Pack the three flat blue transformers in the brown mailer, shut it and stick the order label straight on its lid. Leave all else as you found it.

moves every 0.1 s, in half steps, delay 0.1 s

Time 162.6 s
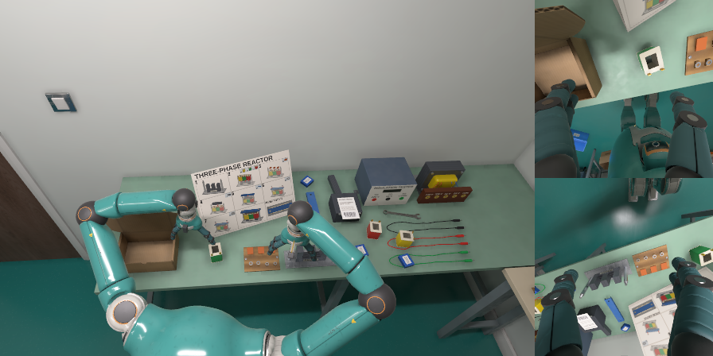C549 R529750391499600501402499520126t500425646i512574647m488574647e578710337 L441772416500600499598500481126t500575645i512426647m488426647e368727408

hold
R500496500e497490494 L500496500
R500484498e489468483 L500484500e503506508
R500470498e482446474 L500470498e505504510
R498460498502500500500e476432472 L498460500502500500500e505490507
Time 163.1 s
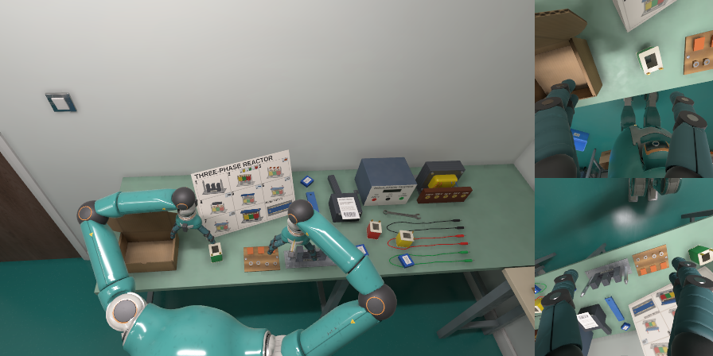C549 R529747391499600501402499519126t500425646i512574647m488574647e577707335 L441770416500600499598500481126t500575645i512426647m488426647e368727408

R500450498e473426469 L500450500e506478505
R500442498e470426471 L500444498e508472503
R500450498e472432475 L500450498e506470499
R500460500e478440480 L500460500502500500500e502468496
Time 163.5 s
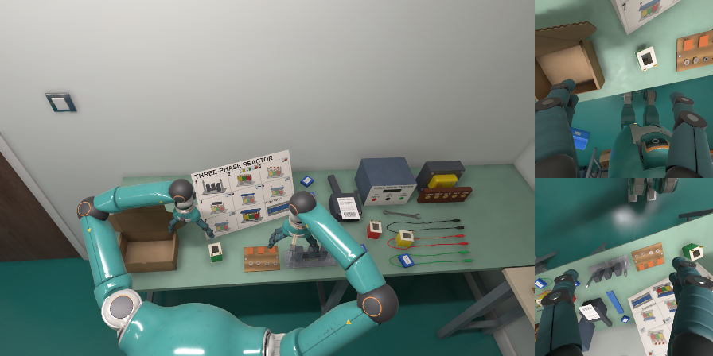C549 R529736390499600502402499519126t500425646i512574647m488574647e571692329 L441758415500600500598500481126t500575645i512426647m488426647e369723409

R500460500502500498500e480440480 L500460500e501466494
R500458498e476436478 L500456500e501462492
R498456498e478438480 L500456498e503460490
R500458498e483444486 L500458498e501462488
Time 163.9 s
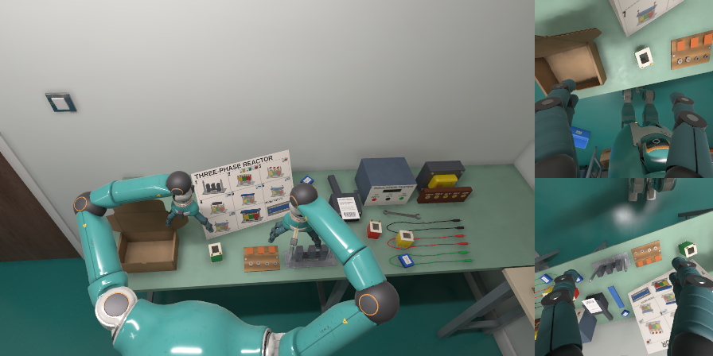C549 R529726390500600503402500519126t500425646i512574647m488574647e566678324 L441749415500600501598500481126t500575645i512426647m488426647e370715408

R500456500502500500500e493452491 L500456500e501460486
R500458500e499458494 L500458500e499460484
R500464498e500464498 L500462498502500500500e500462480
R500466500e504470502 L500464500e502464480
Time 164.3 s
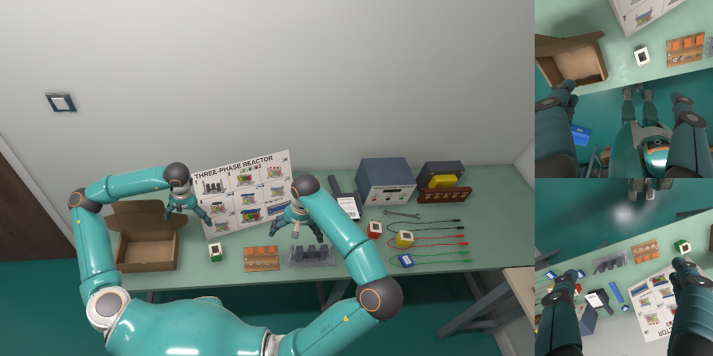C549 R529717389500600503402499519126t500425646i512574647m488574647e563667322 L441739415500600501598500481126t500575645i512426647m488426647e371706405

R500466502498500500500e507478509 L500466502500500500500e502466476
R500476504498500502500e507486513 L502476502498500500500e505470472
R501492506498500502500e507498515 L502492504496500500500e504484478
R503506508496500502500e506510519 L499508506496500500500e505502492
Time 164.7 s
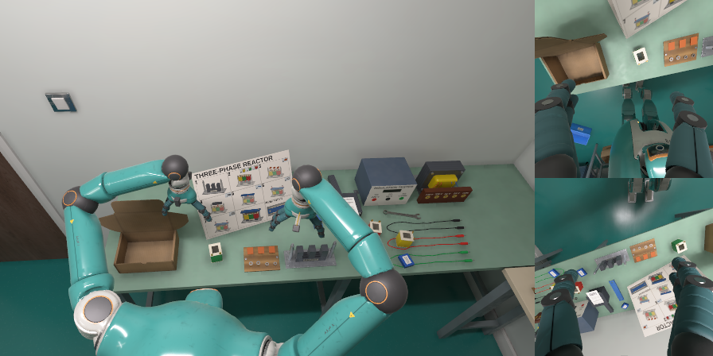C549 R529710390500600503402499519126t500425646i512574647m488574647e564662323 L441732415500600501598500481126t500575645i512426647m488426647e372698400

R501512508e507514517 L500512504e504512504
L500500502500500500500
hold
hold
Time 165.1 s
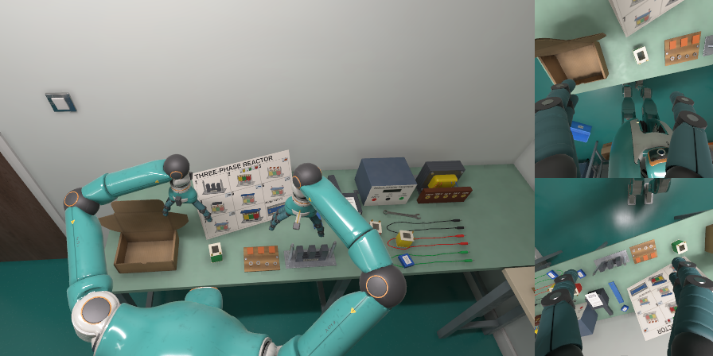C549 R529712391499600500402499519126t500425646i512574647m488574647e565663326 L441735416500600499598500481126t500575645i512426647m488426647e372699399

E498499
E482492
E458480
L500496500 E438471
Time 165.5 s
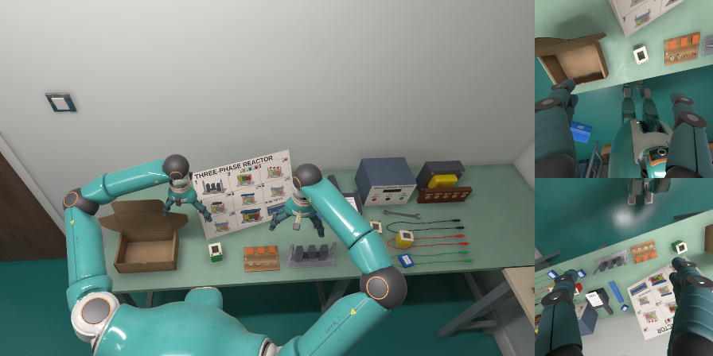C549 R529712391499600501402499519126t500425646i512574647m488574647e565663326 L441734416500600499598500481126t500575645i512426647m488426647e372699399

E438470
E457480
hold
hold
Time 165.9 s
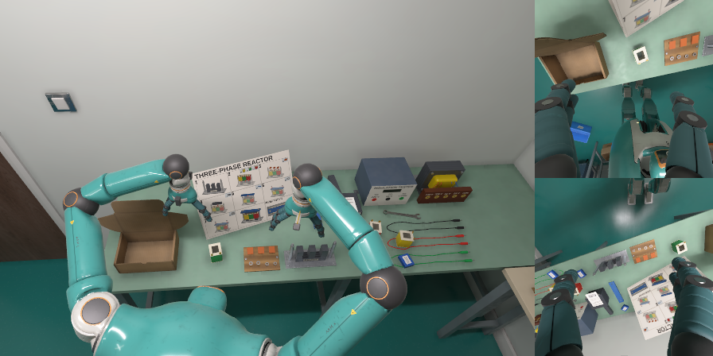C549 R529711391499600501402499519126t500425646i512574647m488574647e565663326 L441734416500600499598500481126t500575645i512426647m488426647e372699399

hold
hold
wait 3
B502497499
B506493496
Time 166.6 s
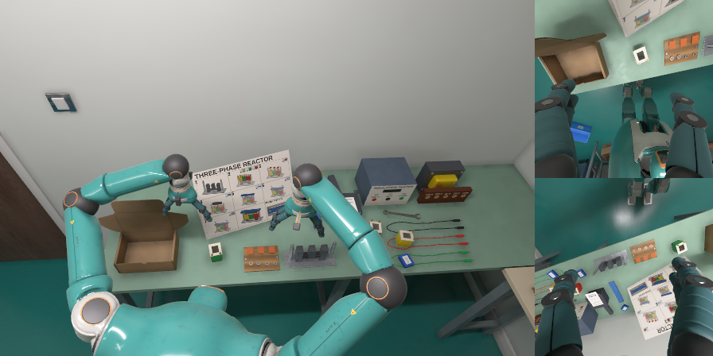C549 R529711391499600501402499520126t500425646i512574647m488574647e565663326 L441734416500600499598500481126t500575645i512426647m488426647e372699399

B510489493
R507502503 B513485491
B516481489
B520477487
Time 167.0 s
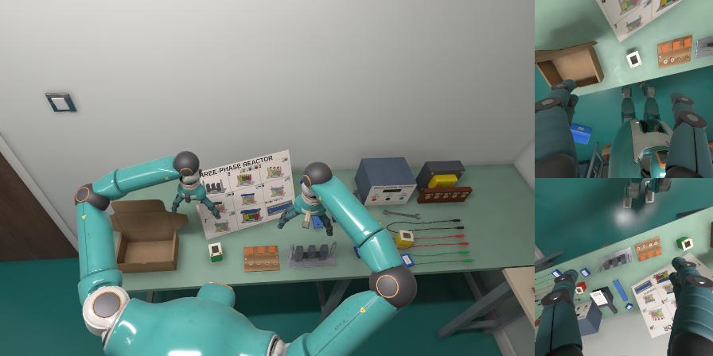C549 R537711393499600501402499522126t500425646i512574647m488574647e570663327 L450734420500600499598500479126t500575645i512426647m488426647e379699404

B523473484
B525470482
B527468481
B529466480
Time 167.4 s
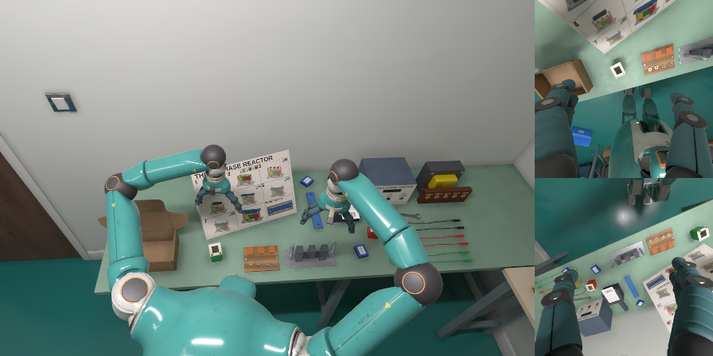C549 R556711396499600501404499527126t500425646i512574647m488574647e584663329 L469734428500600499596500474126t500575645i512426647m488426647e397699414

B530464479
B531463479
B532462478
B532461478
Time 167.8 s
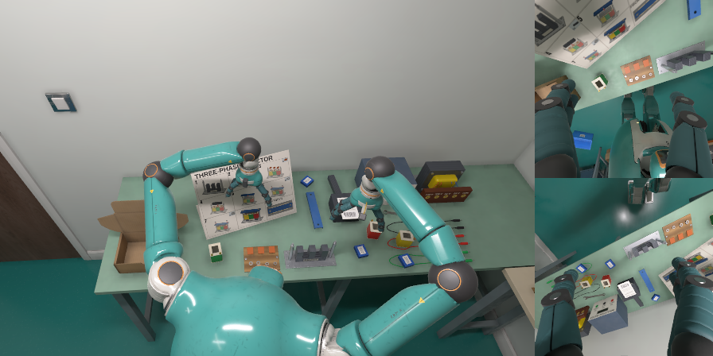C549 R579711400499600501405499533126t500425646i512574647m488574647e604663330 L495734436500600499595500468126t500575645i512426647m488426647e422699428

B532462478
B531463478
B529464479
B528467481
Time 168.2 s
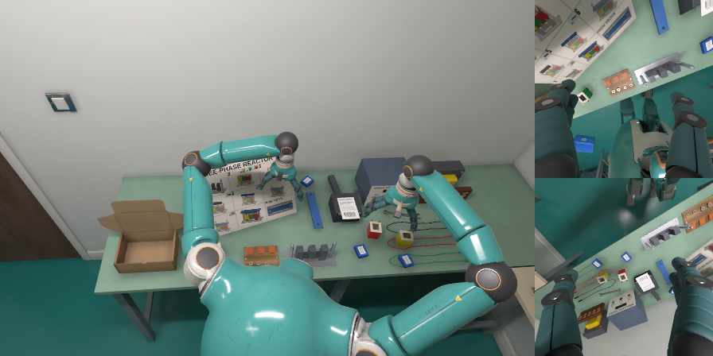C549 R605711401499600501408499539126t500425646i512574647m488574647e624663330 L523734444500600499592500461126t500575645i512426647m488426647e449699440

B526469482
B524472483
B521475485
B519478487
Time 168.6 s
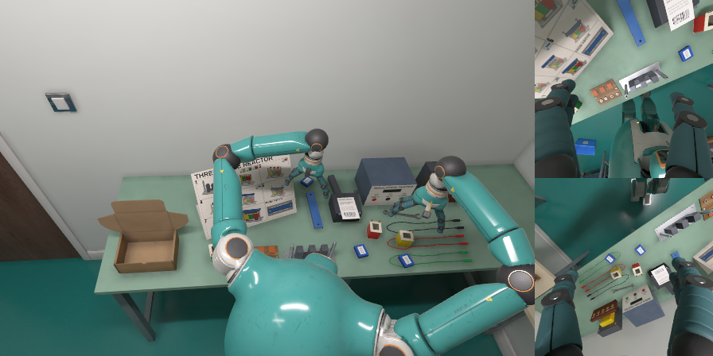C549 R625711401499600501410499544126t500425646i512574647m488574647e641663329 L546734448499600499590500456126t500575645i512426647m488426647e473699449

B515482490
B512486492
B508490494
B505495497
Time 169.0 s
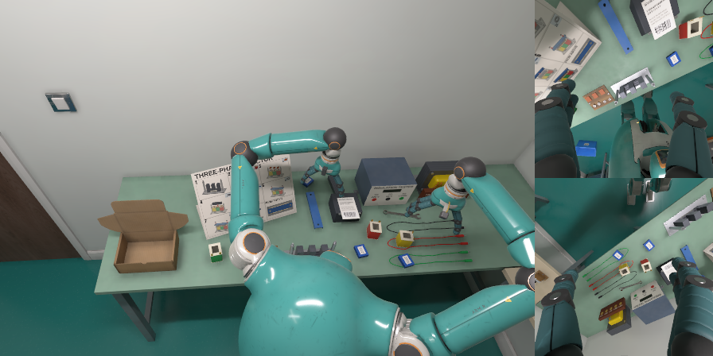C549 R636711401499600501412499547126t500425646i512574647m488574647e651663329 L559734450499600499589500454126t500575645i512426647m488426647e487699453

hold
hold
hold
hold
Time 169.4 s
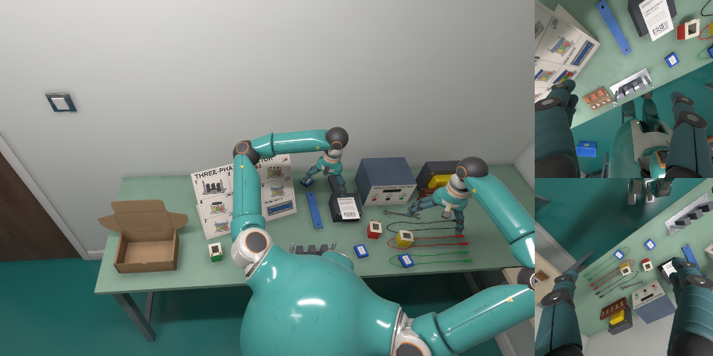C549 R637711401500600501412499547126t500425646i512574647m488574647e653663329 L559734450500600499588500453126t500575645i512426647m488426647e489699454

hold
hold
hold
hold
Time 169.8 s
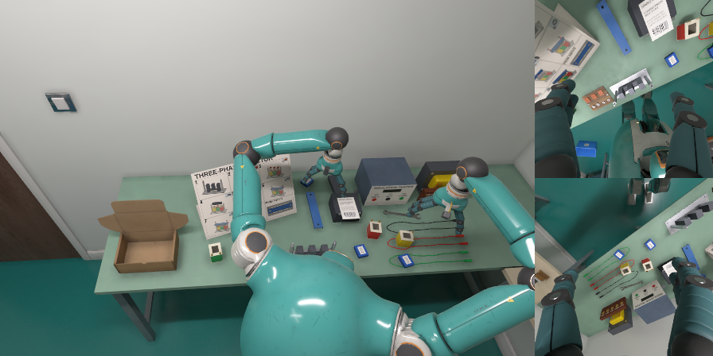C549 R637711401499600501412499547126t500425646i512574647m488574647e653663329 L560734450500600499588500453126t500575645i512426647m488426647e489699454

hold
R500500500501498502500
R498498501504496503500
R496496502506494503500e499496489
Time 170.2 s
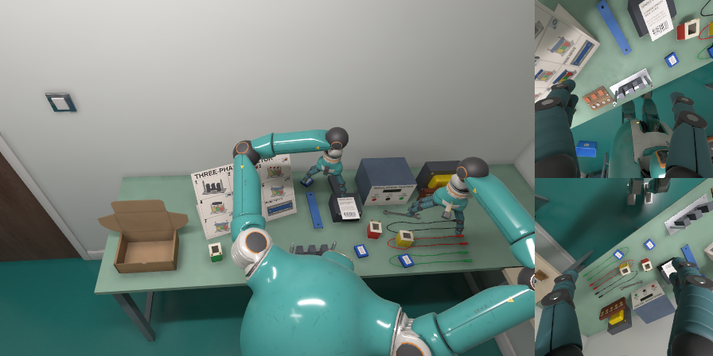C549 R637711401499600502411498546126t500425646i512574647m488574647e653663328 L560734450500600499588500453126t500575645i512426647m488426647e489699454

R493494504510492506500
R492492506514488509500e499494480
R492492506517484511500e498492474
R490488507522484511500e500494470
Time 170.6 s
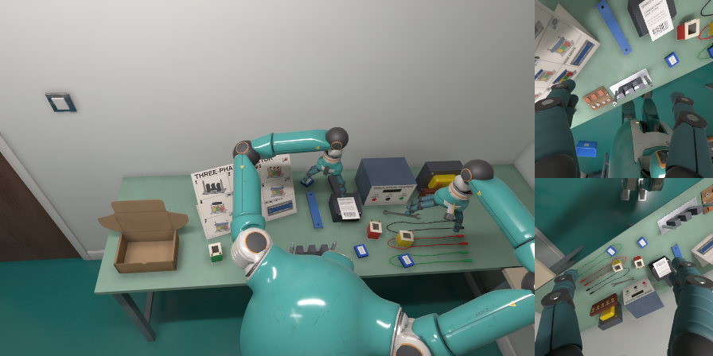C549 R636710402493599510408490538126t500425646i512574647m488574647e653663325 L560734450500600499588500453126t500575645i512426647m488426647e489699454

R489484508524482512500e504498464
R487480509529480512500e503498460
R487476514533478514500e503500455
R488470516537478514500e506504456
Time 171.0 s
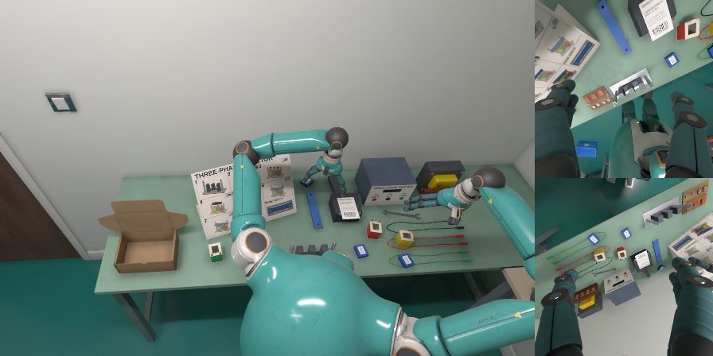C549 R632706405482594527405476521126t500425646i512574647m488574647e653662317 L560734450500600499589500453126t500575645i512426647m488426647e489699454

R489466517542478514500e505506450
R488458516548478513500e507510444
R491454516551480511500e510516447
R496446518555484509500e511520449
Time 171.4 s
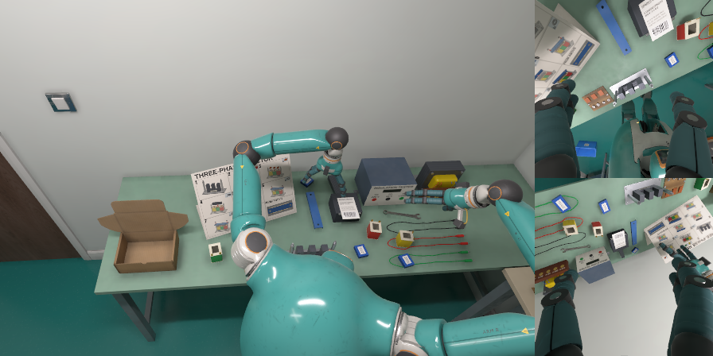C549 R629697409466578552407463495126t500425646i512574647m488574647e654663307 L560734450500600499588500453126t500575645i512426647m488426647e489699454

R500442518558486507500e514526450
R507438517562490506500e518532452
R514434513564496505500e518536454
R522432511564502505500e520540460
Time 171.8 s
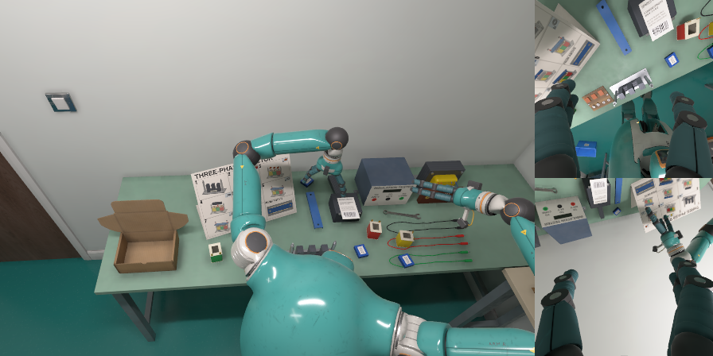C549 R630683414457547577410467470126t500425646i512574647m488574647e657668296 L560734450500600499588500453126t500575645i512426647m488426647e489699454

R530438509561508504500e523544467
R539446509557514501500e525548475
R544452506553520501500e525548480
R549470510546526501500e528550492
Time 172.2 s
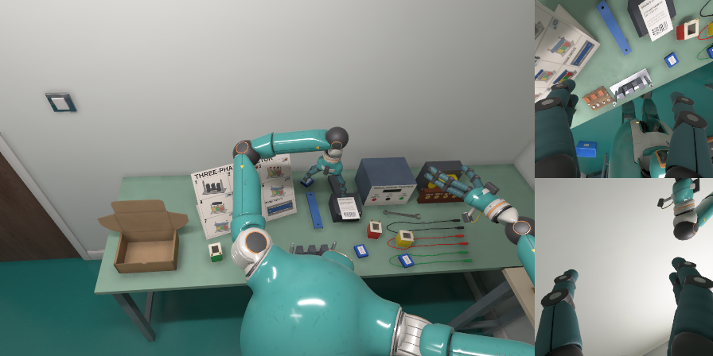C549 R637669416463507592409480465126t500425646i512574647m488574647e662677289 L560734450500600499588500453126t500575645i512426647m488426647e489699454

R549480510538532498500
R549504515526534498500
R547514516515534494500e528544514
R548532518503532494500
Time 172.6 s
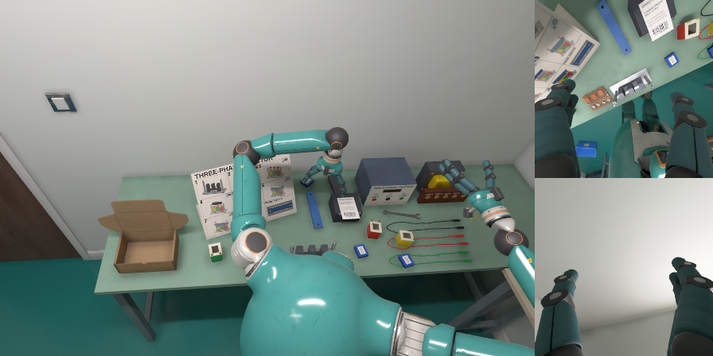C549 R648667419485484597402488483126t500425646i512574647m488574647e668688288 L560734450500600499588500453126t500575645i512426647m488426647e489699454

R544546519493530490500
R537556519484528488500e518526522
R529570516476524485500e518528525
R519582515469518485500e518530525
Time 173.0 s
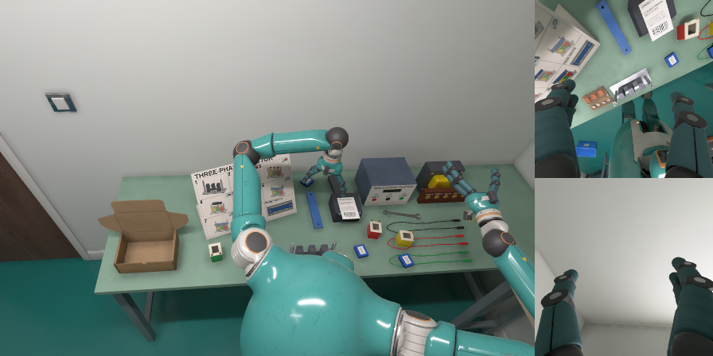C549 R657678423505491599400495505126t500425646i512574647m488574647e673695293 L560734450500600499588500453126t500575645i512426647m488426647e489699454

R509588513464512483500e516524526
R504598512459508483500e513524529
R507606510452506487500e514522535
R519626510444506496500
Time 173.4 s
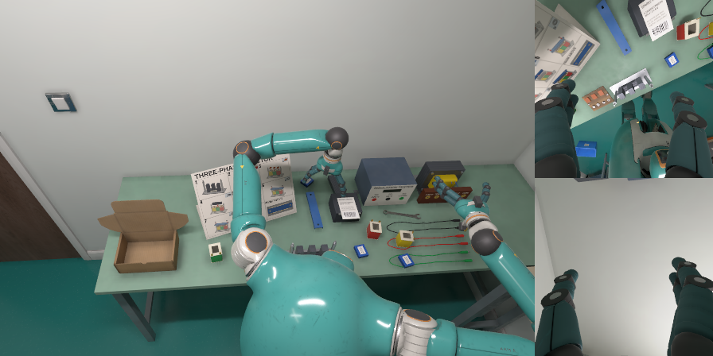C549 R660698426514518597401510513126t500425646i512574647m488574647e677701299 L560734450500600499588500453126t500575645i512426647m488426647e489699454

R524634512438506503500
R514632506436504507500e514522565
R500624496436498507500e509514563
R485610485438492506500e506512562
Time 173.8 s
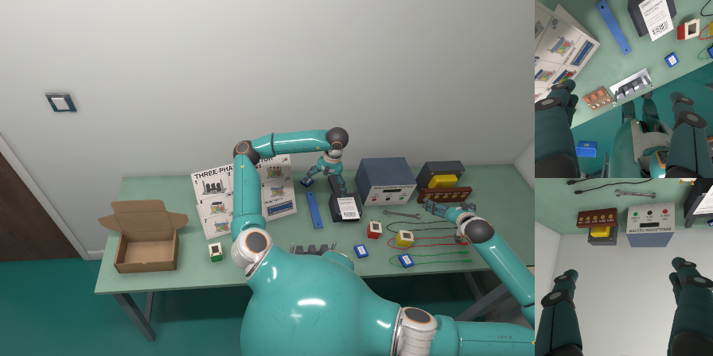C549 R663729427516560578401513510126t500425646i512574647m488574647e680707311 L560734450499600499588500453126t500575645i512426647m488426647e489699454

R474594477441486504500e502506560
R470584473444484505500e501502556
R471564470450482504500e496498552
R470552469454480502500e496498548
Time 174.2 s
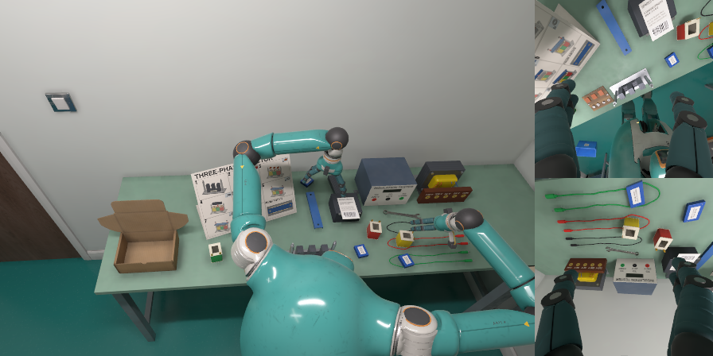C549 R657749421507588547401511494126t500425646i512574647m488574647e681708323 L560734450500600499588500453126t500575645i512426647m488426647e489699454

R471540468458480502500e496498543
R475532470463482504500e496496539
R480520475470484503500e495492532
R483514477474486502500e494494526
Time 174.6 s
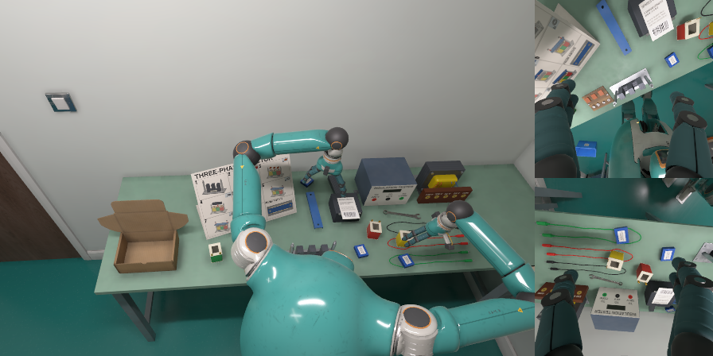C549 R651758414500598519403505477126t500425646i512574647m488574647e680707333 L560734450500600499588500453126t500575645i512426647m488426647e489699454

R488508482480490501500e494496519
R491506487487494500500e496496514
R496506493491496500500
hold
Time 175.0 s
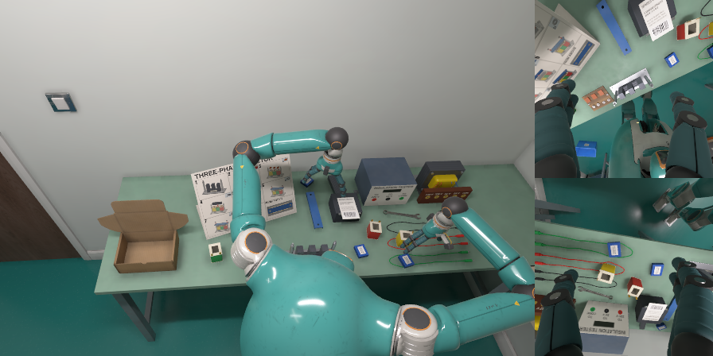C549 R649760410499600505405500470126t500425646i512574647m488574647e678706337 L560734450500600499589500453126t500575645i512426647m488426647e489699454

hold
hold
R504518503t500503500i500497500m500497500 L511512494500496500500t500497500i500503500m500503500e504494500
R508538507t500512500i500489500m500489500 L524528490500490500500t500488500i500512500m500512500e512486498
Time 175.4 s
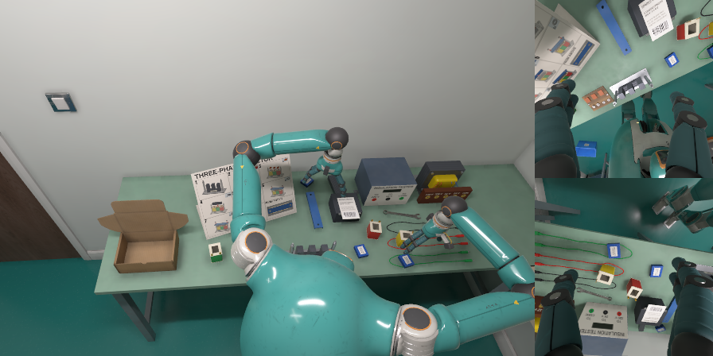C549 R649760410499600505405500469126t500425646i512574647m488574647e678706338 L560734450500600499589500454126t500575645i512426647m488426647e489699454

R515564510i500488500m500488500 L544550481498482501500t500488500i500512500m500512500e527486499
R519576515t500510499i500489499m500489499 L558564473497476499500t500489500i500511500m500511500e544498502
R517574511t500507499i500490499m500490499 L567576469497472499500t500493500i500511500m500511500
R512556510t500506500i500489500m500489500 L570578470499472498500t500494500i500511500m500511500
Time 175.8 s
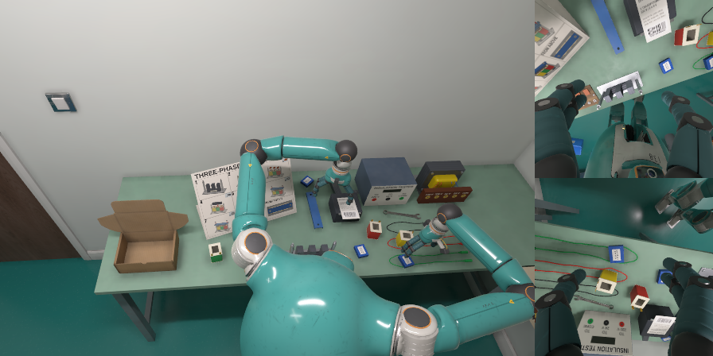C549 R652775412498600504405500469105t500438646i512560647m488560647e679712339 L570746445499600498595500467105t500562646i512439647m488439647e495697454

R511542508503500501500t500506500i500488500m500488500 L572580469497470499500t500495500i500511500m500511500
R508538507t500506500i500487500m500487500 L571582467497470499500t500494500i500511500m500511500
R507536505t500507500i500488500m500488500 L571582467499470498500t500493500i500511500m500511500
R507534505t500508500i500495500m500495500 L571582467499470498500t500492500i500504500m500504500
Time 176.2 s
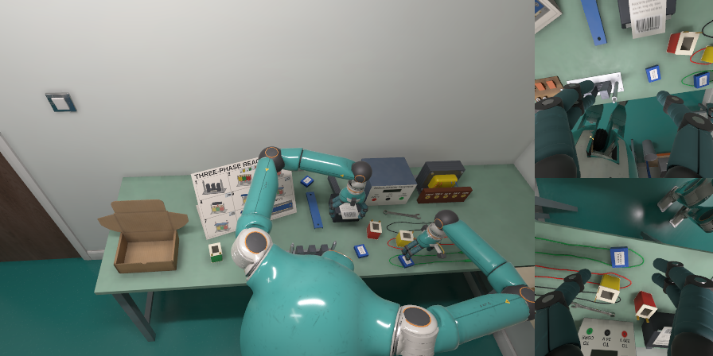C549 R654784414498600505405500469084t500445645i512546646m488546646e679717340 L586764438500600497599500490086t500555646i512453647m488453647e510705454

R507532505t500509500i500496500m500496500 L569580468497472499500t500491500i500504500m500504500
R507530505t500509500 L570580470498472501500t500491500i500504500m500504500
R505522504t500499500i500497500m500497500 L568576470500472500500t500503500i500501500m500501500
R504514503t500508500i500490499m500490499 L564572471499474498500t500496499i500507499m500507499
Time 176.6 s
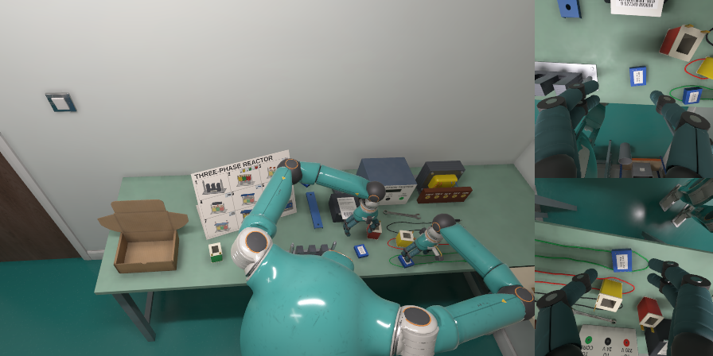C549 R656791415498600505405500469069t500455646i512541646m488541646e678721341 L601782431500600495599501512070t500545646i512458647m488458647e526715450

R503506501t500504500i500499500m500499500 L547554477499480498500t500500499i500501500m500501500
R500502500t500509500i500495500m500495500 L529534487499488498500t500496500
Rt500501500i500504501m500504501 L515516494499494498500t500498500i500501500m500501500
Ri500503500m500503500 Lt500490499i500507499m500507499
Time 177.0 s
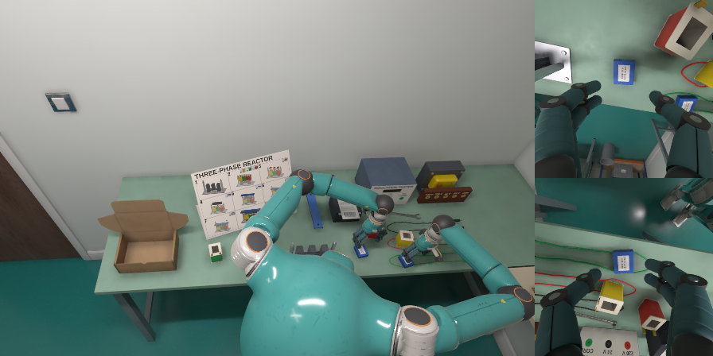C549 R656792415498600505405500469059t500460646i512536646m488536646e678722341 L610792427501600495597500524067t500544646i512460647m488460647e537723445

Lt500497500i500499500m500499500
Li500498500m500498500
R501502502 L500502500
R499510507 L500510500
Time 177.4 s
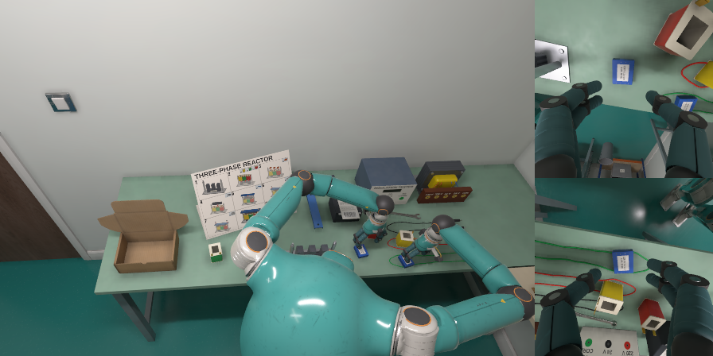C549 R656792415498600505405500469063t500459646i512540646m488540646e678722341 L611792427501600494597500525062t500540646i512461647m488461647e537723445

R498520513 L501522502
R495534521500498500500 L501538502
R495546525500496500500 L501550502500498500500
R495552521 L499552503
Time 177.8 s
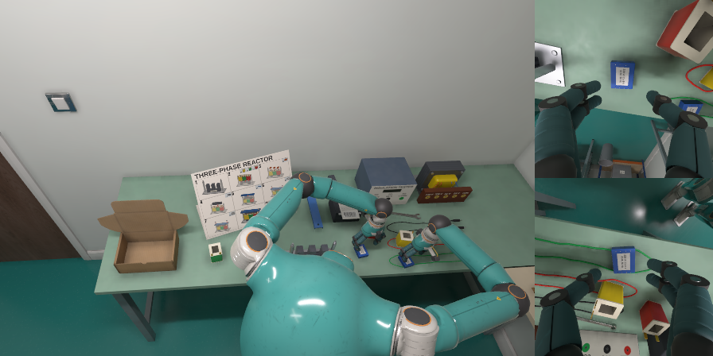C549 R655798419498600505405500468063t500459646i512540646m488540646e677725344 L611799427501600494597500525063t500541646i512460646m488460646e537726444

R496548514e492520518 L499548503
R498542508 L500544500
R499536503 L502538499
R500526500 L500528500
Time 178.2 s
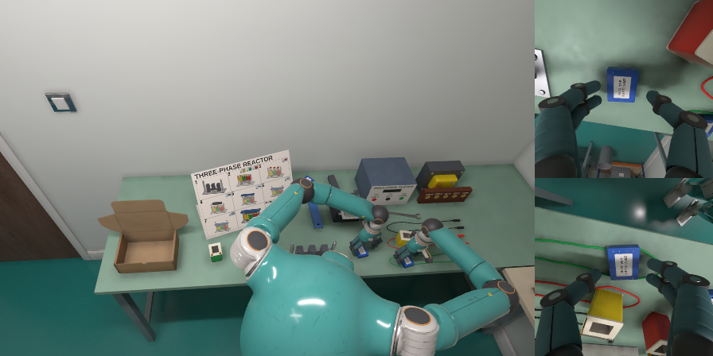C549 R654808422498600505405499468063t500459646i512540646m488540646e675730348 L611809427501600494597500526063t500541646i512460646m488460646e538732443

R500518500 L500516500
L500508500
hold
hold
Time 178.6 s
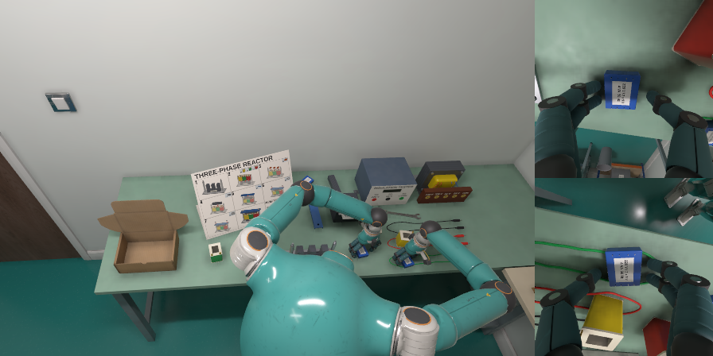C549 R654811422498600505405499468063t500459646i512540646m488540646e675732349 L611812427501600495597500526063t500541646i512461646m488460646e538734442

Rt500508500i500492501m500492500 Lt500492500i500508500m500508500
Rt500512500i500488501m500488500 Lt500488500i500512500m500512500
Rt500512500m500488500 Lt500488500m500512500
R502504499t500512500i500488500m500489500 Lt500489500i500512500m500511500
Rt500501500i500489500m500495500 Lt500494500i500505500m500499500
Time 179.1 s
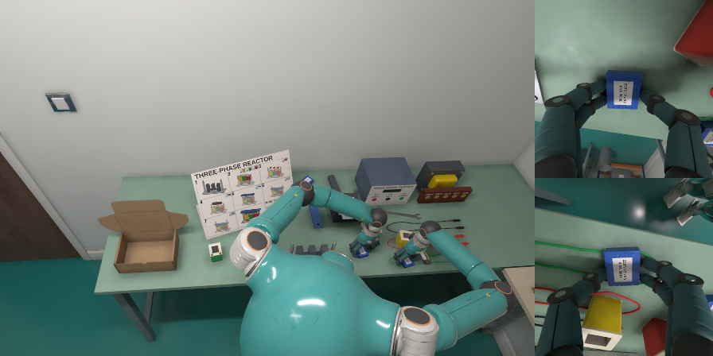C549 R654811422497600505405499468044t500469646i512533647m488529647e674732349 L610812427501600495597501526043t500530646i512469646m488470647e538734442

Ri500494500m500501500 Lt500500499i500501500
Rt500503499i500499499m500498499 Lt500491497i500505499m500507498
Rt500513497i500494498m500493498 Lt500483494i500512497m500515496
Rt500521494i500488497m500486497 Lt500477492i500518496m500519495
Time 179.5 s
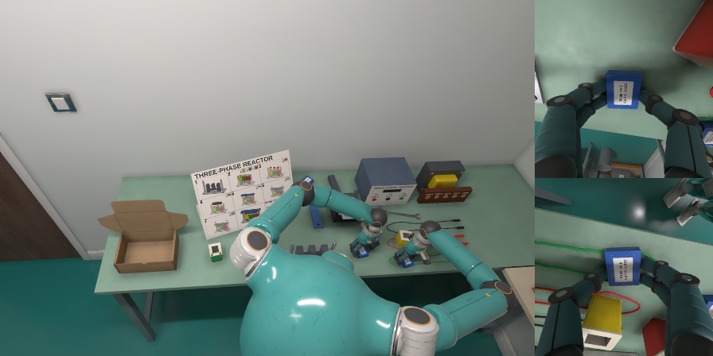C549 R654811422497600505405499468042t500470646i512529647m488529647e674732349 L611812427501600495597501526041t500528645i512470646m488471646e539734442

Rt500525491i500483495m500482495
Rt500523492i500483496 Li500518496
Rt500522492i500482496m500481495
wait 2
R502492499 L501490502
R502480499 L501478502
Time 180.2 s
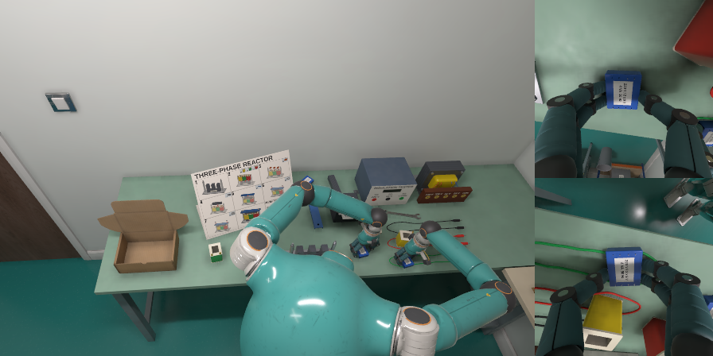C549 R654811422497600505405499468038t500473645i512529646m488528646e675732349 L611812427501600495597500526038t500526645i512471646m488471646e539734442

R496454500 L498456501
R487434500 L490438503
R472416499 L476422506
R455408497 L460416510
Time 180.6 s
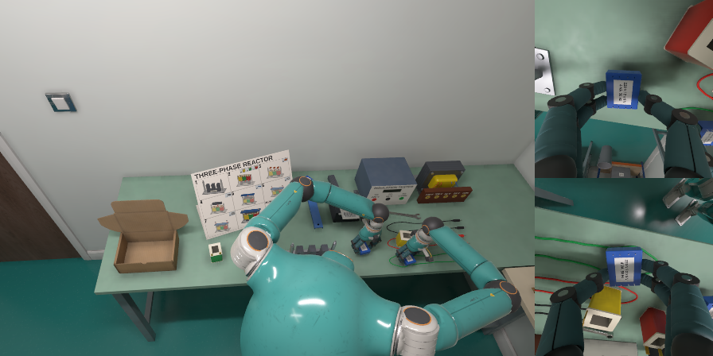C549 R653802422498600506405500468038t500473645i512529647m488528646e676728348 L610803428501600495597500526038t500526645i512471646m488471646e537729444

R443400499 L443414517
R437398497e494448519 L429416520
R437400497 L416424522
R442406497 L409428526
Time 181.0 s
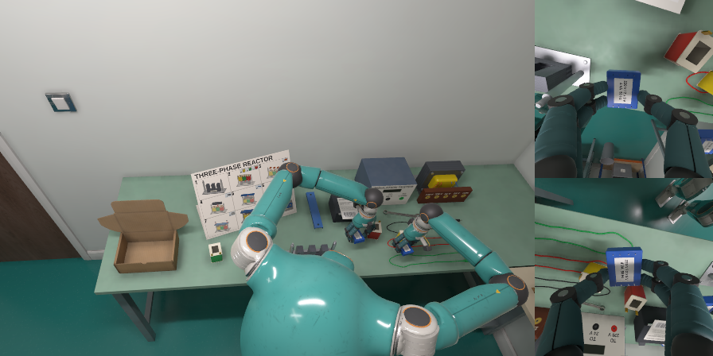C549 R642781421498600506405500467038t500473645i512529647m488528646e675718350 L598785431502600495597500526038t500526645i512471646m488471646e525718451

R455430497 L408434527
R472454499 L408434527
R487480500 L408434527
R496494500 L408434527
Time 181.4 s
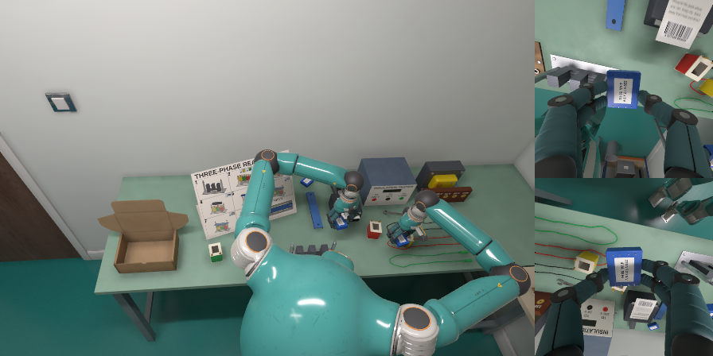C549 R632765420498600506405500468038t500473645i512529647m488528646e674711354 L578770437502600495597500526038t500526645i512471646m488471646e504709456

L411436525e408458490
L419440523501500502500
L439454517
L461474512
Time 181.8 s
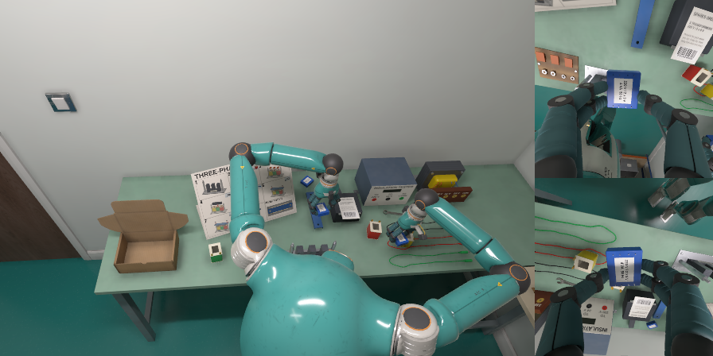C549 R631764420498600505405500468038t500473645i512529647m488528646e673710354 L559755442502600495597499526038t500526645i512471646m488471646e483701454

L483488507
L495496503
hold
hold
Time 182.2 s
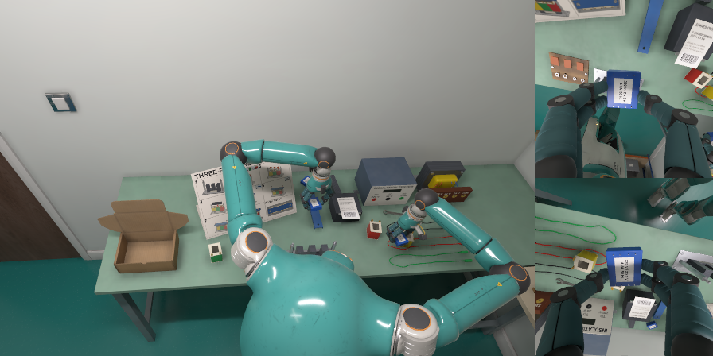C549 R631764420498600505405500468038t500473645i512529647m488528646e673711354 L554752444501600495597500526038t500526645i512471646m488471646e478699453

hold
B499502501
B498504504
B496507507
B494510510
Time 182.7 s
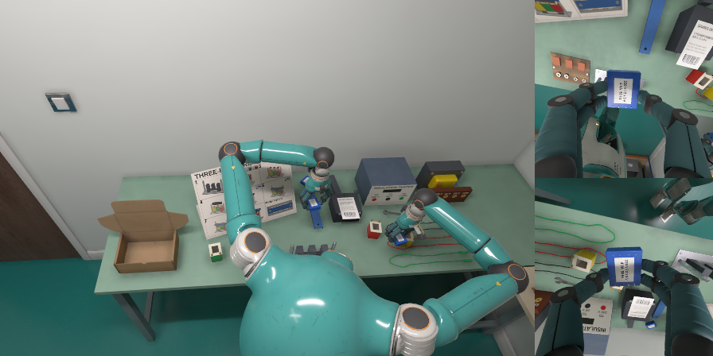C549 R630764421498600505406499467038t500473645i512529647m488528646e672711354 L552752444501600495596500526038t500526645i512471646m488471646e477699452

B492514512
B490516515
B489519517
L499498498 B488521520
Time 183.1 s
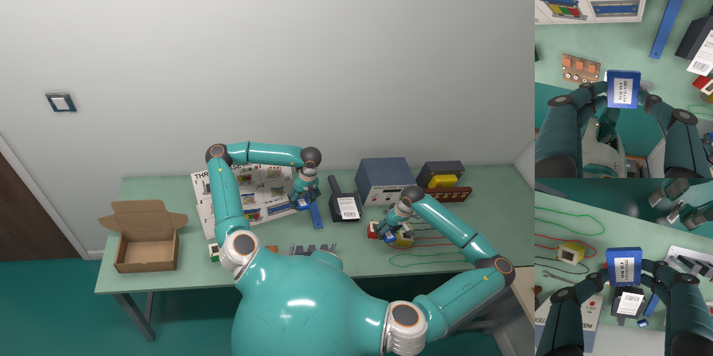C549 R619764424497600505407499463038t500473645i512529647m488528646e665711359 L540752444501600495595500530038t500526645i512471646m488471646e466699449

B486524522
B484526524
Lt500480493i500518494 B483528526
B482530528
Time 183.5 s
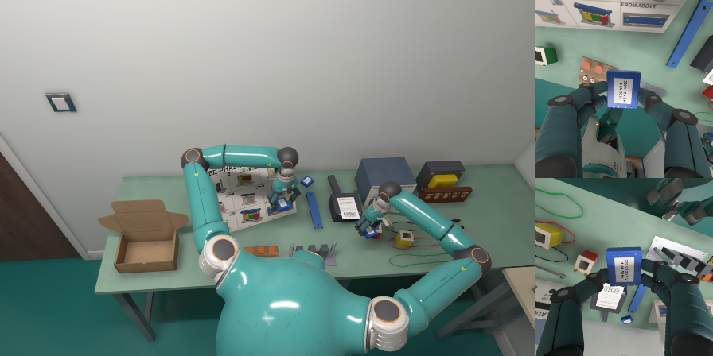C549 R601764428497600505410499457038t500473645i512529647m488528646e652711366 L521752442502600495593500537038t500526645i512471646m488471646e448699443

B481531530
B480533532
B479535533
B479536534
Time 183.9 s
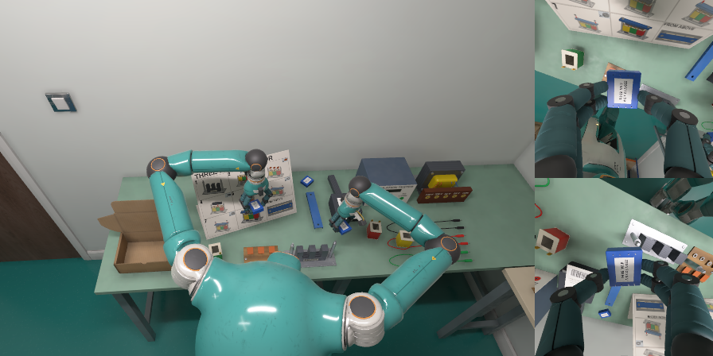C549 R576764432497600505414499448038t500473645i512529647m488528646e633711375 L495752438502600495589500545038t500527645i512471646m488471646e423699433

B478536535
B477537535
B477538536
B477539536
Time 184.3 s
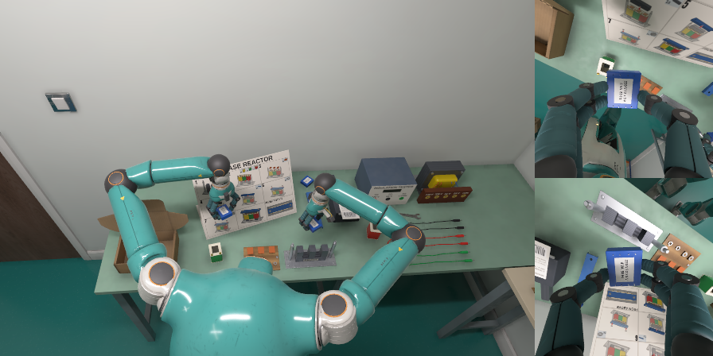C549 R547764433496600504420499440038t500473645i512529647m488528646e611711382 L466752431503600495584500555038t500527645i512471646m488471646e395699418

B476539536
B476538536
B477537536
B478537536
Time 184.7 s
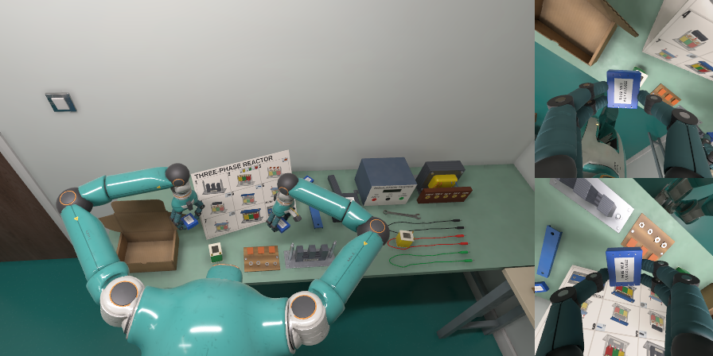C549 R517764431496600504428500431038t500473645i512529647m488528646e586711388 L436752420503600496577500564038t500527645i512471646m488471646e368699399

B478537535
B478536533
B479534532
B480532531
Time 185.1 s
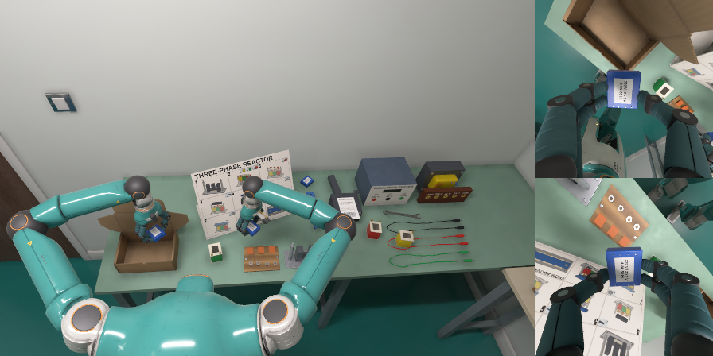C549 R489764426496600503435500424038t500473645i512529647m488528646e562711390 L410752407504600496570500571038t500527645i512471646m488471646e344699378

B482531529
B483529527
B484527526
B485525524
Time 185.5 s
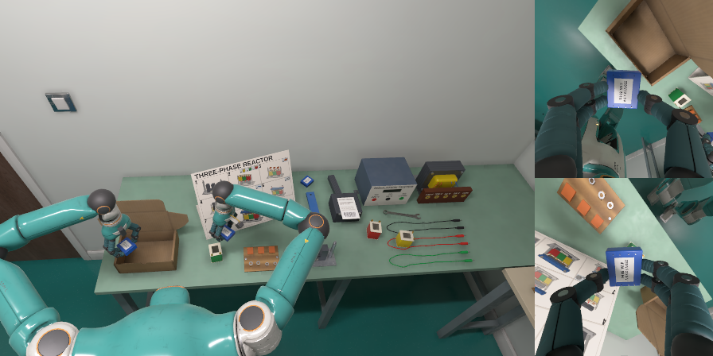C549 R466764420495600503442500418038t500473645i512529647m488528646e542711391 L390752394504600497563500577038t500527645i512471646m488471646e325699359

B487523521
B488520518
B490517516
B492515514
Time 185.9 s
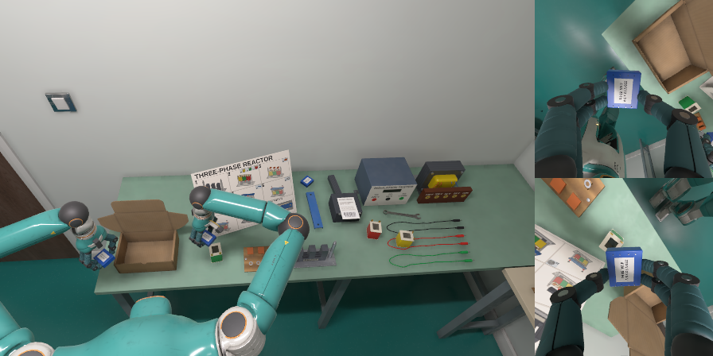C549 R451764414495600503447500415038t500473645i512529647m488528646e527711390 L375752383504600497558500581038t500527645i512471646m488471646e313699344

B493512511
B495509508
B496506506
hold
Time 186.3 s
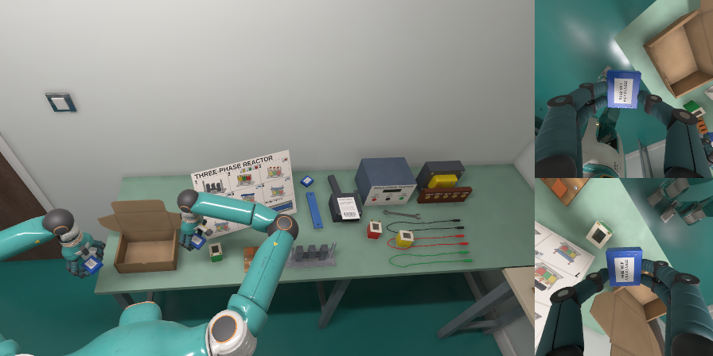C549 R443764411495600503450500413038t500473645i512529647m488528646e519711389 L369752377504600497556500583038t500527645i512471646m488471646e307699335

hold
hold
hold
Rt500521493i500482495
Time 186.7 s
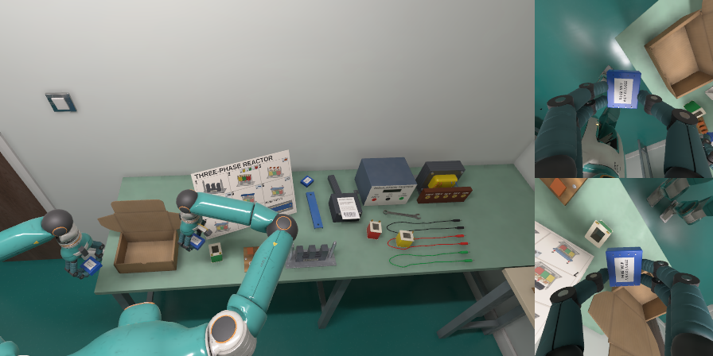C549 R443764411495600502450500413038t500473645i512529647m488528646e518711388 L369752377504600497556500583038t500527645i512471646m488471646e306699334

hold
hold
hold
R487508501500494500500 L503512513500492500500
R470518503500484500500 L508528529500482500500
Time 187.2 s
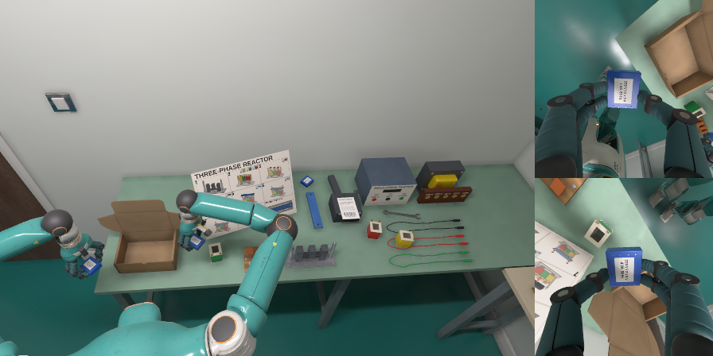C549 R442764411495600502450500413038t500473645i512529647m488528646e518711388 L368752377504600497556500583038t500527645i512471646m488471646e306699334

R448532504500474500500 L514550553500472500500
R429542506500464500500 L520568572500460500500
R416550507500458500500 L522580581500452500500
R412550508500456500500 L523582586502450499500
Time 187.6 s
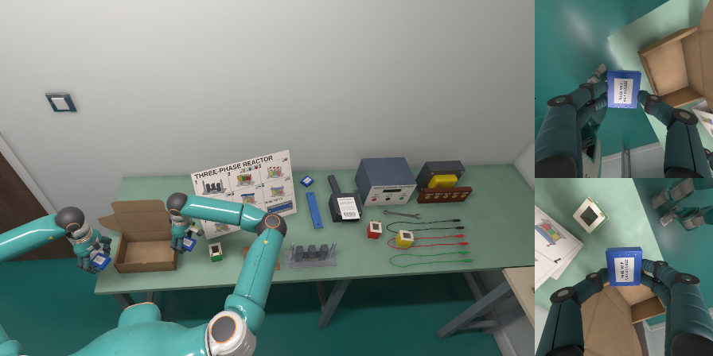C549 R432771411495600501468500405038t500473645i512529647m488528646e508715392 L371762388505600497537501593038t500527645i512471646m488471646e311705342

R416550507500458500500 L524580584502452499500
R423546505502460500500 L521576577502456500500
R442534503502470500500 L517556559502466500500
R462522503502480500500 L512536538502478500500
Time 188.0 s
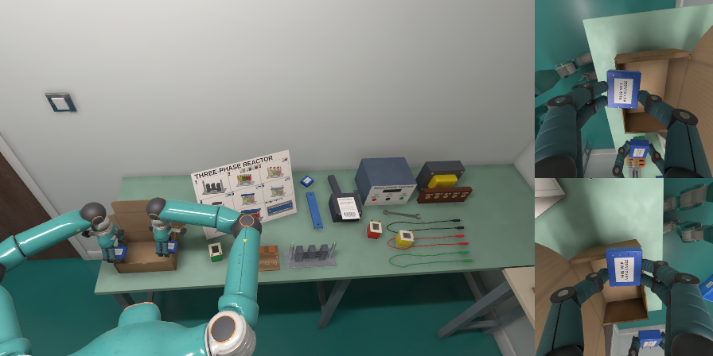C549 R413782413495600499499499400038t500473645i512529647m488528646e490722395 L376780406505600499502501600038t500527645i512471646m488471646e321715352

R481510502 L506516518502488500500
hold
R502498500500500500500
hold
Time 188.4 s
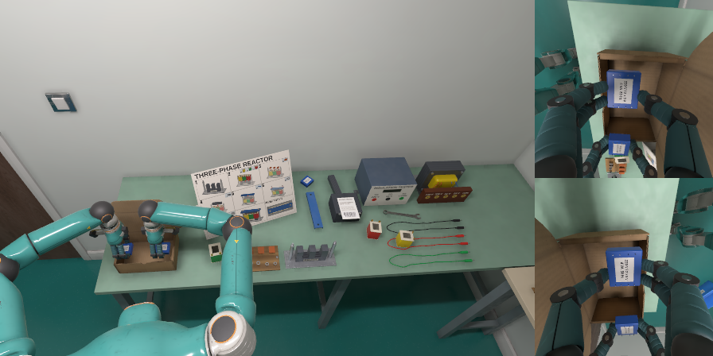C549 R408785413495600500508500400038t500473645i512529647m488528646e484724395 L378785411505600500491500600038t500527645i512471646m488471646e325718355

hold
R498506508 L500506510
R496514518 L500516518
R496528528 L500530527
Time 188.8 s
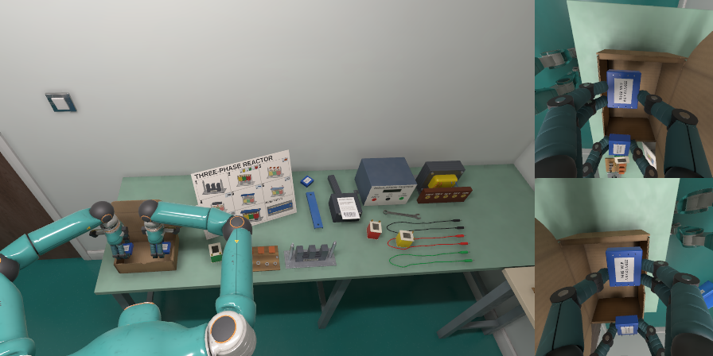C549 R408786414495600500508500400038t500473645i512529647m488528646e484724395 L378786412505600501491500600038t500527645i512471646m488471646e326718355

R495540532500498500500e482514498 L499542531
R495552523e484520496 L500556525
R497558512e489528495 L501562515
R499560504e493532494 L499562504
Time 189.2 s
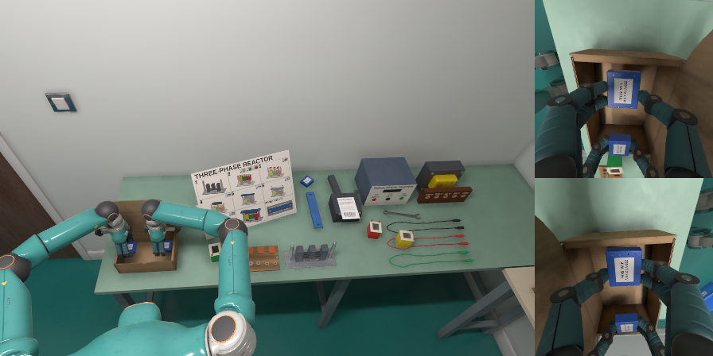C549 R407794420495600499509500400038t500473645i512529647m488528646e480728395 L378795417505600500492500600038t500527645i512471646m488471646e331724358

R500556500e495530495 L498556500
R500546500e495524495 L500546500
R500534500 L500534500t500481494m500518495
R500520500 L500520500
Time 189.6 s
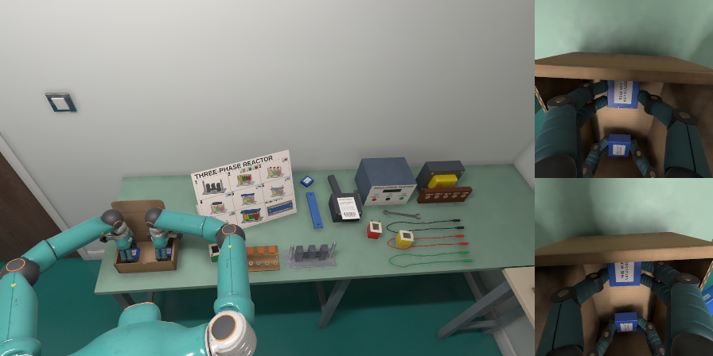C549 R407807420495600499509500400038t500473645i512529647m488528646e479735394 L378808418505600500492500600038t500527645i512471646m488471646e333730358

R500514498t500516495i500486496m500486496 L500514500t500485496i500513497m500514497
R500508498t500505499i500495499m500495499 L500508500t500494498i500504499m500504499
Rt500499500i500501500m500501500 Lt500500499i500499501m500499500
Rt500498500i500502500m500502500 Lt500501500i500497501m500497500
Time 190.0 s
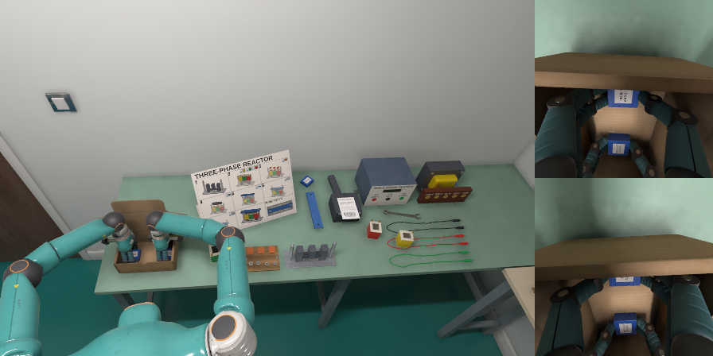C549 R407810420495600499509500400039t500472645i512529646m488528646e478737393 L378811418505600500492500600039t500528645i512472646m488472647e334732358

Rt500498500i500504500m500504500 Lt500502500i500496501m500496500
Rt500497500i500505500m500504500 Lt500503500i500496500m500496500
Rt500495500i500505500
Ri500505500 Lt500503500i500499500m500499500
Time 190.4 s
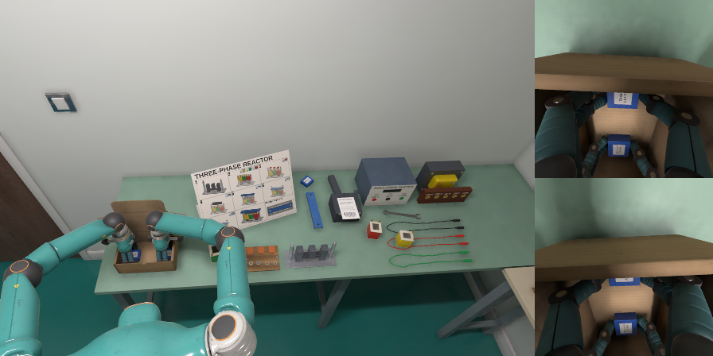C549 R407810420495600499509500400045t500469646i512531646m488531646e478737393 L378811418505600500492500600045t500530645i512468647m488468647e334732358

Lt500503500
Rt500499500i500501500 Lt500502500
Ri500498500
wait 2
R500486502 L500486500t500501500
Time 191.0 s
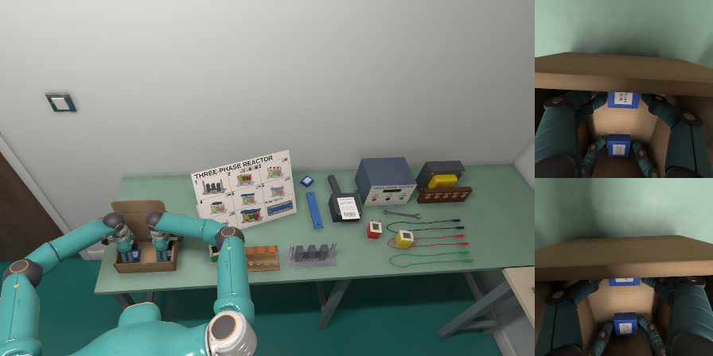C549 R407810420495600499509500400051t500465646i512534646m488533646e478737393 L378811418505600500492500600049t500533645i512467646m488467647e333732358

R500472502 L500470500
R500450500 L500448500
R500434498 L500432498
R501422496 L499418494
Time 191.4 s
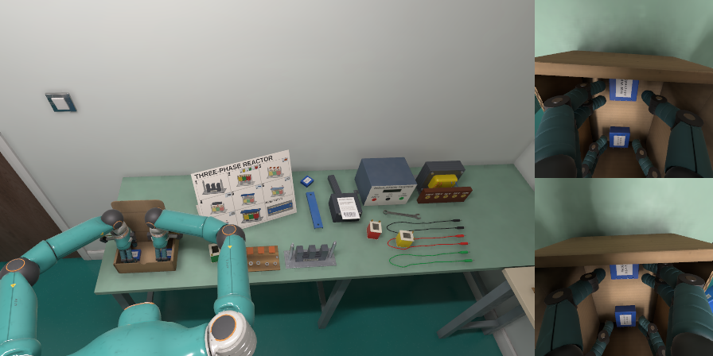C549 R407804420495600499509500400051t500465646i512534646m488533646e479734394 L378805418505600501491500600050t500534645i512467646m488467647e332729358

R502420490 L497416487
R516418483e527452506 L483414476
R533418475t500496500i500504500m500505500e544450504 L467414466t500505500i500496500m500496500
R553420473t500494500i500507500m500507500 L446416461t500507500i500493500m500493500
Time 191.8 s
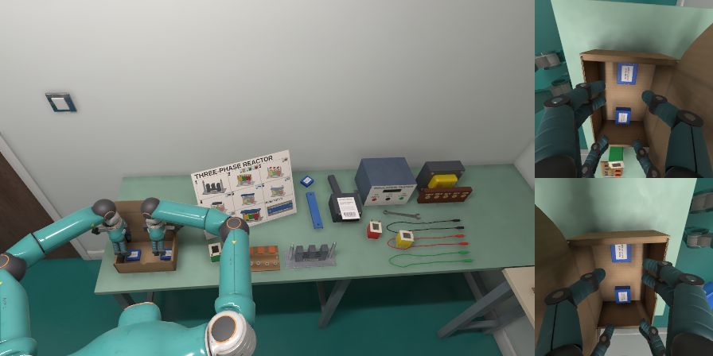C549 R408786418495600500509500400051t500465646i512533646m488533646e483724395 L376786415505600501492500600050t500534645i512467646m488467647e327719356

R569420475t500494500i500506500 L429416461
R578420481 L422418465
R581420486 L420416473
R578420500 L416418489
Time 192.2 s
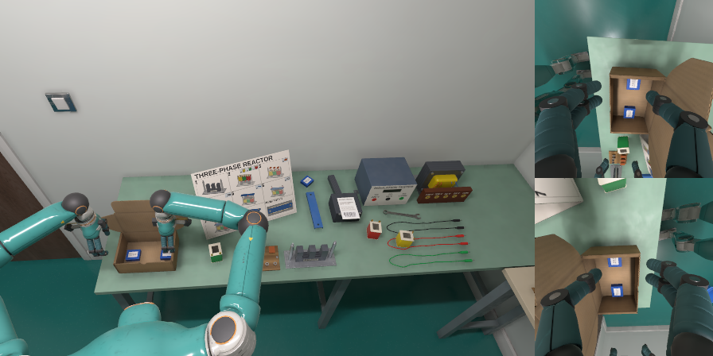C549 R423769413495600500509501400062t500460646i512539646m488539646e498715394 L362768407505600501491499600063t500540645i512461646m488461647e314709346

R574420517 L414422507
R569422537 L414424525
R566422552e530458484 L412426535
R561424555 L415428538e517466508
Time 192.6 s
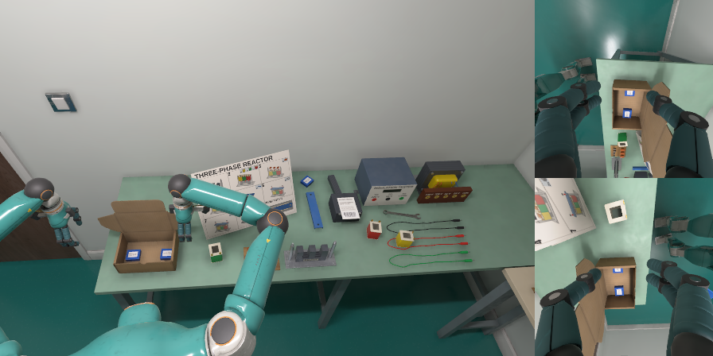C549 R439751416495600500509500400063t500459646i512539646m488540646e511706390 L343750407505600501491500600064t500541645i512460646m488460646e310701339

R556430552 L422434535
R542446539 L443450526
R527468525 L461470516
R511484513500500500500 L480486508
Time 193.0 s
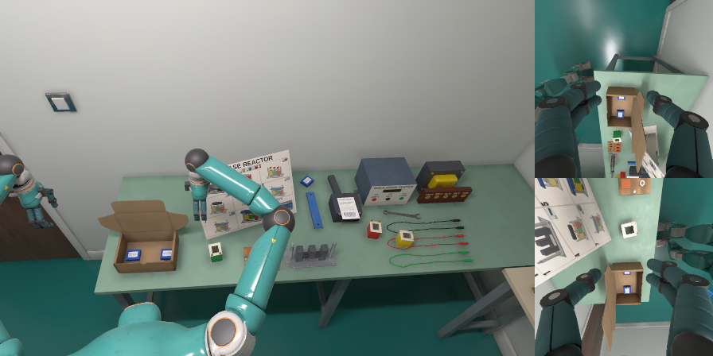C549 R451736427495600499509500400063t500459646i512539646m488540646e514699388 L327736415506600500492500600064t500541645i512460646m488460646e314695342

L493494503
hold
hold
hold
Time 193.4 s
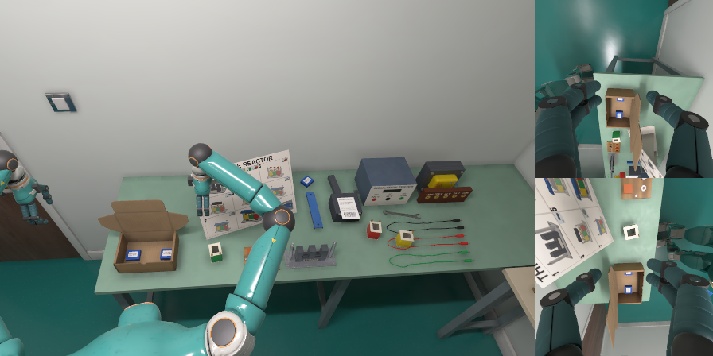C549 R452734429495600499509500400063t500459646i512539646m488540646e514698388 L324734416505600500492500600064t500541645i512460646m488460646e315694343

B502498500
B504494500
B508489500
B511485500
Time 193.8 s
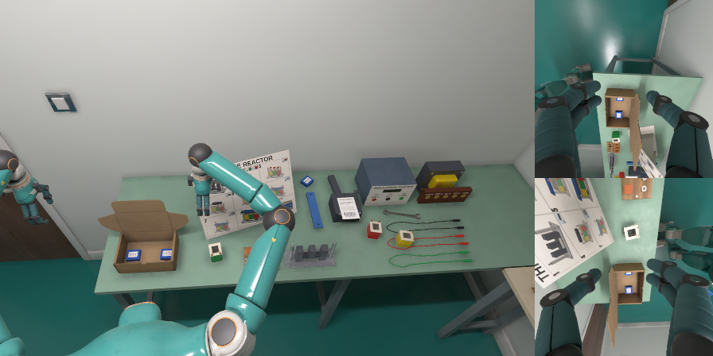C549 R453734429495600499509500400063t500459646i512539646m488540646e515698389 L325734416505600501491500600064t500541645i512460646m488460646e316694344

B514481500
B516477500
B519473500
B521471500
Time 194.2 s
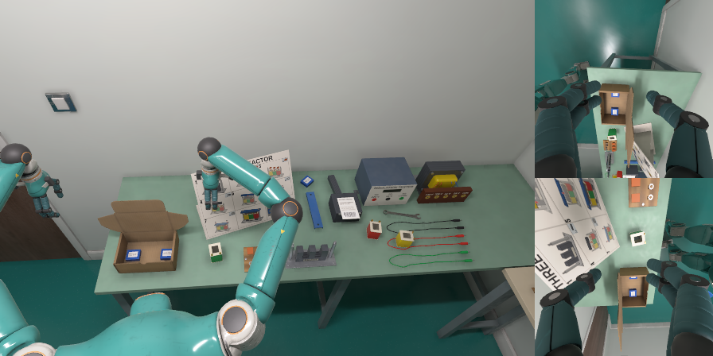C549 R459734437495600499509500400063t500459646i512539646m488540646e522699396 L332735424505600500491500600064t500541645i512460646m488460646e322694351

B523469499
B524466499
B525464500
B526463500
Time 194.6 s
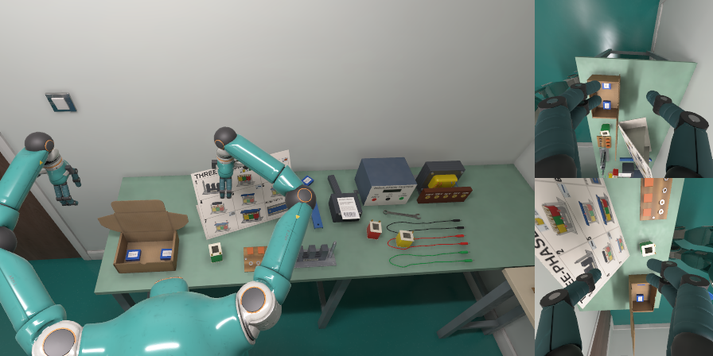C549 R471734450495600499509500400063t500459646i512539646m488540646e533698409 L343735437505600500492500600064t500541645i512460646m488460646e333694364

B527463500
B527463500
B527463500
B526464500
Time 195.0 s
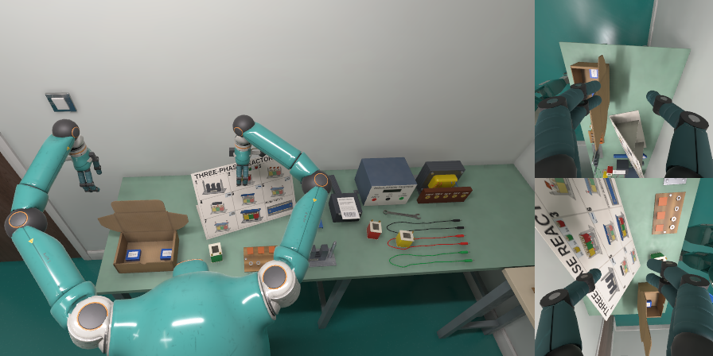C549 R484734465495600499509500400063t500459646i512539646m488540646e546698424 L356734452505600500492500600064t500541645i512460646m488460646e347694380

B525465500
B524467500
B522470499
B519473499
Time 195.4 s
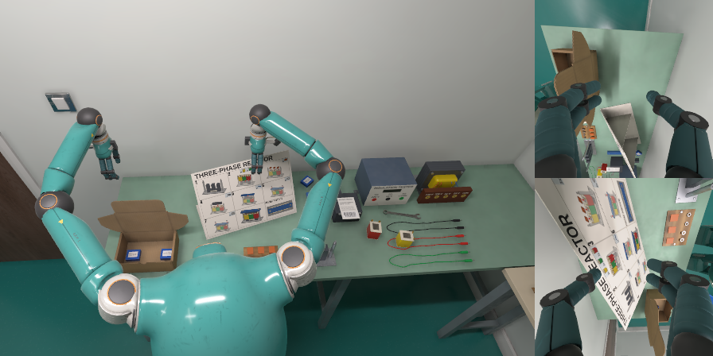C549 R497734479495600499509500400063t500459646i512539646m488540646e559698439 L369734467505600500492500600064t500541645i512460646m488460646e359694394

B517476500
B515479500
B512483500
B509487500
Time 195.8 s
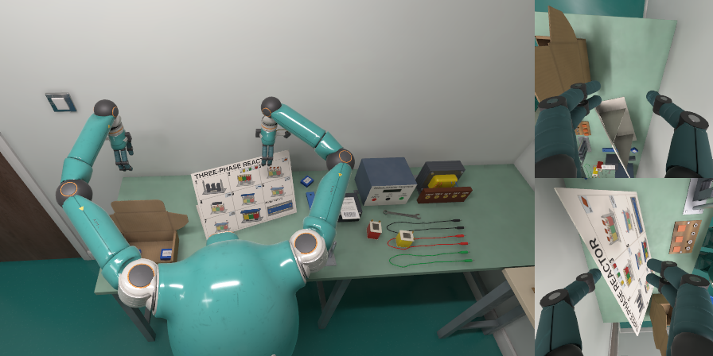C549 R506734490495600499509500400063t500459646i512539646m488540646e568698449 L378734477505600500492500600064t500541645i512460646m488460646e368694404

B506492500
B503496500
hold
hold
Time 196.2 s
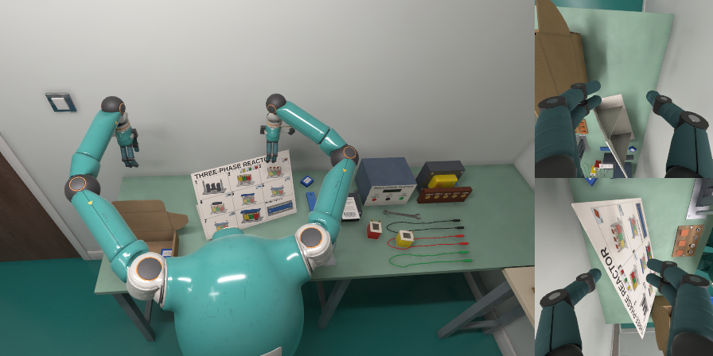C549 R509735493495600499509500400063t500459646i512539646m488540646e571698452 L381734481505600500492500600064t500541645i512460646m488460646e371694408

hold
hold
R517500506500502500500t500498500i500502500m500502500
R538500515t500495500i500505500m500505500
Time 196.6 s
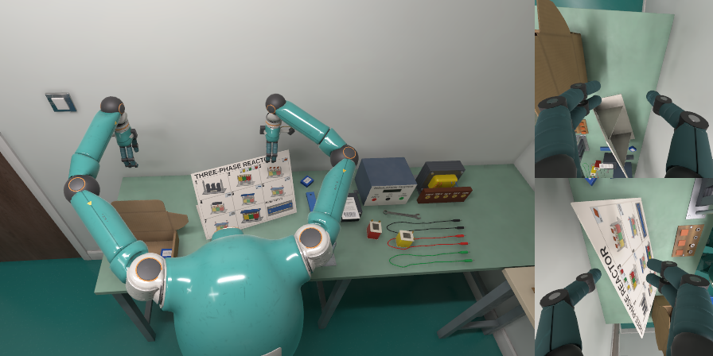C549 R509734493495600499509500400063t500459646i512539646m488540646e571698452 L381734480505600500492500600064t500541645i512460646m488460646e371694408

R566500525500506500500
R586502534500508500500
R598510539500514500500
R597524543500518500500
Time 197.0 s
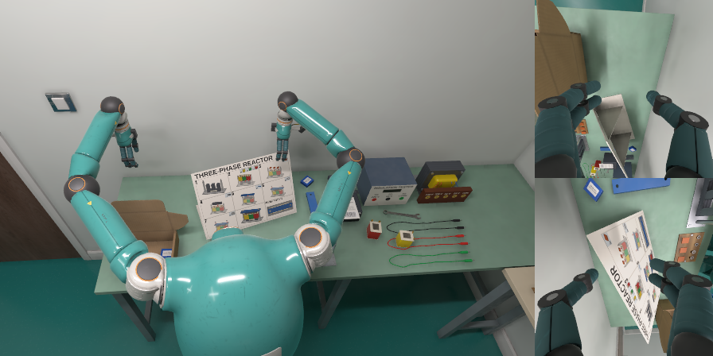C549 R522735498495600499505500400072t500455646i512544646m488544646e577699450 L381734481505600500492500600064t500541645i512460646m488460646e371694408

R592540546500524500500e533512483
R586556545500530500500e525516487
R573572541500534498500e520526492
R557582538502534499500e513532497
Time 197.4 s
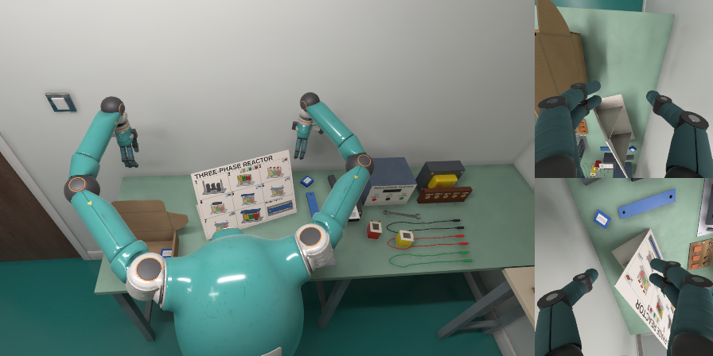C549 R542743508494600500487499401072t500454646i512544646m488544646e584703446 L381735481505600500492500600064t500541645i512460646m488460646e371694408

R541598534500534498500e506540501
R532600532502536500500
R528610529500536500500
R526608529502536499500
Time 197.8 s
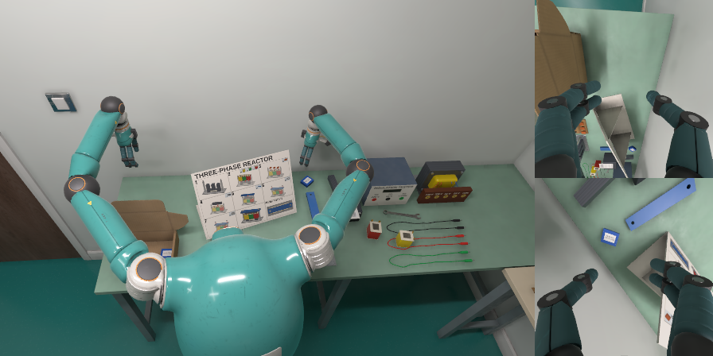C549 R553764516495600501461499408073t500454646i512544646m488544646e586711447 L381734481505600500492500600064t500541645i512460646m488460646e371694408

R524602528502534499500
R523594526500530500500
R518572521500524500500
R511548513502516499500
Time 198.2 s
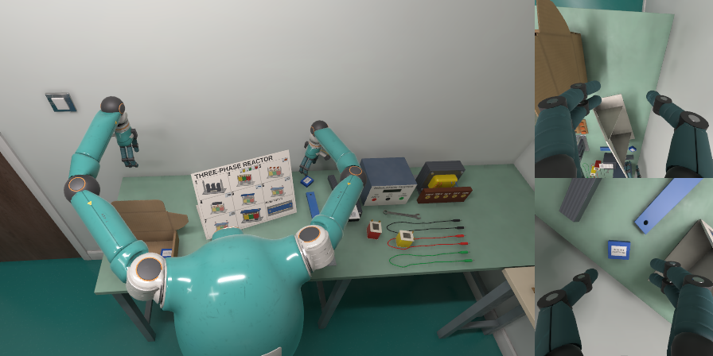C549 R558786522496600502439499421073t500454646i512544646m488544646e582722449 L381734481505600500492500600064t500541645i512460646m488460646e371694408

R505520505
R502506500500502500500
hold
hold
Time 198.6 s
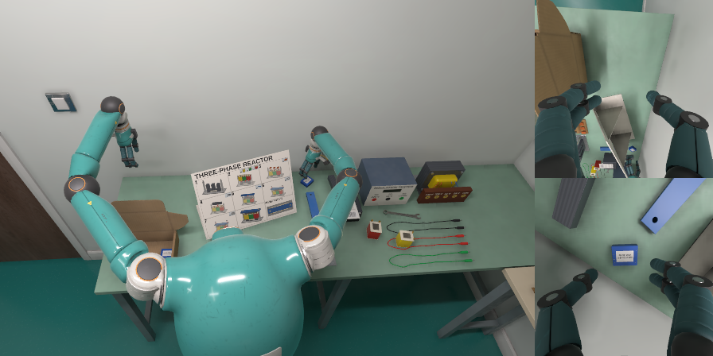C549 R560793524496600503433500426073t500454646i512544646m488544646e580725450 L381734481505600500492500600064t500541645i512460646m488460646e371694408

hold
hold
R500510502
R498522501500502500500
R496538501500504500500
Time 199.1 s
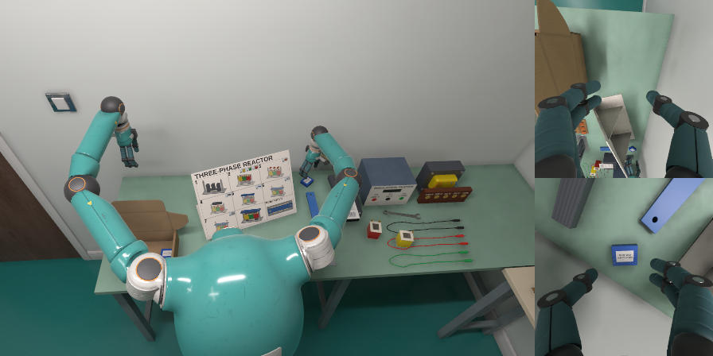C549 R560793524496600503433500426073t500454646i512544646m488544646e580726450 L381734481505600500492500600064t500541645i512460646m488460646e371694408

R493548503e487518505
R495550503500502500500
R496546501
R500542500500502500500
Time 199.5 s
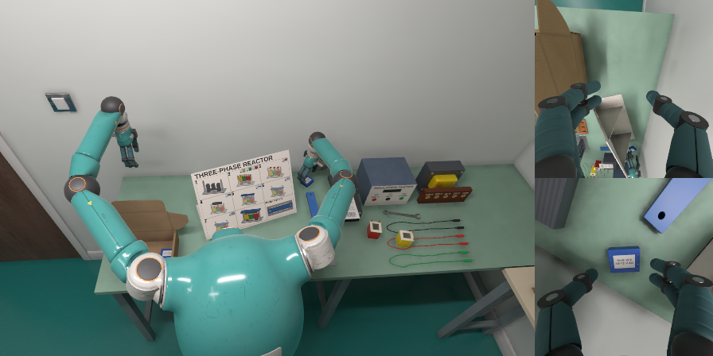C549 R558803525496600503432500427073t500454646i512544646m488544646e577730451 L381735481505600500492500600064t500541645i512460646m488460646e371694408

R500534500
R500526500
R500518500
hold
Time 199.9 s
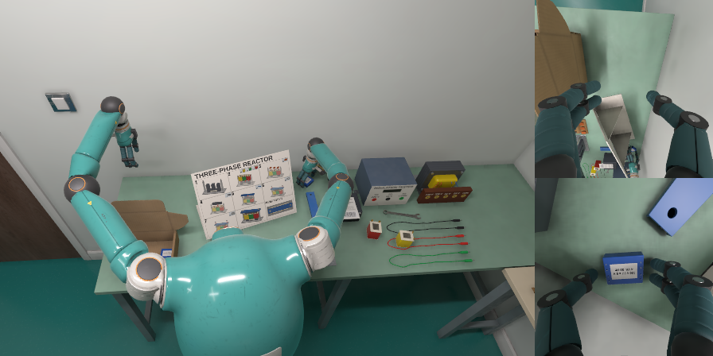C549 R558810524496600503431499428073t500454646i512544646m488544646e575734451 L381734481505600500492500600064t500541645i512460646m488460646e371694408

hold
hold
Rt500508500i500491500m500491500
Rt500512500i500488500m500488500
Rt500512500m500488500
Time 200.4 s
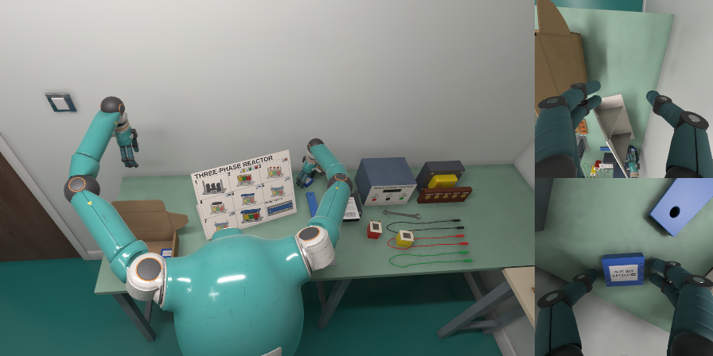C549 R558811524496600503431499428071t500455646i512544646m488543646e574735451 L381735481505600500492500600064t500541645i512460646m488460646e371694408

Rt500512500i500488500m500489500
Rt500505499i500496500m500496500
Rt500512497i500492499m500491498
Rt500520494i500487497m500486496
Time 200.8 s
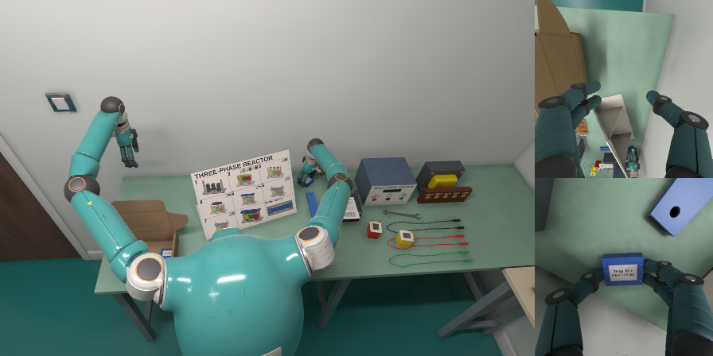C549 R558811524496600503431499428048t500466645i512532646m488532647e574735451 L381735481505600500492500600064t500541645i512460646m488460646e371694408

Rt500521494i500485497m500484496
Rt500522494i500483497m500482496
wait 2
R502492500
R502480500
R500458498502498500500
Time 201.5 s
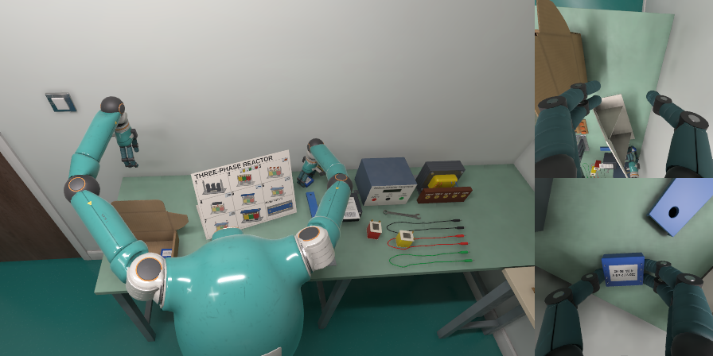C549 R558811524496600503431499428047t500467645i512532646m488532646e575734451 L381735481505600500492500600064t500541645i512460646m488460646e371694408

R498442489502496500500
R499430469500492500500
R497426450498486500500e561448469
R496420436498480500500
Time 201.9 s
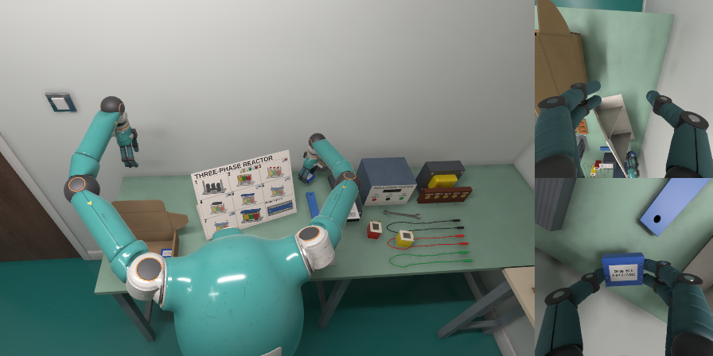C549 R558799521496600504434500425047t500467645i512532646m488532646e582728448 L381734481505600500492500600064t500541645i512460646m488460646e371694408

R495418425500476500500
R488422419500476502500
R478432417498476501500
R464444414498478500500
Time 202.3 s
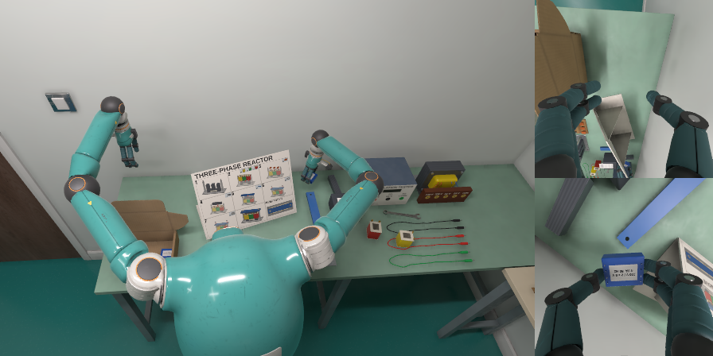C549 R557782506496600504447501415047t500467645i512532646m488532646e596716439 L381734481505600500492500600064t500541645i512460646m488460646e371694408

R450454413498482500500
R441462410498484501500
R439466410498484501500e510472484
R440468414498484501500
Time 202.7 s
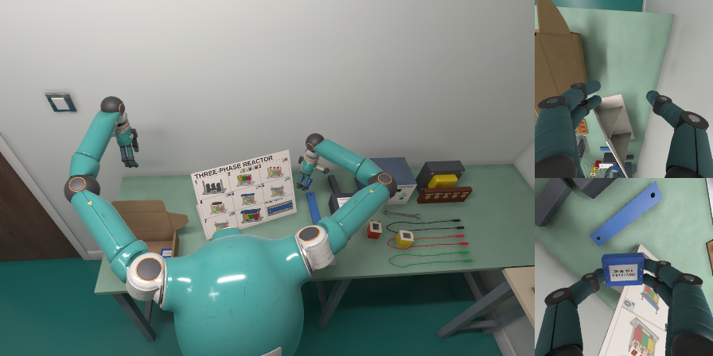C549 R547772486496600503459501409047t500467645i512532646m488532646e603709431 L381735481505600500492500600064t500541645i512460646m488460646e371694408

R444470421498484501500
R459476439498488500500
R472484461500494500500
R486494482500496502500
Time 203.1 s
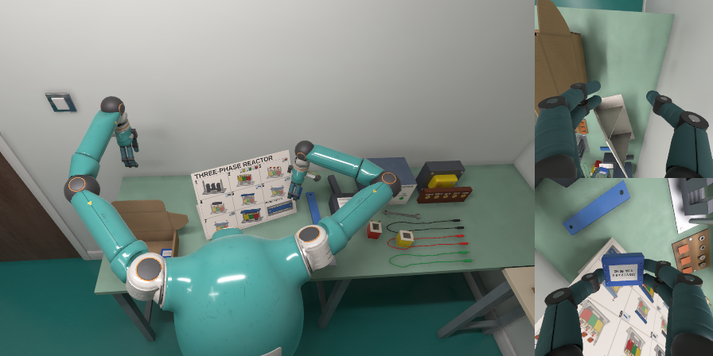C549 R536765470496600502470501405047t500467645i512532646m488532646e603705430 L381734481505600500492500600064t500541645i512460646m488460646e371694408

R495498495
hold
hold
hold
B498502500
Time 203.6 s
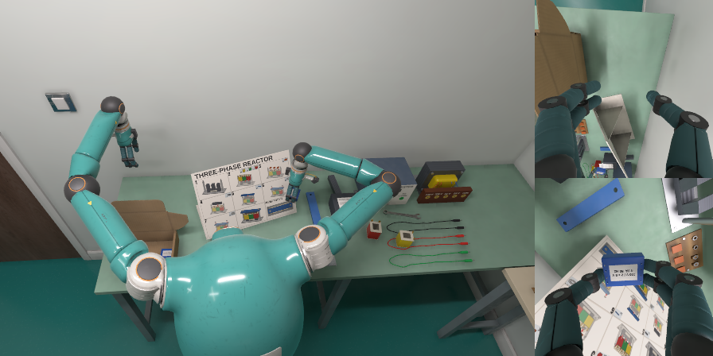C549 R534765467495600502472500404047t500467645i512532646m488532646e603705430 L381734481505600500492500600064t500541645i512460646m488460646e371694408

B496506499
B493510498
Ri500483495 B490513498
B487517497
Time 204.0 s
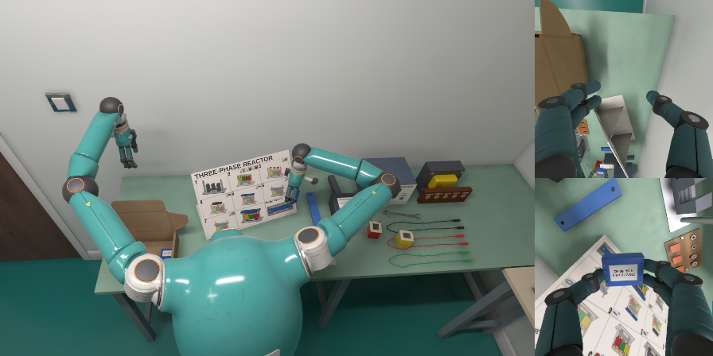C549 R533765465495600502471500404047t500467645i512532646m488532646e601705427 L380734479505600500492500600064t500541645i512460646m488460646e370694406

B484520497
B481524496
B479527496
B478529495
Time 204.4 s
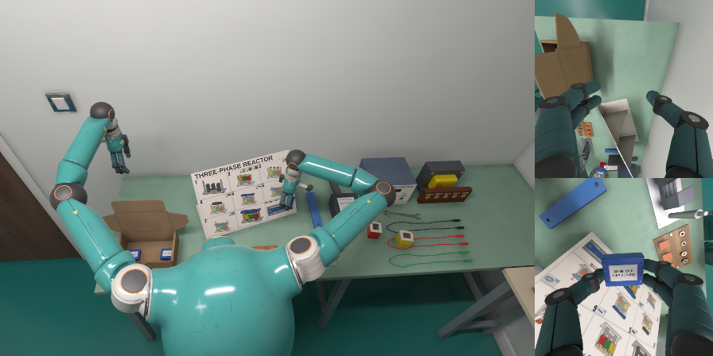C549 R527765456495600502470500404047t500467645i512532646m488531646e595705418 L374735471505600500493500600064t500541645i512460646m488460646e363694399

B476531495
B474533494
B473536494
B472537494
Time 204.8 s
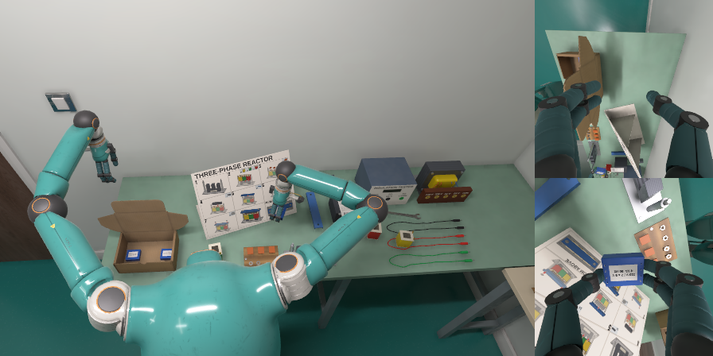C549 R518765442495600502469500405047t500467645i512532646m488531646e585705403 L365735460505600500495500600064t500541645i512460646m488460646e353694387

B471538494
B471538493
B471538493
B471538494
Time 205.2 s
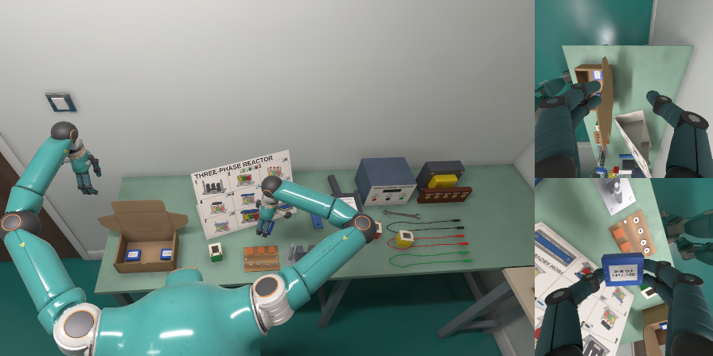C549 R506765425495600502467500406047t500467645i512532646m488531646e573705385 L353735446505600500497500600064t500541645i512460646m488460646e340694374

B471537494
B472536494
B473535494
B475533494
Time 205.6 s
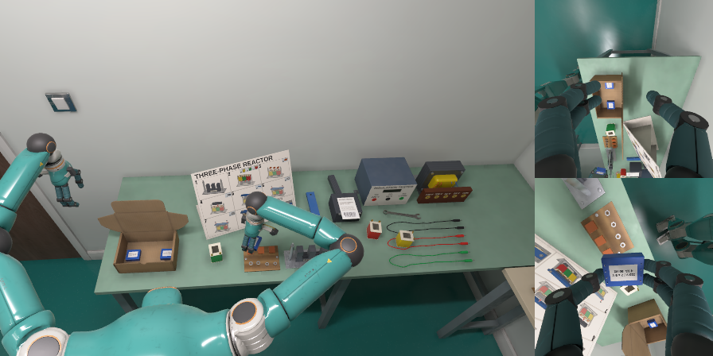C549 R494765409495600502465500406047t500467645i512532646m488531646e560705367 L342734432505600500498500600064t500541645i512460646m488460646e327694361

B476531495
B478529495
B480526496
B482522496
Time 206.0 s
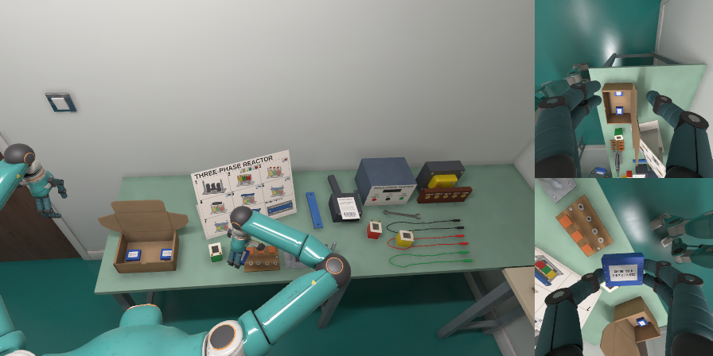C549 R483765395495600502464500407047t500467645i512532646m488531646e549705352 L332735421505600500500500600064t500541645i512460646m488460646e316694350

B485519497
B488516497
B491512498
B494508499
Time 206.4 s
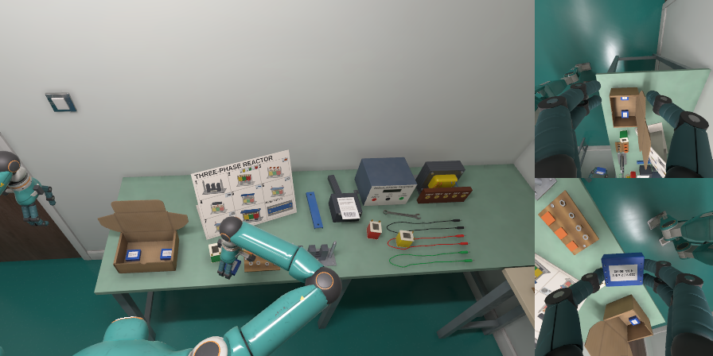C549 R477764386495600502463500407047t500467645i512532646m488531646e542705343 L326734414505600500501500600064t500541645i512460646m488460646e309694343

B496505499
hold
hold
hold
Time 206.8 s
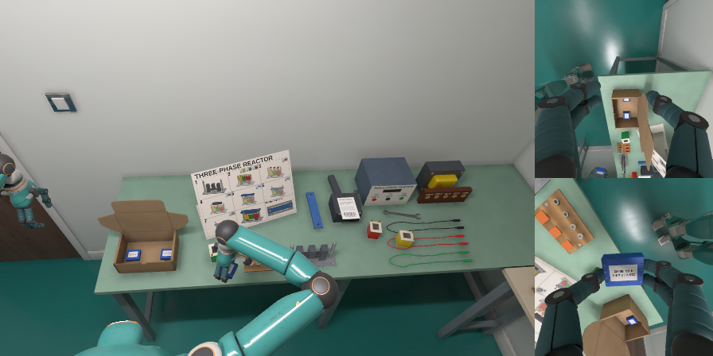C549 R475765384495600502462500407047t500467645i512532646m488531646e540705340 L324734412505600500502500600064t500541645i512460646m488460646e307694341

hold
hold
hold
R483504506500496500500 L509510507503498496500t500492500i500508500m500508500
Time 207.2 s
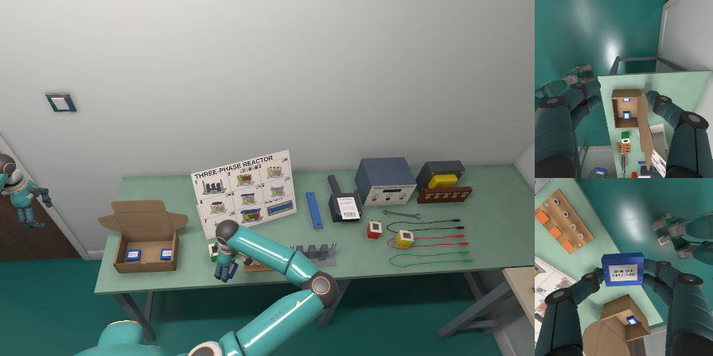C549 R475765384495600502462500407047t500467645i512532646m488531646e540705340 L324734412505600500501500600064t500541645i512460646m488460646e307694341

R463512517500492500500 L522524519503498492500t500488500i500512500m500512500
R434520530500488500500 L538544533506496489500t500488500i500512500m500512500
R410526541500484500500 L553556545508494483500t500496500i500503500m500503500
R397532545500480500500 L560566550511492481500t500494499i500505499m500505499
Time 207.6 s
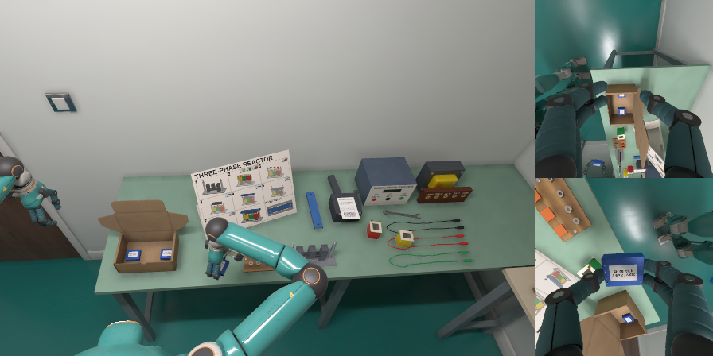C549 R465768389495600502469500405047t500467645i512532646m488531646e535709348 L330741417512599503499497600042t500530645i512471647m488471647e309698343

R391532548500478500500 L562568552511492479500t500497500i500503500m500503500
R389532548500478500500e400528572 L562566550511492479500t500496500i500505500m500505500
R389534548502478500500 L558562548511492481500t500499500i500501500m500501500
R389534548502478500500 L544548536508494485500t500490498i500507499m500507499
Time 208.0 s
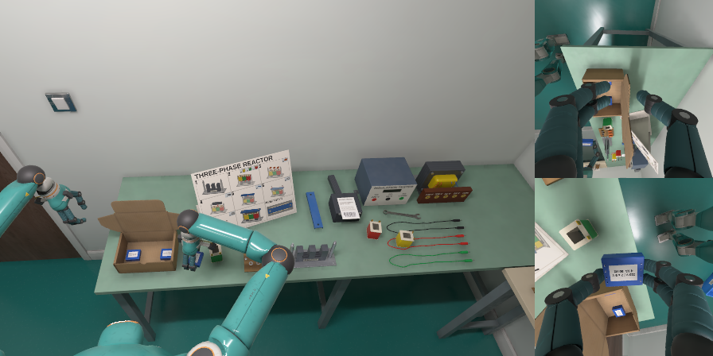C549 R440775399495600500485499401047t500467645i512532646m488531646e515717366 L344756429526596512492490599035t500526645i512474646m488474646e313707348

R391532546502480500500 L525528521507496491500t500499500i500502500m500502500
R395530545502480500500 L513514510t500495499i500504499m500505499
R404528542502480500500 Lt500504502i500499501m500499501
R427522533502486500500 Lt500503501
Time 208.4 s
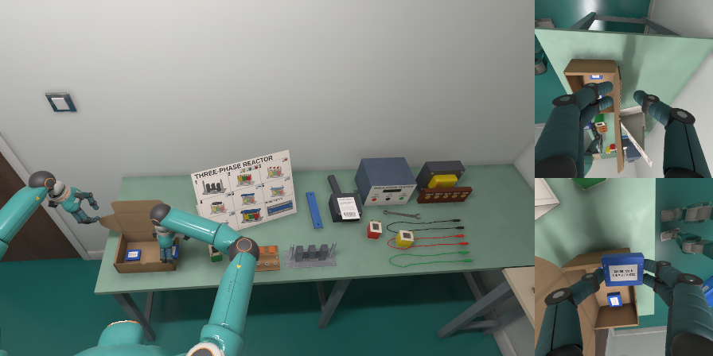C549 R417783409495600500501500400047t500467645i512531646m488531646e490723375 L350762433531594516489487598027t500522644i512478646m488478646e316712351

R453514522500492502500
R478506511500496502500 Lm500499500
R494500503502498500500
hold
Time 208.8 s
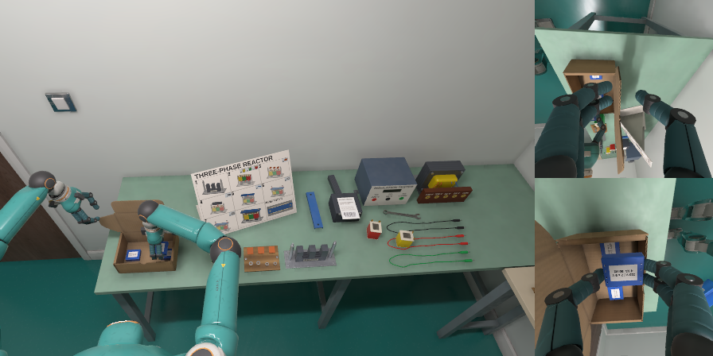C549 R408785413495600499507499400047t500467645i512531646m488531646e476725377 L350762433531594516489487598032t500525645i512476647m488476647e316713351

hold
R491502505
R477506509
R458512515
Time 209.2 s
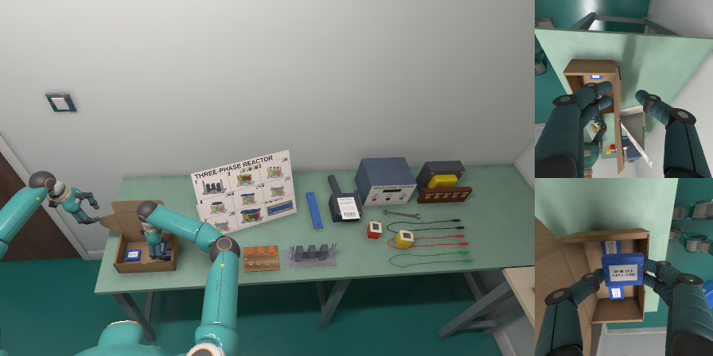C549 R406786413495600500507500400047t500467645i512531646m488531646e475725377 L350762433531594516489487598032t500525645i512476647m488476647e316712351

R445516521
R441524521
R447530519
R464544513502498502500
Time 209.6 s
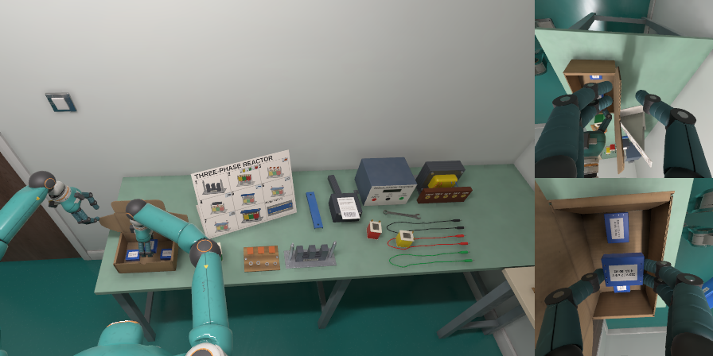C549 R395790417496600499507500400047t500467645i512531646m488531646e461727376 L350762433531594516489487598032t500525645i512476647m488476647e316712351

R481556508
R494562501500500500500e475526489
R498556500
R500546500
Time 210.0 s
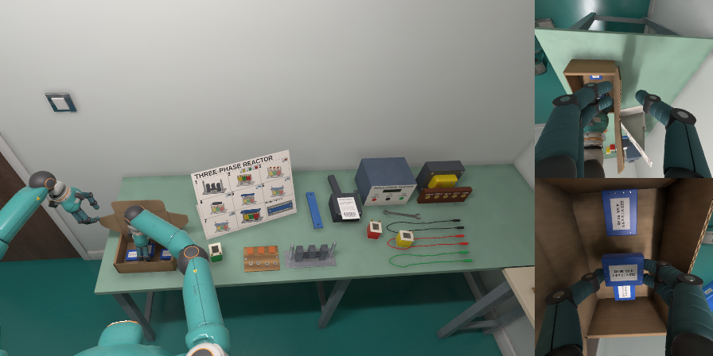C549 R391802419495600499508500400047t500467645i512531646m488531646e452732373 L350762433531594516489487598032t500525645i512476647m488476647e316712351

R500538500
R500524500
R500514500t500516497i500487497m500486497
R500506500t500505499i500495499m500495499
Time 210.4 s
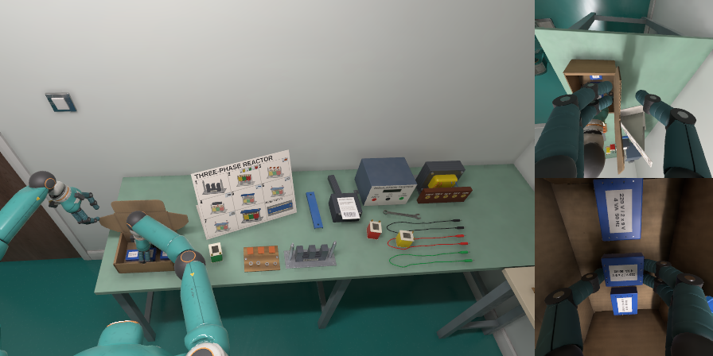C549 R391810419495600499508500400047t500467645i512531646m488531646e449737371 L350762433531594516489487598032t500525645i512476647m488476647e316712351

Rt500499500i500501500m500501500
Rt500498500i500502500m500502500
Rt500498500i500504500m500504500
Rt500497500i500504500m500504500
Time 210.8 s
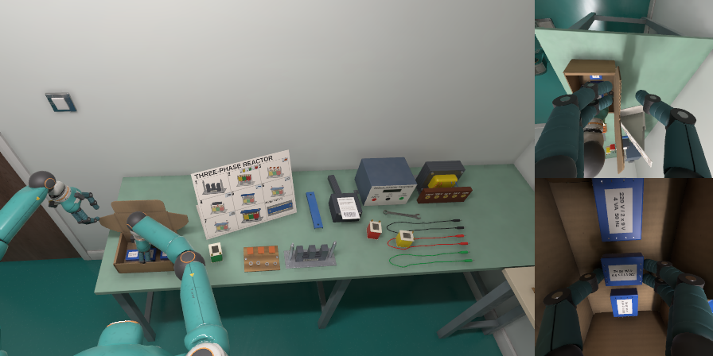C549 R391810419495600500508500400052t500464645i512533646m488533646e449737370 L350762433531594516489487598032t500525645i512476647m488476647e316712351

hold
Rm500503500
Ri500502500
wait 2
R500486500t500499500
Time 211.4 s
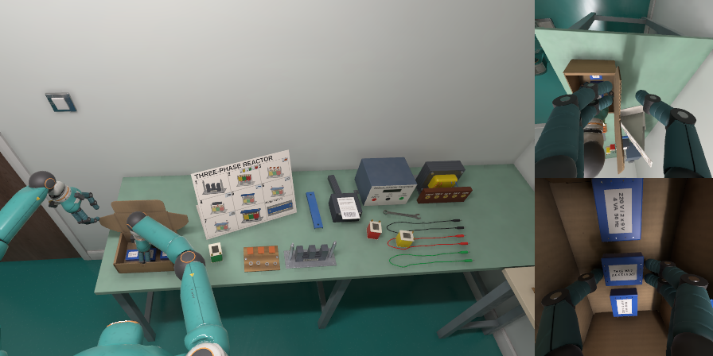C549 R391810419495600500508500400058t500462645i512537646m488537646e449737371 L350762433531594516489487598032t500525645i512476647m488476647e316712351

R500470500
R500448502
R500430500
R501418494
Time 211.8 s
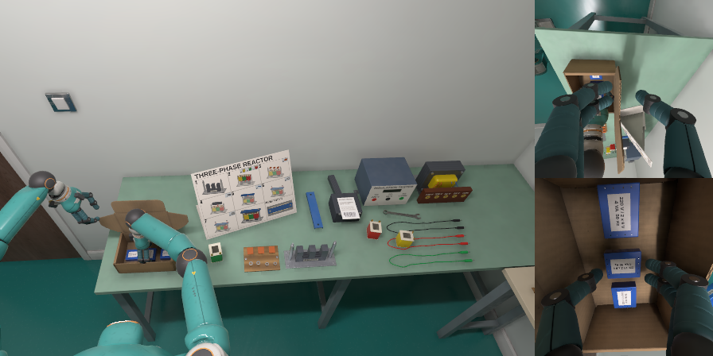C549 R391804419495600500508500400059t500462645i512537646m488537646e451734372 L350762433531594516489487598032t500525645i512476647m488476647e316712351

R503412490500500502500t500504500i500496500m500496500e530450516
R506406485503498506500t500512500i500488500m500488500
R510398483506498513500t500512500
R516388488510498519500t500501500i500499500m500499500
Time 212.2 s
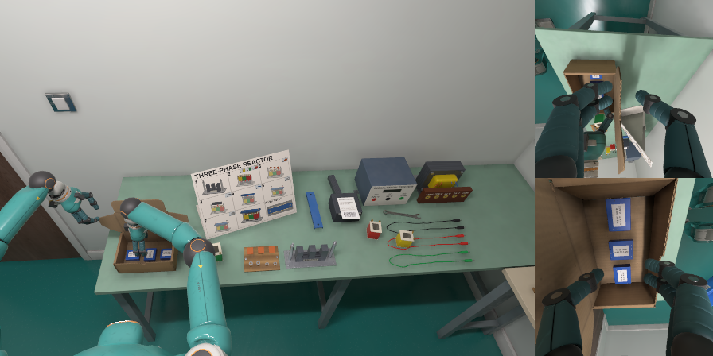C549 R391785417493600501508502400052t500465645i512534646m488534646e459724375 L350762433531594516489487598032t500525645i512476647m488476647e316713351

R519384496513496524500t500506498i500495499m500495499
R520380501514496528500t500504500i500497500m500497500
R520384505514496528500t500506499m500495499e573458495
R519398523515496526500t500512497i500491498m500491498
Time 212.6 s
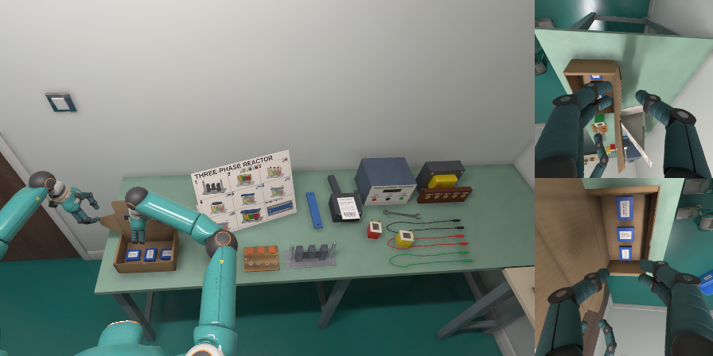C549 R395759416475596510509513401037t500473645i512527646m488527646e476715377 L350762433531594516489487598032t500525645i512476647m488476647e316712351

R519414543515496526500t500500501i500498501m500498501
R517440569513496526500t500503500i500497500m500497500
R517460585511496522500t500495502i500502501m500502501
R513478574508498517500
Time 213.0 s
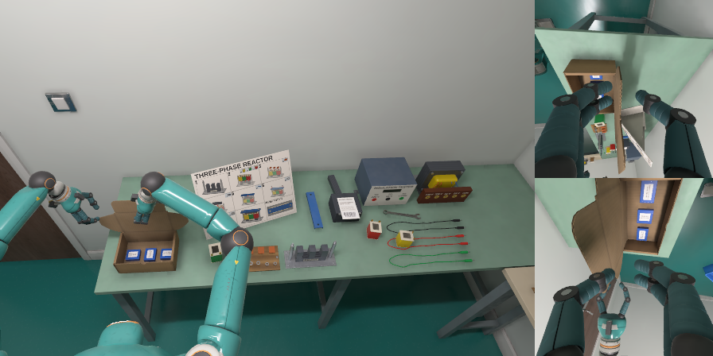C549 R398740425456588520508526404027t500478645i512523646m488522646e485710376 L350762433531594516489487598032t500525645i512476647m488476647e316712351

R507486551507500511500
R505494525505500505500
hold
R500502500
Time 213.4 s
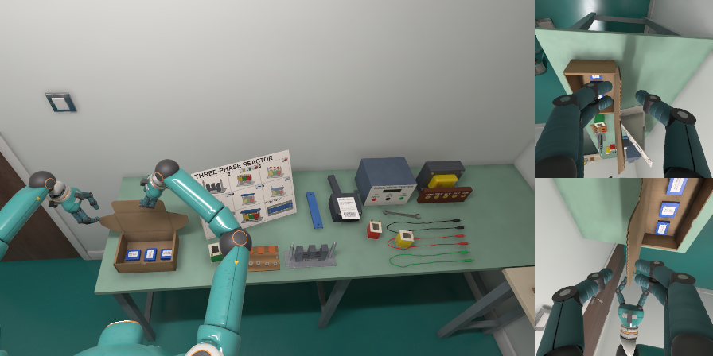C549 R400736437448583523507531405030t500475645i512523646m488523646e484711376 L350762433531594516489487598032t500525645i512476647m488476647e316712351

hold
hold
hold
R502514500
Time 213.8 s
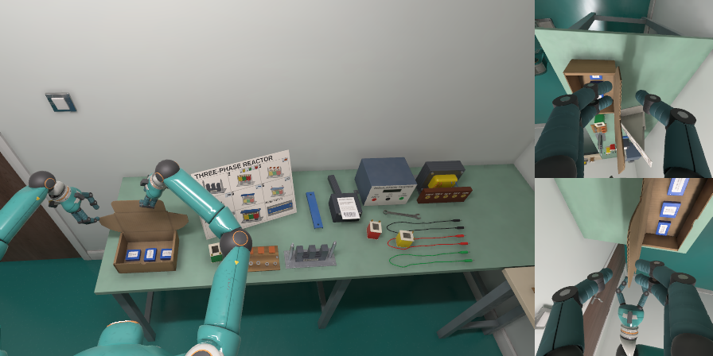C549 R400736437448582523507531405031t500475645i512524646m488523646e484711376 L350762433531594516489487598032t500525645i512476647m488476647e316712351

R504528501
R506534501
R506532501
R506534501
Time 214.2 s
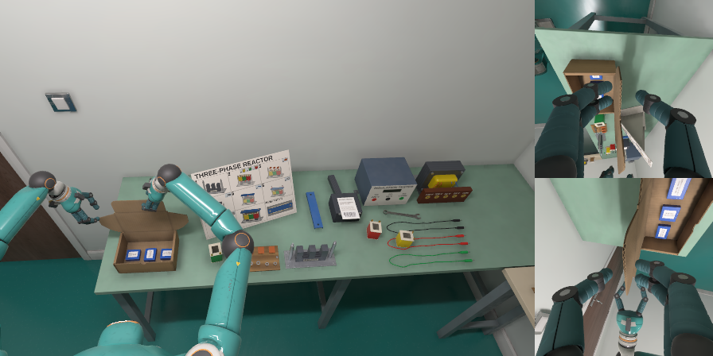C549 R401742437449582524507531405031t500475645i512524646m488523646e486714376 L350762433531594516489487598032t500525645i512476647m488476647e316712351

R504532501t500504500i500497500m500497500
R502520500t500505500i500496500m500496500
hold
Rt500505500i500496500m500496500
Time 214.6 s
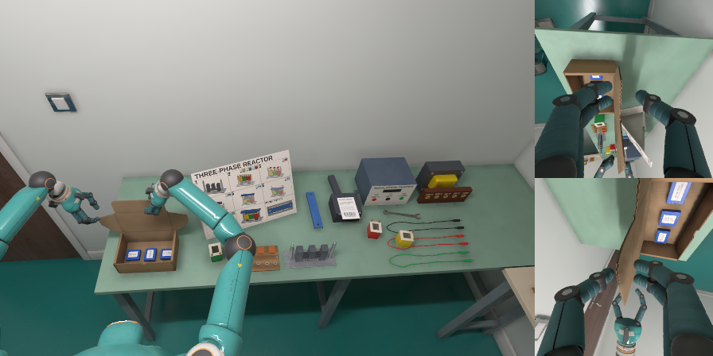C549 R402747437448582524507531405025t500479645i512521646m488521646e487718376 L350762433531594516489487598032t500525645i512476647m488476647e316712351

Rt500505500i500496500m500496500
Ri500496500m500496500
Rt500505500i500496500m500496500
Rt500505500i500496500m500496500
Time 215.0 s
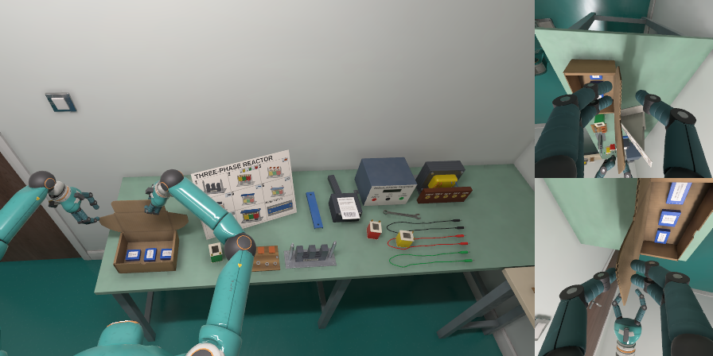C549 R402747437448582524507531405015t500484645i512517646m488516646e487718376 L350762433531594516489487598032t500525645i512476647m488476647e316712351

Ri500496500m500496500
Rt500505500i500496500m500496500
Rt500505500i500496500m500496500
Ri500496500m500496500
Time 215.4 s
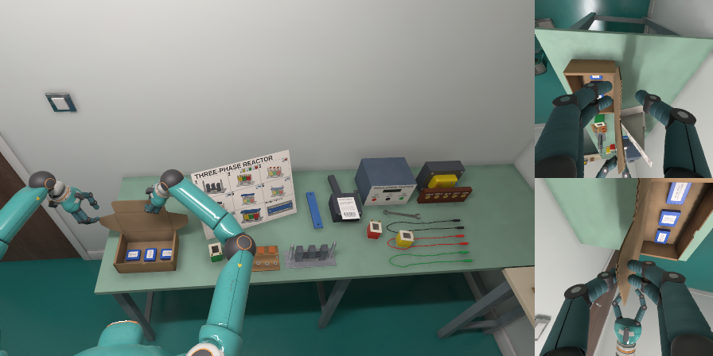C549 R402747437449582524507531405006t500489645i512512646m488512646e487718376 L350762433531594516489487598032t500525645i512476647m488476647e316712351

Rt500501500i500496500m500496500
Rt500499500i500501500m500496500
Rm500496501
Rm500496501
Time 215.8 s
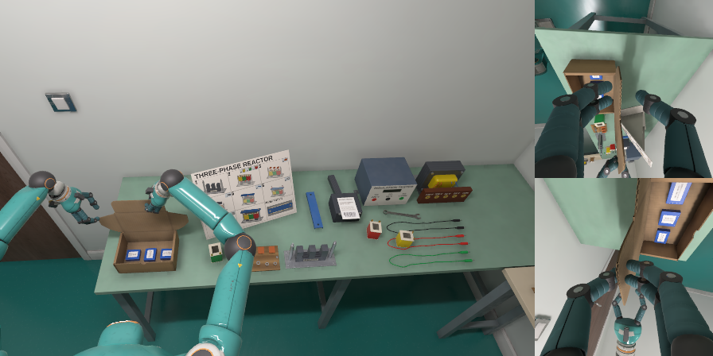C549 R402747437449582523507531405003t500490646i512512647m488508646e487718376 L350762433531594516489487598032t500525645i512476647m488476647e316712351

Rt500506498i500495499m500498499
Rt500511495i500491497m500495496
Rt500515493i500489496m500493495
R501502494508500501500t500513494m500492496e517496496
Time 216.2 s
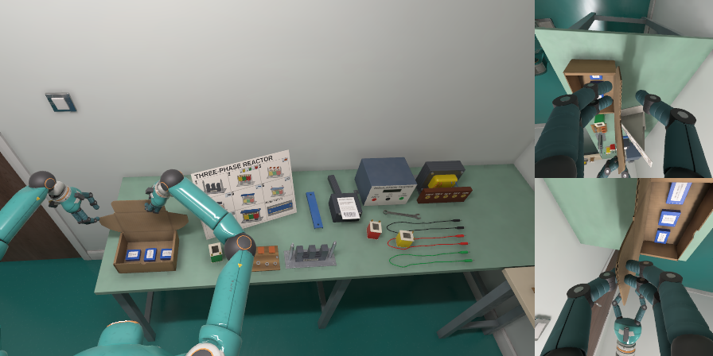C549 R402747437448582523507531405000t500492645i512510646m488507646e487718376 L350762433531594516489487598032t500525645i512476647m488476647e316712351

R502504488516500502500
R503508478530500502500
R504514472542500501500m500492496 L500502500
R504522470548498502500
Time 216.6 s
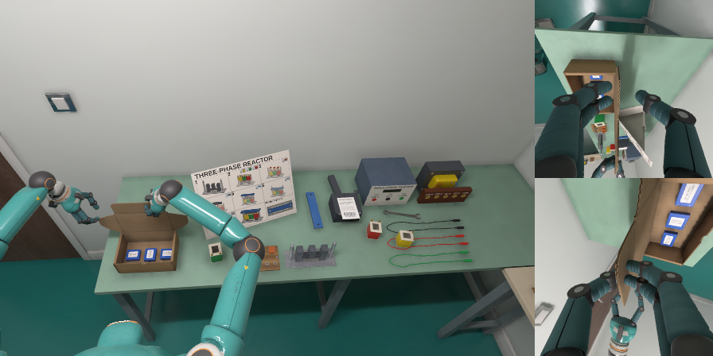C549 R402748434448577537506547412000t500492645i512510646m488506646e494718374 L350762433531594516489487598032t500525645i512476647m488476647e317712351

R504530472550498503500
R503540474550500503500
R503548478550500502500m500495499
R502554484550500502500i500494498m500497499
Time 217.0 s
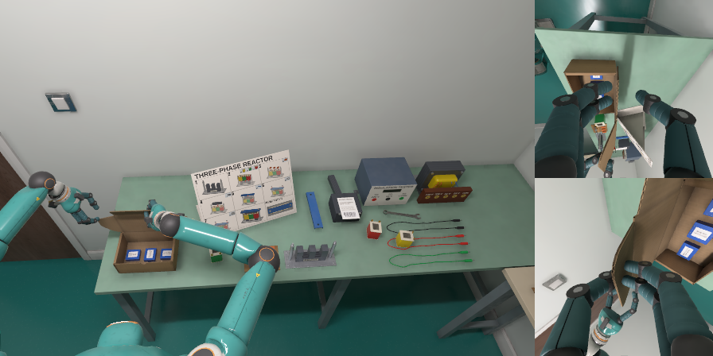C549 R402751428445555563505577436000t500490646i512507644m488504644e505725370 L350762433531594516489487598032t500525645i512476647m488476647e317712351

R504556488552500503500i500496499
R501552492552500503500m500494497
R501550496552500503500
R500548502550500504500
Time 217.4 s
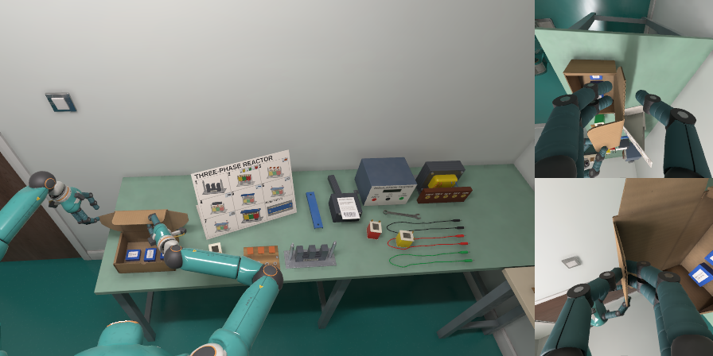C549 R403760426444526578503595470000t500491645i512506645m488508646e509744364 L350762433531594516489487598032t500525645i512476647m488476647e316713351

R499546504546500504500t500513494i500497499m500490496
R499538504536502503500
R500530502522502501500t500510495i500498499m500491496
R500516502t500503499i500499500m500497499
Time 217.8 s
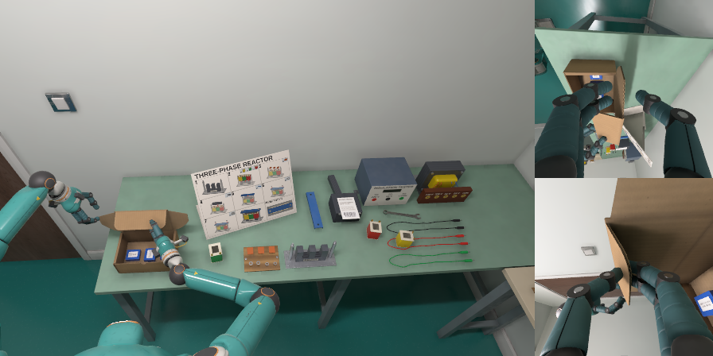C549 R403767426444500583500600500000t500491645i512506645m488509647e507764354 L350762433531594516489487598032t500525645i512476647m488476647e316712351

R500506500496500499500t500499500i500501500m500500499
R500496498486500500500t500498500i500502500m500501499
R501490496478500499500t500497500i500504500m500503500
R501484492474500499500t500497499i500505500m500504500
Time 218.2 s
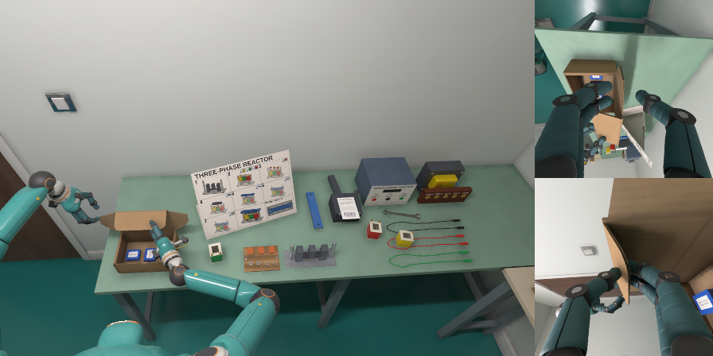C549 R403766425443503582500600496003t500488646i512507645m488510646e507765353 L350762433531594516489487598032t500525645i512476647m488476647e316712351

R502480484472502496500t500488499i500514501m500512500
R506474472466502496500t500486499i500514501m500512500
R515470466460500497500t500487499
R537470466454500498500t500491499
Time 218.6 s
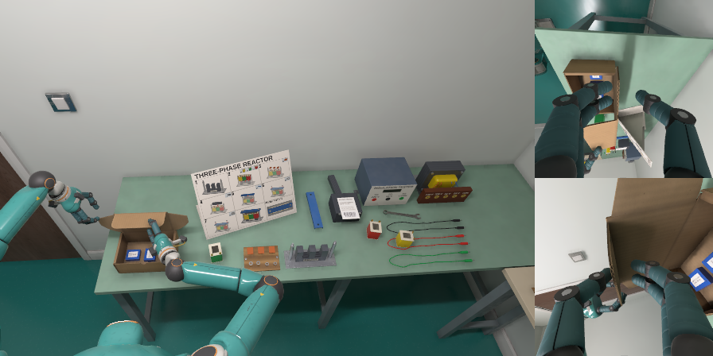C549 R404762420444523580502596473028t500475645i512520646m488521646e510753359 L350762433531594516489487598032t500525645i512476647m488476647e316712351

R560476476450502496500t500498499e550412503
R577482494446504495500t500503500
R586488509444504497500t500505501i500501500
R581492531444504497500
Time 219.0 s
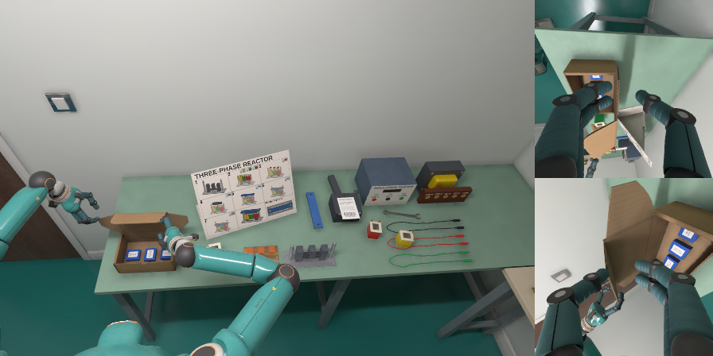C549 R418757417447553566504580440034t500472645i512523646m488524647e520734360 L350762433531594516489487598032t500525645i512476647m488476647e316712351

R568498547444504497500
R557502558444506497500t500501500
R546508563444506497500
R530516562446504499500
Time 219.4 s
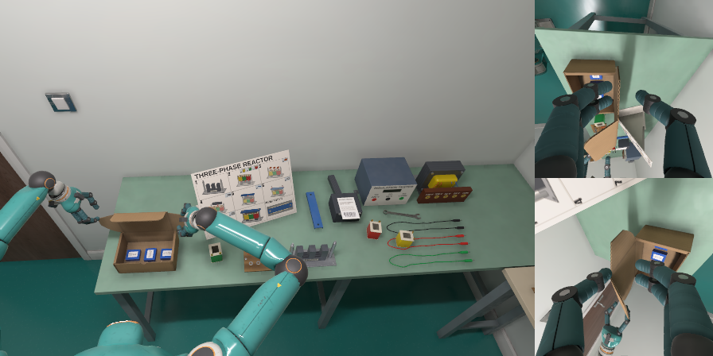C549 R433758427451577542502549413032t500475646i512524646m488524647e524719359 L350762433531594516489487598032t500525645i512476647m488476647e316712351

R515522558452502500500
R504522543464502497500
R498516528478502497500
R498508516490502499500
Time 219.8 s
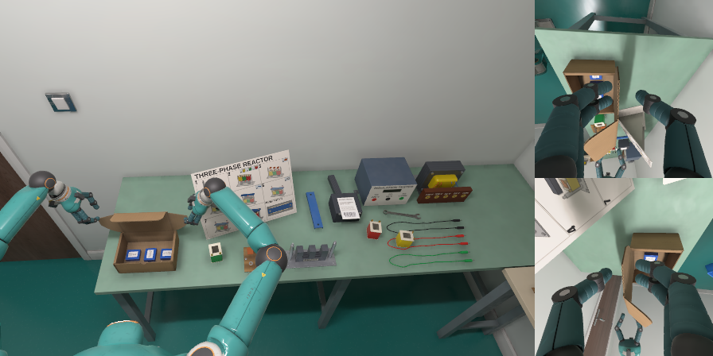C549 R435762437452586515502519402032t500475645i512524646m488524647e510720368 L350762433531594516489487598032t500525645i512476647m488476647e316712351

hold
hold
hold
hold
R496506499 L502506500
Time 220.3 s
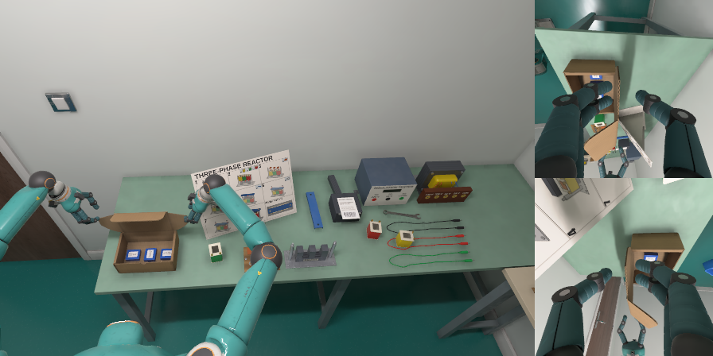C549 R435763439452587513501516401032t500475645i512524646m488524647e506720370 L350762433531594516489487598032t500525645i512476647m488476647e316712351

R490512501498500500500 L506512499
R484520500 L510524497502500500500
R480526501498502500500 L512532498
R478534501 L512538500
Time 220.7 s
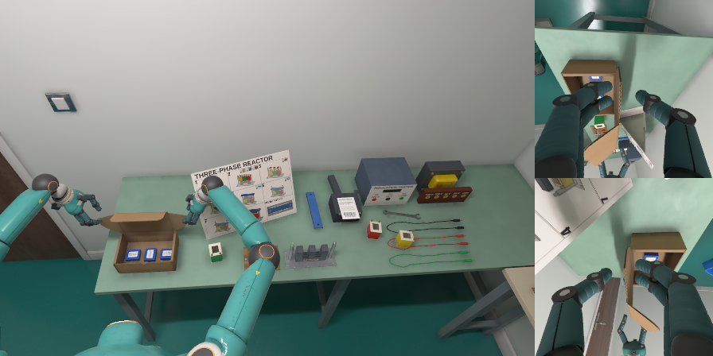C549 R433766439453587513501515401032t500475645i512524646m488524647e505721370 L351765433531594517489486598032t500525645i512476647m488476647e316714350

R478536499498500500500 L514538502
R480536499 L514538502
R484532500 L512538502
R488524498 L510528501
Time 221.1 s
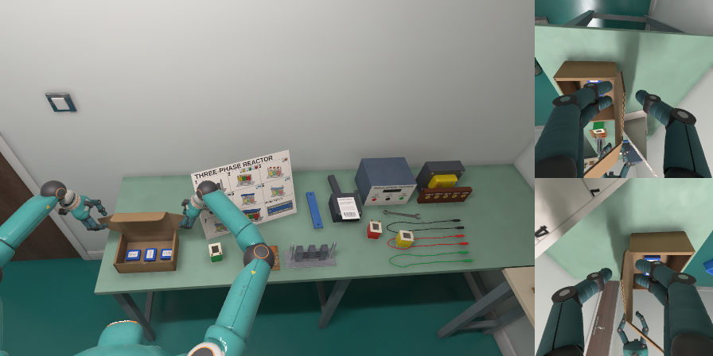C549 R428773439453587512501514401032t500475645i512524646m488524647e501725372 L354774433531594517489486598032t500525645i512476647m488476647e316718351

R492516499t500504500i500497500m500496500 L506516501502498500500t500496500i500505500m500504500
R496508499t500505500i500496500m500495500 L502508498t500495500m500505500
Rt500505500m500495500 Li500506500m500505500
Rt500505500i500496500m500495500 Lt500495500i500506500m500505500
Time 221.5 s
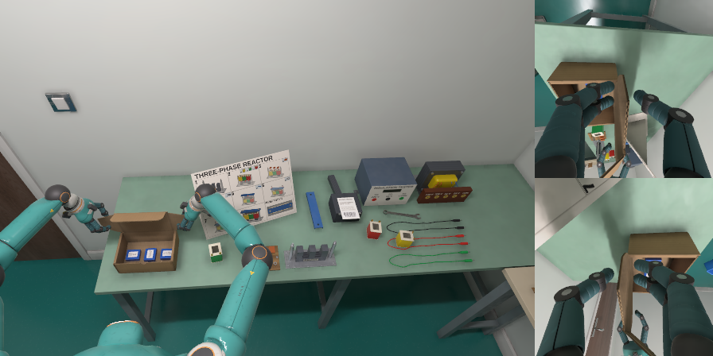C549 R427776438453587512501514401025t500478645i512521646m488520647e500727372 L355777433530594518488485598025t500522645i512480647m488479647e316720351

Rt500505500i500496500m500495500 Lt500495500i500506500m500505500
Rt500505500i500496500m500495500 Lt500495500i500506500m500505500
Rt500505500i500496500m500495500 Lt500495500i500506500m500505500
Rt500505500i500496500m500495500 Lt500495500i500506500m500505500
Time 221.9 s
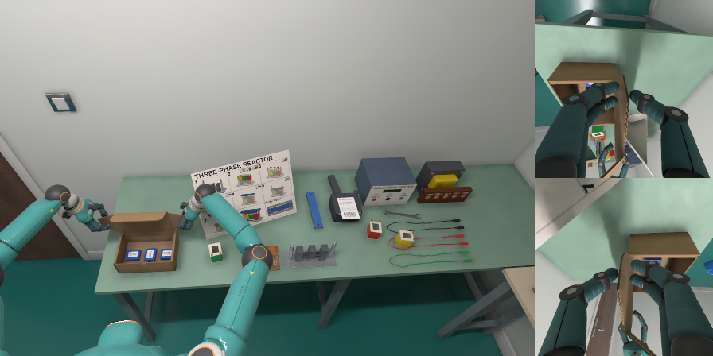C549 R427776438453587512501514401015t500484645i512517646m488515647e500727372 L355777433530594518488485598014t500516645i512486647m488485647e316720351

Rt500505500i500496500m500495500 Lt500495500i500506500m500505500
Rt500505500i500496500m500495500 Lt500495500i500506500m500505500
Rt500505500i500496500m500495500 Lt500495500i500506499m500505500
Rt500505500i500496500m500495500 Lt500495500i500502499m500505500
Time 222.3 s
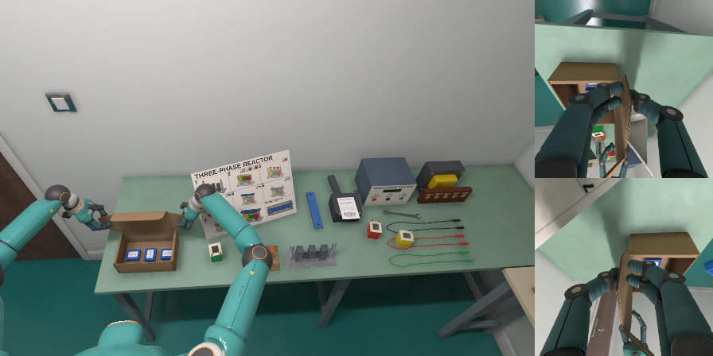C549 R427776438453587512501514401005t500489646i512513646m488510647e500727372 L355777433531594518488485598003t500511645i512492647m488490647e316720351

Rt500499500i500496500m500495500 Lt500499500i500502499m500503500
Ri500496500m500499499 Lt500495497i500506497m500503498
Rt500499499i500496500m500500499 Lt500491495i500510496m500507496
Ri500496500 Lt500487493i500512495m500509495
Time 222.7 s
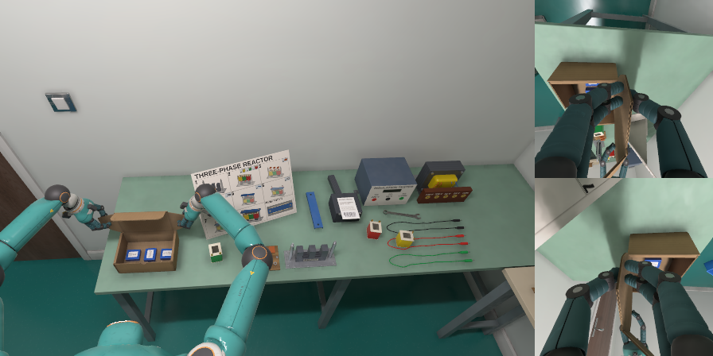C549 R427776438453587512501514401002t500489646i512508646m488507647e500727372 L355777433531594518488485598000t500510646i512493647m488492647e316720351

Rt500503499i500499500m500497499
Rt500508497i500496498m500493498
Rt500513494i500493496m500490496
Rt500513494i500492496m500490496
Ri500492496m500490496
R498500498498506500500 L500500498498494498500
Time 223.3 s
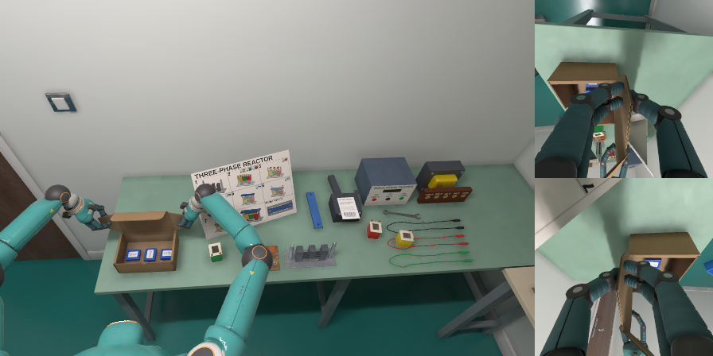C549 R427776438453587512501514401000t500491645i512507646m488506646e500727372 L355777433530594518488485598000t500509645i512493647m488493646e316720351

R499500494496514501500 L503500494494486497500
R498500488492524503500 L504500488490474497500
R496500481486534502500 L506500485487464494500
R495500479483540504500 L509500481485460492500
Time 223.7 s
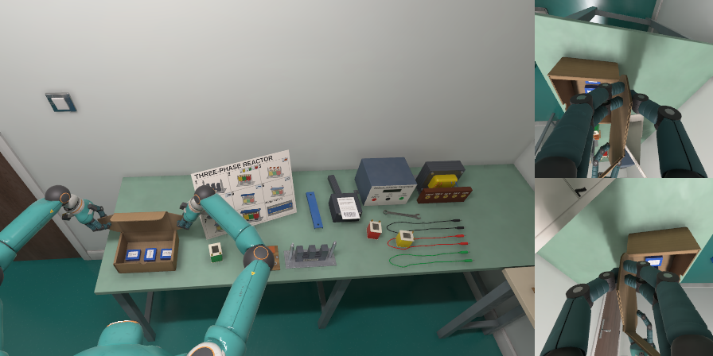C549 R426776437453587514491510401000t500491645i512506646m488506646e502727371 L355777432530594517477489597000t500509645i512494647m488493646e316720350

R493500479485542504500e517490494 L511500481483458492500
R491500479485542506500e517490496 L513500481483456490500
R488500480485542508500i500494497m500489495e513494496 L516500482485456488500
R486502480485540510500 L518500482486456486500
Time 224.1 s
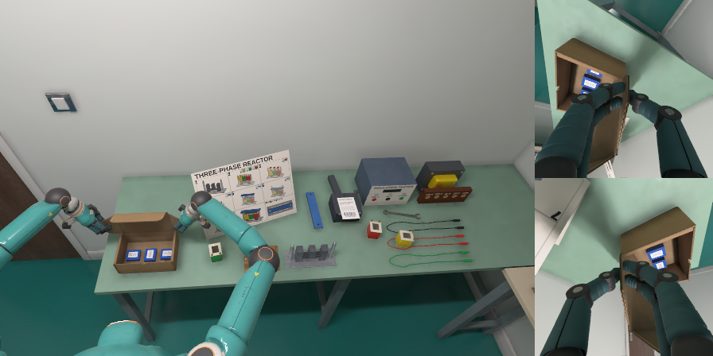C549 R426776433455588518460498408000t500491645i512506645m488507647e505725370 L357777428530594516447502585000t500509645i512495646m488492646e313719349

R484502480489540511500 L520500484488456486500
R482502482490542513500 L522502485490456485500
R482504482492542515500 L522502485494456483500
R480506481494542517500 L522504485498456482500
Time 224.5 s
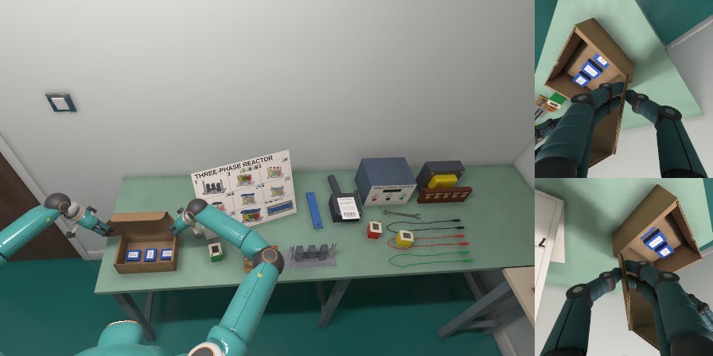C549 R423776429455586524435486425000t500491645i512506646m488506647e509725368 L360777425533593518423516562000t500509645i512495647m488493646e309719346

R480506481498542518500 L522506485501456480500
R482510482504540519500 L522508485505458478500
R482512482508538519500 L522512485511460479500
R482516480516534520500 L520514482519464480500
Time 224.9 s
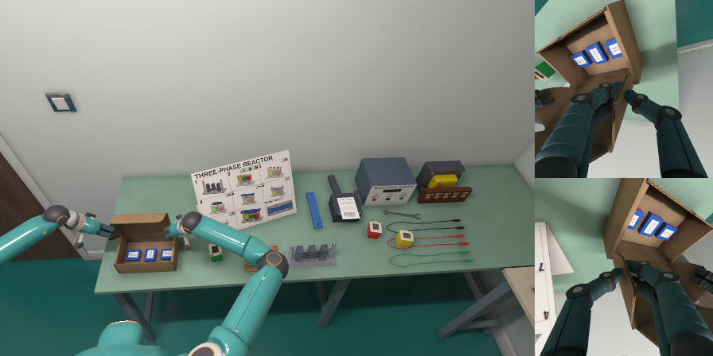C549 R419777425453580537418476449000t500492644i512507646m488506647e512728366 L364778421538587531410527534000t500508644i512494647m488493646e302720340

R483520478524528519500t500510496i500491496m500488494 L519518480527470481500
R487526476530520516500 L517524478532478486500
R491528477534514515500 L513528477538488491500
R495532479539506511500 L511530479541494495500e476588452
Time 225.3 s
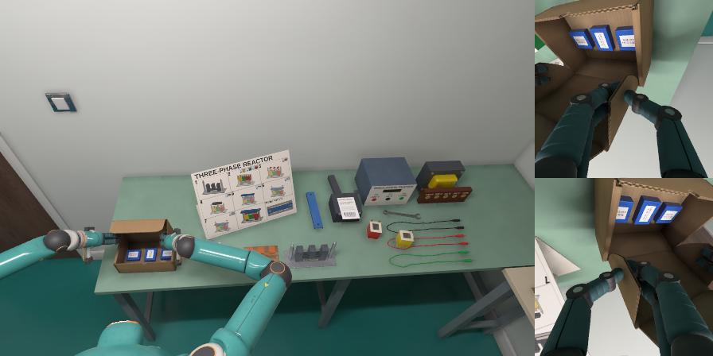C549 R416780421453566559412471463000t500492644i512508646m488507647e515738363 L367781418538575554408534518000t500508644i512493647m488492646e295723333

R496532481542502505500 L507532481542498499500t500490496i500512494m500510496e485618444
R500528486536500503500 L504528486536500501500e495606449
R499520492526500501500 L501520492526500501500e501576462
R499512496 L500510498514500502500e503542478
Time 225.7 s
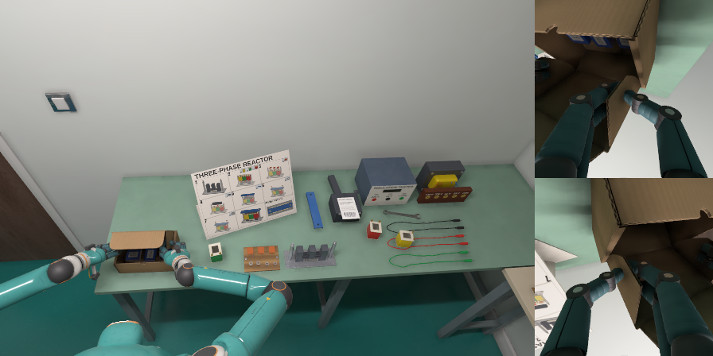C549 R416786417452544576412477458000t500492644i512508646m488507647e517755354 L369787414537556574408529524000t500508644i512493647m488493646e291743322

R498506498504500501500
hold
hold
Lt500492497i500511495m500508496
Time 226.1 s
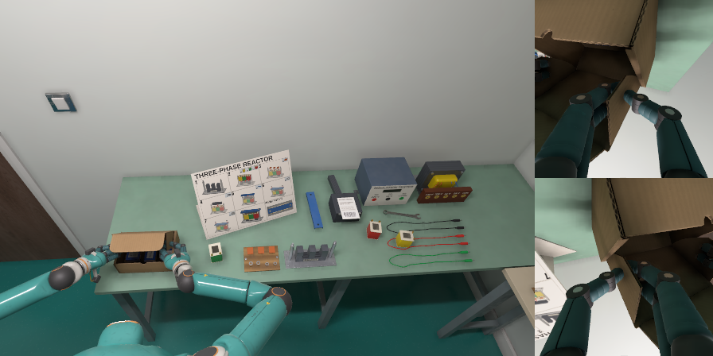C549 R416787417452539579412479457000t500492644i512508646m488507647e516759352 L369787413537551577407528526000t500508644i512493647m488493646e291748319

Lt500497499i500505498m500503499
Rt500509497m500487494 Lt500501500i500499500m500499500
Lt500502500i500498500m500498500
Lt500503500i500497500m500497500
L500504502t500504500i500496500m500496500
Lt500508501i500493500m500494500
Lt500509501i500494499
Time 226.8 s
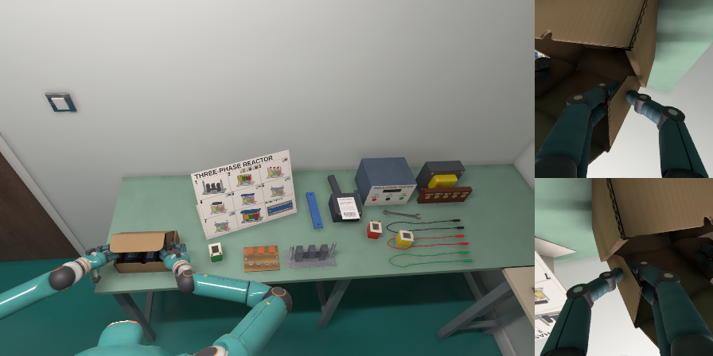C549 R416787417452539579412479457000t500492645i512508646m488507647e516759352 L369788413537551577407527526006t500512644i512489648m488489647e291748319

Lt500508501m500496500
Lt500506501
Lt500499501
L499498492t500497500
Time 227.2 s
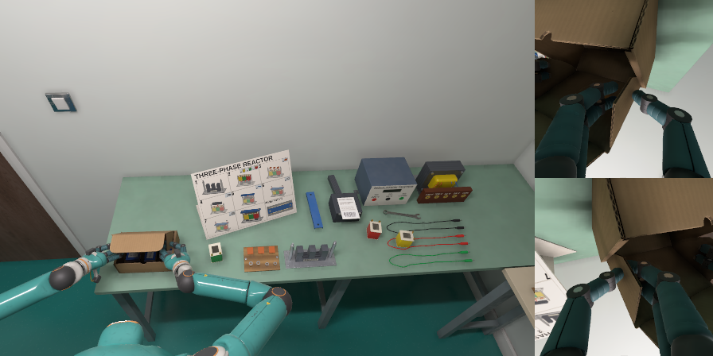C549 R416787417452539579412479457000t500492645i512508646m488507647e516759352 L369788413537551577407527526020t500521645i512484647m488484647e291748319

L500494482e496510485
L498490467e491514475
L496486457498502500500t500499500e486512468
Rt500508497i500489495m500486493 L483474463492502501500e480490471
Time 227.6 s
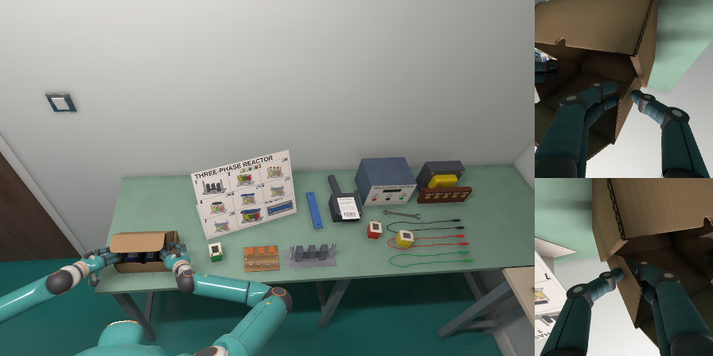C549 R416787417452539579412479457000t500492645i512508646m488507647e516759352 L369786408537552577407527526017t500518645i512484647m488484647e290750316

L468462482484504502500t500498500i500502500m500503500e478462485
L459448509475506503500t500495500i500505500m500505500e478424511
L456438531467508504500t500495500m500505500e487402535
L472428547462508501500t500495500i500505500m500506500
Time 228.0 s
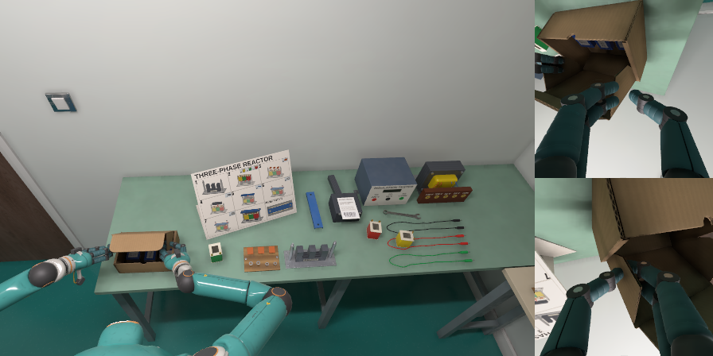C549 R416787417452539579412479457000t500491645i512508646m488506647e516759352 L361777406538563568408529525011t500515645i512486647m488487647e286742313

L493428554460508501500t500495500i500505500m500506500
L523440555459510503500t500495500i500505500m500506500
L547454557459510503500t500495500i500505500m500505500
L566478553462510501500t500495500i500505500
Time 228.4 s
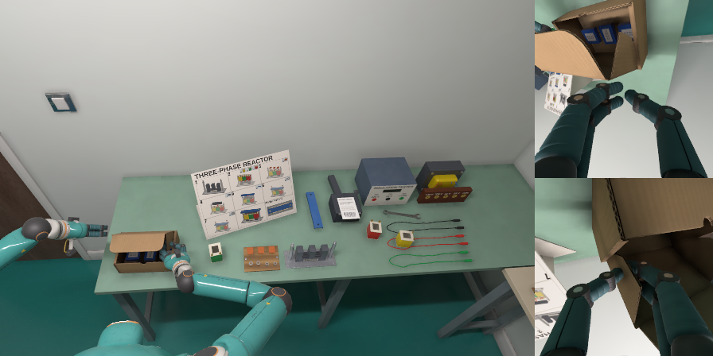C549 R416787417453539579412479457000t500491645i512508646m488506647e516759352 L362763417541580544409535522000t500509646i512492647m488493647e292727329

L575504546466508502500t500497499i500503499m500503499
L576524538469506502500t500493496i500506497m500507497
L575532532475506503500t500490495i500508496m500509496
L558534520481504504500t500489495i500508497m500509496
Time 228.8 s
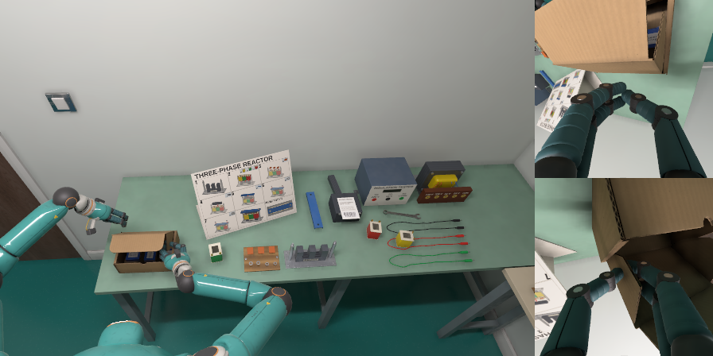C549 R416787417452539579412479457000t500491645i512508646m488506647e516759352 L379765426542589519410539519000t500505644i512496646m488496646e314724349

L538530505488502502500t500497499i500502500m500503499
L519520494494500501500t500499500i500501500m500501499
Rt500507498i500491496m500488494 L506512489498500500500i500501500
Rt500503499i500496498m500495497 Lm500502499
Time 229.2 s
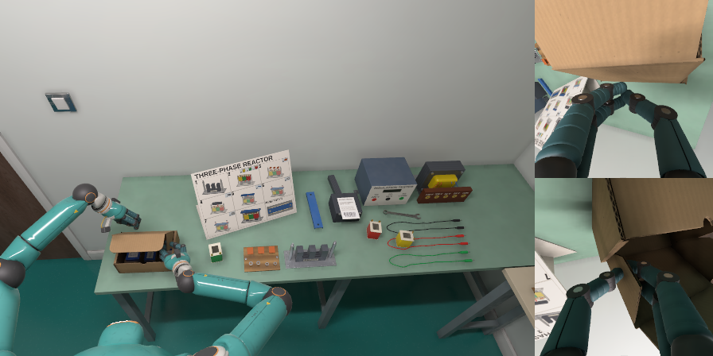C549 R416787417452539579412479457000t500491645i512508646m488506647e516759352 L386770426541590511410539517000t500505645i512496646m488496646e326724355

Rt500499500i500501500m500501500 L498502498
R500502502t500498500i500502500m500502500
Rt500497500i500503500m500503500 Li500501499
Rt500496500i500504500m500504500
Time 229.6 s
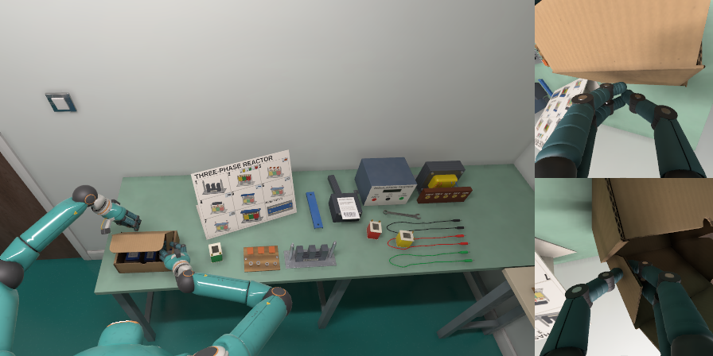C549 R416787417452539579412479457002t500490645i512510647m488508647e516759352 L386771426542590511410540517000t500505645i512496646m488496646e325725355

Rt500493500i500506500m500508500
Rt500492500
Rt500493501
Rt500495501m500502500
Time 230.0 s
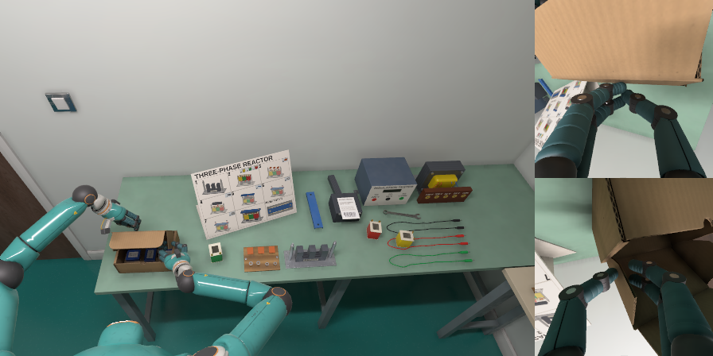C549 R416787417452539578412479457016t500482645i512515647m488515647e516759352 L386771426542590511410540517000t500505645i512496646m488496646e325725355

R500500500t500500501
R501498492t500503500
R501496480
R503494464
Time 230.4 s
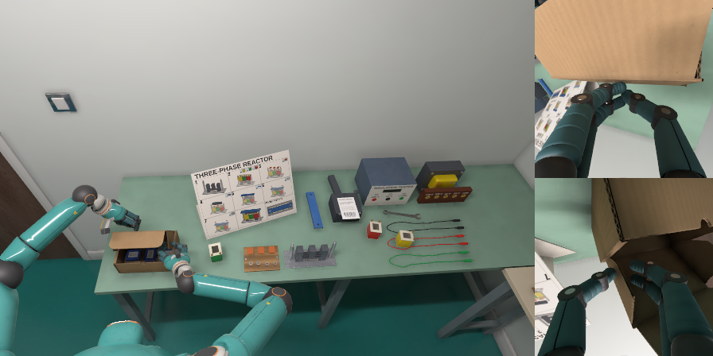C549 R416787416452539578412479457017t500481646i512516647m488516647e517759352 L386771426542590511410540517000t500505645i512495646m488496646e325725355

R503492446498500500500i500497500m500496500
R501488434488500498500t500501500i500495500m500494500e510490497 L500502498
R498486425476500497500i500495500e505478511 L501504496
R491484430464500495500i500495500m500494500 L501504494
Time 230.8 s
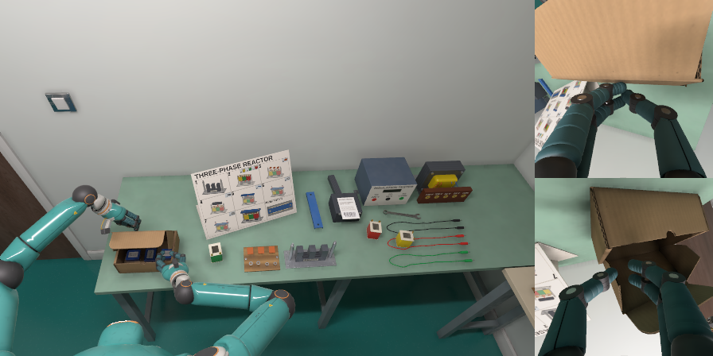C549 R416785403452544576412477458013t500482646i512513647m488513647e519759350 L386771426542590511410540517000t500505645i512496646m488496646e325725355

R484486439454500494500i500495500m500494500 L501506492
R474484454450500494500i500495500m500494500 L499506492
R466484467450500494500i500494500 L499506492
R463484477448500493500t500505499i500498499m500497499 L501506494
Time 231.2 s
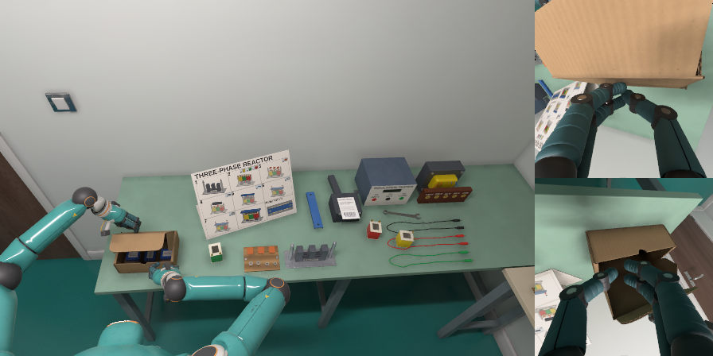C549 R412782391455569557411468468007t500483646i512507647m488506647e515752357 L386772424542590511410540517000t500505645i512496646m488496646e324726354

R464484483448502493500t500503500i500498500 L501506492
R465484489448502493500t500506500i500499500 L501506492
R467484494448500493500t500505500 L501508492
R470484500452500494500t500505500i500499500 L501508492
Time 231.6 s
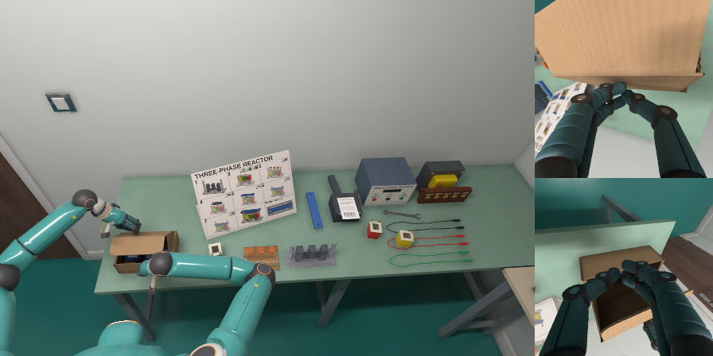C549 R404779387459587527409463482000t500487646i512505647m488504646e503745366 L386773423542590511410540517000t500505645i512496646m488496646e323726353

R473486505454500494500t500505500 L501508492
R479488505464500497500t500505500 L501506494
R485490504476500499500t500504498i500496498m500497499 L501504496
R494496503486500498500t500508496i500493497m500493497
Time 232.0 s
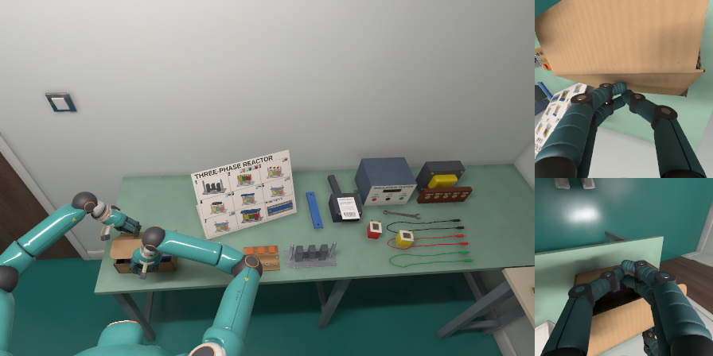C549 R399776387462593499408463493000t500493646i512504647m488504646e493742371 L386774421542590511410540517000t500505645i512496646m488496646e321727353

Rt500512493i500490495m500490495
R500500500t500506497i500495498m500494498
Rt500501500i500499500m500499500
hold
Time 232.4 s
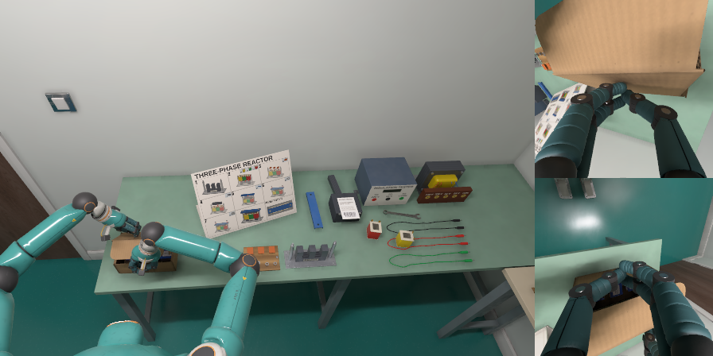C549 R399776387463593496407463495000t500494644i512502646m488502646e491741371 L386774421542590511410540517000t500505645i512496646m488496646e321727352

R499502504t500501500
R499506508t500501499
R498512514
R499520520
R499526522
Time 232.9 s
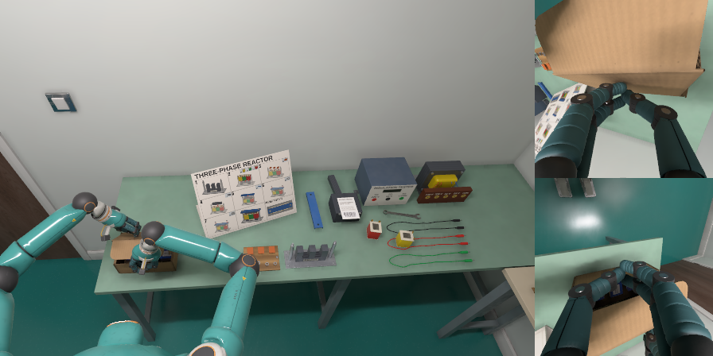C549 R399777389463593496407463495000t500493645i512502646m488502646e490741371 L386774421542590511410540517000t500505645i512496646m488496646e321727353

R499530520
R499530524504500501500
R498528528508500501500
R498522530512500502500 L501504496
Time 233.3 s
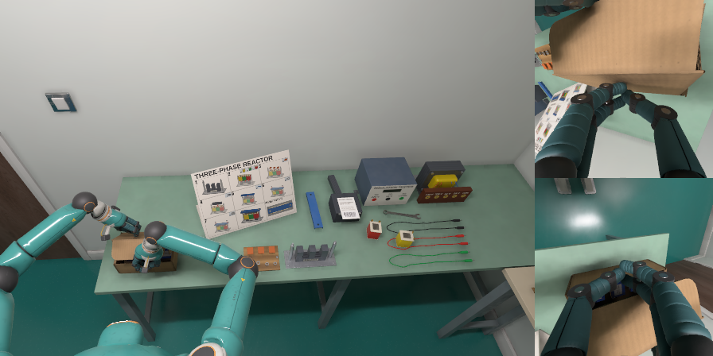C549 R398784393463593496407463494000t500493645i512502646m488502646e489744371 L386774422542590511410540517000t500505645i512496646m488496646e321727353

R498516534518502502500
R498510534522502503500 L499508494
R500504528524502501500 L499510492
R500502518522502501500 L500518486
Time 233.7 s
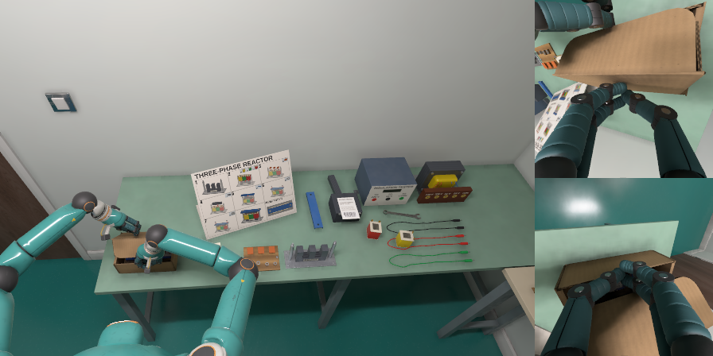C549 R398789399462592507408463489000t500493645i512502646m488502646e490746370 L386773422542590512410540517000t500505645i512496645m488496646e321727353

R501502510518502502500 L500526482
R502502502512502504500 L500534482
R501504494508500503500 L500532486
R500498488 L500532488
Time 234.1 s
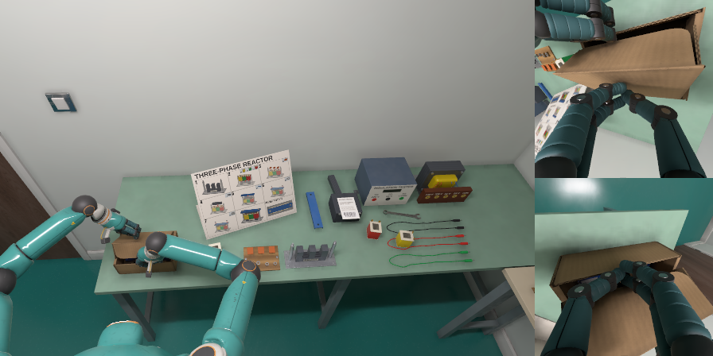C549 R398790400462591518408464485000t500493645i512502646m488502646e492747369 L387776419542590511410540517000t500505645i512496645m488496646e320729351

R503494478 L502528488
R506488471 L502522488
R511482465 L502522486
R518478468 L505526478
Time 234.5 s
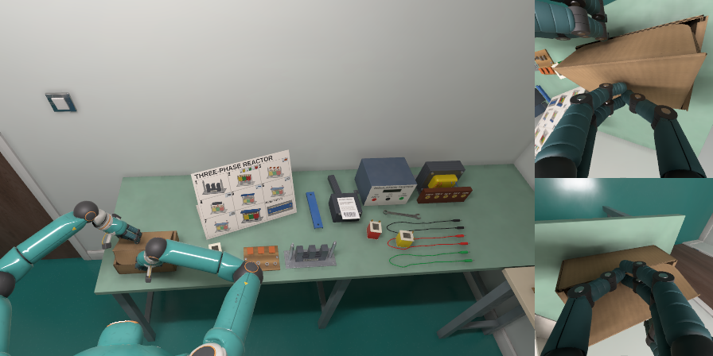C549 R398789396461590520408464484000t500493645i512502646m488502646e494748368 L387780417542590511410540517000t500505645i512496645m488496646e318731350

R525476475 L507530475
R532474484 L510536471
R536474489 L510540469
R539476491 L508548469
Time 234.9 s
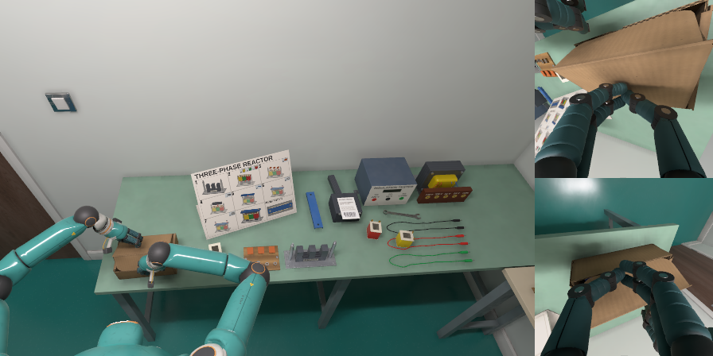C549 R404784390461590520408463485000t500493645i512502646m488502646e500746367 L388782413543590512410540517000t500505645i512497643m488496646e316732349

R543476496 L506556472
R543476497 L501564474
R542478499 L499570476
R492504503 L500502502500500500500i500501504
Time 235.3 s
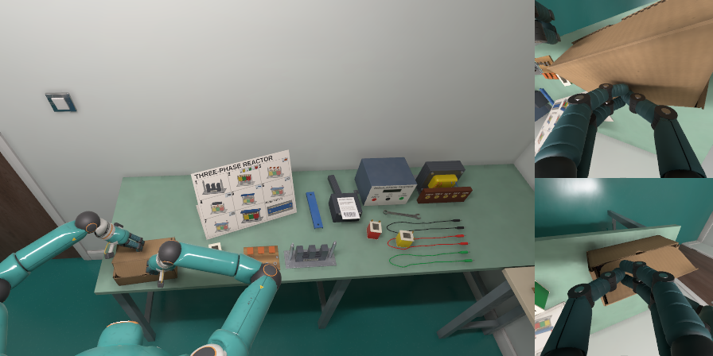C549 R413779388461590520408463485000t500493645i512502646m488502646e508743365 L390783411544589513411541518000t500505645i512498640m488496646e315734348

R473514505 Lt500500499i500500505m500501500
Lt500502500i500496505m500498500
Lt500503500i500494503m500496500
Lt500503500i500494503m500496500
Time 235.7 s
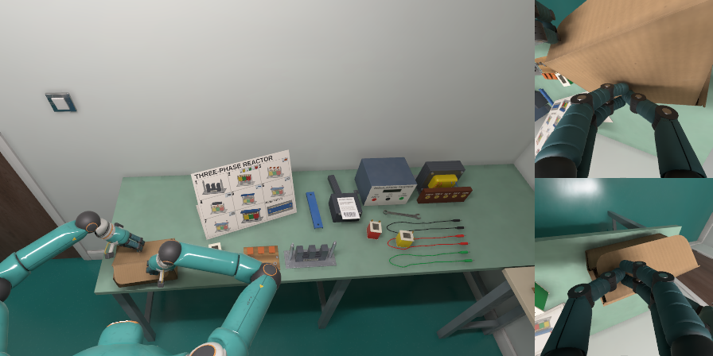C549 R412780389461590520408464484000t500493645i512502646m488502646e507743365 L390784411544589512411541517000t500506645i512498644m488496646e315734348

hold
Li500497501
R500504500498500500500 Li500497501
R497502494494498499500 L500500500500498500500
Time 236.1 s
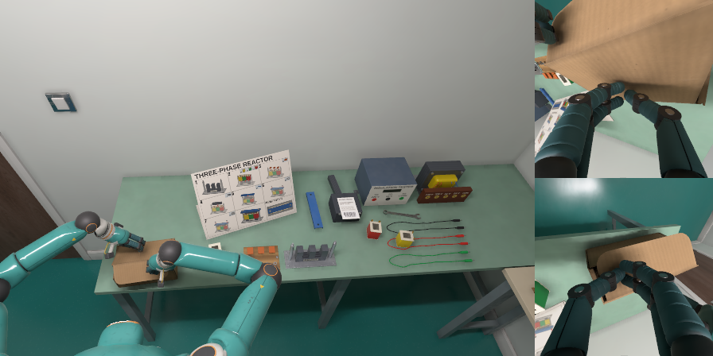C549 R412780389461590520408463484000t500493645i512502646m488502646e508743365 L390783411543589513411541518000t500509645i512493646m488492646e315734348

R494502483490494499500 L500500500498494500500
R490500468484490498500 L498498500498490502500i500501500
R488502456478488497500 L498496498498488502500i500501500
R483502459478488497500 L501490496498488502500
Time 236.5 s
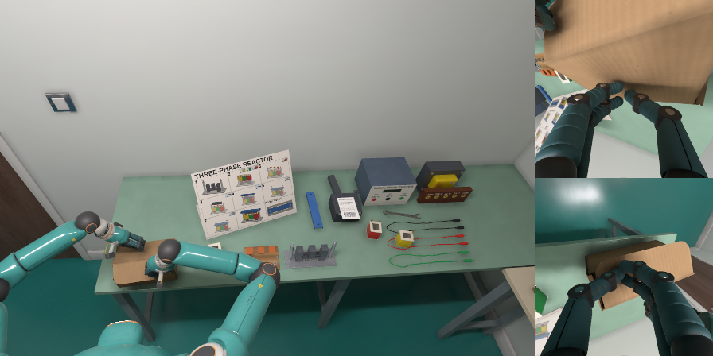C549 R411780385461591512409463483000t500493645i512502646m488502646e506743366 L390783411542589514410541513000t500509645i512491647m488492647e314733348

R480502467480492497500 L501482494498490502500
R479502479484494498500 L501476492
R479504491486498498500 L501472494
R482506498490500499500 L501478494
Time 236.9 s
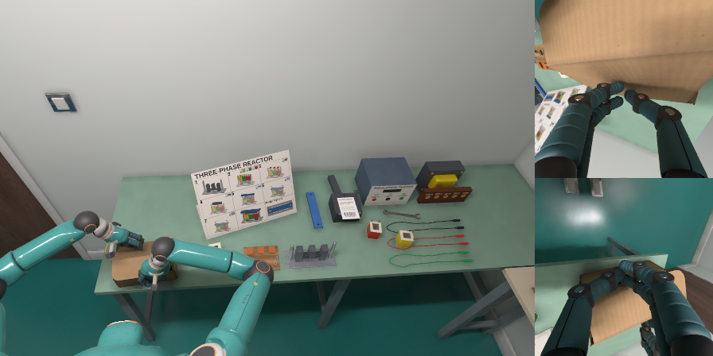C549 R407780377463593496409462482000t500493645i512502646m488502646e501743368 L390779410540590516409540507000t500509645i512492647m488492647e313731348

R488504498 L501486496
R494502499498500500500
hold
hold
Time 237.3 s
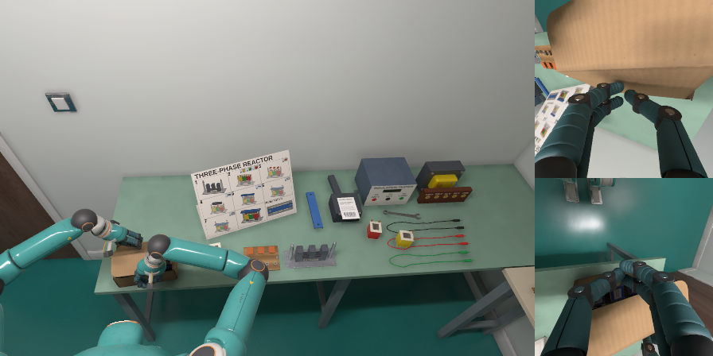C549 R404780377463593491409462484000t500493645i512502646m488502646e498744369 L390775409540590516409540507000t500509645i512492647m488492647e313729348

hold
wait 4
R499500504
R499500510
R496504514
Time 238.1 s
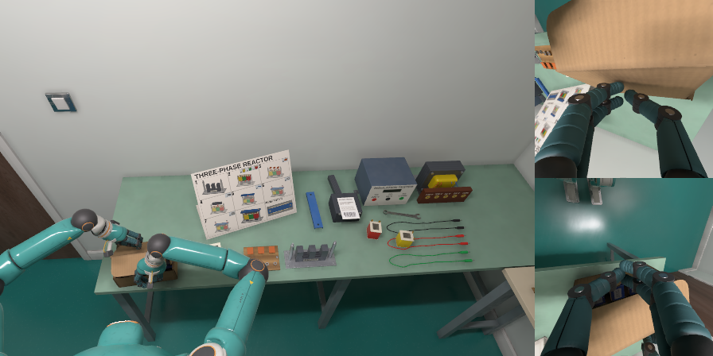C549 R404780377463593491409462484000t500493645i512502646m488502646e498744369 L390775409540590516409540507000t500509645i512492647m488492647e313729348

R496512518500502500500
R495522520
R495528520502500500500
R495528522504500501500
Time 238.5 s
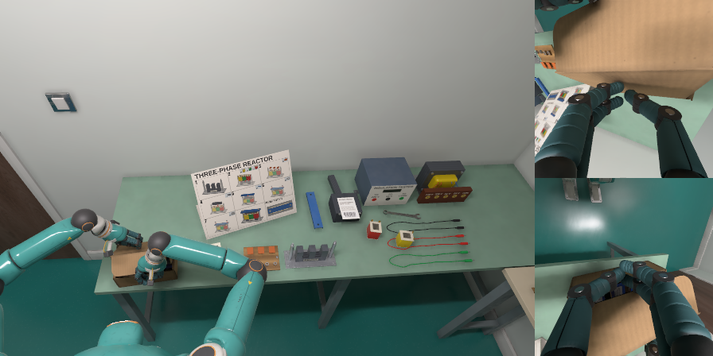C549 R403784381463593492409462485000t500493645i512502646m488502646e496745369 L390775409540590516409540507000t500509645i512492647m488492647e313729348

R495524526508500501500
R496520530512500502500
R496514530518502504500 L500504498
R494510528522502505500 L501506496
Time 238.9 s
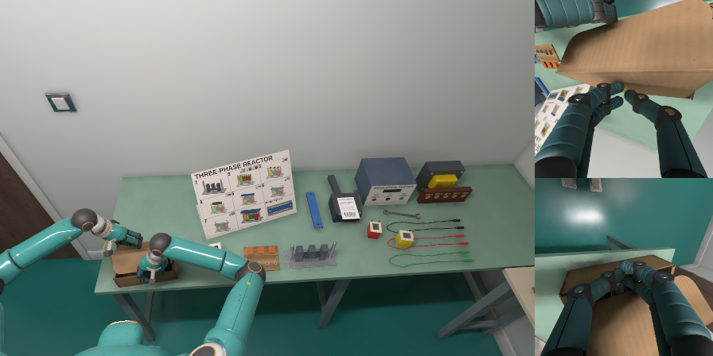C549 R402789386462593498409463482000t500493645i512502646m488502646e496747368 L390775409541590516409540507000t500509645i512492646m488492647e313729348

R497506524524500505500 L501508494
R498504516520500503500 L501516490
R499502506516502502500 L504522486
R500502500510500503500 L502526484
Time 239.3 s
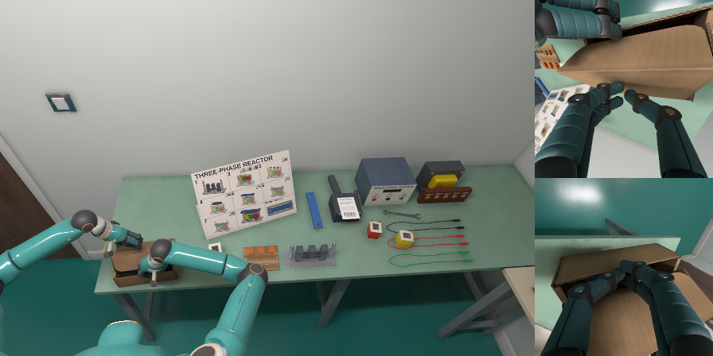C549 R402791390460591512410464476000t500493645i512502646m488502646e497748367 L390776408541590516409540507000t500509645i512492646m488492647e313729347

R500502498506500503500 L502530484i500499501
R501504496t500506498i500496498m500496498 L502530488
R501504494t500509496i500493497m500493497 L501524490
R501504496t500510495i500492496m500492496 L501518492
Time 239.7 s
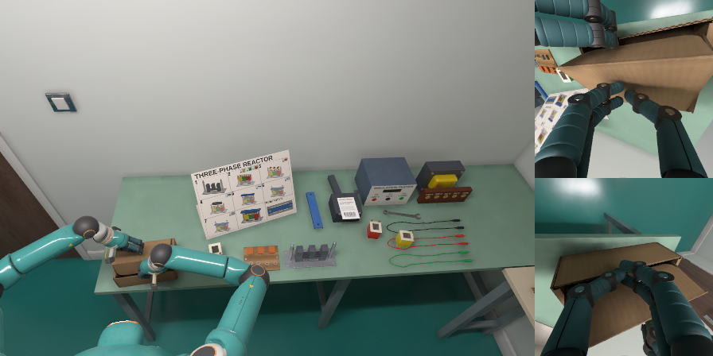C549 R402791389459590515410463475000t500494644i512502646m488502646e499749366 L391781406541590516409540507000t500509645i512492646m488492647e312732346

R500502498t500510495 L501514494
L500510498
R500500500
hold
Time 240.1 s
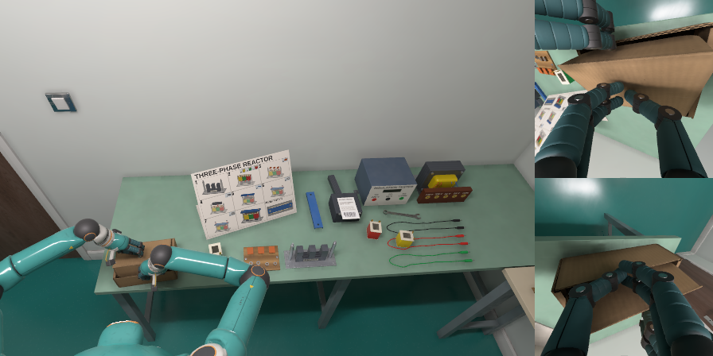C549 R402792389459590515410463475000t500496644i512501646m488501646e499749366 L391782405541590516409540507000t500509645i512492647m488492647e311733346

hold
R499500494502500500500
R498502486506498501500
R495510477508498501500 L500506498
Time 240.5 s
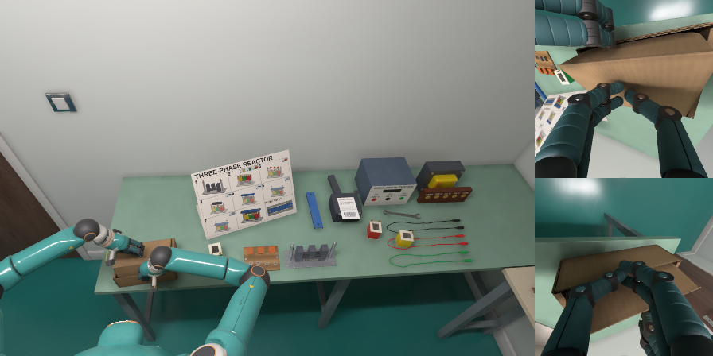C549 R402792388459590516410464475000t500495644i512501646m488501645e499750366 L391782405541590516409540507000t500509645i512492647m488492647e311733346

R489520472510498501500
R485534478514498504500 L501508496
R483544488514500504500 L501512492
R484542496512500502500 L506516489
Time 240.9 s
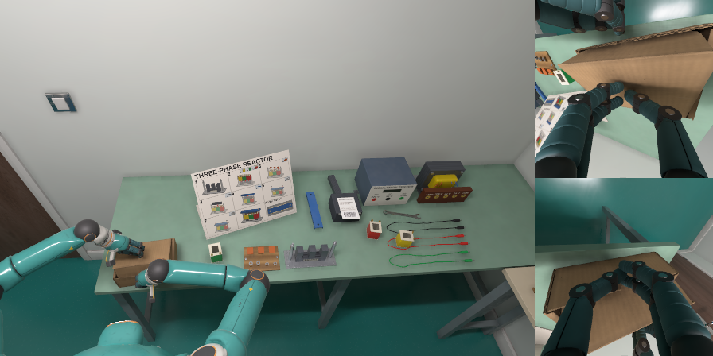C549 R399797383457587524411464470000t500495644i512501646m488501645e499754364 L391783404541590516409540507000t500509645i512492647m488492647e311733346

R488532502510500501500 L508516483
R492520501t500503499i500497499m500497499 L513516479
R498510502t500499500i500501500m500501500 L515518476
Rt500499500 L515520478t500501501
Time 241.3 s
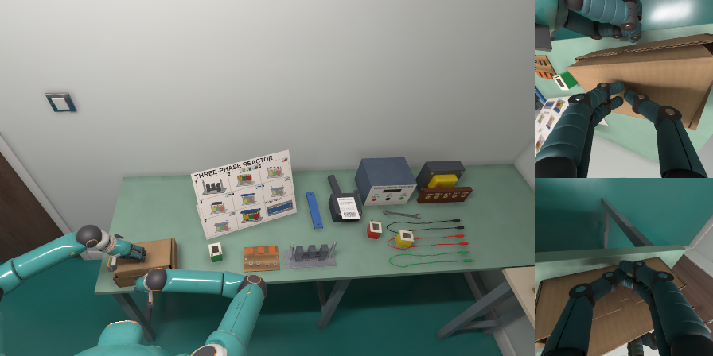C549 R397803383456585528412465469000t500495644i512502646m488501646e497759362 L393786401540590516409540507000t500509645i512492647m488492647e311735345

L513524481
L508526487
Ri500499500 L506532485t500503502
Rt500501500m500499500 L504536484t500504503
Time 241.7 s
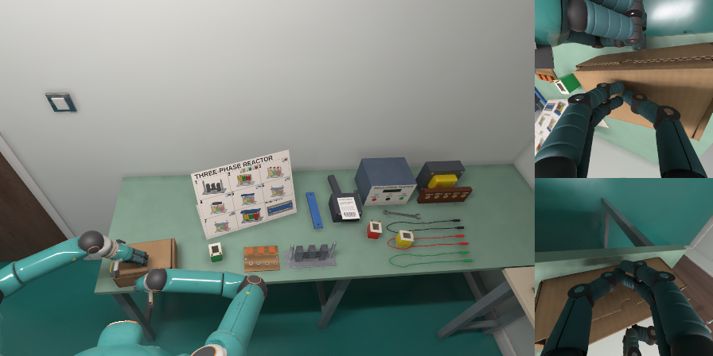C549 R397803384456585528412465469000t500494644i512503646m488503646e497759362 L395788398541590518409540507000t500506644i512492646m488492647e310736344

R500500500 L504540484496500501500t500506503
Lt500507504i500501501
Lt500509505
Lt500510505
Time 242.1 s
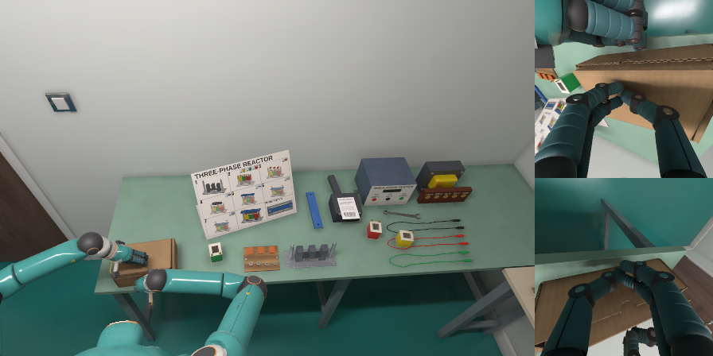C549 R397804383457586528412465469000t500494644i512503646m488503646e497759362 L394789398542589518409541506000t500504643i512491646m488492647e310737343

Lt500511505i500502501
Lt500512505
Lt500513506
R501494504 Lt500514506i500502502
R501492504 Lt500515506
R501494504 Lt500516507i500502502
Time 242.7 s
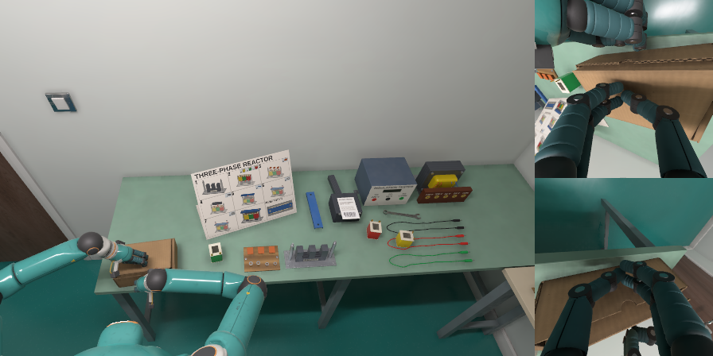C549 R397803384457586528412465469000t500494644i512503646m488503646e497759362 L395789398542589518409541506000t500505644i512492646m488492647e310737344

Lt500516506
Lt500517506
Lt500517506
L504538486t500518506
L503530490
L503520494t500518507i500499501
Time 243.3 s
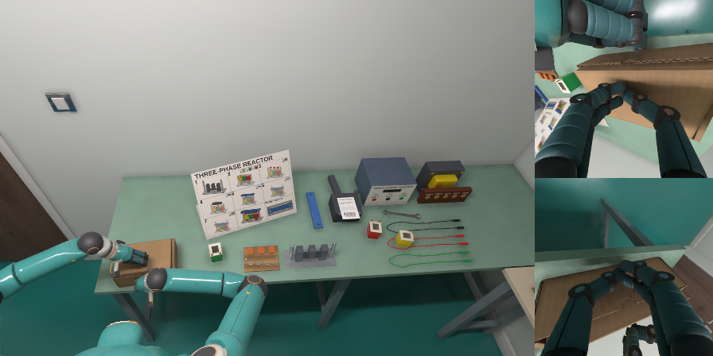C549 R397803384457586528412465469000t500494644i512503646m488503646e497759362 L395788398542589518409541507000t500507644i512494647m488492647e310737344

L501510496t500519507
L500504500i500498501
L498506500i500499499
Lt500516504i500499499
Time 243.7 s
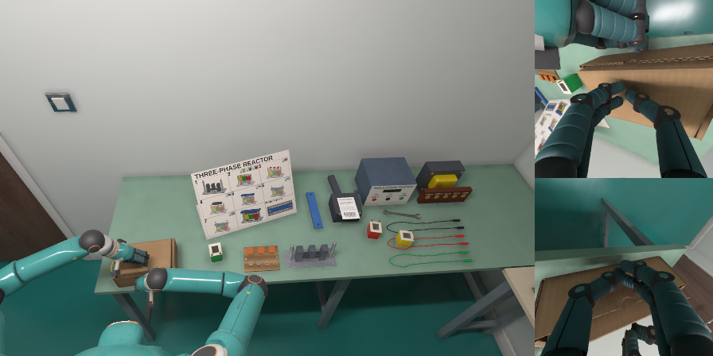C549 R397803384456585528412465469000t500494644i512503646m488503646e497759362 L396787398541590516409540507001t500511647i512493648m488492647e311736345

Lt500514503
Lt500513503
L494508501t500516502i500495500m500495500
L488500500t500525501i500487500m500487500
L480490497500500500500t500529499i500484500m500484500
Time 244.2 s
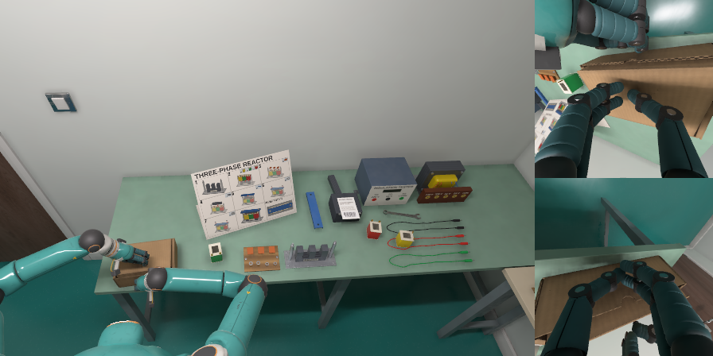C549 R397802384456585528412465468000t500494644i512503646m488503646e497758362 L395786398541590516409540507008t500516647i512490646m488490646e311736345

L466478496501500492500t500526498
R498502498 L452470496503500480500i500493500m500493500
R492504497 L442468496506498467500t500496499
R488506498 L434476495509498459500t500485500
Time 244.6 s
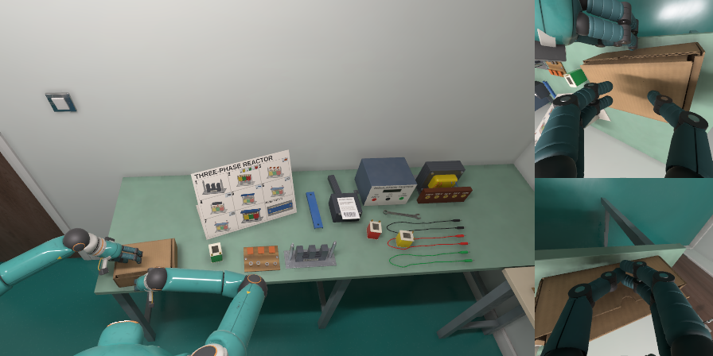C549 R397802384456585528412465468000t500494644i512503646m488503646e497758362 L388781398550585518413549507050t500543646i512476647m488476647e304735340

R484506502500502500500 L430486495510498455500t500483500
R483504504 L430492495510498453500
R489504511 L430498495512498451500
R494504517 L430504495512498453500
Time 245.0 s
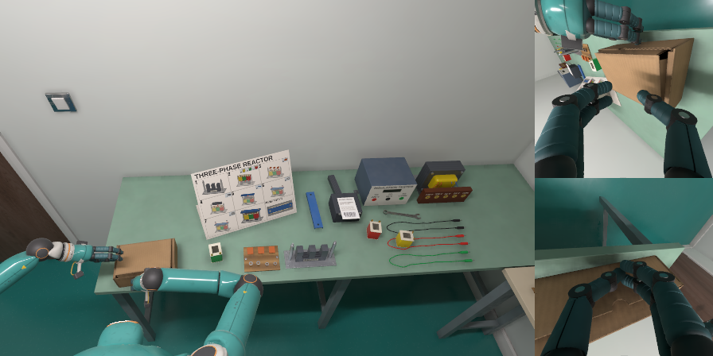C549 R393803385457585529411465469000t500494644i512503646m488502646e494759363 L373776396575562525434575511034t500527646i512476647m488476647e290741321

R495504522 L432508495510500455500
R497502522 L442510496509500459500
R497502522 L458508499508498469500
R497502520 L474506499505500480500
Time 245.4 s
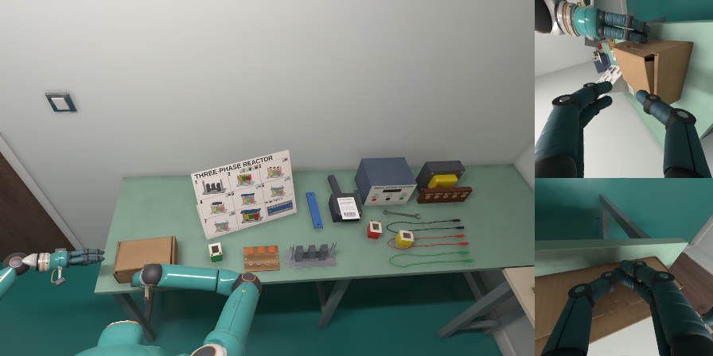C549 R392803389457585529411465469000t500494644i512503646m488503646e493758363 L359777396589533531461591516033t500526646i512476647m488476647e288755306

R498502514 L488504498503500492500
R499502508
R499502504 L502502500
hold
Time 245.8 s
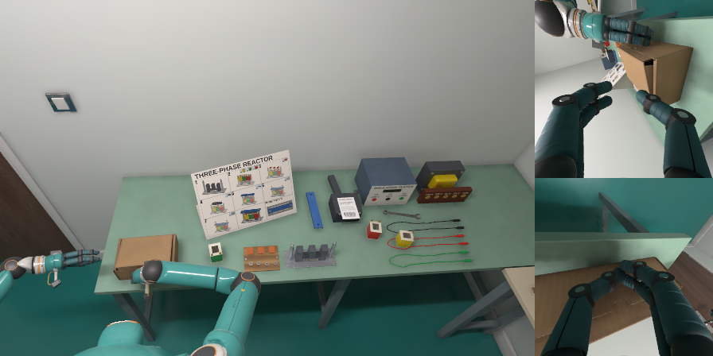C549 R392803391457585529411465469000t500494644i512503646m488503646e492758364 L357777395591527532466592518033t500526646i512476647m488476647e289759304

hold
R502496498
R506488497
R513476494
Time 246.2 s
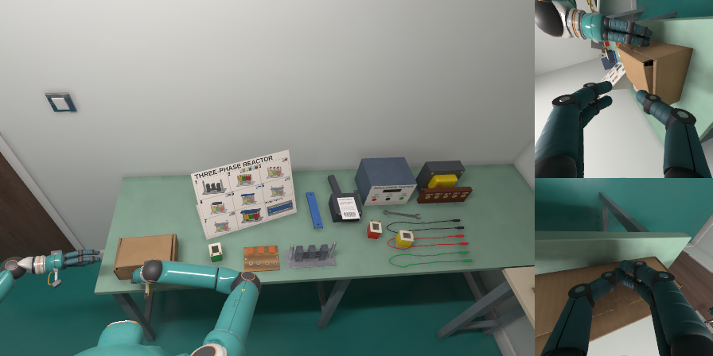C549 R392802391457585529411465469000t500494644i512503646m488503646e492758364 L357777395591527531466592518033t500526646i512476647m488476647e289759304

R517468494
R516468500
R513472508
R508482513
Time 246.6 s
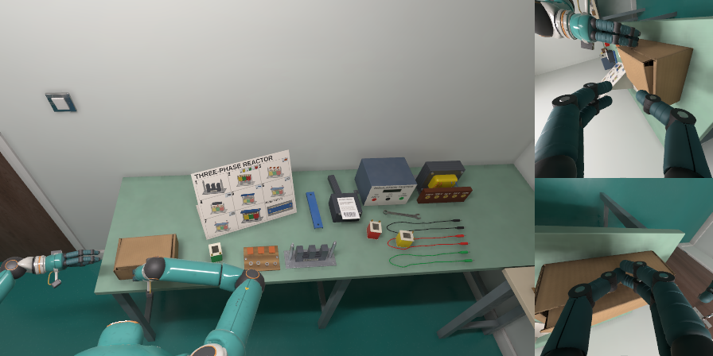C549 R396796391457585529411465469000t500494644i512503646m488503646e495754365 L357777395591527531466592518033t500526646i512476647m488476647e289759304

R502490514
R498496512
R499498508 L500500500
R499498506
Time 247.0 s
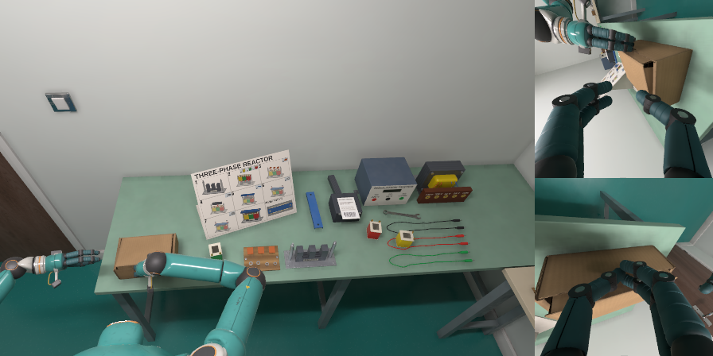C549 R396793393457585529411465469000t500494644i512503646m488503646e496752366 L357777395591527531466592518033t500526646i512476647m488476647e289759304

R499494506
R499490506
R497486506
R497484508
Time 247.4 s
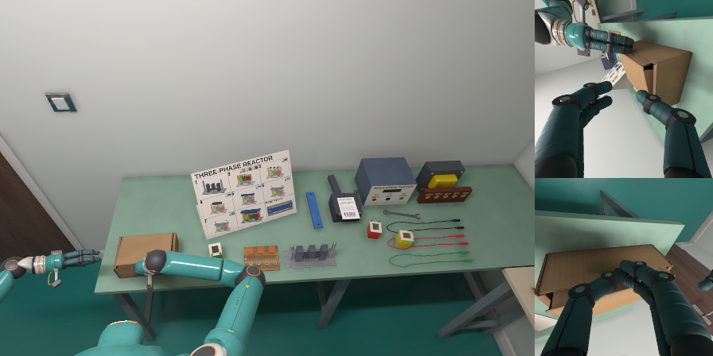C549 R396792394457585529411465469000t500494644i512503646m488503646e495751366 L357777395591527531466592518033t500526646i512476647m488476647e289759304

R497482508
R497480510
R496480512
R496478512
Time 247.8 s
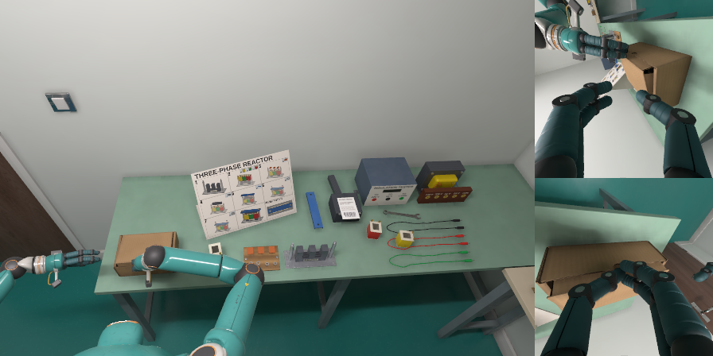C549 R395787396457585529411465469000t500494644i512503646m488503646e495749368 L357777395591527531466592518033t500526646i512476647m488476647e289759304

R496476512
R496476514
R496476516
R496476516
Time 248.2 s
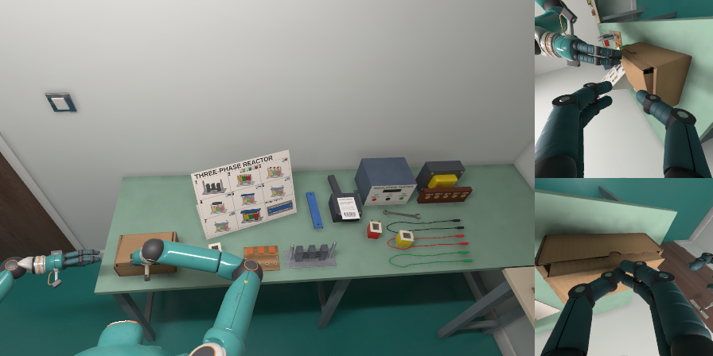C549 R395782399457585529411465469000t500494644i512503646m488503646e493746369 L357777395591527531466592518033t500526646i512476647m488476647e289759304

R496478514
R498482512
R499488508
R502492498
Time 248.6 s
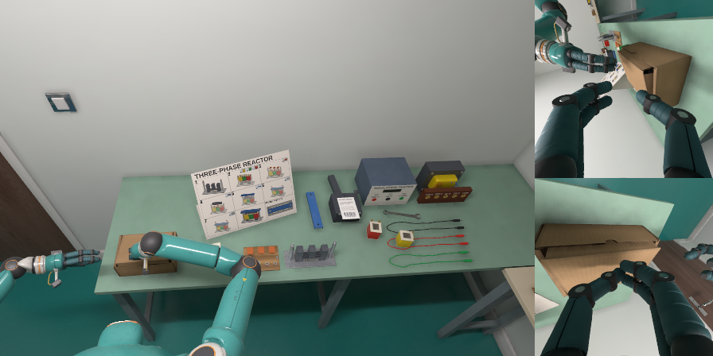C549 R394778402457585529411465469000t500494644i512503646m488503646e492743371 L357777395591527531466592518033t500526646i512476647m488476647e289759304

R504492488
R507488475
R509484465
R514484457
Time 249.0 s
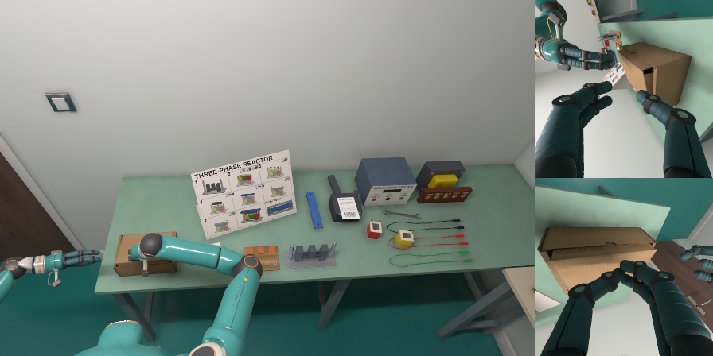C549 R395775398456585529411465469000t500494644i512503646m488503646e493742371 L357777395591527531466592518033t500526646i512476647m488476647e289759304

R516484452
R517486448
R517488448
R513492459
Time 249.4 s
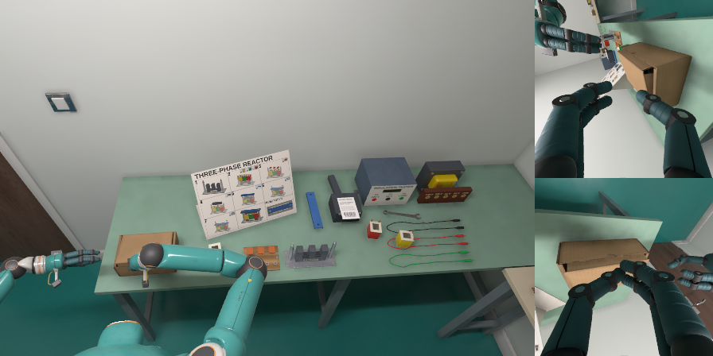C549 R399772387456585529411465469000t500494644i512503646m488503646e496741370 L357777395591527531466592518033t500526646i512476647m488476647e289759304

R508494473
R504498488
hold
R500500500
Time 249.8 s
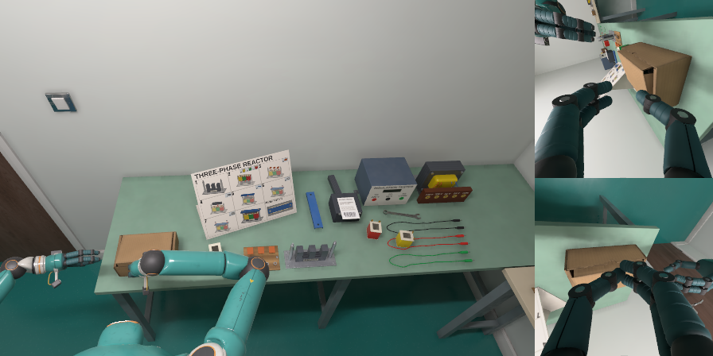C549 R400771382457585529411465469000t500494644i512503646m488503646e498741369 L357777395591527531466592518033t500526646i512476647m488476647e289759304

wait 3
R500502498
R498504498
hold
hold
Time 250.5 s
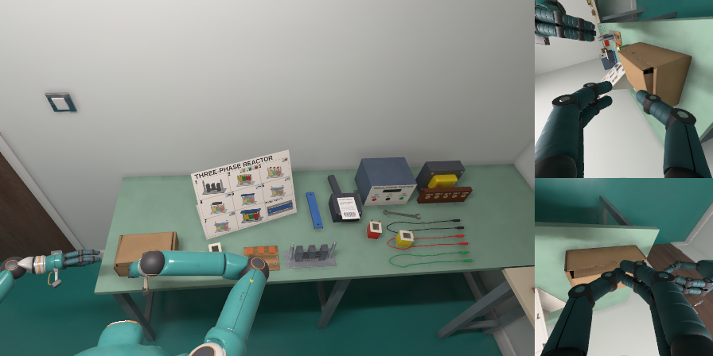C549 R400771382457585529411465469000t500494644i512503646m488503646e498742369 L357777395591527531466592518033t500526646i512476647m488476647e289759304

hold
L504502515497498508500
L512506534494498517500
L521510559490496529500
L528516578485492540500
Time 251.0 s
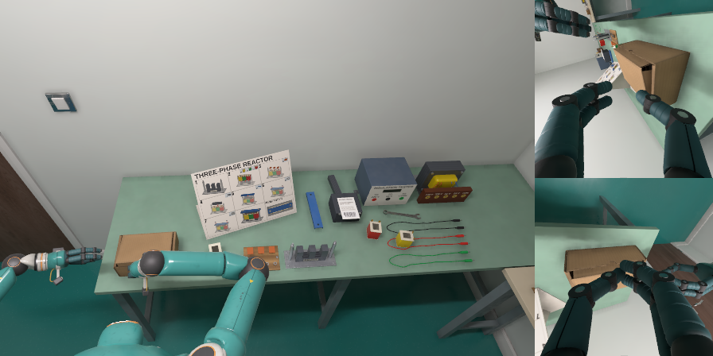C549 R400771382457585529411465469000t500494644i512503646m488503646e498742369 L358778399589533531461590516033t500526646i512476647m488476647e289756308

L531516591484490548500
R500502500 L532516597483490550500
R494508503498502500500 L533518599481490550500
R483516508494502499500 L534518597481490550500
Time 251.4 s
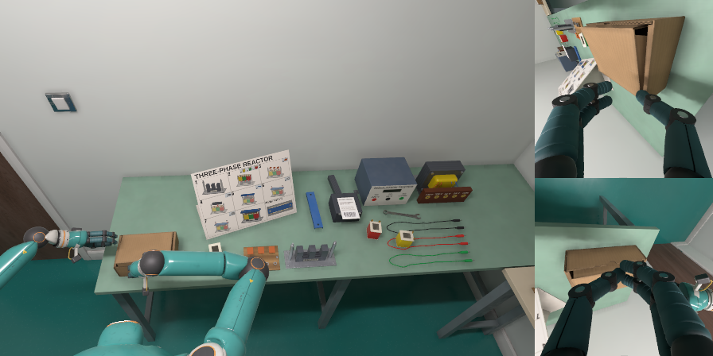C549 R400771382457585529411465469000t500494644i512503646m488503646e498742369 L364782418571564530432574503033t500526646i512476647m488476647e297743330

R470526512490504499500 L531522587484492546500
R459536517488506498500 L525530572489494539500
R453544518486506498500 L516544544493496525500
R453544520486506498500 L507552523496498512500
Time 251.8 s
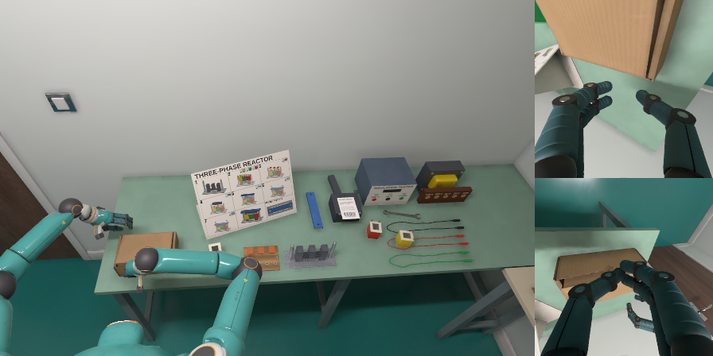C549 R394777385458588524410464474000t500494644i512503646m488503646e491744370 L370788436544587524412547491033t500526646i512476647m488476647e321732352

R459544519490504499500 L501552508
R468542516494504499500 L502542500
R476538513 L503528490
R483532510500500500500 L502514486
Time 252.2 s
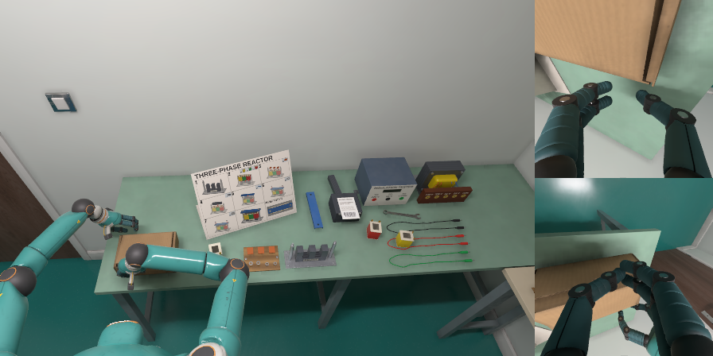C549 R385787388460590518409464481000t500494644i512503646m488503646e482748370 L371799439539589523410542490033t500526646i512476647m488476647e330736354

R487524506 L500504486
R491516505 L501502490
R496508501
R500504500
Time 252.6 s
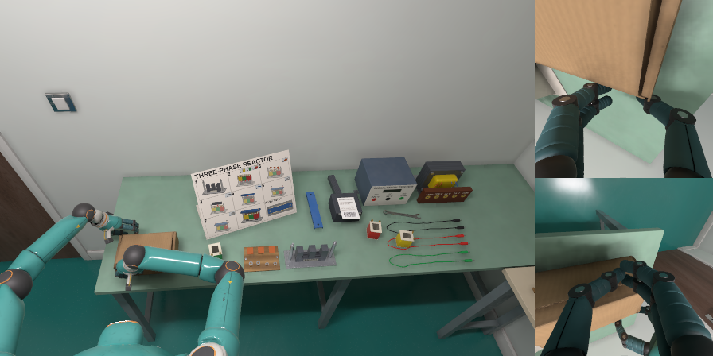C549 R382792390460590518409464481000t500494644i512503646m488503646e479751370 L371801437539589523410542490033t500526646i512476647m488476647e326737353

hold
hold
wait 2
L500498500
hold
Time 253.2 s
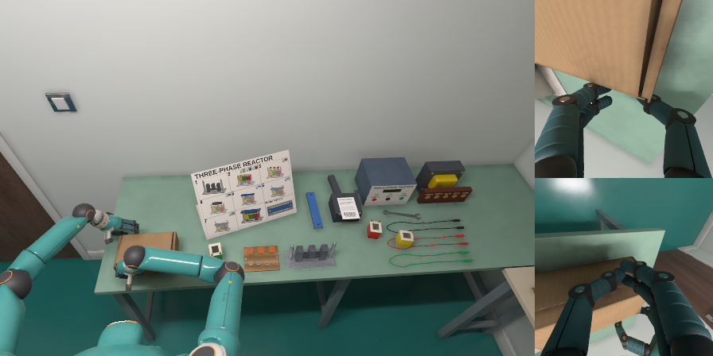C549 R382793390460590518409464481000t500494644i512503646m488503646e479751369 L371801437539589523410542490033t500526646i512476647m488476647e326737353

hold
hold
R501498508
R502496516
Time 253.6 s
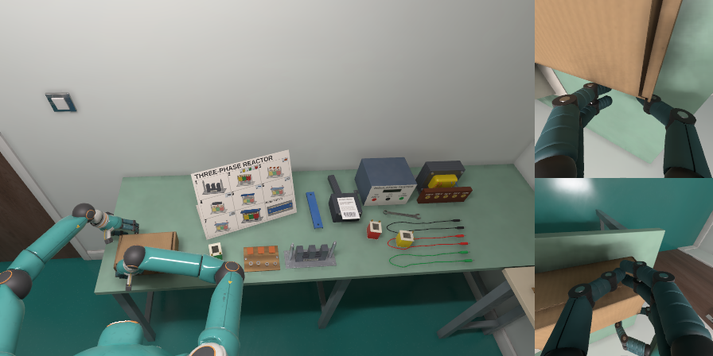C549 R382793390460590518409464481000t500494644i512503646m488503646e479751369 L371800437539589523410542490033t500526646i512476647m488476647e326737353

R502496518
R500498518
R498498516
R496498512
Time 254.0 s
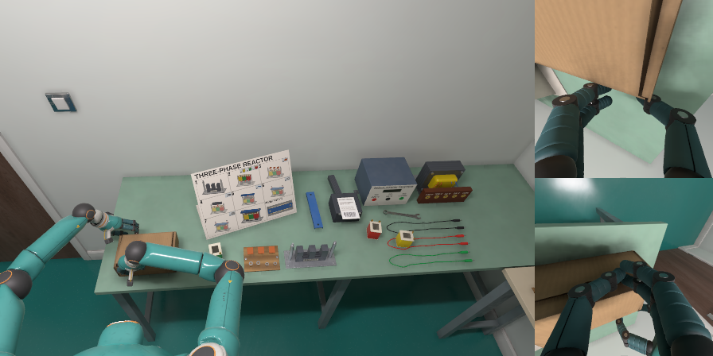C549 R382792394461590518409464481000t500494644i512503646m488503646e479750370 L371800437539589523410542490033t500526646i512476647m488476647e326737353

R499498510
hold
R501500504
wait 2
R501498504
R501494504
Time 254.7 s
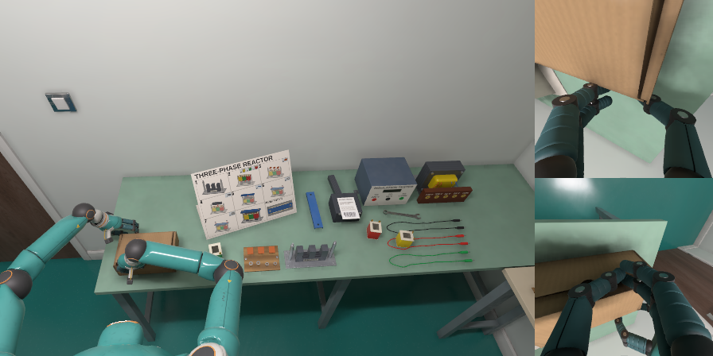C549 R382792395460590518409464480000t500494644i512503646m488503646e478749370 L371800437539589523410542489033t500526646i512476647m488476647e326737353

R501488506
R501482506
R501478508
R501474510
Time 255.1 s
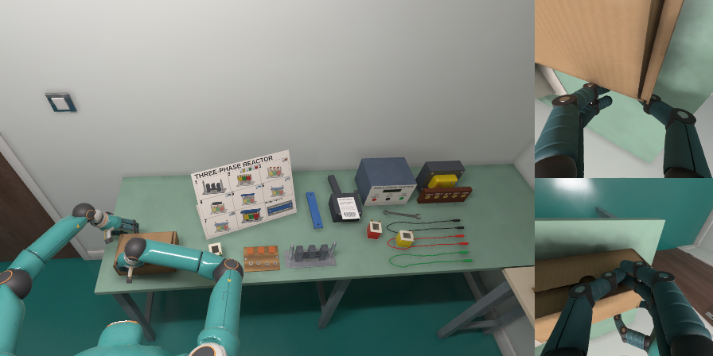C549 R382790396460590518409464480000t500494644i512503646m488503646e478748371 L371800437539589523410542489033t500526646i512476647m488476647e326737353

R500472512 Li500501500
R500472514
R500470518
R499470520
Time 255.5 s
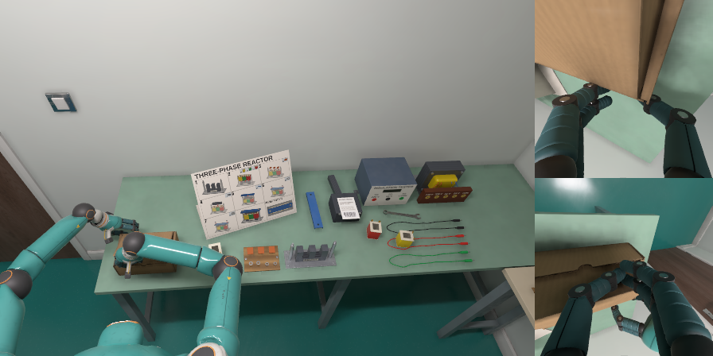C549 R382784397460590518409464480000t500494644i512503646m488503646e477745372 L371800437539589523410542489033t500526646i512476647m488476647e326737353

R499474520
R500476518
R500482516
R501488510
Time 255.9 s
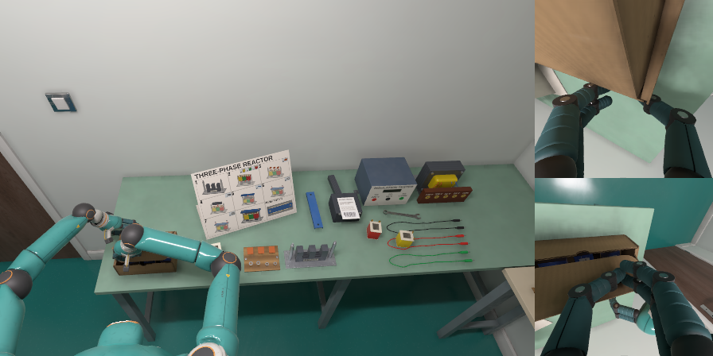C549 R381777400460590518409464480000t500494644i512503646m488503646e476741373 L371800437539589523410542489033t500526646i512476647m488476647e326737353

R502490502
R505488495
R508482483e512486502
R514476472
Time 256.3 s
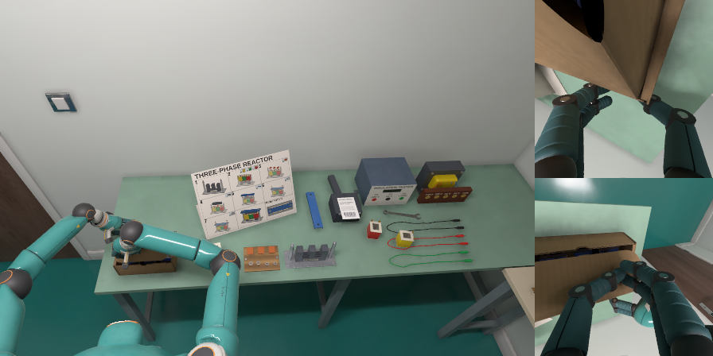C549 R381774400460590518409464480000t500494644i512503646m488503646e476740374 L371800437539589523410542489033t500526646i512476647m488476647e326737353

R522476458
R529482449
R533484446
R533488446
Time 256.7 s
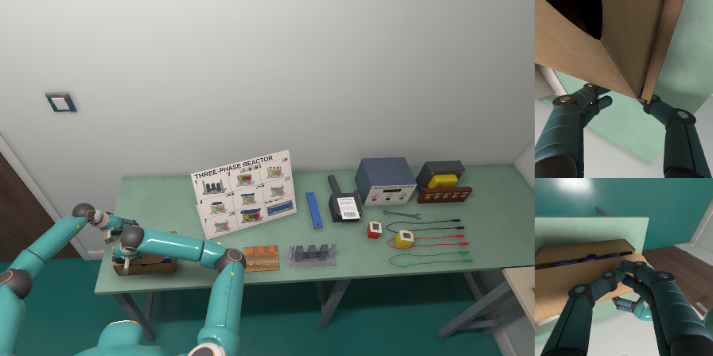C549 R386769392460590518409464481000t500494644i512503646m488503646e481738374 L371800437539589523410542490033t500526646i512476647m488476647e326737353

R526494457
R518496472
R508498487
hold
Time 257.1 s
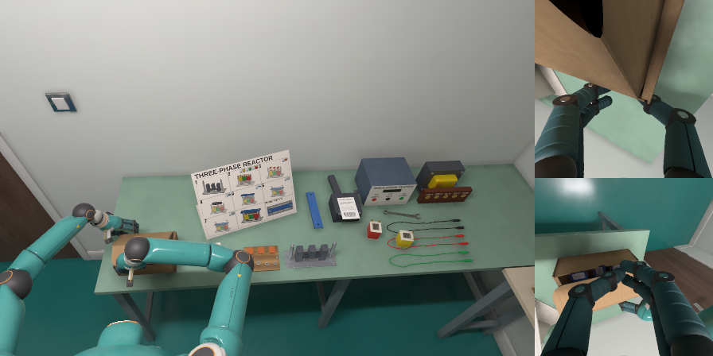C549 R392768383460590519409464481000t500494644i512503646m488503646e486738373 L371800437539589523410542490033t500526646i512476647m488476647e326737353

R500500500
hold
R502502498502500498500 Li500500499
R511512493511504491500 L497498504
R520522488520508486500 L493496507i500499500
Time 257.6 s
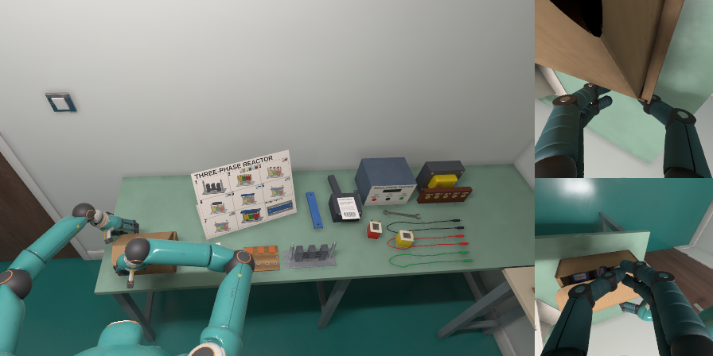C549 R392768382461590519409464480000t500494644i512503646m488503646e487738373 L371800437539589523410542490032t500526646i512477646m488476647e326737353

R527530495524510483500 L480490512
R531536506522510483500 L466482510
R534542517520508482500 L454470498503500496500
R534542521520508482500 L450458481503502490500
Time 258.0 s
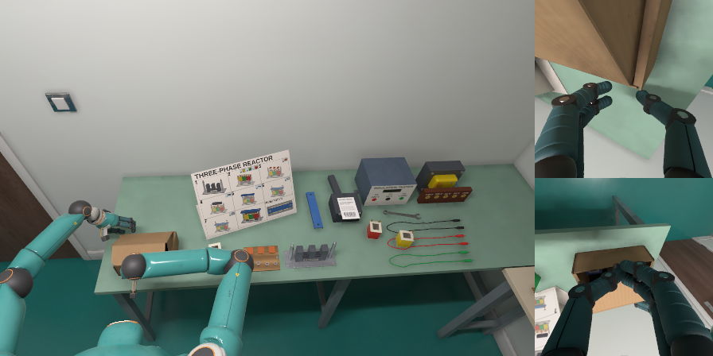C549 R398774382473589536404478482000t500494644i512503646m488503646e486738373 L367798438539589523410542490033t500526646i512476646m488476647e327736353

R521526513 L461442459507504477500
R506508503504502497500 L477426441513506465500
L492418424516508456500
L501422415518510452500
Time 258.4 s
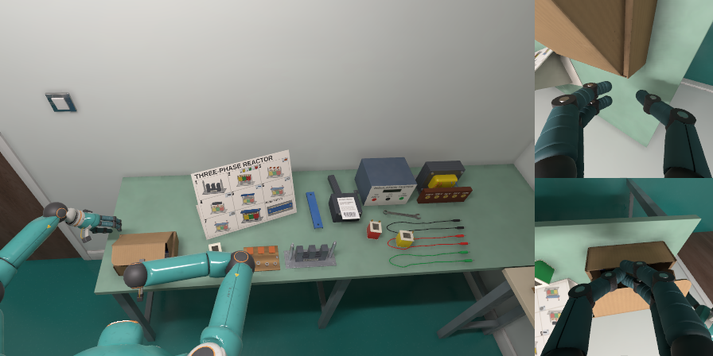C549 R403780385481587545402487484000t500494644i512503646m488503646e487739373 L359786431553580527417556495033t500526646i512476646m488476647e308735343

L504442406519512450500e424548399
L506468396517512450500e441564394
L506504396516510452500
L506526406516510456500
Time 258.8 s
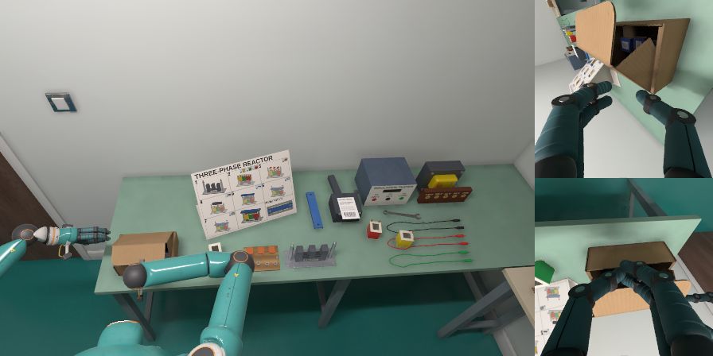C549 R403780385482587545402488484000t500494644i512503646m488503646e487739373 L361772410579552531443581509033t500526646i512476646m488476647e291744321

L505538432511508465500
L503532460507504477500
L500520482504502488500
hold
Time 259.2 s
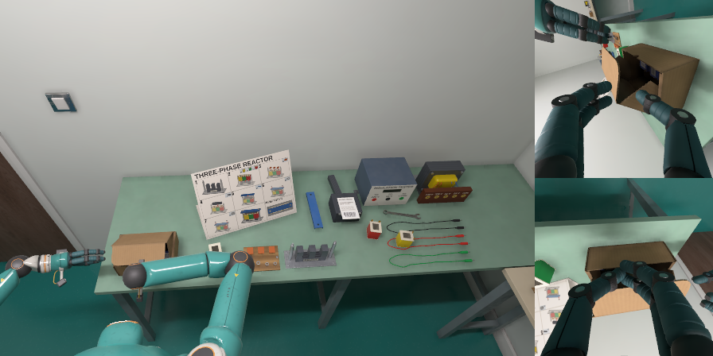C549 R403780385482587545402488484000t500494644i512503646m488503646e487739373 L362777395591528531465592519033t500526646i512476646m488476647e289758305

hold
hold
hold
L510500503502500500500
L519500507
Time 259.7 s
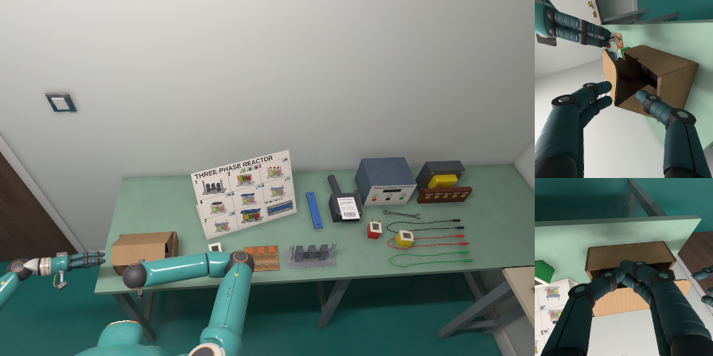C549 R403780385482587545402488484000t500494644i512503646m488503646e486739373 L362778394592526531467592520033t500526646i512476646m488476647e290759304

L529500510502500500500
L537500513504500501500
L541500511
L537498511
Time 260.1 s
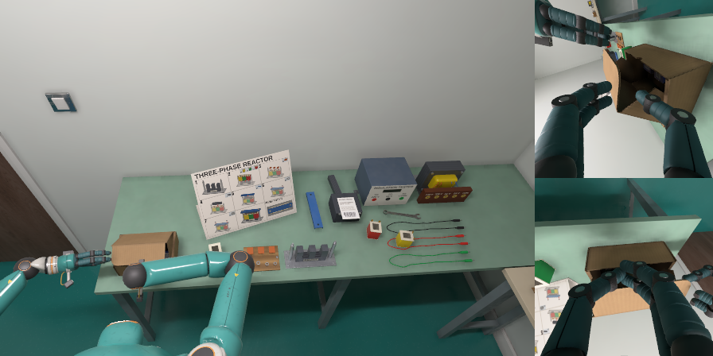C549 R403780385482587545402488484000t500494644i512503646m488503646e486739373 L368778396592525531467592522033t500526646i512476646m488476647e292761307

L527498508
L518500504
hold
L502500500
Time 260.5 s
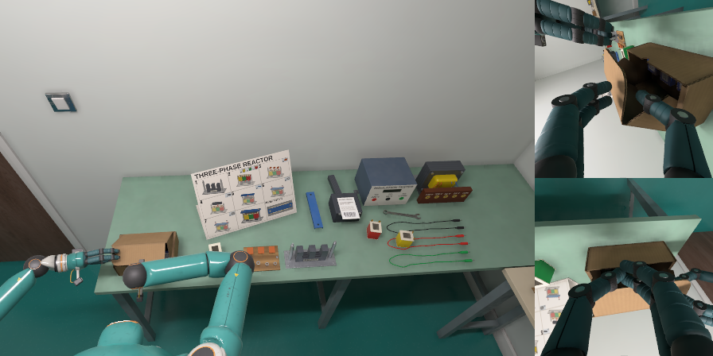C549 R403780385482587545402488484000t500494644i512503646m488503646e486739373 L374778398592525531467592522033t500526646i512476646m488476647e294761310

Lt500495500i500504500m500504500
Li500505500m500505500
Lt500495500
Lt500495500i500505500m500505500
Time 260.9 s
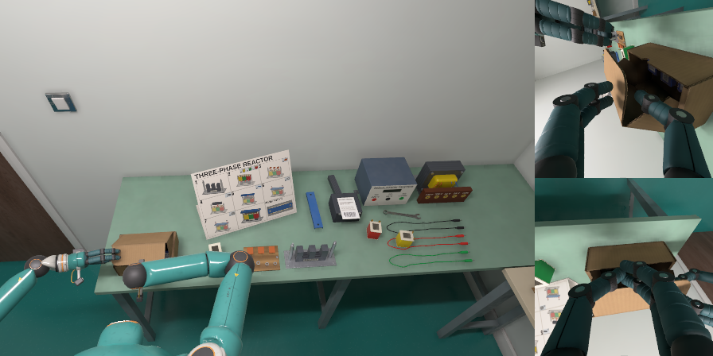C549 R403780385482587545402488484000t500494644i512503646m488503646e486739373 L374778398592525531467592522027t500522646i512478646m488478647e294761310

Lt500495500i500505500m500505500
Lt500495500m500505500
Lt500495500i500505500m500505500
Lt500495500i500505500m500505500
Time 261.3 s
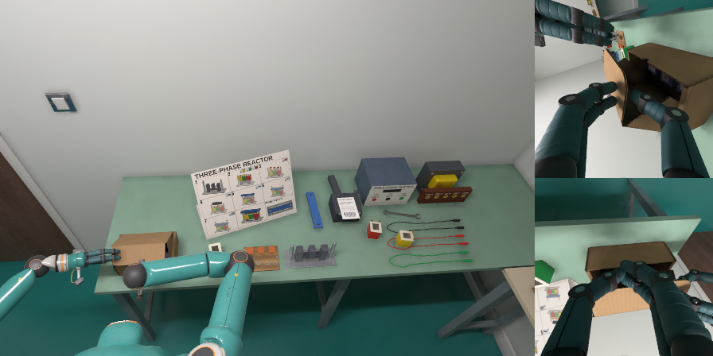C549 R403780385482587545402488484000t500494644i512503646m488503646e486739373 L374778398592525531467592522016t500517646i512483646m488484647e294761310

Lt500495500i500505500m500505500
Lt500495500i500505500m500500499
Lt500495500i500505500m500499500
Lt500495500i500503500
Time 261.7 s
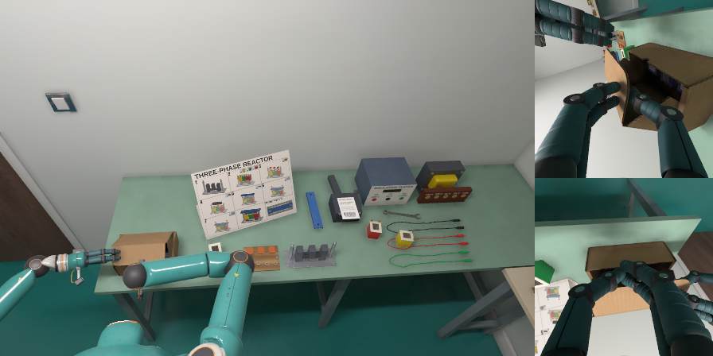C549 R403780385482587545402488484000t500494644i512503646m488503646e487739373 L374778398592525531467592523007t500511646i512488647m488487647e294761310

L500500500t500499499i500502499m500502500
Lt500496497i500504497m500505498
Lt500492495i500508496m500509497
Lt500489494i500510496m500510496
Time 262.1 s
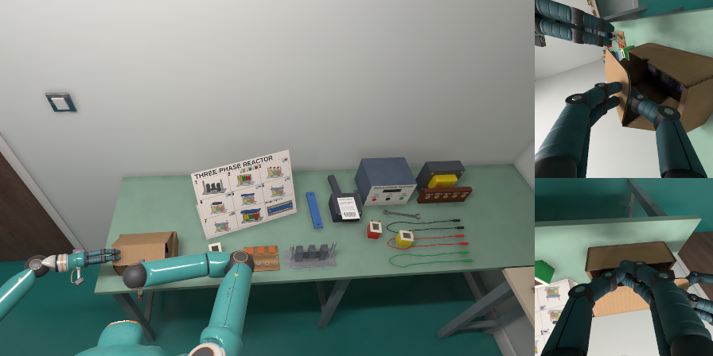C549 R403780385482587545402488484000t500494644i512503646m488503646e487739373 L374778398592525531467592522002t500508645i512490646m488488646e294761310

R500500500 Lt500490495i500509497
L498496502496500499500m500508497
L498492504488500498500
L497484508478500497500
L499480510470500498500
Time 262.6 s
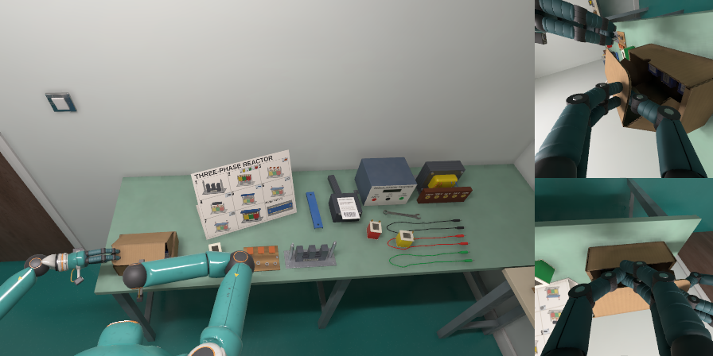C549 R403780385482587545402488484000t500494644i512503646m488503646e487739373 L374777399592526530468593519000t500507644i512491646m488489646e294760311

L498478512466500498500
L498476512464500497500
L498476514464500497500
L498476514464500497500
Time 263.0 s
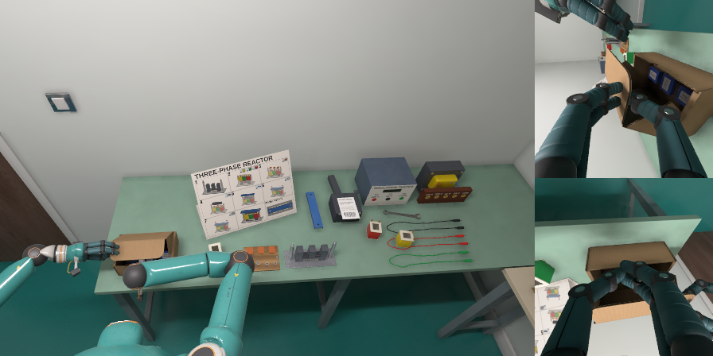C549 R403780385482587545402488484000t500494644i512503646m488503646e487739373 L374773401592530523470595496000t500507644i512491646m488489646e293753318

L498478514464500497500
L498480514468500498500
L499486510476500497500
L499490506484500498500e509498511
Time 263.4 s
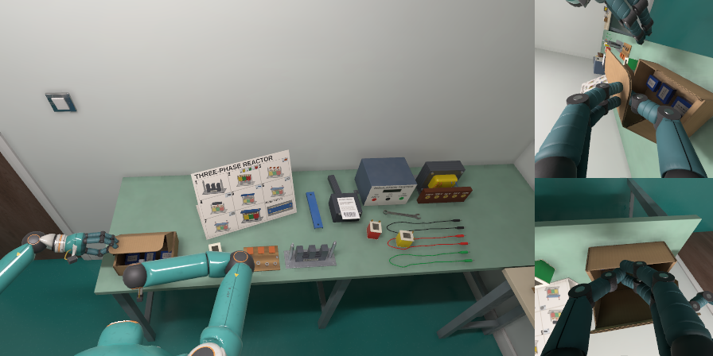C549 R403780385482587545402488484000t500494644i512503646m488503646e487739373 L374768404593533514472591471000t500507644i512491646m488489646e295747324

L499496504492500499500
L500498502
hold
hold
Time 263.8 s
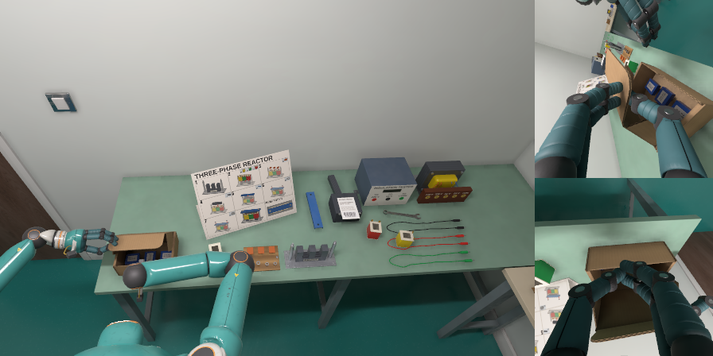C549 R403780385482587545402488484000t500494644i512503646m488503646e487739373 L374767404594533512473589464000t500507644i512491646m488489646e296747326

R499502508504502499500
R498502516511504495500 L500500500498500502500
R497502526519506492500 L500498500494500501500
R493506535525508491500 L500498500494500499500
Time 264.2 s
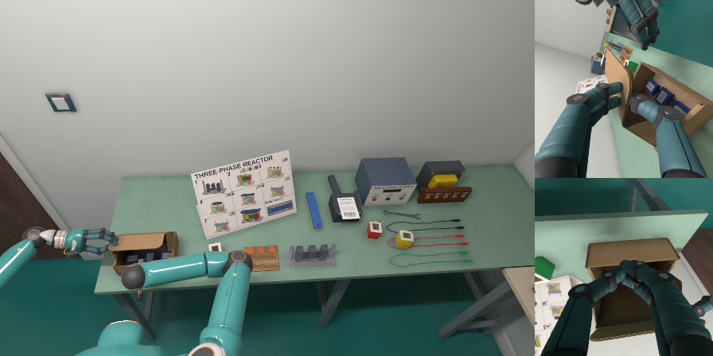C549 R402780387485585550401491485000t500494644i512503646m488503646e485739373 L374767404593534512473589463000t500507644i512491646m488489646e296747326

R493512541528510489500 L500498500494500499500
R495514542528514487500 L500498502494500499500
R497520540526518489500 L500498502494500499500
R499524538523520491500 L500498500494500499500
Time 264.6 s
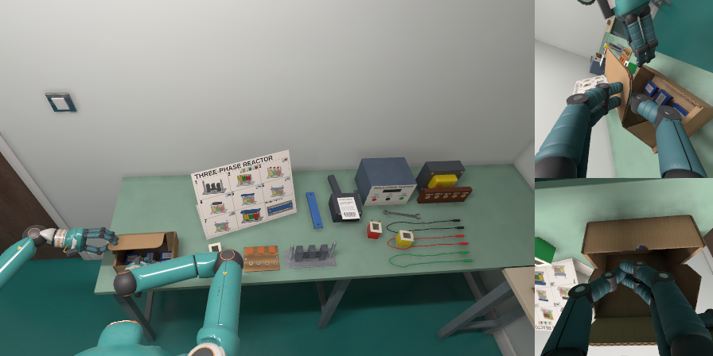C549 R401782397497574567400501494000t500494644i512503646m488503646e478738374 L374766405594533510474587459000t500507644i512491646m488489646e297746327

R501526538519520492500 L500498500
R501524536513516494500 L500498500498500502500
R504526535507514495500
R506526533503514496500
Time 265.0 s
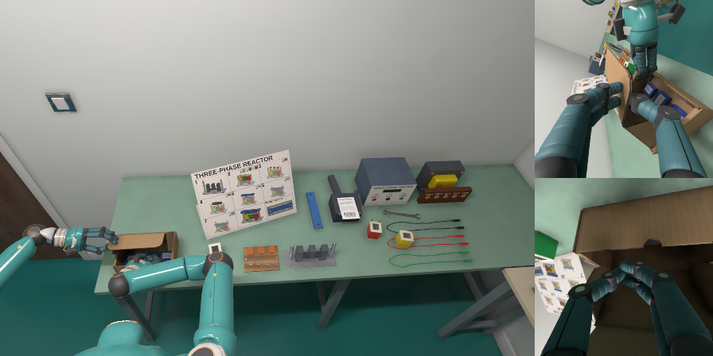C549 R402788405511565575401507508000t500494644i512503646m488503646e470741373 L374766405594534509473586457000t500507644i512491646m488489646e297746328

R506528531501512496500
R506526529499512496500
R507526527495510495500
R507524525493508495500
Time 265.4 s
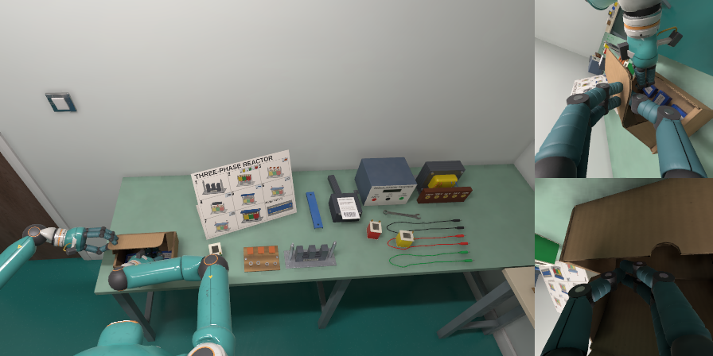C549 R403794412520565574402510518000t500494644i512503646m488503646e466744372 L374766405594534509473586457000t500507644i512491646m488489646e297745328

R507524523493508495500
R505526523491508495500
R505524523491508495500
R505522521493506495500
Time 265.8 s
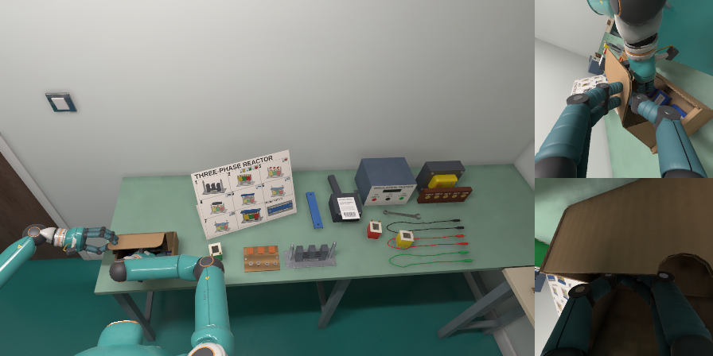C549 R405799417528568568404516523000t500494644i512503646m488503646e463745371 L374766405594534509473586457000t500507644i512491646m488489646e297745328

R504516515494504497500
R503510508496504497500
R501504504
hold
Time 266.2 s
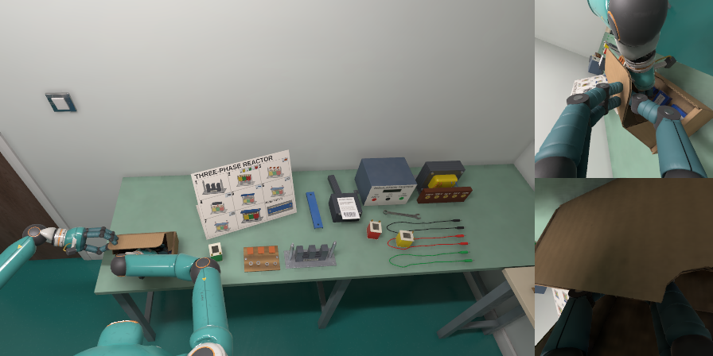C549 R406802420532570564405519526000t500494644i512503646m488503646e460746370 L374766405594534509473586457000t500507644i512491646m488489646e297745328

hold
hold
R500504500
R500510500
R498512500
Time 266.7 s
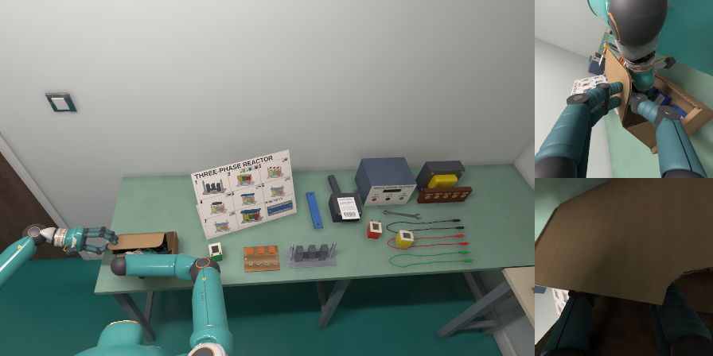C549 R406803420532570564405519526000t500494644i512503646m488503646e460746370 L374766405594534509473586457000t500507644i512491646m488489646e297745328

R500510500 Li500507497m500508496
R500506500
hold
hold
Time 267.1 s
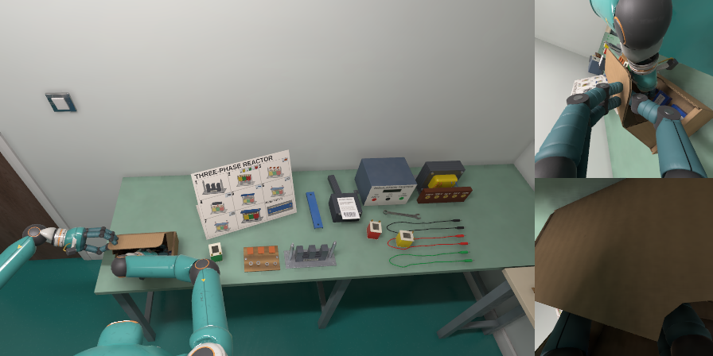C549 R406805420531570564405519526000t500494645i512502646m488503646e460747369 L374766405594534509473586457000t500507644i512491646m488490645e297745328

hold
R500504498
R496504499
R492504499
R490504497
R488504496
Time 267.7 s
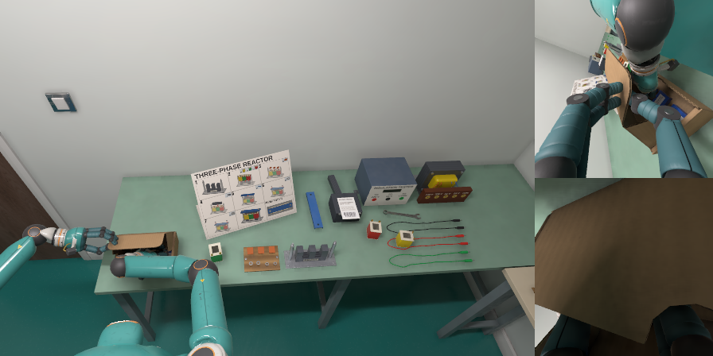C549 R405805420532570564405519526000t500493645i512501645m488503646e459747369 L374766405594534509473586457000t500507644i512491646m488489645e297745328

R490504499
R492502499
hold
hold
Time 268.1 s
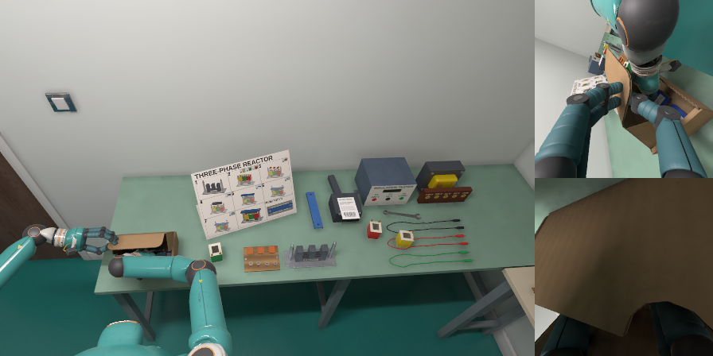C549 R404805420532570564405519526000t500493645i512500645m488502646e457748369 L374766405594534509473586457000t500507644i512491646m488489645e297745328

hold
R494504497t500501499e494494501
R490502499
R492498499
R496494497i500503501
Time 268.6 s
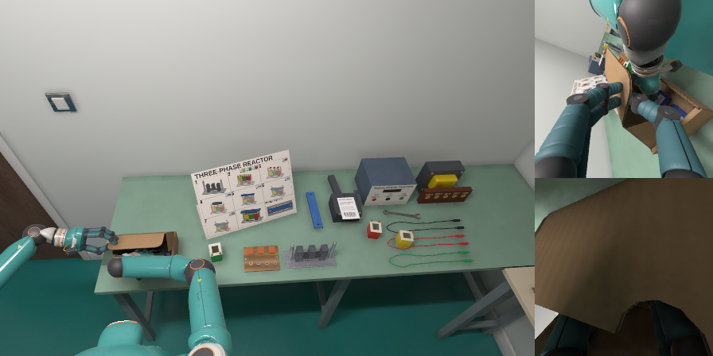C549 R403805420532570564405519526000t500493645i512500645m488502646e456747369 L374766405594534509473586457000t500507644i512491646m488489645e297745328

R499486494502498502500
R501476490504496503500i500501500
R500470484507494505500
R497470477509492505500
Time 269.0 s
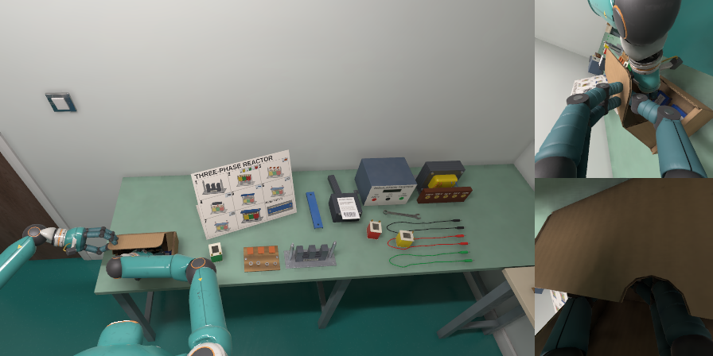C549 R402802419530569566405518525000t500493644i512503646m488502646e458746370 L374766405594534509473586457000t500507644i512491646m488490645e297745328

R498470471509490505500
R496468469509490507500i500499500
R498468467509490507500t500502500
R497468463505486507500
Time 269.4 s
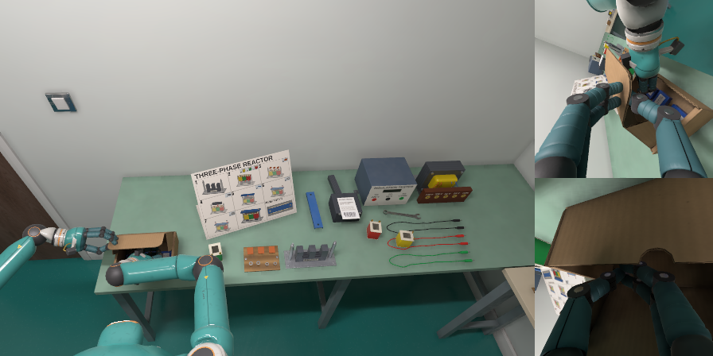C549 R402795413522566572402511519000t500493644i512502646m488502646e463744371 L374766405594534509473586457000t500507644i512491646m488490645e297745328

R499468460501484506500
R499466458497484506500
R497468457491482507500
R499470458485480508500
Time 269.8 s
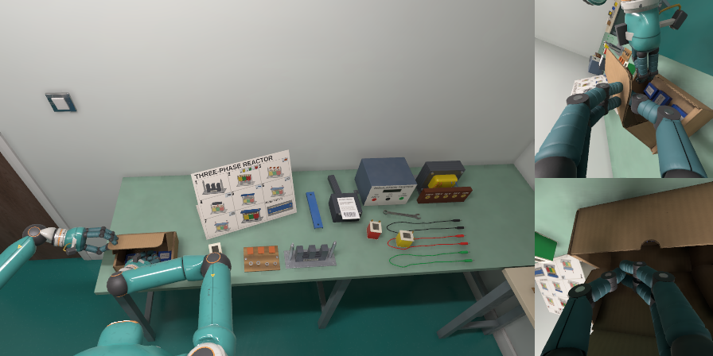C549 R401787404509565575400506507000t500494645i512503646m488503646e469742373 L374766405594534509473586457000t500507644i512491646m488490645e297745328

R501472460477478509500
R501476464468480512500
R502482470464484513500e544486502
R501488476460488515500
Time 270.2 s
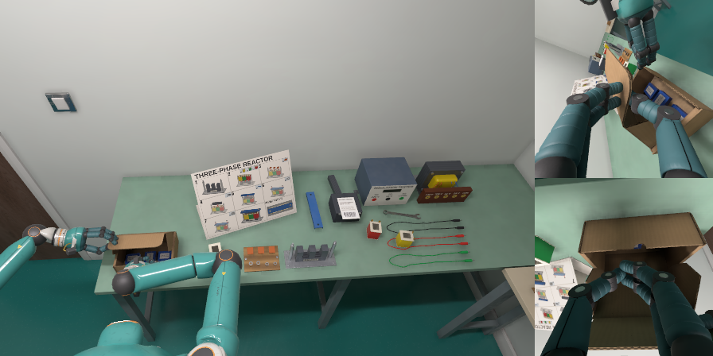C549 R400781395493577563400498491000t500494645i512503646m488503646e478739374 L374766405594534509473586457000t500507644i512491646m488490645e297745328

R499490480457492517500
R498492482455492518500
R498492482455492518500
R500492482456494516500
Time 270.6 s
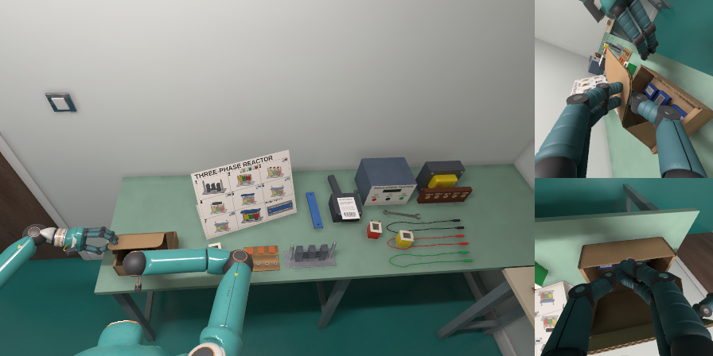C549 R400779390479591535403482486000t500494645i512503646m488503646e487738373 L374766405594534509473586457000t500507644i512491646m488489645e297745328

R498492484457494517500
R498494486460494515500
R500498488470494510500
R501500492481496508500
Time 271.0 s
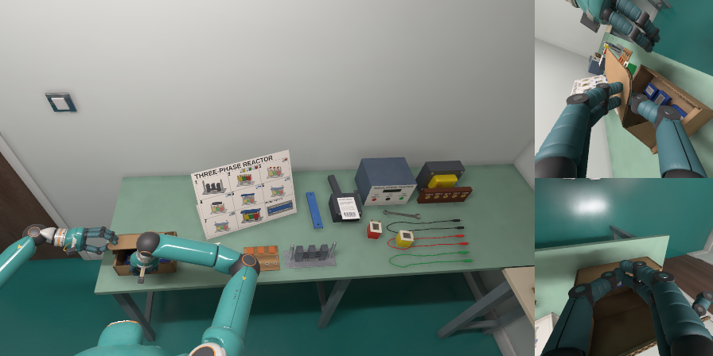C549 R400778385466594504406467490000t500494645i512503646m488503646e491741371 L374766405594534509473586457000t500507644i512491646m488489645e297745328

R501500496489498505500
R500500498
hold
hold
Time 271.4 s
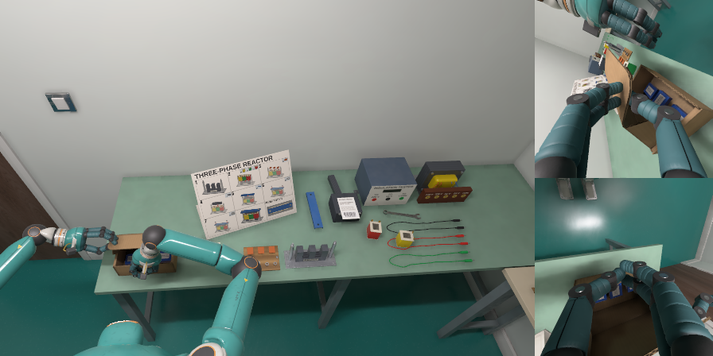C549 R399777384463593494408462492000t500494645i512503646m488503646e492743370 L374766405594534509473586457000t500507644i512491646m488489645e297745328

L500502498504500501500
L501506496510500501500
L499512492520500503500
L499514490528500502500
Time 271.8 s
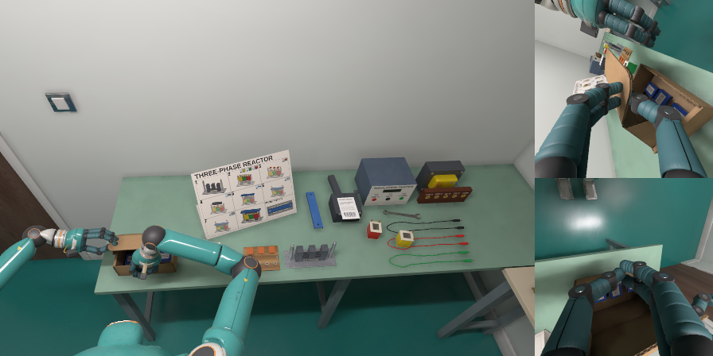C549 R399777384463593494408462492000t500494645i512503646m488503646e492743370 L374767404594534511473588462000t500507644i512491646m488489645e296746327

L501516490532500502500
L501518490534500504500
L499518490534500504500
L499520490534500504500
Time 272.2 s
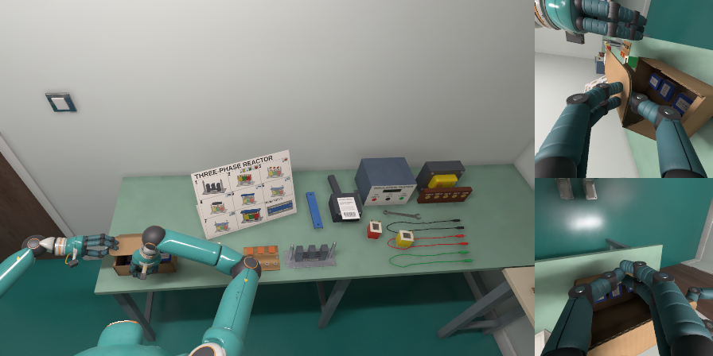C549 R399777384463593494408462491000t500494645i512503646m488503646e492743370 L374770402593532519471594484000t500507644i512491646m488489645e294750322

L501520492534500502500
L501520492534500502500
L501518492532500504500
L501518494528500504500
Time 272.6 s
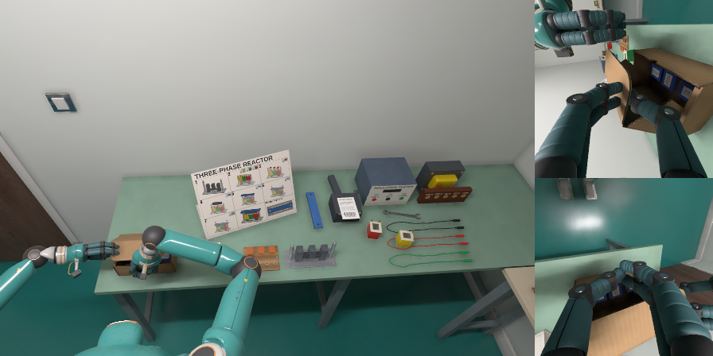C549 R399777384463593494408462492000t500494645i512503646m488503646e492743370 L374774400592528527469595509000t500507644i512491646m488489645e293756316

L501514496522500501500
L500508498514500500500t500493497i500506498m500506498
L500504500508500501500t500498499i500502499m500502499
L500502500t500501500i500499500m500499500
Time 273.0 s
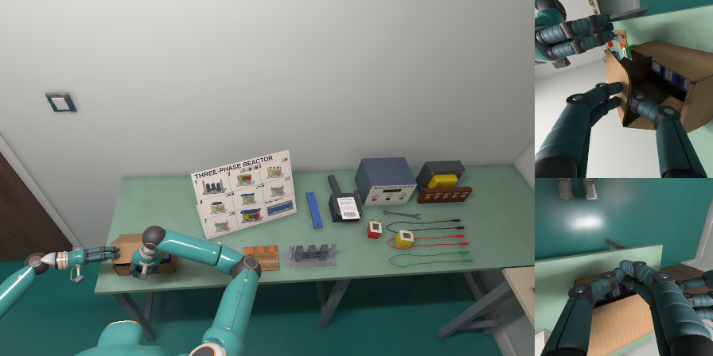C549 R399777384463593494408462492000t500494645i512503646m488503646e492743370 L374776400592525531468592522000t500507644i512491646m488489645e294761312

Lt500502500i500498500m500498500
Lt500503500i500497500m500497500
Lt500504500i500496500m500496500
L500500500t500508500i500493500m500493500
Lt500508501m500495501
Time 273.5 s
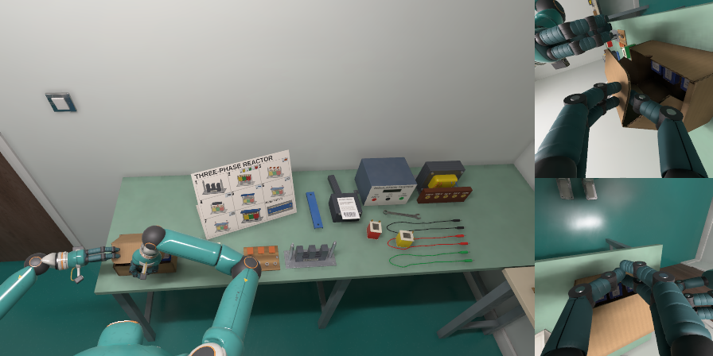C549 R399777384463593494408462492000t500494645i512503646m488503646e492743370 L374777400592525531467592523007t500511645i512488646m488486645e294761312

Lm500498501
hold
L498500500
L490500497498500500500t500501500
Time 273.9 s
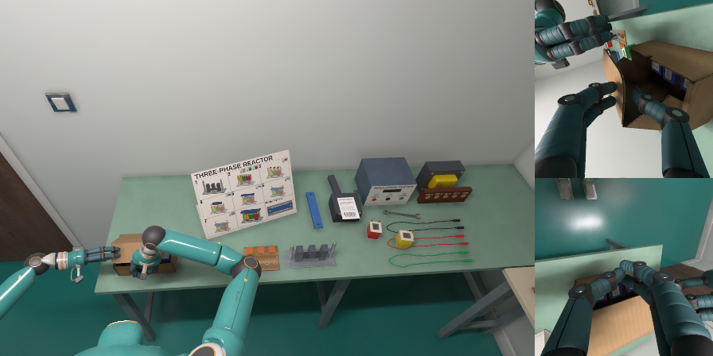C549 R399777384463593494408462492000t500494645i512503646m488503646e492743370 L374777400592525531467592523019t500518645i512482646m488482646e294761312

L480498495496500499500
L469492494494500503500
L460482495491500507500t500496500i500503500m500504500
L472460500489502519500t500495500i500504500
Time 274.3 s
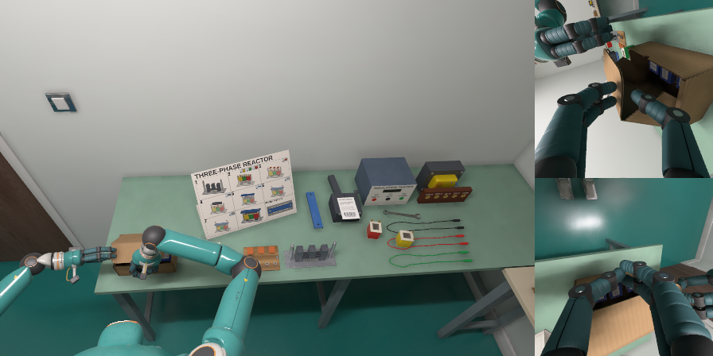C549 R399777384463593494408462492000t500494645i512503646m488503646e492743370 L370776399592527530467592520020t500519645i512482646m488482646e292759310

L492444511490504531500t500495500m500505500
L518444531491506541500t500495500i500504500m500505500
L540460550492506547500t500495500i500504500m500505500
L554474568492506549500t500495500m500505500e560428611
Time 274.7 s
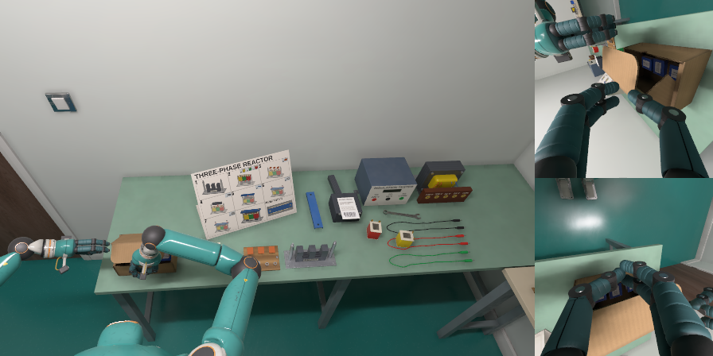C549 R399777384463593495408462491000t500494645i512503646m488503646e492743370 L368766401585547525449584515010t500514645i512486646m488487646e289743318

L563490577492508549500t500495500i500504500m500505500e587438618
L563504575491508551500t500495500i500504500m500505500e602442612
L558516564492506549500t500496500i500504500m500505500e609448595
L543530542495504542500i500504500
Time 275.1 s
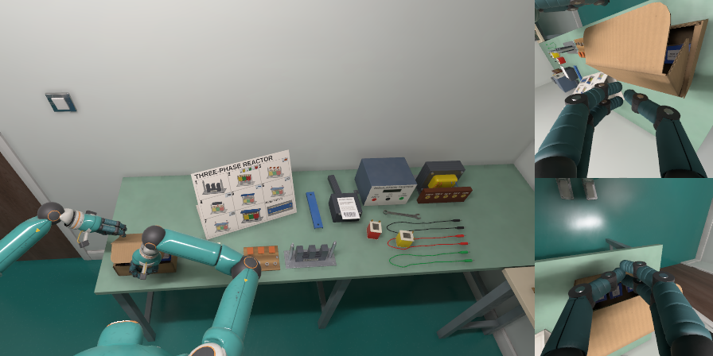C549 R399778384463593494408463492000t500494645i512503646m488503646e492743370 L380765417562577516422561514000t500508645i512490646m488493647e306728343

L526538518496504532500i500504500
L513540496498502518500t500498499i500501500m500502499
L506528485501500508500t500494498i500503499m500505498
L502516484t500490495i500505497m500508496
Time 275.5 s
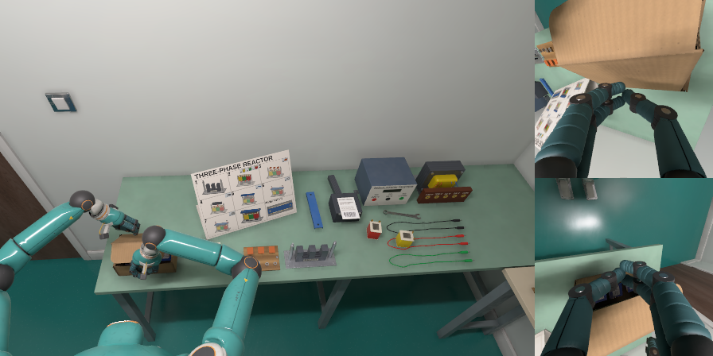C549 R400778384463593494408462492000t500494645i512503646m488503646e492743370 L386773421542590511410541515000t500506646i512494646m488495647e320724352

L502508488t500490495i500506497m500508496
Lt500498499i500500499m500502499
L500504498
hold
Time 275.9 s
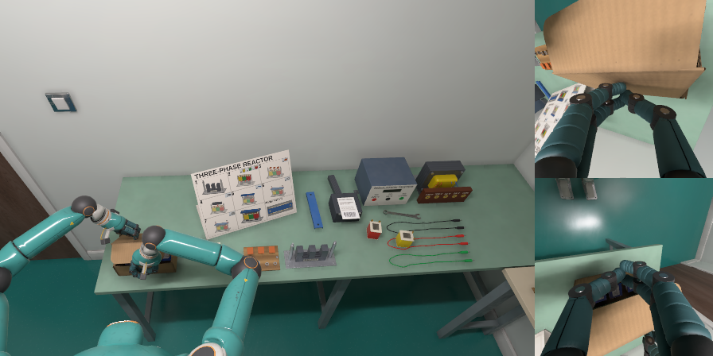C549 R399777384463593494408462491000t500494645i512503646m488503646e492743370 L386775419541590512409539515000t500503644i512495645m488496646e318725351

Lm500503499
Li500501500
hold
R499500504
R499502508
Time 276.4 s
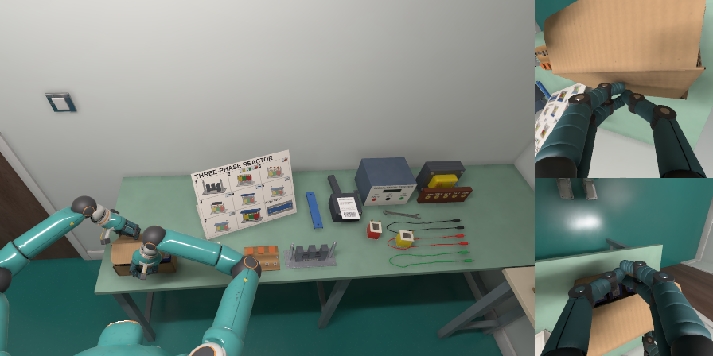C549 R399778384463593494408462492000t500494645i512503646m488503646e492743370 L386775419541590512409540515000t500504645i512494645m488496646e318725351

R498506514 L500502498
R499512520
R499518522 L500502498
R497526520
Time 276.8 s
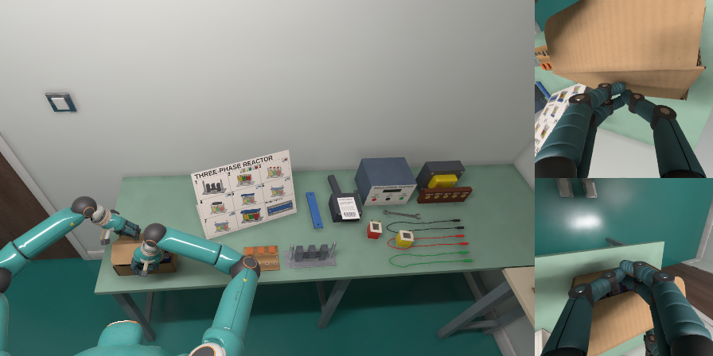C549 R399779388463593494408462491000t500494645i512503646m488503646e491743371 L386775419541590512409540515000t500504645i512494645m488496646e318725351

R497528522502500500500
R499528526504500501500
R498524528510500501500
R498518532516502502500
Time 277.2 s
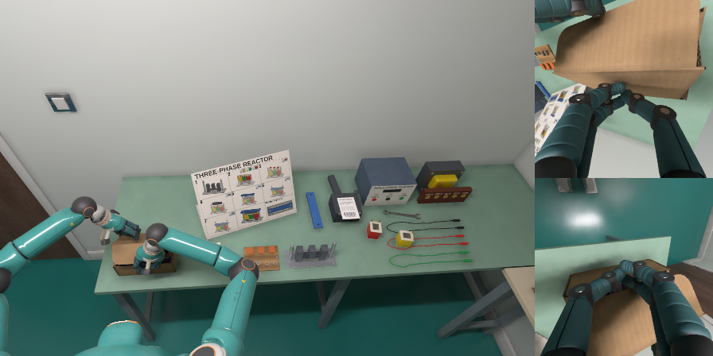C549 R399786392463593496408463490000t500494645i512503646m488503646e490745370 L386775419541590512409540515000t500504645i512494645m488496646e318725351

R496512532520502503500
R496508530524502503500 L501506496
R499504524524500503500 L501512492
R500502514522500503500 L502518488
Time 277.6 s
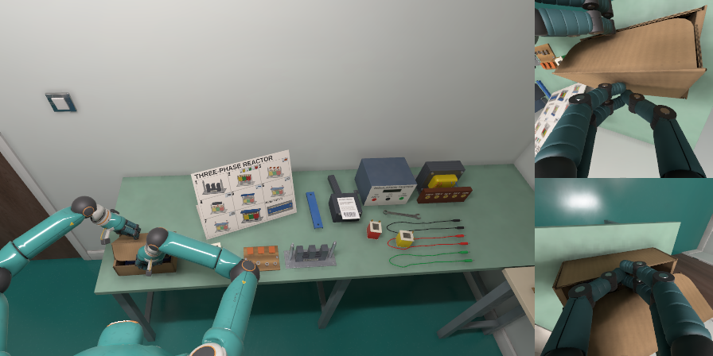C549 R398789398462592510408463485000t500494645i512503646m488502646e491747369 L386775419542590512409540515000t500504645i512495645m488496646e318725351

R499504504516502502500 L502524486
R500504498508502501500 L502526486
R501504496504500501500 L502524488
R501504496 L499524490
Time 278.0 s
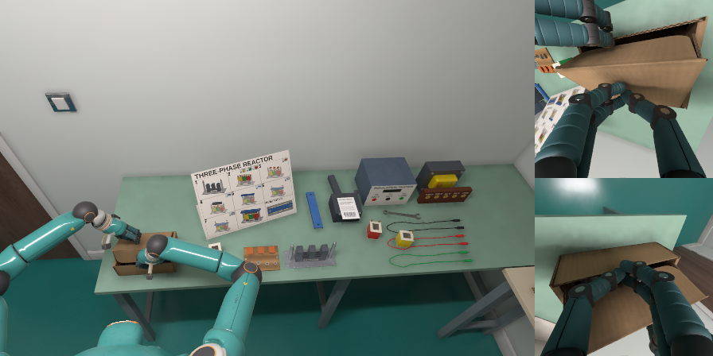C549 R398790399461590518408464482000t500494645i512503646m488503646e493748368 L387779416541590512409540515000t500504645i512494645m488496646e317727350

R501502496 L499520492
R501500496 L501514494i500501500
L500510498
hold
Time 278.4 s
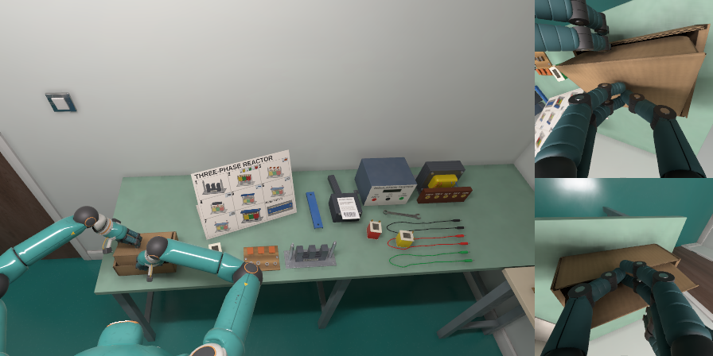C549 R398791398461590518409464482000t500494645i512503646m488503646e493749368 L387783414541590512409540515000t500504645i512494645m488496646e316729349

hold
R501496494 L500504500
R502492484 L500504498
R508484471 L503506494
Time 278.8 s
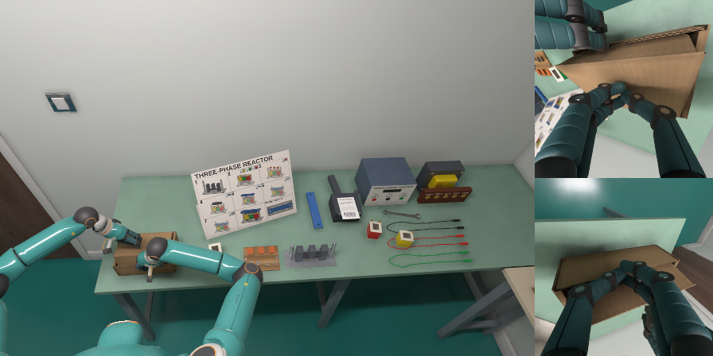C549 R398790397461590519409464482000t500494645i512503646m488503646e493749368 L387783414541590512409540515000t500504645i512494645m488496646e316729349

R513478463 L503508490
R523474467 L508508485
R532472474 L511510479
R543470481 L513514476
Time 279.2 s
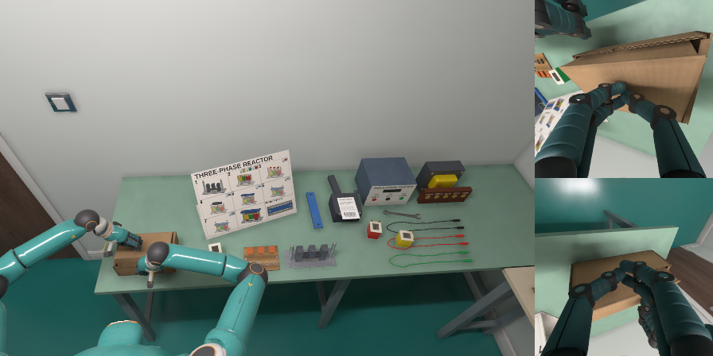C549 R402785390461590519409464482000t500494645i512503646m488503646e497748367 L388785412541590512409540515000t500504645i512494645m488496646e315730348

R550470488 L511518477
R555470493 L509520481
R557472495 L504520486
R547476498 L501518492t500494498i500503499m500506498
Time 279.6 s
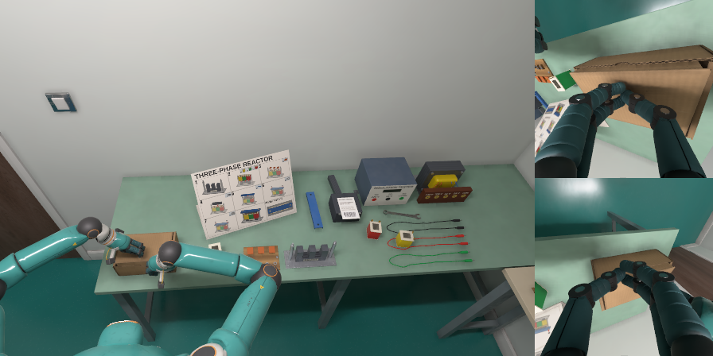C549 R413779387460590519409464482000t500494645i512503646m488503646e507744365 L390788407541590512409540515000t500504645i512494646m488496646e313731347

R531484498 L501512496t500490495i500507497m500509496
R514494500 L500508498t500489494i500508496m500510495
R504498501 L500504498t500492495i500506497m500508496
Lt500491495i500507497m500509496
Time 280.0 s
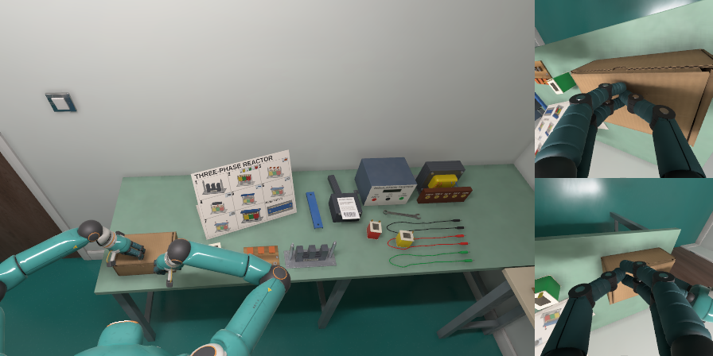C549 R419776387460590519409464482000t500494645i512503646m488503646e514741362 L390791406541590512409540515000t500502644i512495645m488497646e313733347

R500500500 Lm500509496
L500502500
L500512498
L501522496
L500518498
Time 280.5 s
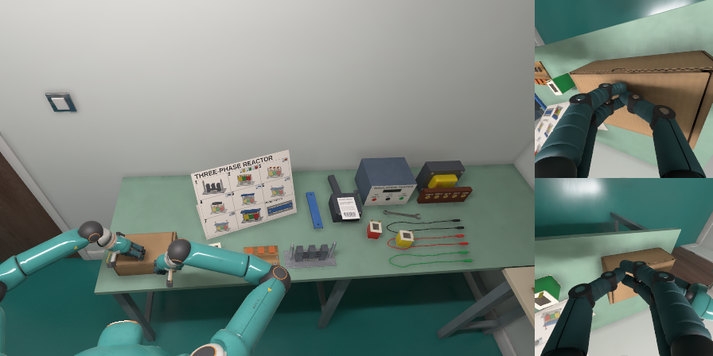C549 R419776387461590519409464482000t500494645i512503646m488503646e514741362 L390792406541590512409540515000t500502644i512495645m488497646e313733347

hold
hold
L502494500
L500484500
L492466499
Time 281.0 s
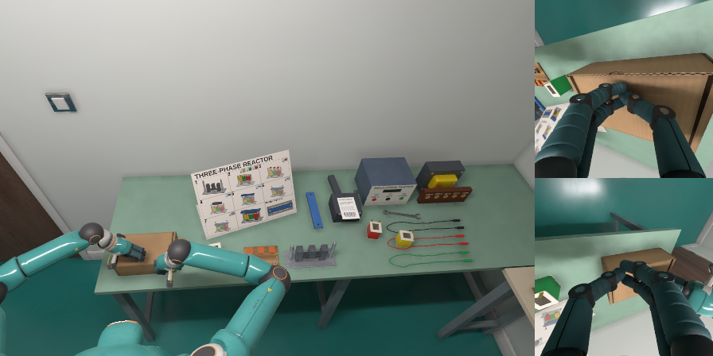C549 R419776387461590519409464482000t500494645i512503646m488503646e514741362 L390793405541590511409540515000t500502644i512495645m488497646e313734346

L481456493t500493497i500505498m500507497
L460454483t500499500i500500501m500502499
L439456472t500501500i500499501m500501500
L426460466
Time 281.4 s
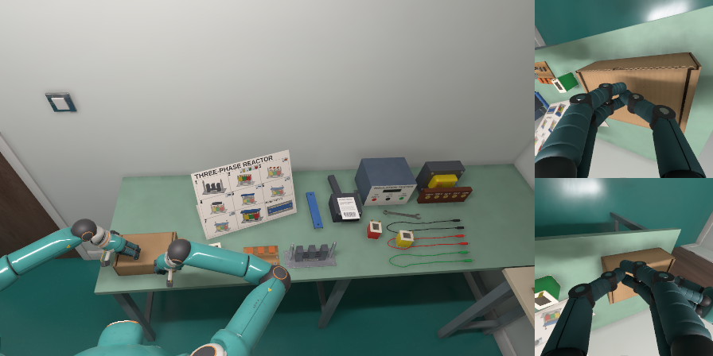C549 R419776387461590519409464482000t500494645i512503646m488503646e514741362 L386785404541590512409539515000t500502644i512495645m488497646e308730344

L425464468
L443472474
L464482483
L483494492
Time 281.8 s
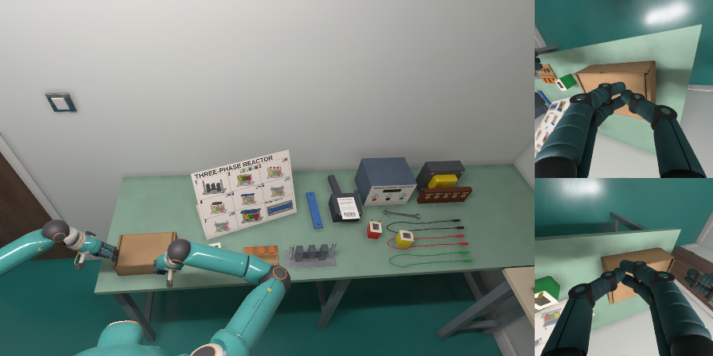C549 R419776387461590519409464482000t500494645i512503646m488503646e514741362 L371777397542590512409540515000t500504645i512494646m488496647e296724334

hold
L500500500
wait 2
B503496499
B507490498
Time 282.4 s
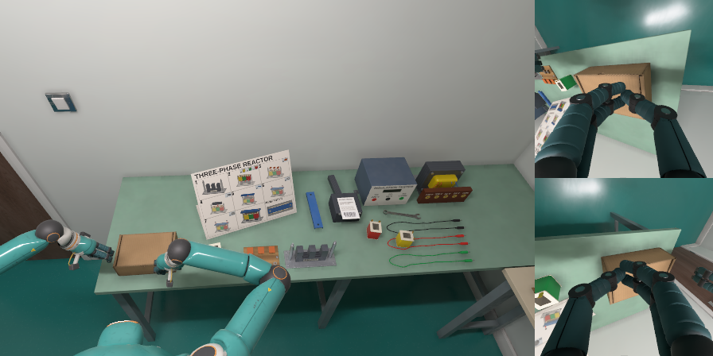C549 R419776387461590519409464482000t500494645i512503646m488503646e514741362 L368776396541590512409540515000t500504645i512494646m488496647e295724333

B512483497
B516477496
B520472494
B522469493
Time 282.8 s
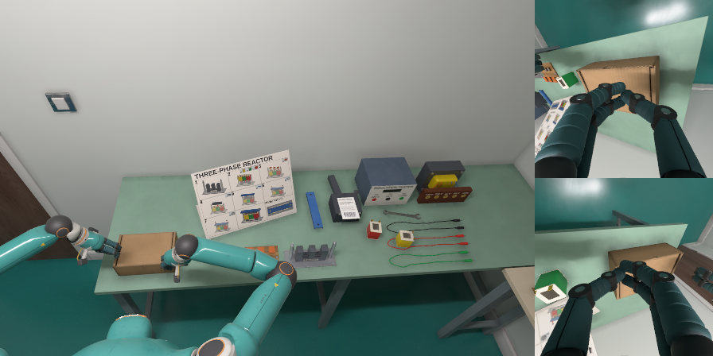C549 R426776392461590519408464483000t500494645i512503646m488503646e521741367 L375776402542590511410540515000t500504645i512494646m488496647e301724339

B523467493
B524467494
B523468494
B521470494
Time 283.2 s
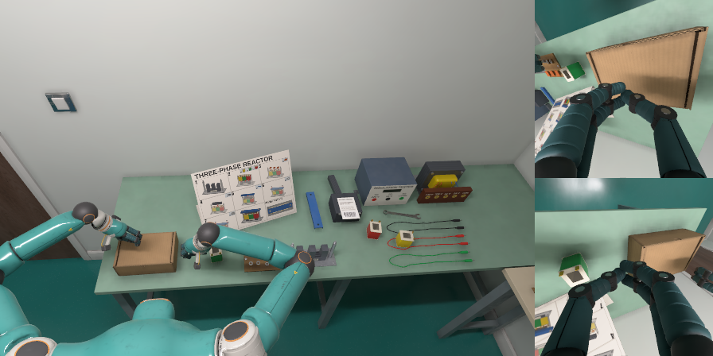C549 R441776404461590520408464485000t500494645i512503646m488503646e535741376 L391776415542590511410540517000t500504645i512494646m488496647e315724353

B519474495
B515479496
B510485497
B506491498
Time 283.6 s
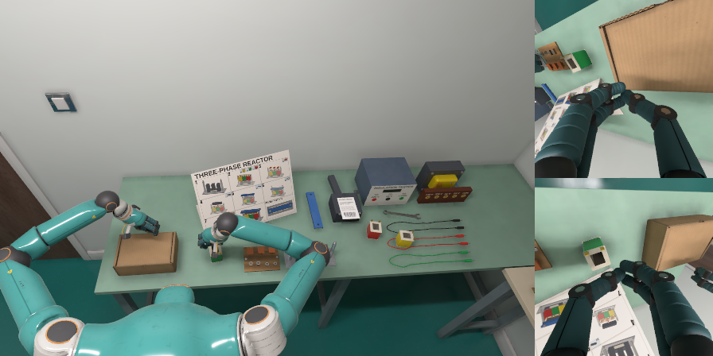C549 R454776414461590520408464486000t500494645i512503646m488503646e547741384 L404776425542590510410540519000t500504645i512494646m488496647e327724365

hold
hold
hold
hold
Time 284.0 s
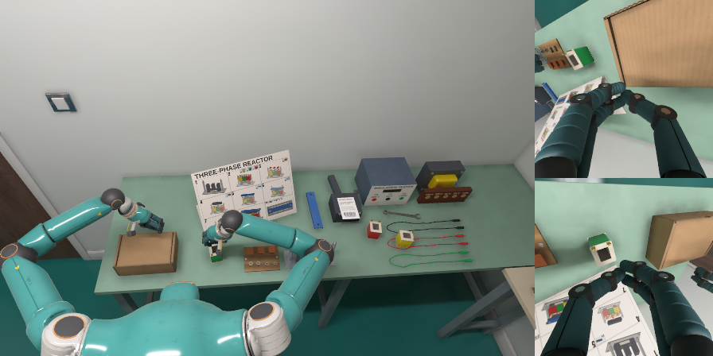C549 R456776415461590520408464486000t500494645i512503646m488503646e550741386 L406776427542590510410540519000t500504645i512494646m488496647e329724367

hold
R520498504 L488494495498498502500
R540496507t500497500i500503500m500503500 L471486488496494502500
R571492512t500490501i500512501m500512501 L449474480494490502500
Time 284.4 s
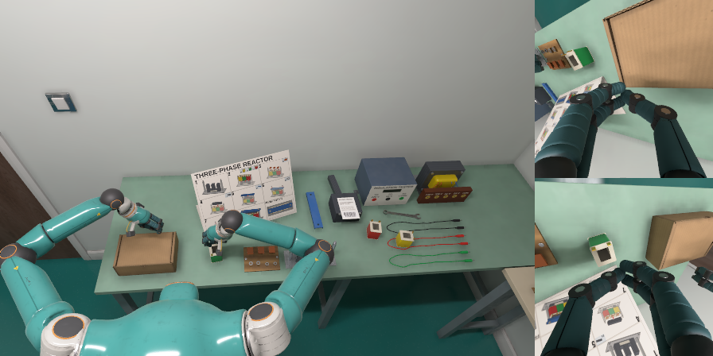C549 R458776416462590520408464486000t500494645i512503646m488503646e551740385 L405776426541591509410539518000t500504645i512494646m488496647e329723366

R597488516500502502500t500484501i500518501m500518501 L432468472490486503500
R613486519i500517500m500517500 L420464469488484505500
R619488522500502502500t500491500i500511500 L416462467487482507500
R619488522 L418462467488482505500
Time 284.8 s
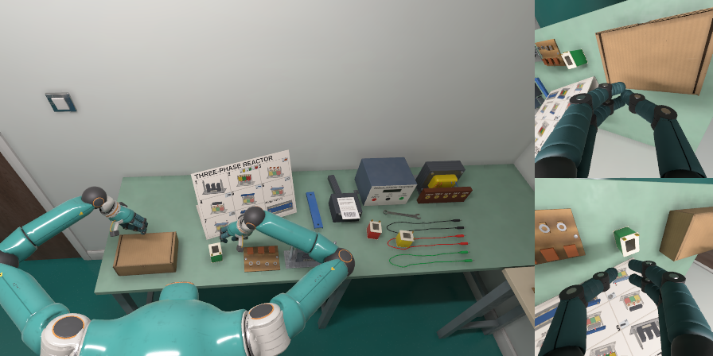C549 R477773419461590521408463487019t500481646i512517647m488517647e566735373 L391769421539592507408538507000t500504645i512494646m488496647e322718358

R619486522500502500500m500502500 L426464470488484505500
R619486522500502500500 L443474479492490503500
R621488522502504502500 L463484487494494502500
R620490524502508506500 L483494493496496502500
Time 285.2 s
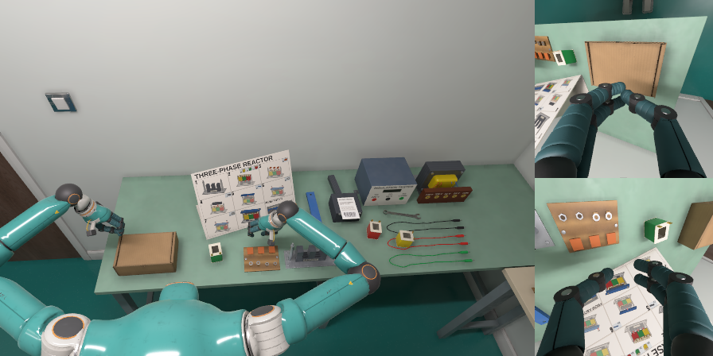C549 R503770424460589522408462489028t500477645i512522647m488522647e578725357 L375761415535594505407535493000t500504645i512494646m488496647e316711348

R621492522503516510500
R621496520507526519500 L500500502
R621498520508534525500
R619500520510540529500
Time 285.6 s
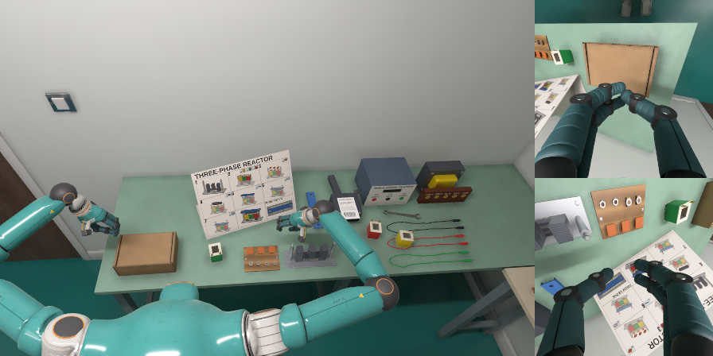C549 R530769429455585529411454498028t500477645i512522647m488522647e585716342 L373761414534594503406534491000t500504645i512494646m488496647e315710347

R619502520510544531500e506468452 L500500500
R621504520510544531500e507496462 Le500496498
R621504520510544531500e511536467
R615518517508542531500e510574471
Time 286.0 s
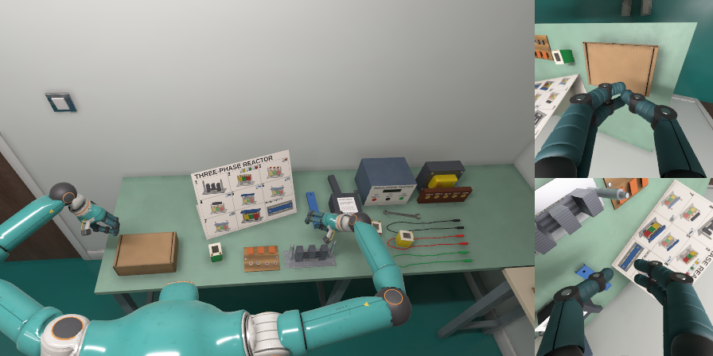C549 R557767434450571550427434520028t500477645i512522647m488522647e587711331 L373760414534594504406534491000t500504645i512494646m488496647e316709346

R613514521512542531500e506580478
R607544517510544531500e499596486
R599552518510544531500e491602491
R587568515510542531500e484596501
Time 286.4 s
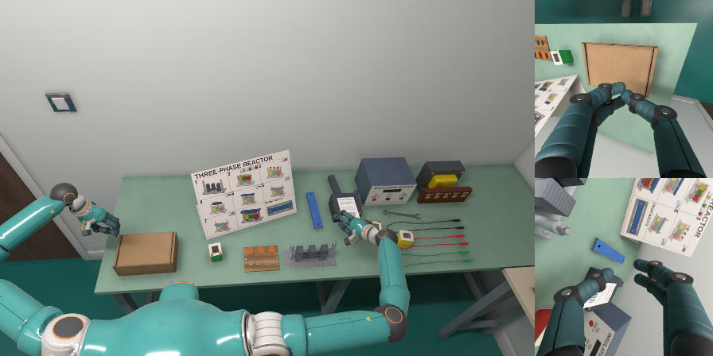C549 R582772439455555570454418534028t500477645i512522647m488522647e588728327 L373761414534594503406534491000t500504645i512494646m488496647e315710347

R577572514510538527500
R557558511507530519500
R536540505503520512500
R516516503502510506500
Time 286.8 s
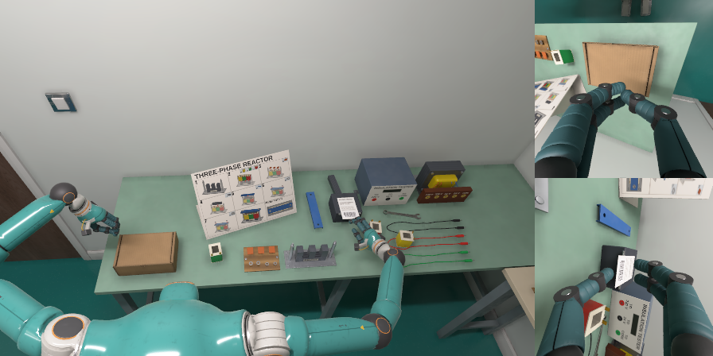C549 R599786442466542584482409538028t500477645i512522647m488522647e584746328 L373761414534594503406534491000t500504645i512494646m488496647e315710347

hold
R500500500
hold
hold
hold
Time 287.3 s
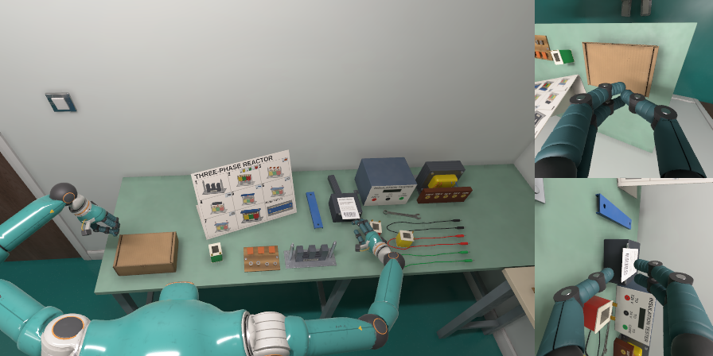C549 R602788442469541586486409538028t500477645i512522647m488522647e583748329 L373761414534594503406534491000t500504645i512494646m488496647e315710347

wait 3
R502504506
R503508514
R504514522
R506518531
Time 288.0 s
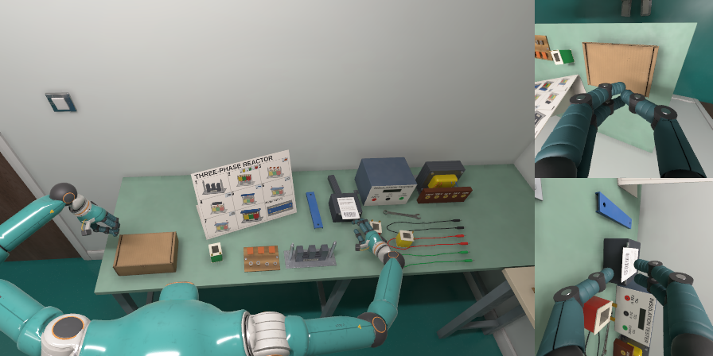C549 R602789443469541586486409538028t500477645i512522647m488522647e582749331 L373761414534594503406534491000t500504645i512494646m488496647e315710347

R507520535
R505520535
R501516534
R497512534 L498500498
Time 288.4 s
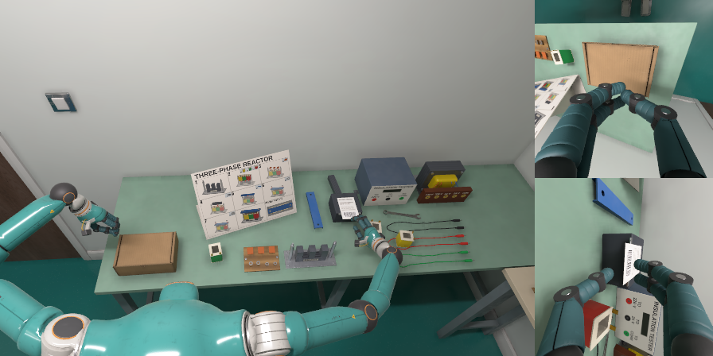C549 R603793451468541586486409538028t500477645i512522647m488522647e578752342 L373761414534594503406534491000t500504645i512494646m488496647e315710347

R495508532
R494506528 L500500500
R492504521
R495502514
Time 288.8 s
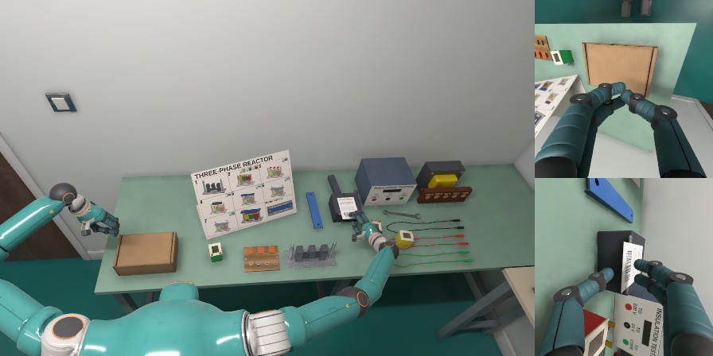C549 R602796457468541586486409538028t500477645i512522647m488522647e574752352 L372761413534594503406534491000t500504645i512494646m488496647e315710347

hold
R500500502
Rt500504500i500496500m500496500 Lm500501499
Rt500505500i500495500m500495500
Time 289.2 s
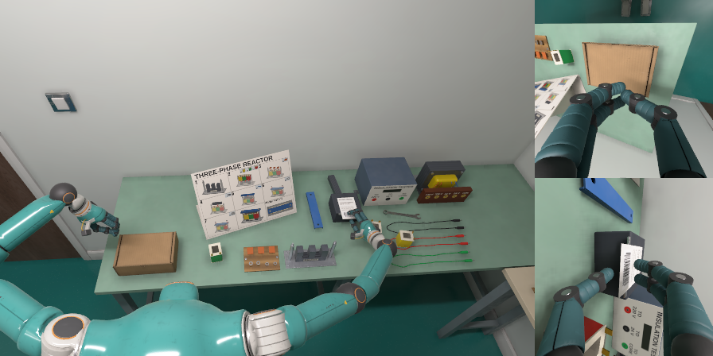C549 R601796459468541586486409538028t500477645i512522647m488522647e573752354 L373761414534594503406534491000t500504645i512494646m488496647e315710347

Rt500505500i500495500m500495500
Rt500505500i500495500m500495500
Rt500505500i500495500m500495500
Rt500505500i500495500m500495500
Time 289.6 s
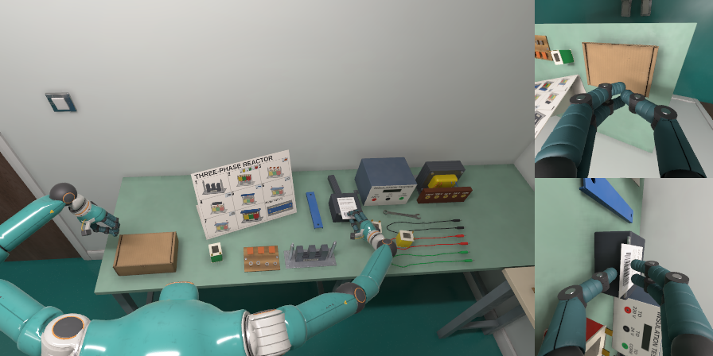C549 R601796459468541586486409538017t500482645i512517647m488517647e573752354 L373761414534594503406534491000t500504644i512494646m488496646e315710347

Rt500505500i500495500m500495500
Rt500505500i500495500m500495500
Rt500505500i500495500m500495500
Rt500505500i500494500m500495500
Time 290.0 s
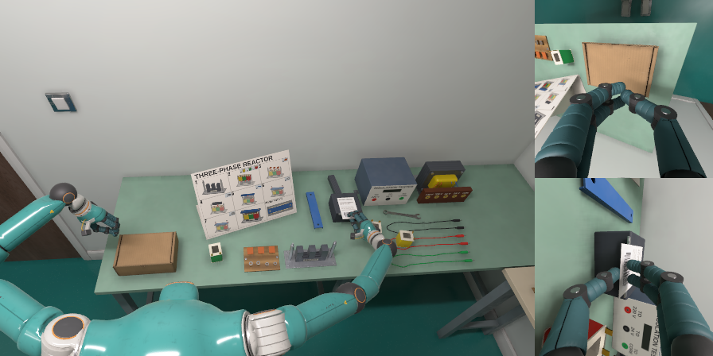C549 R601796459468541586486409538006t500488645i512511647m488511647e573752354 L373761414534594503406534491000t500504644i512494646m488496646e315710347

Rt500505500i500494500m500495500
Rt500501499i500498499m500499499
Rt500504498i500496498m500497498
Rt500507496i500494496m500495497
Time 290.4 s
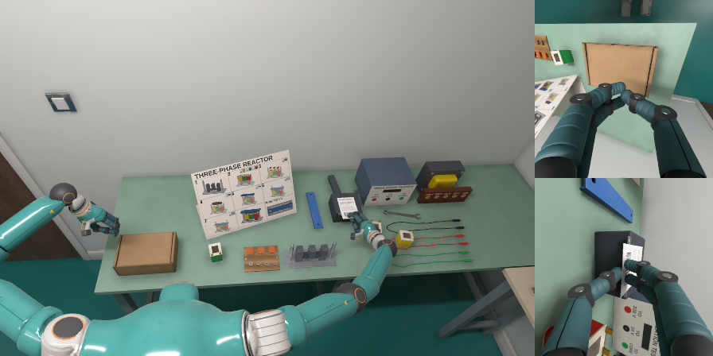C549 R601796459468541586486409538000t500491646i512508648m488508647e573752354 L373760413534594503406534491000t500504644i512494646m488496646e315710347

R500500500t500509496m500494498
R500496496i500493497m500494498
R503492492
R505484486
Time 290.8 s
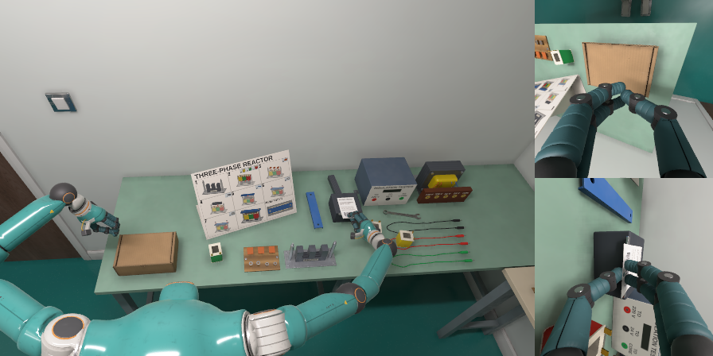C549 R601795459468541586486409538000t500492645i512508647m488507646e573752354 L373761414534594503406534491000t500504644i512494646m488496646e315710347

R505472482
R508464481i500493497m500493497
R508458479t500505498e527476460
R508452477e529470460
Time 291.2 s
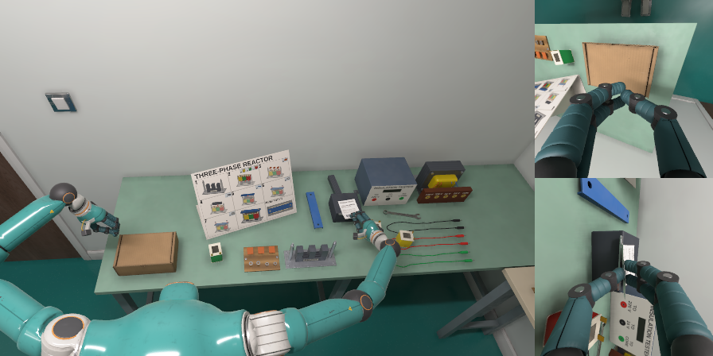C549 R602790456469541586486409539000t500494644i512507646m488507646e577750347 L373761414534594503406534491000t500504644i512494646m488496646e315710347

R506448478
R505440482
R505440486
R503452492
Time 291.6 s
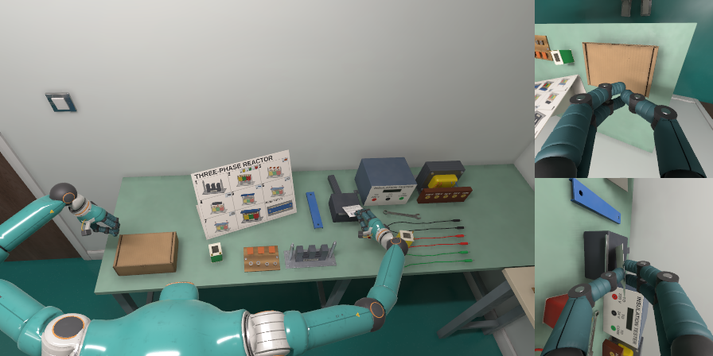C549 R604778451469541586486409538000t500494645i512507646m488507646e582743339 L373760414534594503406534491000t500504644i512494646m488496646e315710347

R500470496
R500484498
hold
R500500500
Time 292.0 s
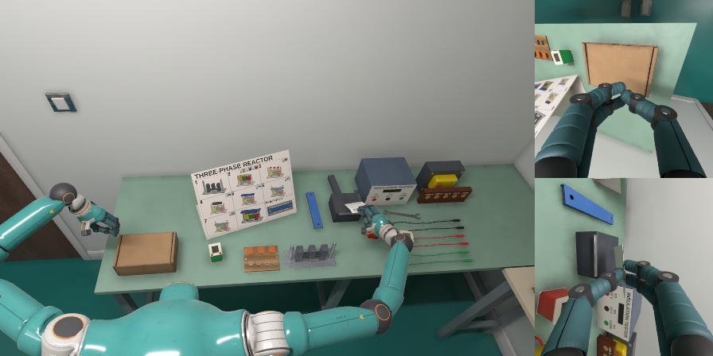C549 R604771450469541586486409538000t500494645i512507646m488507646e584739336 L373761414534594503406534491000t500504644i512494646m488496646e315710347

hold
R498500500500498500500
R483498493500496500500
R463494485500492500500
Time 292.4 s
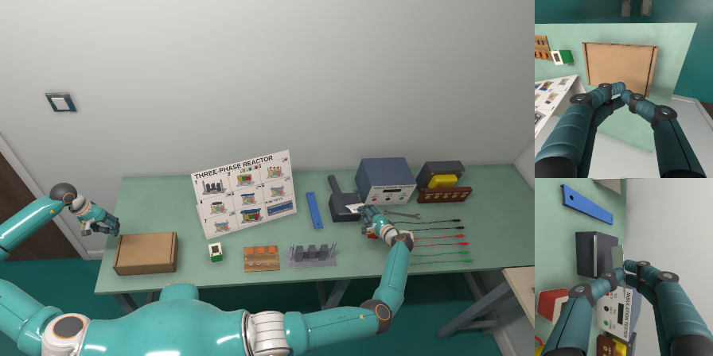C549 R604771450468541586486409538000t500494645i512507646m488507646e584739336 L373761414534594503406534491000t500504644i512494646m488496646e315710347

R432490474500484502500
R407486464498478502500
R393482459498474502500
R387480457498472502500
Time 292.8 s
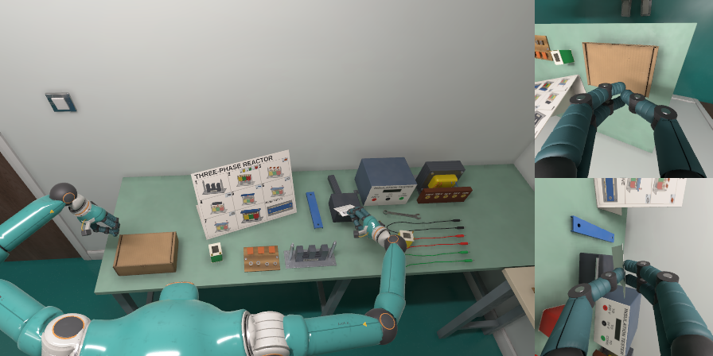C549 R590769444459541581482409537000t500494645i512507646m488507646e586737328 L373761414534594503406534491000t500504644i512494646m488496646e315710347

R383482454500472502500
R383482454500472504500e504486470
R385482457498472504500
R385480457498472502500
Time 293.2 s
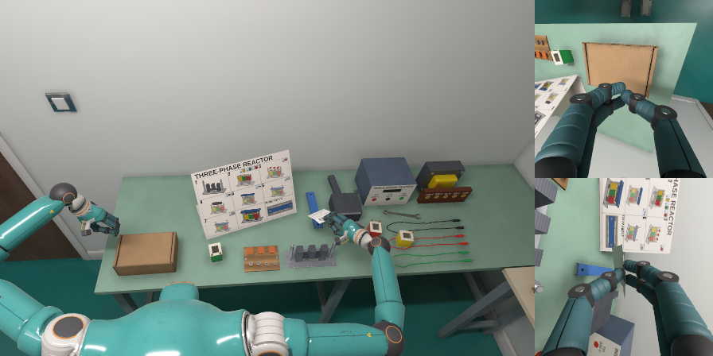C549 R565765434443541571476409534000t500494645i512507646m488507646e588734319 L373761414534594503406534491000t500504644i512494646m488496646e315710347

R385482457498472502500e503486492
R385480457498472502500e502486498
R385482457500472502500e502488506
R385480457500472504500e501486512
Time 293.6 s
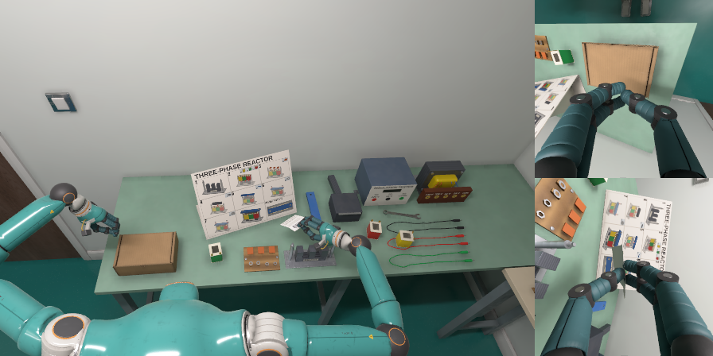C549 R539760425430542557471409530000t500494645i512507646m488507646e588731317 L373761414534594503406534491000t500504644i512494646m488496646e315710347

R383482456498472504500e500486524
R385480459498472502500e499484532
R385490464498472502500e498488544
R386494475500474502500
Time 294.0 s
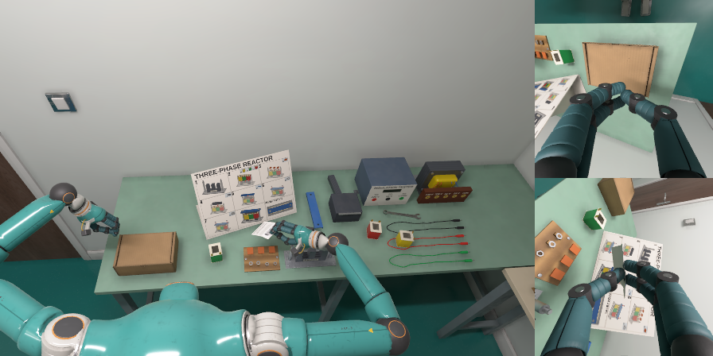C549 R513756415418541541467409524000t500494645i512507646m488507646e588727321 L373761414534594503406534491000t500504644i512494646m488496646e315710347

R393502489500476502500e486530573
R400510502498478502500e477564580
R397516508498478502500e467572590
R387520513500476502500e454564603
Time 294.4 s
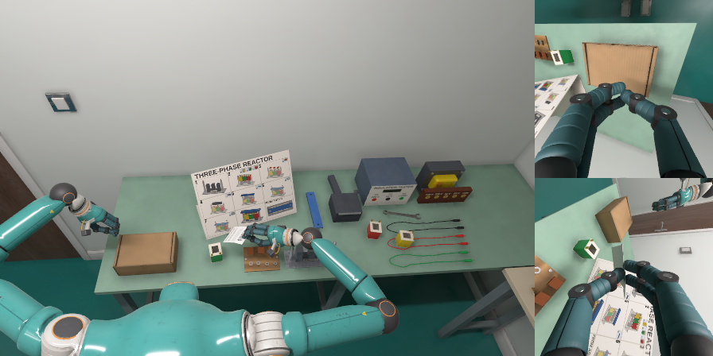C549 R489756411412540525464409518000t500494645i512507646m488507646e585733336 L373761414534594503406534491000t500504644i512494646m488496646e315710347

R378520514500476502500
R376522514500476502500
R376520514500476502500
R376520514498474500500
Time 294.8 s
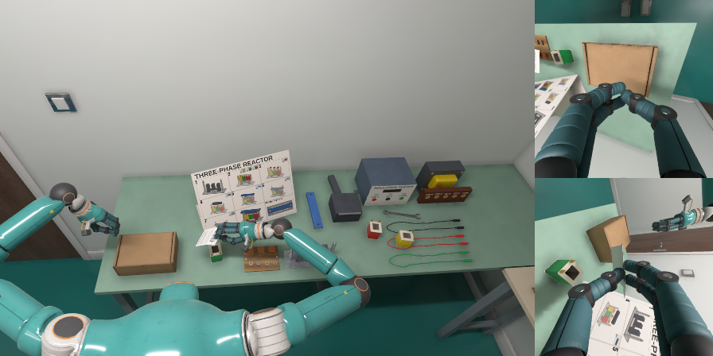C549 R463761413408538508463408512000t500494645i512507646m488507646e572747359 L373761414534594503406534491000t500504644i512494646m488496646e315710347

R376522514498474500500e396534590
R376522514500476502500e389526579
R376522514500476502500e382522569
R376522514500476502500i500494498m500492496e373516562
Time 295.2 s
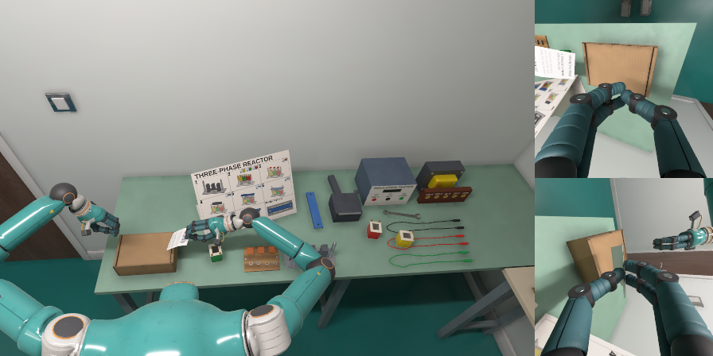C549 R435766416408538489462408505000t500494645i512507646m488507646e549755379 L373761414534594503406534491000t500504644i512494646m488496646e315710347

R378522514500476502500
R382520514500478502500
R403516512498482500500
R433512507500488500500
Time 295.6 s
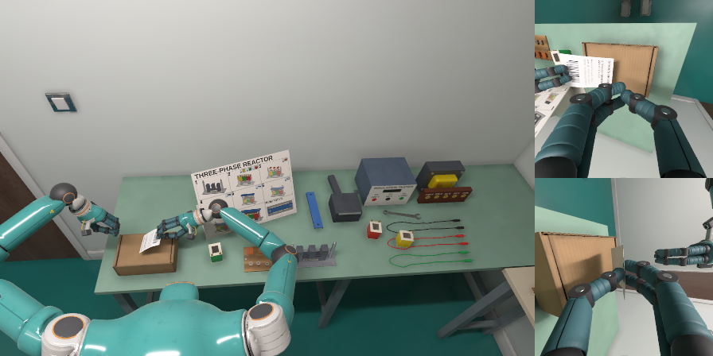C549 R408770418411536471463407499000t500493645i512507647m488506646e520758390 L373761414534594503406534491000t500504644i512494646m488496646e315710347

R463506505500494500500
R486502503
hold
hold
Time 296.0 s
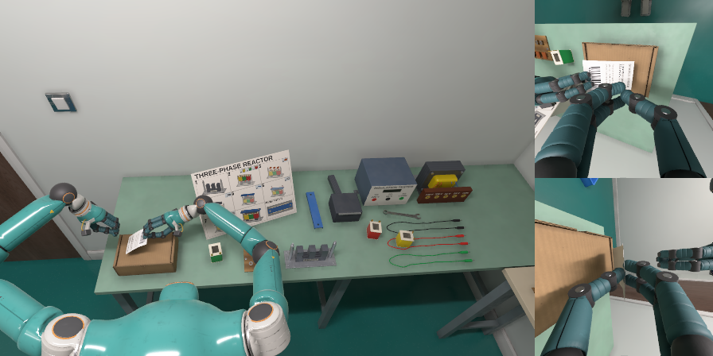C549 R398772419413536465463407497000t500493645i512507647m488506646e508757392 L373760414534594503406534491000t500504644i512494646m488496646e315710347

R500508500 L500512502
R500516500500500498500 L504528504
R500526500500498496500 L509548507
R502532500500498494500 L513562509
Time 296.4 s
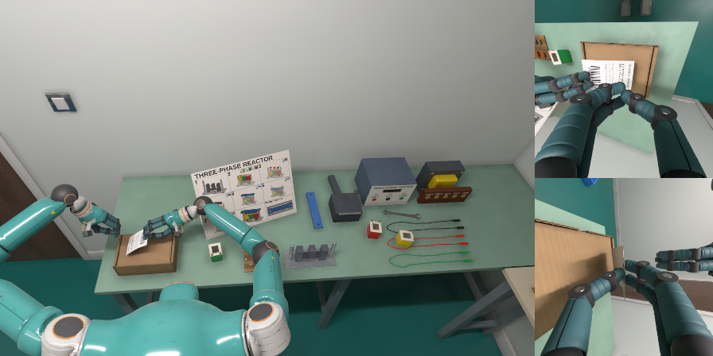C549 R398774419414537466462408497000t500493645i512507647m488506646e507757392 L373764414534594503406534491000t500504644i512494646m488496646e315711347

R506536500501500490500 L519568508
R508536501501500488500 L526566504
R510534503501500484500e501484508 L528564502
R510530501502500480500e501478512 L524560502
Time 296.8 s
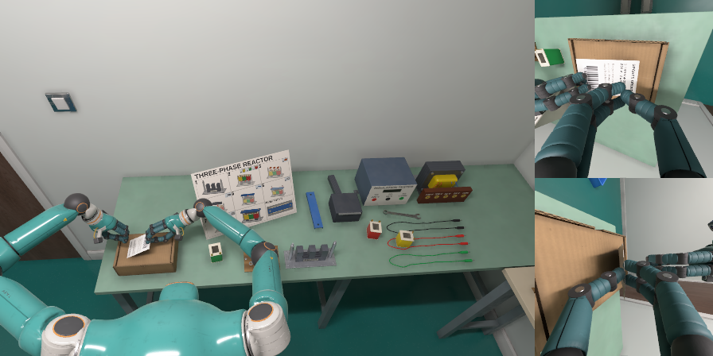C549 R399781419416542465456410496000t500493645i512507647m488506646e506758392 L377778415534594503406534491000t500504644i512494646m488496646e317718351

R508520503501500482500 L518544501
R504512500501500486500t500504499i500495498m500495498 L512530501
R502504500t500501499i500498499m500498499 L506516500
Rt500499500i500501500m500501500
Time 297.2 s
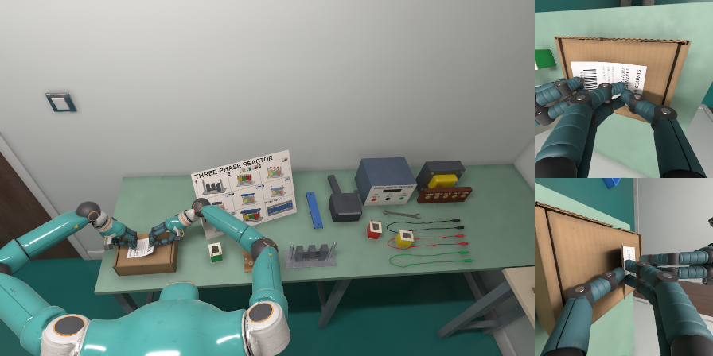C549 R401787419422553466445417495000t500493645i512507647m488506646e506754394 L381788416534594503406534491000t500504644i512494646m488496646e319723353

Rt500498500i500502500m500502500
Rt500497500i500504500m500504500
Rt500495500i500505500m500505500
Rt500492500i500507500m500506500
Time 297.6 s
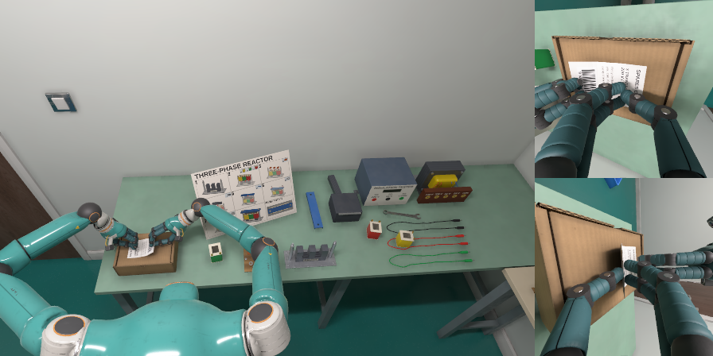C549 R401787419423554466445417495000t500491645i512509647m488508646e506754394 L382788416534594503406534491000t500504644i512494646m488496646e319723353

Rt500491501m500505501
Rt500492501
Rt500494501
Rm500501500
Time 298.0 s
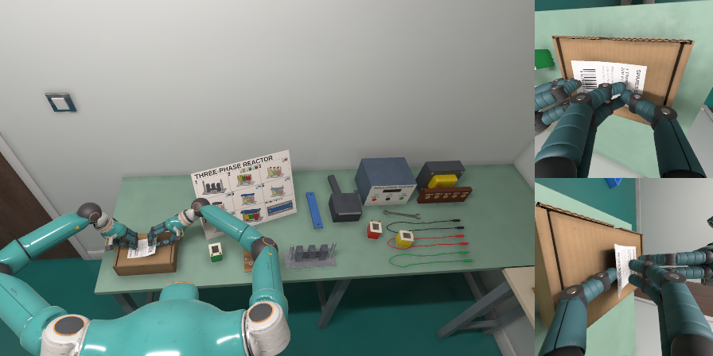C549 R401787419423554466445417495015t500483645i512515647m488514647e506754394 L382788416534594503406534491000t500504644i512494646m488496646e319723353

Rm500501500 L500506500
Rt500500499 L500514500
Rt500501500 L502520500
Rt500502500 L502520500
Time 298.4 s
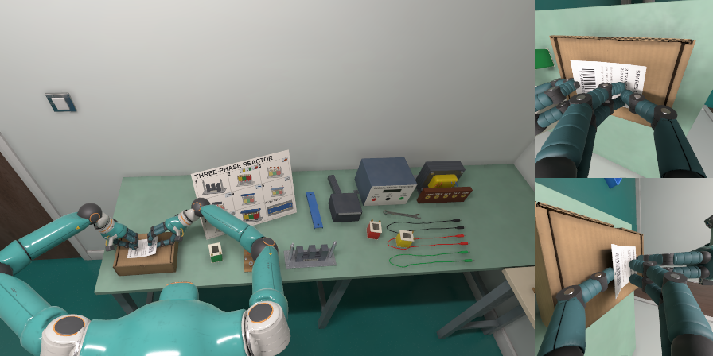C549 R401787419423554466445417495018t500479646i512516647m488515647e506754394 L382790416534594503406534491000t500504644i512494646m488496646e319724353

Rt500502500 L502518500
Rt500502500 L500516500
Rt500502500 L500514500t500498499i500502499m500503499
Rt500502500 Lt500494497i500506497m500507497
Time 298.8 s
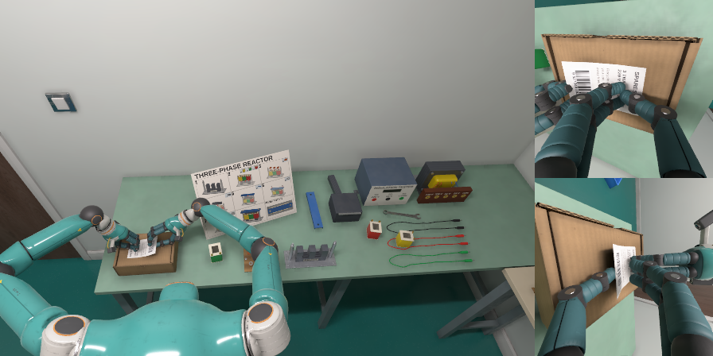C549 R401786419423554466445417495016t500482645i512516647m488515647e506754394 L382793416534594504406534491000t500502643i512494646m488495646e319726354

Lt500491496i500509496m500510496
hold
Li500507497
Lm500510496
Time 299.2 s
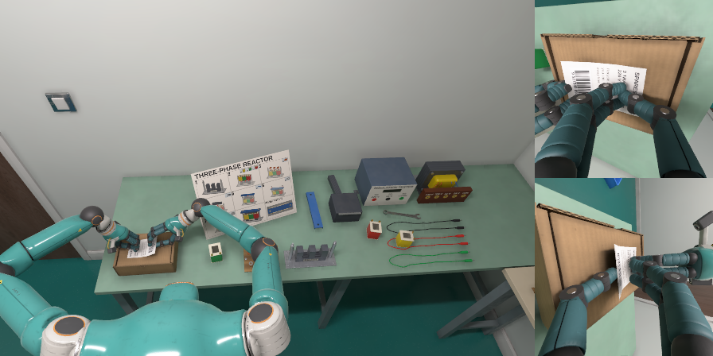C549 R401787419423554466445417495014t500484645i512516647m488515647e506754394 L382793416534594504407534491000t500501643i512495645m488496646e319726354

L500512500
hold
hold
R504500502
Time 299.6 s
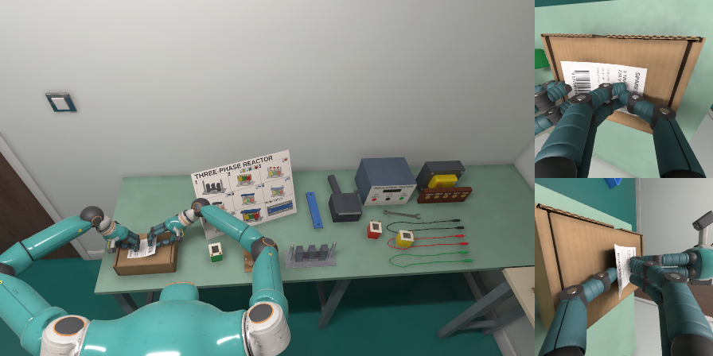C549 R401787419423554466445417495014t500484645i512516647m488515647e506754394 L382793416534594504407534491000t500501643i512495645m488497646e319726354

R510500503
R514500503
R518500503 Lt500492496
hold
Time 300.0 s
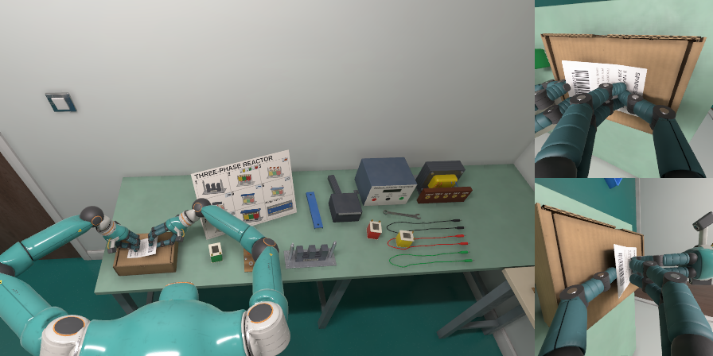C549 R402787419423553466445417495015t500483646i512516647m488515647e507754394 L382793416535594504407535491000t500501643i512495645m488496646e319726354

R510498503 L496512498
L494512498
hold
hold
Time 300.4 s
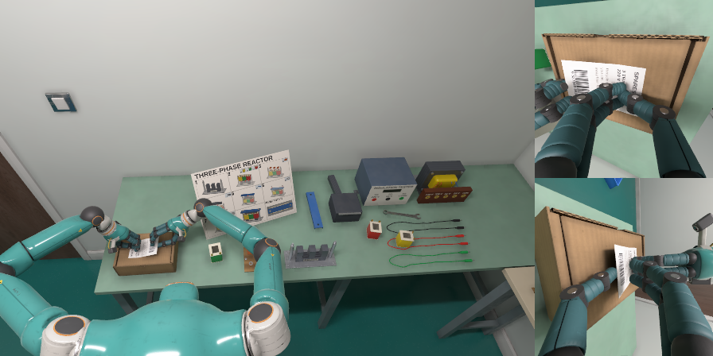C549 R403787419423553466445417495015t500483646i512516647m488515647e508754393 L383793416535594504407535492000t500501643i512495645m488495646e319726354

R512500503
R518500503
R522500506
R518498503
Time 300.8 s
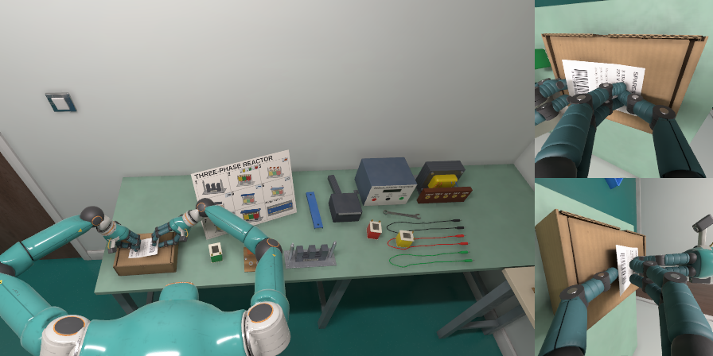C549 R406787419423554466445417495015t500484646i512516647m488515647e510755393 L383793416535594504407535491000t500501643i512495645m488495646e319726354

R508500503
hold
hold
hold
hold
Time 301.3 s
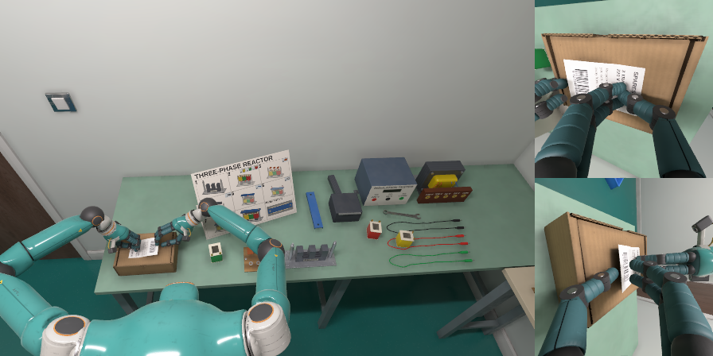C549 R408787420423554466445417495014t500484645i512516647m488515647e512755393 L383793416535594504407535491000t500500643i512495645m488495646e319726354

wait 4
R506498500
R516494501 L494510498
R528482500 L494502498
R538470499t500496500i500504500m500504500 L496490498
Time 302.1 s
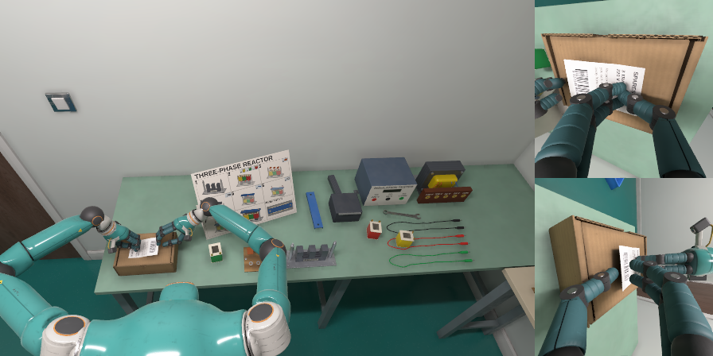C549 R410786420423554466445417495014t500484645i512516647m488515647e513755393 L382793416535594504407535491000t500501643i512495645m488495646e319726354

R543460491500508500500t500488500i500512500m500512500 L508478499m500510496
R545454484500516500500t500485500i500514500m500515500 L524470502
R548450476500522500500e586476485 L538482503
R546448472500528500500e588470483 L544498504
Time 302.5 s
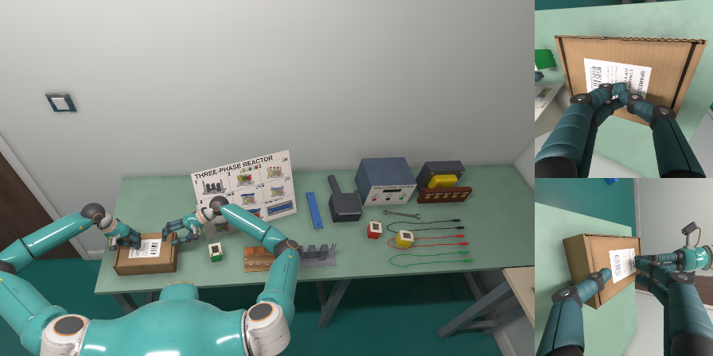C549 R419776417420554473444417499037t500472646i512526647m488526647e526752392 L385788416534594504406534491000t500501643i512495645m488497646e320724355

R536454475498526500500i500503500 L532516503
R528466480498520500500 L516526501
R515480489 L504526500t500497499i500503499m500505498
L500524500t500502501i500499501m500501500
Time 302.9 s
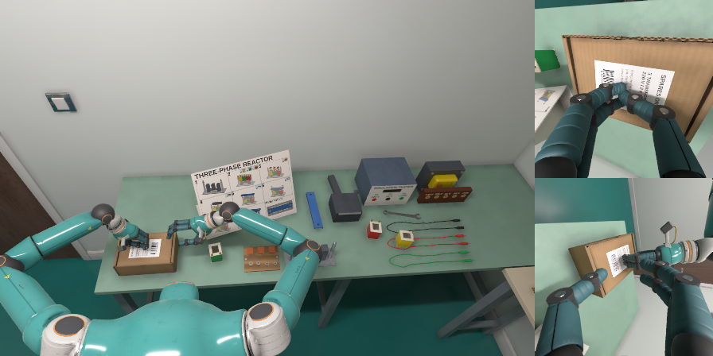C549 R427767413417554487445417509045t500468646i512530647m488531647e542746388 L391792417534594504406534491000t500501643i512495645m488497646e323727359

Li500499500
R498502500 L498510500t500500499i500501499m500502499
Lt500495497i500505497m500506497
Lt500491496i500509497m500510496
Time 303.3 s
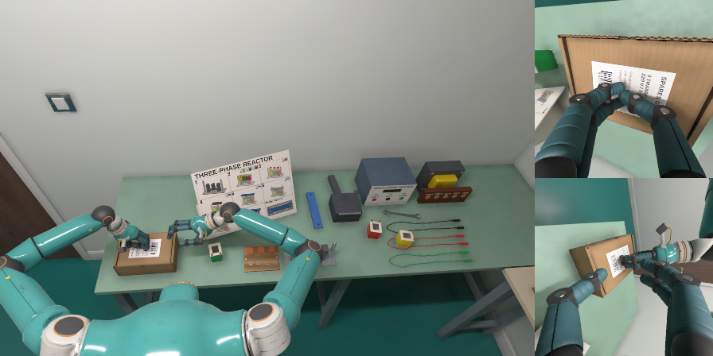C549 R427767413417554487445417509045t500468646i512530647m488531647e543746388 L391793417534594504407534491000t500502643i512494646m488496646e323728358

L500500500i500508497
L500488500
L510478501t500492496m500509496
L524472502t500495497i500505498m500506497
L538484503i500504498
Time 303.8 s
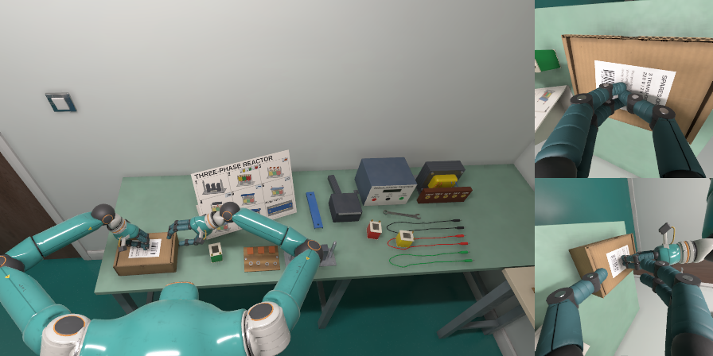C549 R427767413417554487445417509045t500468646i512530647m488531647e543746388 L392791417534594504406534491000t500501644i512495646m488497646e323727359

L542500503i500505498
L528516504t500493496i500506497m500508496
L512524503t500492496
R500500500 L504526500t500497499i500502499m500504498
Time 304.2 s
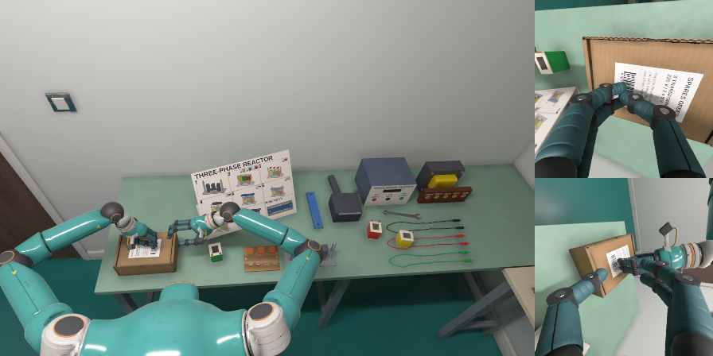C549 R427767413417554487445417509045t500468646i512530647m488531647e543746388 L399790418534594503406534491000t500501643i512495646m488497646e326727363

L500522498t500501500i500499500m500501499
Lt500501500
L498510500t500497498i500503498m500504498
Lt500492497i500508497m500508497
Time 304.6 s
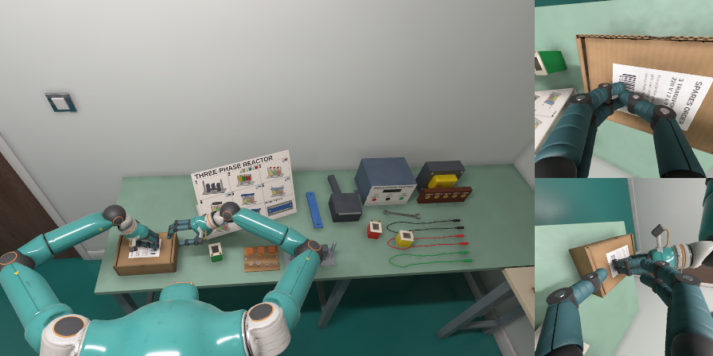C549 R427767413417554487445417509045t500468646i512530647m488531647e543746388 L400793418534594504406534491000t500502643i512494646m488497646e327729363

Lt500491496m500509496
L498500500i500508497
L498486500
L490464499
L480442496
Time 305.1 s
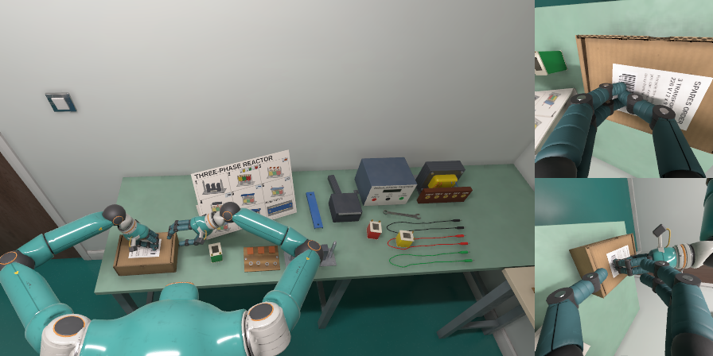C549 R427767413417554486445417509045t500468646i512530647m488531647e543746388 L400792418534594503406534491000t500500643i512495646m488497646e327729363

L470428496t500500498i500501498m500502498
L458424495t500513501i500490500m500490500
L445430491t500518502i500484501m500481501
L433438488t500520503i500483502m500481502
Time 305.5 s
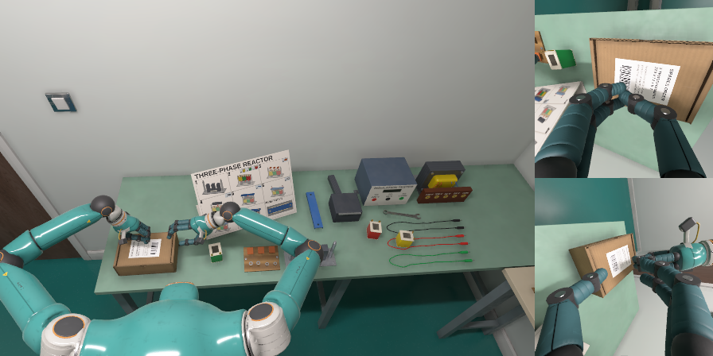C549 R427767413417554487445417509045t500468646i512530647m488531647e543746388 L393778417534594504406534491000t500503642i512494645m488496645e323721360

L427444486t500515502m500487501
L425450486e474460452
L435458487
L451468490t500501500
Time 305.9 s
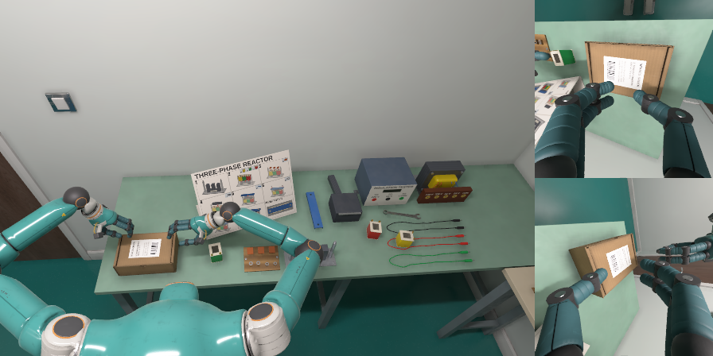C549 R427767413417554487445417509045t500468646i512530647m488531647e543746388 L378765414534594504406534491028t500523646i512478647m488478647e316712350

L472482496
hold
hold
hold
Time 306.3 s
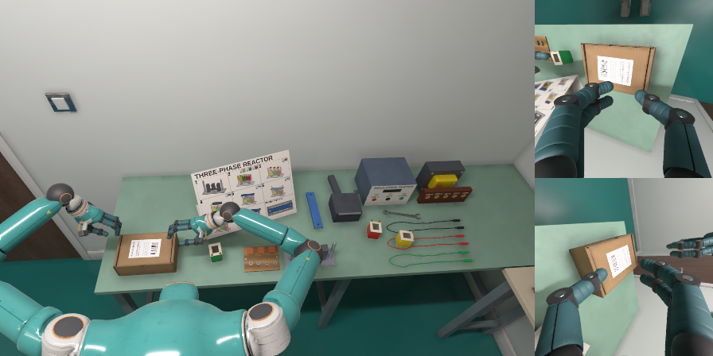C549 R427767413417554487445417509045t500468646i512530647m488531647e543746388 L371760413534594504406534491030t500524646i512478647m488477647e315709345

hold
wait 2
R502500498
hold
R500500500
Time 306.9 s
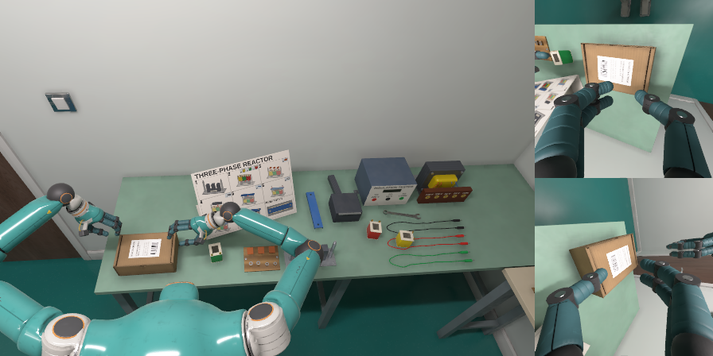C549 R427767413417554487445417509045t500468646i512530647m488531647e543746388 L371760413534594503406534491030t500524646i512478647m488477647e315710345

hold
hold
hold
hold
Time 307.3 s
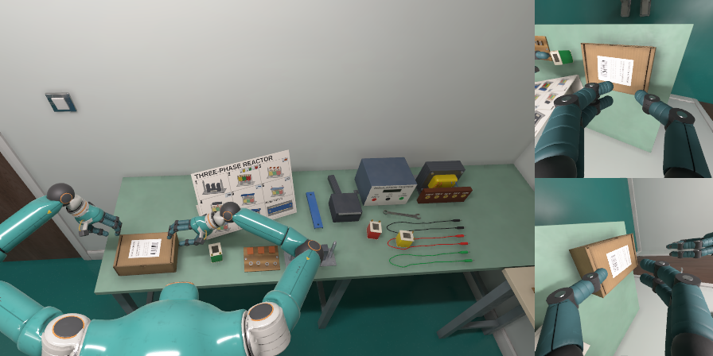C549 R427767413417554487445417509045t500468646i512530647m488531647e543746388 L371760413534594503406534491030t500524646i512478647m488477647e315710345

hold
hold
hold
hold
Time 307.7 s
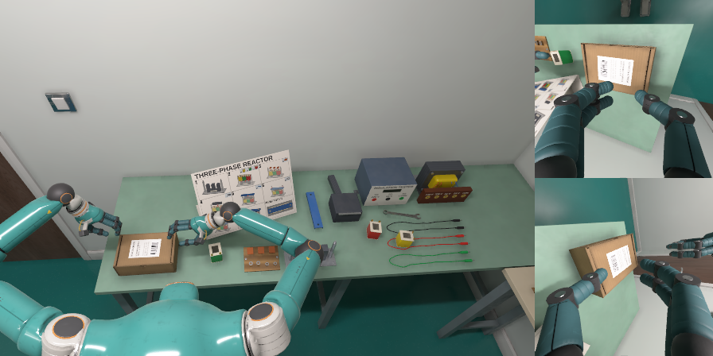C549 R427767413417554487445417509045t500468646i512530647m488531647e543746388 L371760413534594503406534491030t500524646i512478647m488477647e315710345

done
